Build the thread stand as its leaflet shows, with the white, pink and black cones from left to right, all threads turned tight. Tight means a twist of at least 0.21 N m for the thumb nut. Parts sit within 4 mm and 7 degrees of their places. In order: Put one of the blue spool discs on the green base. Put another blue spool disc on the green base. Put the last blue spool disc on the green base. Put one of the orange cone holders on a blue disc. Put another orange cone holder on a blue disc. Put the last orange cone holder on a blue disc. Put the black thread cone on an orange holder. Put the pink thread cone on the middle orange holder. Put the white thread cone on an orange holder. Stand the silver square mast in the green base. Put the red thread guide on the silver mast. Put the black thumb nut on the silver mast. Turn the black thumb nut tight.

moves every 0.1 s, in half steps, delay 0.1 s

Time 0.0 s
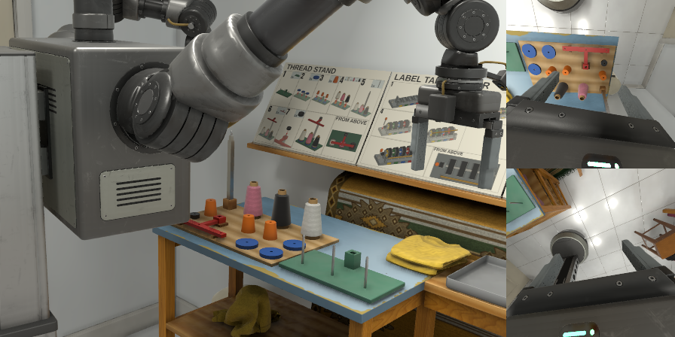C513 R578552467500600500557500418110e545467415 L471568645500600500443501582110e411486640

hold
R500496500 L500496500
R500488500e500488500 L500488500e500488500
R500476500e500474500 L500474500e500474500
R500462500e502462500 L500462500e500462500
R498452500e500456500 L498452498e500456500
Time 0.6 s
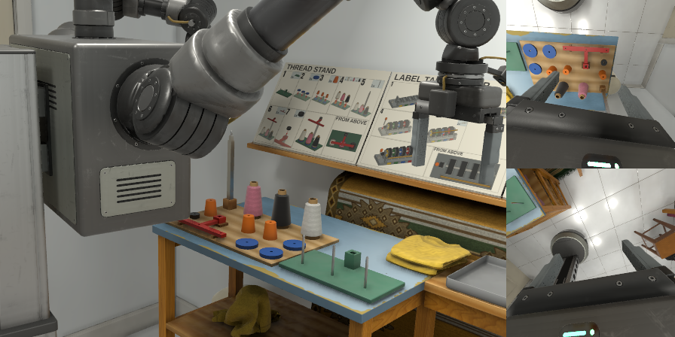C513 R578549467500600500557500418110e545463415 L471565645500600500443501582110e411481640

R498442500e496448501 L500444498e498450498
R500444498e496450501 L500444500e498450498
R500450500e498452502 L500450502e500452498
R500458500e502458500 L498458500e500456500
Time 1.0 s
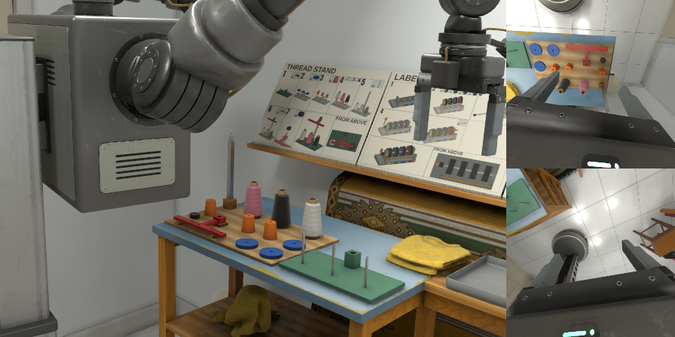C513 R578539467500600500557500418110e544455415 L471555644501600500443501582110e411474639

R500460500e500456500 L500458500e500456500
R500456500e500456500 L500456500e500456500
R500456500e500456500 L500458500e500458500
R500456500e500456500 L500456500e500458500
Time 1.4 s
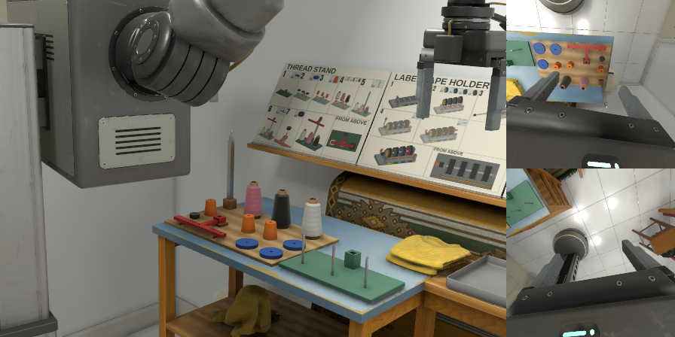C513 R578530467500600500557500418110e544446415 L471546645500600500443501582110e411465639

R500456500e500456500 L500456500e500456500
R500458500e500458498 L500458500e500458500
R500460500e502458498 L500460500e500458500
R500456500e500456500 L500456500e500456500
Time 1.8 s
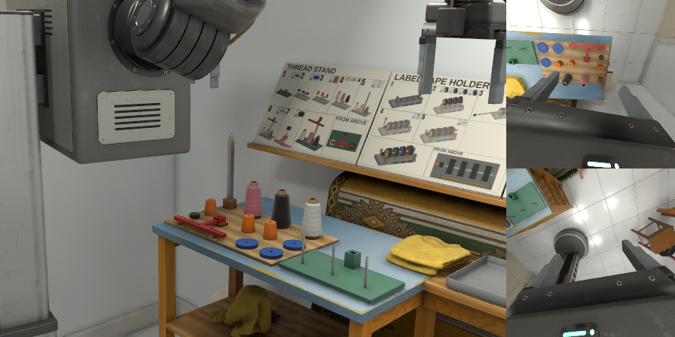C513 R578521467500600500557500418110e544438415 L471538645501600500443501582110e411456639

R500454500e500454500 L500454500e500454500
R498456500e500454500 L498456500e500456500
R498458500e500456498 L498458500e500456502
R500464500e504460499 L500462500e500458502
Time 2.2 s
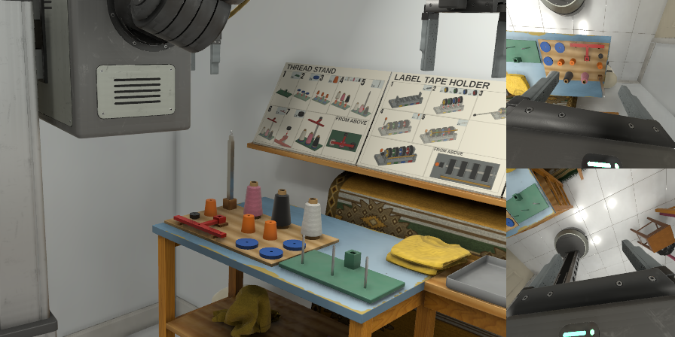C513 R578513467500600500557500418110e544429415 L471529645500600500443501582110e411447639

R500472500e504468499 L500472500e502466502
R500486498e502482498 L500486498e502482502
hold
hold
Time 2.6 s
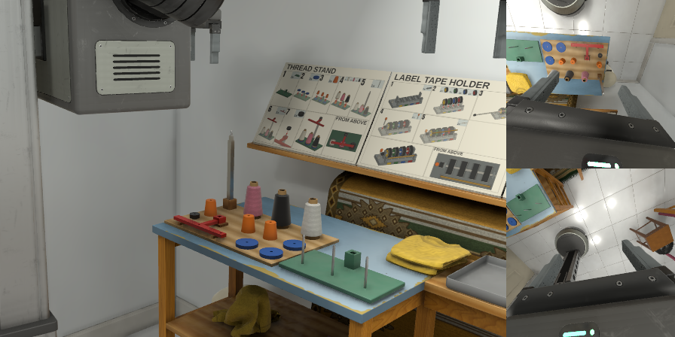C513 R578507467500600500557500418110e545422415 L471523644500600500443501582110e412441640

hold
hold
B500500498
B500500491
B500500478
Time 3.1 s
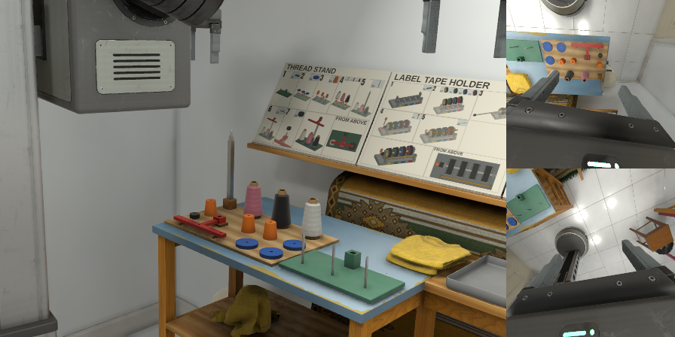C513 R578507467500600500557500418110e545422415 L471523644500600500443501582110e412441640

L502498498 B500500464
L505498497 B500500451
R501500494 B500500440
R499500494 B500500431
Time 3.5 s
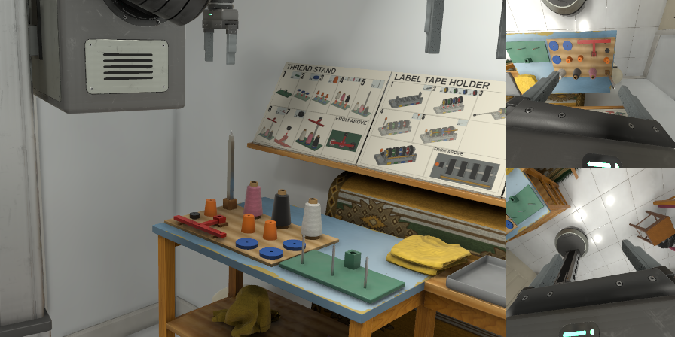C513 R575507454500600500549500413110e537422404 L486523640501600499451501587110e426441641

L501498496 B500500426
R498500498 B500500424
B500500424
B500500427
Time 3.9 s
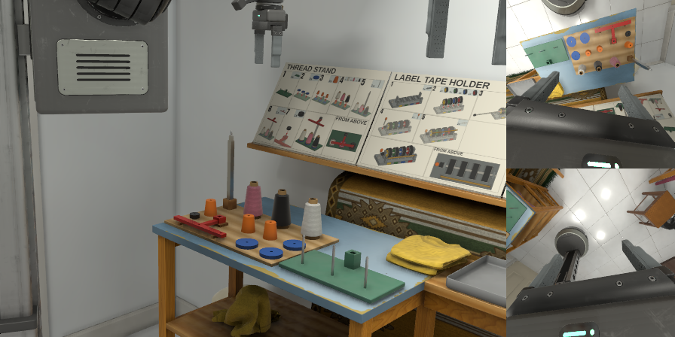C513 R563507423500600500529500404110e516422383 L516523624500600500471501596110e458441638

B500500434
B500500441
B500500451
B500500464
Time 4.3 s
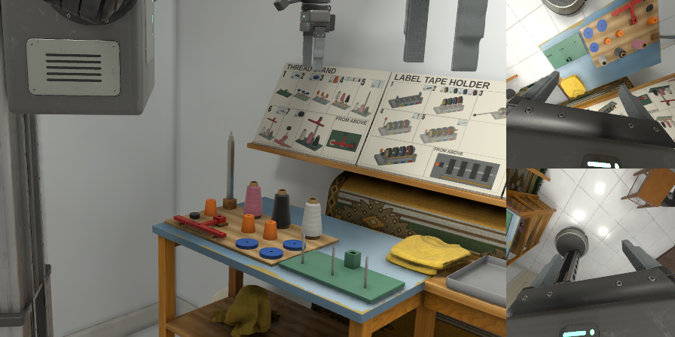C513 R547507397500600500510500400110e493422368 L541523604500600500490500600110e486441630

R499498504 L497500503 B500500477
R501498504
R503498507 L498502508
hold
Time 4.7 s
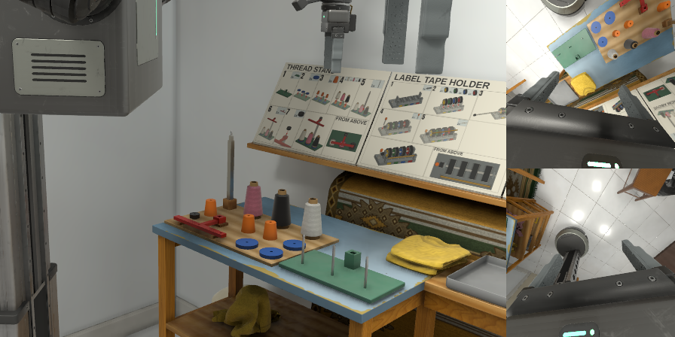C513 R540507389500600500502500400110e483422364 L549523596500600500498500600110e496441625

L500500502
hold
hold
hold
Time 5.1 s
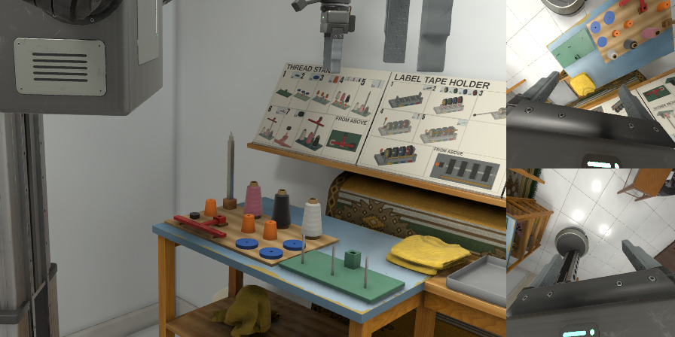C513 R540507390500600500502500400110e484422364 L548523597500600499497501600110e496441625

hold
hold
L500498502500500500464
L498488502
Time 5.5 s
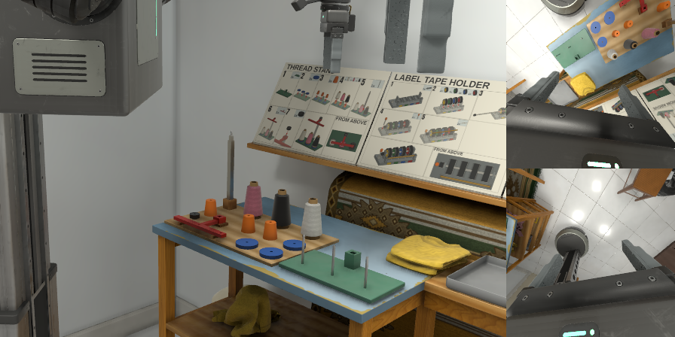C513 R540507390500600500502500400110e484422364 L548523596500600499497501600110e496441625

L492476498500502500500
L474462498500506500500
L453456498500510500500
L434472500500514500500
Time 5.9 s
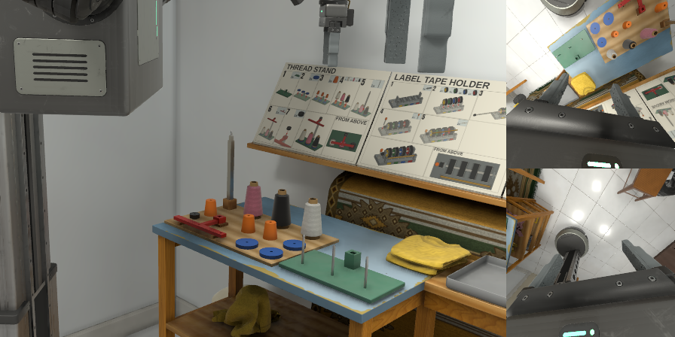C513 R540507390500600500502500400110e484422364 L547519596500600499499501600074e494439626

L424504502500516500500
L434544502500514502500e466526535
L455576500500508502500e488538528
L473608500500506502500e509552523
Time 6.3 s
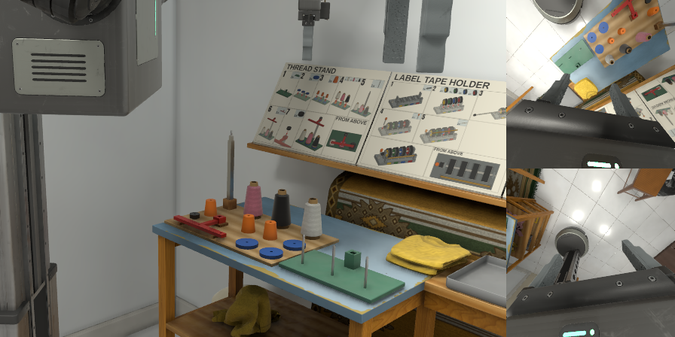C513 R540507390500600500502500400110e484422364 L532521596501600500510500600074e485443633

L482628498e520564521
L486636499500504500500e527576518
L484638499500504500500e529588519
L482638498e527600518
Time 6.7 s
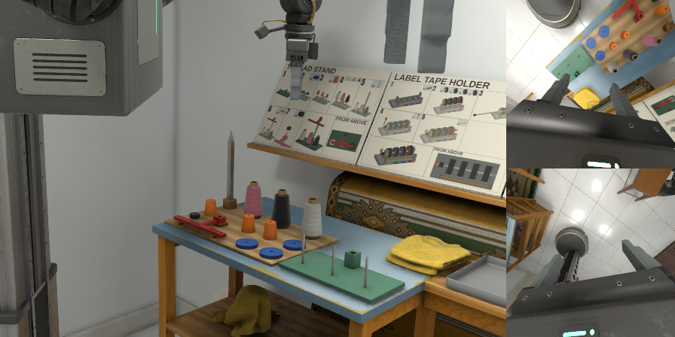C513 R540507390500600500502500400110e484422364 L529542596500600500512500599074e488453636

L482636498498504498500e522606513
L482638500e514608511
L484636500500504498500e511606506
Re500502500 L484638499500504500500e515594497
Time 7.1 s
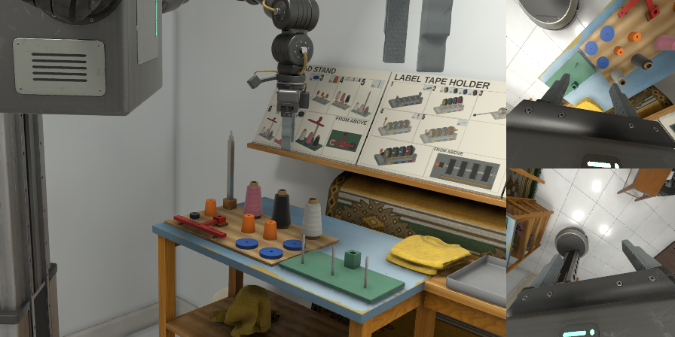C513 R540507390500600500502500400110e484422364 L525573596500600500515500599074e494478639

L486638497e514594491
L486636499498504498500
L484636499498504498500
L484632500
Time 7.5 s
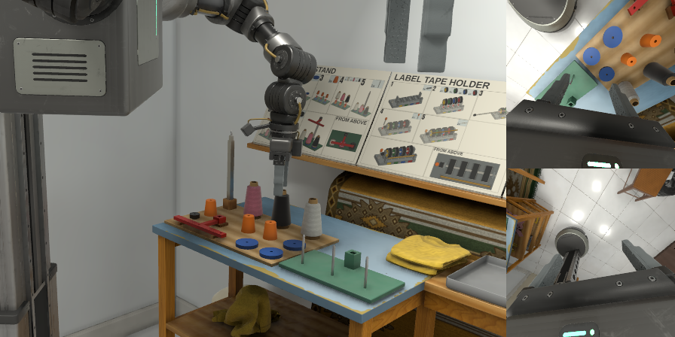C513 R540507390500600500502500400110e484422364 L522598596499600500517500599074e496492637

L486622499500502498500
L490604500500502498500
L492582498e511548478
L496554499498502500500
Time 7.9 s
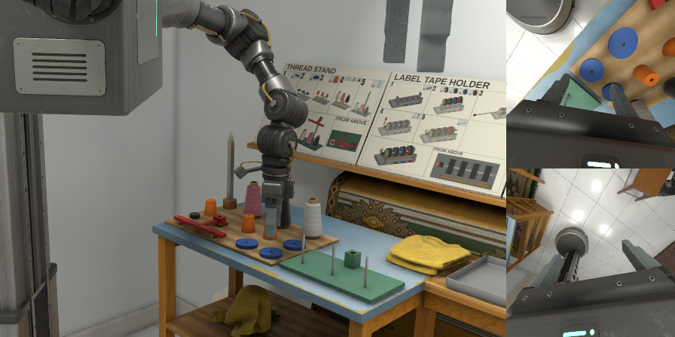C513 R540507390500600500502500400110e484422364 L519624596500600500519500598074e499509631

L498530500
L498514500
L500506500500500498500
hold
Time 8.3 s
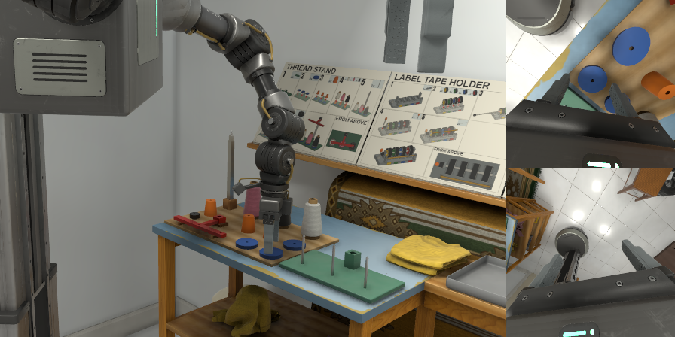C513 R540507390500600500502500400110e484422364 L518630595500600499519501598074e500512630

hold
hold
L499504504
L501508506
L501518506
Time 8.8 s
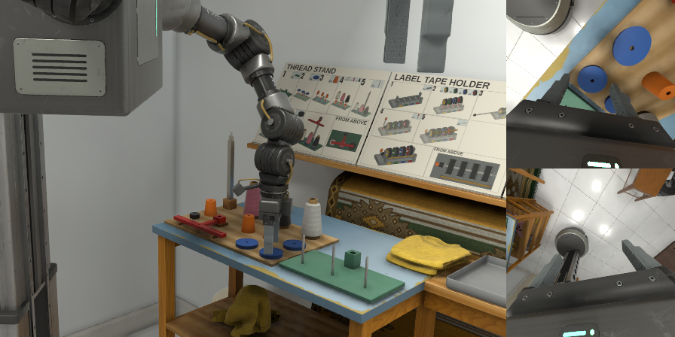C513 R540507390500600500502500400110e484422364 L518631596500600500519500598074e499512630

L502524502
L500522500
L500512500
hold
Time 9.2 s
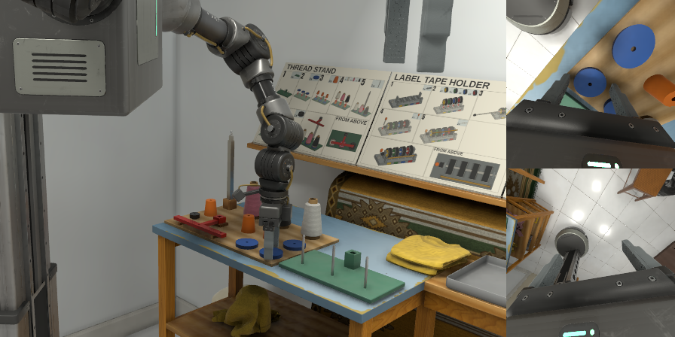C513 R540507390500600500502500400110e484422364 L519635597500600500519500598074e500515629

L500500500502500500500
L500500500502500500471
hold
hold
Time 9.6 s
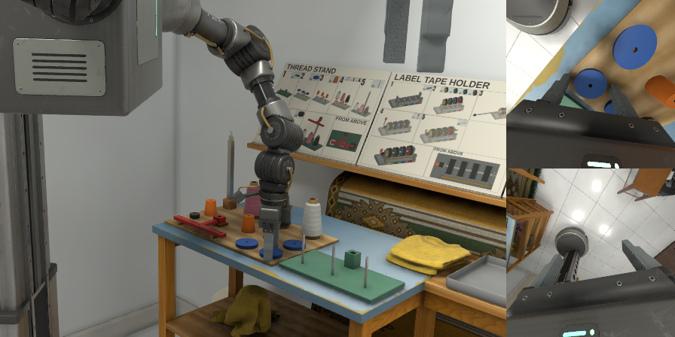C513 R540507390500600500502500400110e484422364 L518635597500600500519500598074e500515628

hold
hold
hold
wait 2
L500488500
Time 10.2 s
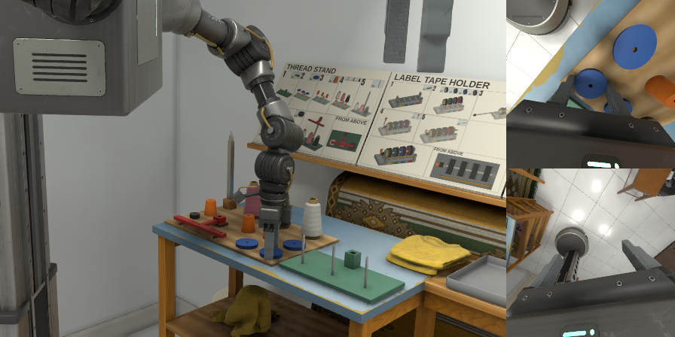C513 R540507390500600500502500400110e484422364 L519635597500600500519500598057e500515628

L500474500
L507450495500502500500
L511432488
L520414482500504500500e510446510
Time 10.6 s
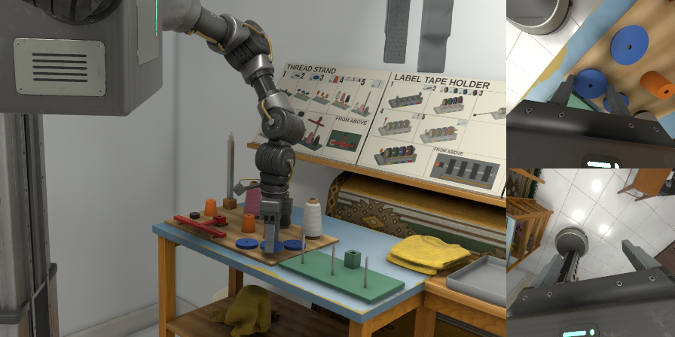C513 R540507390500600500502500400110e484422364 L520626596500600500520500598057e499510631

L526412475500506502500e518446504
L540428460500510502500e536456485
L555452445500514502500
L574470426500518500500
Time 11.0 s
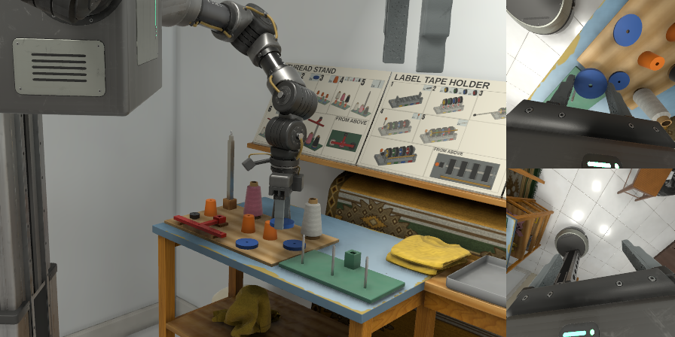C513 R540507390500600500502500400110e484422364 L525613590500600500525500597055e502502631

L586478415500520500490
L597480405500522500490
L597480405500524500490e584492398
L594482406500524500500
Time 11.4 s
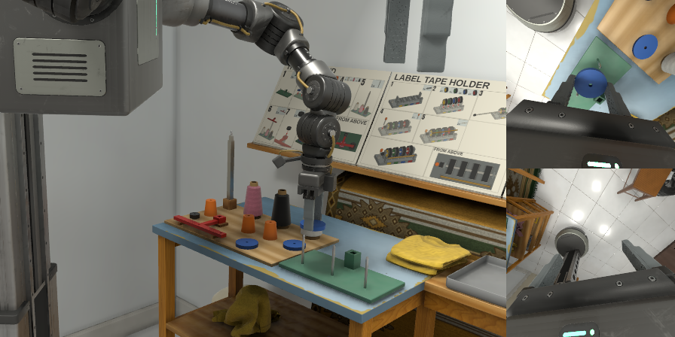C513 R540507390500600500502500400110e484422364 L545608571499600500541501591055e521501612

L592484410500522498500
L582490416500520500500
L568502431500516500500
L553522446500512498500
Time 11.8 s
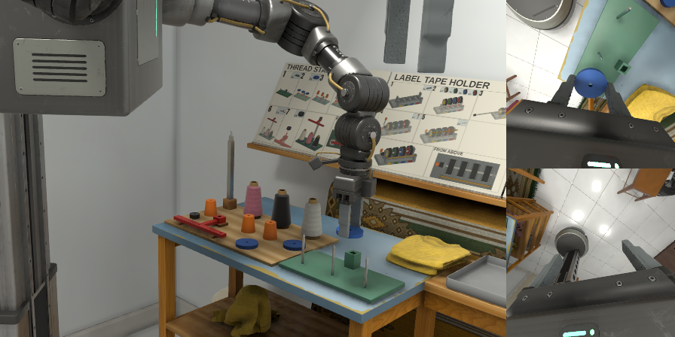C513 R540507390500600500502500400110e484422364 L560606556499600500552501585055e530500597

L536540465500508498500
L518538482500506498500
L508526493
L502514498
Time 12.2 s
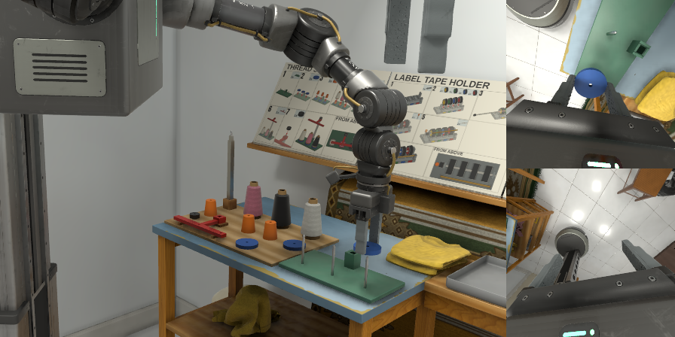C513 R540507390500600500502500400110e484422364 L567612549500600500557500582055e534505585

hold
L500502500
hold
hold
hold
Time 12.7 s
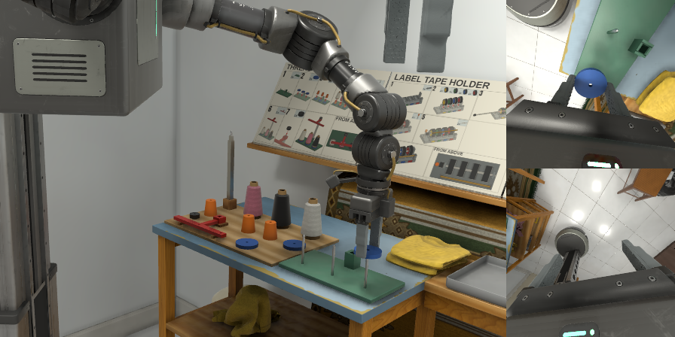C513 R540507390500600500502500400110e484422364 L567614549500600500557500582055e534506584

hold
L499502504
L501504506
L501508506
L502508502
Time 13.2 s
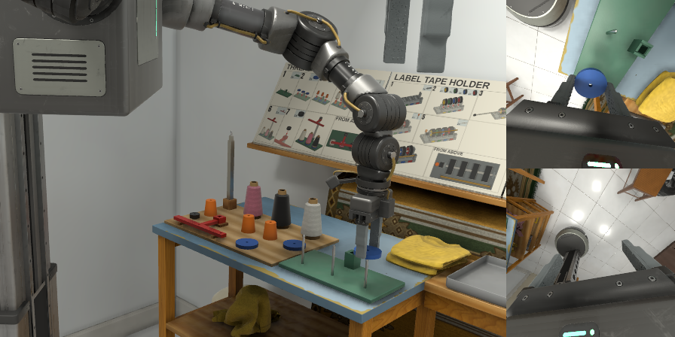C513 R540507390500600500502500400110e484422364 L567614550500600500557500582055e534507584

L500510500
L500512500
L498514500
L500516500e503506488
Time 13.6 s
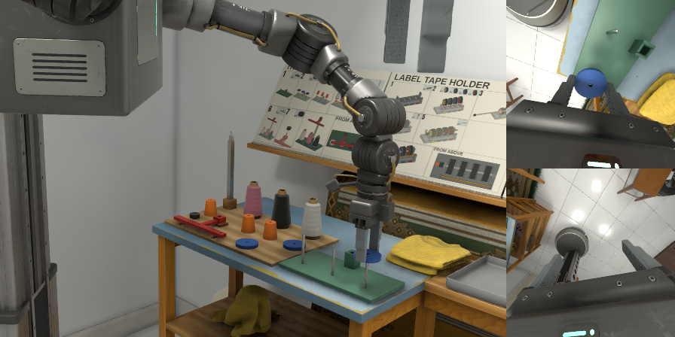C513 R540507390500600500502500400110e484422364 L567617550500600500557500582055e534509583

L500526500
L500536500
L498546500
L500548500
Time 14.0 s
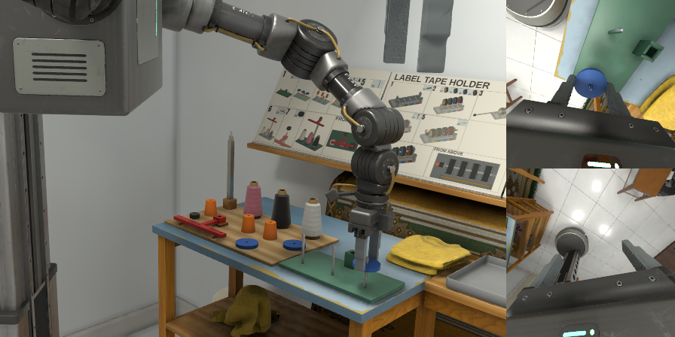C513 R540507390500600500502500400110e484422364 L567622550500600500557500582055e534511581

L500548500
L500544500
L498534500
L498522500
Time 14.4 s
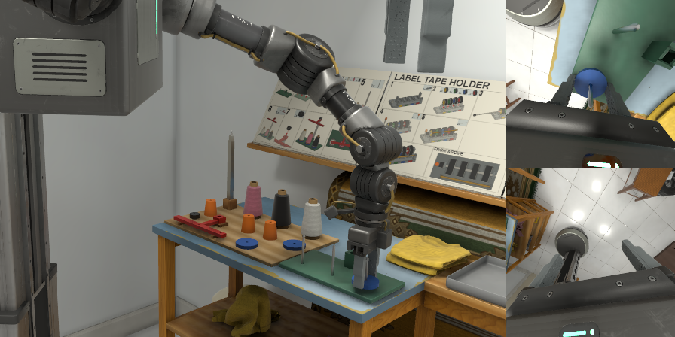C513 R540507390500600500502500400110e484422364 L567632550500600500557500582055e532520576

L500510500
hold
hold
hold
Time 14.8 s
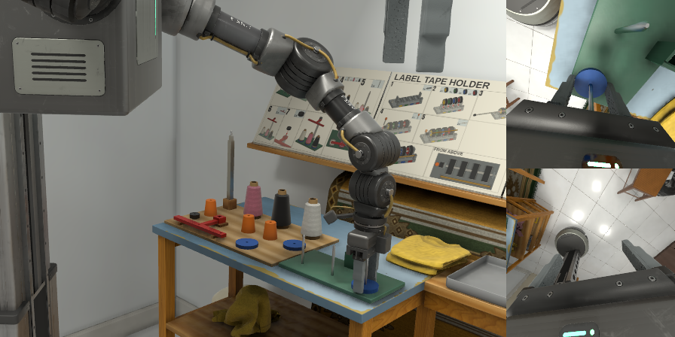C513 R540507390500600500502500400110e484422364 L567633550500600500557500582055e531521575

L500504500500500502519
hold
hold
hold
L500496500
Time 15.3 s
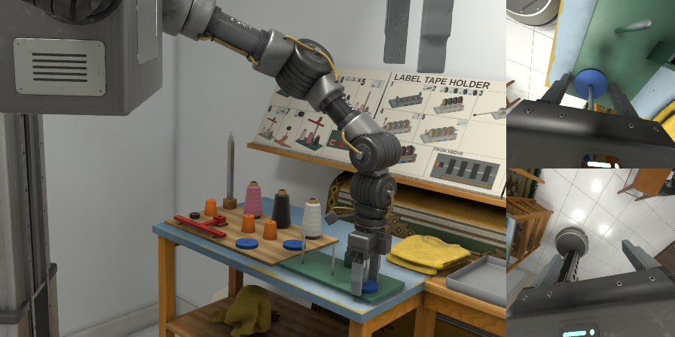C513 R540507390500600500502500400110e484422364 L567634550500600500557500582074e531521575

L500488500
L500474502
L494454509500502500500
L489436522500506500500e507442553
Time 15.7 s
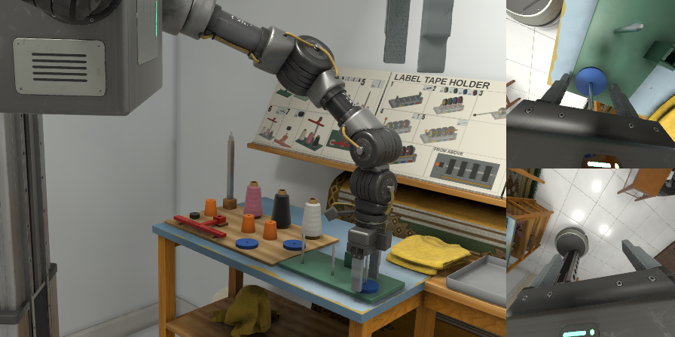C513 R540507390500600500502500400110e484422364 L567630550500600500557500582074e532520576

L476426546500514500500e502430576
L462426569500522500500e490428594
L455438582500526502500e479438596
L452452588500528502500e467454595
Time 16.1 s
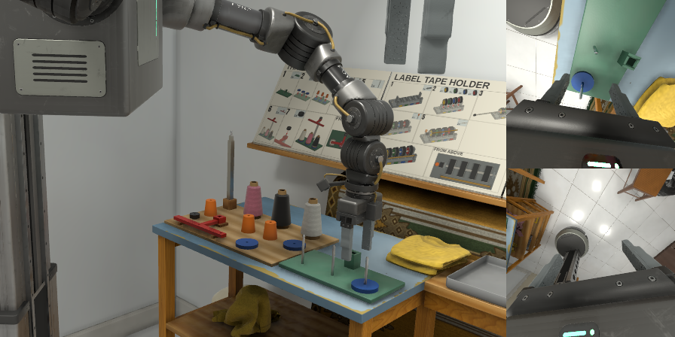C513 R540507389500600500502500400110e484422364 L562616560500600500565500576074e532507590

L446474595500530502500e454478596
L442490606500534500500
L439500611500536500500e429496601
L439504611500536500500e424498594
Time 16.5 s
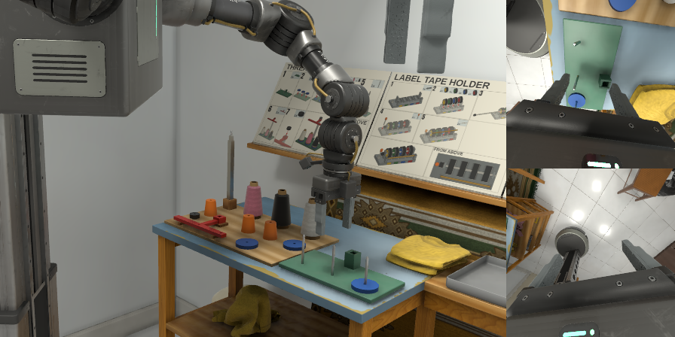C513 R540507390500600500502500400110e484422364 L551611579500600500580500560074e523501610

L443516600500532502500
L452532590500528502500
L453550582500528500500e445528543
L456560578500526500500e447536535
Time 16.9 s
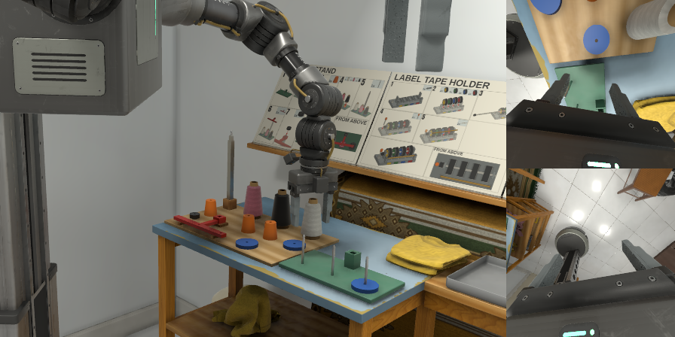C513 R540507390500600500502500400110e484422364 L540616599499600500591501541074e510501625

L463562566500522500500e463534520
L475554548500514500500
L484542527500508500500
L494528509
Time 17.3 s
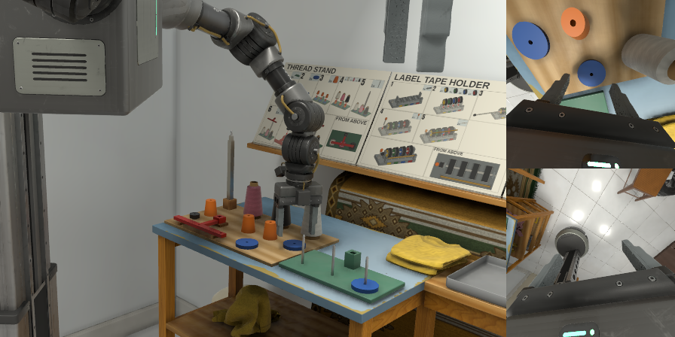C513 R540507390500600500502500400110e484422364 L533627611499600500596501528074e502508629

L500514500
L500506498
hold
hold
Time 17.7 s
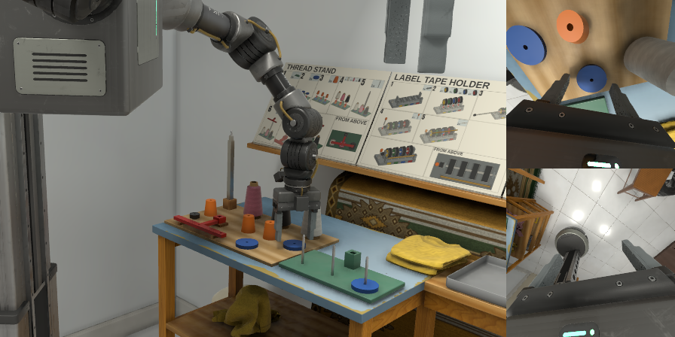C513 R540507390500600500502500400110e484422364 L533630611499600500596501527074e502510629

hold
hold
hold
L502502500
L503508503500502498500
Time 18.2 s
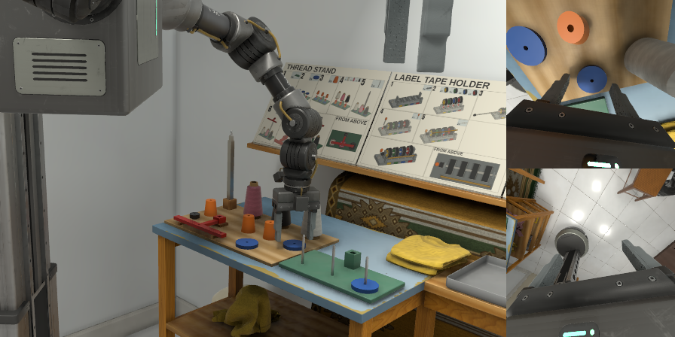C513 R540507390500600500502500400110e484422364 L533630611499600500596501527074e502510629

L503518503
L502524502
L500520500
L500512500
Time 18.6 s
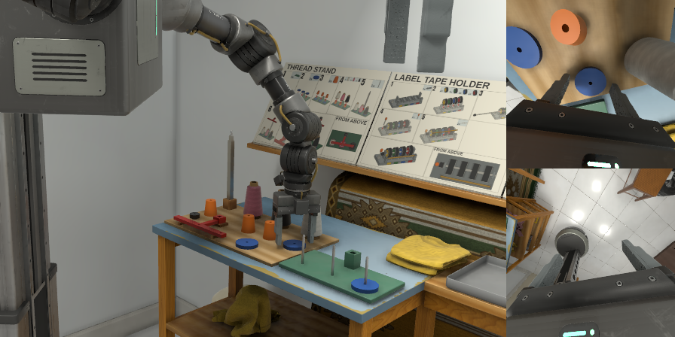C513 R540507390500600500502500400110e484422364 L534634612500600500596500527074e503513627

hold
L500500500
hold
L500500500500500500471
L500500500
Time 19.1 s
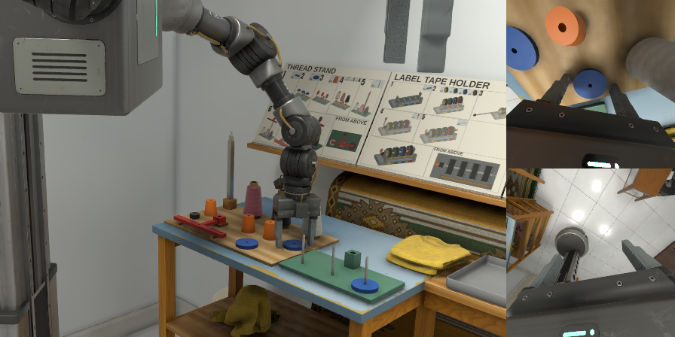C513 R540507390500600500502500400110e484422364 L534635612500600500596500527074e503514627

hold
hold
hold
hold
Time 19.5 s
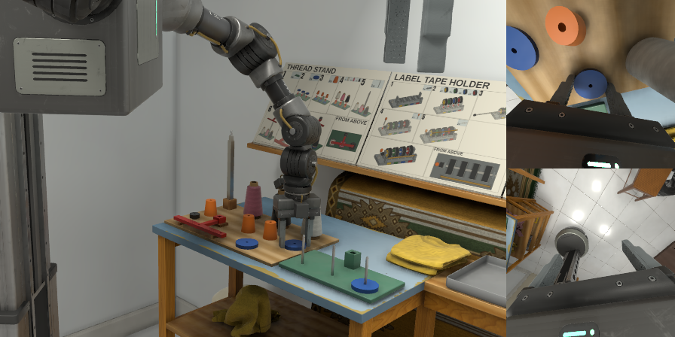C513 R540507390500600500502500400110e484422364 L534635612500600500596500527057e503514627

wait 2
L500488500
L500472498
L505452487
L511434470500502500500
L520420447500506500500
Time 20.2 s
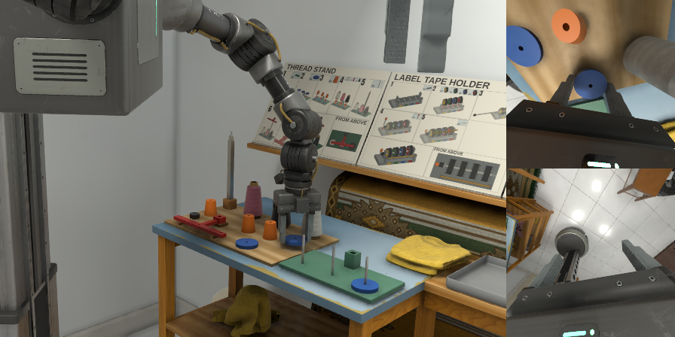C513 R540507390500600500502500400110e484422364 L534628610500600500596500527057e502508630

L528416428500510500500
L533424413500512502500
L537438406500512502500
L539452396500514502500
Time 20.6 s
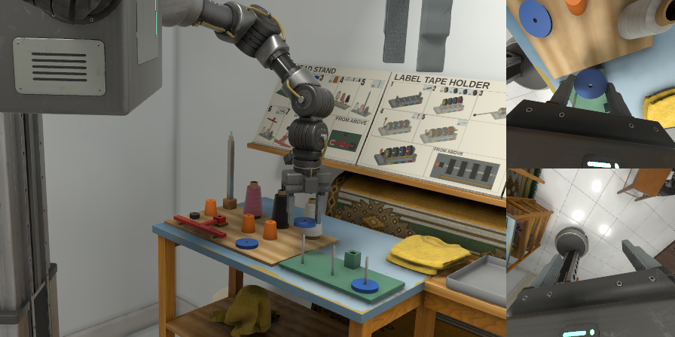C513 R540507390500600500502500400110e484422364 L539614598501600500598499521057e506502628

L543460391500514500500e565484437
L540472394500514500500e565492428
L535488407500512500500e557502429
L528516428500508500500e542516438
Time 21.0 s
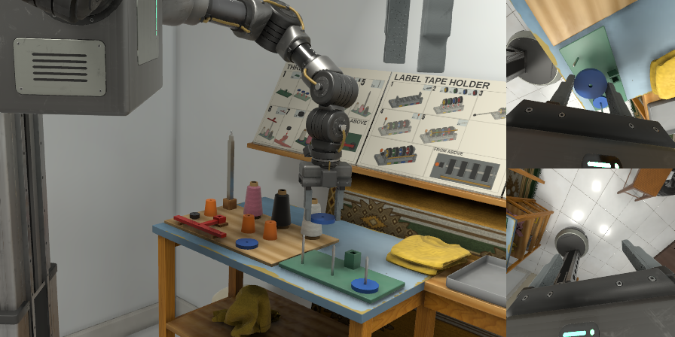C513 R540507390500600500502500400110e484422364 L547606577500600500599500512057e518500616

L519538449500506500500
L510538474
L505526489
L500512498
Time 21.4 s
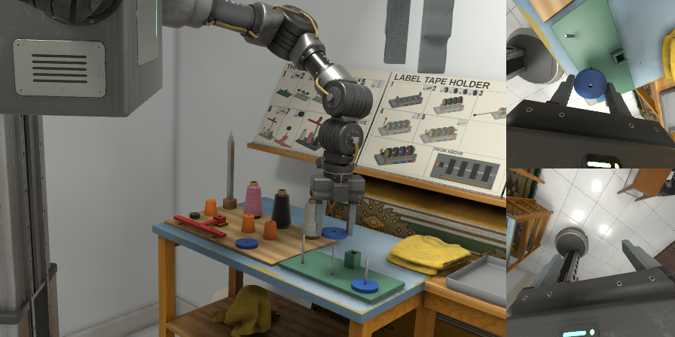C513 R540507389500600500502500400110e484422364 L552611566500600500600500507057e525504605

L498508500
hold
L500502500
hold
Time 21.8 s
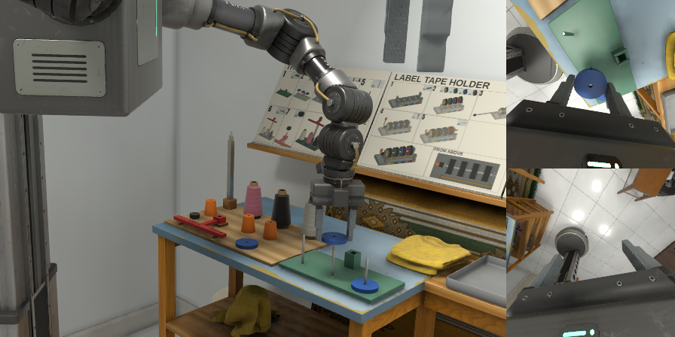C513 R540507390500600500502500400110e484422364 L552613565500600500600500507057e525505605

hold
hold
L500504502
L502506502
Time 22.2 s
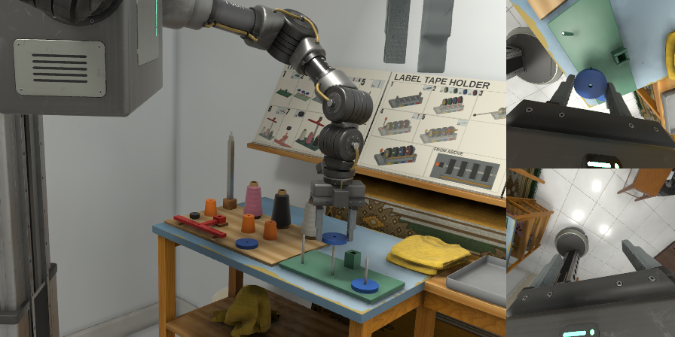C513 R540507390500600500502500400110e484422364 L552613565500600500600500507057e525506605

L502510502
L500512500
L500514500
L500512500
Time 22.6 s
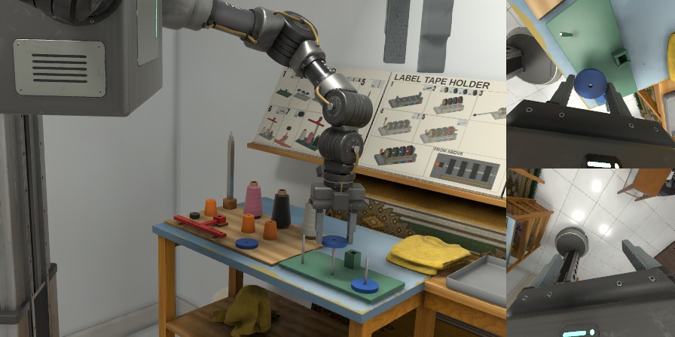C513 R540507390500600500502500400110e484422364 L552615566500600500600500507057e525507604

L500514500
L498518500
L498528500
L500536500
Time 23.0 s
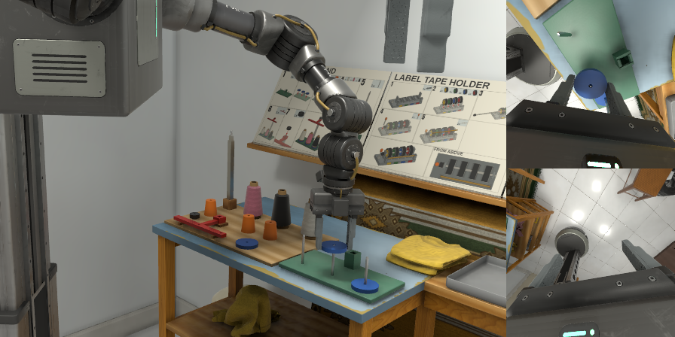C513 R540507390500600500502500400110e484422364 L552619566500600500600500507057e525509603

L500544500
L500548500
L500546498
L500544500
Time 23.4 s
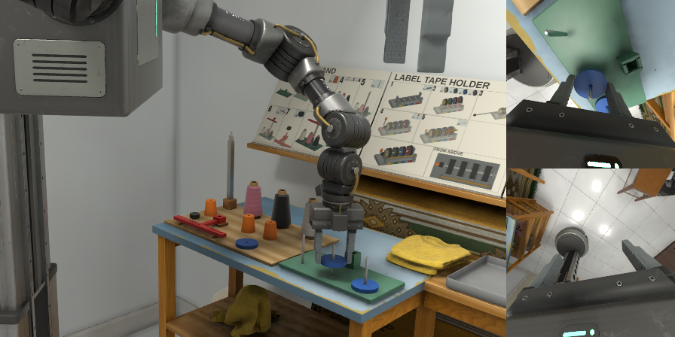C513 R540507390500600500502500400110e484422364 L552629566500600500600500507057e524516600

L500534500
L500522500
L500510500
L500504500
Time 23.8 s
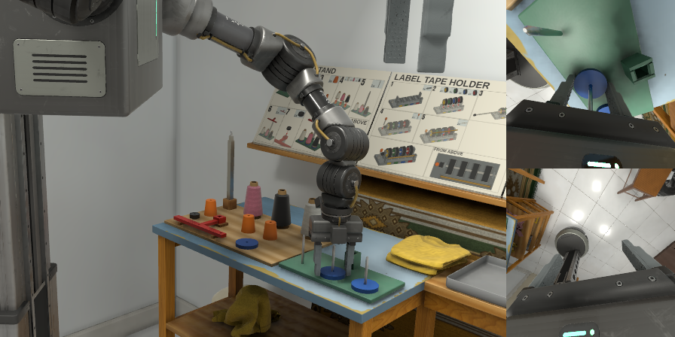C513 R540507390500600500502500400110e484422364 L552634566500600500600500507057e524520598

hold
hold
L500502500500502500517
hold
hold
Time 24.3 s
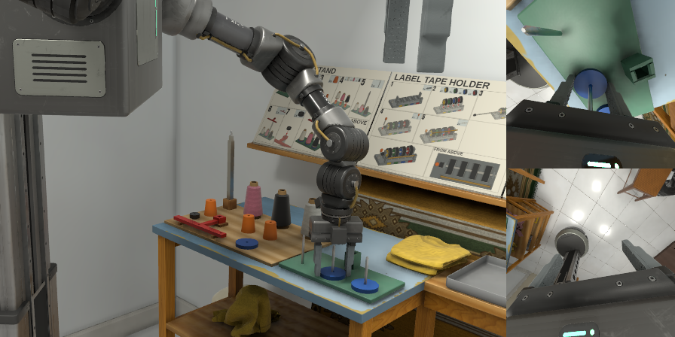C513 R540507390500600500502500400110e484422364 L552634566500600500600500507058e524520597

hold
L500498502
L500488502e503486505
L500472502e504476511
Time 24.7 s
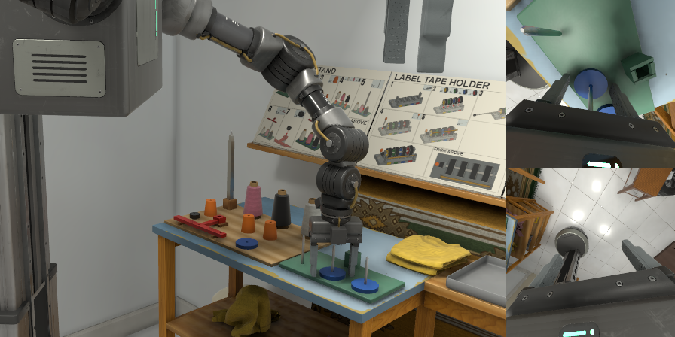C513 R540507390500600500502500400110e484422364 L552634566500600500600500506074e524520598

L492450507e500462527
L480436518e492454545
L458436542e477450569
L435446563e458454587
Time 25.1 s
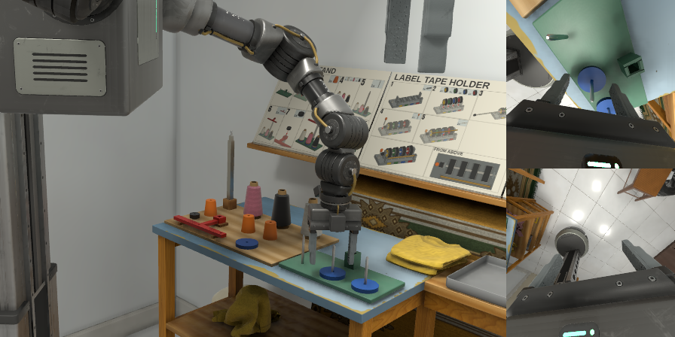C513 R540507390500600500502500400110e484422364 L550625567500600500600500506074e524513603

L419452578e442456598
L414456582e429462597
L416472582e425470588
L418496576e424486573
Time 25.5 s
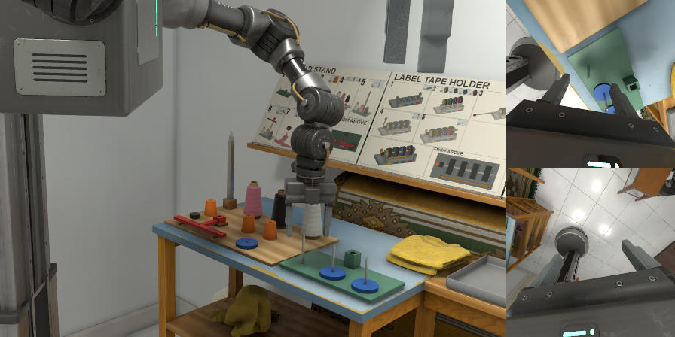C513 R540507390500600500502500400110e484422364 L534614583501600500600499506074e509503625

L415520580e420498566
L410534585
L409542588e401516560
L414542582498498500500
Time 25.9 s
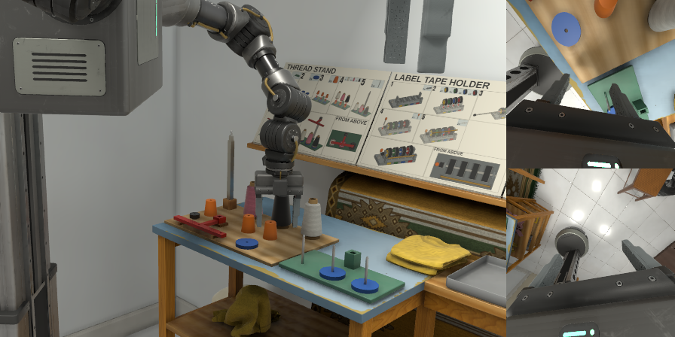C513 R540507390500600500502500400110e484422364 L519617597500600500600500506074e497504635

L432546565
L456548543
L477540520
L490528508
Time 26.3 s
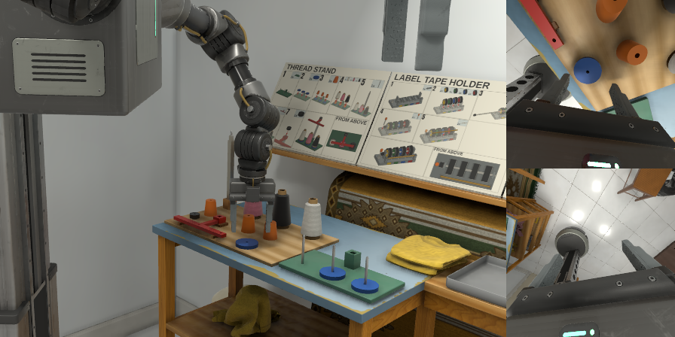C513 R540507390500600500502500400110e484422364 L505626610500600499600500507074e483507641

L500516500
L500508500
hold
hold
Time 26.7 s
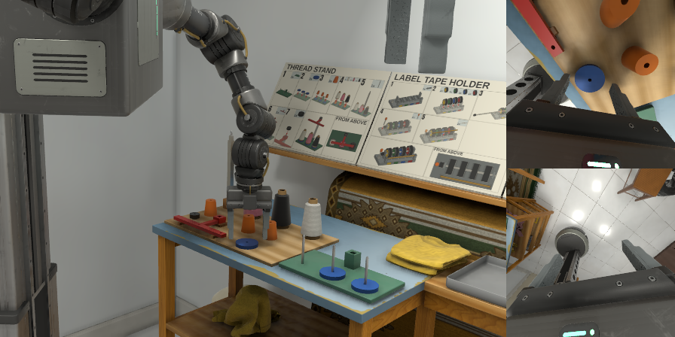C513 R540507390500600500502500400110e484422364 L504630611500600499600500507074e483509641

hold
hold
L500502500
L498508500502500500500
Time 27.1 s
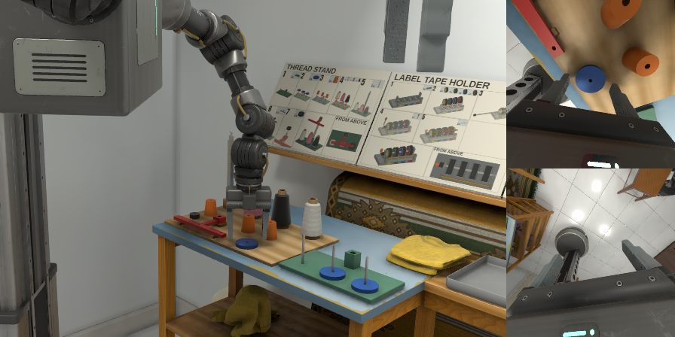C513 R540507390500600500502500400110e484422364 L504630612500600499600500507074e483509641

L498516500
L498522500
L500518502
L502512500
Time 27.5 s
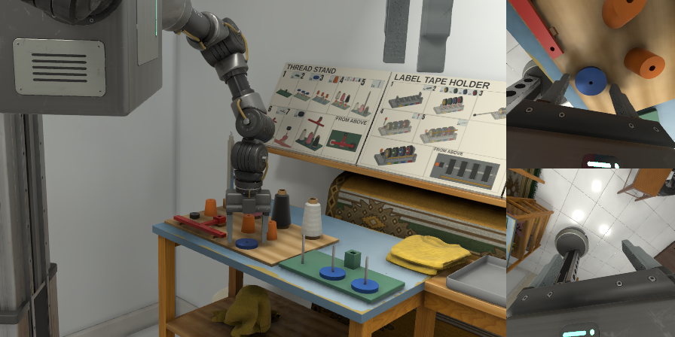C513 R540507390500600500502500400110e484422364 L503634612500600500600500507074e484512639

hold
hold
hold
L498500500500500500471
hold
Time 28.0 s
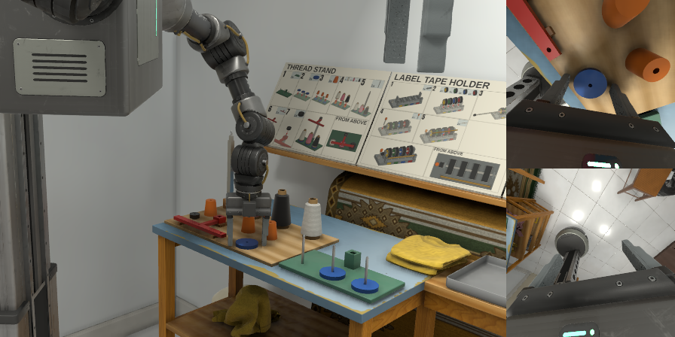C513 R540507390500600500502500400110e484422364 L504635612500600500600500507074e484512639

hold
hold
hold
hold
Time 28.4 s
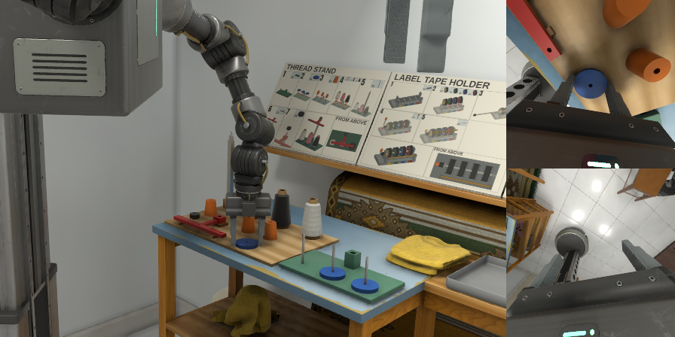C513 R540507390500600500502500400110e484422364 L504635612500600500600500507056e484512639

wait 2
L500488500
L502474498
L508456493
L518442483
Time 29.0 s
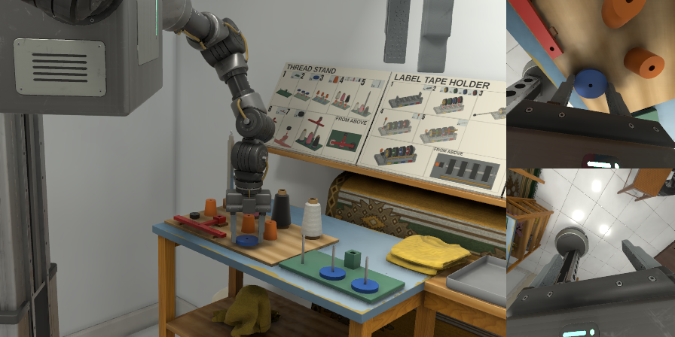C513 R540507390500600500502500400110e484422364 L504632611500600500600500507056e484511640

L541434464e525468497
L561434444
L575432430
L580428425
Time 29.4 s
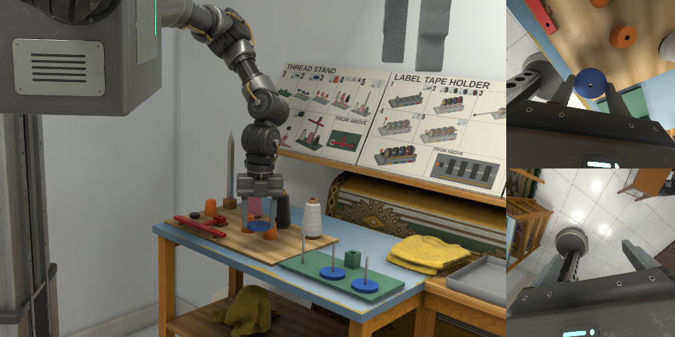C513 R540507390500600500502500400110e484422364 L512619603501600500600499507056e487505640

L575432428
L570442433
L565466438
L557492445e565498447
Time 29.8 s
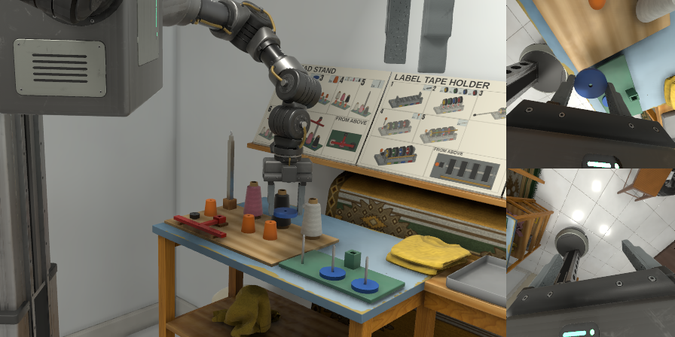C513 R540507390500600500502500400110e484422364 L527606589500600500600500507056e501501633

L547522455
L536538469
L518538482
L506524493
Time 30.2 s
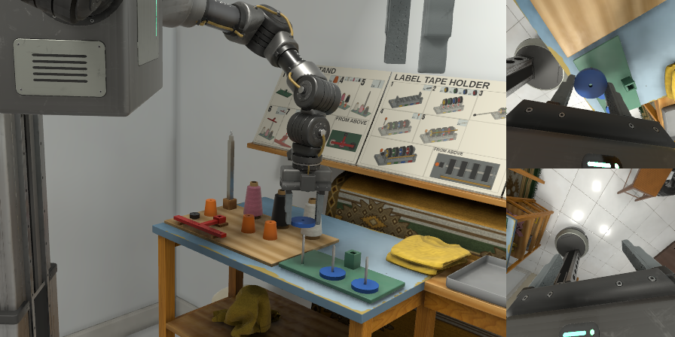C513 R540507390500600500502500400110e484422364 L536611581499600500600501507056e511503623

L500512500
L500506500
L500502500
hold
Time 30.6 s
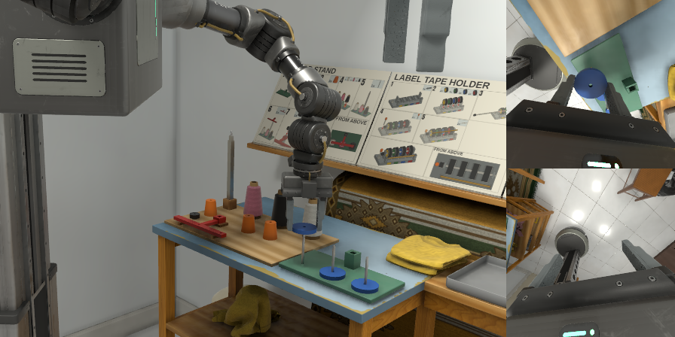C513 R540507390500600500502500400110e484422364 L536613581500600500600500507056e512505622

L500500500
hold
hold
L500504502
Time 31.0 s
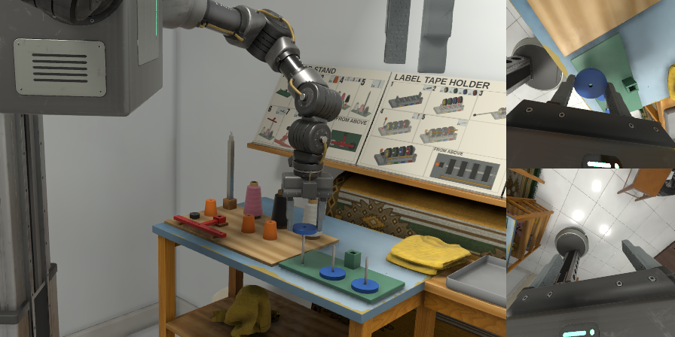C513 R540507390500600500502500400110e484422364 L537613581500600500600500507056e512506622

L500506502
L500510502
L498510502
L498512500
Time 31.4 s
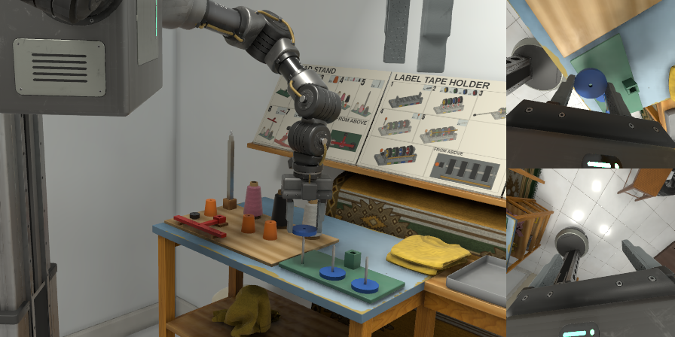C513 R540507390500600500502500400110e484422364 L536615581500600500600500507056e512507621

L498512500
L500514500
L500518500
L500526500
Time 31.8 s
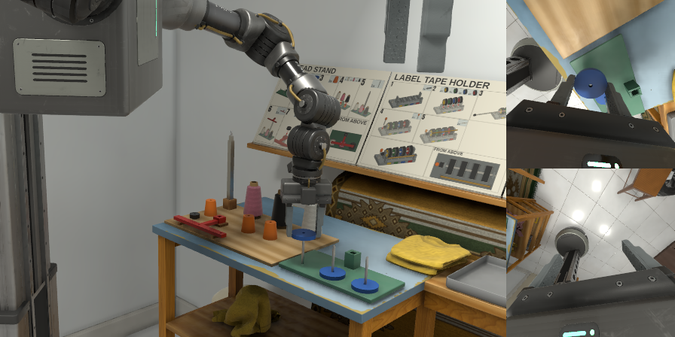C513 R540507390500600500502500400110e484422364 L536617581500600500600500507056e512508621

L500536500
L500544500
L500548500
L498548500
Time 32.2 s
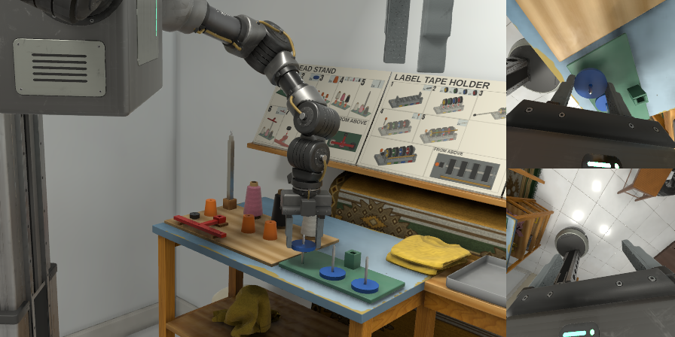C513 R540507390500600500502500400110e484422364 L536625581500600500600500507056e512512619

L500544500
L500534500
L500524500
hold
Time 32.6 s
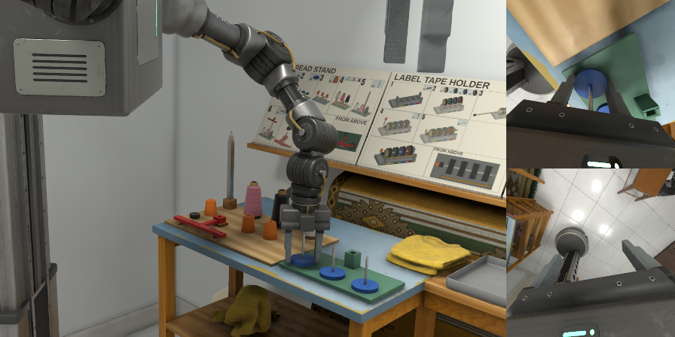C513 R540507390500600500502500400110e484422364 L536633581500600500600500507056e512518616

hold
hold
L498502500500500500518
hold
hold
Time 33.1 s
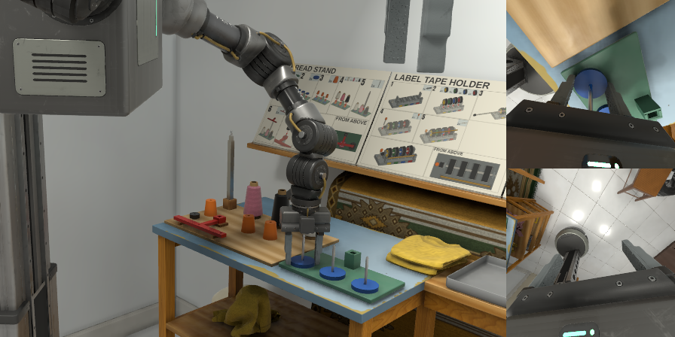C513 R540507390500600500502500400110e484422364 L536634581500600500600500507058e512519615

hold
L502498500
L502488500e506486501
L500476500
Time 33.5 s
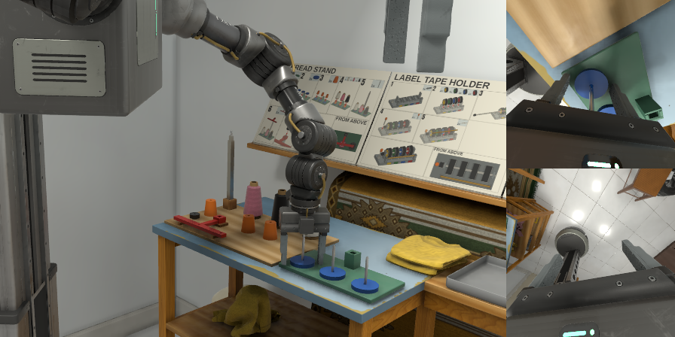C513 R540507390500600500502500400110e484422364 L536634581500600500600500507074e512519615

L496456507
L492442519500496500500
L484440544500488500500
L472454570500482500480
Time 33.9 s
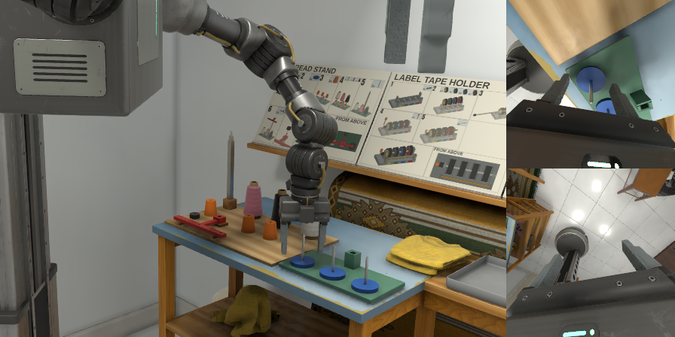C513 R540507390500600500502500400110e484422364 L536626583500600500600500508074e511513619

L464462597500476502500
L457466611500472502500e425460572
L456466617500472500500e417460568
L455470613500472500500e415462561
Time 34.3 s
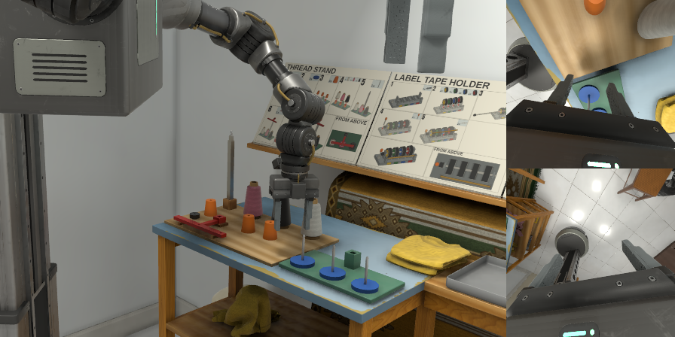C513 R540507390500600500502500400110e484422364 L528617603500600500597500526054e495504636

L459482602500474500500e424476547
L467500587500478500500e444486531
L475522566500482500500
L484540546500488500500
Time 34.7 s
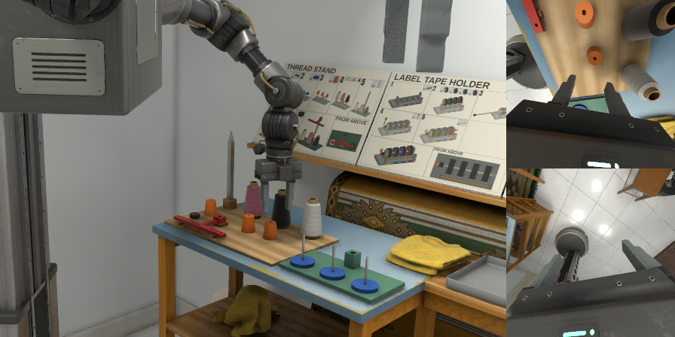C513 R540507390500600500502500400110e484422364 L521614620500600500592500540054e484500642

L491540525
L495528511500498500500
L500512500
L500504498
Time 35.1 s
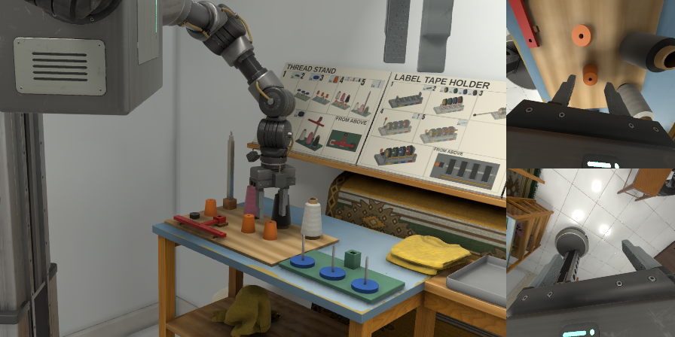C513 R540507390500600500502500400110e484422364 L519621627500600500589500545054e483503642

hold
hold
L500500500
hold
hold
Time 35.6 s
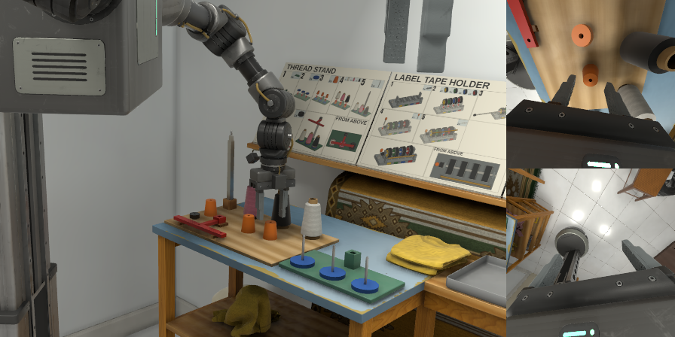C513 R540507390500600500502500400110e484422364 L519621627500600500589500545054e483504642

L498506500
L498514500
L498528500
L500538500
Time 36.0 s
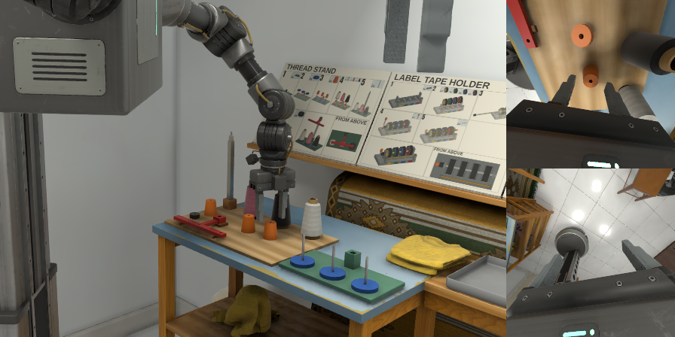C513 R540507390500600500502500400110e484422364 L518622626500600500589500545054e484504642

L500532502
L500520500
hold
L500502500
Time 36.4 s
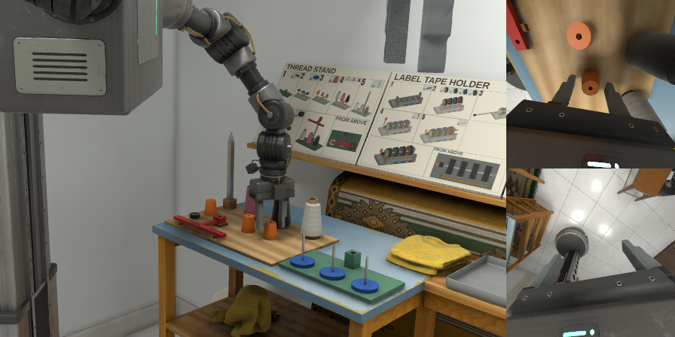C513 R540507390500600500502500400110e484422364 L518629627500600500589500545054e486508640

hold
L500500500500500500466
hold
hold
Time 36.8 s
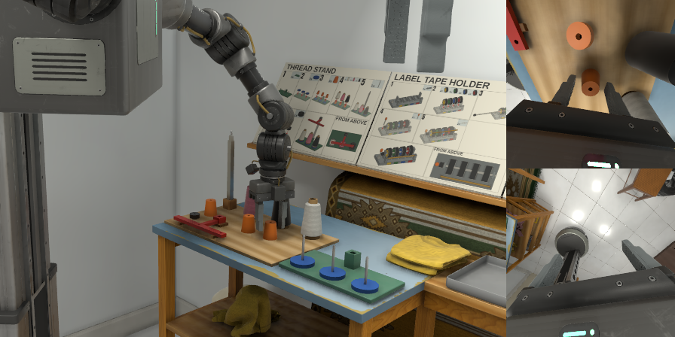C513 R540507390500600500502500400110e484422364 L519629627500600500589500545054e486508640

hold
hold
hold
hold
hold
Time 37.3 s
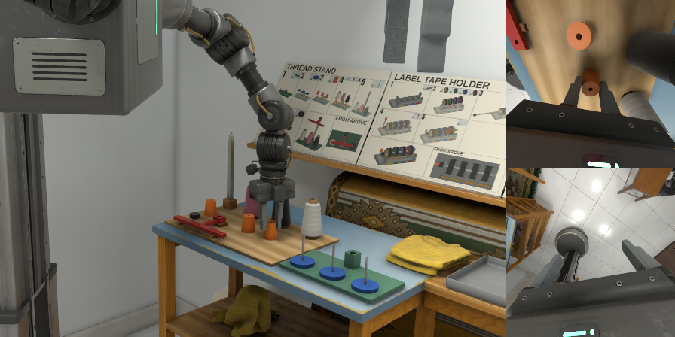C513 R540507390500600500502500400110e484422364 L518629627500600500589500545032e486508640

L500488500
L500474498
L506454491500498500500
L515444477500496500500
L531446452500492500500e521474496
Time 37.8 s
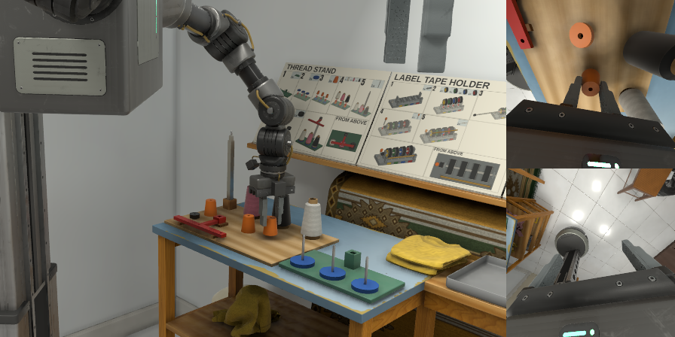C513 R540507390500600500502500400110e484422364 L519624626500600500589500546032e484506641

L546454428500490500500
L559462407500488502500
L566464396500484502500
L571464391502484500500
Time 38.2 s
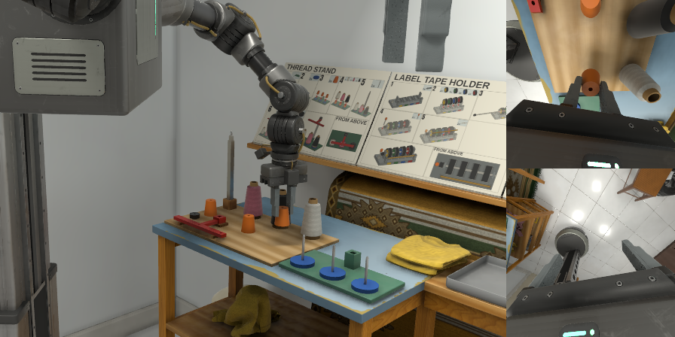C513 R540507390500600500502500400110e484422364 L527615613500600500586500551032e491502639

L569464390502484500500e585498439
L569464392500484500500e584496433
L569464390500484500500e584496424
L569468390500484500500e579498419
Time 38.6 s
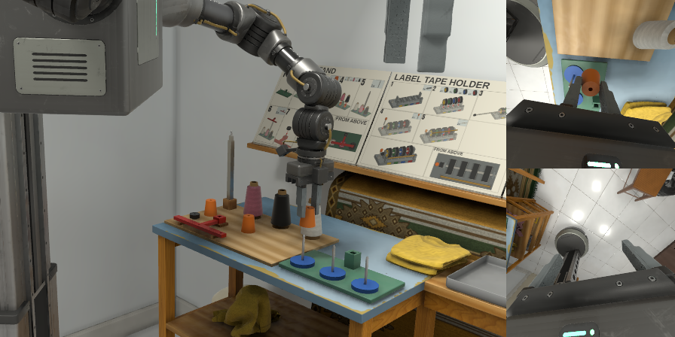C513 R540507390500600500502500400110e484422364 L543606589500600500578500562032e511502623

L572470389500484500500e577498412
L569472390500484500500e569498409
L566476396500484500500e561496409
L560484405500486500500
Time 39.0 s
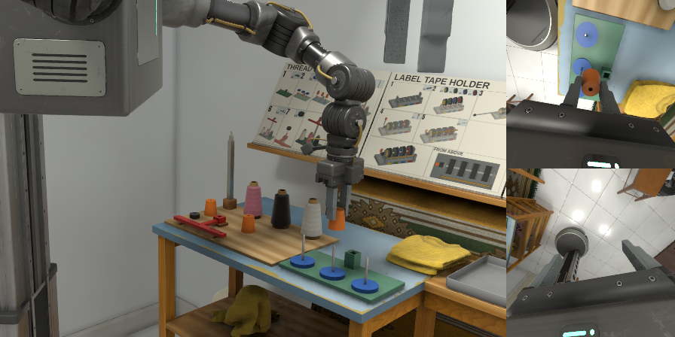C513 R540507390500600500502500400110e484422364 L557601567500600500571500570032e526502605

L551500419500488500500
L536522440500490498500
L526540459500494498500
L514536481
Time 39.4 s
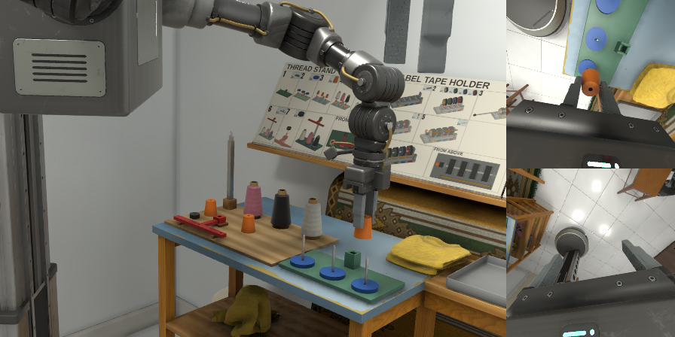C513 R540507389500600500502500400110e484422364 L566602552500600500565500576032e532505591

L506524493
L502512498
L498508500
L498504500500498500500
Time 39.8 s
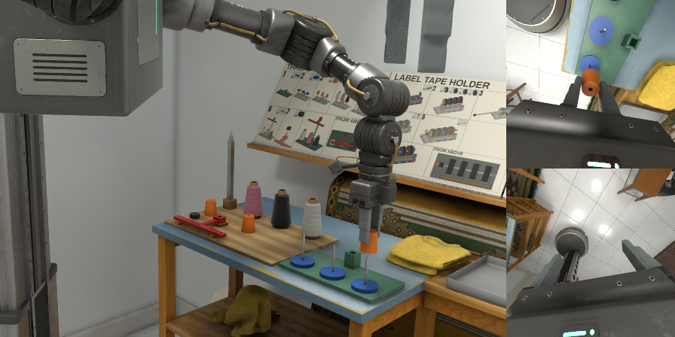C513 R540507390500600500502500400110e484422364 L568607550500600500565500576032e532508588

hold
hold
L500502500498500500500
L498504502
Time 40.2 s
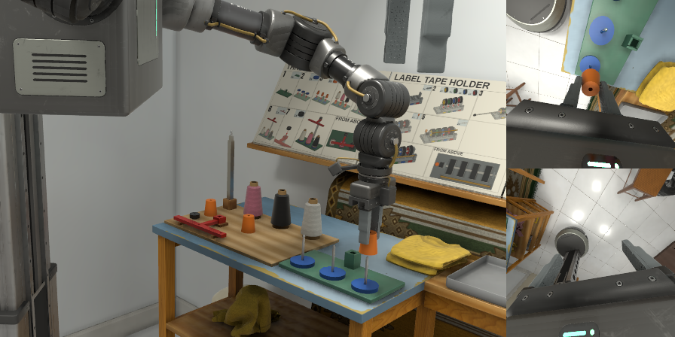C513 R540507390500600500502500400110e484422364 L568607550500600500564500577032e532508588

L498508502
L500510500
L500512500
L500512500
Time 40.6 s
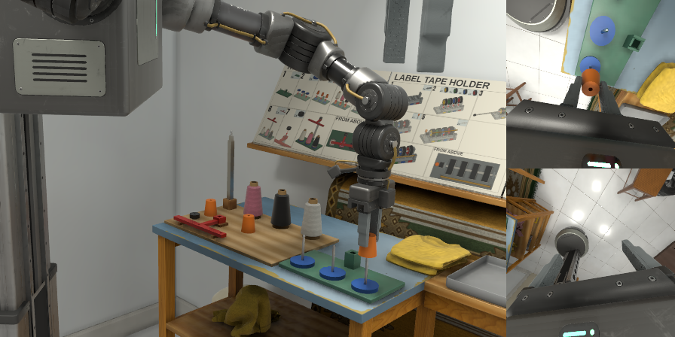C513 R540507390500600500502500400110e484422364 L567609550500600499564500577032e532509589

L500514500
L500516500
L498524500
L500532500
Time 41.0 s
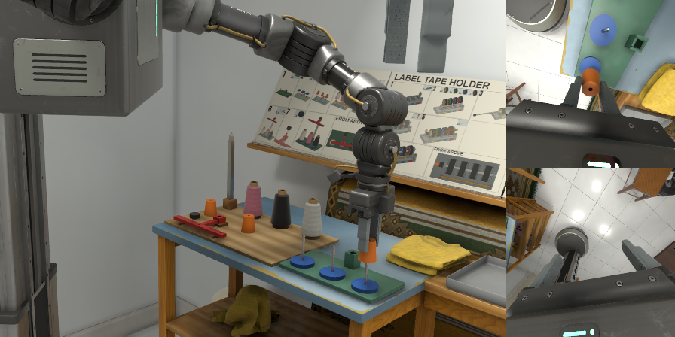C513 R540507390500600500502500400110e484422364 L568612550500600499564500577032e531511588

L500538500
L500540500
L500542500
L500536500
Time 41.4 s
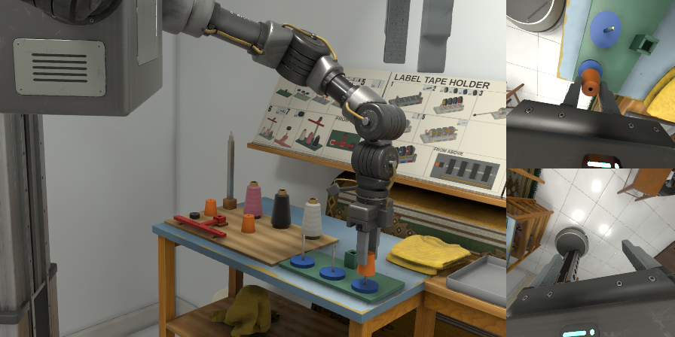C513 R540507390500600500502500400110e484422364 L567620550500600499564501577032e531516585

L498530500
L500520500
hold
hold
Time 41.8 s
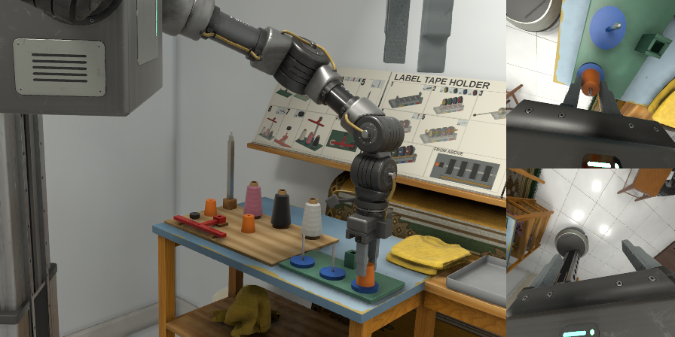C513 R540507390500600500502500400110e484422364 L567625550500600499564500577032e530520582

hold
L500500500498500500522
hold
hold
hold
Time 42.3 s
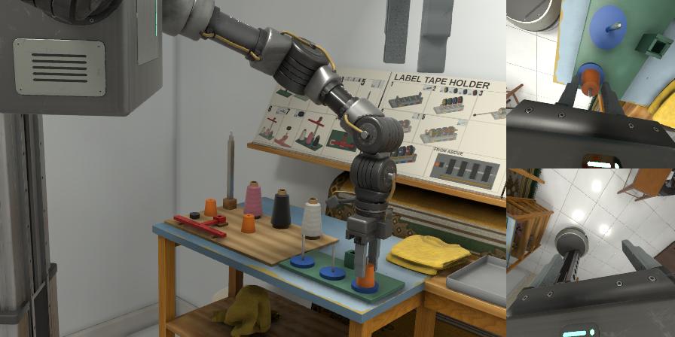C513 R540507390500600500502500400110e484422364 L567626550500600499564501577048e530520583

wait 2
L500498500
L500488500
L500472502e508474510
L496450507e509462523
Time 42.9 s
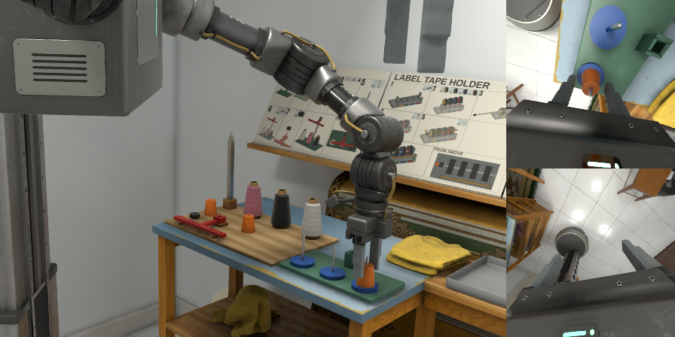C513 R540507390500600500502500400110e484422364 L567625550500600499564501577054e530520583

L491436514502498500500
L476440534502494502500
L459454555500492502500
L441476583500488502500
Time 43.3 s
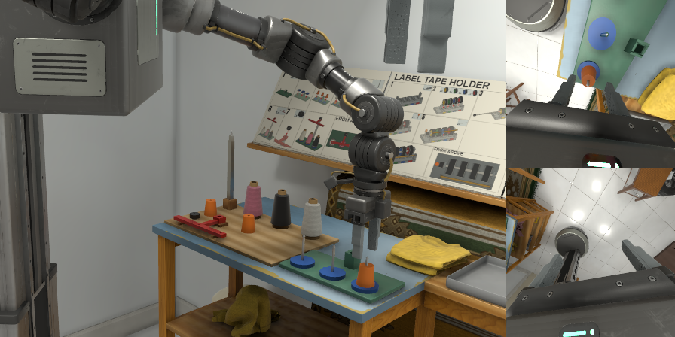C513 R540507390500600500502500400110e484422364 L566614553500600499563500578054e530512590

L431494601500484500500
L420504613500482500500
L418504613500482500500e423488608
L418502613500482502500e418482601
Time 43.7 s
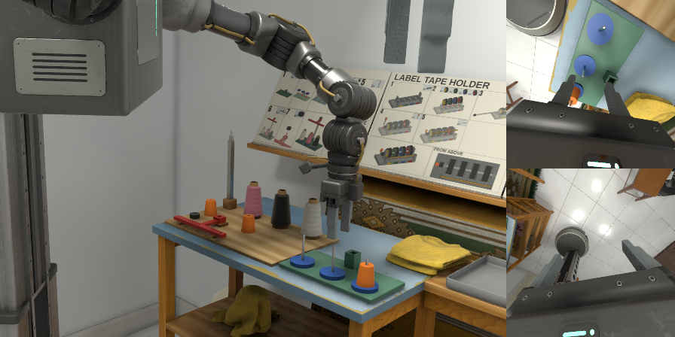C513 R540507390500600500502500400110e484422364 L552611571500600500555500584054e519510611

L420502613500482502500e414482592
L417504615500482502500e405484588
L418504613500482500500e403480579
L420504613500482500500
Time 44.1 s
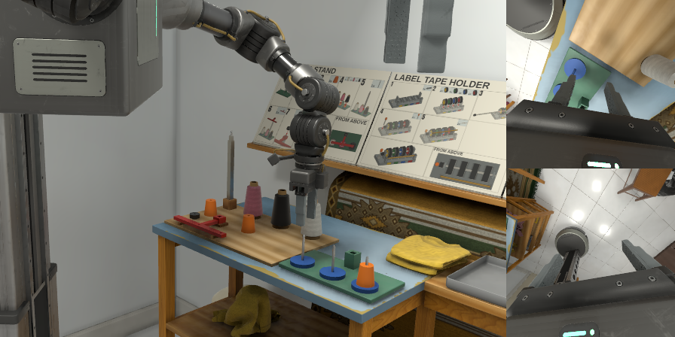C513 R540507390500600500502500400110e484422364 L534612597500600499542501591054e497505634

L419504615500480500500
L417504615500480502500
L420502613500482500500
L426506603500484500500
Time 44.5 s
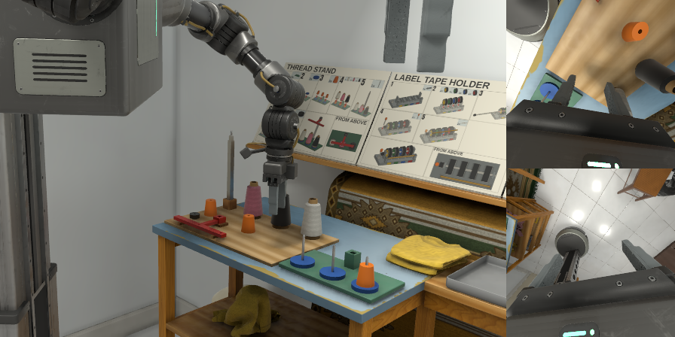C513 R540507390500600500502500400110e484422364 L520612617500600499531501595054e482502643

L435512590500486500500
L452528569500488500500
L467540546500492500500
L482540525
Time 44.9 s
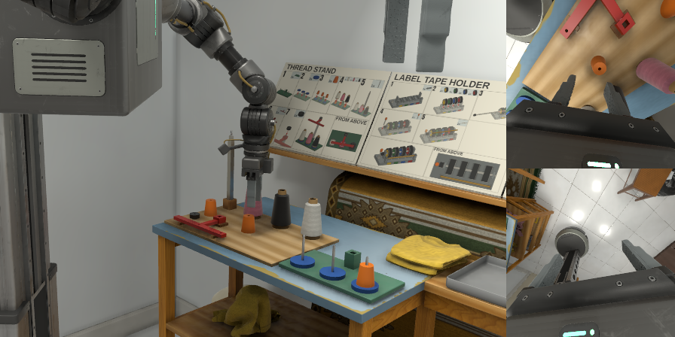C513 R540507390500600500502500400110e484422364 L507615635500600499522501598054e468499648

L494528511
L500516502
hold
hold
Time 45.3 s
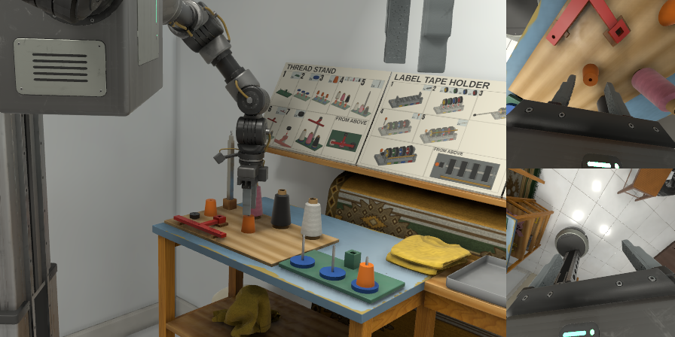C513 R540507390500600500502500400110e484422364 L504622639500600499520501598054e469502647

hold
hold
L500506500
L500514500
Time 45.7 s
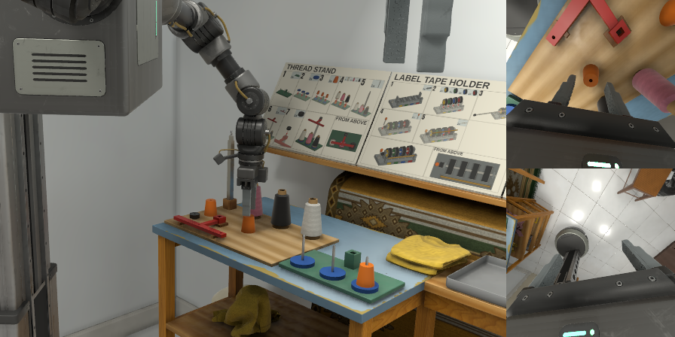C513 R540507390500600500502500400110e484422364 L504622639500600499520501598054e469502647

L498528500502500500500
L498536500e525518489
L498530500e521516490
L502518500
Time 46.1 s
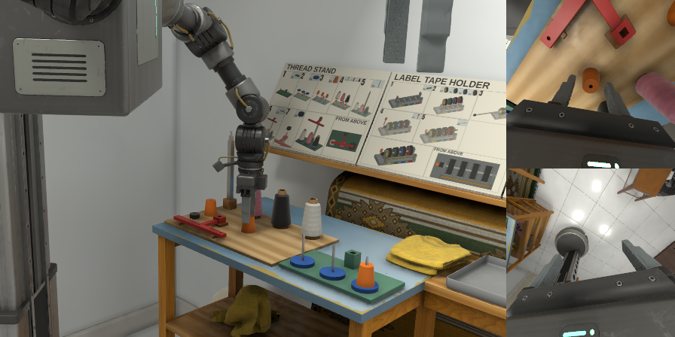C513 R540507390500600500502500400110e484422364 L504627639500600500520500598054e471505646

hold
hold
hold
L500498500500500500466
L500500500
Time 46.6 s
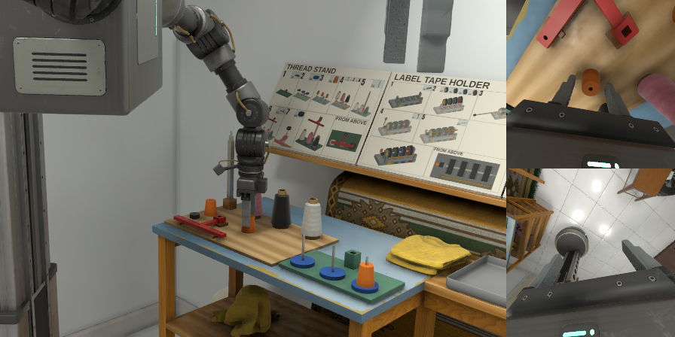C513 R540507390500600500502500400110e484422364 L504629639500600500520500598054e473506645

hold
hold
hold
hold
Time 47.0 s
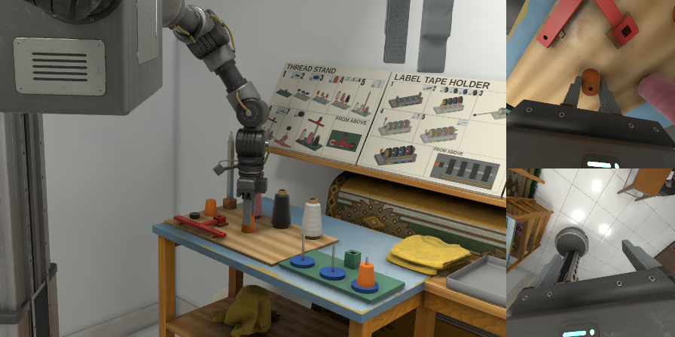C513 R540507390500600500502500400110e484422364 L504629639500600500520500598032e473506645

hold
hold
L500486500
L500472498
L509452488500498500500
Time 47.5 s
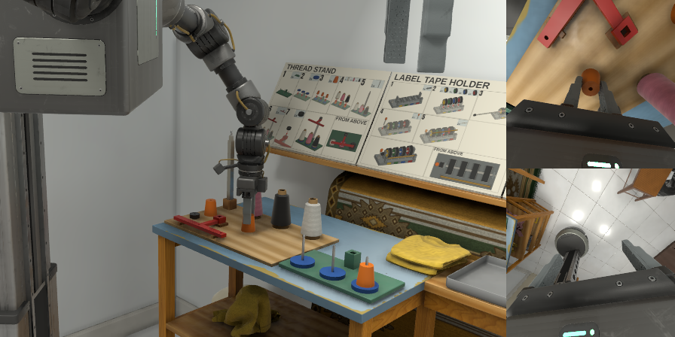C513 R540507390500600500502500400110e484422364 L504627639500600500520500598031e472506646

L519440469500494500500
L540442441500490500500
L555454416500486500500
L570464395500484500500
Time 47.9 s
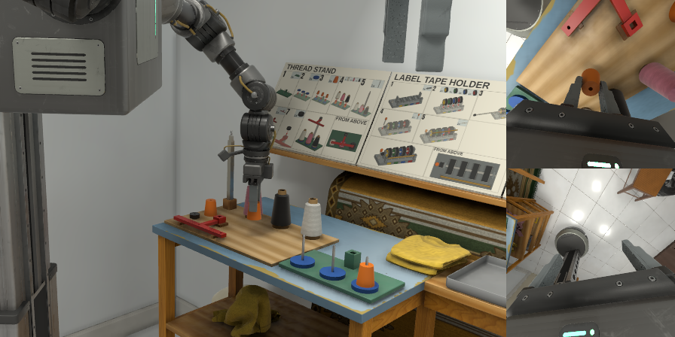C513 R540507390500600500502500400110e484422364 L511616628500600500514500599031e473501646

L576464386500482502500e583510467
L577464384500482502500e593508459
L577462382500482500500e597508450
L575464381500482500500e599506442
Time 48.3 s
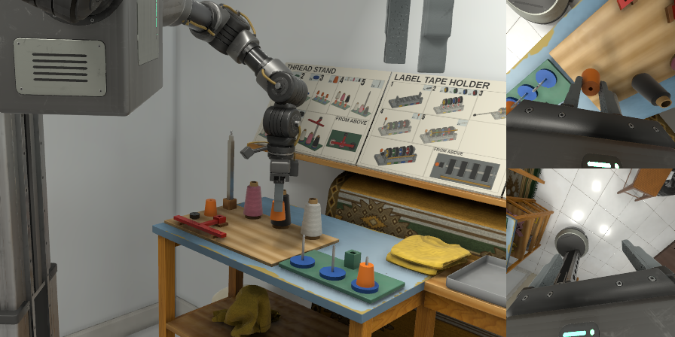C513 R540507390500600500502500400110e484422364 L524609608500600500503500600031e485503641

L575462383500482500500
L577464384500480500500
L574466385500482500500
L568474396500484500500
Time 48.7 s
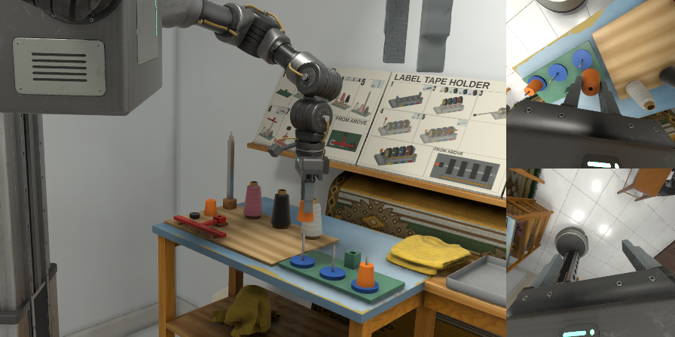C513 R540507390500600500502500400110e484422364 L540602585500600500490500599031e505504629

L559488409500486500500
L544514430500488500500
L532536450500492500500
L518538473
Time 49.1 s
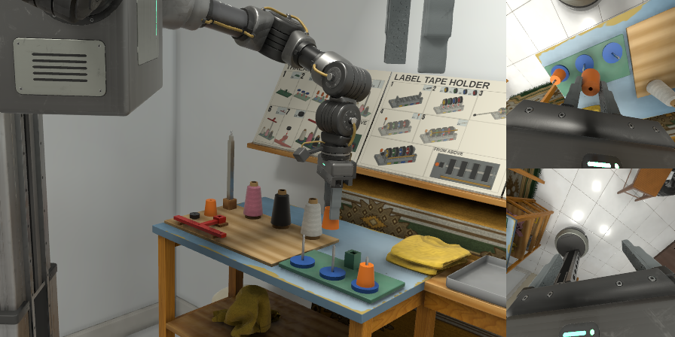C513 R540507389500600500502500400110e484422364 L551602568499600500481500598031e519506614

L508528490
L502514500e503502495
L498510500
hold
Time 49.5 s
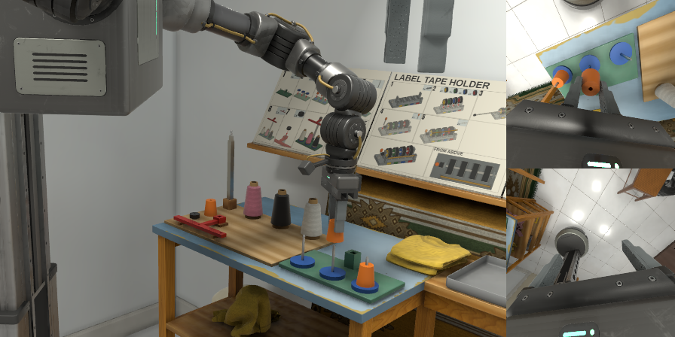C513 R540507390500600500502500400110e484422364 L552607566500600500480500598031e521509609

hold
hold
L500500500
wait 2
L498502500
L496506499
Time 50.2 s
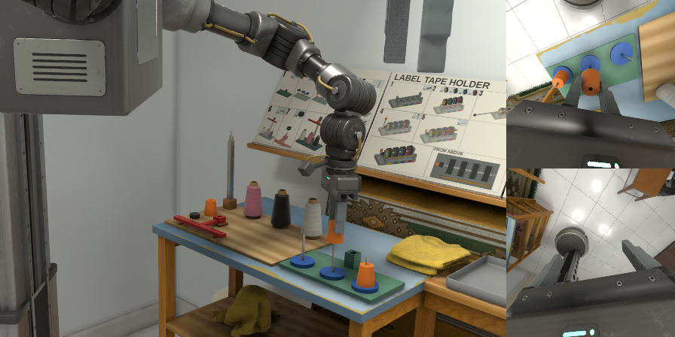C513 R540507390500600500502500400110e484422364 L552607566500600500480500598031e521510608

L496508499
L498510500
L500512500
L500512500
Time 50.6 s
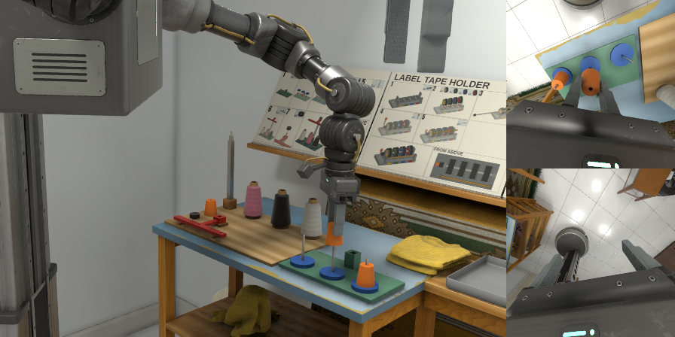C513 R540507390500600500502500400110e484422364 L552609566500600500480500598031e521511608

L500514500
L500516500
L500524500
L500532500
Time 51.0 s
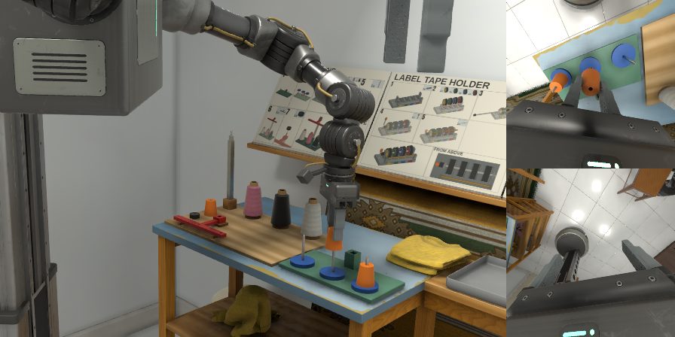C513 R540507390500600500502500400110e484422364 L552612565500600500480500598031e521512607

L500538500
L500540500
L498540500
L500538500
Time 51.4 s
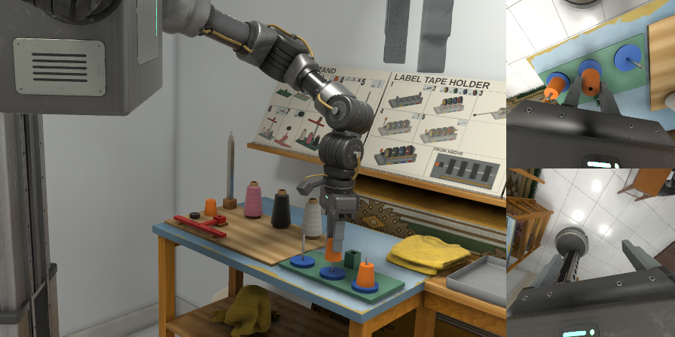C513 R540507390500600500502500400110e484422364 L552619566499600500480500598031e521517605

L500530500
L500520500
hold
hold
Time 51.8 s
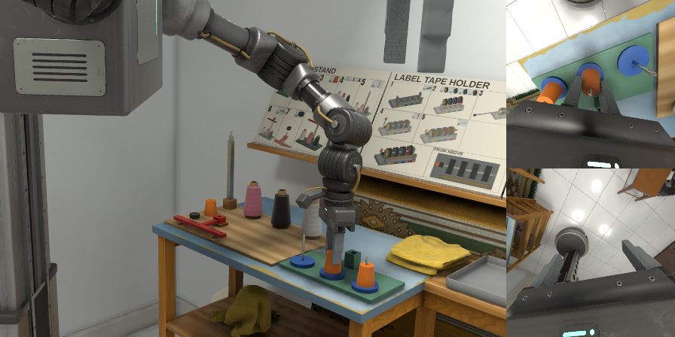C513 R540507390500600500502500400110e484422364 L552625566500600500480500598031e520521603

L500500500
hold
hold
L500500500500498500523
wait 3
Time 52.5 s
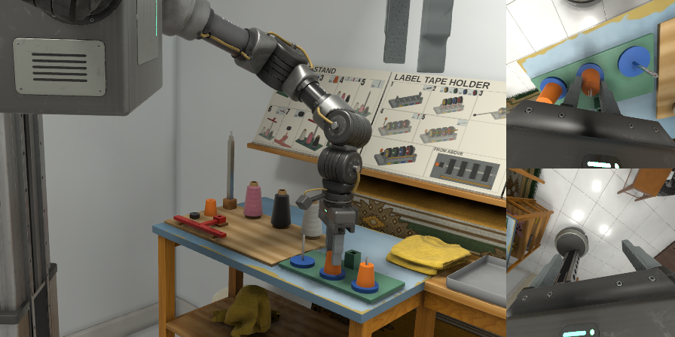C513 R540507390500600500502500400110e484422364 L552625566500600500479500598046e520521603

hold
hold
L498494500
L498484500
L500464502e503474515
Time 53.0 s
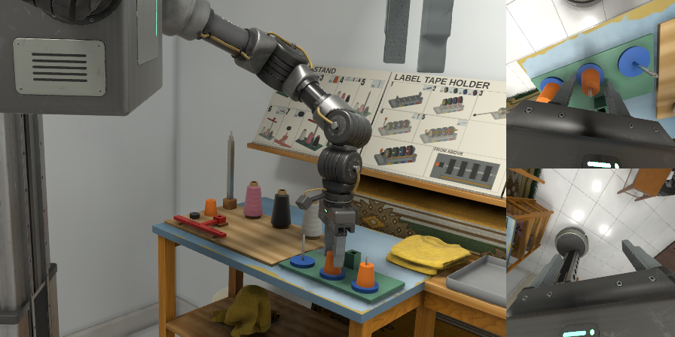C513 R540507390500600500502500400110e484422364 L552625566500600500479500598054e520521603

L496444507e503458525
L487436522500498500500
L471444541500496500500
L453464565500492500500
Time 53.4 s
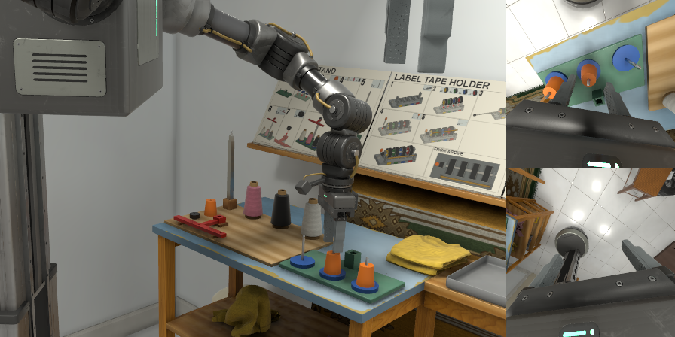C513 R540507390500600500502500400110e484422364 L551616567500600500479500598054e520514608

L438482587500488500500
L426498603500486502500
L423504608500486502500
L420504611500486502500e406478582
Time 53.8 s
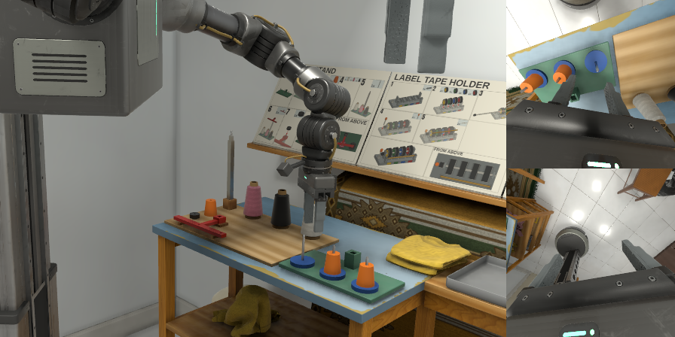C513 R540507390500600500502500400110e484422364 L540611583500600500472500596054e508510624

L421502608500484500500e406472574
L423502608500484500500
L420502611500484500500
L420502613500486500500
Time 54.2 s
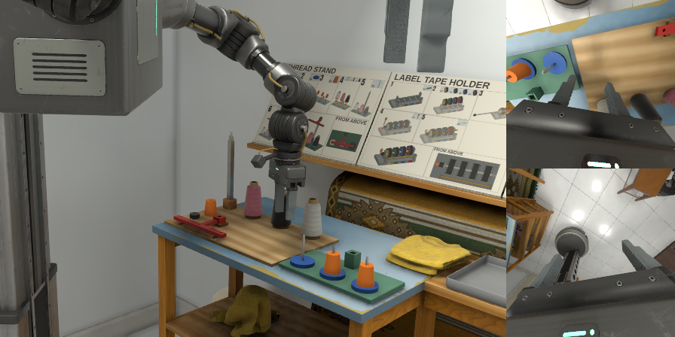C513 R540507390500600500502500400110e484422364 L524611604500600500462500592054e489506639

L420502611500486500500
L420504611500484500500
L421504609500484500500
L423502610500484500500
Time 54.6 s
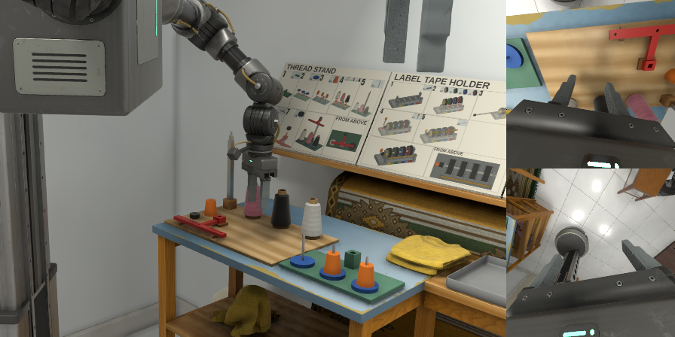C513 R540507390500600500502500400110e484422364 L508612627500600500453500588054e469500648

L420502611500486500500
L423502610500486500500
L421502609500486500500
L426504604500486500500
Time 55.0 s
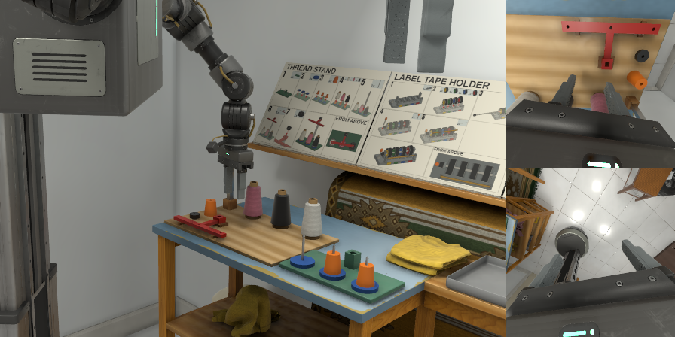C513 R540507390500600500502500400110e484422364 L492613649500600500444500583054e455494651

L434508594500488500500
L449520573500490500500
L464536551500492498500
L477540530
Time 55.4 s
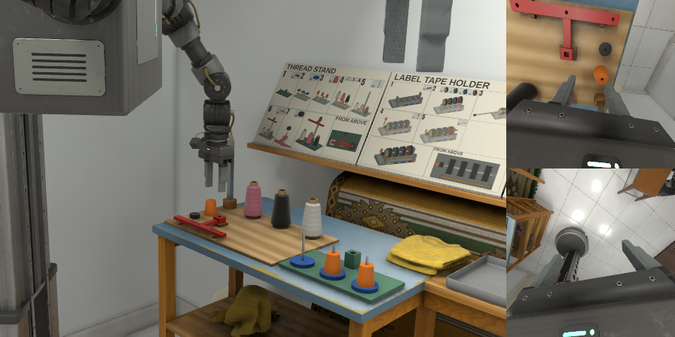C513 R540507390500600500502500400110e484422364 L478615669500600499436501577054e450493651

L489532514502498500500
L497520505
L500510502
hold
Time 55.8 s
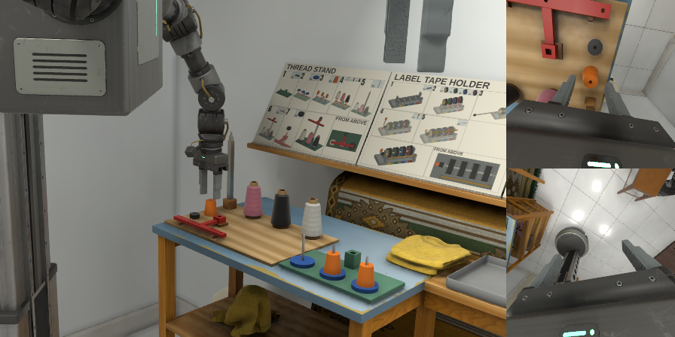C513 R540507390500600500502500400110e484422364 L475621672500600500435500576054e453497651

L500500498
hold
hold
hold
L502506500
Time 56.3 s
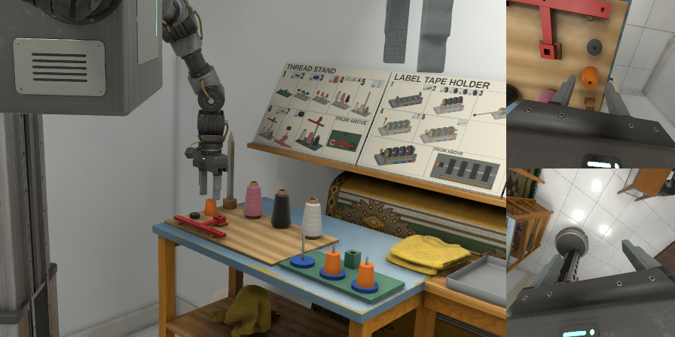C513 R540507390500600500502500400110e484422364 L475622672500600500435500576054e453497651

L504514501
L504528501498500500500
L502536502e528528492
L502532500
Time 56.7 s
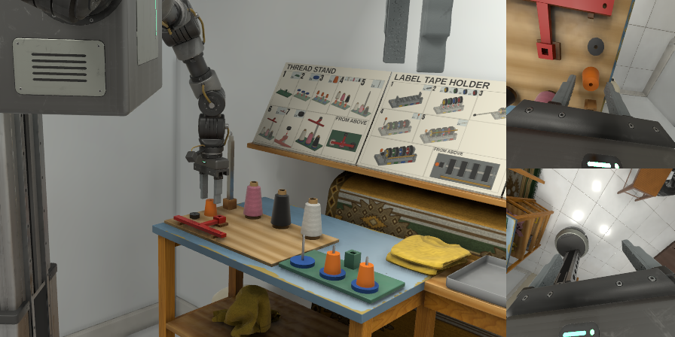C513 R540507390500600500502500400110e484422364 L476627672500600499435501576054e456501650

L503518503
hold
L498500500
hold
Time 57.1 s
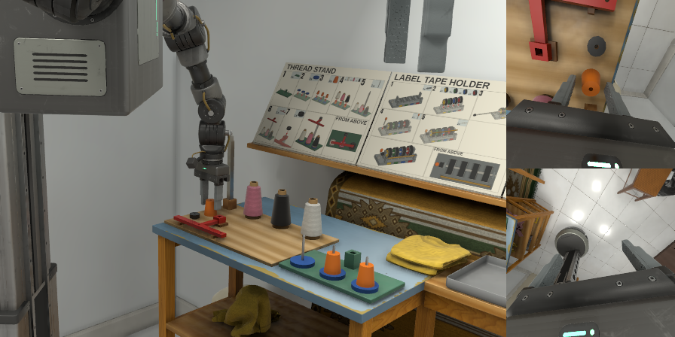C513 R540507390500600500502500400110e484422364 L476629673500600499435501576054e458503649

L498500500500500500466
L500500500
hold
hold
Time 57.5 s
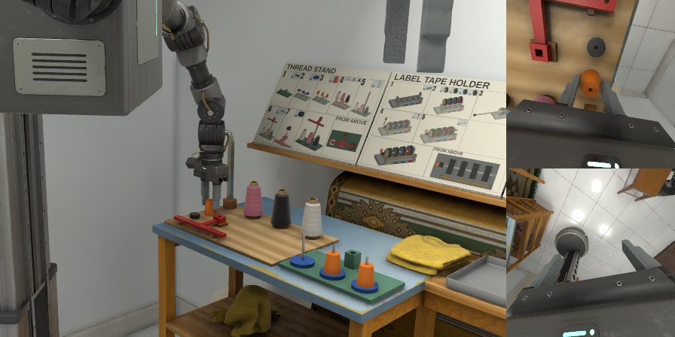C513 R540507390500600500502500400110e484422364 L476629673500600499435501576035e458503649

hold
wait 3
L500488500
L500474498
L506454489
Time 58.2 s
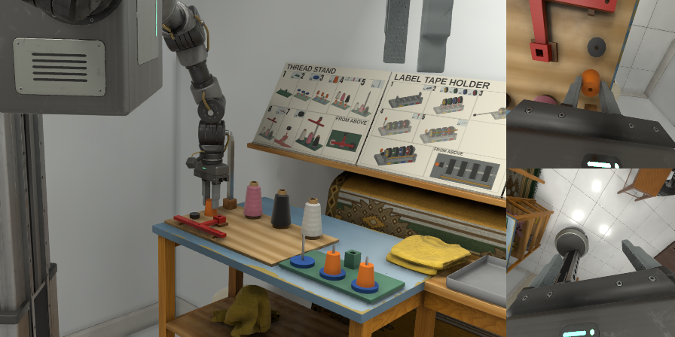C513 R540507390500600500502500400110e484422364 L476628672500600499435501576032e458503649

L518442475500504500500
L534444450500508500500
L549458425500512500500
L564468404500516500500
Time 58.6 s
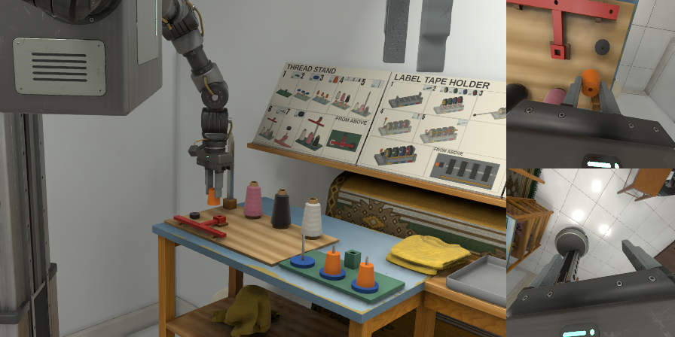C513 R540507390500600500502500400110e484422364 L481617666500600500438501578032e452494651

L571472393500518500500
L574472385500518500500
L574474385500518502500
L577472384500518502500
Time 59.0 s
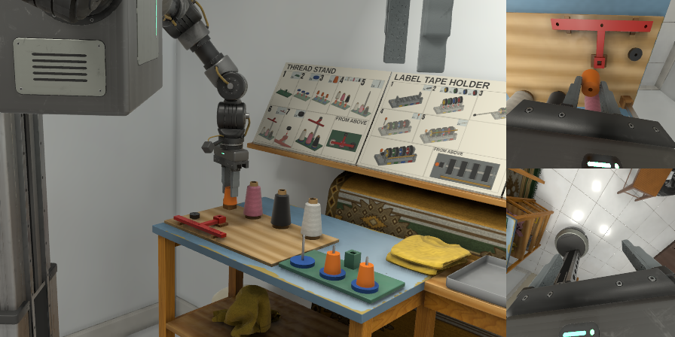C513 R540507390500600500502500400110e484422364 L495612644501600500448500585032e457495651

L574472385498518500500
L574472385498518500500e578518480
L574472385500518500500e592516473
L576472386500518500500e602516465
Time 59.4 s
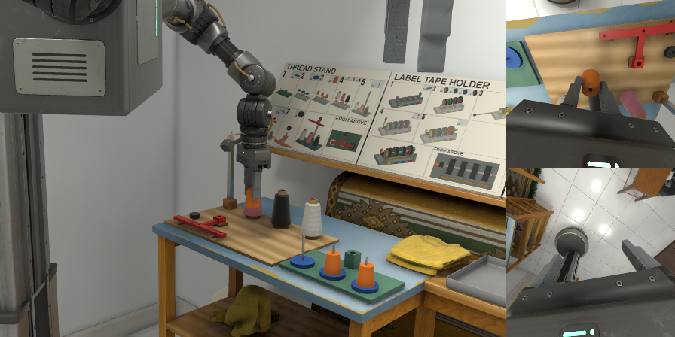C513 R540507390500600500502500400110e484422364 L508607625500600499457501590032e467498649

L574472385500518500500
L574472387500518500500
L571472391500518500500
L565482402500516500500
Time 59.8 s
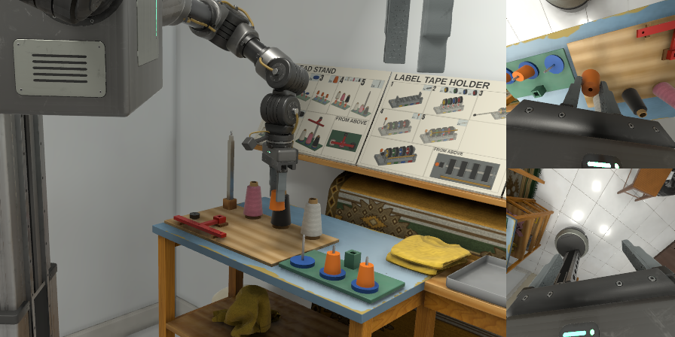C513 R540507390500600500502500400110e484422364 L525601599500600500470501595032e493502638

L553496416500512500500
L541520435500510500500
L531538454500508500500e544524457
L515538477e524520473
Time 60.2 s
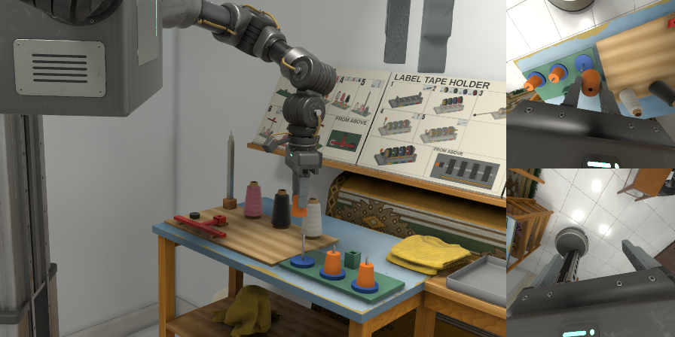C513 R540507390500600500502500400110e484422364 L534600584500600500478500598032e504504629

L506526491e509512488
L500514498
L498506500
L498504500
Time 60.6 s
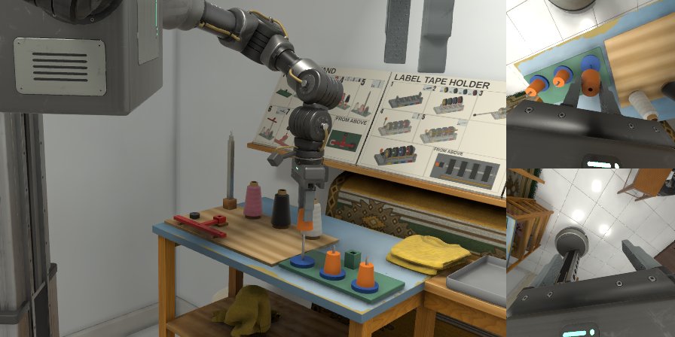C513 R540507390500600500502500400110e484422364 L537606581500600500480500598032e507507625

hold
hold
hold
hold
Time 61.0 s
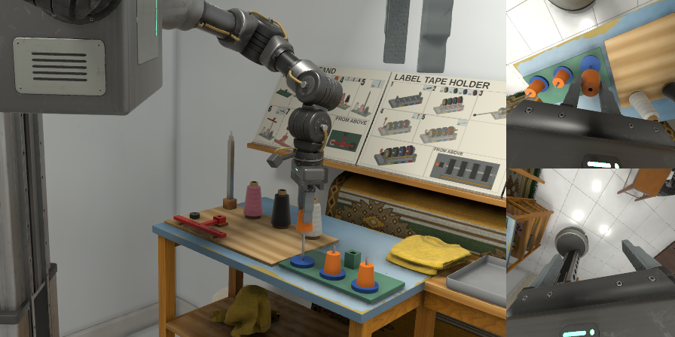C513 R540507390500600500502500400110e484422364 L536607581500600500480500598032e507508625

L498502500
L497506497
L497510497
L498514500
L500514500
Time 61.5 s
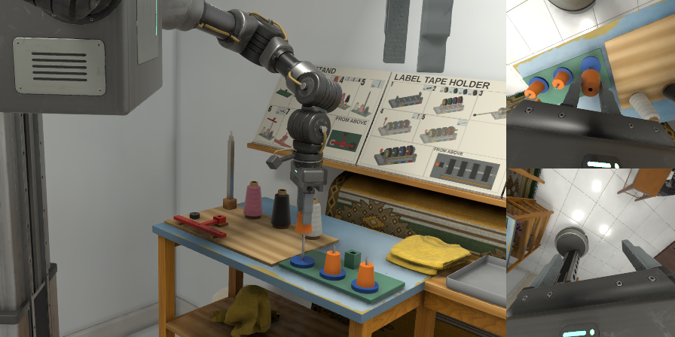C513 R540507390500600500502500400110e484422364 L536608581500600500480500598032e507509625

L500514500
L500514500
L500516500
L500522500
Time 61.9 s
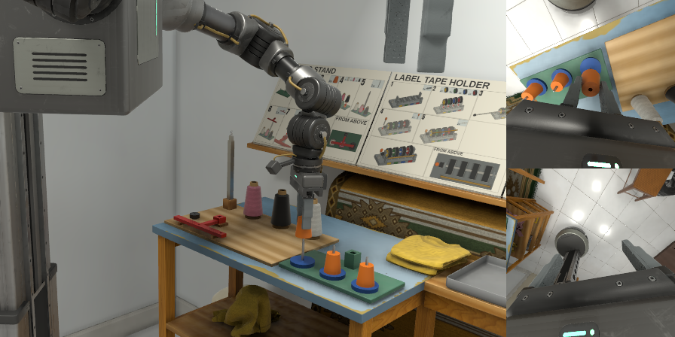C513 R540507390500600500502500400110e484422364 L536611581500600500480500598032e507511624

L500530500
L498540500
L498542500
L498540498
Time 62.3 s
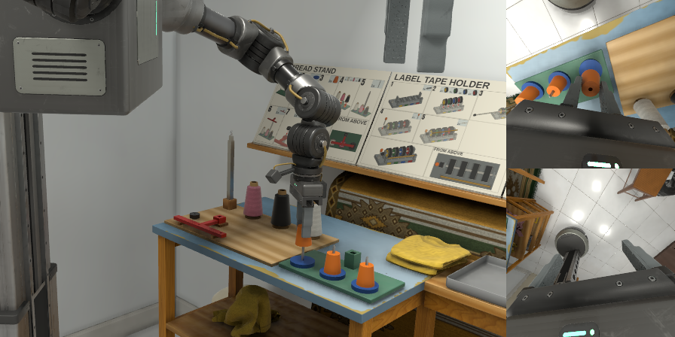C513 R540507390500600500502500400110e484422364 L536618581500600500480500598032e507515622

L498538498
L498530498
L498520498
hold
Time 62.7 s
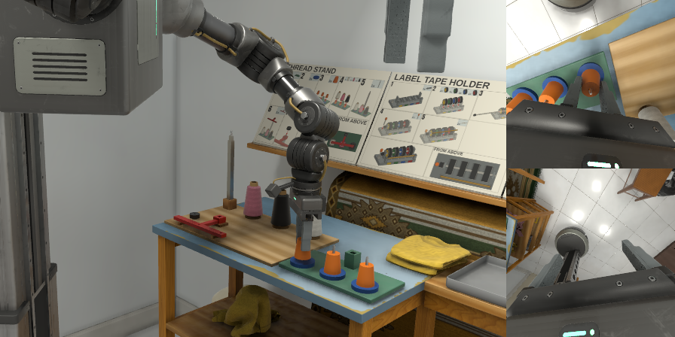C513 R540507390500600500502500400110e484422364 L536624581500600500480500598032e507518621

L498502498
hold
hold
L498500498500500500522
hold
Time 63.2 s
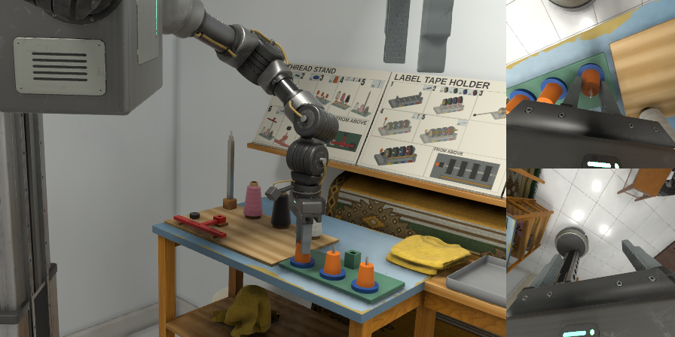C513 R540507390500600500502500400110e484422364 L536625581500600500480500598032e507519620

hold
hold
L500492502
L500480502e502482509
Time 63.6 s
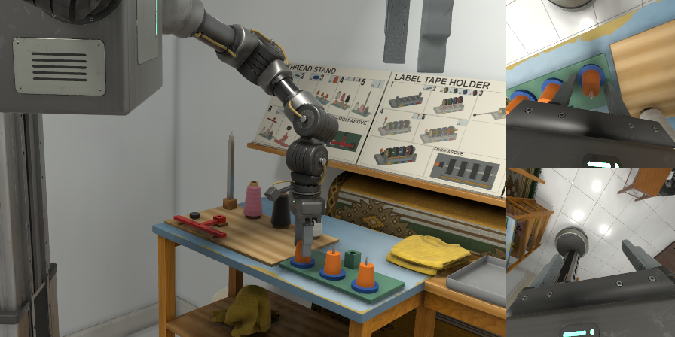C513 R540507390500600500502500400110e484422364 L536625581500600500480500598054e507519620

L501460506e500470516
L499438512500504500500e497458524
L495432534500508500500
L490442565500516500500
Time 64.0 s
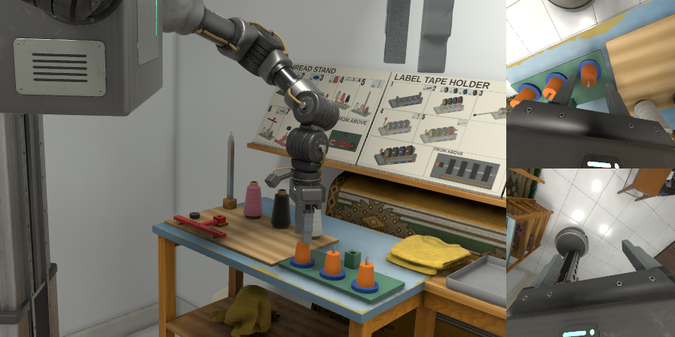C513 R540507390500600500502500400110e484422364 L536616582501600500481500598054e507514623

L486456599500524502512
L483462625500530502500
L482464639500534500500
L481464641500534500500e427452554
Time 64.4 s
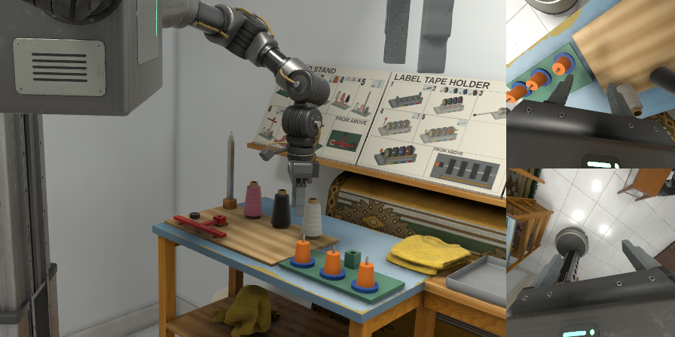C513 R540507390500600500502500400110e484422364 L532606606500600500501500600066e493503637

L481464641500536500500e435454543
L482464639500536500500
L483470631500534500500
L484480617502528500500
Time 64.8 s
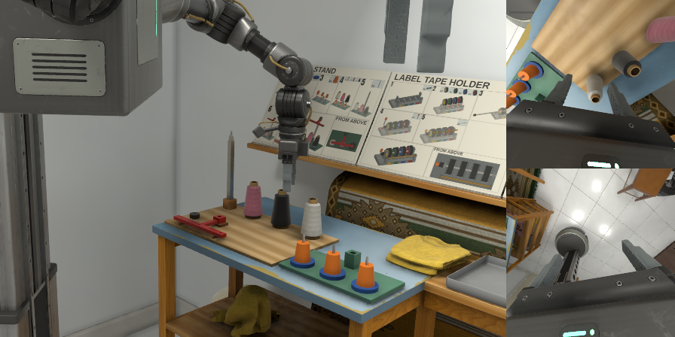C513 R540507390500600500502500400110e484422364 L529600631500600499523501597066e483496644

L487502597502524500500
L490528572500518500500
L494542548500512500500
L499536524
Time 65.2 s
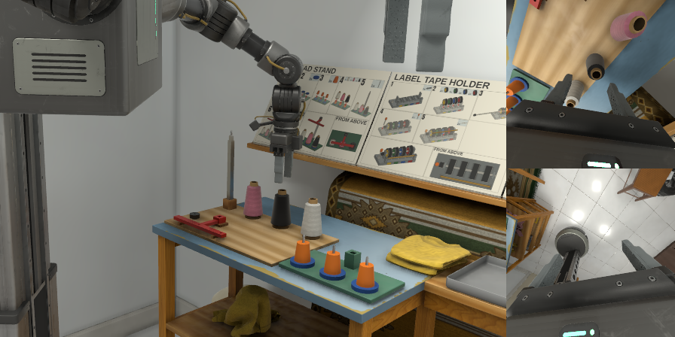C513 R540507390500600500502500400110e484422364 L526602649500600499537501593066e478495646

L500522508502502498500
L500510500
L498504500
hold
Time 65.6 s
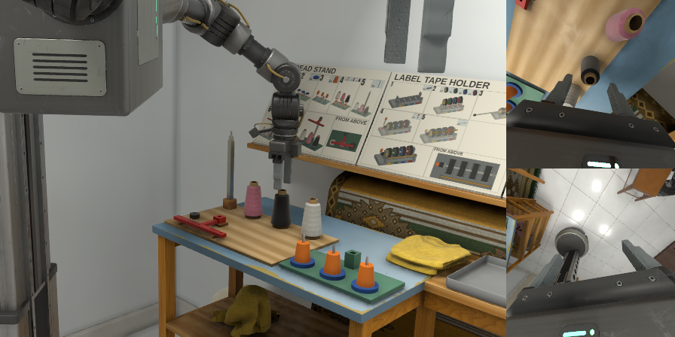C513 R540507390500600500502500400110e484422364 L526606650500600500539500592066e479498645

hold
hold
L500506498
L500510498
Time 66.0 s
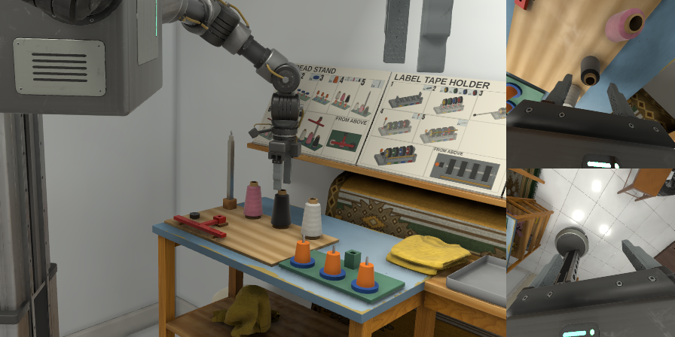C513 R540507390500600500502500400110e484422364 L526607651500600500539500592066e479498645

L500510500
L500504500
hold
hold
L500504500
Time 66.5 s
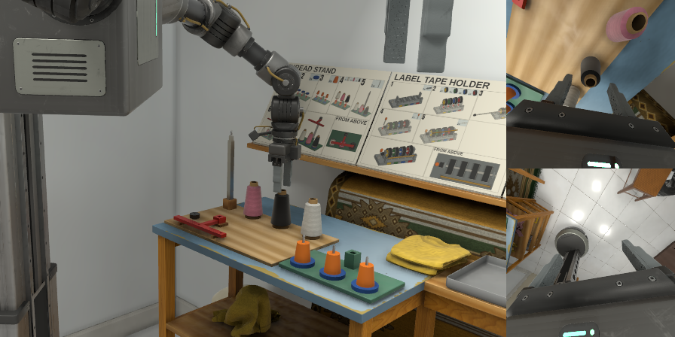C513 R540507390500600500502500400110e484422364 L526608650500600500539500592066e480499645

L500512500
L500528500
L498542500500500502500
L498548500
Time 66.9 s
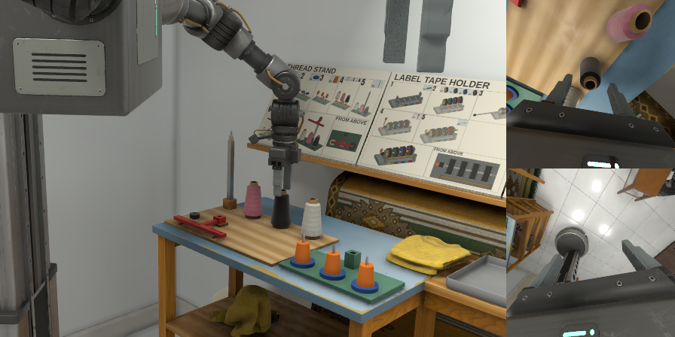C513 R540507390500600500502500400110e484422364 L526613651500600500539500592066e482502643

L500544500
L500530500
L500516498
hold
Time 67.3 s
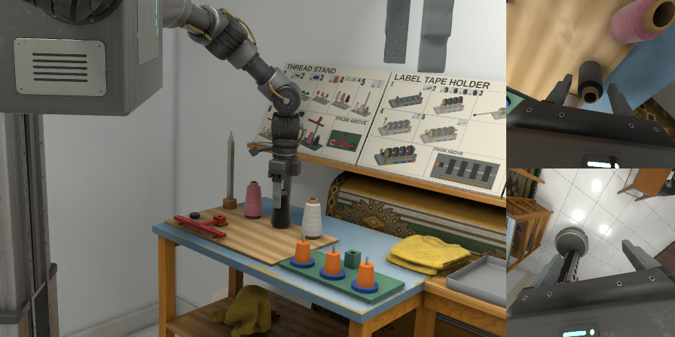C513 R540507390500600500502500400110e484422364 L526620650499600500539501592066e484506641

L500500500
L500500500500500498467
hold
L500500502500500500500
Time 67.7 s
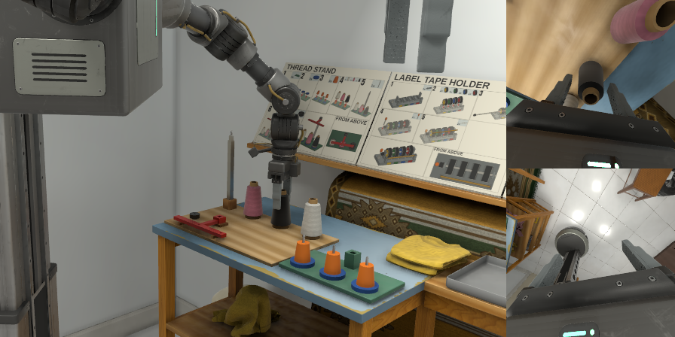C513 R540507390500600500502500400110e484422364 L526620650500600500539500592066e484506641

hold
hold
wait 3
L500488500
L500474498e496478507
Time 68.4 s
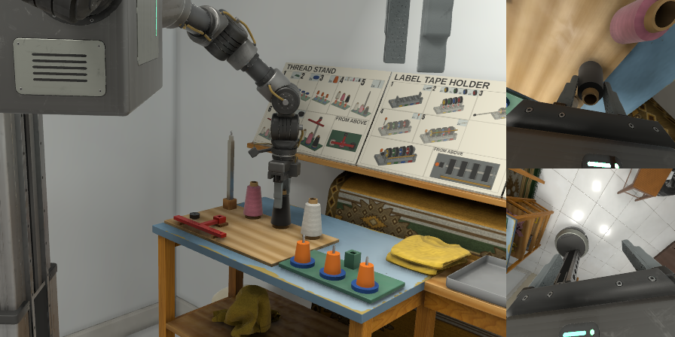C513 R540507390500600500502500400110e484422364 L526620651500600500539500592044e484506641

L504448491500502500500
L507428479500504500500
L511406468500506500500
L515396458500508500500
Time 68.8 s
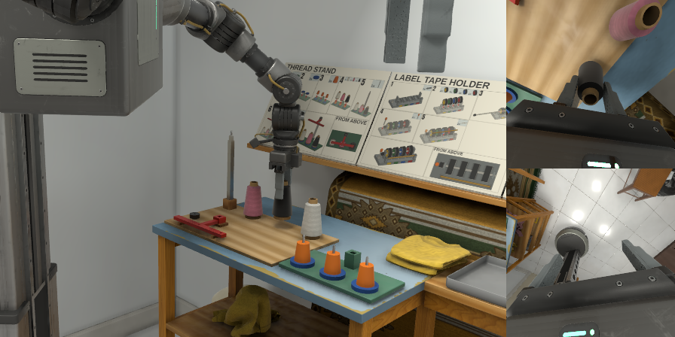C513 R540507390500600500502500400110e484422364 L527611649500600500540500592044e482500644

L521406449500508502500
L525426440500510502500
L534458419500514502500
L540482400500518500500e556494478
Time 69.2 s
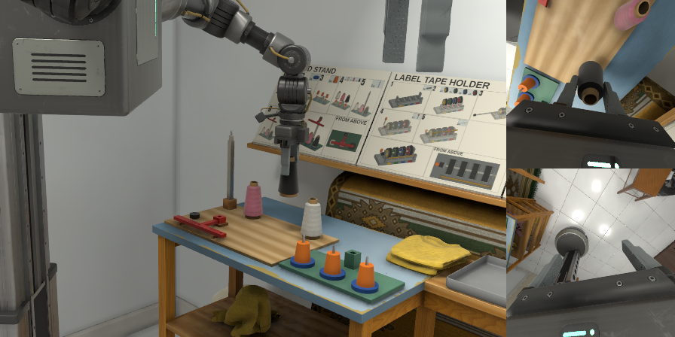C513 R540507390500600500502500400110e484422364 L531593639500600500545500589044e479492645

L546494383500520500500
L550496376500520500500
L551496372498522502500
L551498372498522502500
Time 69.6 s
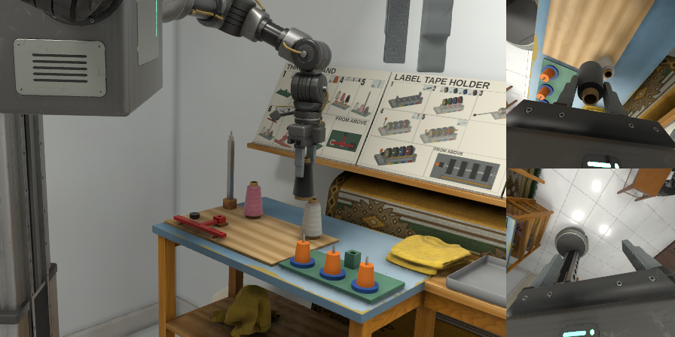C513 R540507390500600500502500400110e484422364 L540590618500600500556500583044e492492640

L551498372498522500500
L550498374500522498500e588506425
L550496374500522498500e588500417
L550496374500522500500
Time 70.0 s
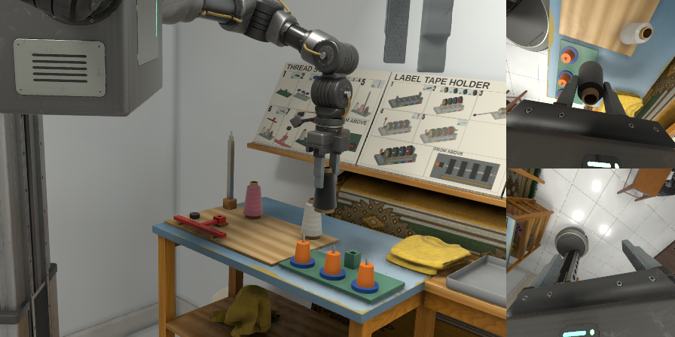C513 R540507390500600500502500400110e484422364 L552590589500600500570500572044e514494623

L548496375500522500500
L550496376500520500500
L545502389500518500500
L538510402498516500500
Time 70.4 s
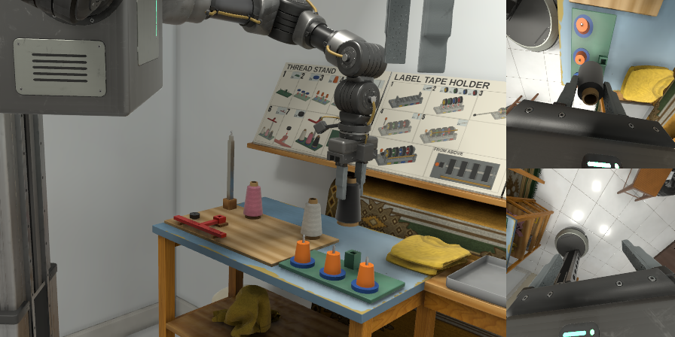C513 R540507390500600500502500400110e484422364 L562589564499600500579501561044e528496603

L528526426498512498500
L519538451500508498500
L509536477500506498500
L504524491
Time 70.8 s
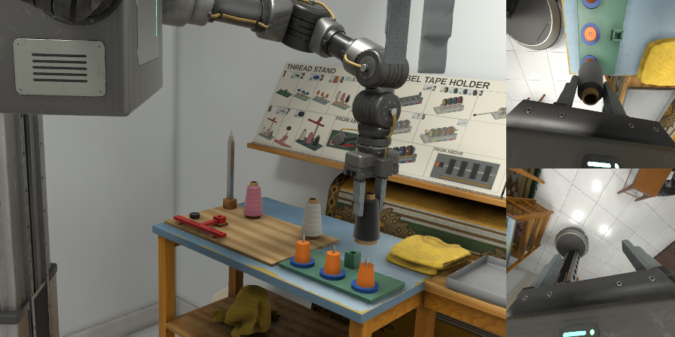C513 R540507389500600500502500400110e484422364 L567594551500600500584500555044e532499593

L502512498
L500506500
hold
L498502500
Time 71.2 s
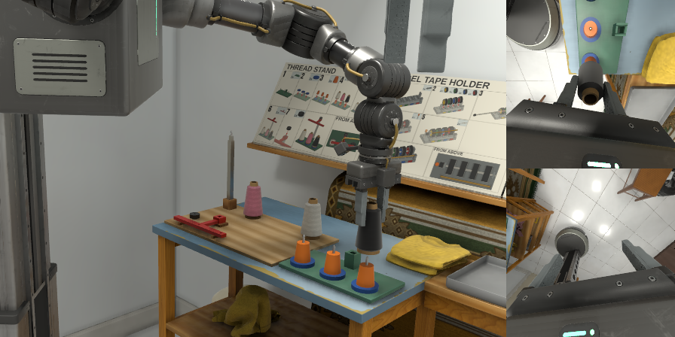C513 R540507390500600500502500400110e484422364 L567598550500600500584500554044e532502591

hold
hold
hold
L500502502500500502500
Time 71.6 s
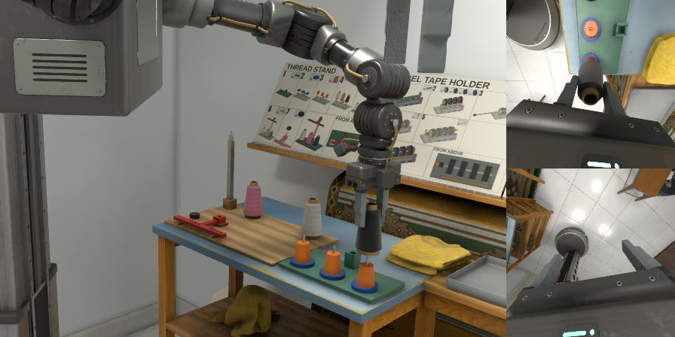C513 R540507390500600500502500400110e484422364 L567598550500600500584500554044e532502591

L500506502
L500510502e504498493
L500510500e504500493
L502510500
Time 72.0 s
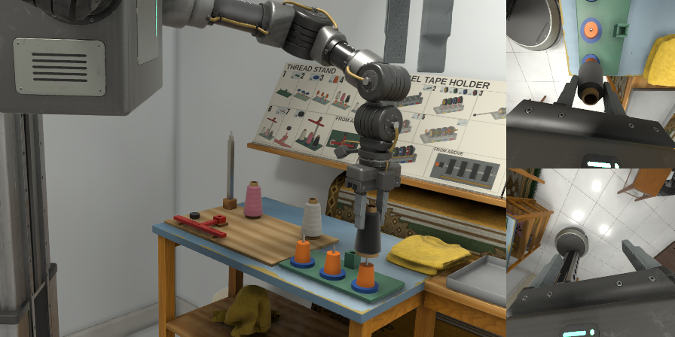C513 R540507390500600500502500400110e484422364 L567600550499600500584501554044e533502590

L500512500
L500514500
L498516500
L500524500
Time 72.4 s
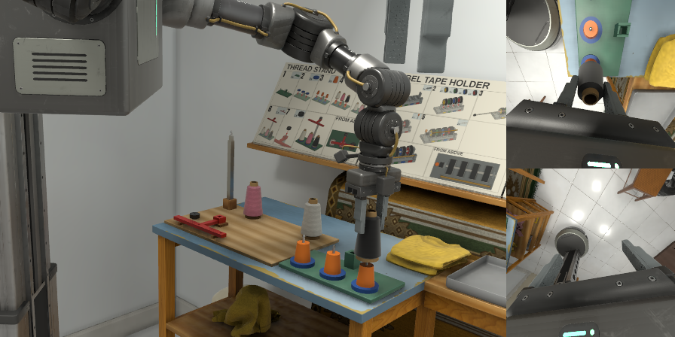C513 R540507390500600500502500400110e484422364 L567602550499600499584501554044e533504590

L500530500
L498538500
L500540500
L500540500
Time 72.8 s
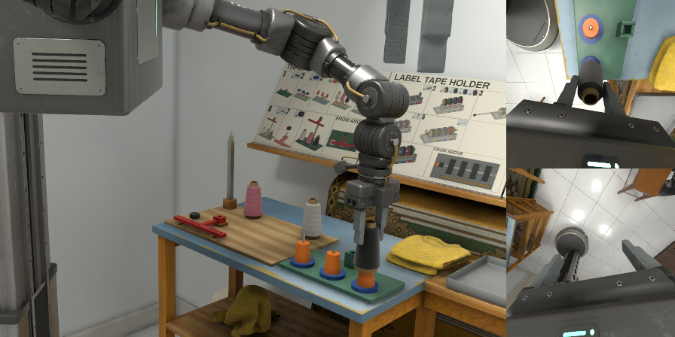C513 R540507390500600500502500400110e484422364 L567610550499600500584501554044e532509588

L498538500
L500528500
L498520500
L500508500
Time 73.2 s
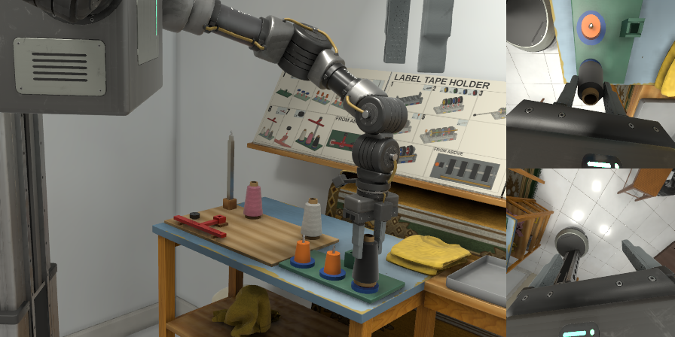C513 R540507390500600500502500400110e484422364 L567616550499600500584501554044e532512586

hold
hold
L500500500500500500522
hold
hold
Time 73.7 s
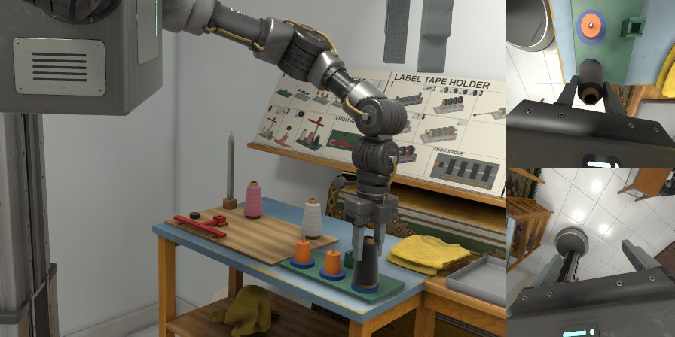C513 R540507390500600500502500400110e484422364 L567616550499600500584501554049e531513585

hold
hold
hold
L500492500
L500480502
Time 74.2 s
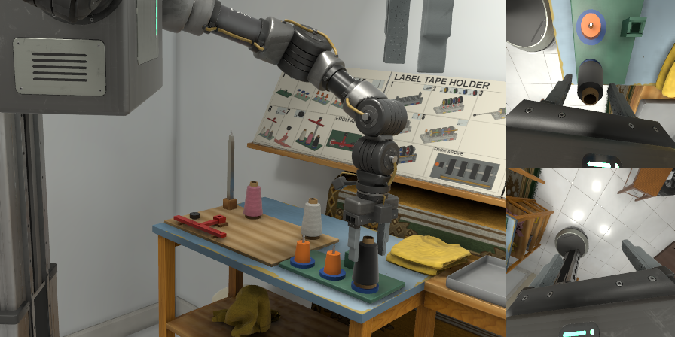C513 R540507390500600500502500400110e484422364 L567616550499600500584501554066e531513585

L500458502
L500434502
L496418509e506442530
L488418526502502502500
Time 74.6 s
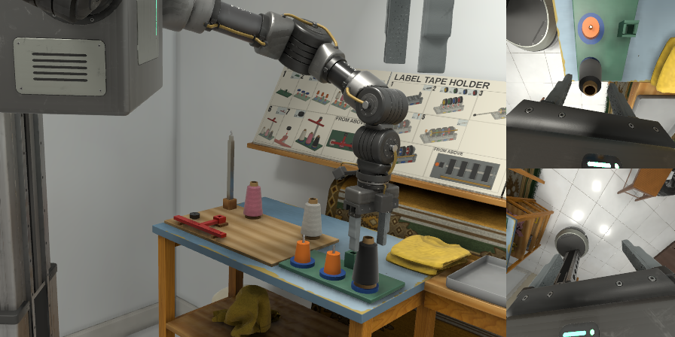C513 R540507390500600500502500400110e484422364 L567609550500600499584501554066e532509588

L475436550502506502500
L462464578500512500500
L449486603500516500500
L438498622498516502500
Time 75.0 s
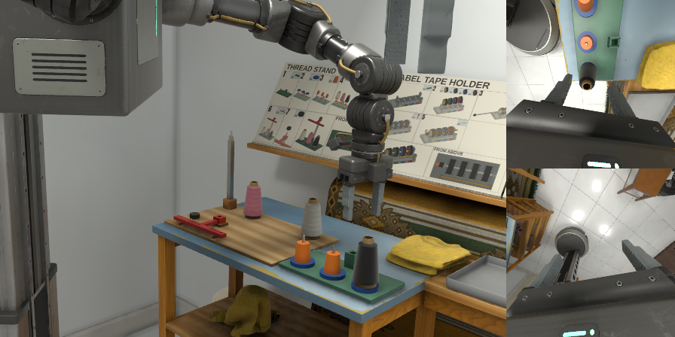C513 R540507389500600500502500400110e484422364 L563596559500600500586500550066e529499600

L435502629500518502500
L434504631500518500500e418482603
L435502627500518500500
L435500627500518500500
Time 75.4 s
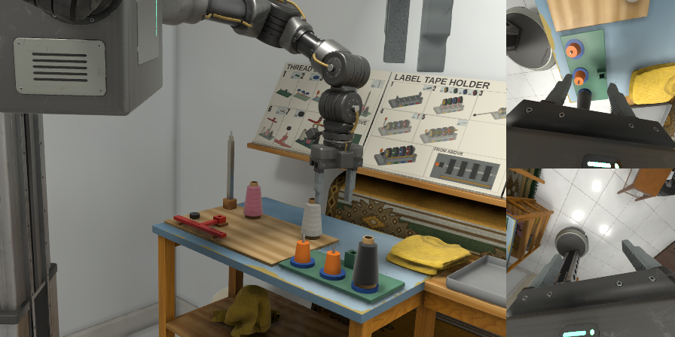C513 R540507390500600500502500400110e484422364 L551596584500600500592500539066e515496621

L435500629500518502500
L435502629500518500500
L434502631500518500500
L435502629500518500500e407482551
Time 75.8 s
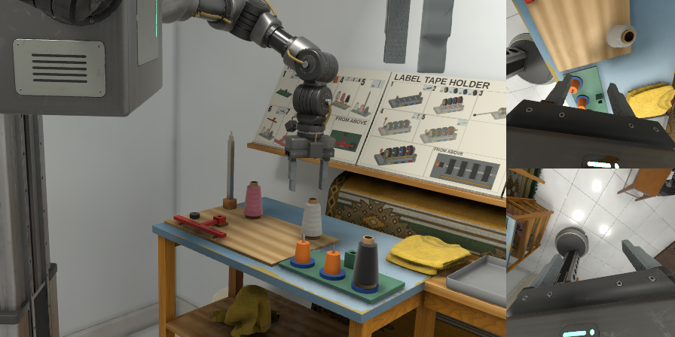C513 R540507390500600500502500400110e484422364 L538596609499600500596501527066e496494637

L435502629500518500500
L435502629500518500500
L437502627500518500500
L435502627500518500500
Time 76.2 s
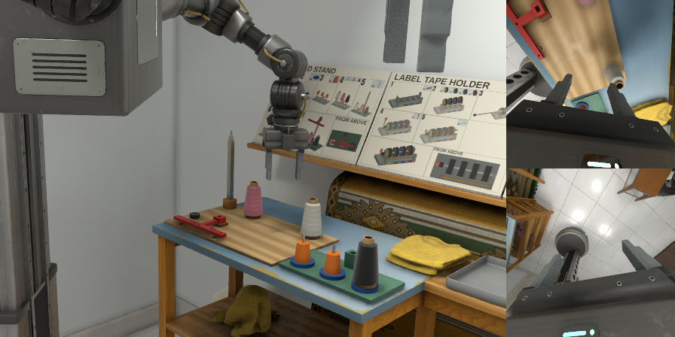C513 R540507390500600500502500400110e484422364 L524597635499600499599501515066e477491647

L438502624502518500500
L443504612502516500500
L454516590500514500500
L465536568500510500500
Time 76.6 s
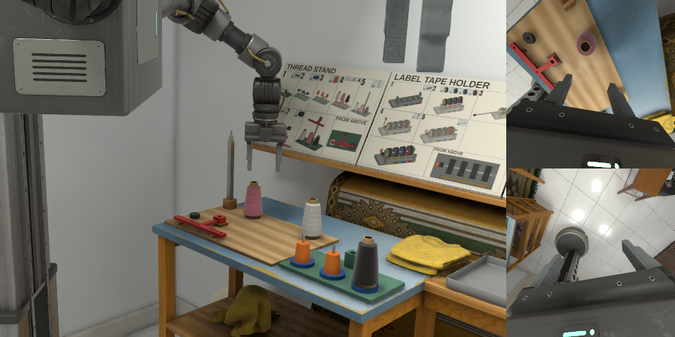C513 R540507390500600500502500400110e484422364 L512597660499600500600501503066e465490650

L480542543
L491536521502502498500
L497522505
L498512500
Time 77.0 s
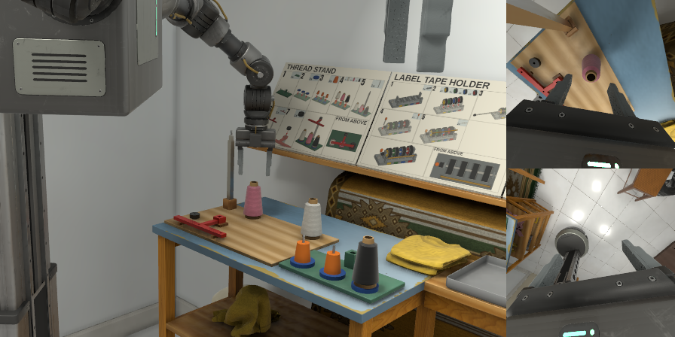C513 R540507390500600500502500400110e484422364 L507605670500600500600500498066e466494649

L500504500500500500500
L500500500
hold
hold
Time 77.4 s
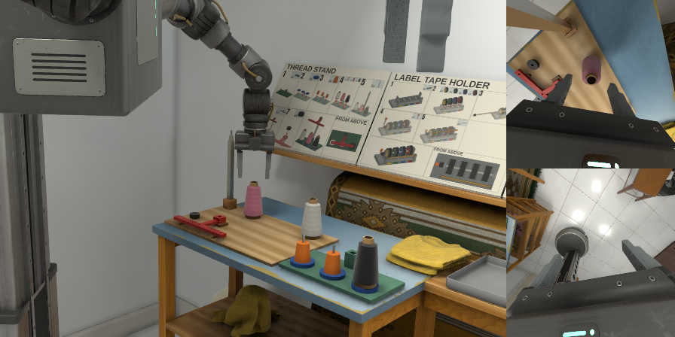C513 R540507390500600500502500400110e484422364 L506606670500600500600500498066e466494649

L502506498
L502514498
L502534498e524510491
L500550500e531522488
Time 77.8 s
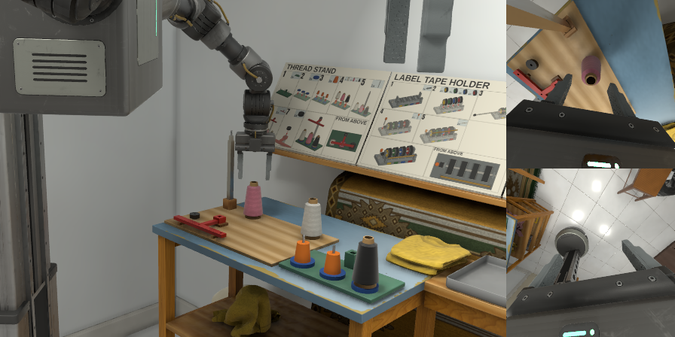C513 R540507390500600500502500400110e484422364 L507607670500600500600500498066e467495649

L502556500e530530486
L500552500e519538488
L500536500
L498518500
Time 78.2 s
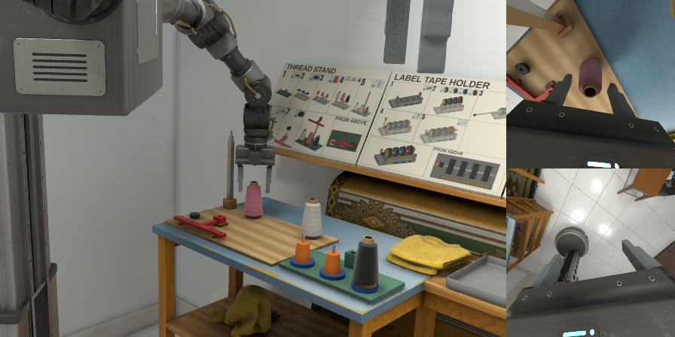C513 R540507390500600500502500400110e484422364 L507617670499600500600501498066e473500647

hold
L500500500
L500500500500500500467
hold
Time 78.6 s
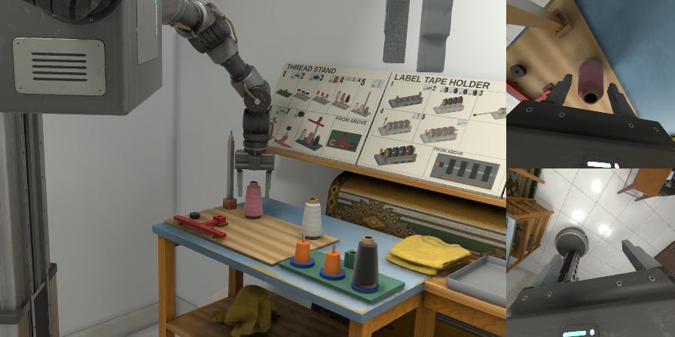C513 R540507390500600500502500400110e484422364 L507620670500600500600500498066e474502646

hold
L500500500
hold
hold
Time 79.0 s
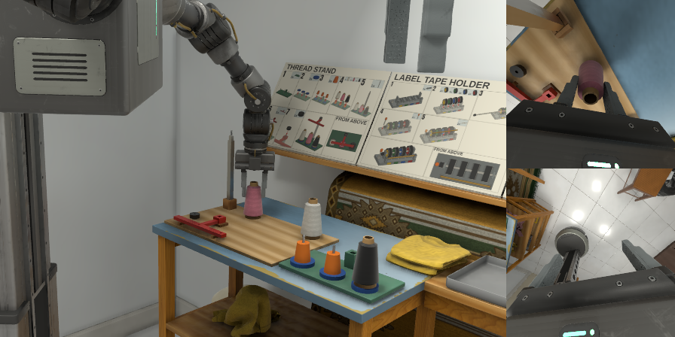C513 R540507390500600500502500400110e484422364 L507620670500600500600500498044e474502646

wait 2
L500488500
L500472498
L505450487
L513438470500502500500
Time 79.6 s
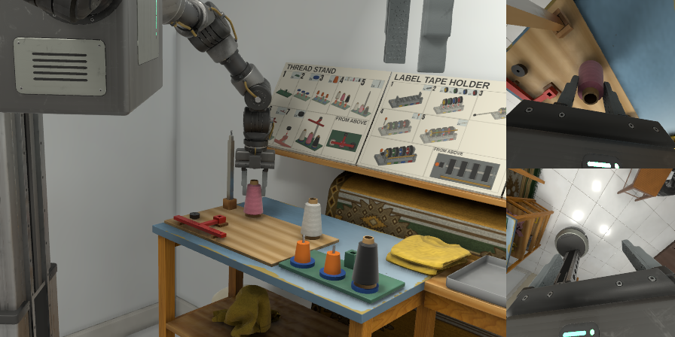C513 R540507390500600500502500400110e484422364 L507617670500600500600500498043e473501647

L525446440500504500500
L538460412500506500500
L547470389500506500500
L553472379500508500500
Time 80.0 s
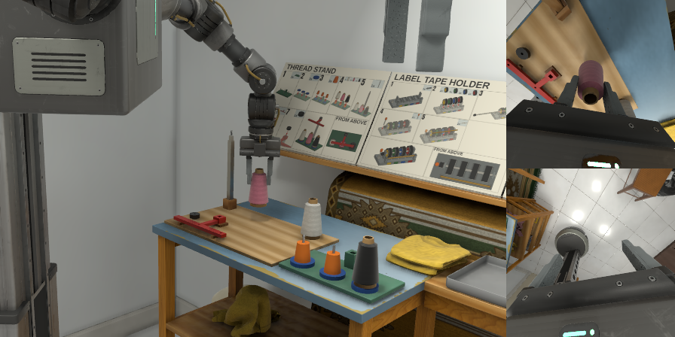C513 R540507390500600500502500400110e484422364 L513606656500600500600500495043e470494648

L555474371498508500500
L555472369498508500500e562494481
L553472370500506502500e571496475
L553472372500506502500e581500467
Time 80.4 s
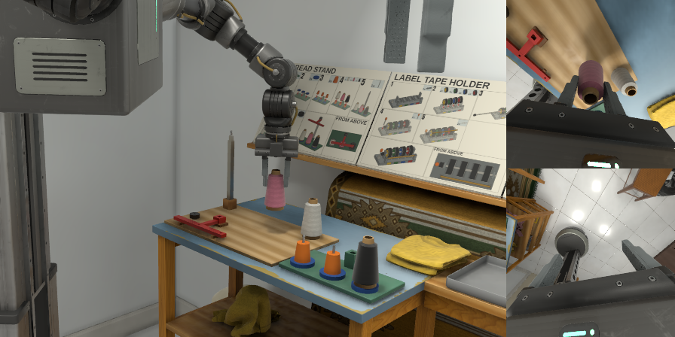C513 R540507390500600500502500400110e484422364 L524601631500600500599500490043e481493645

L553474370500508502500
L555472371500508500500
L553472372500508500500
L555472373498508500500
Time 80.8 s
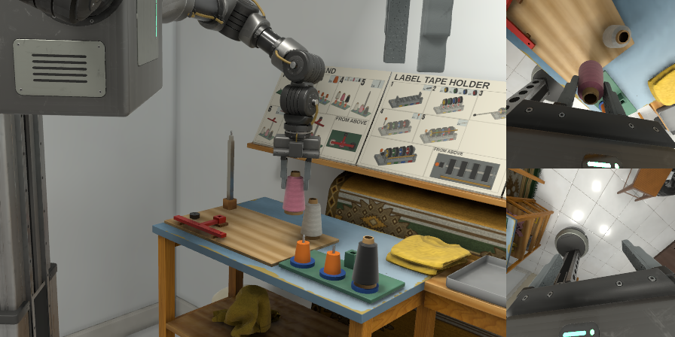C513 R540507390500600500502500400110e484422364 L535596605500600500599500485043e498494636

L555472373498508500500e594496426
L552474374500506500500e591494420
L548482386500506500500e581496420
L540494400500506500500e568504423
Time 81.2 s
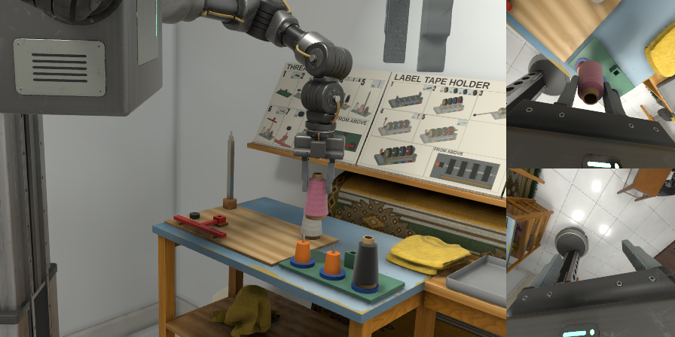C513 R540507390500600500502500400110e484422364 L544591583500600500598500481043e512494625

L531518423
L522538446
L510538472498502500500
L504526491
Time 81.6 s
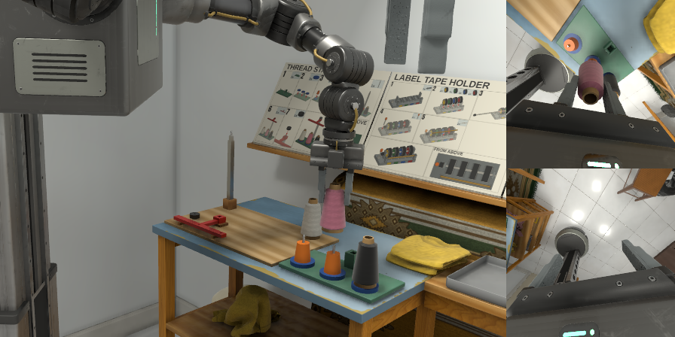C513 R540507389500600500502500400110e484422364 L551594567499600500598501478043e523497611

L500514500
L500508500
hold
hold
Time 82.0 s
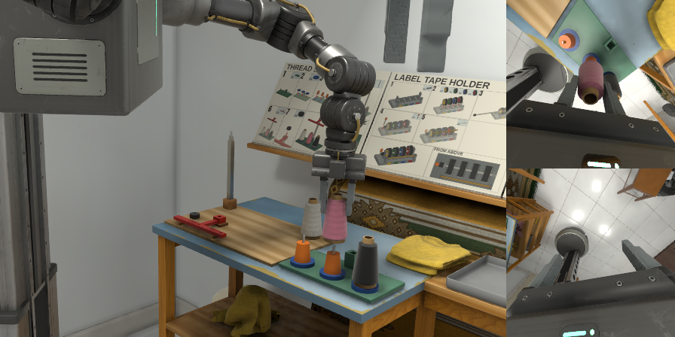C513 R540507390500600500502500400110e484422364 L552598565500600499597500477043e523500610

L500500500
hold
hold
L500502502502500500500
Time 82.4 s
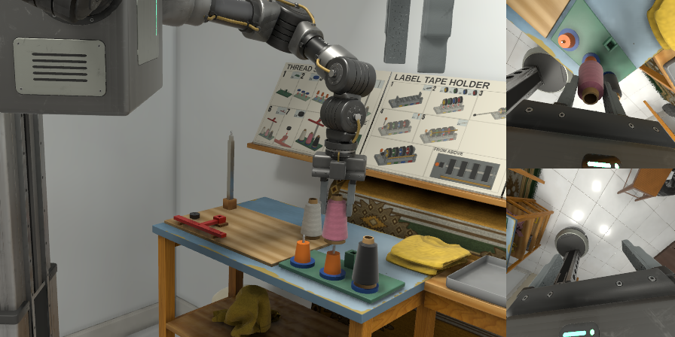C513 R540507390500600500502500400110e484422364 L552598565500600499597500477043e523500610

L500506502
L500510500
L500510498
L500512500
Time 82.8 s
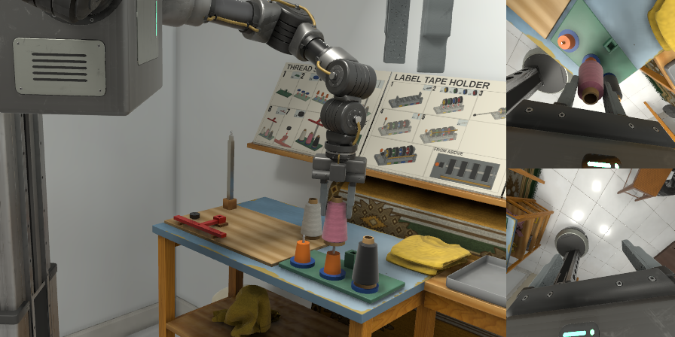C513 R540507390500600500502500400110e484422364 L552600565500600500597501477043e524501609

L500512500
L498514502
L498516500
L500524500
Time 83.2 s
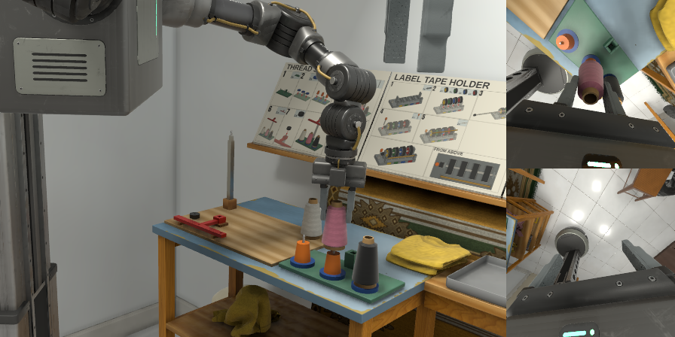C513 R540507390500600500502500400110e484422364 L552603566499600500597501477043e523503608

L500530498
L500538500
L498542502
L500540502
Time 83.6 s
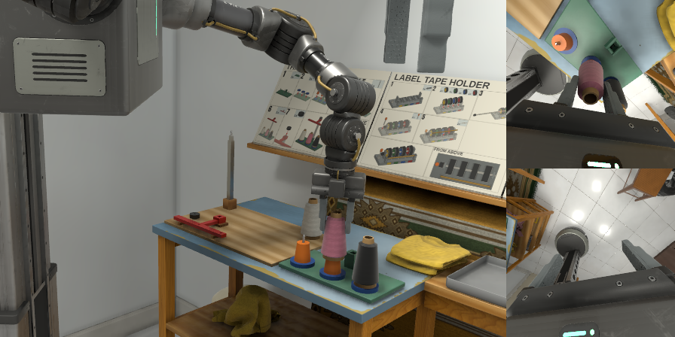C513 R540507390500600500502500400110e484422364 L552610565499600500597501477043e523507607

L500536500
L500528498
L500520500
hold
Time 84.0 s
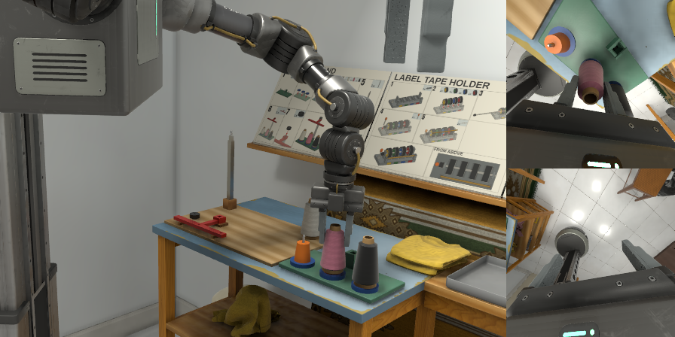C513 R540507390500600500502500400110e484422364 L552616565499600500597501477043e523511605

hold
hold
L498502500500500500522
hold
hold
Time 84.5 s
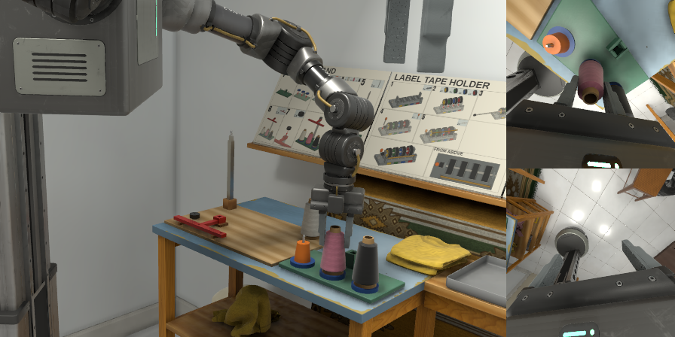C513 R540507390500600500502500400110e484422364 L552616565500600500597500477047e523512605

hold
L500492500
L500482500e503482505
L502464500
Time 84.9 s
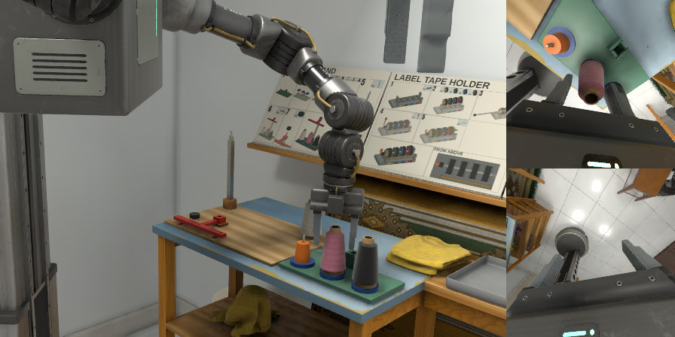C513 R540507390500600500502500400110e484422364 L552616565500600500597501477065e523511605

L500442500
L500424508
L498418518
L495432540
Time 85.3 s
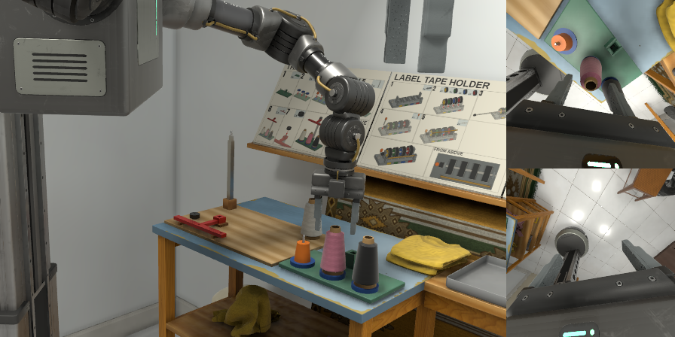C513 R540507390500600500502500400110e484422364 L552606566500600500597500477065e523504608

L492456564
L492478594
L491494615e447480566
L488504628e440480567
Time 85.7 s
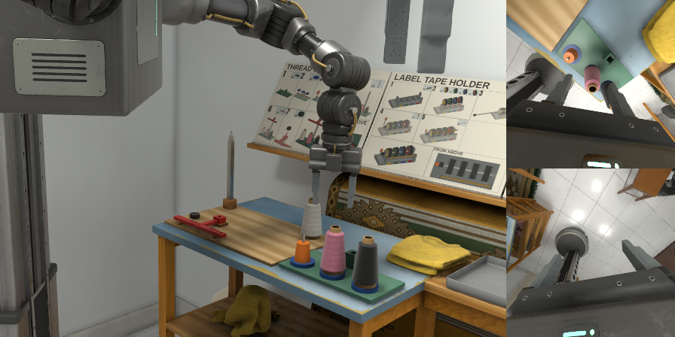C513 R540507389500600500502500400110e484422364 L551596577500600500597500477065e517497618

L489506633
L489504633
L487504632
L487506624
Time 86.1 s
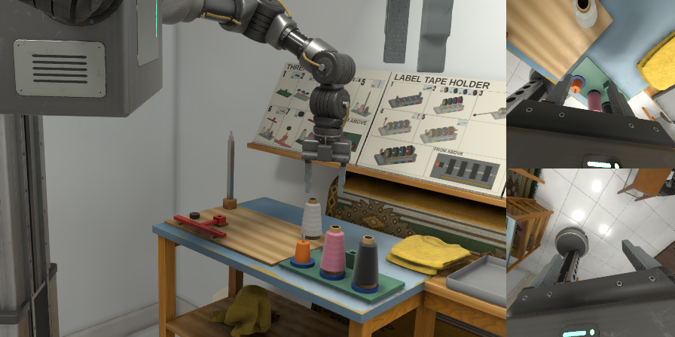C513 R540507390500600500502500400110e484422364 L548596607500600500597500477065e503494632

L490510610
L492522590
L494536562
L496540538
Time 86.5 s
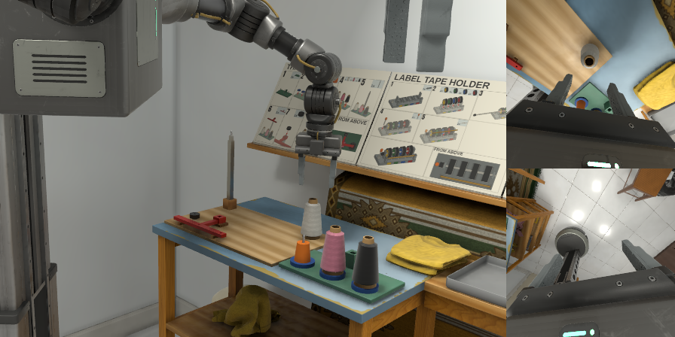C513 R540507390500600500502500400110e484422364 L546599626500600500597500477065e498495636

L499534516
L501520504e503506495
L500508500e503498497
L502502500
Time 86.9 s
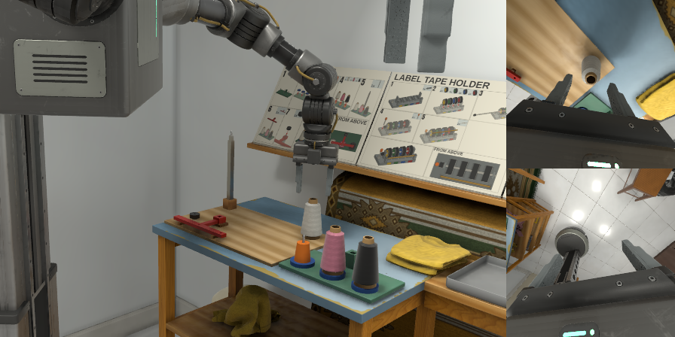C513 R540507390500600500502500400110e484422364 L546606631499600500597501477065e498498635

hold
L500500500
hold
hold
L500506498
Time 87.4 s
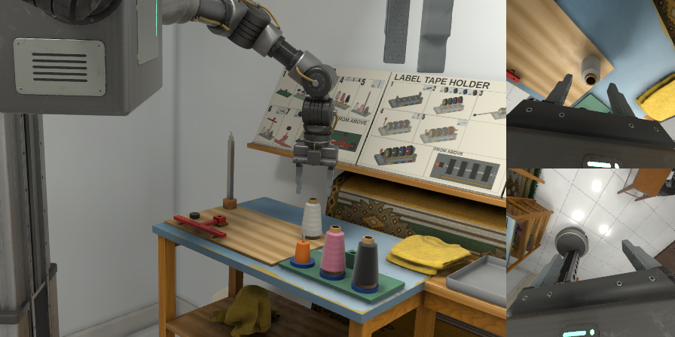C513 R540507390500600500502500400110e484422364 L546606631500600500597500477065e498498635

L500514498498500498500
L500534498
L500548500
L498556500
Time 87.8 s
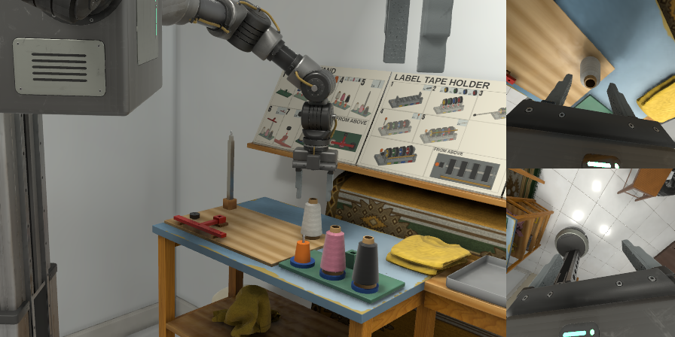C513 R540507390500600500502500400110e484422364 L546610631501600500597499477065e499500634

L498550500
L500536498
L500518500
L500506500
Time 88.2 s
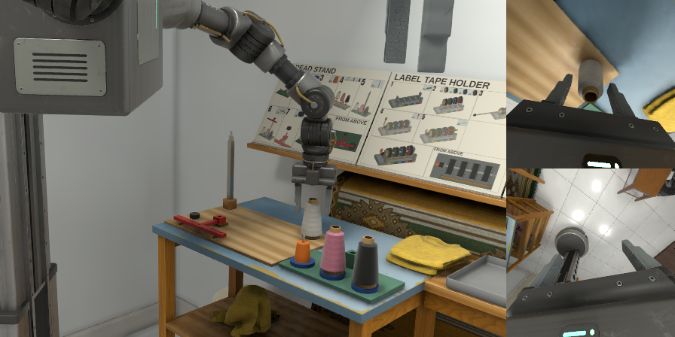C513 R540507390500600500502500400110e484422364 L546619631501600500597499477065e501507631

hold
hold
L500500500500500500467
hold
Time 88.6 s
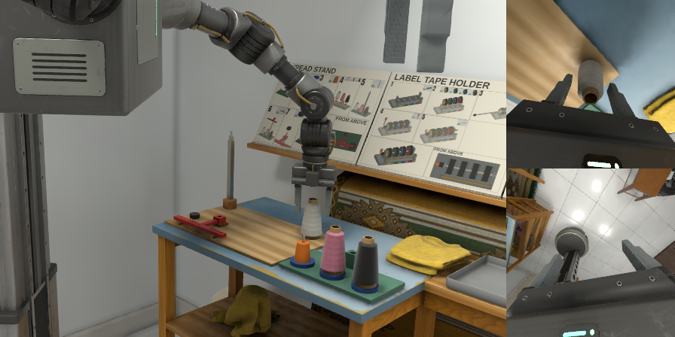C513 R540507390500600500502500400110e484422364 L546620631501600500597499477062e501507631

hold
hold
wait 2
L500488500500500502490
L498474498
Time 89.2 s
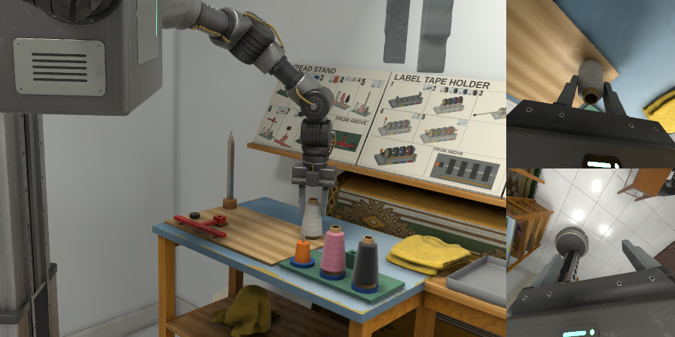C513 R540507390500600500502500400110e484422364 L546620631501600500597499477045e501507631

L497452487
L494438470
L489432440
L483434410e495460511
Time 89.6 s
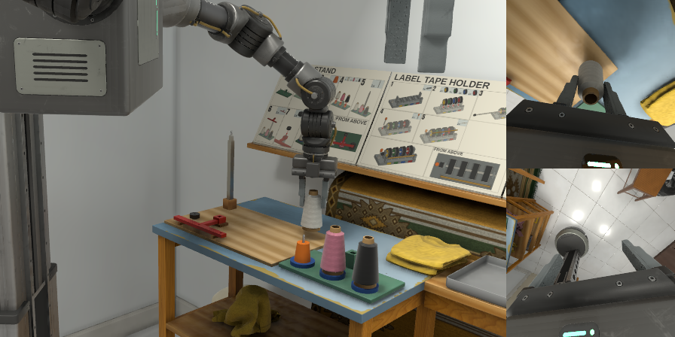C513 R540507390500600500502500400110e484422364 L545612628500600500597500477045e499502634

L479436391500500500500e505462503
L478436385
L478436385
L479440391
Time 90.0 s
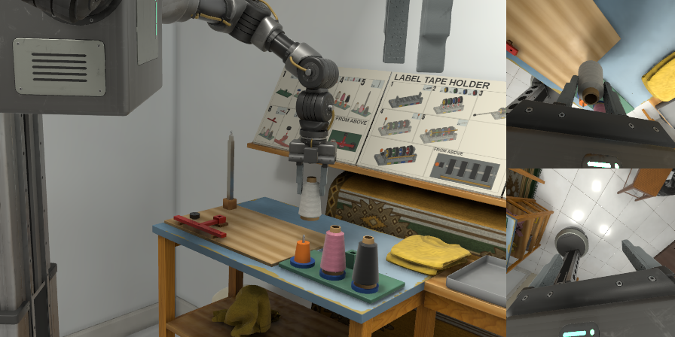C513 R540507390500600500502500400110e484422364 L541597606501600500597499477045e500494634

L479460399
L481486412
L485516427
L491538447
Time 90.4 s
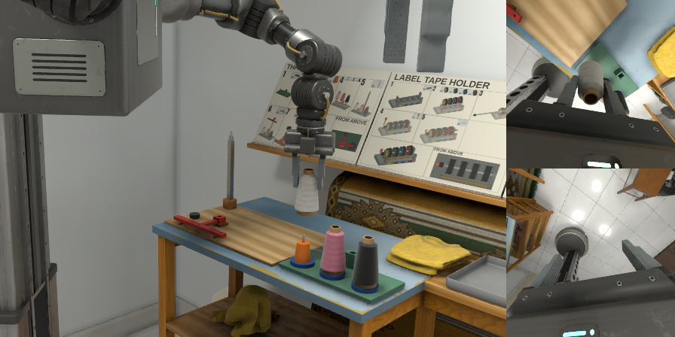C513 R540507390500600500502500400110e484422364 L537591586501600500597499477045e507494629

L494538470
L499526487
L498514498
L498508500
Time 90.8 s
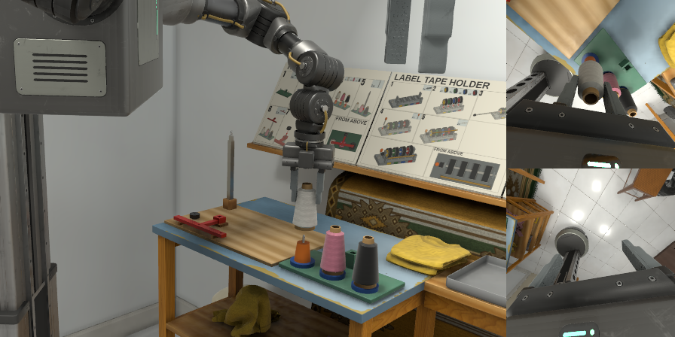C513 R540507390500600500502500400110e484422364 L537597581500600500597500477045e510498626

hold
hold
L500500500500498500500
hold
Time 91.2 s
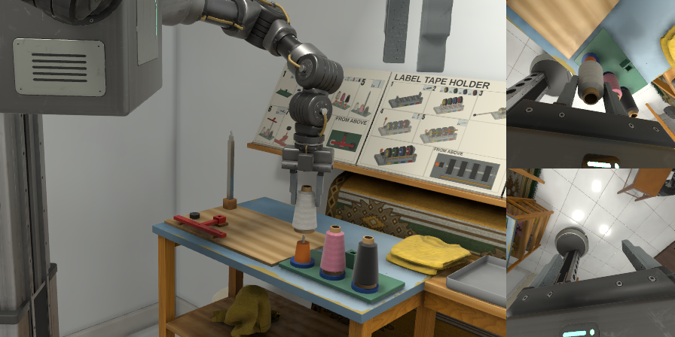C513 R540507390500600500502500400110e484422364 L537598581500600500597500477045e510499626

hold
hold
L498502502
L498506502
L500510502
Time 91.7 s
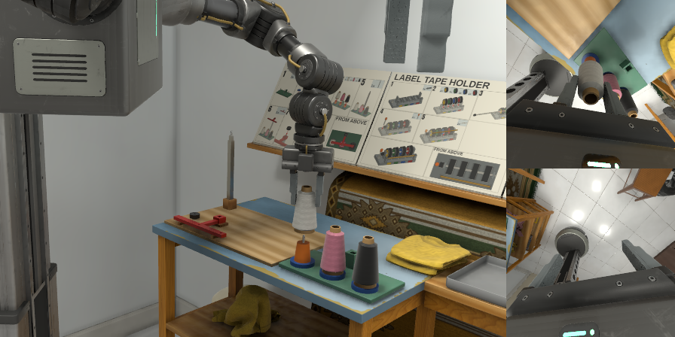C513 R540507390500600500502500400110e484422364 L536598581500600500598500478045e509499626

L500510500
L500510500e506502493
L500512500e505500495
L500514500
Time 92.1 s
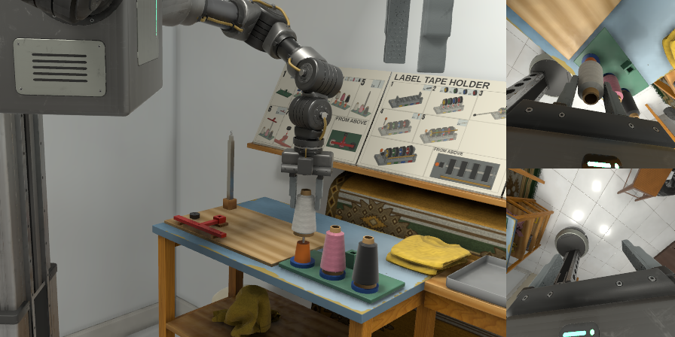C513 R540507390500600500502500400110e484422364 L536600581500600500598500478045e510500626

L500516500
L500522500
L500530500
L498538500
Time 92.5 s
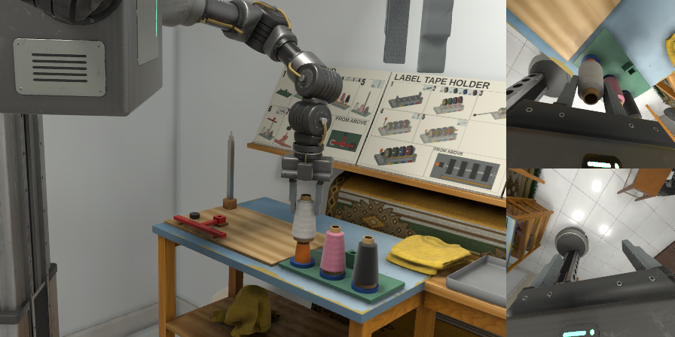C513 R540507390500600500502500400110e484422364 L536604581500600500598500478045e510501625

L500542500
L500540500
L500536498
L498528498
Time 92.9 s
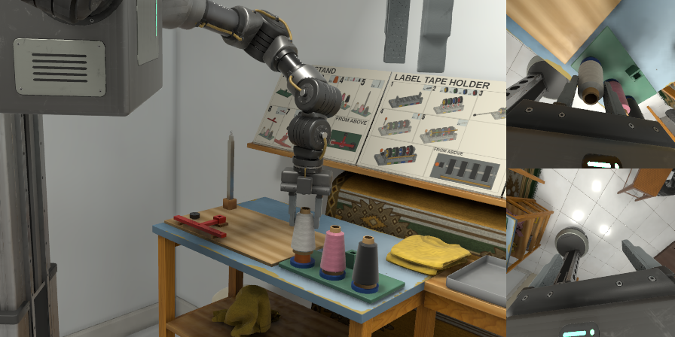C513 R540507390500600500502500400110e484422364 L536612581500600500598500478045e510506623

L500518500
L500508502
L500502500
hold
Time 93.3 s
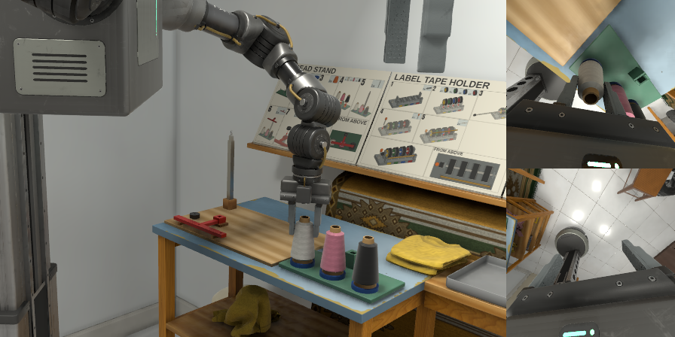C513 R540507390500600500502500400110e484422364 L536616581500600500598500478045e510509622

hold
L500500500500500500521
hold
hold
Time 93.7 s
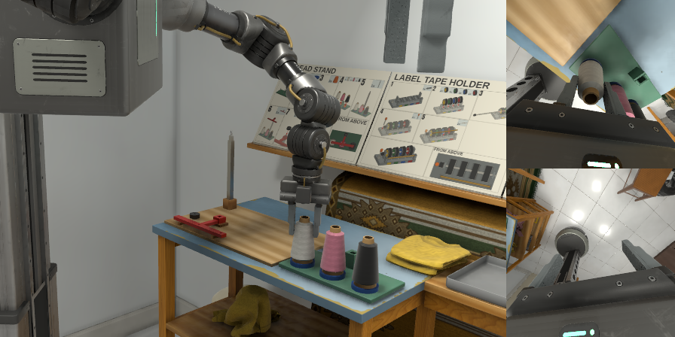C513 R540507390500600500502500400110e484422364 L536616581500600500598500478057e510509622

hold
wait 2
L500494500
L500484500
L500462500
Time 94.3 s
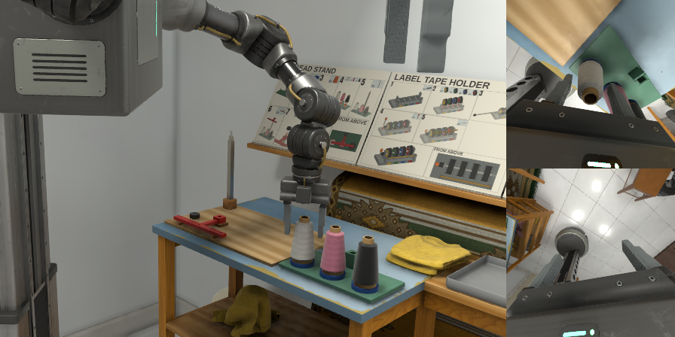C513 R540507390500600500502500400110e484422364 L536616581500600500598500478066e510509622

L500440500
L496424507500502500500
L491418521502504500500e485442530
L480428543502506502470
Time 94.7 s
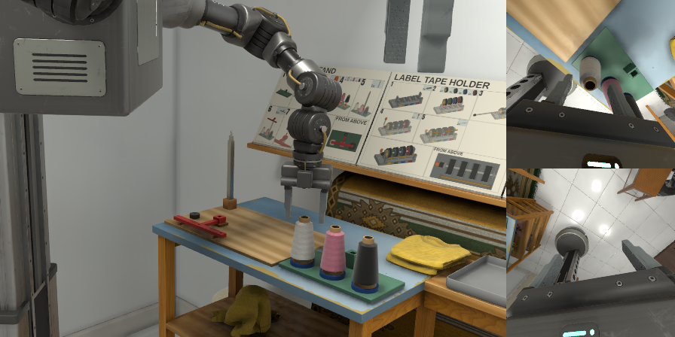C513 R540507390500600500502500400110e484422364 L536606581501600500597499478066e509503625

L470444569500510502500
L459458595500514502500
L451462612500516500500
L449460620500518500500
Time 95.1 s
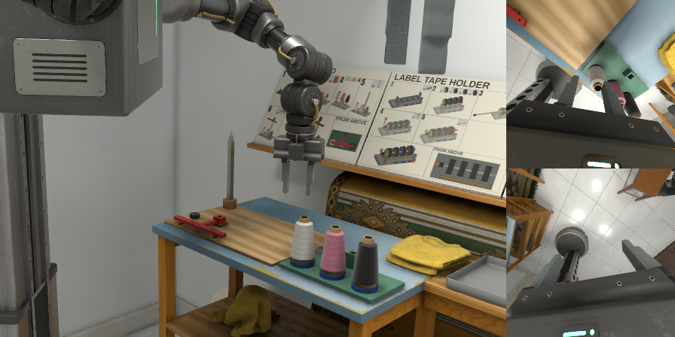C513 R540507389500600500502500400110e484422364 L531593594500600500596500471036e499494635

L447460621500518500500
L449458620500518500500
L449460618500518500500
L449458620500518502500
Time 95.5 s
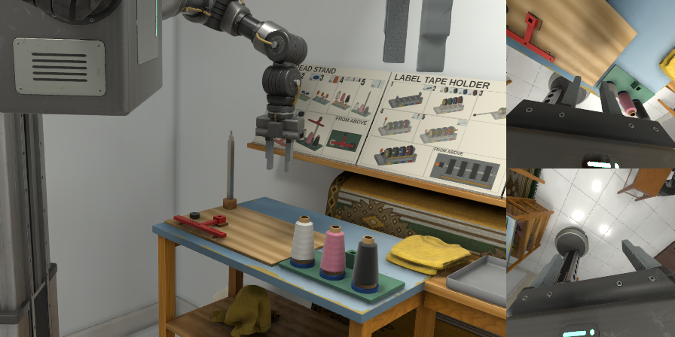C513 R540507390500600500502500400110e484422364 L521585618501600500592499460036e476488647

L449460620502518502500
L449460622502518500500
L451460620500518500500
L449458620500518500500
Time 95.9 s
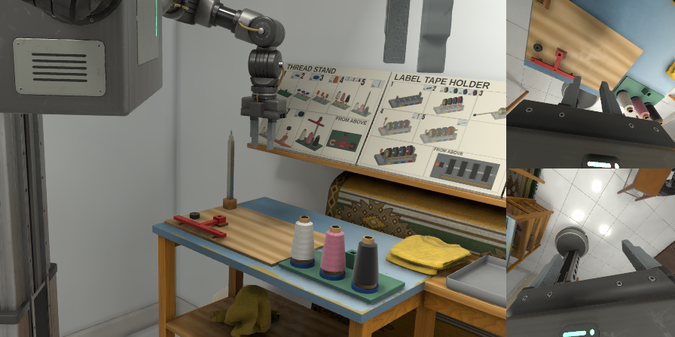C513 R540507390500600500502500400110e484422364 L510577642500600500586500449036e455486652

L449458618502518500500
L453460612502516500500
L459466602502514500500
L461472594500514500500
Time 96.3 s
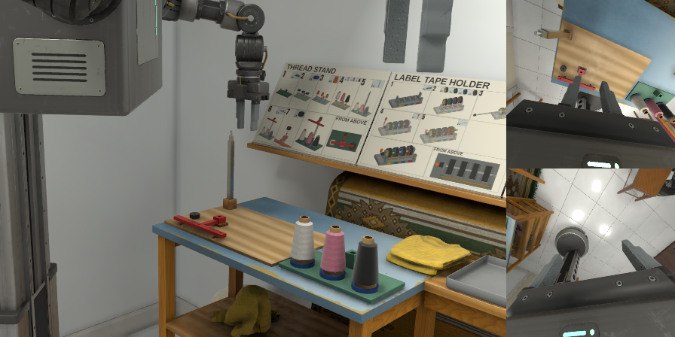C513 R540507390500600500502500400110e484422364 L499568668500600499578499438036e443485652

L464484588502514500500
L468498581502512500500
L476520564502510500500
L481538547502508500500
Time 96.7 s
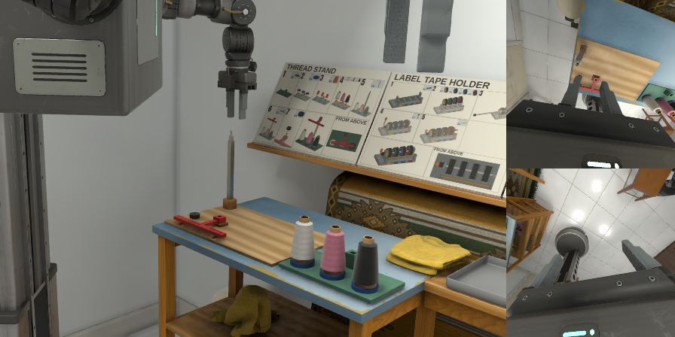C513 R540507390500600500502500400110e484422364 L492565683501600499573499432036e443485652

L490540526
L497530512
L502514502
L500506500
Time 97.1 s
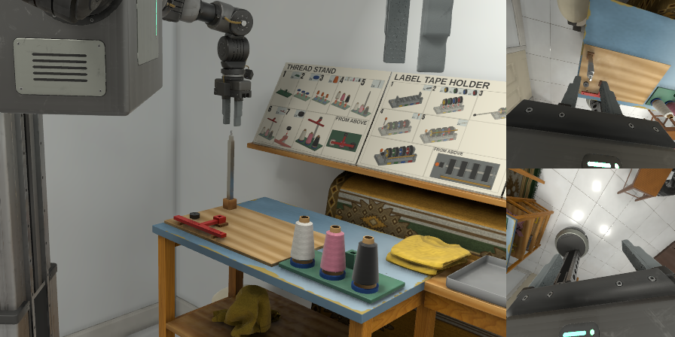C513 R540507390500600500502500400110e484422364 L489572690500600499571499429036e446486652

hold
hold
hold
L500508498500500502500
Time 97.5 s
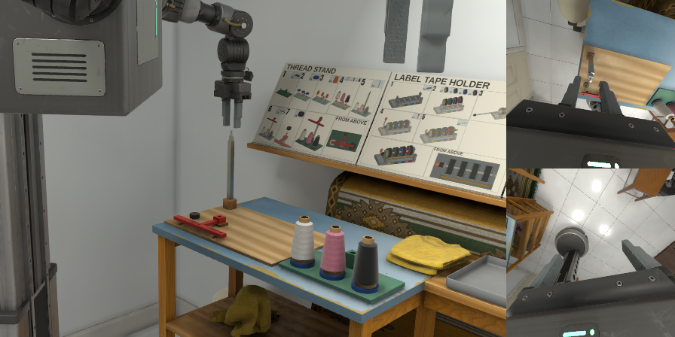C513 R540507390500600500502500400110e484422364 L489573689500600500571500429036e446486652

L499520496500502502500
L497544497
L497566497
L498574500
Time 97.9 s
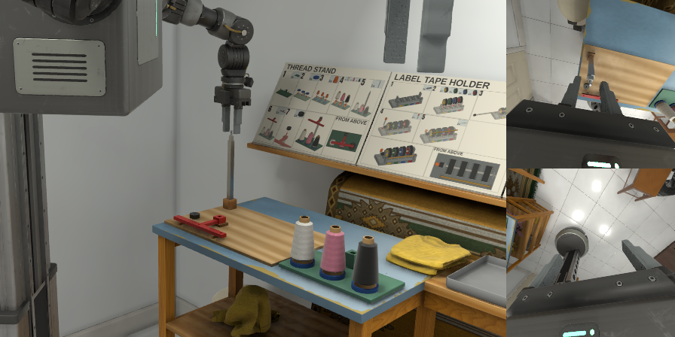C513 R540507390500600500502500400110e484422364 L489579689499600500570500429036e447486652

L500570500
L500548500
L500526498
hold
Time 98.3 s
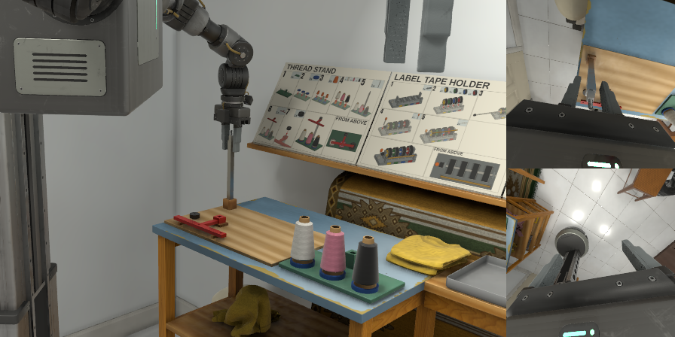C513 R540507390500600500502500400110e484422364 L489591689499600500570500429036e452489652

hold
hold
L500500500500500500464
hold
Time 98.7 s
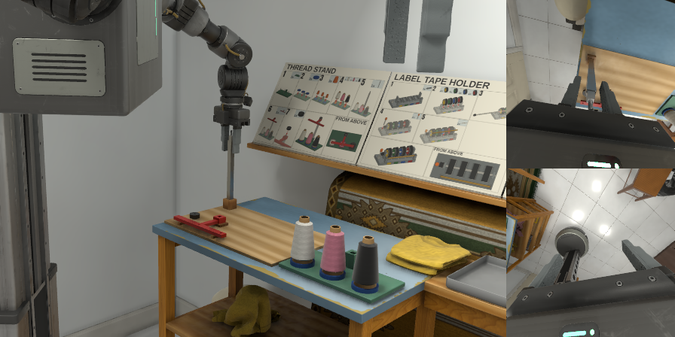C513 R540507390500600500502500400110e484422364 L489591689500600500570500429036e452489652

hold
hold
hold
hold
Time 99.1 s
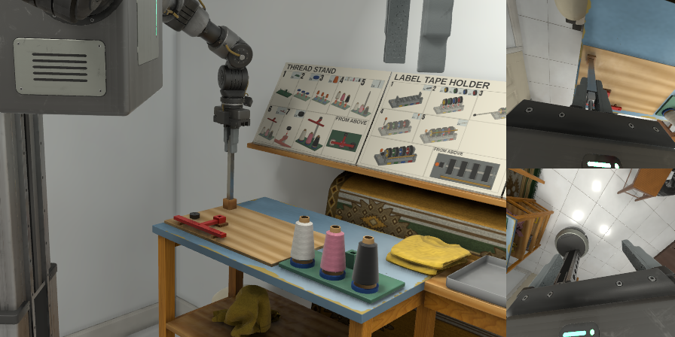C513 R540507390500600500502500400110e484422364 L489591689499600500570500429014e452489652

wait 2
L500486500
L500470500
L500444500
L503424497
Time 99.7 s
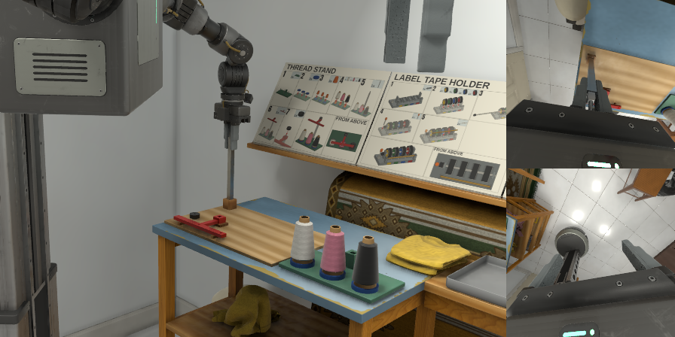C513 R540507390500600500502500400110e484422364 L489588689499600500570500429014e451488652

L514420481
L527430461
L545456434
L560478413
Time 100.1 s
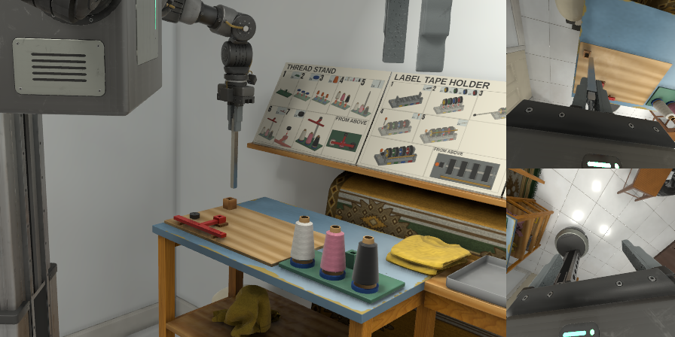C513 R540507390500600500502500400110e484422364 L494573682500600500570500429014e446485652

L573492393
L578496386
L580496380
L580498380
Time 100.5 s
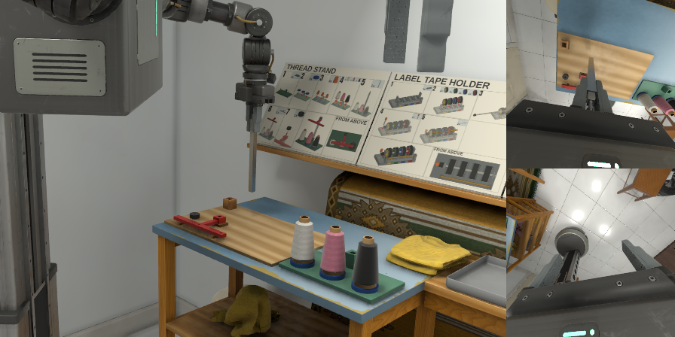C513 R540507390500600500502500400110e484422364 L507572663499600500570501429014e450485652

L580498380e576502490
L579498382e585500486
L579496382e595496480
L579496382500498500500e601492471
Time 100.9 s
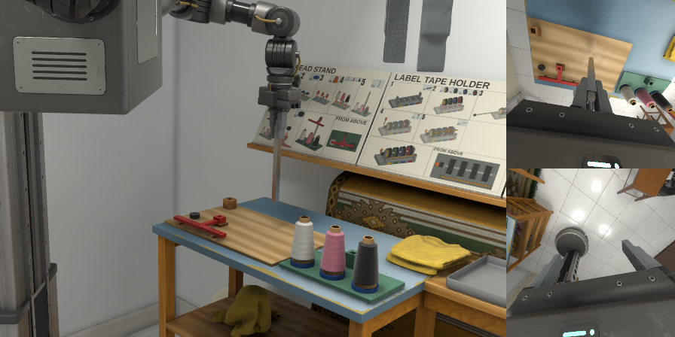C513 R540507390500600500502500400110e484422364 L523571639499600500570500429014e465486650

Re500500500 L580494380e611474461
Re500500500 L579496382e616460450
L579494384e613462441
L582494381e614474431
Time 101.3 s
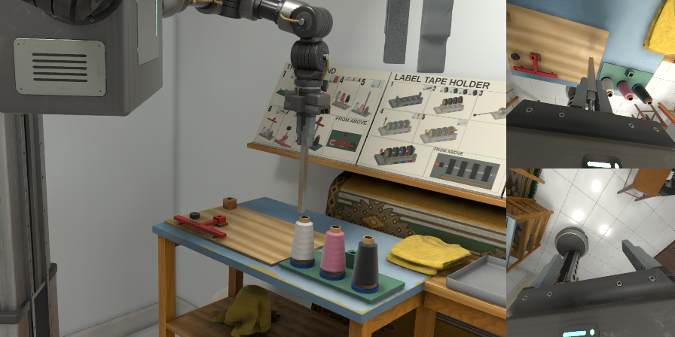C513 R540507390500600500502500400110e484422364 L541571613499600500571500429014e493480639

L580496380e609486424
L579498384
L573500393
L561506407
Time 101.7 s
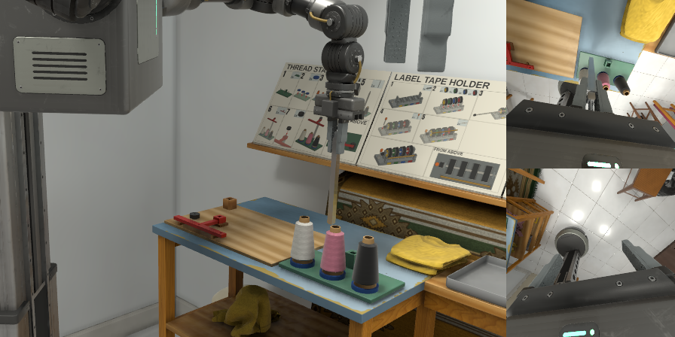C513 R540507390500600500502500400110e484422364 L557571590499600500571501429014e513478623

L549522427
L534540450
L516538473
L506526491
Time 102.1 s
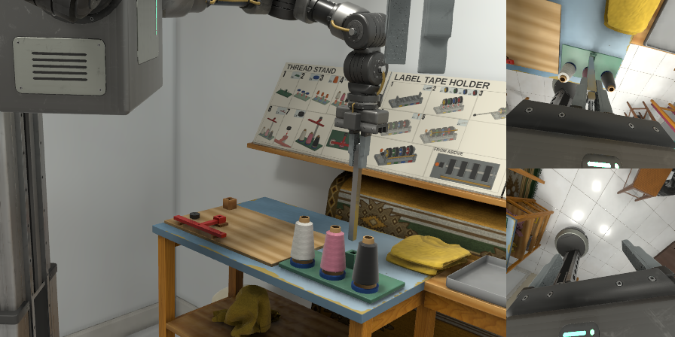C513 R540507389500600500502500400110e484422364 L565577579499600500571501429014e522483613

L502512500
L500508500
hold
hold
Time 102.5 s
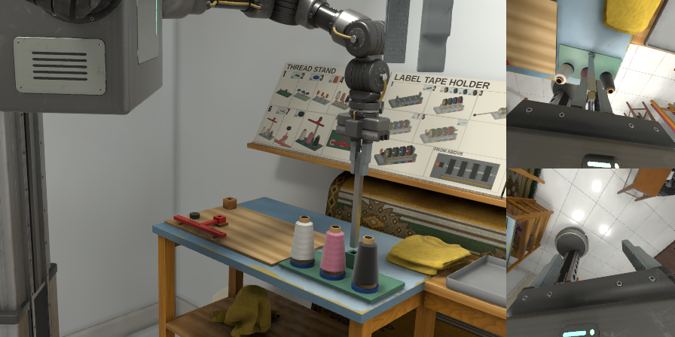C513 R540507390500600500502500400110e484422364 L565579578499600500571500429014e523484613

hold
hold
L498500502
hold
hold
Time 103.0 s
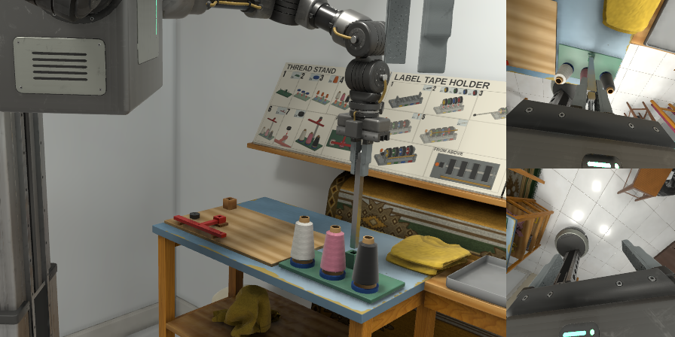C513 R540507390500600500502500400110e484422364 L565579578499600500571500429014e523484613

L500498500
hold
L500500500
L498504500
L498508500498500500500
L498510500
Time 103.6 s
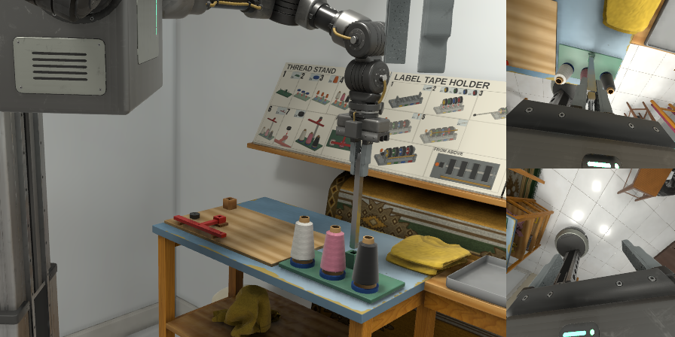C513 R540507390500600500502500400110e484422364 L565579578499600500571500429014e523485613

L500510500
L500512500
L500514500
L500516500
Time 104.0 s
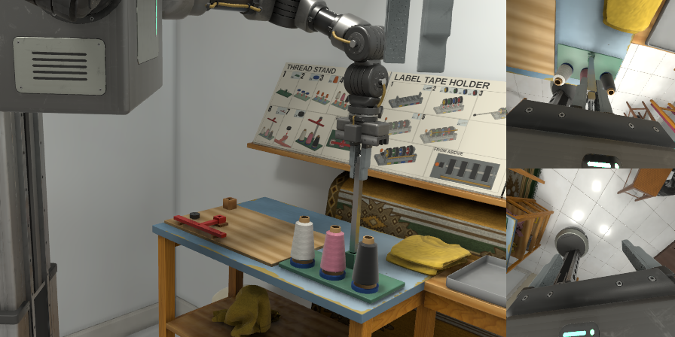C513 R540507390500600500502500400110e484422364 L565581578499600499571500429014e523486613

L500518500
L500522500
L500526500
L500526500
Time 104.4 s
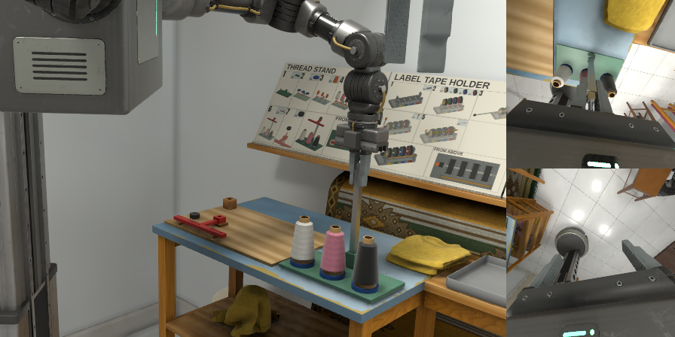C513 R540507390500600500502500400110e484422364 L565585578499600499571500429014e523488612

L500520500
L500514500
L500508500
hold
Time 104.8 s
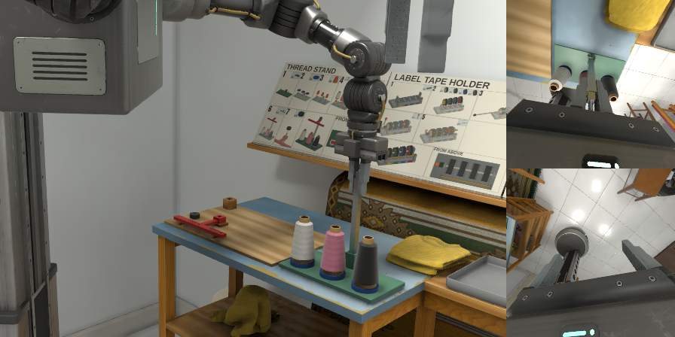C513 R540507390500600500502500400110e484422364 L565590578499600499571500429014e523491611

hold
L500500500500500500522
hold
hold
hold
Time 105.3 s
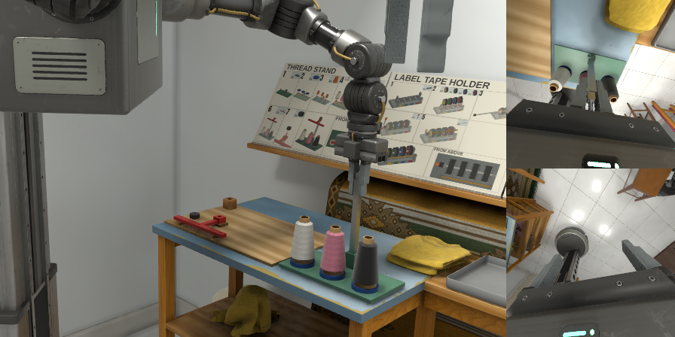C513 R540507390500600500502500400110e484422364 L565590578499600499571500429020e523492611

hold
hold
L500498500
L500488500
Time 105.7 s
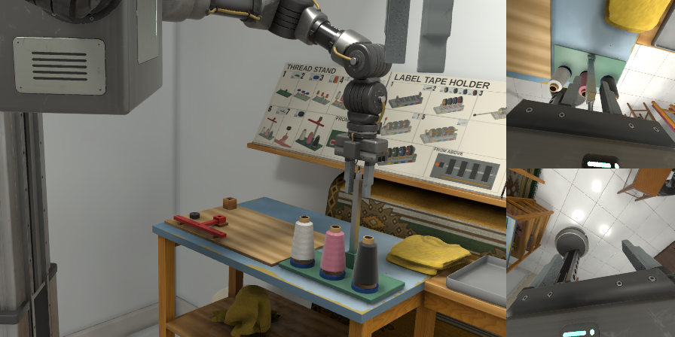C513 R540507390500600500502500400110e484422364 L565590578499600499571500429036e523492611

L500472500
L500446502e496462509
L498422502e493448513
L495406505e489438514
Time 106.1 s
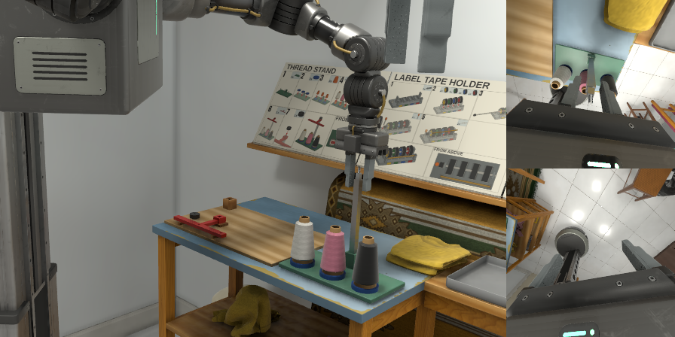C513 R540507390500600500502500400110e484422364 L565585578499600499571500429036e523488612

L488402510502500500508e484428519
L472422525e474434527
L454450543e457458546
L436492558e443490563
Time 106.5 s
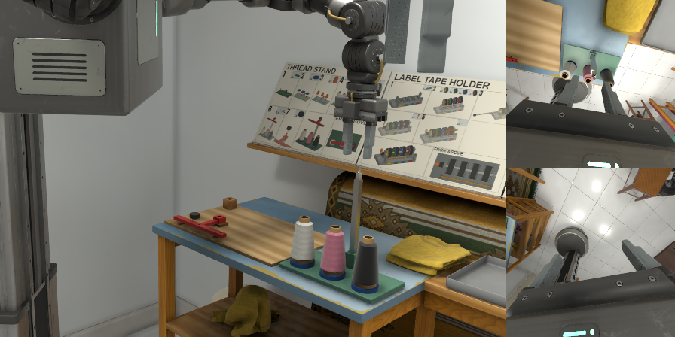C513 R540507390500600500502500400110e484422364 L563567580500600499571500429044e520475616

L428528566e438516566
L419556572e432532567
L413568577500500500500e424538567
L409572580
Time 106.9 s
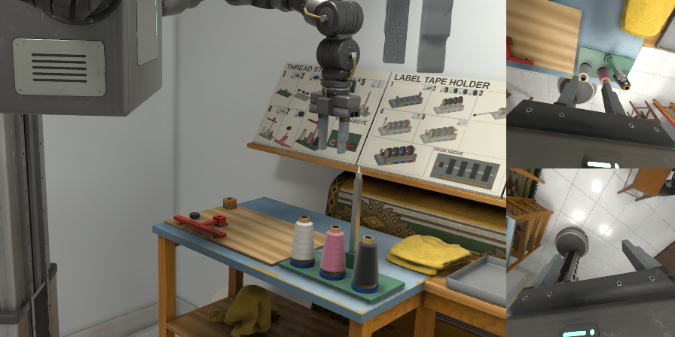C513 R540507390500600500502500400110e484422364 L549570593500600499571500429044e507476629

L409570580
L407572580
L409572580
L409572580
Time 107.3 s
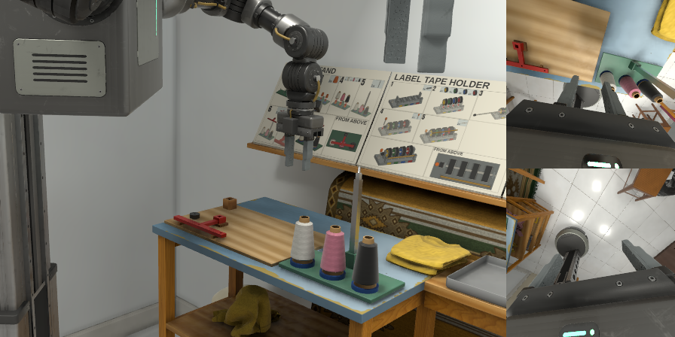C513 R540507390500600500502500400110e484422364 L530585609500600500571500429044e490484641

L411570581
L408572582
L409572580
L409572578
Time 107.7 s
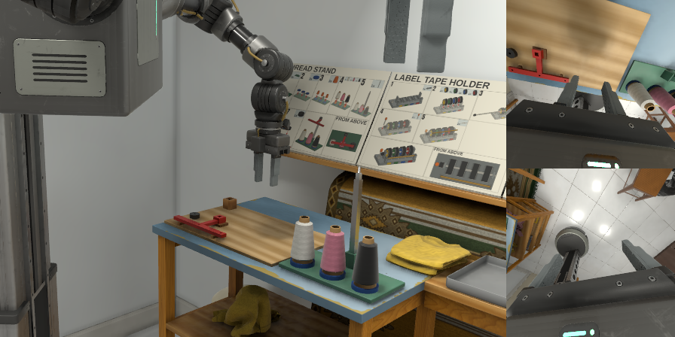C513 R540507390500600500502500400110e484422364 L510601627499600500571500429044e468491649

L409572580
L411568579
L419564572e458516503
L437560556
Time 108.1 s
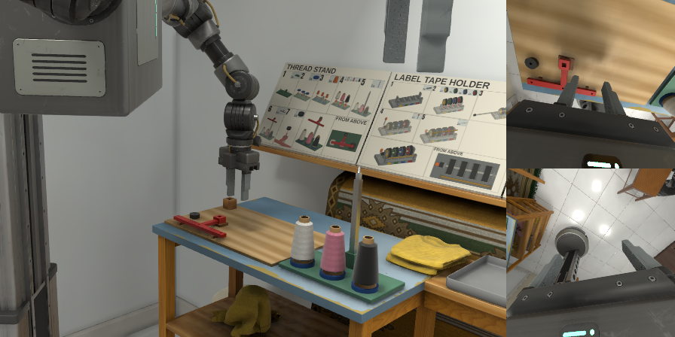C513 R540507390500600500502500400110e484422364 L492615643499600500571500429044e459494651

L455554539500500498500
L479542520
L490528506
L498514500
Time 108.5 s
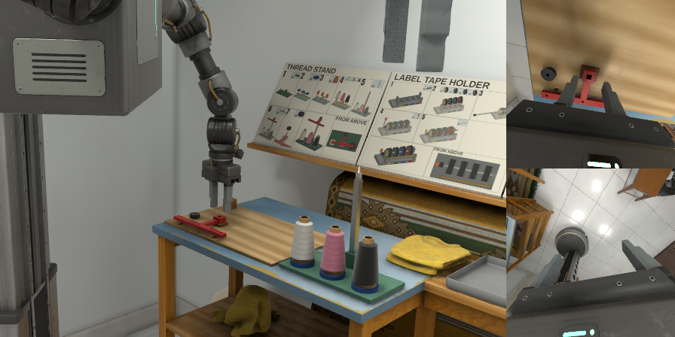C513 R540507390500600500502500400110e484422364 L484624650500600500571500429044e459498650

L500506500
hold
hold
L498500500
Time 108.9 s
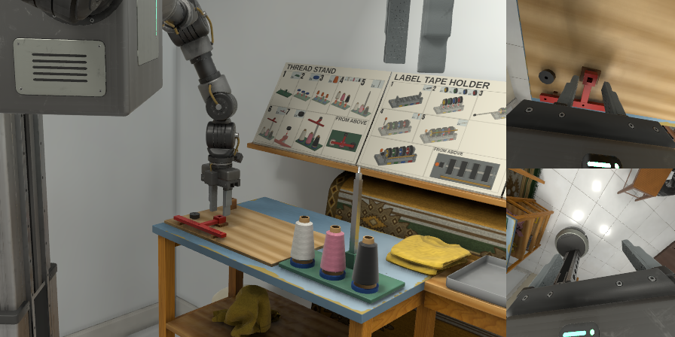C513 R540507390500600500502500400110e484422364 L484626650500600500571500429044e460499650

hold
hold
L500504500
L500512502500500502500
L500524502
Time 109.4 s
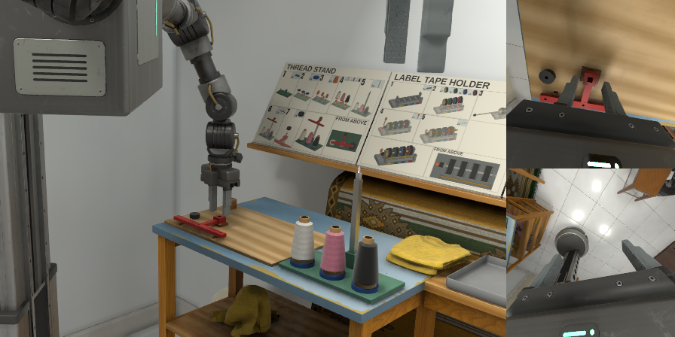C513 R540507390500600500502500400110e484422364 L484627650500600500571500429044e460499650

L500532500
L500526500
L498516500
L500506500
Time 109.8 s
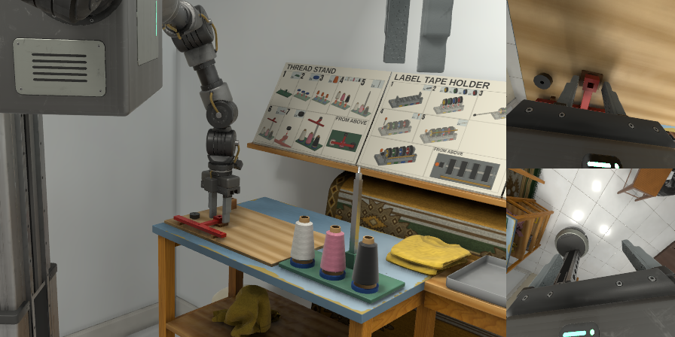C513 R540507390500600500502500400110e484422364 L484632650499600500571500429044e464504648

hold
hold
L500498500500500500468
hold
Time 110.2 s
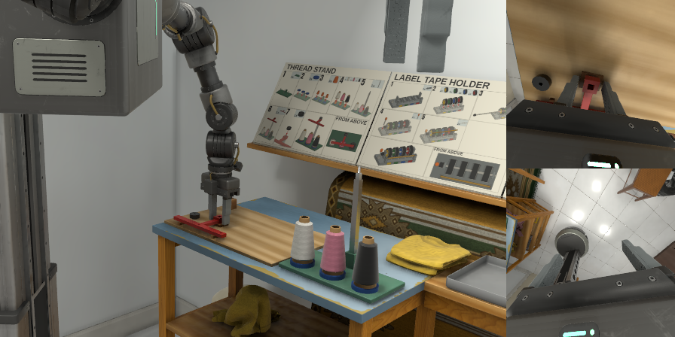C513 R540507390500600500502500400110e484422364 L484633650499600500571500429044e464504648

L500500500
hold
hold
hold
L500488500500500500490
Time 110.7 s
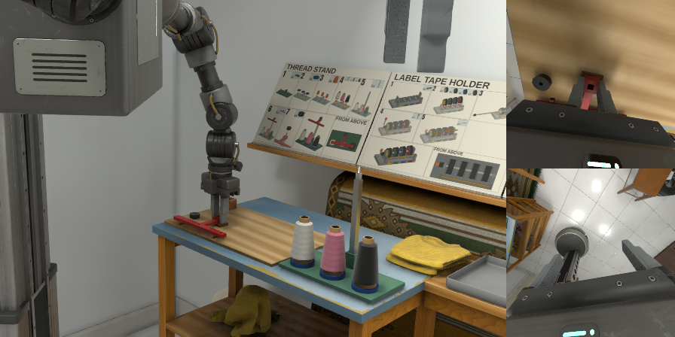C513 R540507390500600500502500400110e484422364 L484633650499600500571500429024e464504648

L502474498
L512452490
L525438479
L548428457
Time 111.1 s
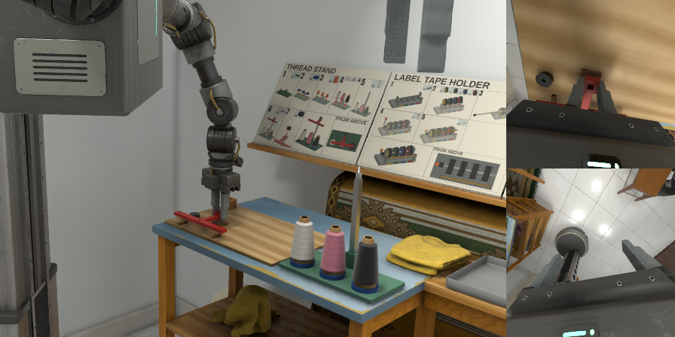C513 R540507390500600500502500400110e484422364 L485626649500600500571500429024e460498650

L569426439
L583424428
L588422425
L589422423
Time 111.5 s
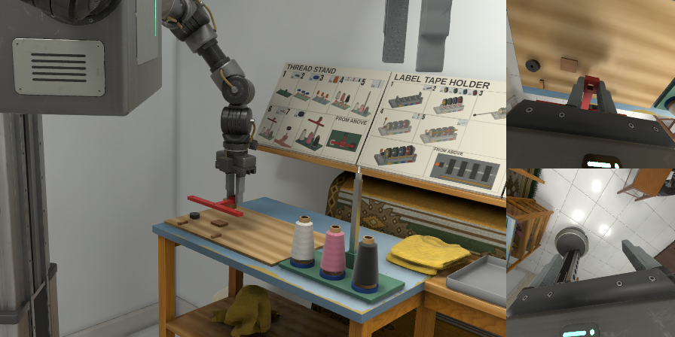C513 R540507390500600500502500400110e484422364 L499611637500600500571500429024e462494650

L589420421
L589420421
L587422423
L589420421
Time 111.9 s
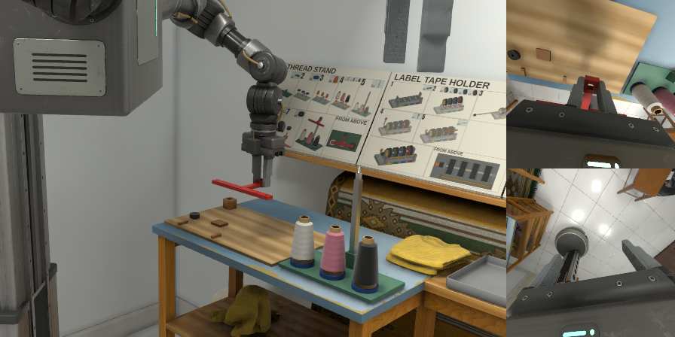C513 R540507390500600500502500400110e484422364 L514597624500600500571500429024e470493648

L589422421
L589420421500500500500e595472459
L587422423e599448452
Re502498500 L587420423e601424442
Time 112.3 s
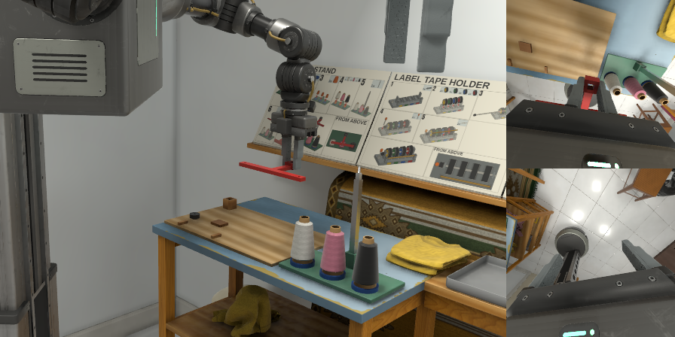C513 R540507390500600500502500400110e484422364 L534580607500600500571500429024e492487640

L587420423e594414435
L584422426e583424430
L581428430e573434428
L573452436e565448428
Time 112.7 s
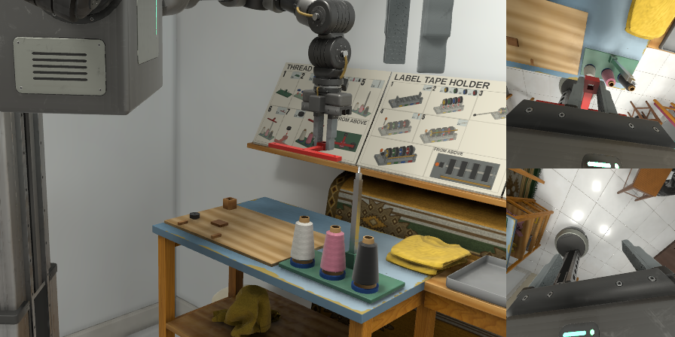C513 R540507390500600500502500400110e484422364 L549566593500600499571500429024e506474630

L564482442e558472433
L551516454
L540538466
L523540480
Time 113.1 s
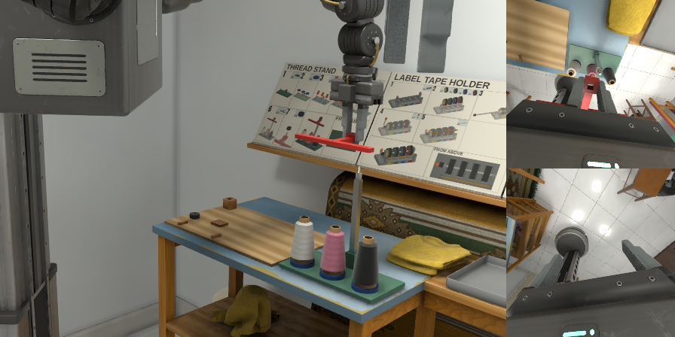C513 R540507390500600500502500400110e484422364 L562561581499600500571500429024e518468616

L510530492
L500516498
hold
L498504500
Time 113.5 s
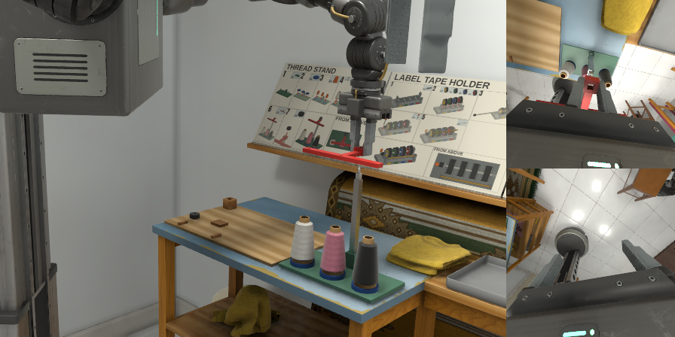C513 R540507390500600500502500400110e484422364 L565567579500600499571500429024e522472613

L500508500
L500510500
L500508500
hold
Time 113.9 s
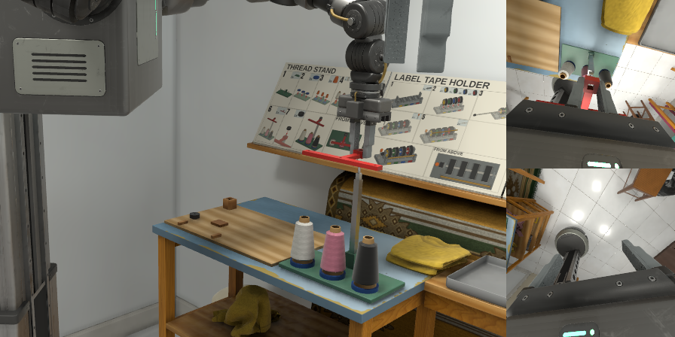C513 R540507390500600500502500400110e484422364 L565569579500600499571500429024e522473613

L500502502
hold
hold
hold
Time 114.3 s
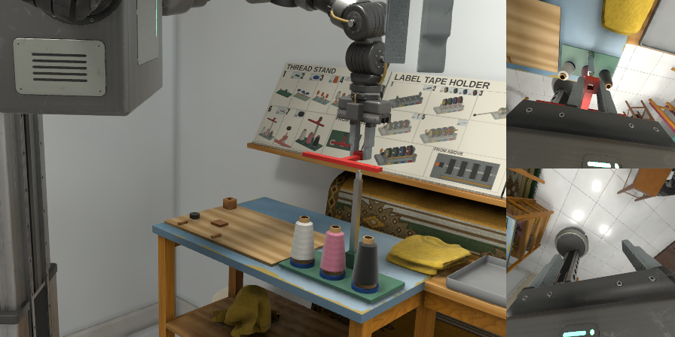C513 R540507390500600500502500400110e484422364 L565569579500600499571500429024e522474613

L499504496
L497510495502500498500
L497516495
L497520497
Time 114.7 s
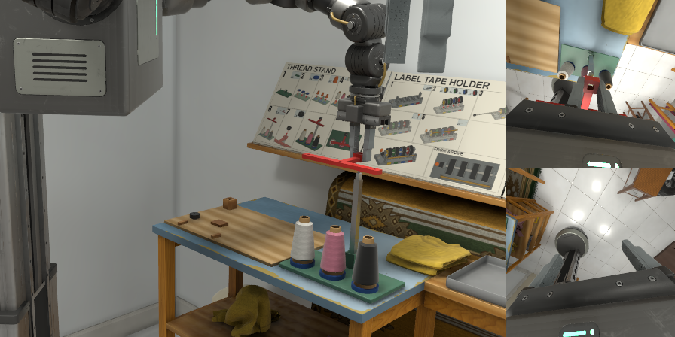C513 R540507390500600500502500400110e484422364 L565571578500600500571500429024e523475612

L498518500
L500514500
L500514500
L500516500
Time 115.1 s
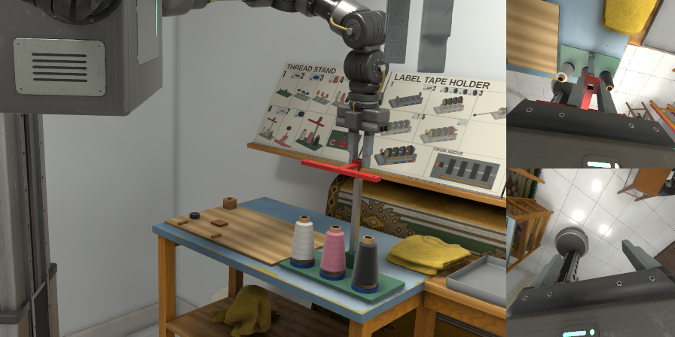C513 R540507390500600500502500400110e484422364 L565574578500600500571500429024e523476612

L500522500
L500526500
L500526500
L500522500
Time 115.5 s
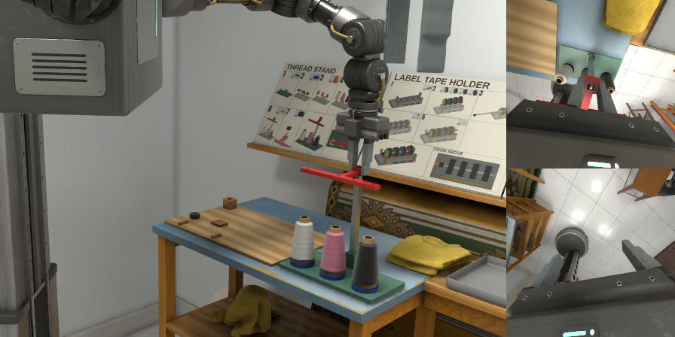C513 R540507390500600500502500400110e484422364 L565579578500600501571500429024e524479611

L500514500
hold
hold
hold
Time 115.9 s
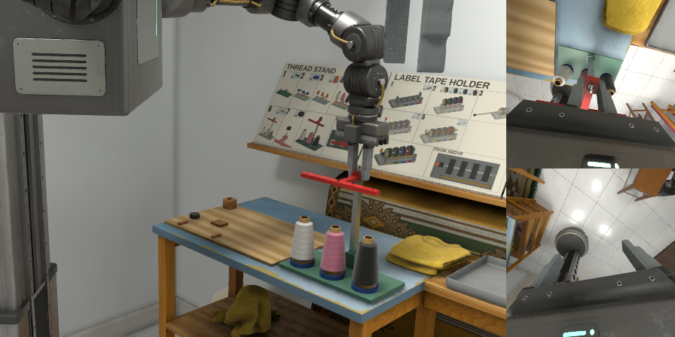C513 R540507390500600500502500400110e484422364 L565581578501600500571500429024e524481611

hold
L500502500500500500520
hold
hold
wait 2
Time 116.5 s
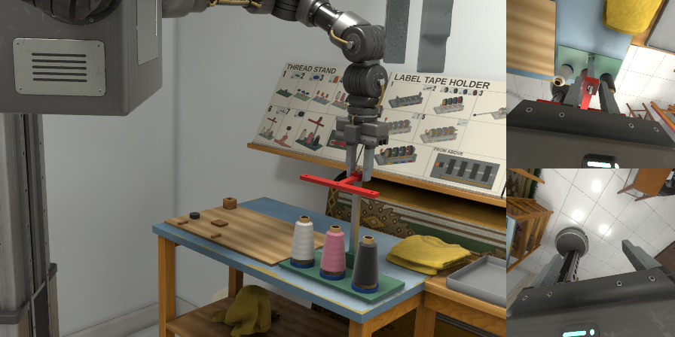C513 R540507390500600500502500400110e484422364 L565581578501600501571500429039e524481611

hold
L500492500
L500480500
L495460503500498500500
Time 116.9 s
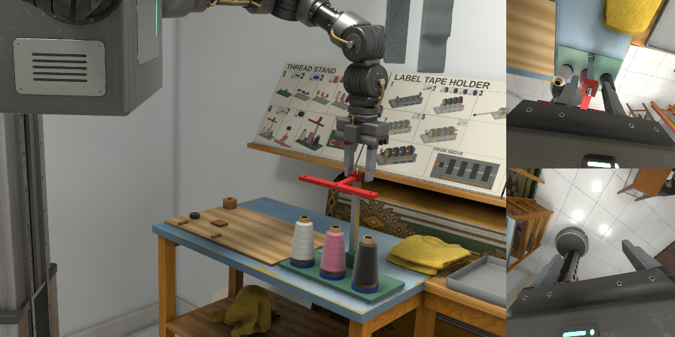C513 R540507390500600500502500400110e484422364 L565580578501600501571500429044e524481611

L488440510500496500500e484458519
L472438523500490500500e473456531
L455452539500484500500
L435486555500476502504
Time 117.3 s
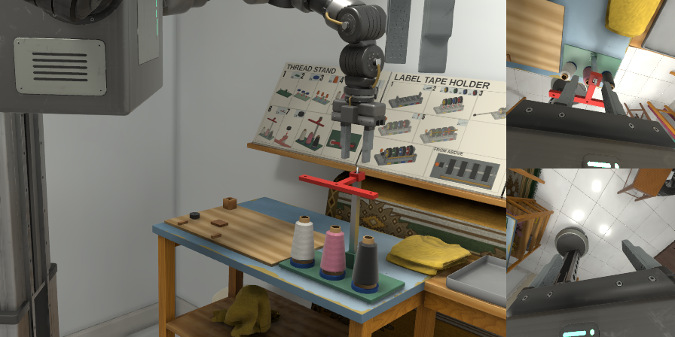C513 R540507389500600500502500400110e484422364 L560569582501600501575500434044e518473617

L422520567500472502500
L411546577500468502500
L407556580500466500500
L402558581500464500500
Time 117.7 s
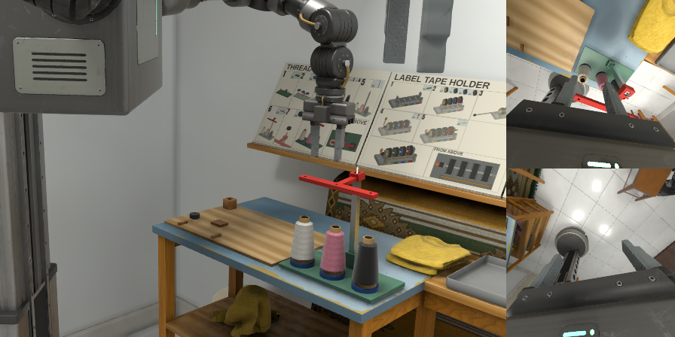C513 R540507390500600500502500400110e484422364 L546574595500600500586500449048e508476628

L398560582500464500500e401534566
L398560582500464500500
L400558580500464500500e390540552
L400558582500464500500
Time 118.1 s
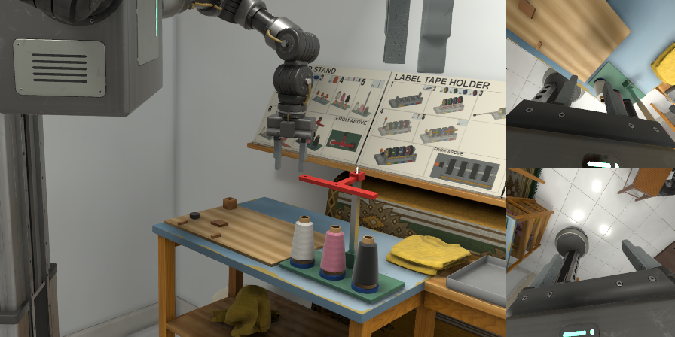C513 R540507390500600500502500400110e484422364 L526586611500600501596500472048e489484642

L399562586500464500500
L402560583500466500500
L400560580498464500500
L400558580500464500500
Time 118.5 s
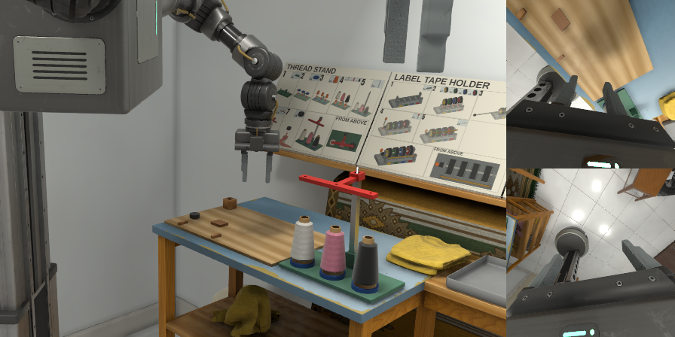C513 R540507390500600500502500400110e484422364 L503600630500600500600500500048e462490650

L400558580500464500500
L400558582500464500500
L402560583500464500500
L402558581500464500500
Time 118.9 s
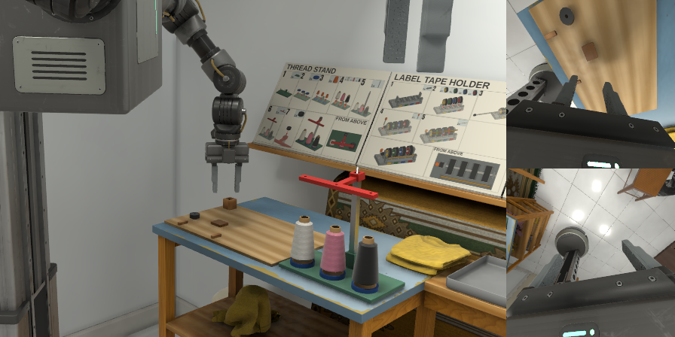C513 R540507390500600500502500400110e484422364 L486610644500600500598500522048e452490652

L408556576500466500500
L420552566500472498500e497518497
L442552549500480498500e511528496
L463546529500488500500e515532495
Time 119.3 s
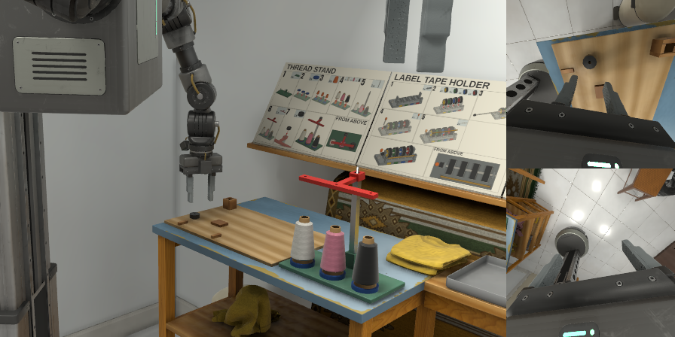C513 R540507390500600500502500400110e484422364 L467623659500600500590500543048e450494652

L483536513500494500500e515528495
L495522503e511518496
L500510500e502512498
Le500504500
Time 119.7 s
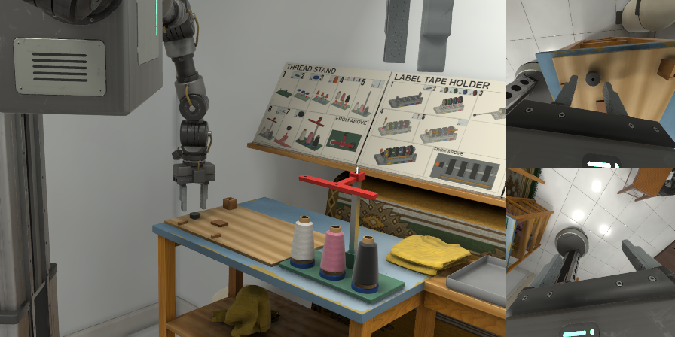C513 R540507390500600500502500400110e484422364 L465628661500600499589500546048e452498651

hold
hold
hold
L502506502
L505512505
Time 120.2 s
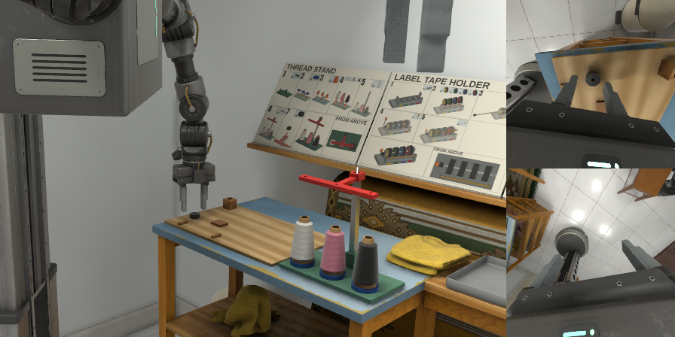C513 R540507390500600500502500400110e484422364 L465628661500600500589500546048e452498651

L503524505
L503530503
L500526500
L500516502502500500500
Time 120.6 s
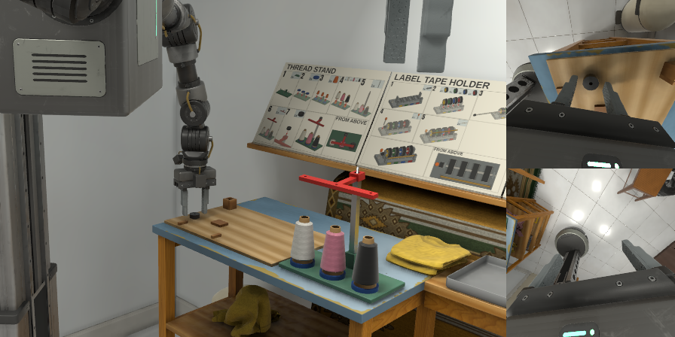C513 R540507390500600500502500400110e484422364 L466633662500600500589500546048e455503650

hold
hold
hold
L500500500500500500468
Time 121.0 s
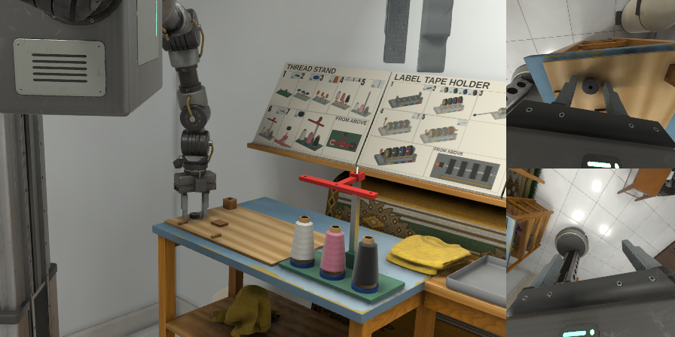C513 R540507390500600500502500400110e484422364 L466634662500600500589500546048e456504649

hold
hold
hold
hold
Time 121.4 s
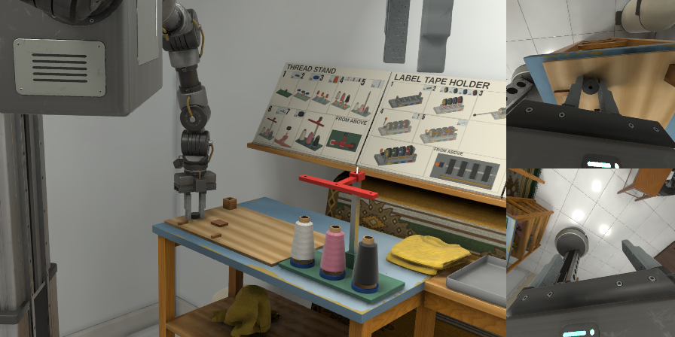C513 R540507390500600500502500400110e484422364 L466635662500600500589500546029e456504649

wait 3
L500486498
L503470497500498500500
L513450488500494500500
L530436476500490500500
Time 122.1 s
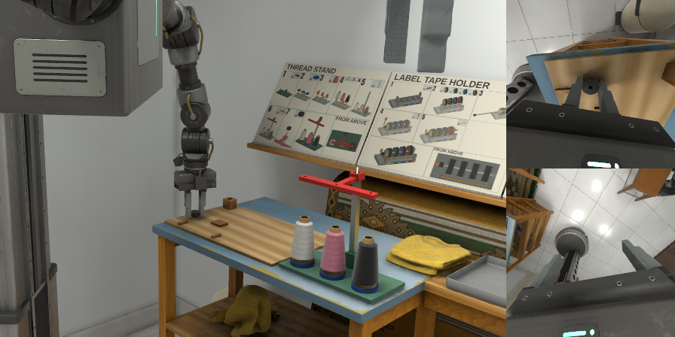C513 R540507390500600500502500400110e484422364 L466632662500600500589500546028e454501650

L555428455500480500500
L576428435500472500500
L591426422500468500500
L596424417498466502500
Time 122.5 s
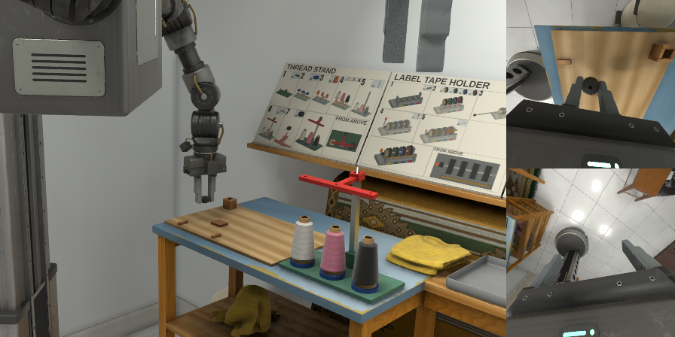C513 R540507390500600500502500400110e484422364 L475619654500600501582499557028e449492652

L598422417498464502500
L596424419500464502500
L596424419500464500500
L596424417500464500500
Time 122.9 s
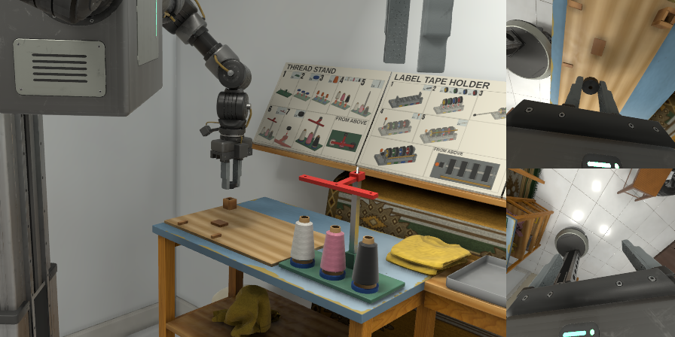C513 R540507390500600500502500400110e484422365 L494603638500600500566500575028e452491652

L599424415500464500500
L599424415500466502500e598500481
L599424415500464502500e606494474
L599422415500464502500e614486466
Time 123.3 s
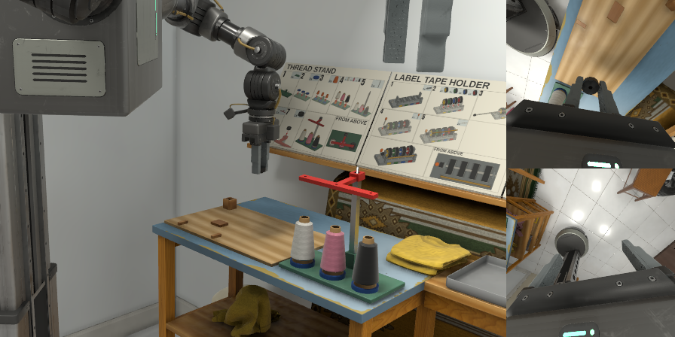C513 R540507390500600500502500400110e484422365 L513588622500600500547500588028e466492649

L594424416500464502500e613470459
L596422417502464500500e619442451
L596420417502464500500e616420439
L594422418502466500500e608410429
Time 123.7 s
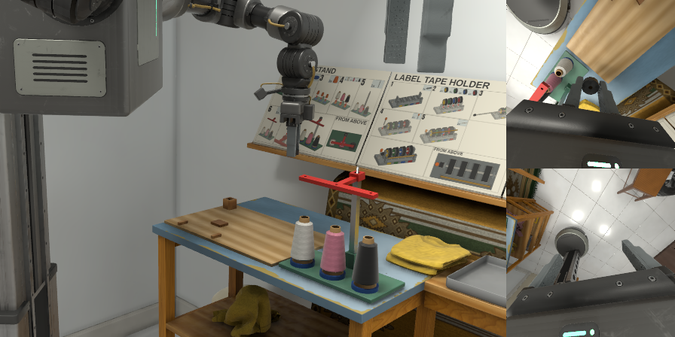C513 R540507390500600500502500400110e484422364 L534571603500600500520500598028e495482638

L591424420500466500500e595402421
L591430424500466500500e584416418
L581448430500470500500e570446423
L571474438500474498500
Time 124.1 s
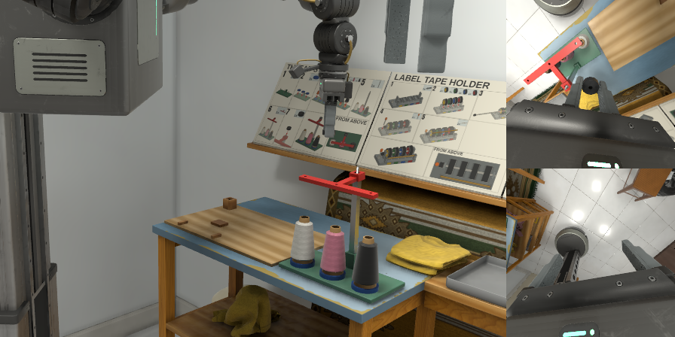C513 R540507390500600500502500400110e484422364 L551558589499600500500500600028e509468626

L558510449500478498500
L545538463498484498500
L525542479498492500500
L512530492
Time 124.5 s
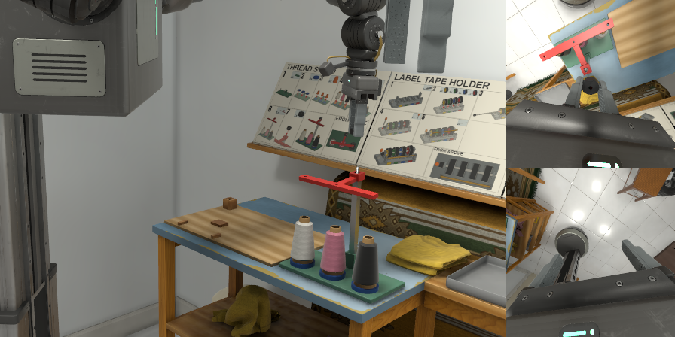C513 R540507390500600500502500400110e484422364 L564559578500600500483500599028e521469613

L502516498500498498500
L498508500
L498506500
L500506500
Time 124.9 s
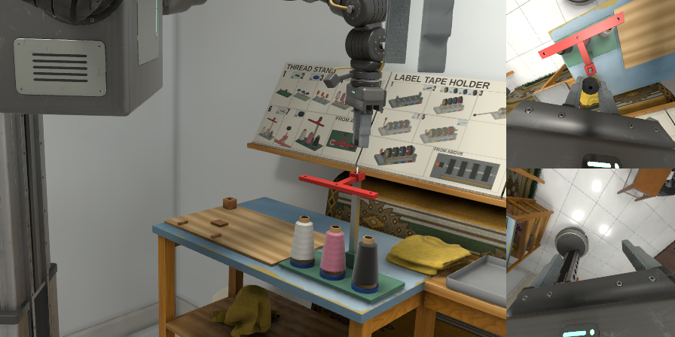C513 R540507390500600500502500400110e484422364 L564562578500600500482500598028e521470613

L500508500
L500508500
hold
hold
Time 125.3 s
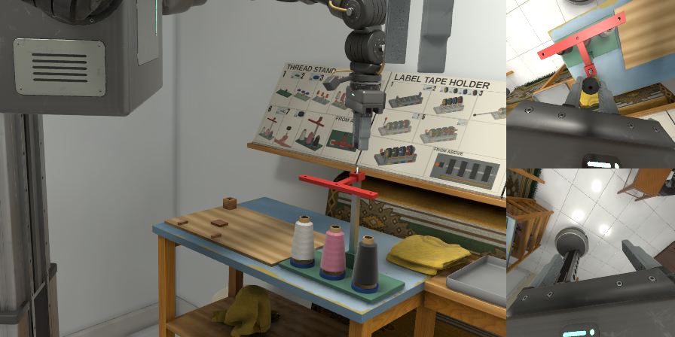C513 R540507390500600500502500400110e484422364 L565564577500600500482500598028e522472613

L498500500
hold
L500502500
hold
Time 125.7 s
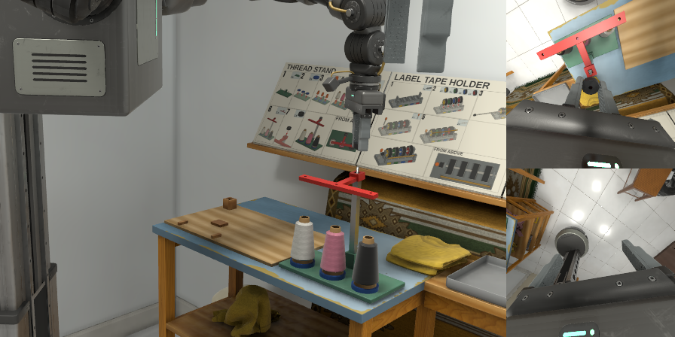C513 R540507390500600500502500400110e484422364 L564564577500600500482500598028e522472613

hold
L496508499
L494518499
L496530501502500500500
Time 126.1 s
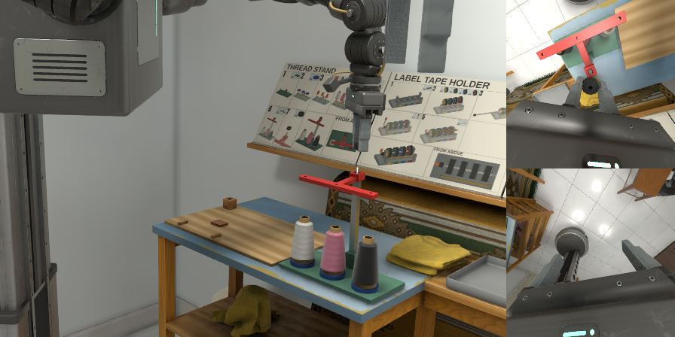C513 R540507390500600500502500400110e484422364 L564565577500600500482500598028e522472613

L500538500
L500536500
L498530500
L500520500
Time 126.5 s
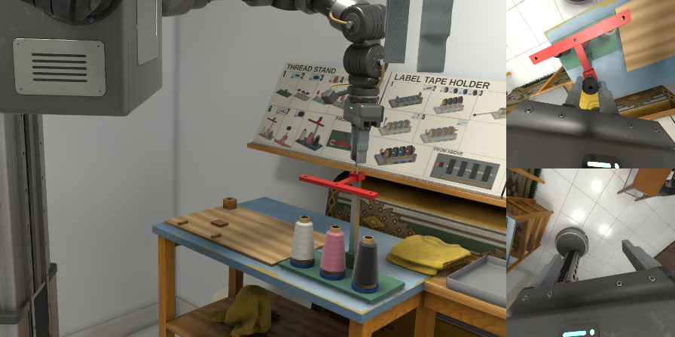C513 R540507390500600500502500400110e484422364 L564571577500600501482499598028e523476612

L500516500
L500514500
L500514500
L500510500
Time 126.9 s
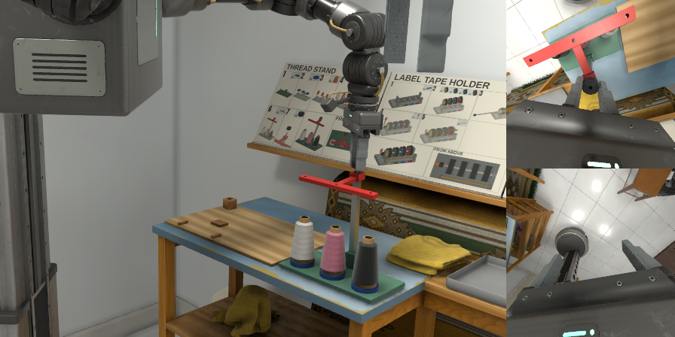C513 R540507390500600500502500400110e484422364 L564575577500600501482499598028e523479612

L498506500
L498506500
Le500496500
hold
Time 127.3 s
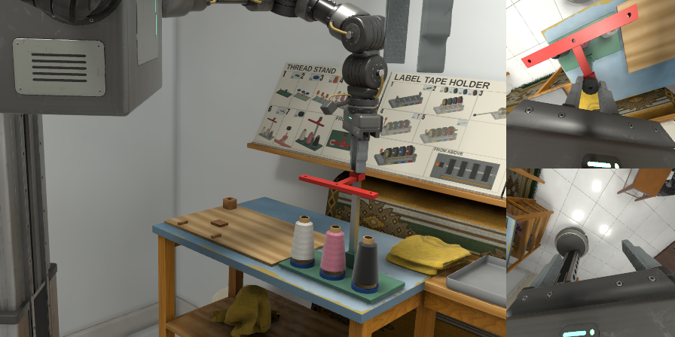C513 R540507390500600500502500400110e484422364 L564576577500600502482499598028e523480612

hold
hold
hold
hold
L500506502500548502500
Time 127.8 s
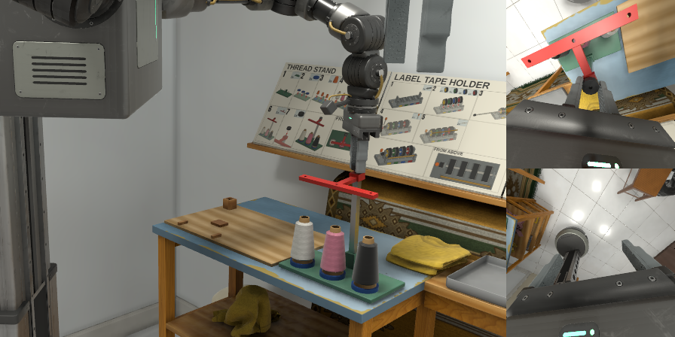C513 R540507390500600500502500400110e484423365 L564576577500600501482499598028e523479611

L500506502500596502500
L500506502500624502500e503484495
L500506502500626502500
L502506500497628503500
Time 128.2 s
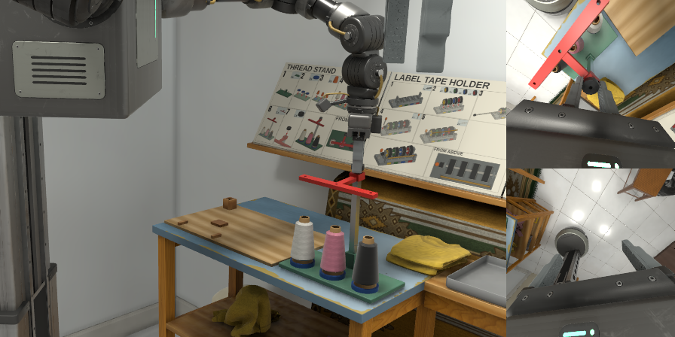C513 R540507390500600500502500400110e484422365 L564576578501600502532498595028e524477611

L502506500497626503500
L500506502500628502500e500504500
L498506502500626502500
L500506502500626502500
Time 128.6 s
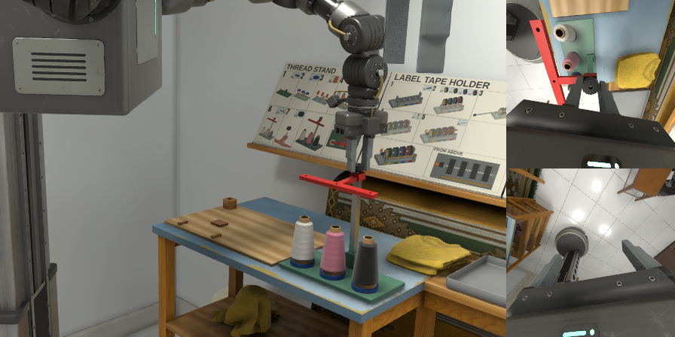C513 R540507390500600500502500400110e484422364 L564576578501600501593499536028e524474610

L500506502500626502500e500506500
L500506502500628502500
L500506502502626502500e500512502
L500506502502628502500
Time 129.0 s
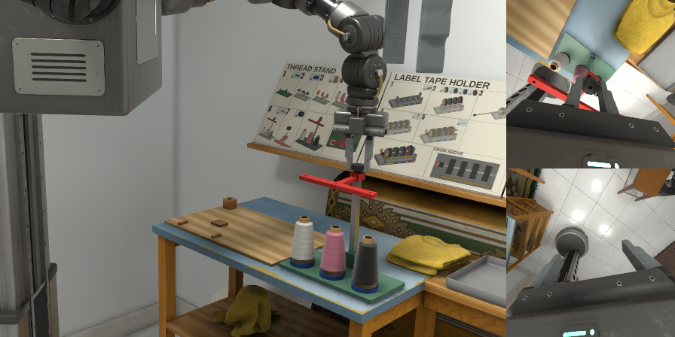C513 R540507390500600500502500400110e484422364 L564576578501600501582499443028e524474610

L498506502502626502500e500508502
L498506502501626504500
L498506502501628504500e503506497
L500506502501626504500
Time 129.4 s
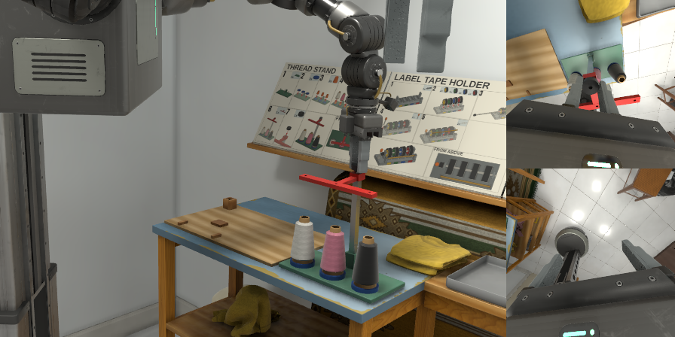C513 R540507390500600500502500400110e484422364 L564576578501600501511501401028e524474610

L498506502502628502500e500500500
L498506502502628502500e500504500
L498506502502628502500
L500506502501626504500e500506502
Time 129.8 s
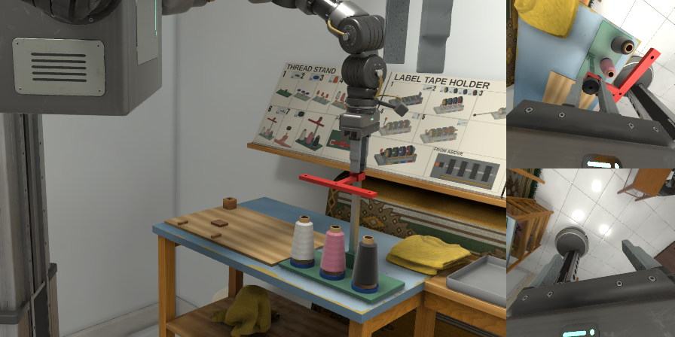C513 R540507389500600500502500400110e484422364 L564576578502600501439502421028e524474610

L500506502501628504500
L498506502501626504500e502510498
L498506502502626502500
L497508503502626502500
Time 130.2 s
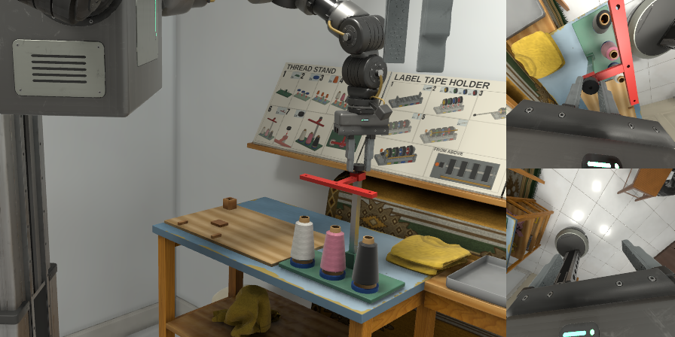C513 R540507390500600500502500400110e484422364 L565576578502600501400502495028e524474610

L497506503502620502500
L497506503502578502500
L500506502502534502500
hold
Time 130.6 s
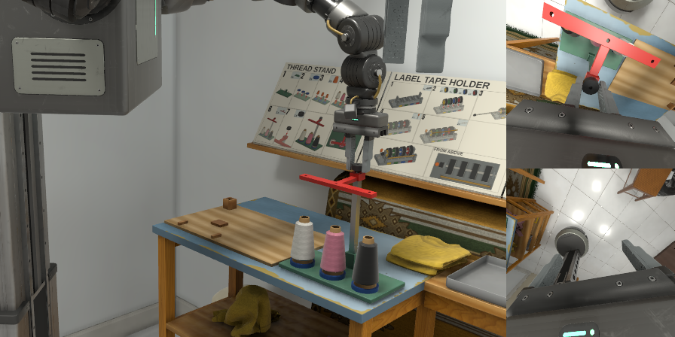C513 R540507389500600500502500400110e484422364 L564576578502600500425501566028e524472609

hold
hold
L497506503502500502514
hold
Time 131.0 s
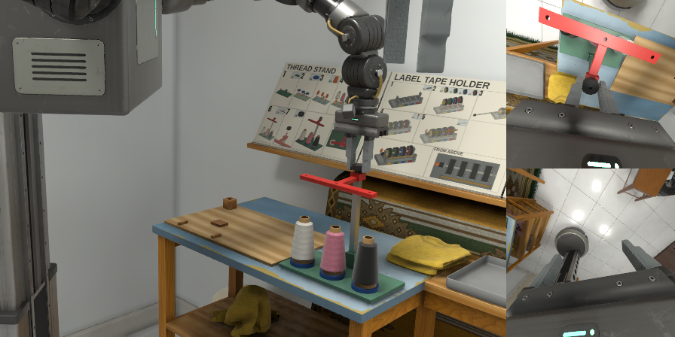C513 R540507390500600500502500400110e484422364 L564576578502600500426501567028e524472609

hold
hold
L500500500500474500500
L498498500500428498500
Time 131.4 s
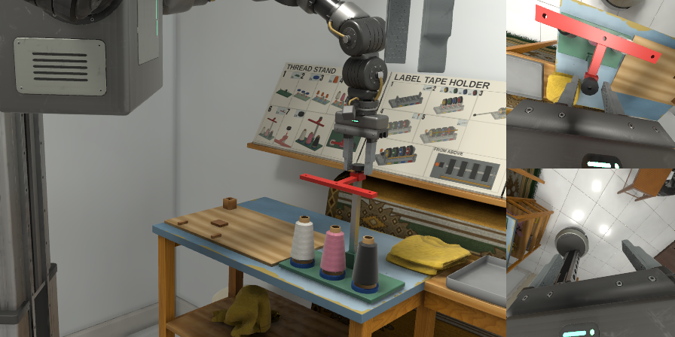C513 R540507390500600500502500400110e484422364 L564577578500600501425500566042e525472609

L498496500498390498500
L500496500498374498500
L502498500498372498500
L500498500500372500500
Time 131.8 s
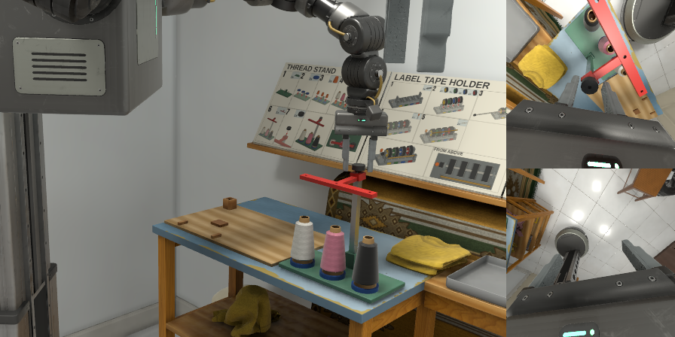C513 R540507390500600500502500400110e484422364 L564577578501600501401501487042e523477612

L500496500500372500500e496514507
L500496498500370498500
L500496498500372498500
L498496500498372498500
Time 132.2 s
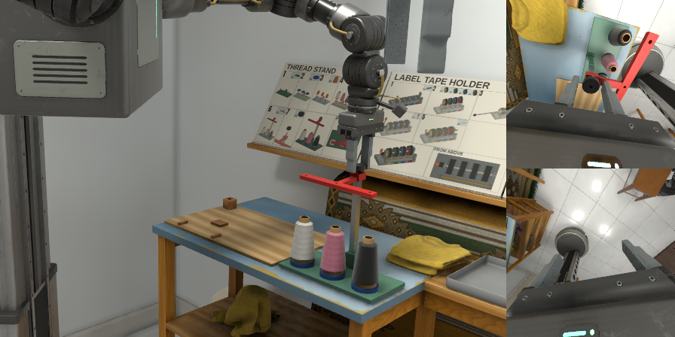C513 R540507390500600500502500400110e484422365 L564576578501600501439501421042e523480612

L500498502498374498500e496512509
Re502496500 L500500502498370498500e500498500
L500500500500370500500
L498500498500372500500e502502500
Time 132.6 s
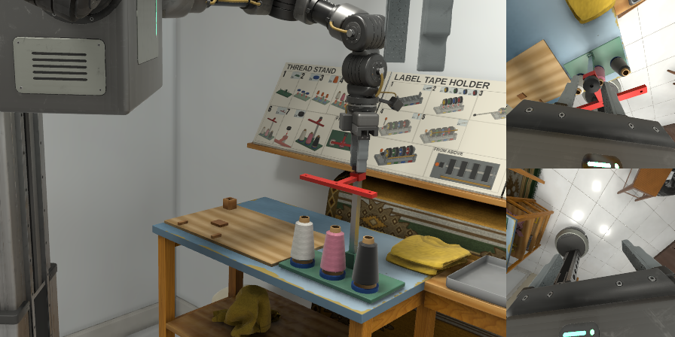C513 R540507390500600500502500400110e484422364 L564576578501600501522501402042e522482614

L500498498500372498500e500500498
L500500500500372498500
Re500502500 L500500500498372498500e500498500
L500500502498372498500
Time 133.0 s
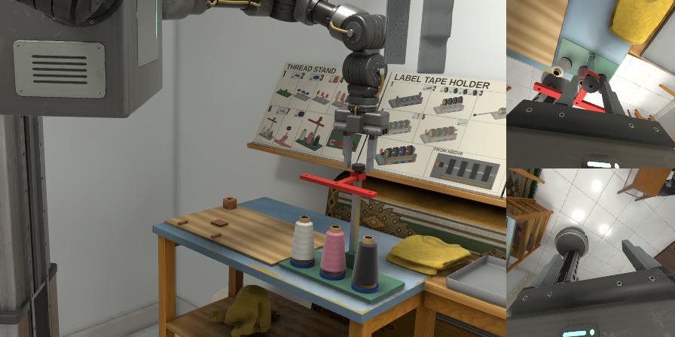C513 R540507390500600500502500400110e484422365 L564576578501600501590500456042e522483613

Re501500496 L500498500498374498500e500498498
L498502500500370500500e503498497
L500500498498370500500
Re500502500 L500500500498372500500e500498498
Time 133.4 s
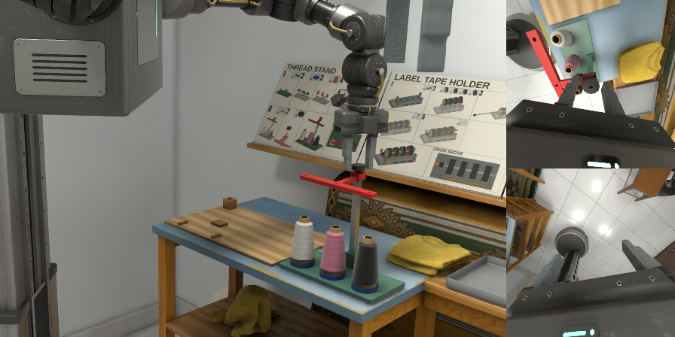C513 R540507390500600500502500400110e484422364 L564576578501600501591499541042e522482613

Re500500498 L500500502500372498500e500496500
L500498500500372498500
Re500500498 L498500500498372498500e500500500
L500500502498372498500
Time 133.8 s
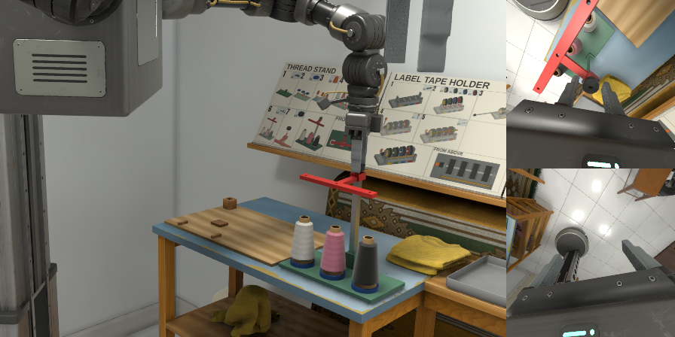C513 R540507390500600500502500400110e484422364 L564576578501600501526499597042e522483613

Re500498500 L500500500498398500500e500500500
L498502500500444500500
L500498500500484500474
L500498500
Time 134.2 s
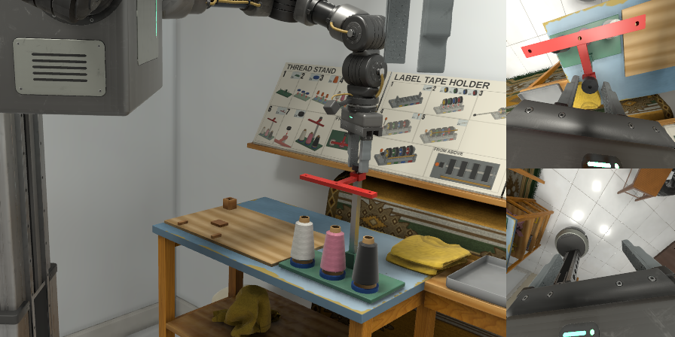C513 R540507390500600500502500400110e484422364 L564576578501600501469499595042e522483613

hold
hold
hold
hold
L500500500500526500500
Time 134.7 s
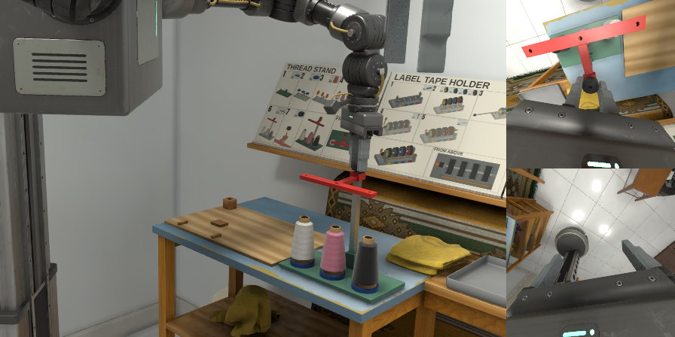C513 R540507390500600500502500400110e484422364 L564575578501600501469499595028e522483613

L500500500500574500500
L500500500500612500500
L500500500500626502500e503480495
L500500500502628502500
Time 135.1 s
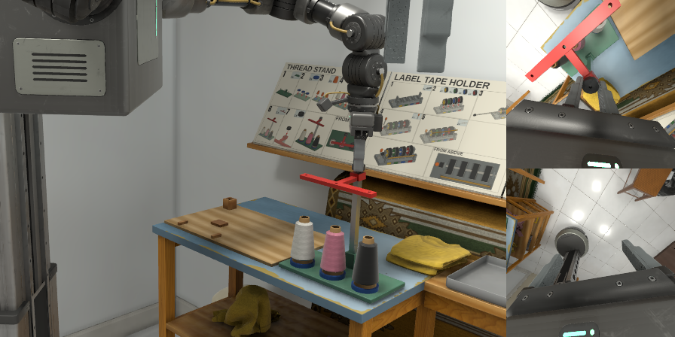C513 R540507390500600500502500400110e484422364 L564575578501600501533499594028e522480613

L498500500502628502500
L498500500500628502500e504476491
L498500500500630502500
L498500500502630502500
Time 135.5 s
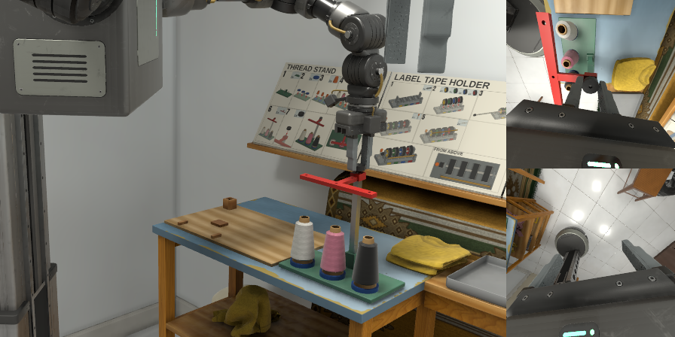C513 R540507390500600500502500400110e484422364 L565576578501600501589498545028e523477612

L498500500501628504500
L498500500501628504500e503494495
L498500502501628504500
L498500502502630502500e500502500
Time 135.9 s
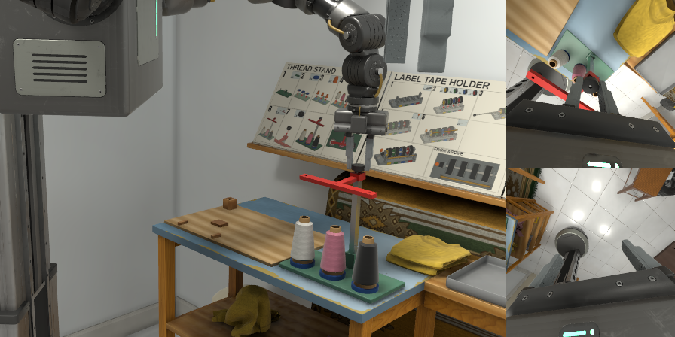C513 R540507390500600500502500400110e484422364 L564576578501600501591499459028e524474610

L498500502502630502500
L498500502502630502500e500506502
L498500502503630503500
L498500502503628503500e503502497
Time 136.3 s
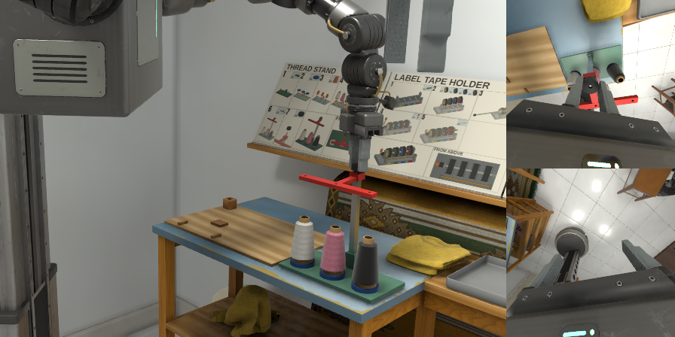C513 R540507390500600500502500400110e484422364 L564576578501600500514500401028e523474611

L500500500502628502500
L500500500502630502500e503504497
L500500500502628502500
L500502502502630502500e500504502
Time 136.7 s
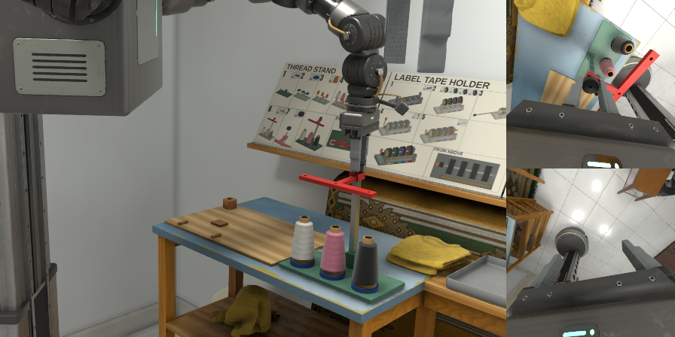C513 R540507390500600500502500400110e484422364 L564576578501600501432501426028e524474610

L500500502502630502500
L498500502502628502500e500502500
L498502500502630502500e500500500
L498502500502628502500
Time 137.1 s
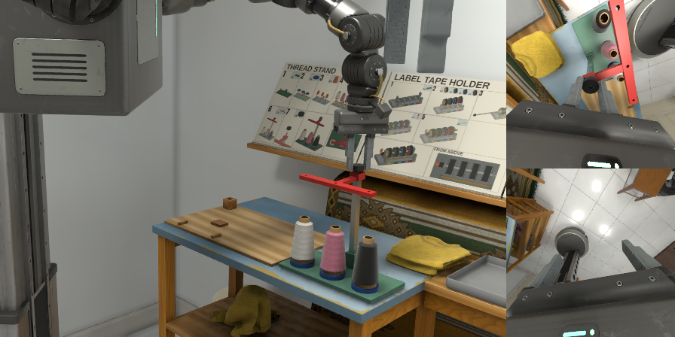C513 R540507390500600500502500400110e484422364 L564576578501600501400501496028e524474610

L500500500502630502500
L500500502502602502500
L500500500502554502500
hold
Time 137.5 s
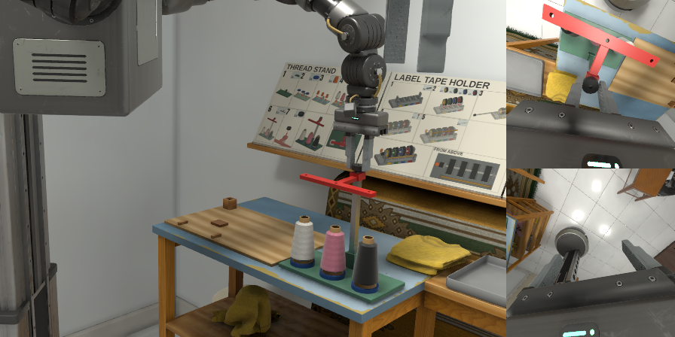C513 R540507390500600500502500400110e484422364 L564576578502600501425501566028e524472610

hold
L498500502
hold
hold
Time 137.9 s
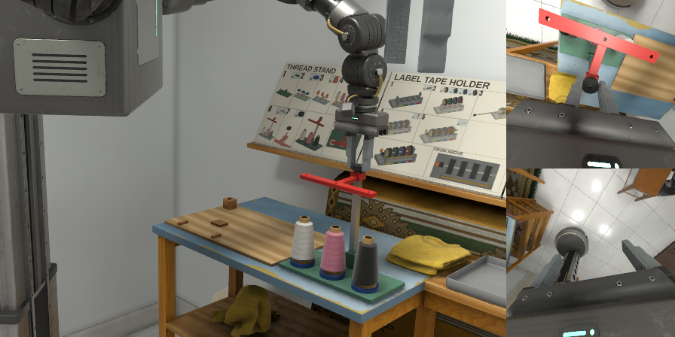C513 R540507390500600500502500400110e484422364 L564576578502600501427501568028e524471609

L498500502
hold
hold
L498500502502500502514
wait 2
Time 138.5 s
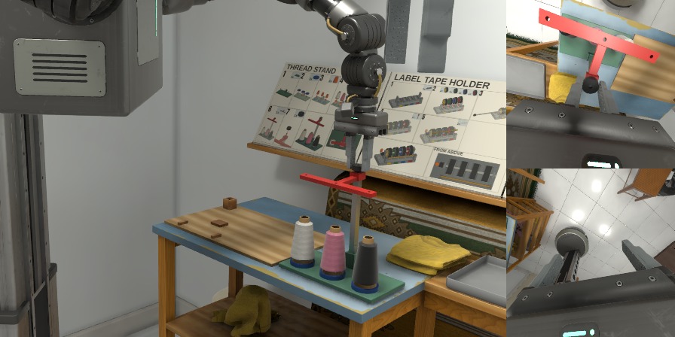C513 R540507390500600500502500400110e484422364 L564576578502600501427501568032e524471609

hold
L500500500500474500500
L500500500498428500500
L498500500498390498500
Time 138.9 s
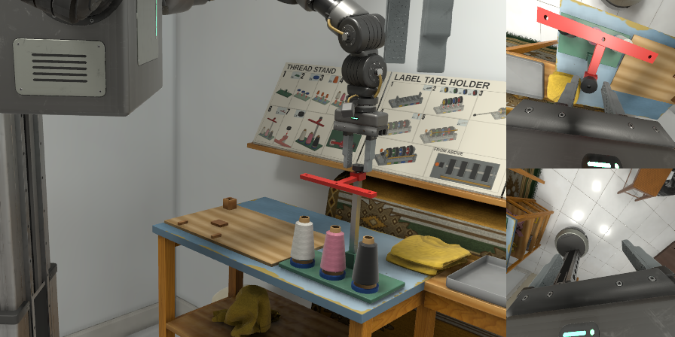C513 R540507390500600500502500400110e484422364 L564576578501600501419500559042e524473610

L500500500498374498500
L500500500500370498500
L500500500500370500500
L500500498498372498500
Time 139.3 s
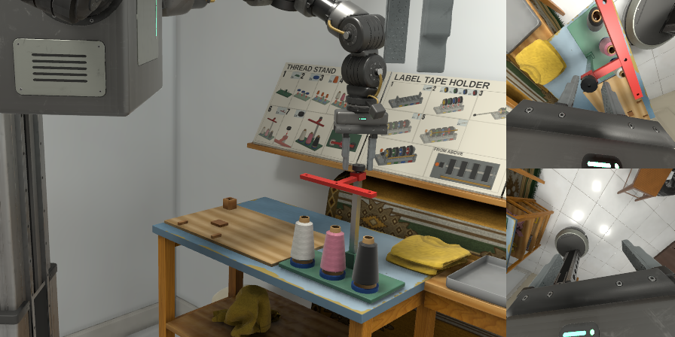C513 R540507390500600500502500400110e484422364 L564576578501600501403501477042e523478612

L500500498498374498500e497514505
L498500500498374498500
L498500502500372500500
L498500502500372500500
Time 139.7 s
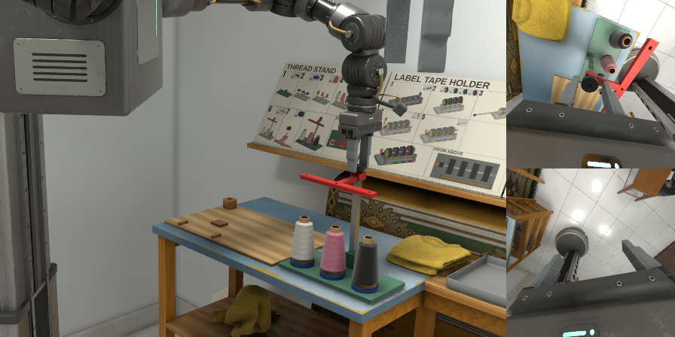C513 R540507390500600500502500400110e484422364 L564576578501600501455501411042e522481613

L500498498500372498500e498510500
Re500500500 L500500498500372498500e500500500
L500500498498370498500
Re498500500 L500500500498372498500e500496500
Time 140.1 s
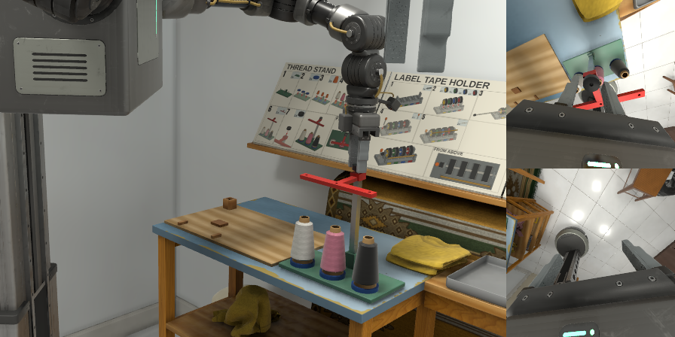C513 R540507390500600500502500400110e484422364 L564576578501600501541501409042e522483614

L500500502500372498500
L500498500500372498500e502496498
L500500500498372500500e500498500
L500500500498374498500
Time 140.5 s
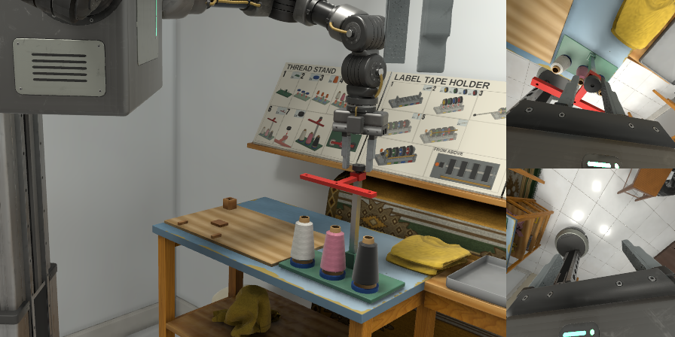C513 R540507390500600500502500400110e484422364 L564576578501600501597499475042e522482614

L500500500500372500500e502500498
L498500500500372500500e502498498
Re500502500 L500498500498372498500e500496498
Re500502498 L498500500498370498500e500496502
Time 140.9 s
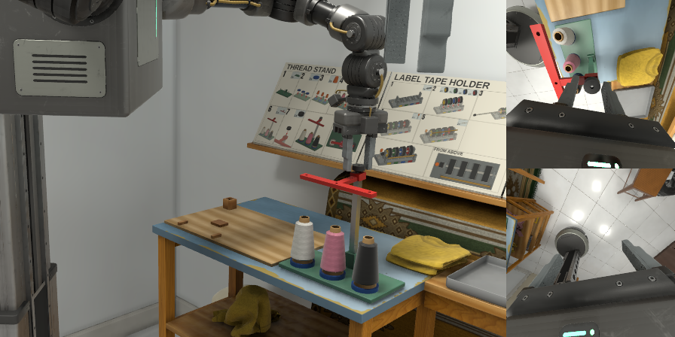C513 R540507390500600500502500400110e484422364 L564576578501600501587499549042e522482613

L500500500498370498500
L500500500498372500500e500500500
Re502500498 L500500502498372500500e500500498
L502498500500398498500
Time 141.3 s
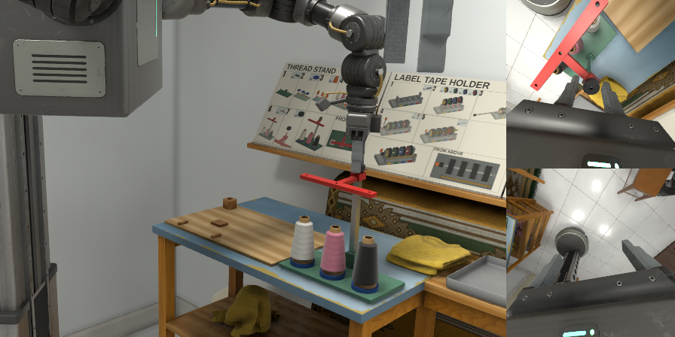C513 R540507390500600500502500400110e484423364 L564576578501600501517499599042e522483614

L498502500500446500500
L500500500500482500474
L500500500
hold
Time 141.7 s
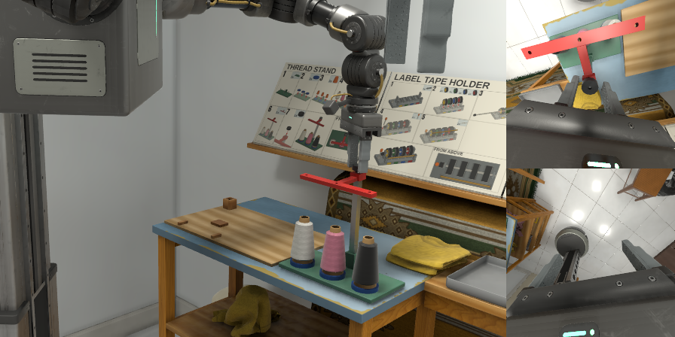C513 R540507390500600500502500400110e484423364 L564576578501600501471499596042e522483614

hold
hold
hold
L500500500500528500500
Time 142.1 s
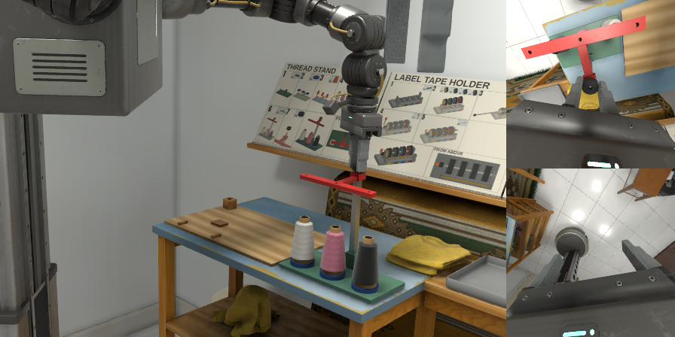C513 R540507390500600500502500400110e484423364 L564576578501600501471499596028e522483614

L500500500500574500500
L500500500500612502500e503482497
L498500500500628502500
L498500500500630502500e504474493
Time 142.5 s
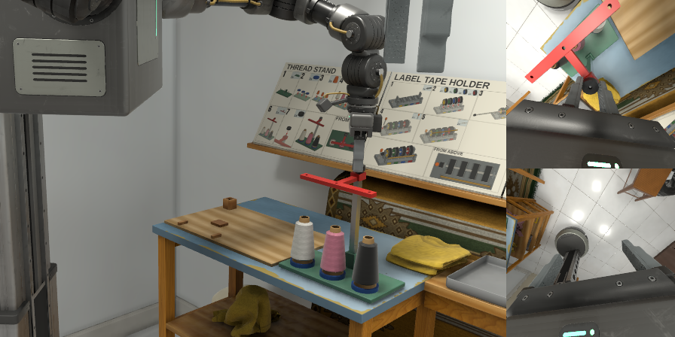C513 R540507390500600500502500400110e484423364 L564576578501600501534498594028e522480613

L498500500500630502500
L498500500501628504500
L498500500501628504500
L498500500501630504500e507474485
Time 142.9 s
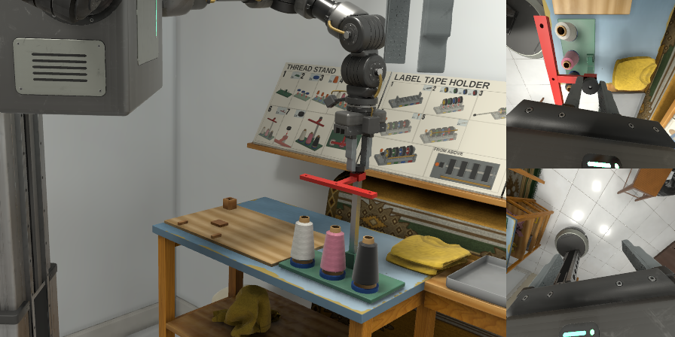C513 R540507390500600500502500400110e484423364 L564576578502600501594498533028e523476612

L498500500501630504500e504484493
L498500500501628504500
L498500500501630504500e500498500
L498500502501630504500e500504502
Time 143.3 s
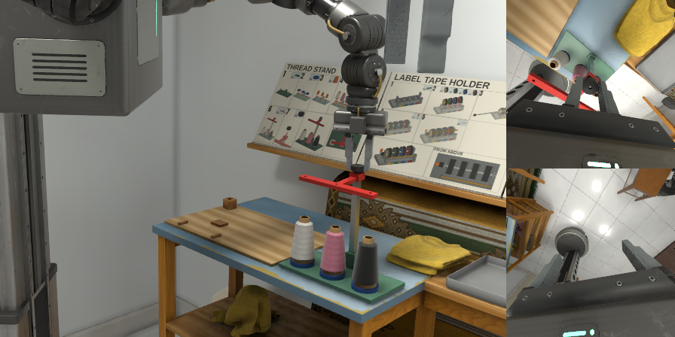C513 R540507390500600500502500400110e484423364 L564576578502600501590499457028e524474611

L498500502501630504500
L498500502502628502500e500498500
L498500500502628502500
L498500500502630502500e500500500
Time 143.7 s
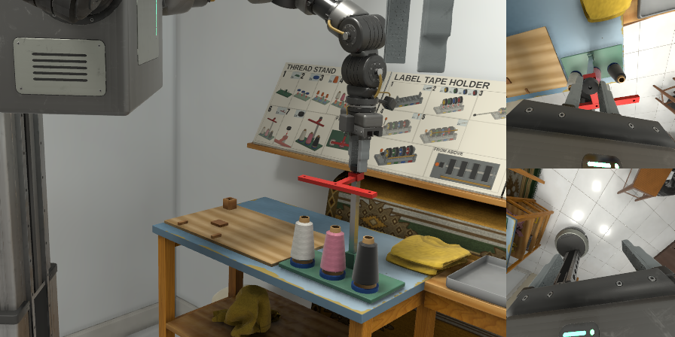C513 R540507390500600500502500400110e484423364 L564576578501600501524500403028e524474611

L500500500502630502500
L500500500502628502500e500506502
L498500502502630502500
L498500502502628502500e500502500
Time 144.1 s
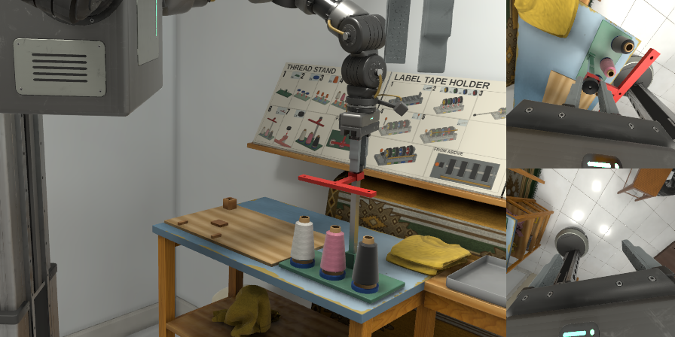C513 R540507390500600500502500400110e484423364 L564576578501600501439502421028e524474610

L498500502501628504500e500504502
L498500500501628504500
L498500500501628504500e503502497
L498500500501628504500
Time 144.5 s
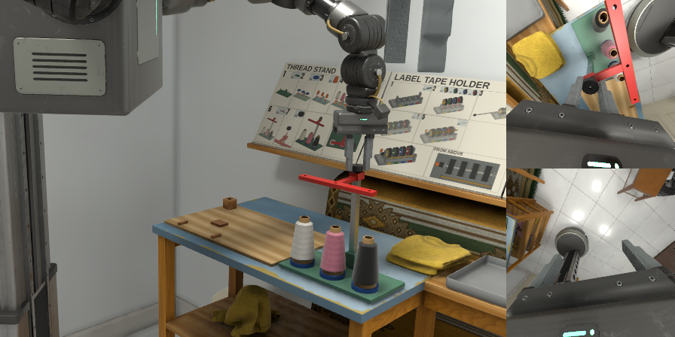C513 R540507390500600500502500400110e484423364 L564576578502600501400502498028e523474611

L498500502501628504500
L498500502501602504500
L498500500501556504500
hold
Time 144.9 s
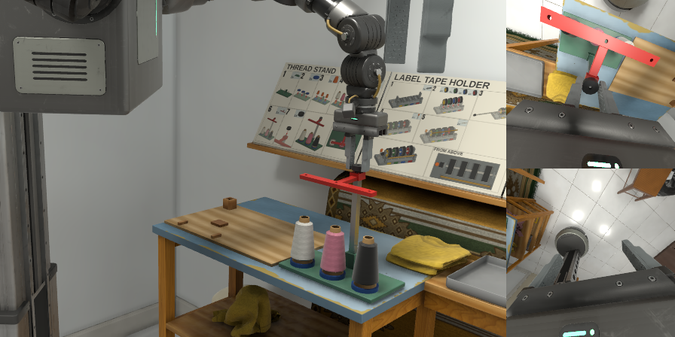C513 R540507390500600500502500400110e484422364 L564576578502600500427501568028e524472610

hold
hold
L498500502502500500514
hold
hold
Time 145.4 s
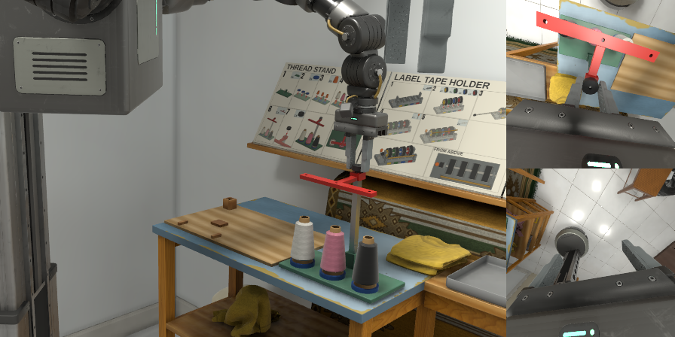C513 R540507390500600500502500400110e484422364 L564576578501600501429500570028e524472610

hold
L500500500500492502500
L500500498500450500500
L500500498498404498500
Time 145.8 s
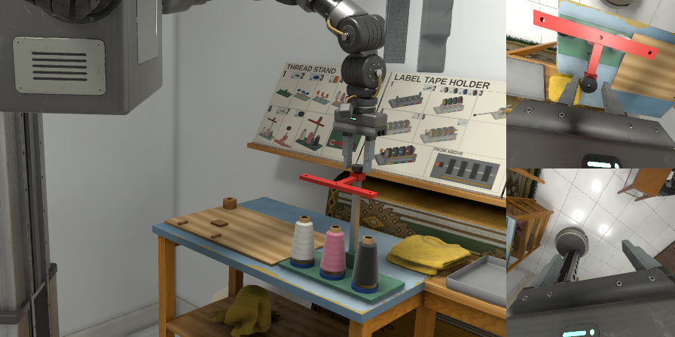C513 R540507390500600500502500400110e484422364 L564576578501600501428500569042e524472609

L500500500498378498500
L500500502498374498500
L500500502500372500500e496514507
L500500500500372498500
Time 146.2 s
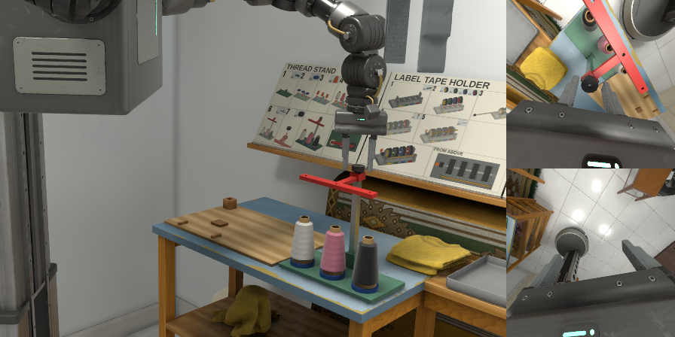C513 R540507390500600500502500400110e484422364 L564576578501600501400501502042e523476612

L500498498500372498500
L500498498498374498500
L500500500498372498500
L500500502498372498500
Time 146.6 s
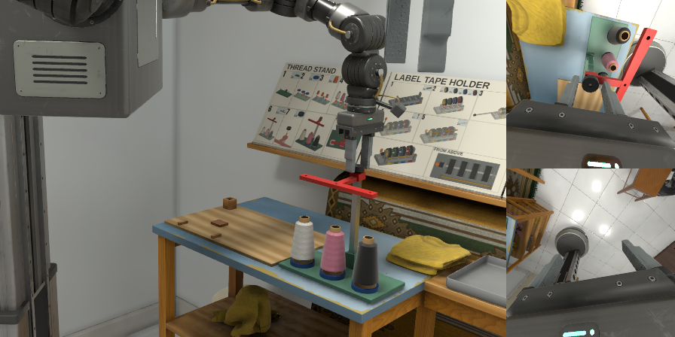C513 R540507390500600500502500400110e484423364 L564576578501600501435501424042e523480613

Re500500498 L500500500498370498500e500512502
Re501500496 L500500500498370500500e502498498
L500500498500372500500
L500500498500372498500e502498498
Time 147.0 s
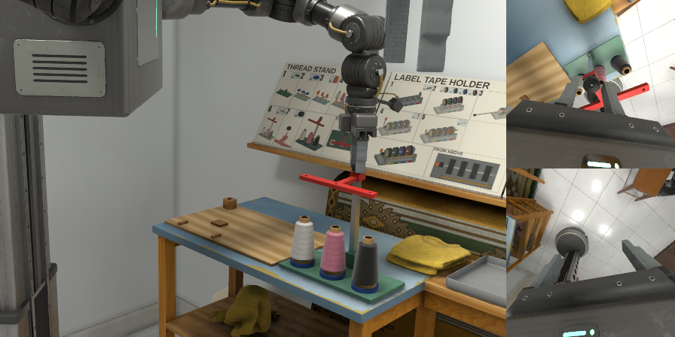C513 R540507390500600500502500400110e484423364 L564576578501600501518500402042e522482614

L498500500500370498500e500500500
L500498502498372498500
Re500500502 L500500502498372500500e500498500
L500500500498372500500
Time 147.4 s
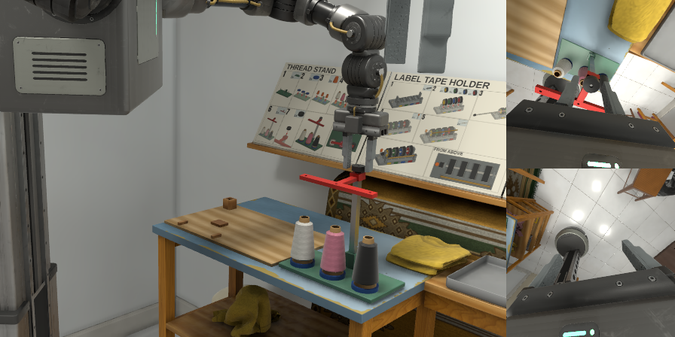C513 R540507390500600500502500400110e484423364 L564576578501600501588500452042e522483614

L500500498500372498500e503494497
L498500500500372498500e500496500
L500498500500374498500
L500498500498370500500e500498500
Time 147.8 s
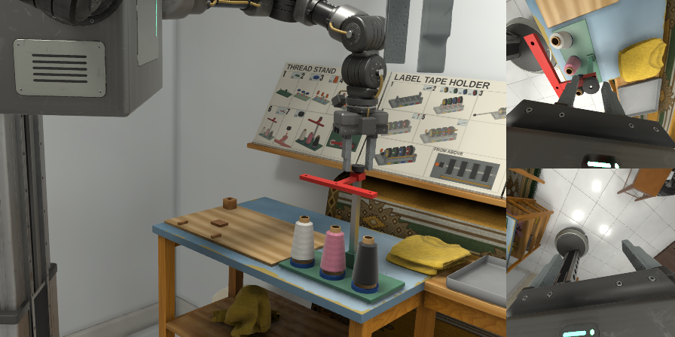C513 R540507390500600500502500400110e484423364 L564576578501600501593499537042e522482613

L500502500498370500500e502500500
Re500500498 L500500500498372498500e500498500
L498502502500372498500e500502502
L500498500500380498500
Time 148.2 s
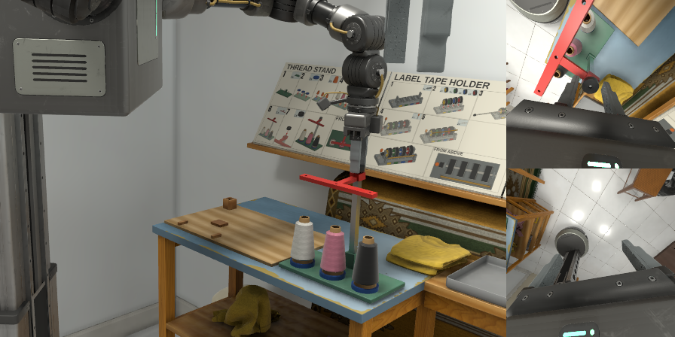C513 R540507390500600500502500400110e484423364 L564576578501600501530499595042e522483613

L500500500498420500500e500500502
L500500500498466500474
hold
hold
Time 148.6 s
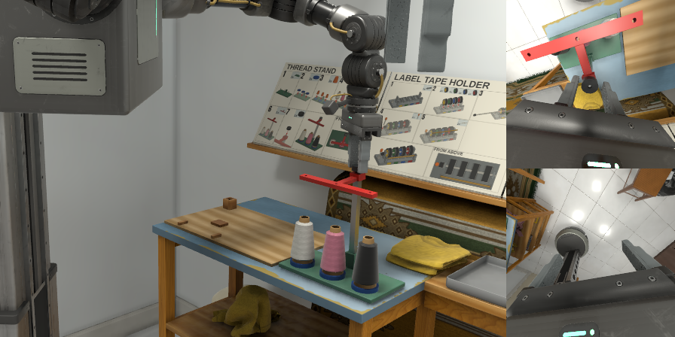C513 R540507390500600500502500400110e484423364 L564576578501600501473500596041e522483614

hold
hold
hold
L500498500500508500500
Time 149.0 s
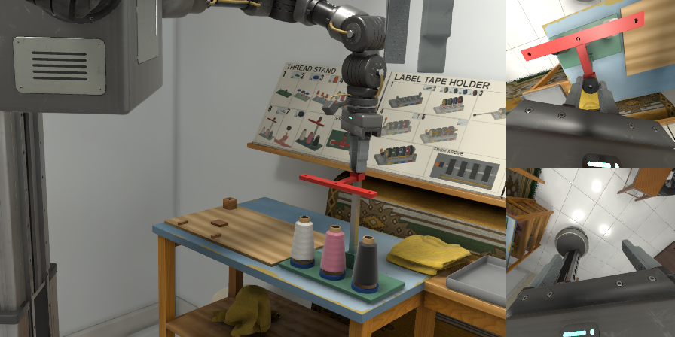C513 R540507390500600500502500400110e484423364 L564576578501600501473499596028e522483614

L500498500500548500500
L500500500502594500500
L498500500502620502500
L498500500502628502500e503478495
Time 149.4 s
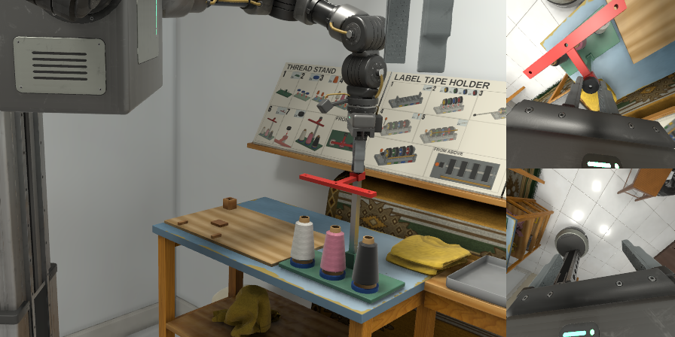C513 R540507390500600500502500400110e484423364 L564576578501600501526499597028e522481613

Re497496505 L498500500502628502500
L498500500502628502500
L500500500499628504500
L498500500499630504500
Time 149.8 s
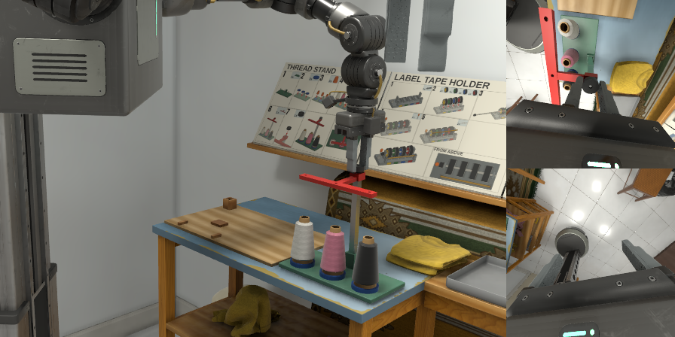C513 R540507390500600500502500400110e484422364 L564576578502600501586498551028e523477612

L498500500501628504500e504476491
L498500500502628502500e504488493
L498500500501626504500
L498500500501628504500e500502502
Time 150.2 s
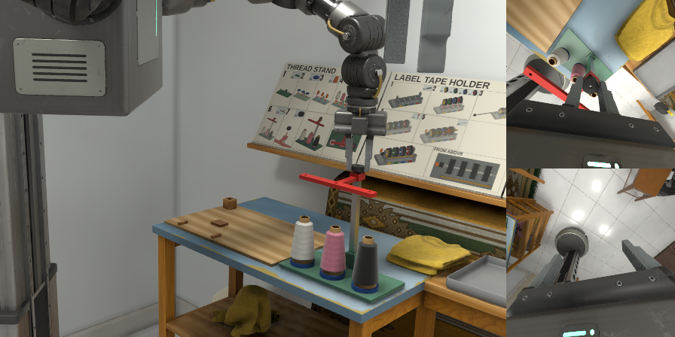C513 R540507390500600500502500400110e484422364 L564576578502600501590499456028e524474610

L498500502502628502500
L498500502502630502500e500500500
L498500502502630502500e500498500
L500500500502628502500
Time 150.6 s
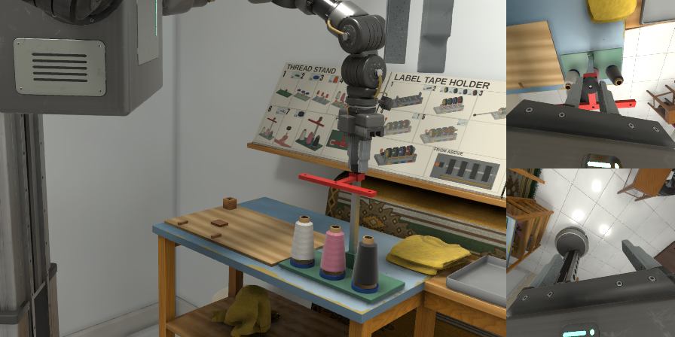C513 R540507390500600500502500400110e484422364 L564576578501600501533500406028e524474611

L500500500502628502500e500500500
L500500500502628502500e503504497
L498500500502630502500e500508502
L498500502502628502500
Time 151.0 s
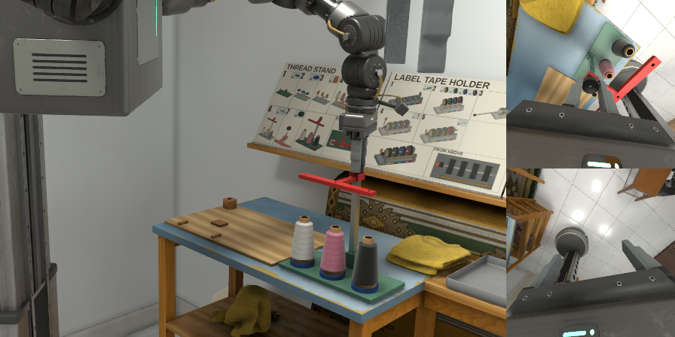C513 R540507390500600500502500400110e484422364 L564576578501600501439502421028e524474610

L498500502502630502500e500502500
L498500500501626504500
L498500500501626504500e503502497
L498500500501630504500
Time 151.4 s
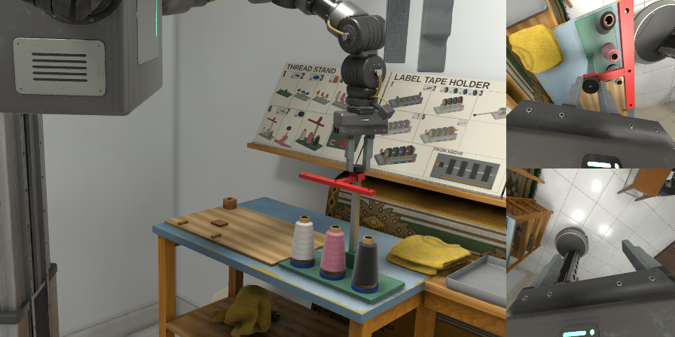C513 R540507390500600500502500400110e484422364 L564576578502600501401502486028e524474610

L498500502501628504500
L498500502501622504500
L498500500502580502500
L498500500502534502500
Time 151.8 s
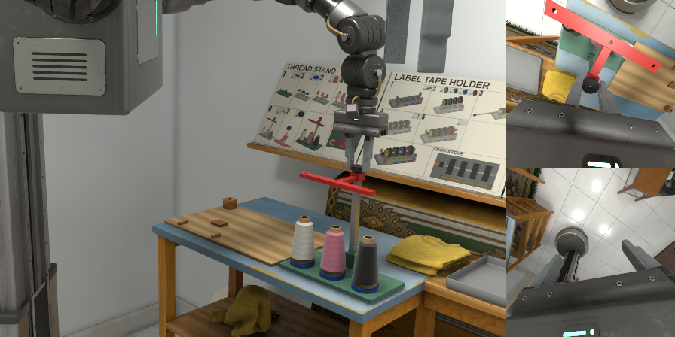C513 R540507390500600500502500400110e484422364 L564576578502600500426501568028e524471609

hold
hold
L498500502502500502514
hold
hold
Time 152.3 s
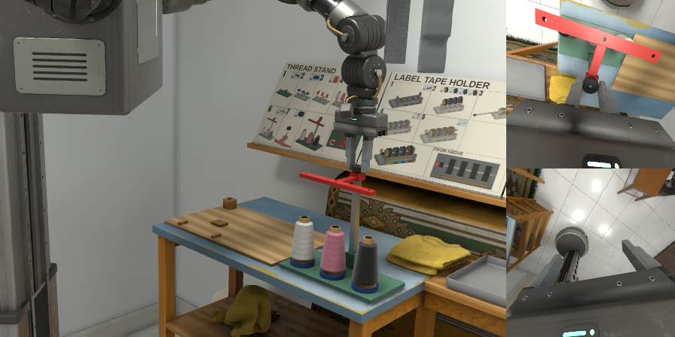C513 R540507390500600500502500400110e484422364 L564576578502600501428501570028e524471609

hold
L500498500500492500500
L500498500500454500500
L500500498498412500500
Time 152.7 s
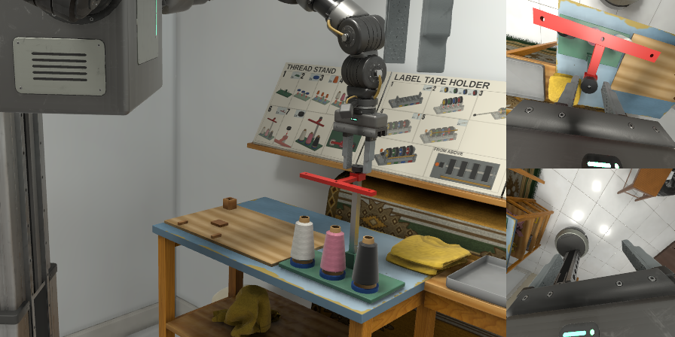C513 R540507390500600500502500400110e484422364 L564576578501600501427500569042e524471609

L500500498498388498500
L500500500500384498500
L500498500500384498500
L500500500500382500500
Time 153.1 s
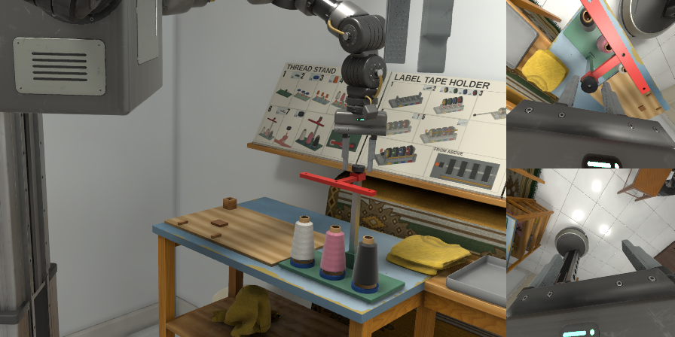C513 R540507390500600500502500400110e484422364 L564576578501600501400501508042e524475611

L500500500498382498500
L500500500498382498500
L498500500500384498500
L500500500500382500500e500516502
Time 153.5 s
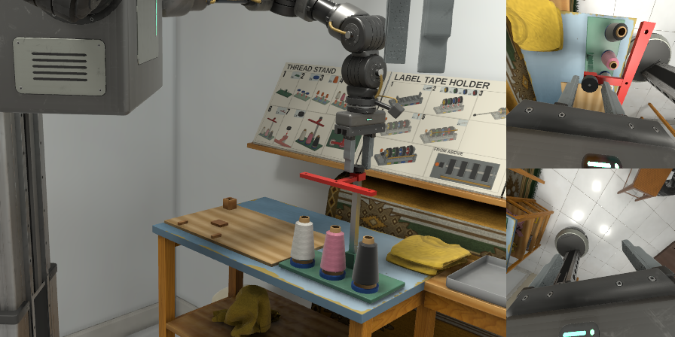C513 R540507390500600500502500400110e484422364 L564576578501600501426501433042e523480613

L500500500498382498500
L500500500498380498500
L500500500500382498500e502498500
L500500500500382500500
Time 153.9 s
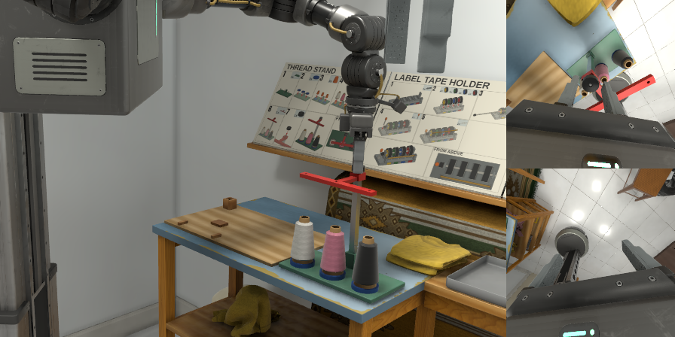C513 R540507390500600500502500400110e484422364 L564576578501600501498501400042e522483614

Re500500502 L500498498500382500500e502496498
Re500502502 L498500500498382498500e500496500
L500500500500384498500
Re500500500 L500498500500390498500e500500500
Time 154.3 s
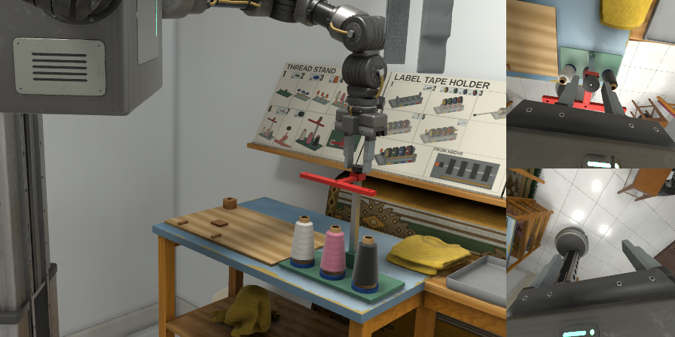C513 R540507390500600500502500400110e484422364 L564576578501600501572500430042e522483613

L500500500500426500500
L500500500498470500474
hold
L500500500500500500500
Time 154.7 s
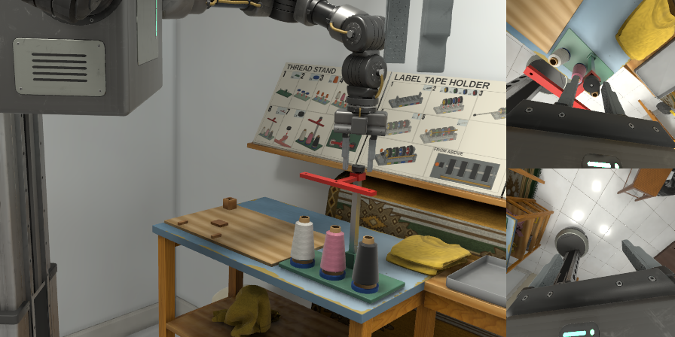C513 R540507390500600500502500400110e484422364 L564576578501600501597499476032e522483614

hold
L500500500500508500500
L500500502500548500500
L502500502500594502500e503482497
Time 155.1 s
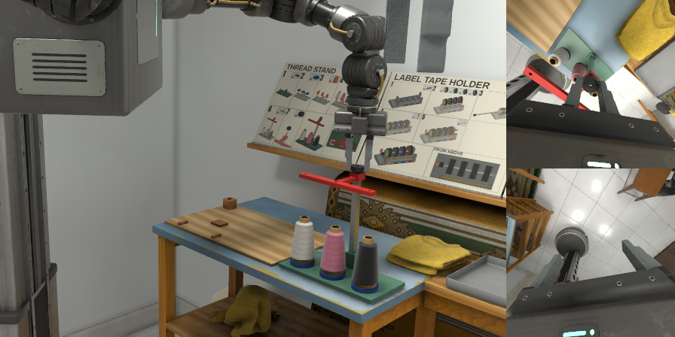C513 R540507390500600500502500400110e484422364 L564576578501600501597500474028e522483614

L503500505500620502500
L503500503500626502500
L503500503498626502500e503476495
L503500503498628502500
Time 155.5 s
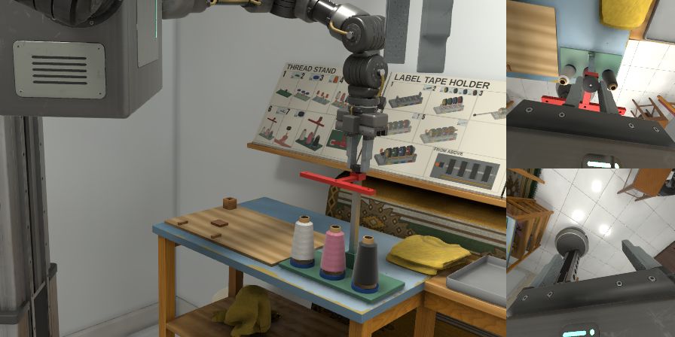C513 R540507390500600500502500400110e484422365 L564576578500600500555500417028e523480612

L502500502498628502500
L500500500498628500500
L500500500498628500500
L500500500498626502500e500490498
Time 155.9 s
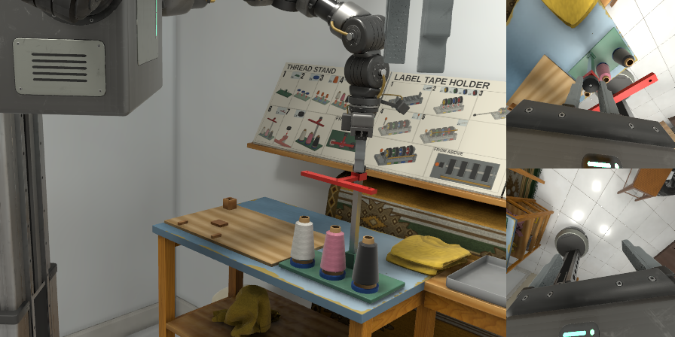C513 R540507390500600500502500400110e484422364 L565576579500600500471500404028e524475611

L498498500498626502500e500500500
L498498500498626502500
L498498500500628502500e500498500
L498498500500622502500e500506502
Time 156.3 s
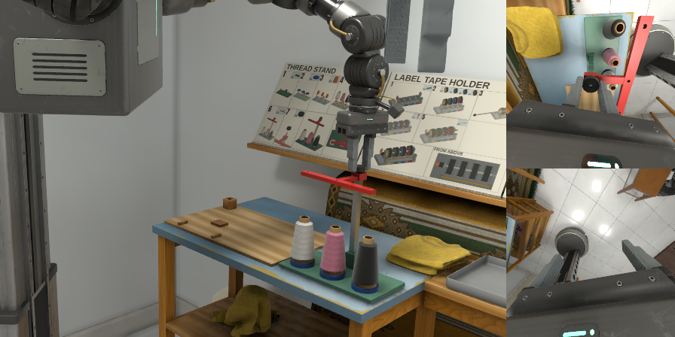C513 R540507390500600500502500400110e484422364 L565576579500600500408500460028e524474610

L498498502500580502500
L500500502500536502500
L500500500
hold
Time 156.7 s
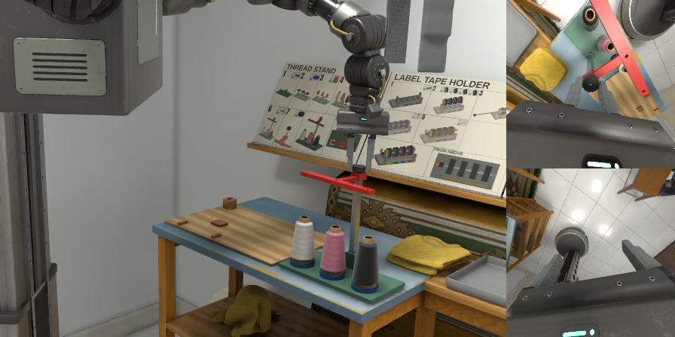C513 R540507390500600500502500400110e484422364 L565576579499600500401499515029e524475611

L498500500500502500500
L498500500500504500504
L500500500500506500500
L500500500500506500506
L500500500500506500500
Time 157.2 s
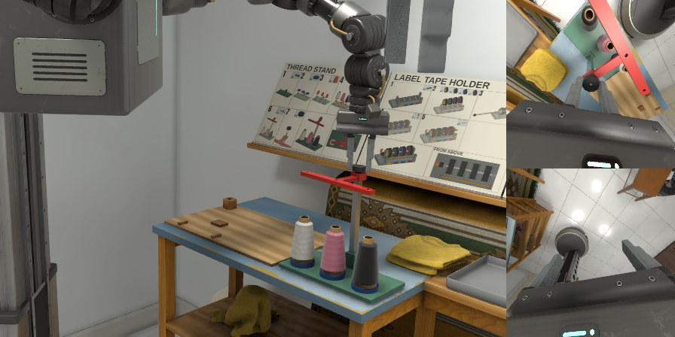C513 R540507390500600500502500400110e484422364 L565576579500600500401500517029e524475610

L498500500500508500509
L498500500500508500500
L500500500500506500510
L500500500500506500500
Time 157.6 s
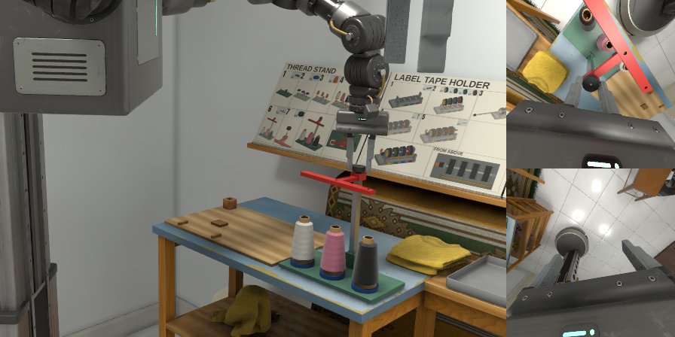C513 R540507390500600500502500400110e484422364 L565576579500600500402500522036e524475610

L500498500500506500510
hold
hold
hold
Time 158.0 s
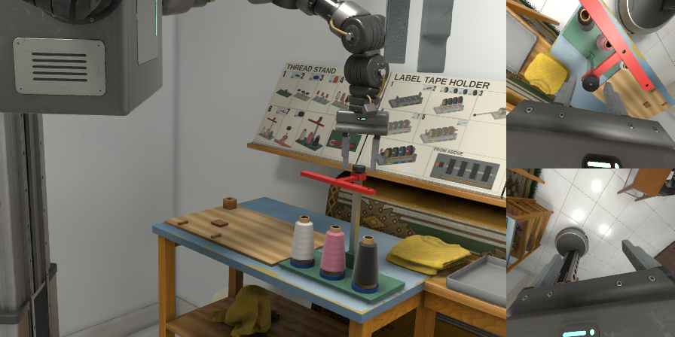C513 R540507390500600500502500400110e484422364 L565576579500600500403500525050e524474610

hold
L500500500
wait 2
L500488498500502500520
L500472498
L495450495
L490436492
L483428484
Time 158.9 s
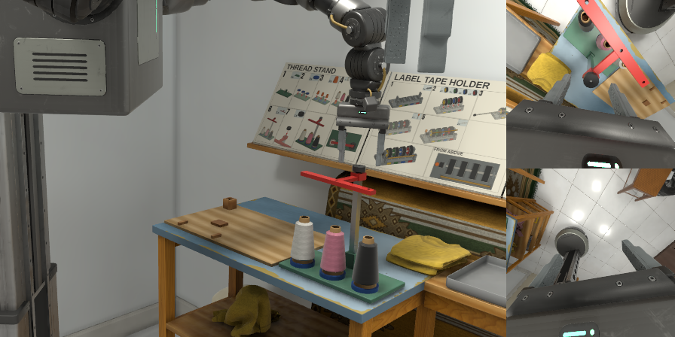C513 R540507390500600500502500400110e484422364 L565571578500600500403500526070e523471611

L478428479
L478442479
L483460484
L490480492
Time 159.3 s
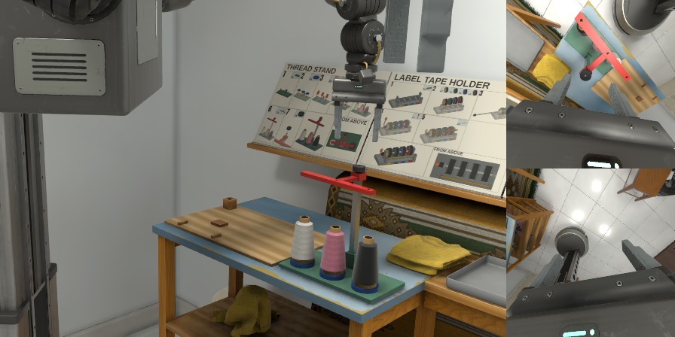C513 R540507390500600500502500400110e484422364 L561557575500600500403500526070e520463612

hold
hold
hold
hold
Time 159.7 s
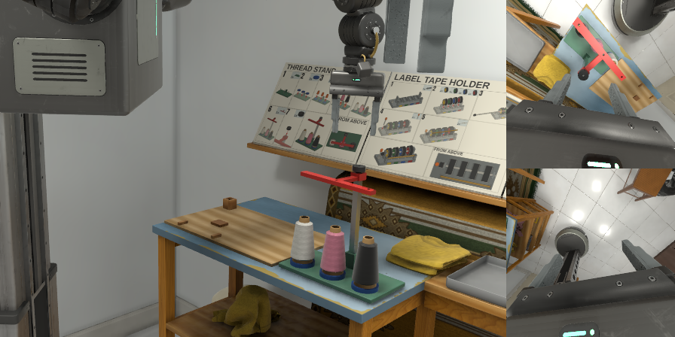C513 R540507390500600500502500400110e484422364 L560555574500600500403500526070e520461612

hold
hold
hold
hold
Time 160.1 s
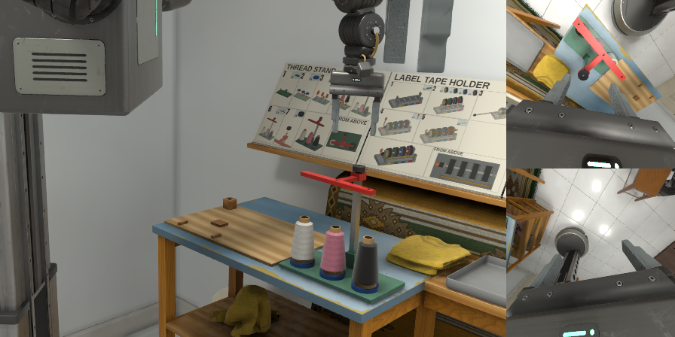C513 R540507390500600500502500400110e484422364 L560555573500600500403500526070e520461612

hold
hold
hold
hold
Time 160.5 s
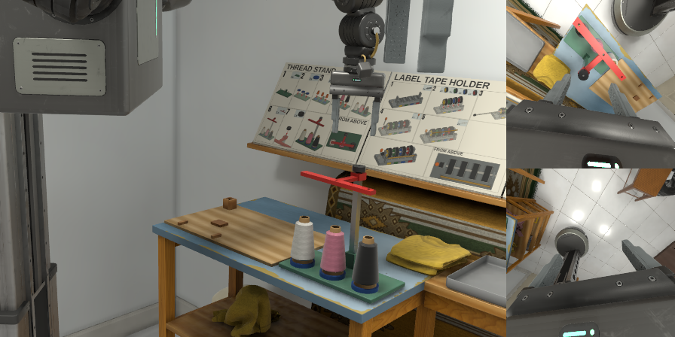C513 R540507390500600500502500400110e484422364 L560555574500600500403500526070e520461612

done
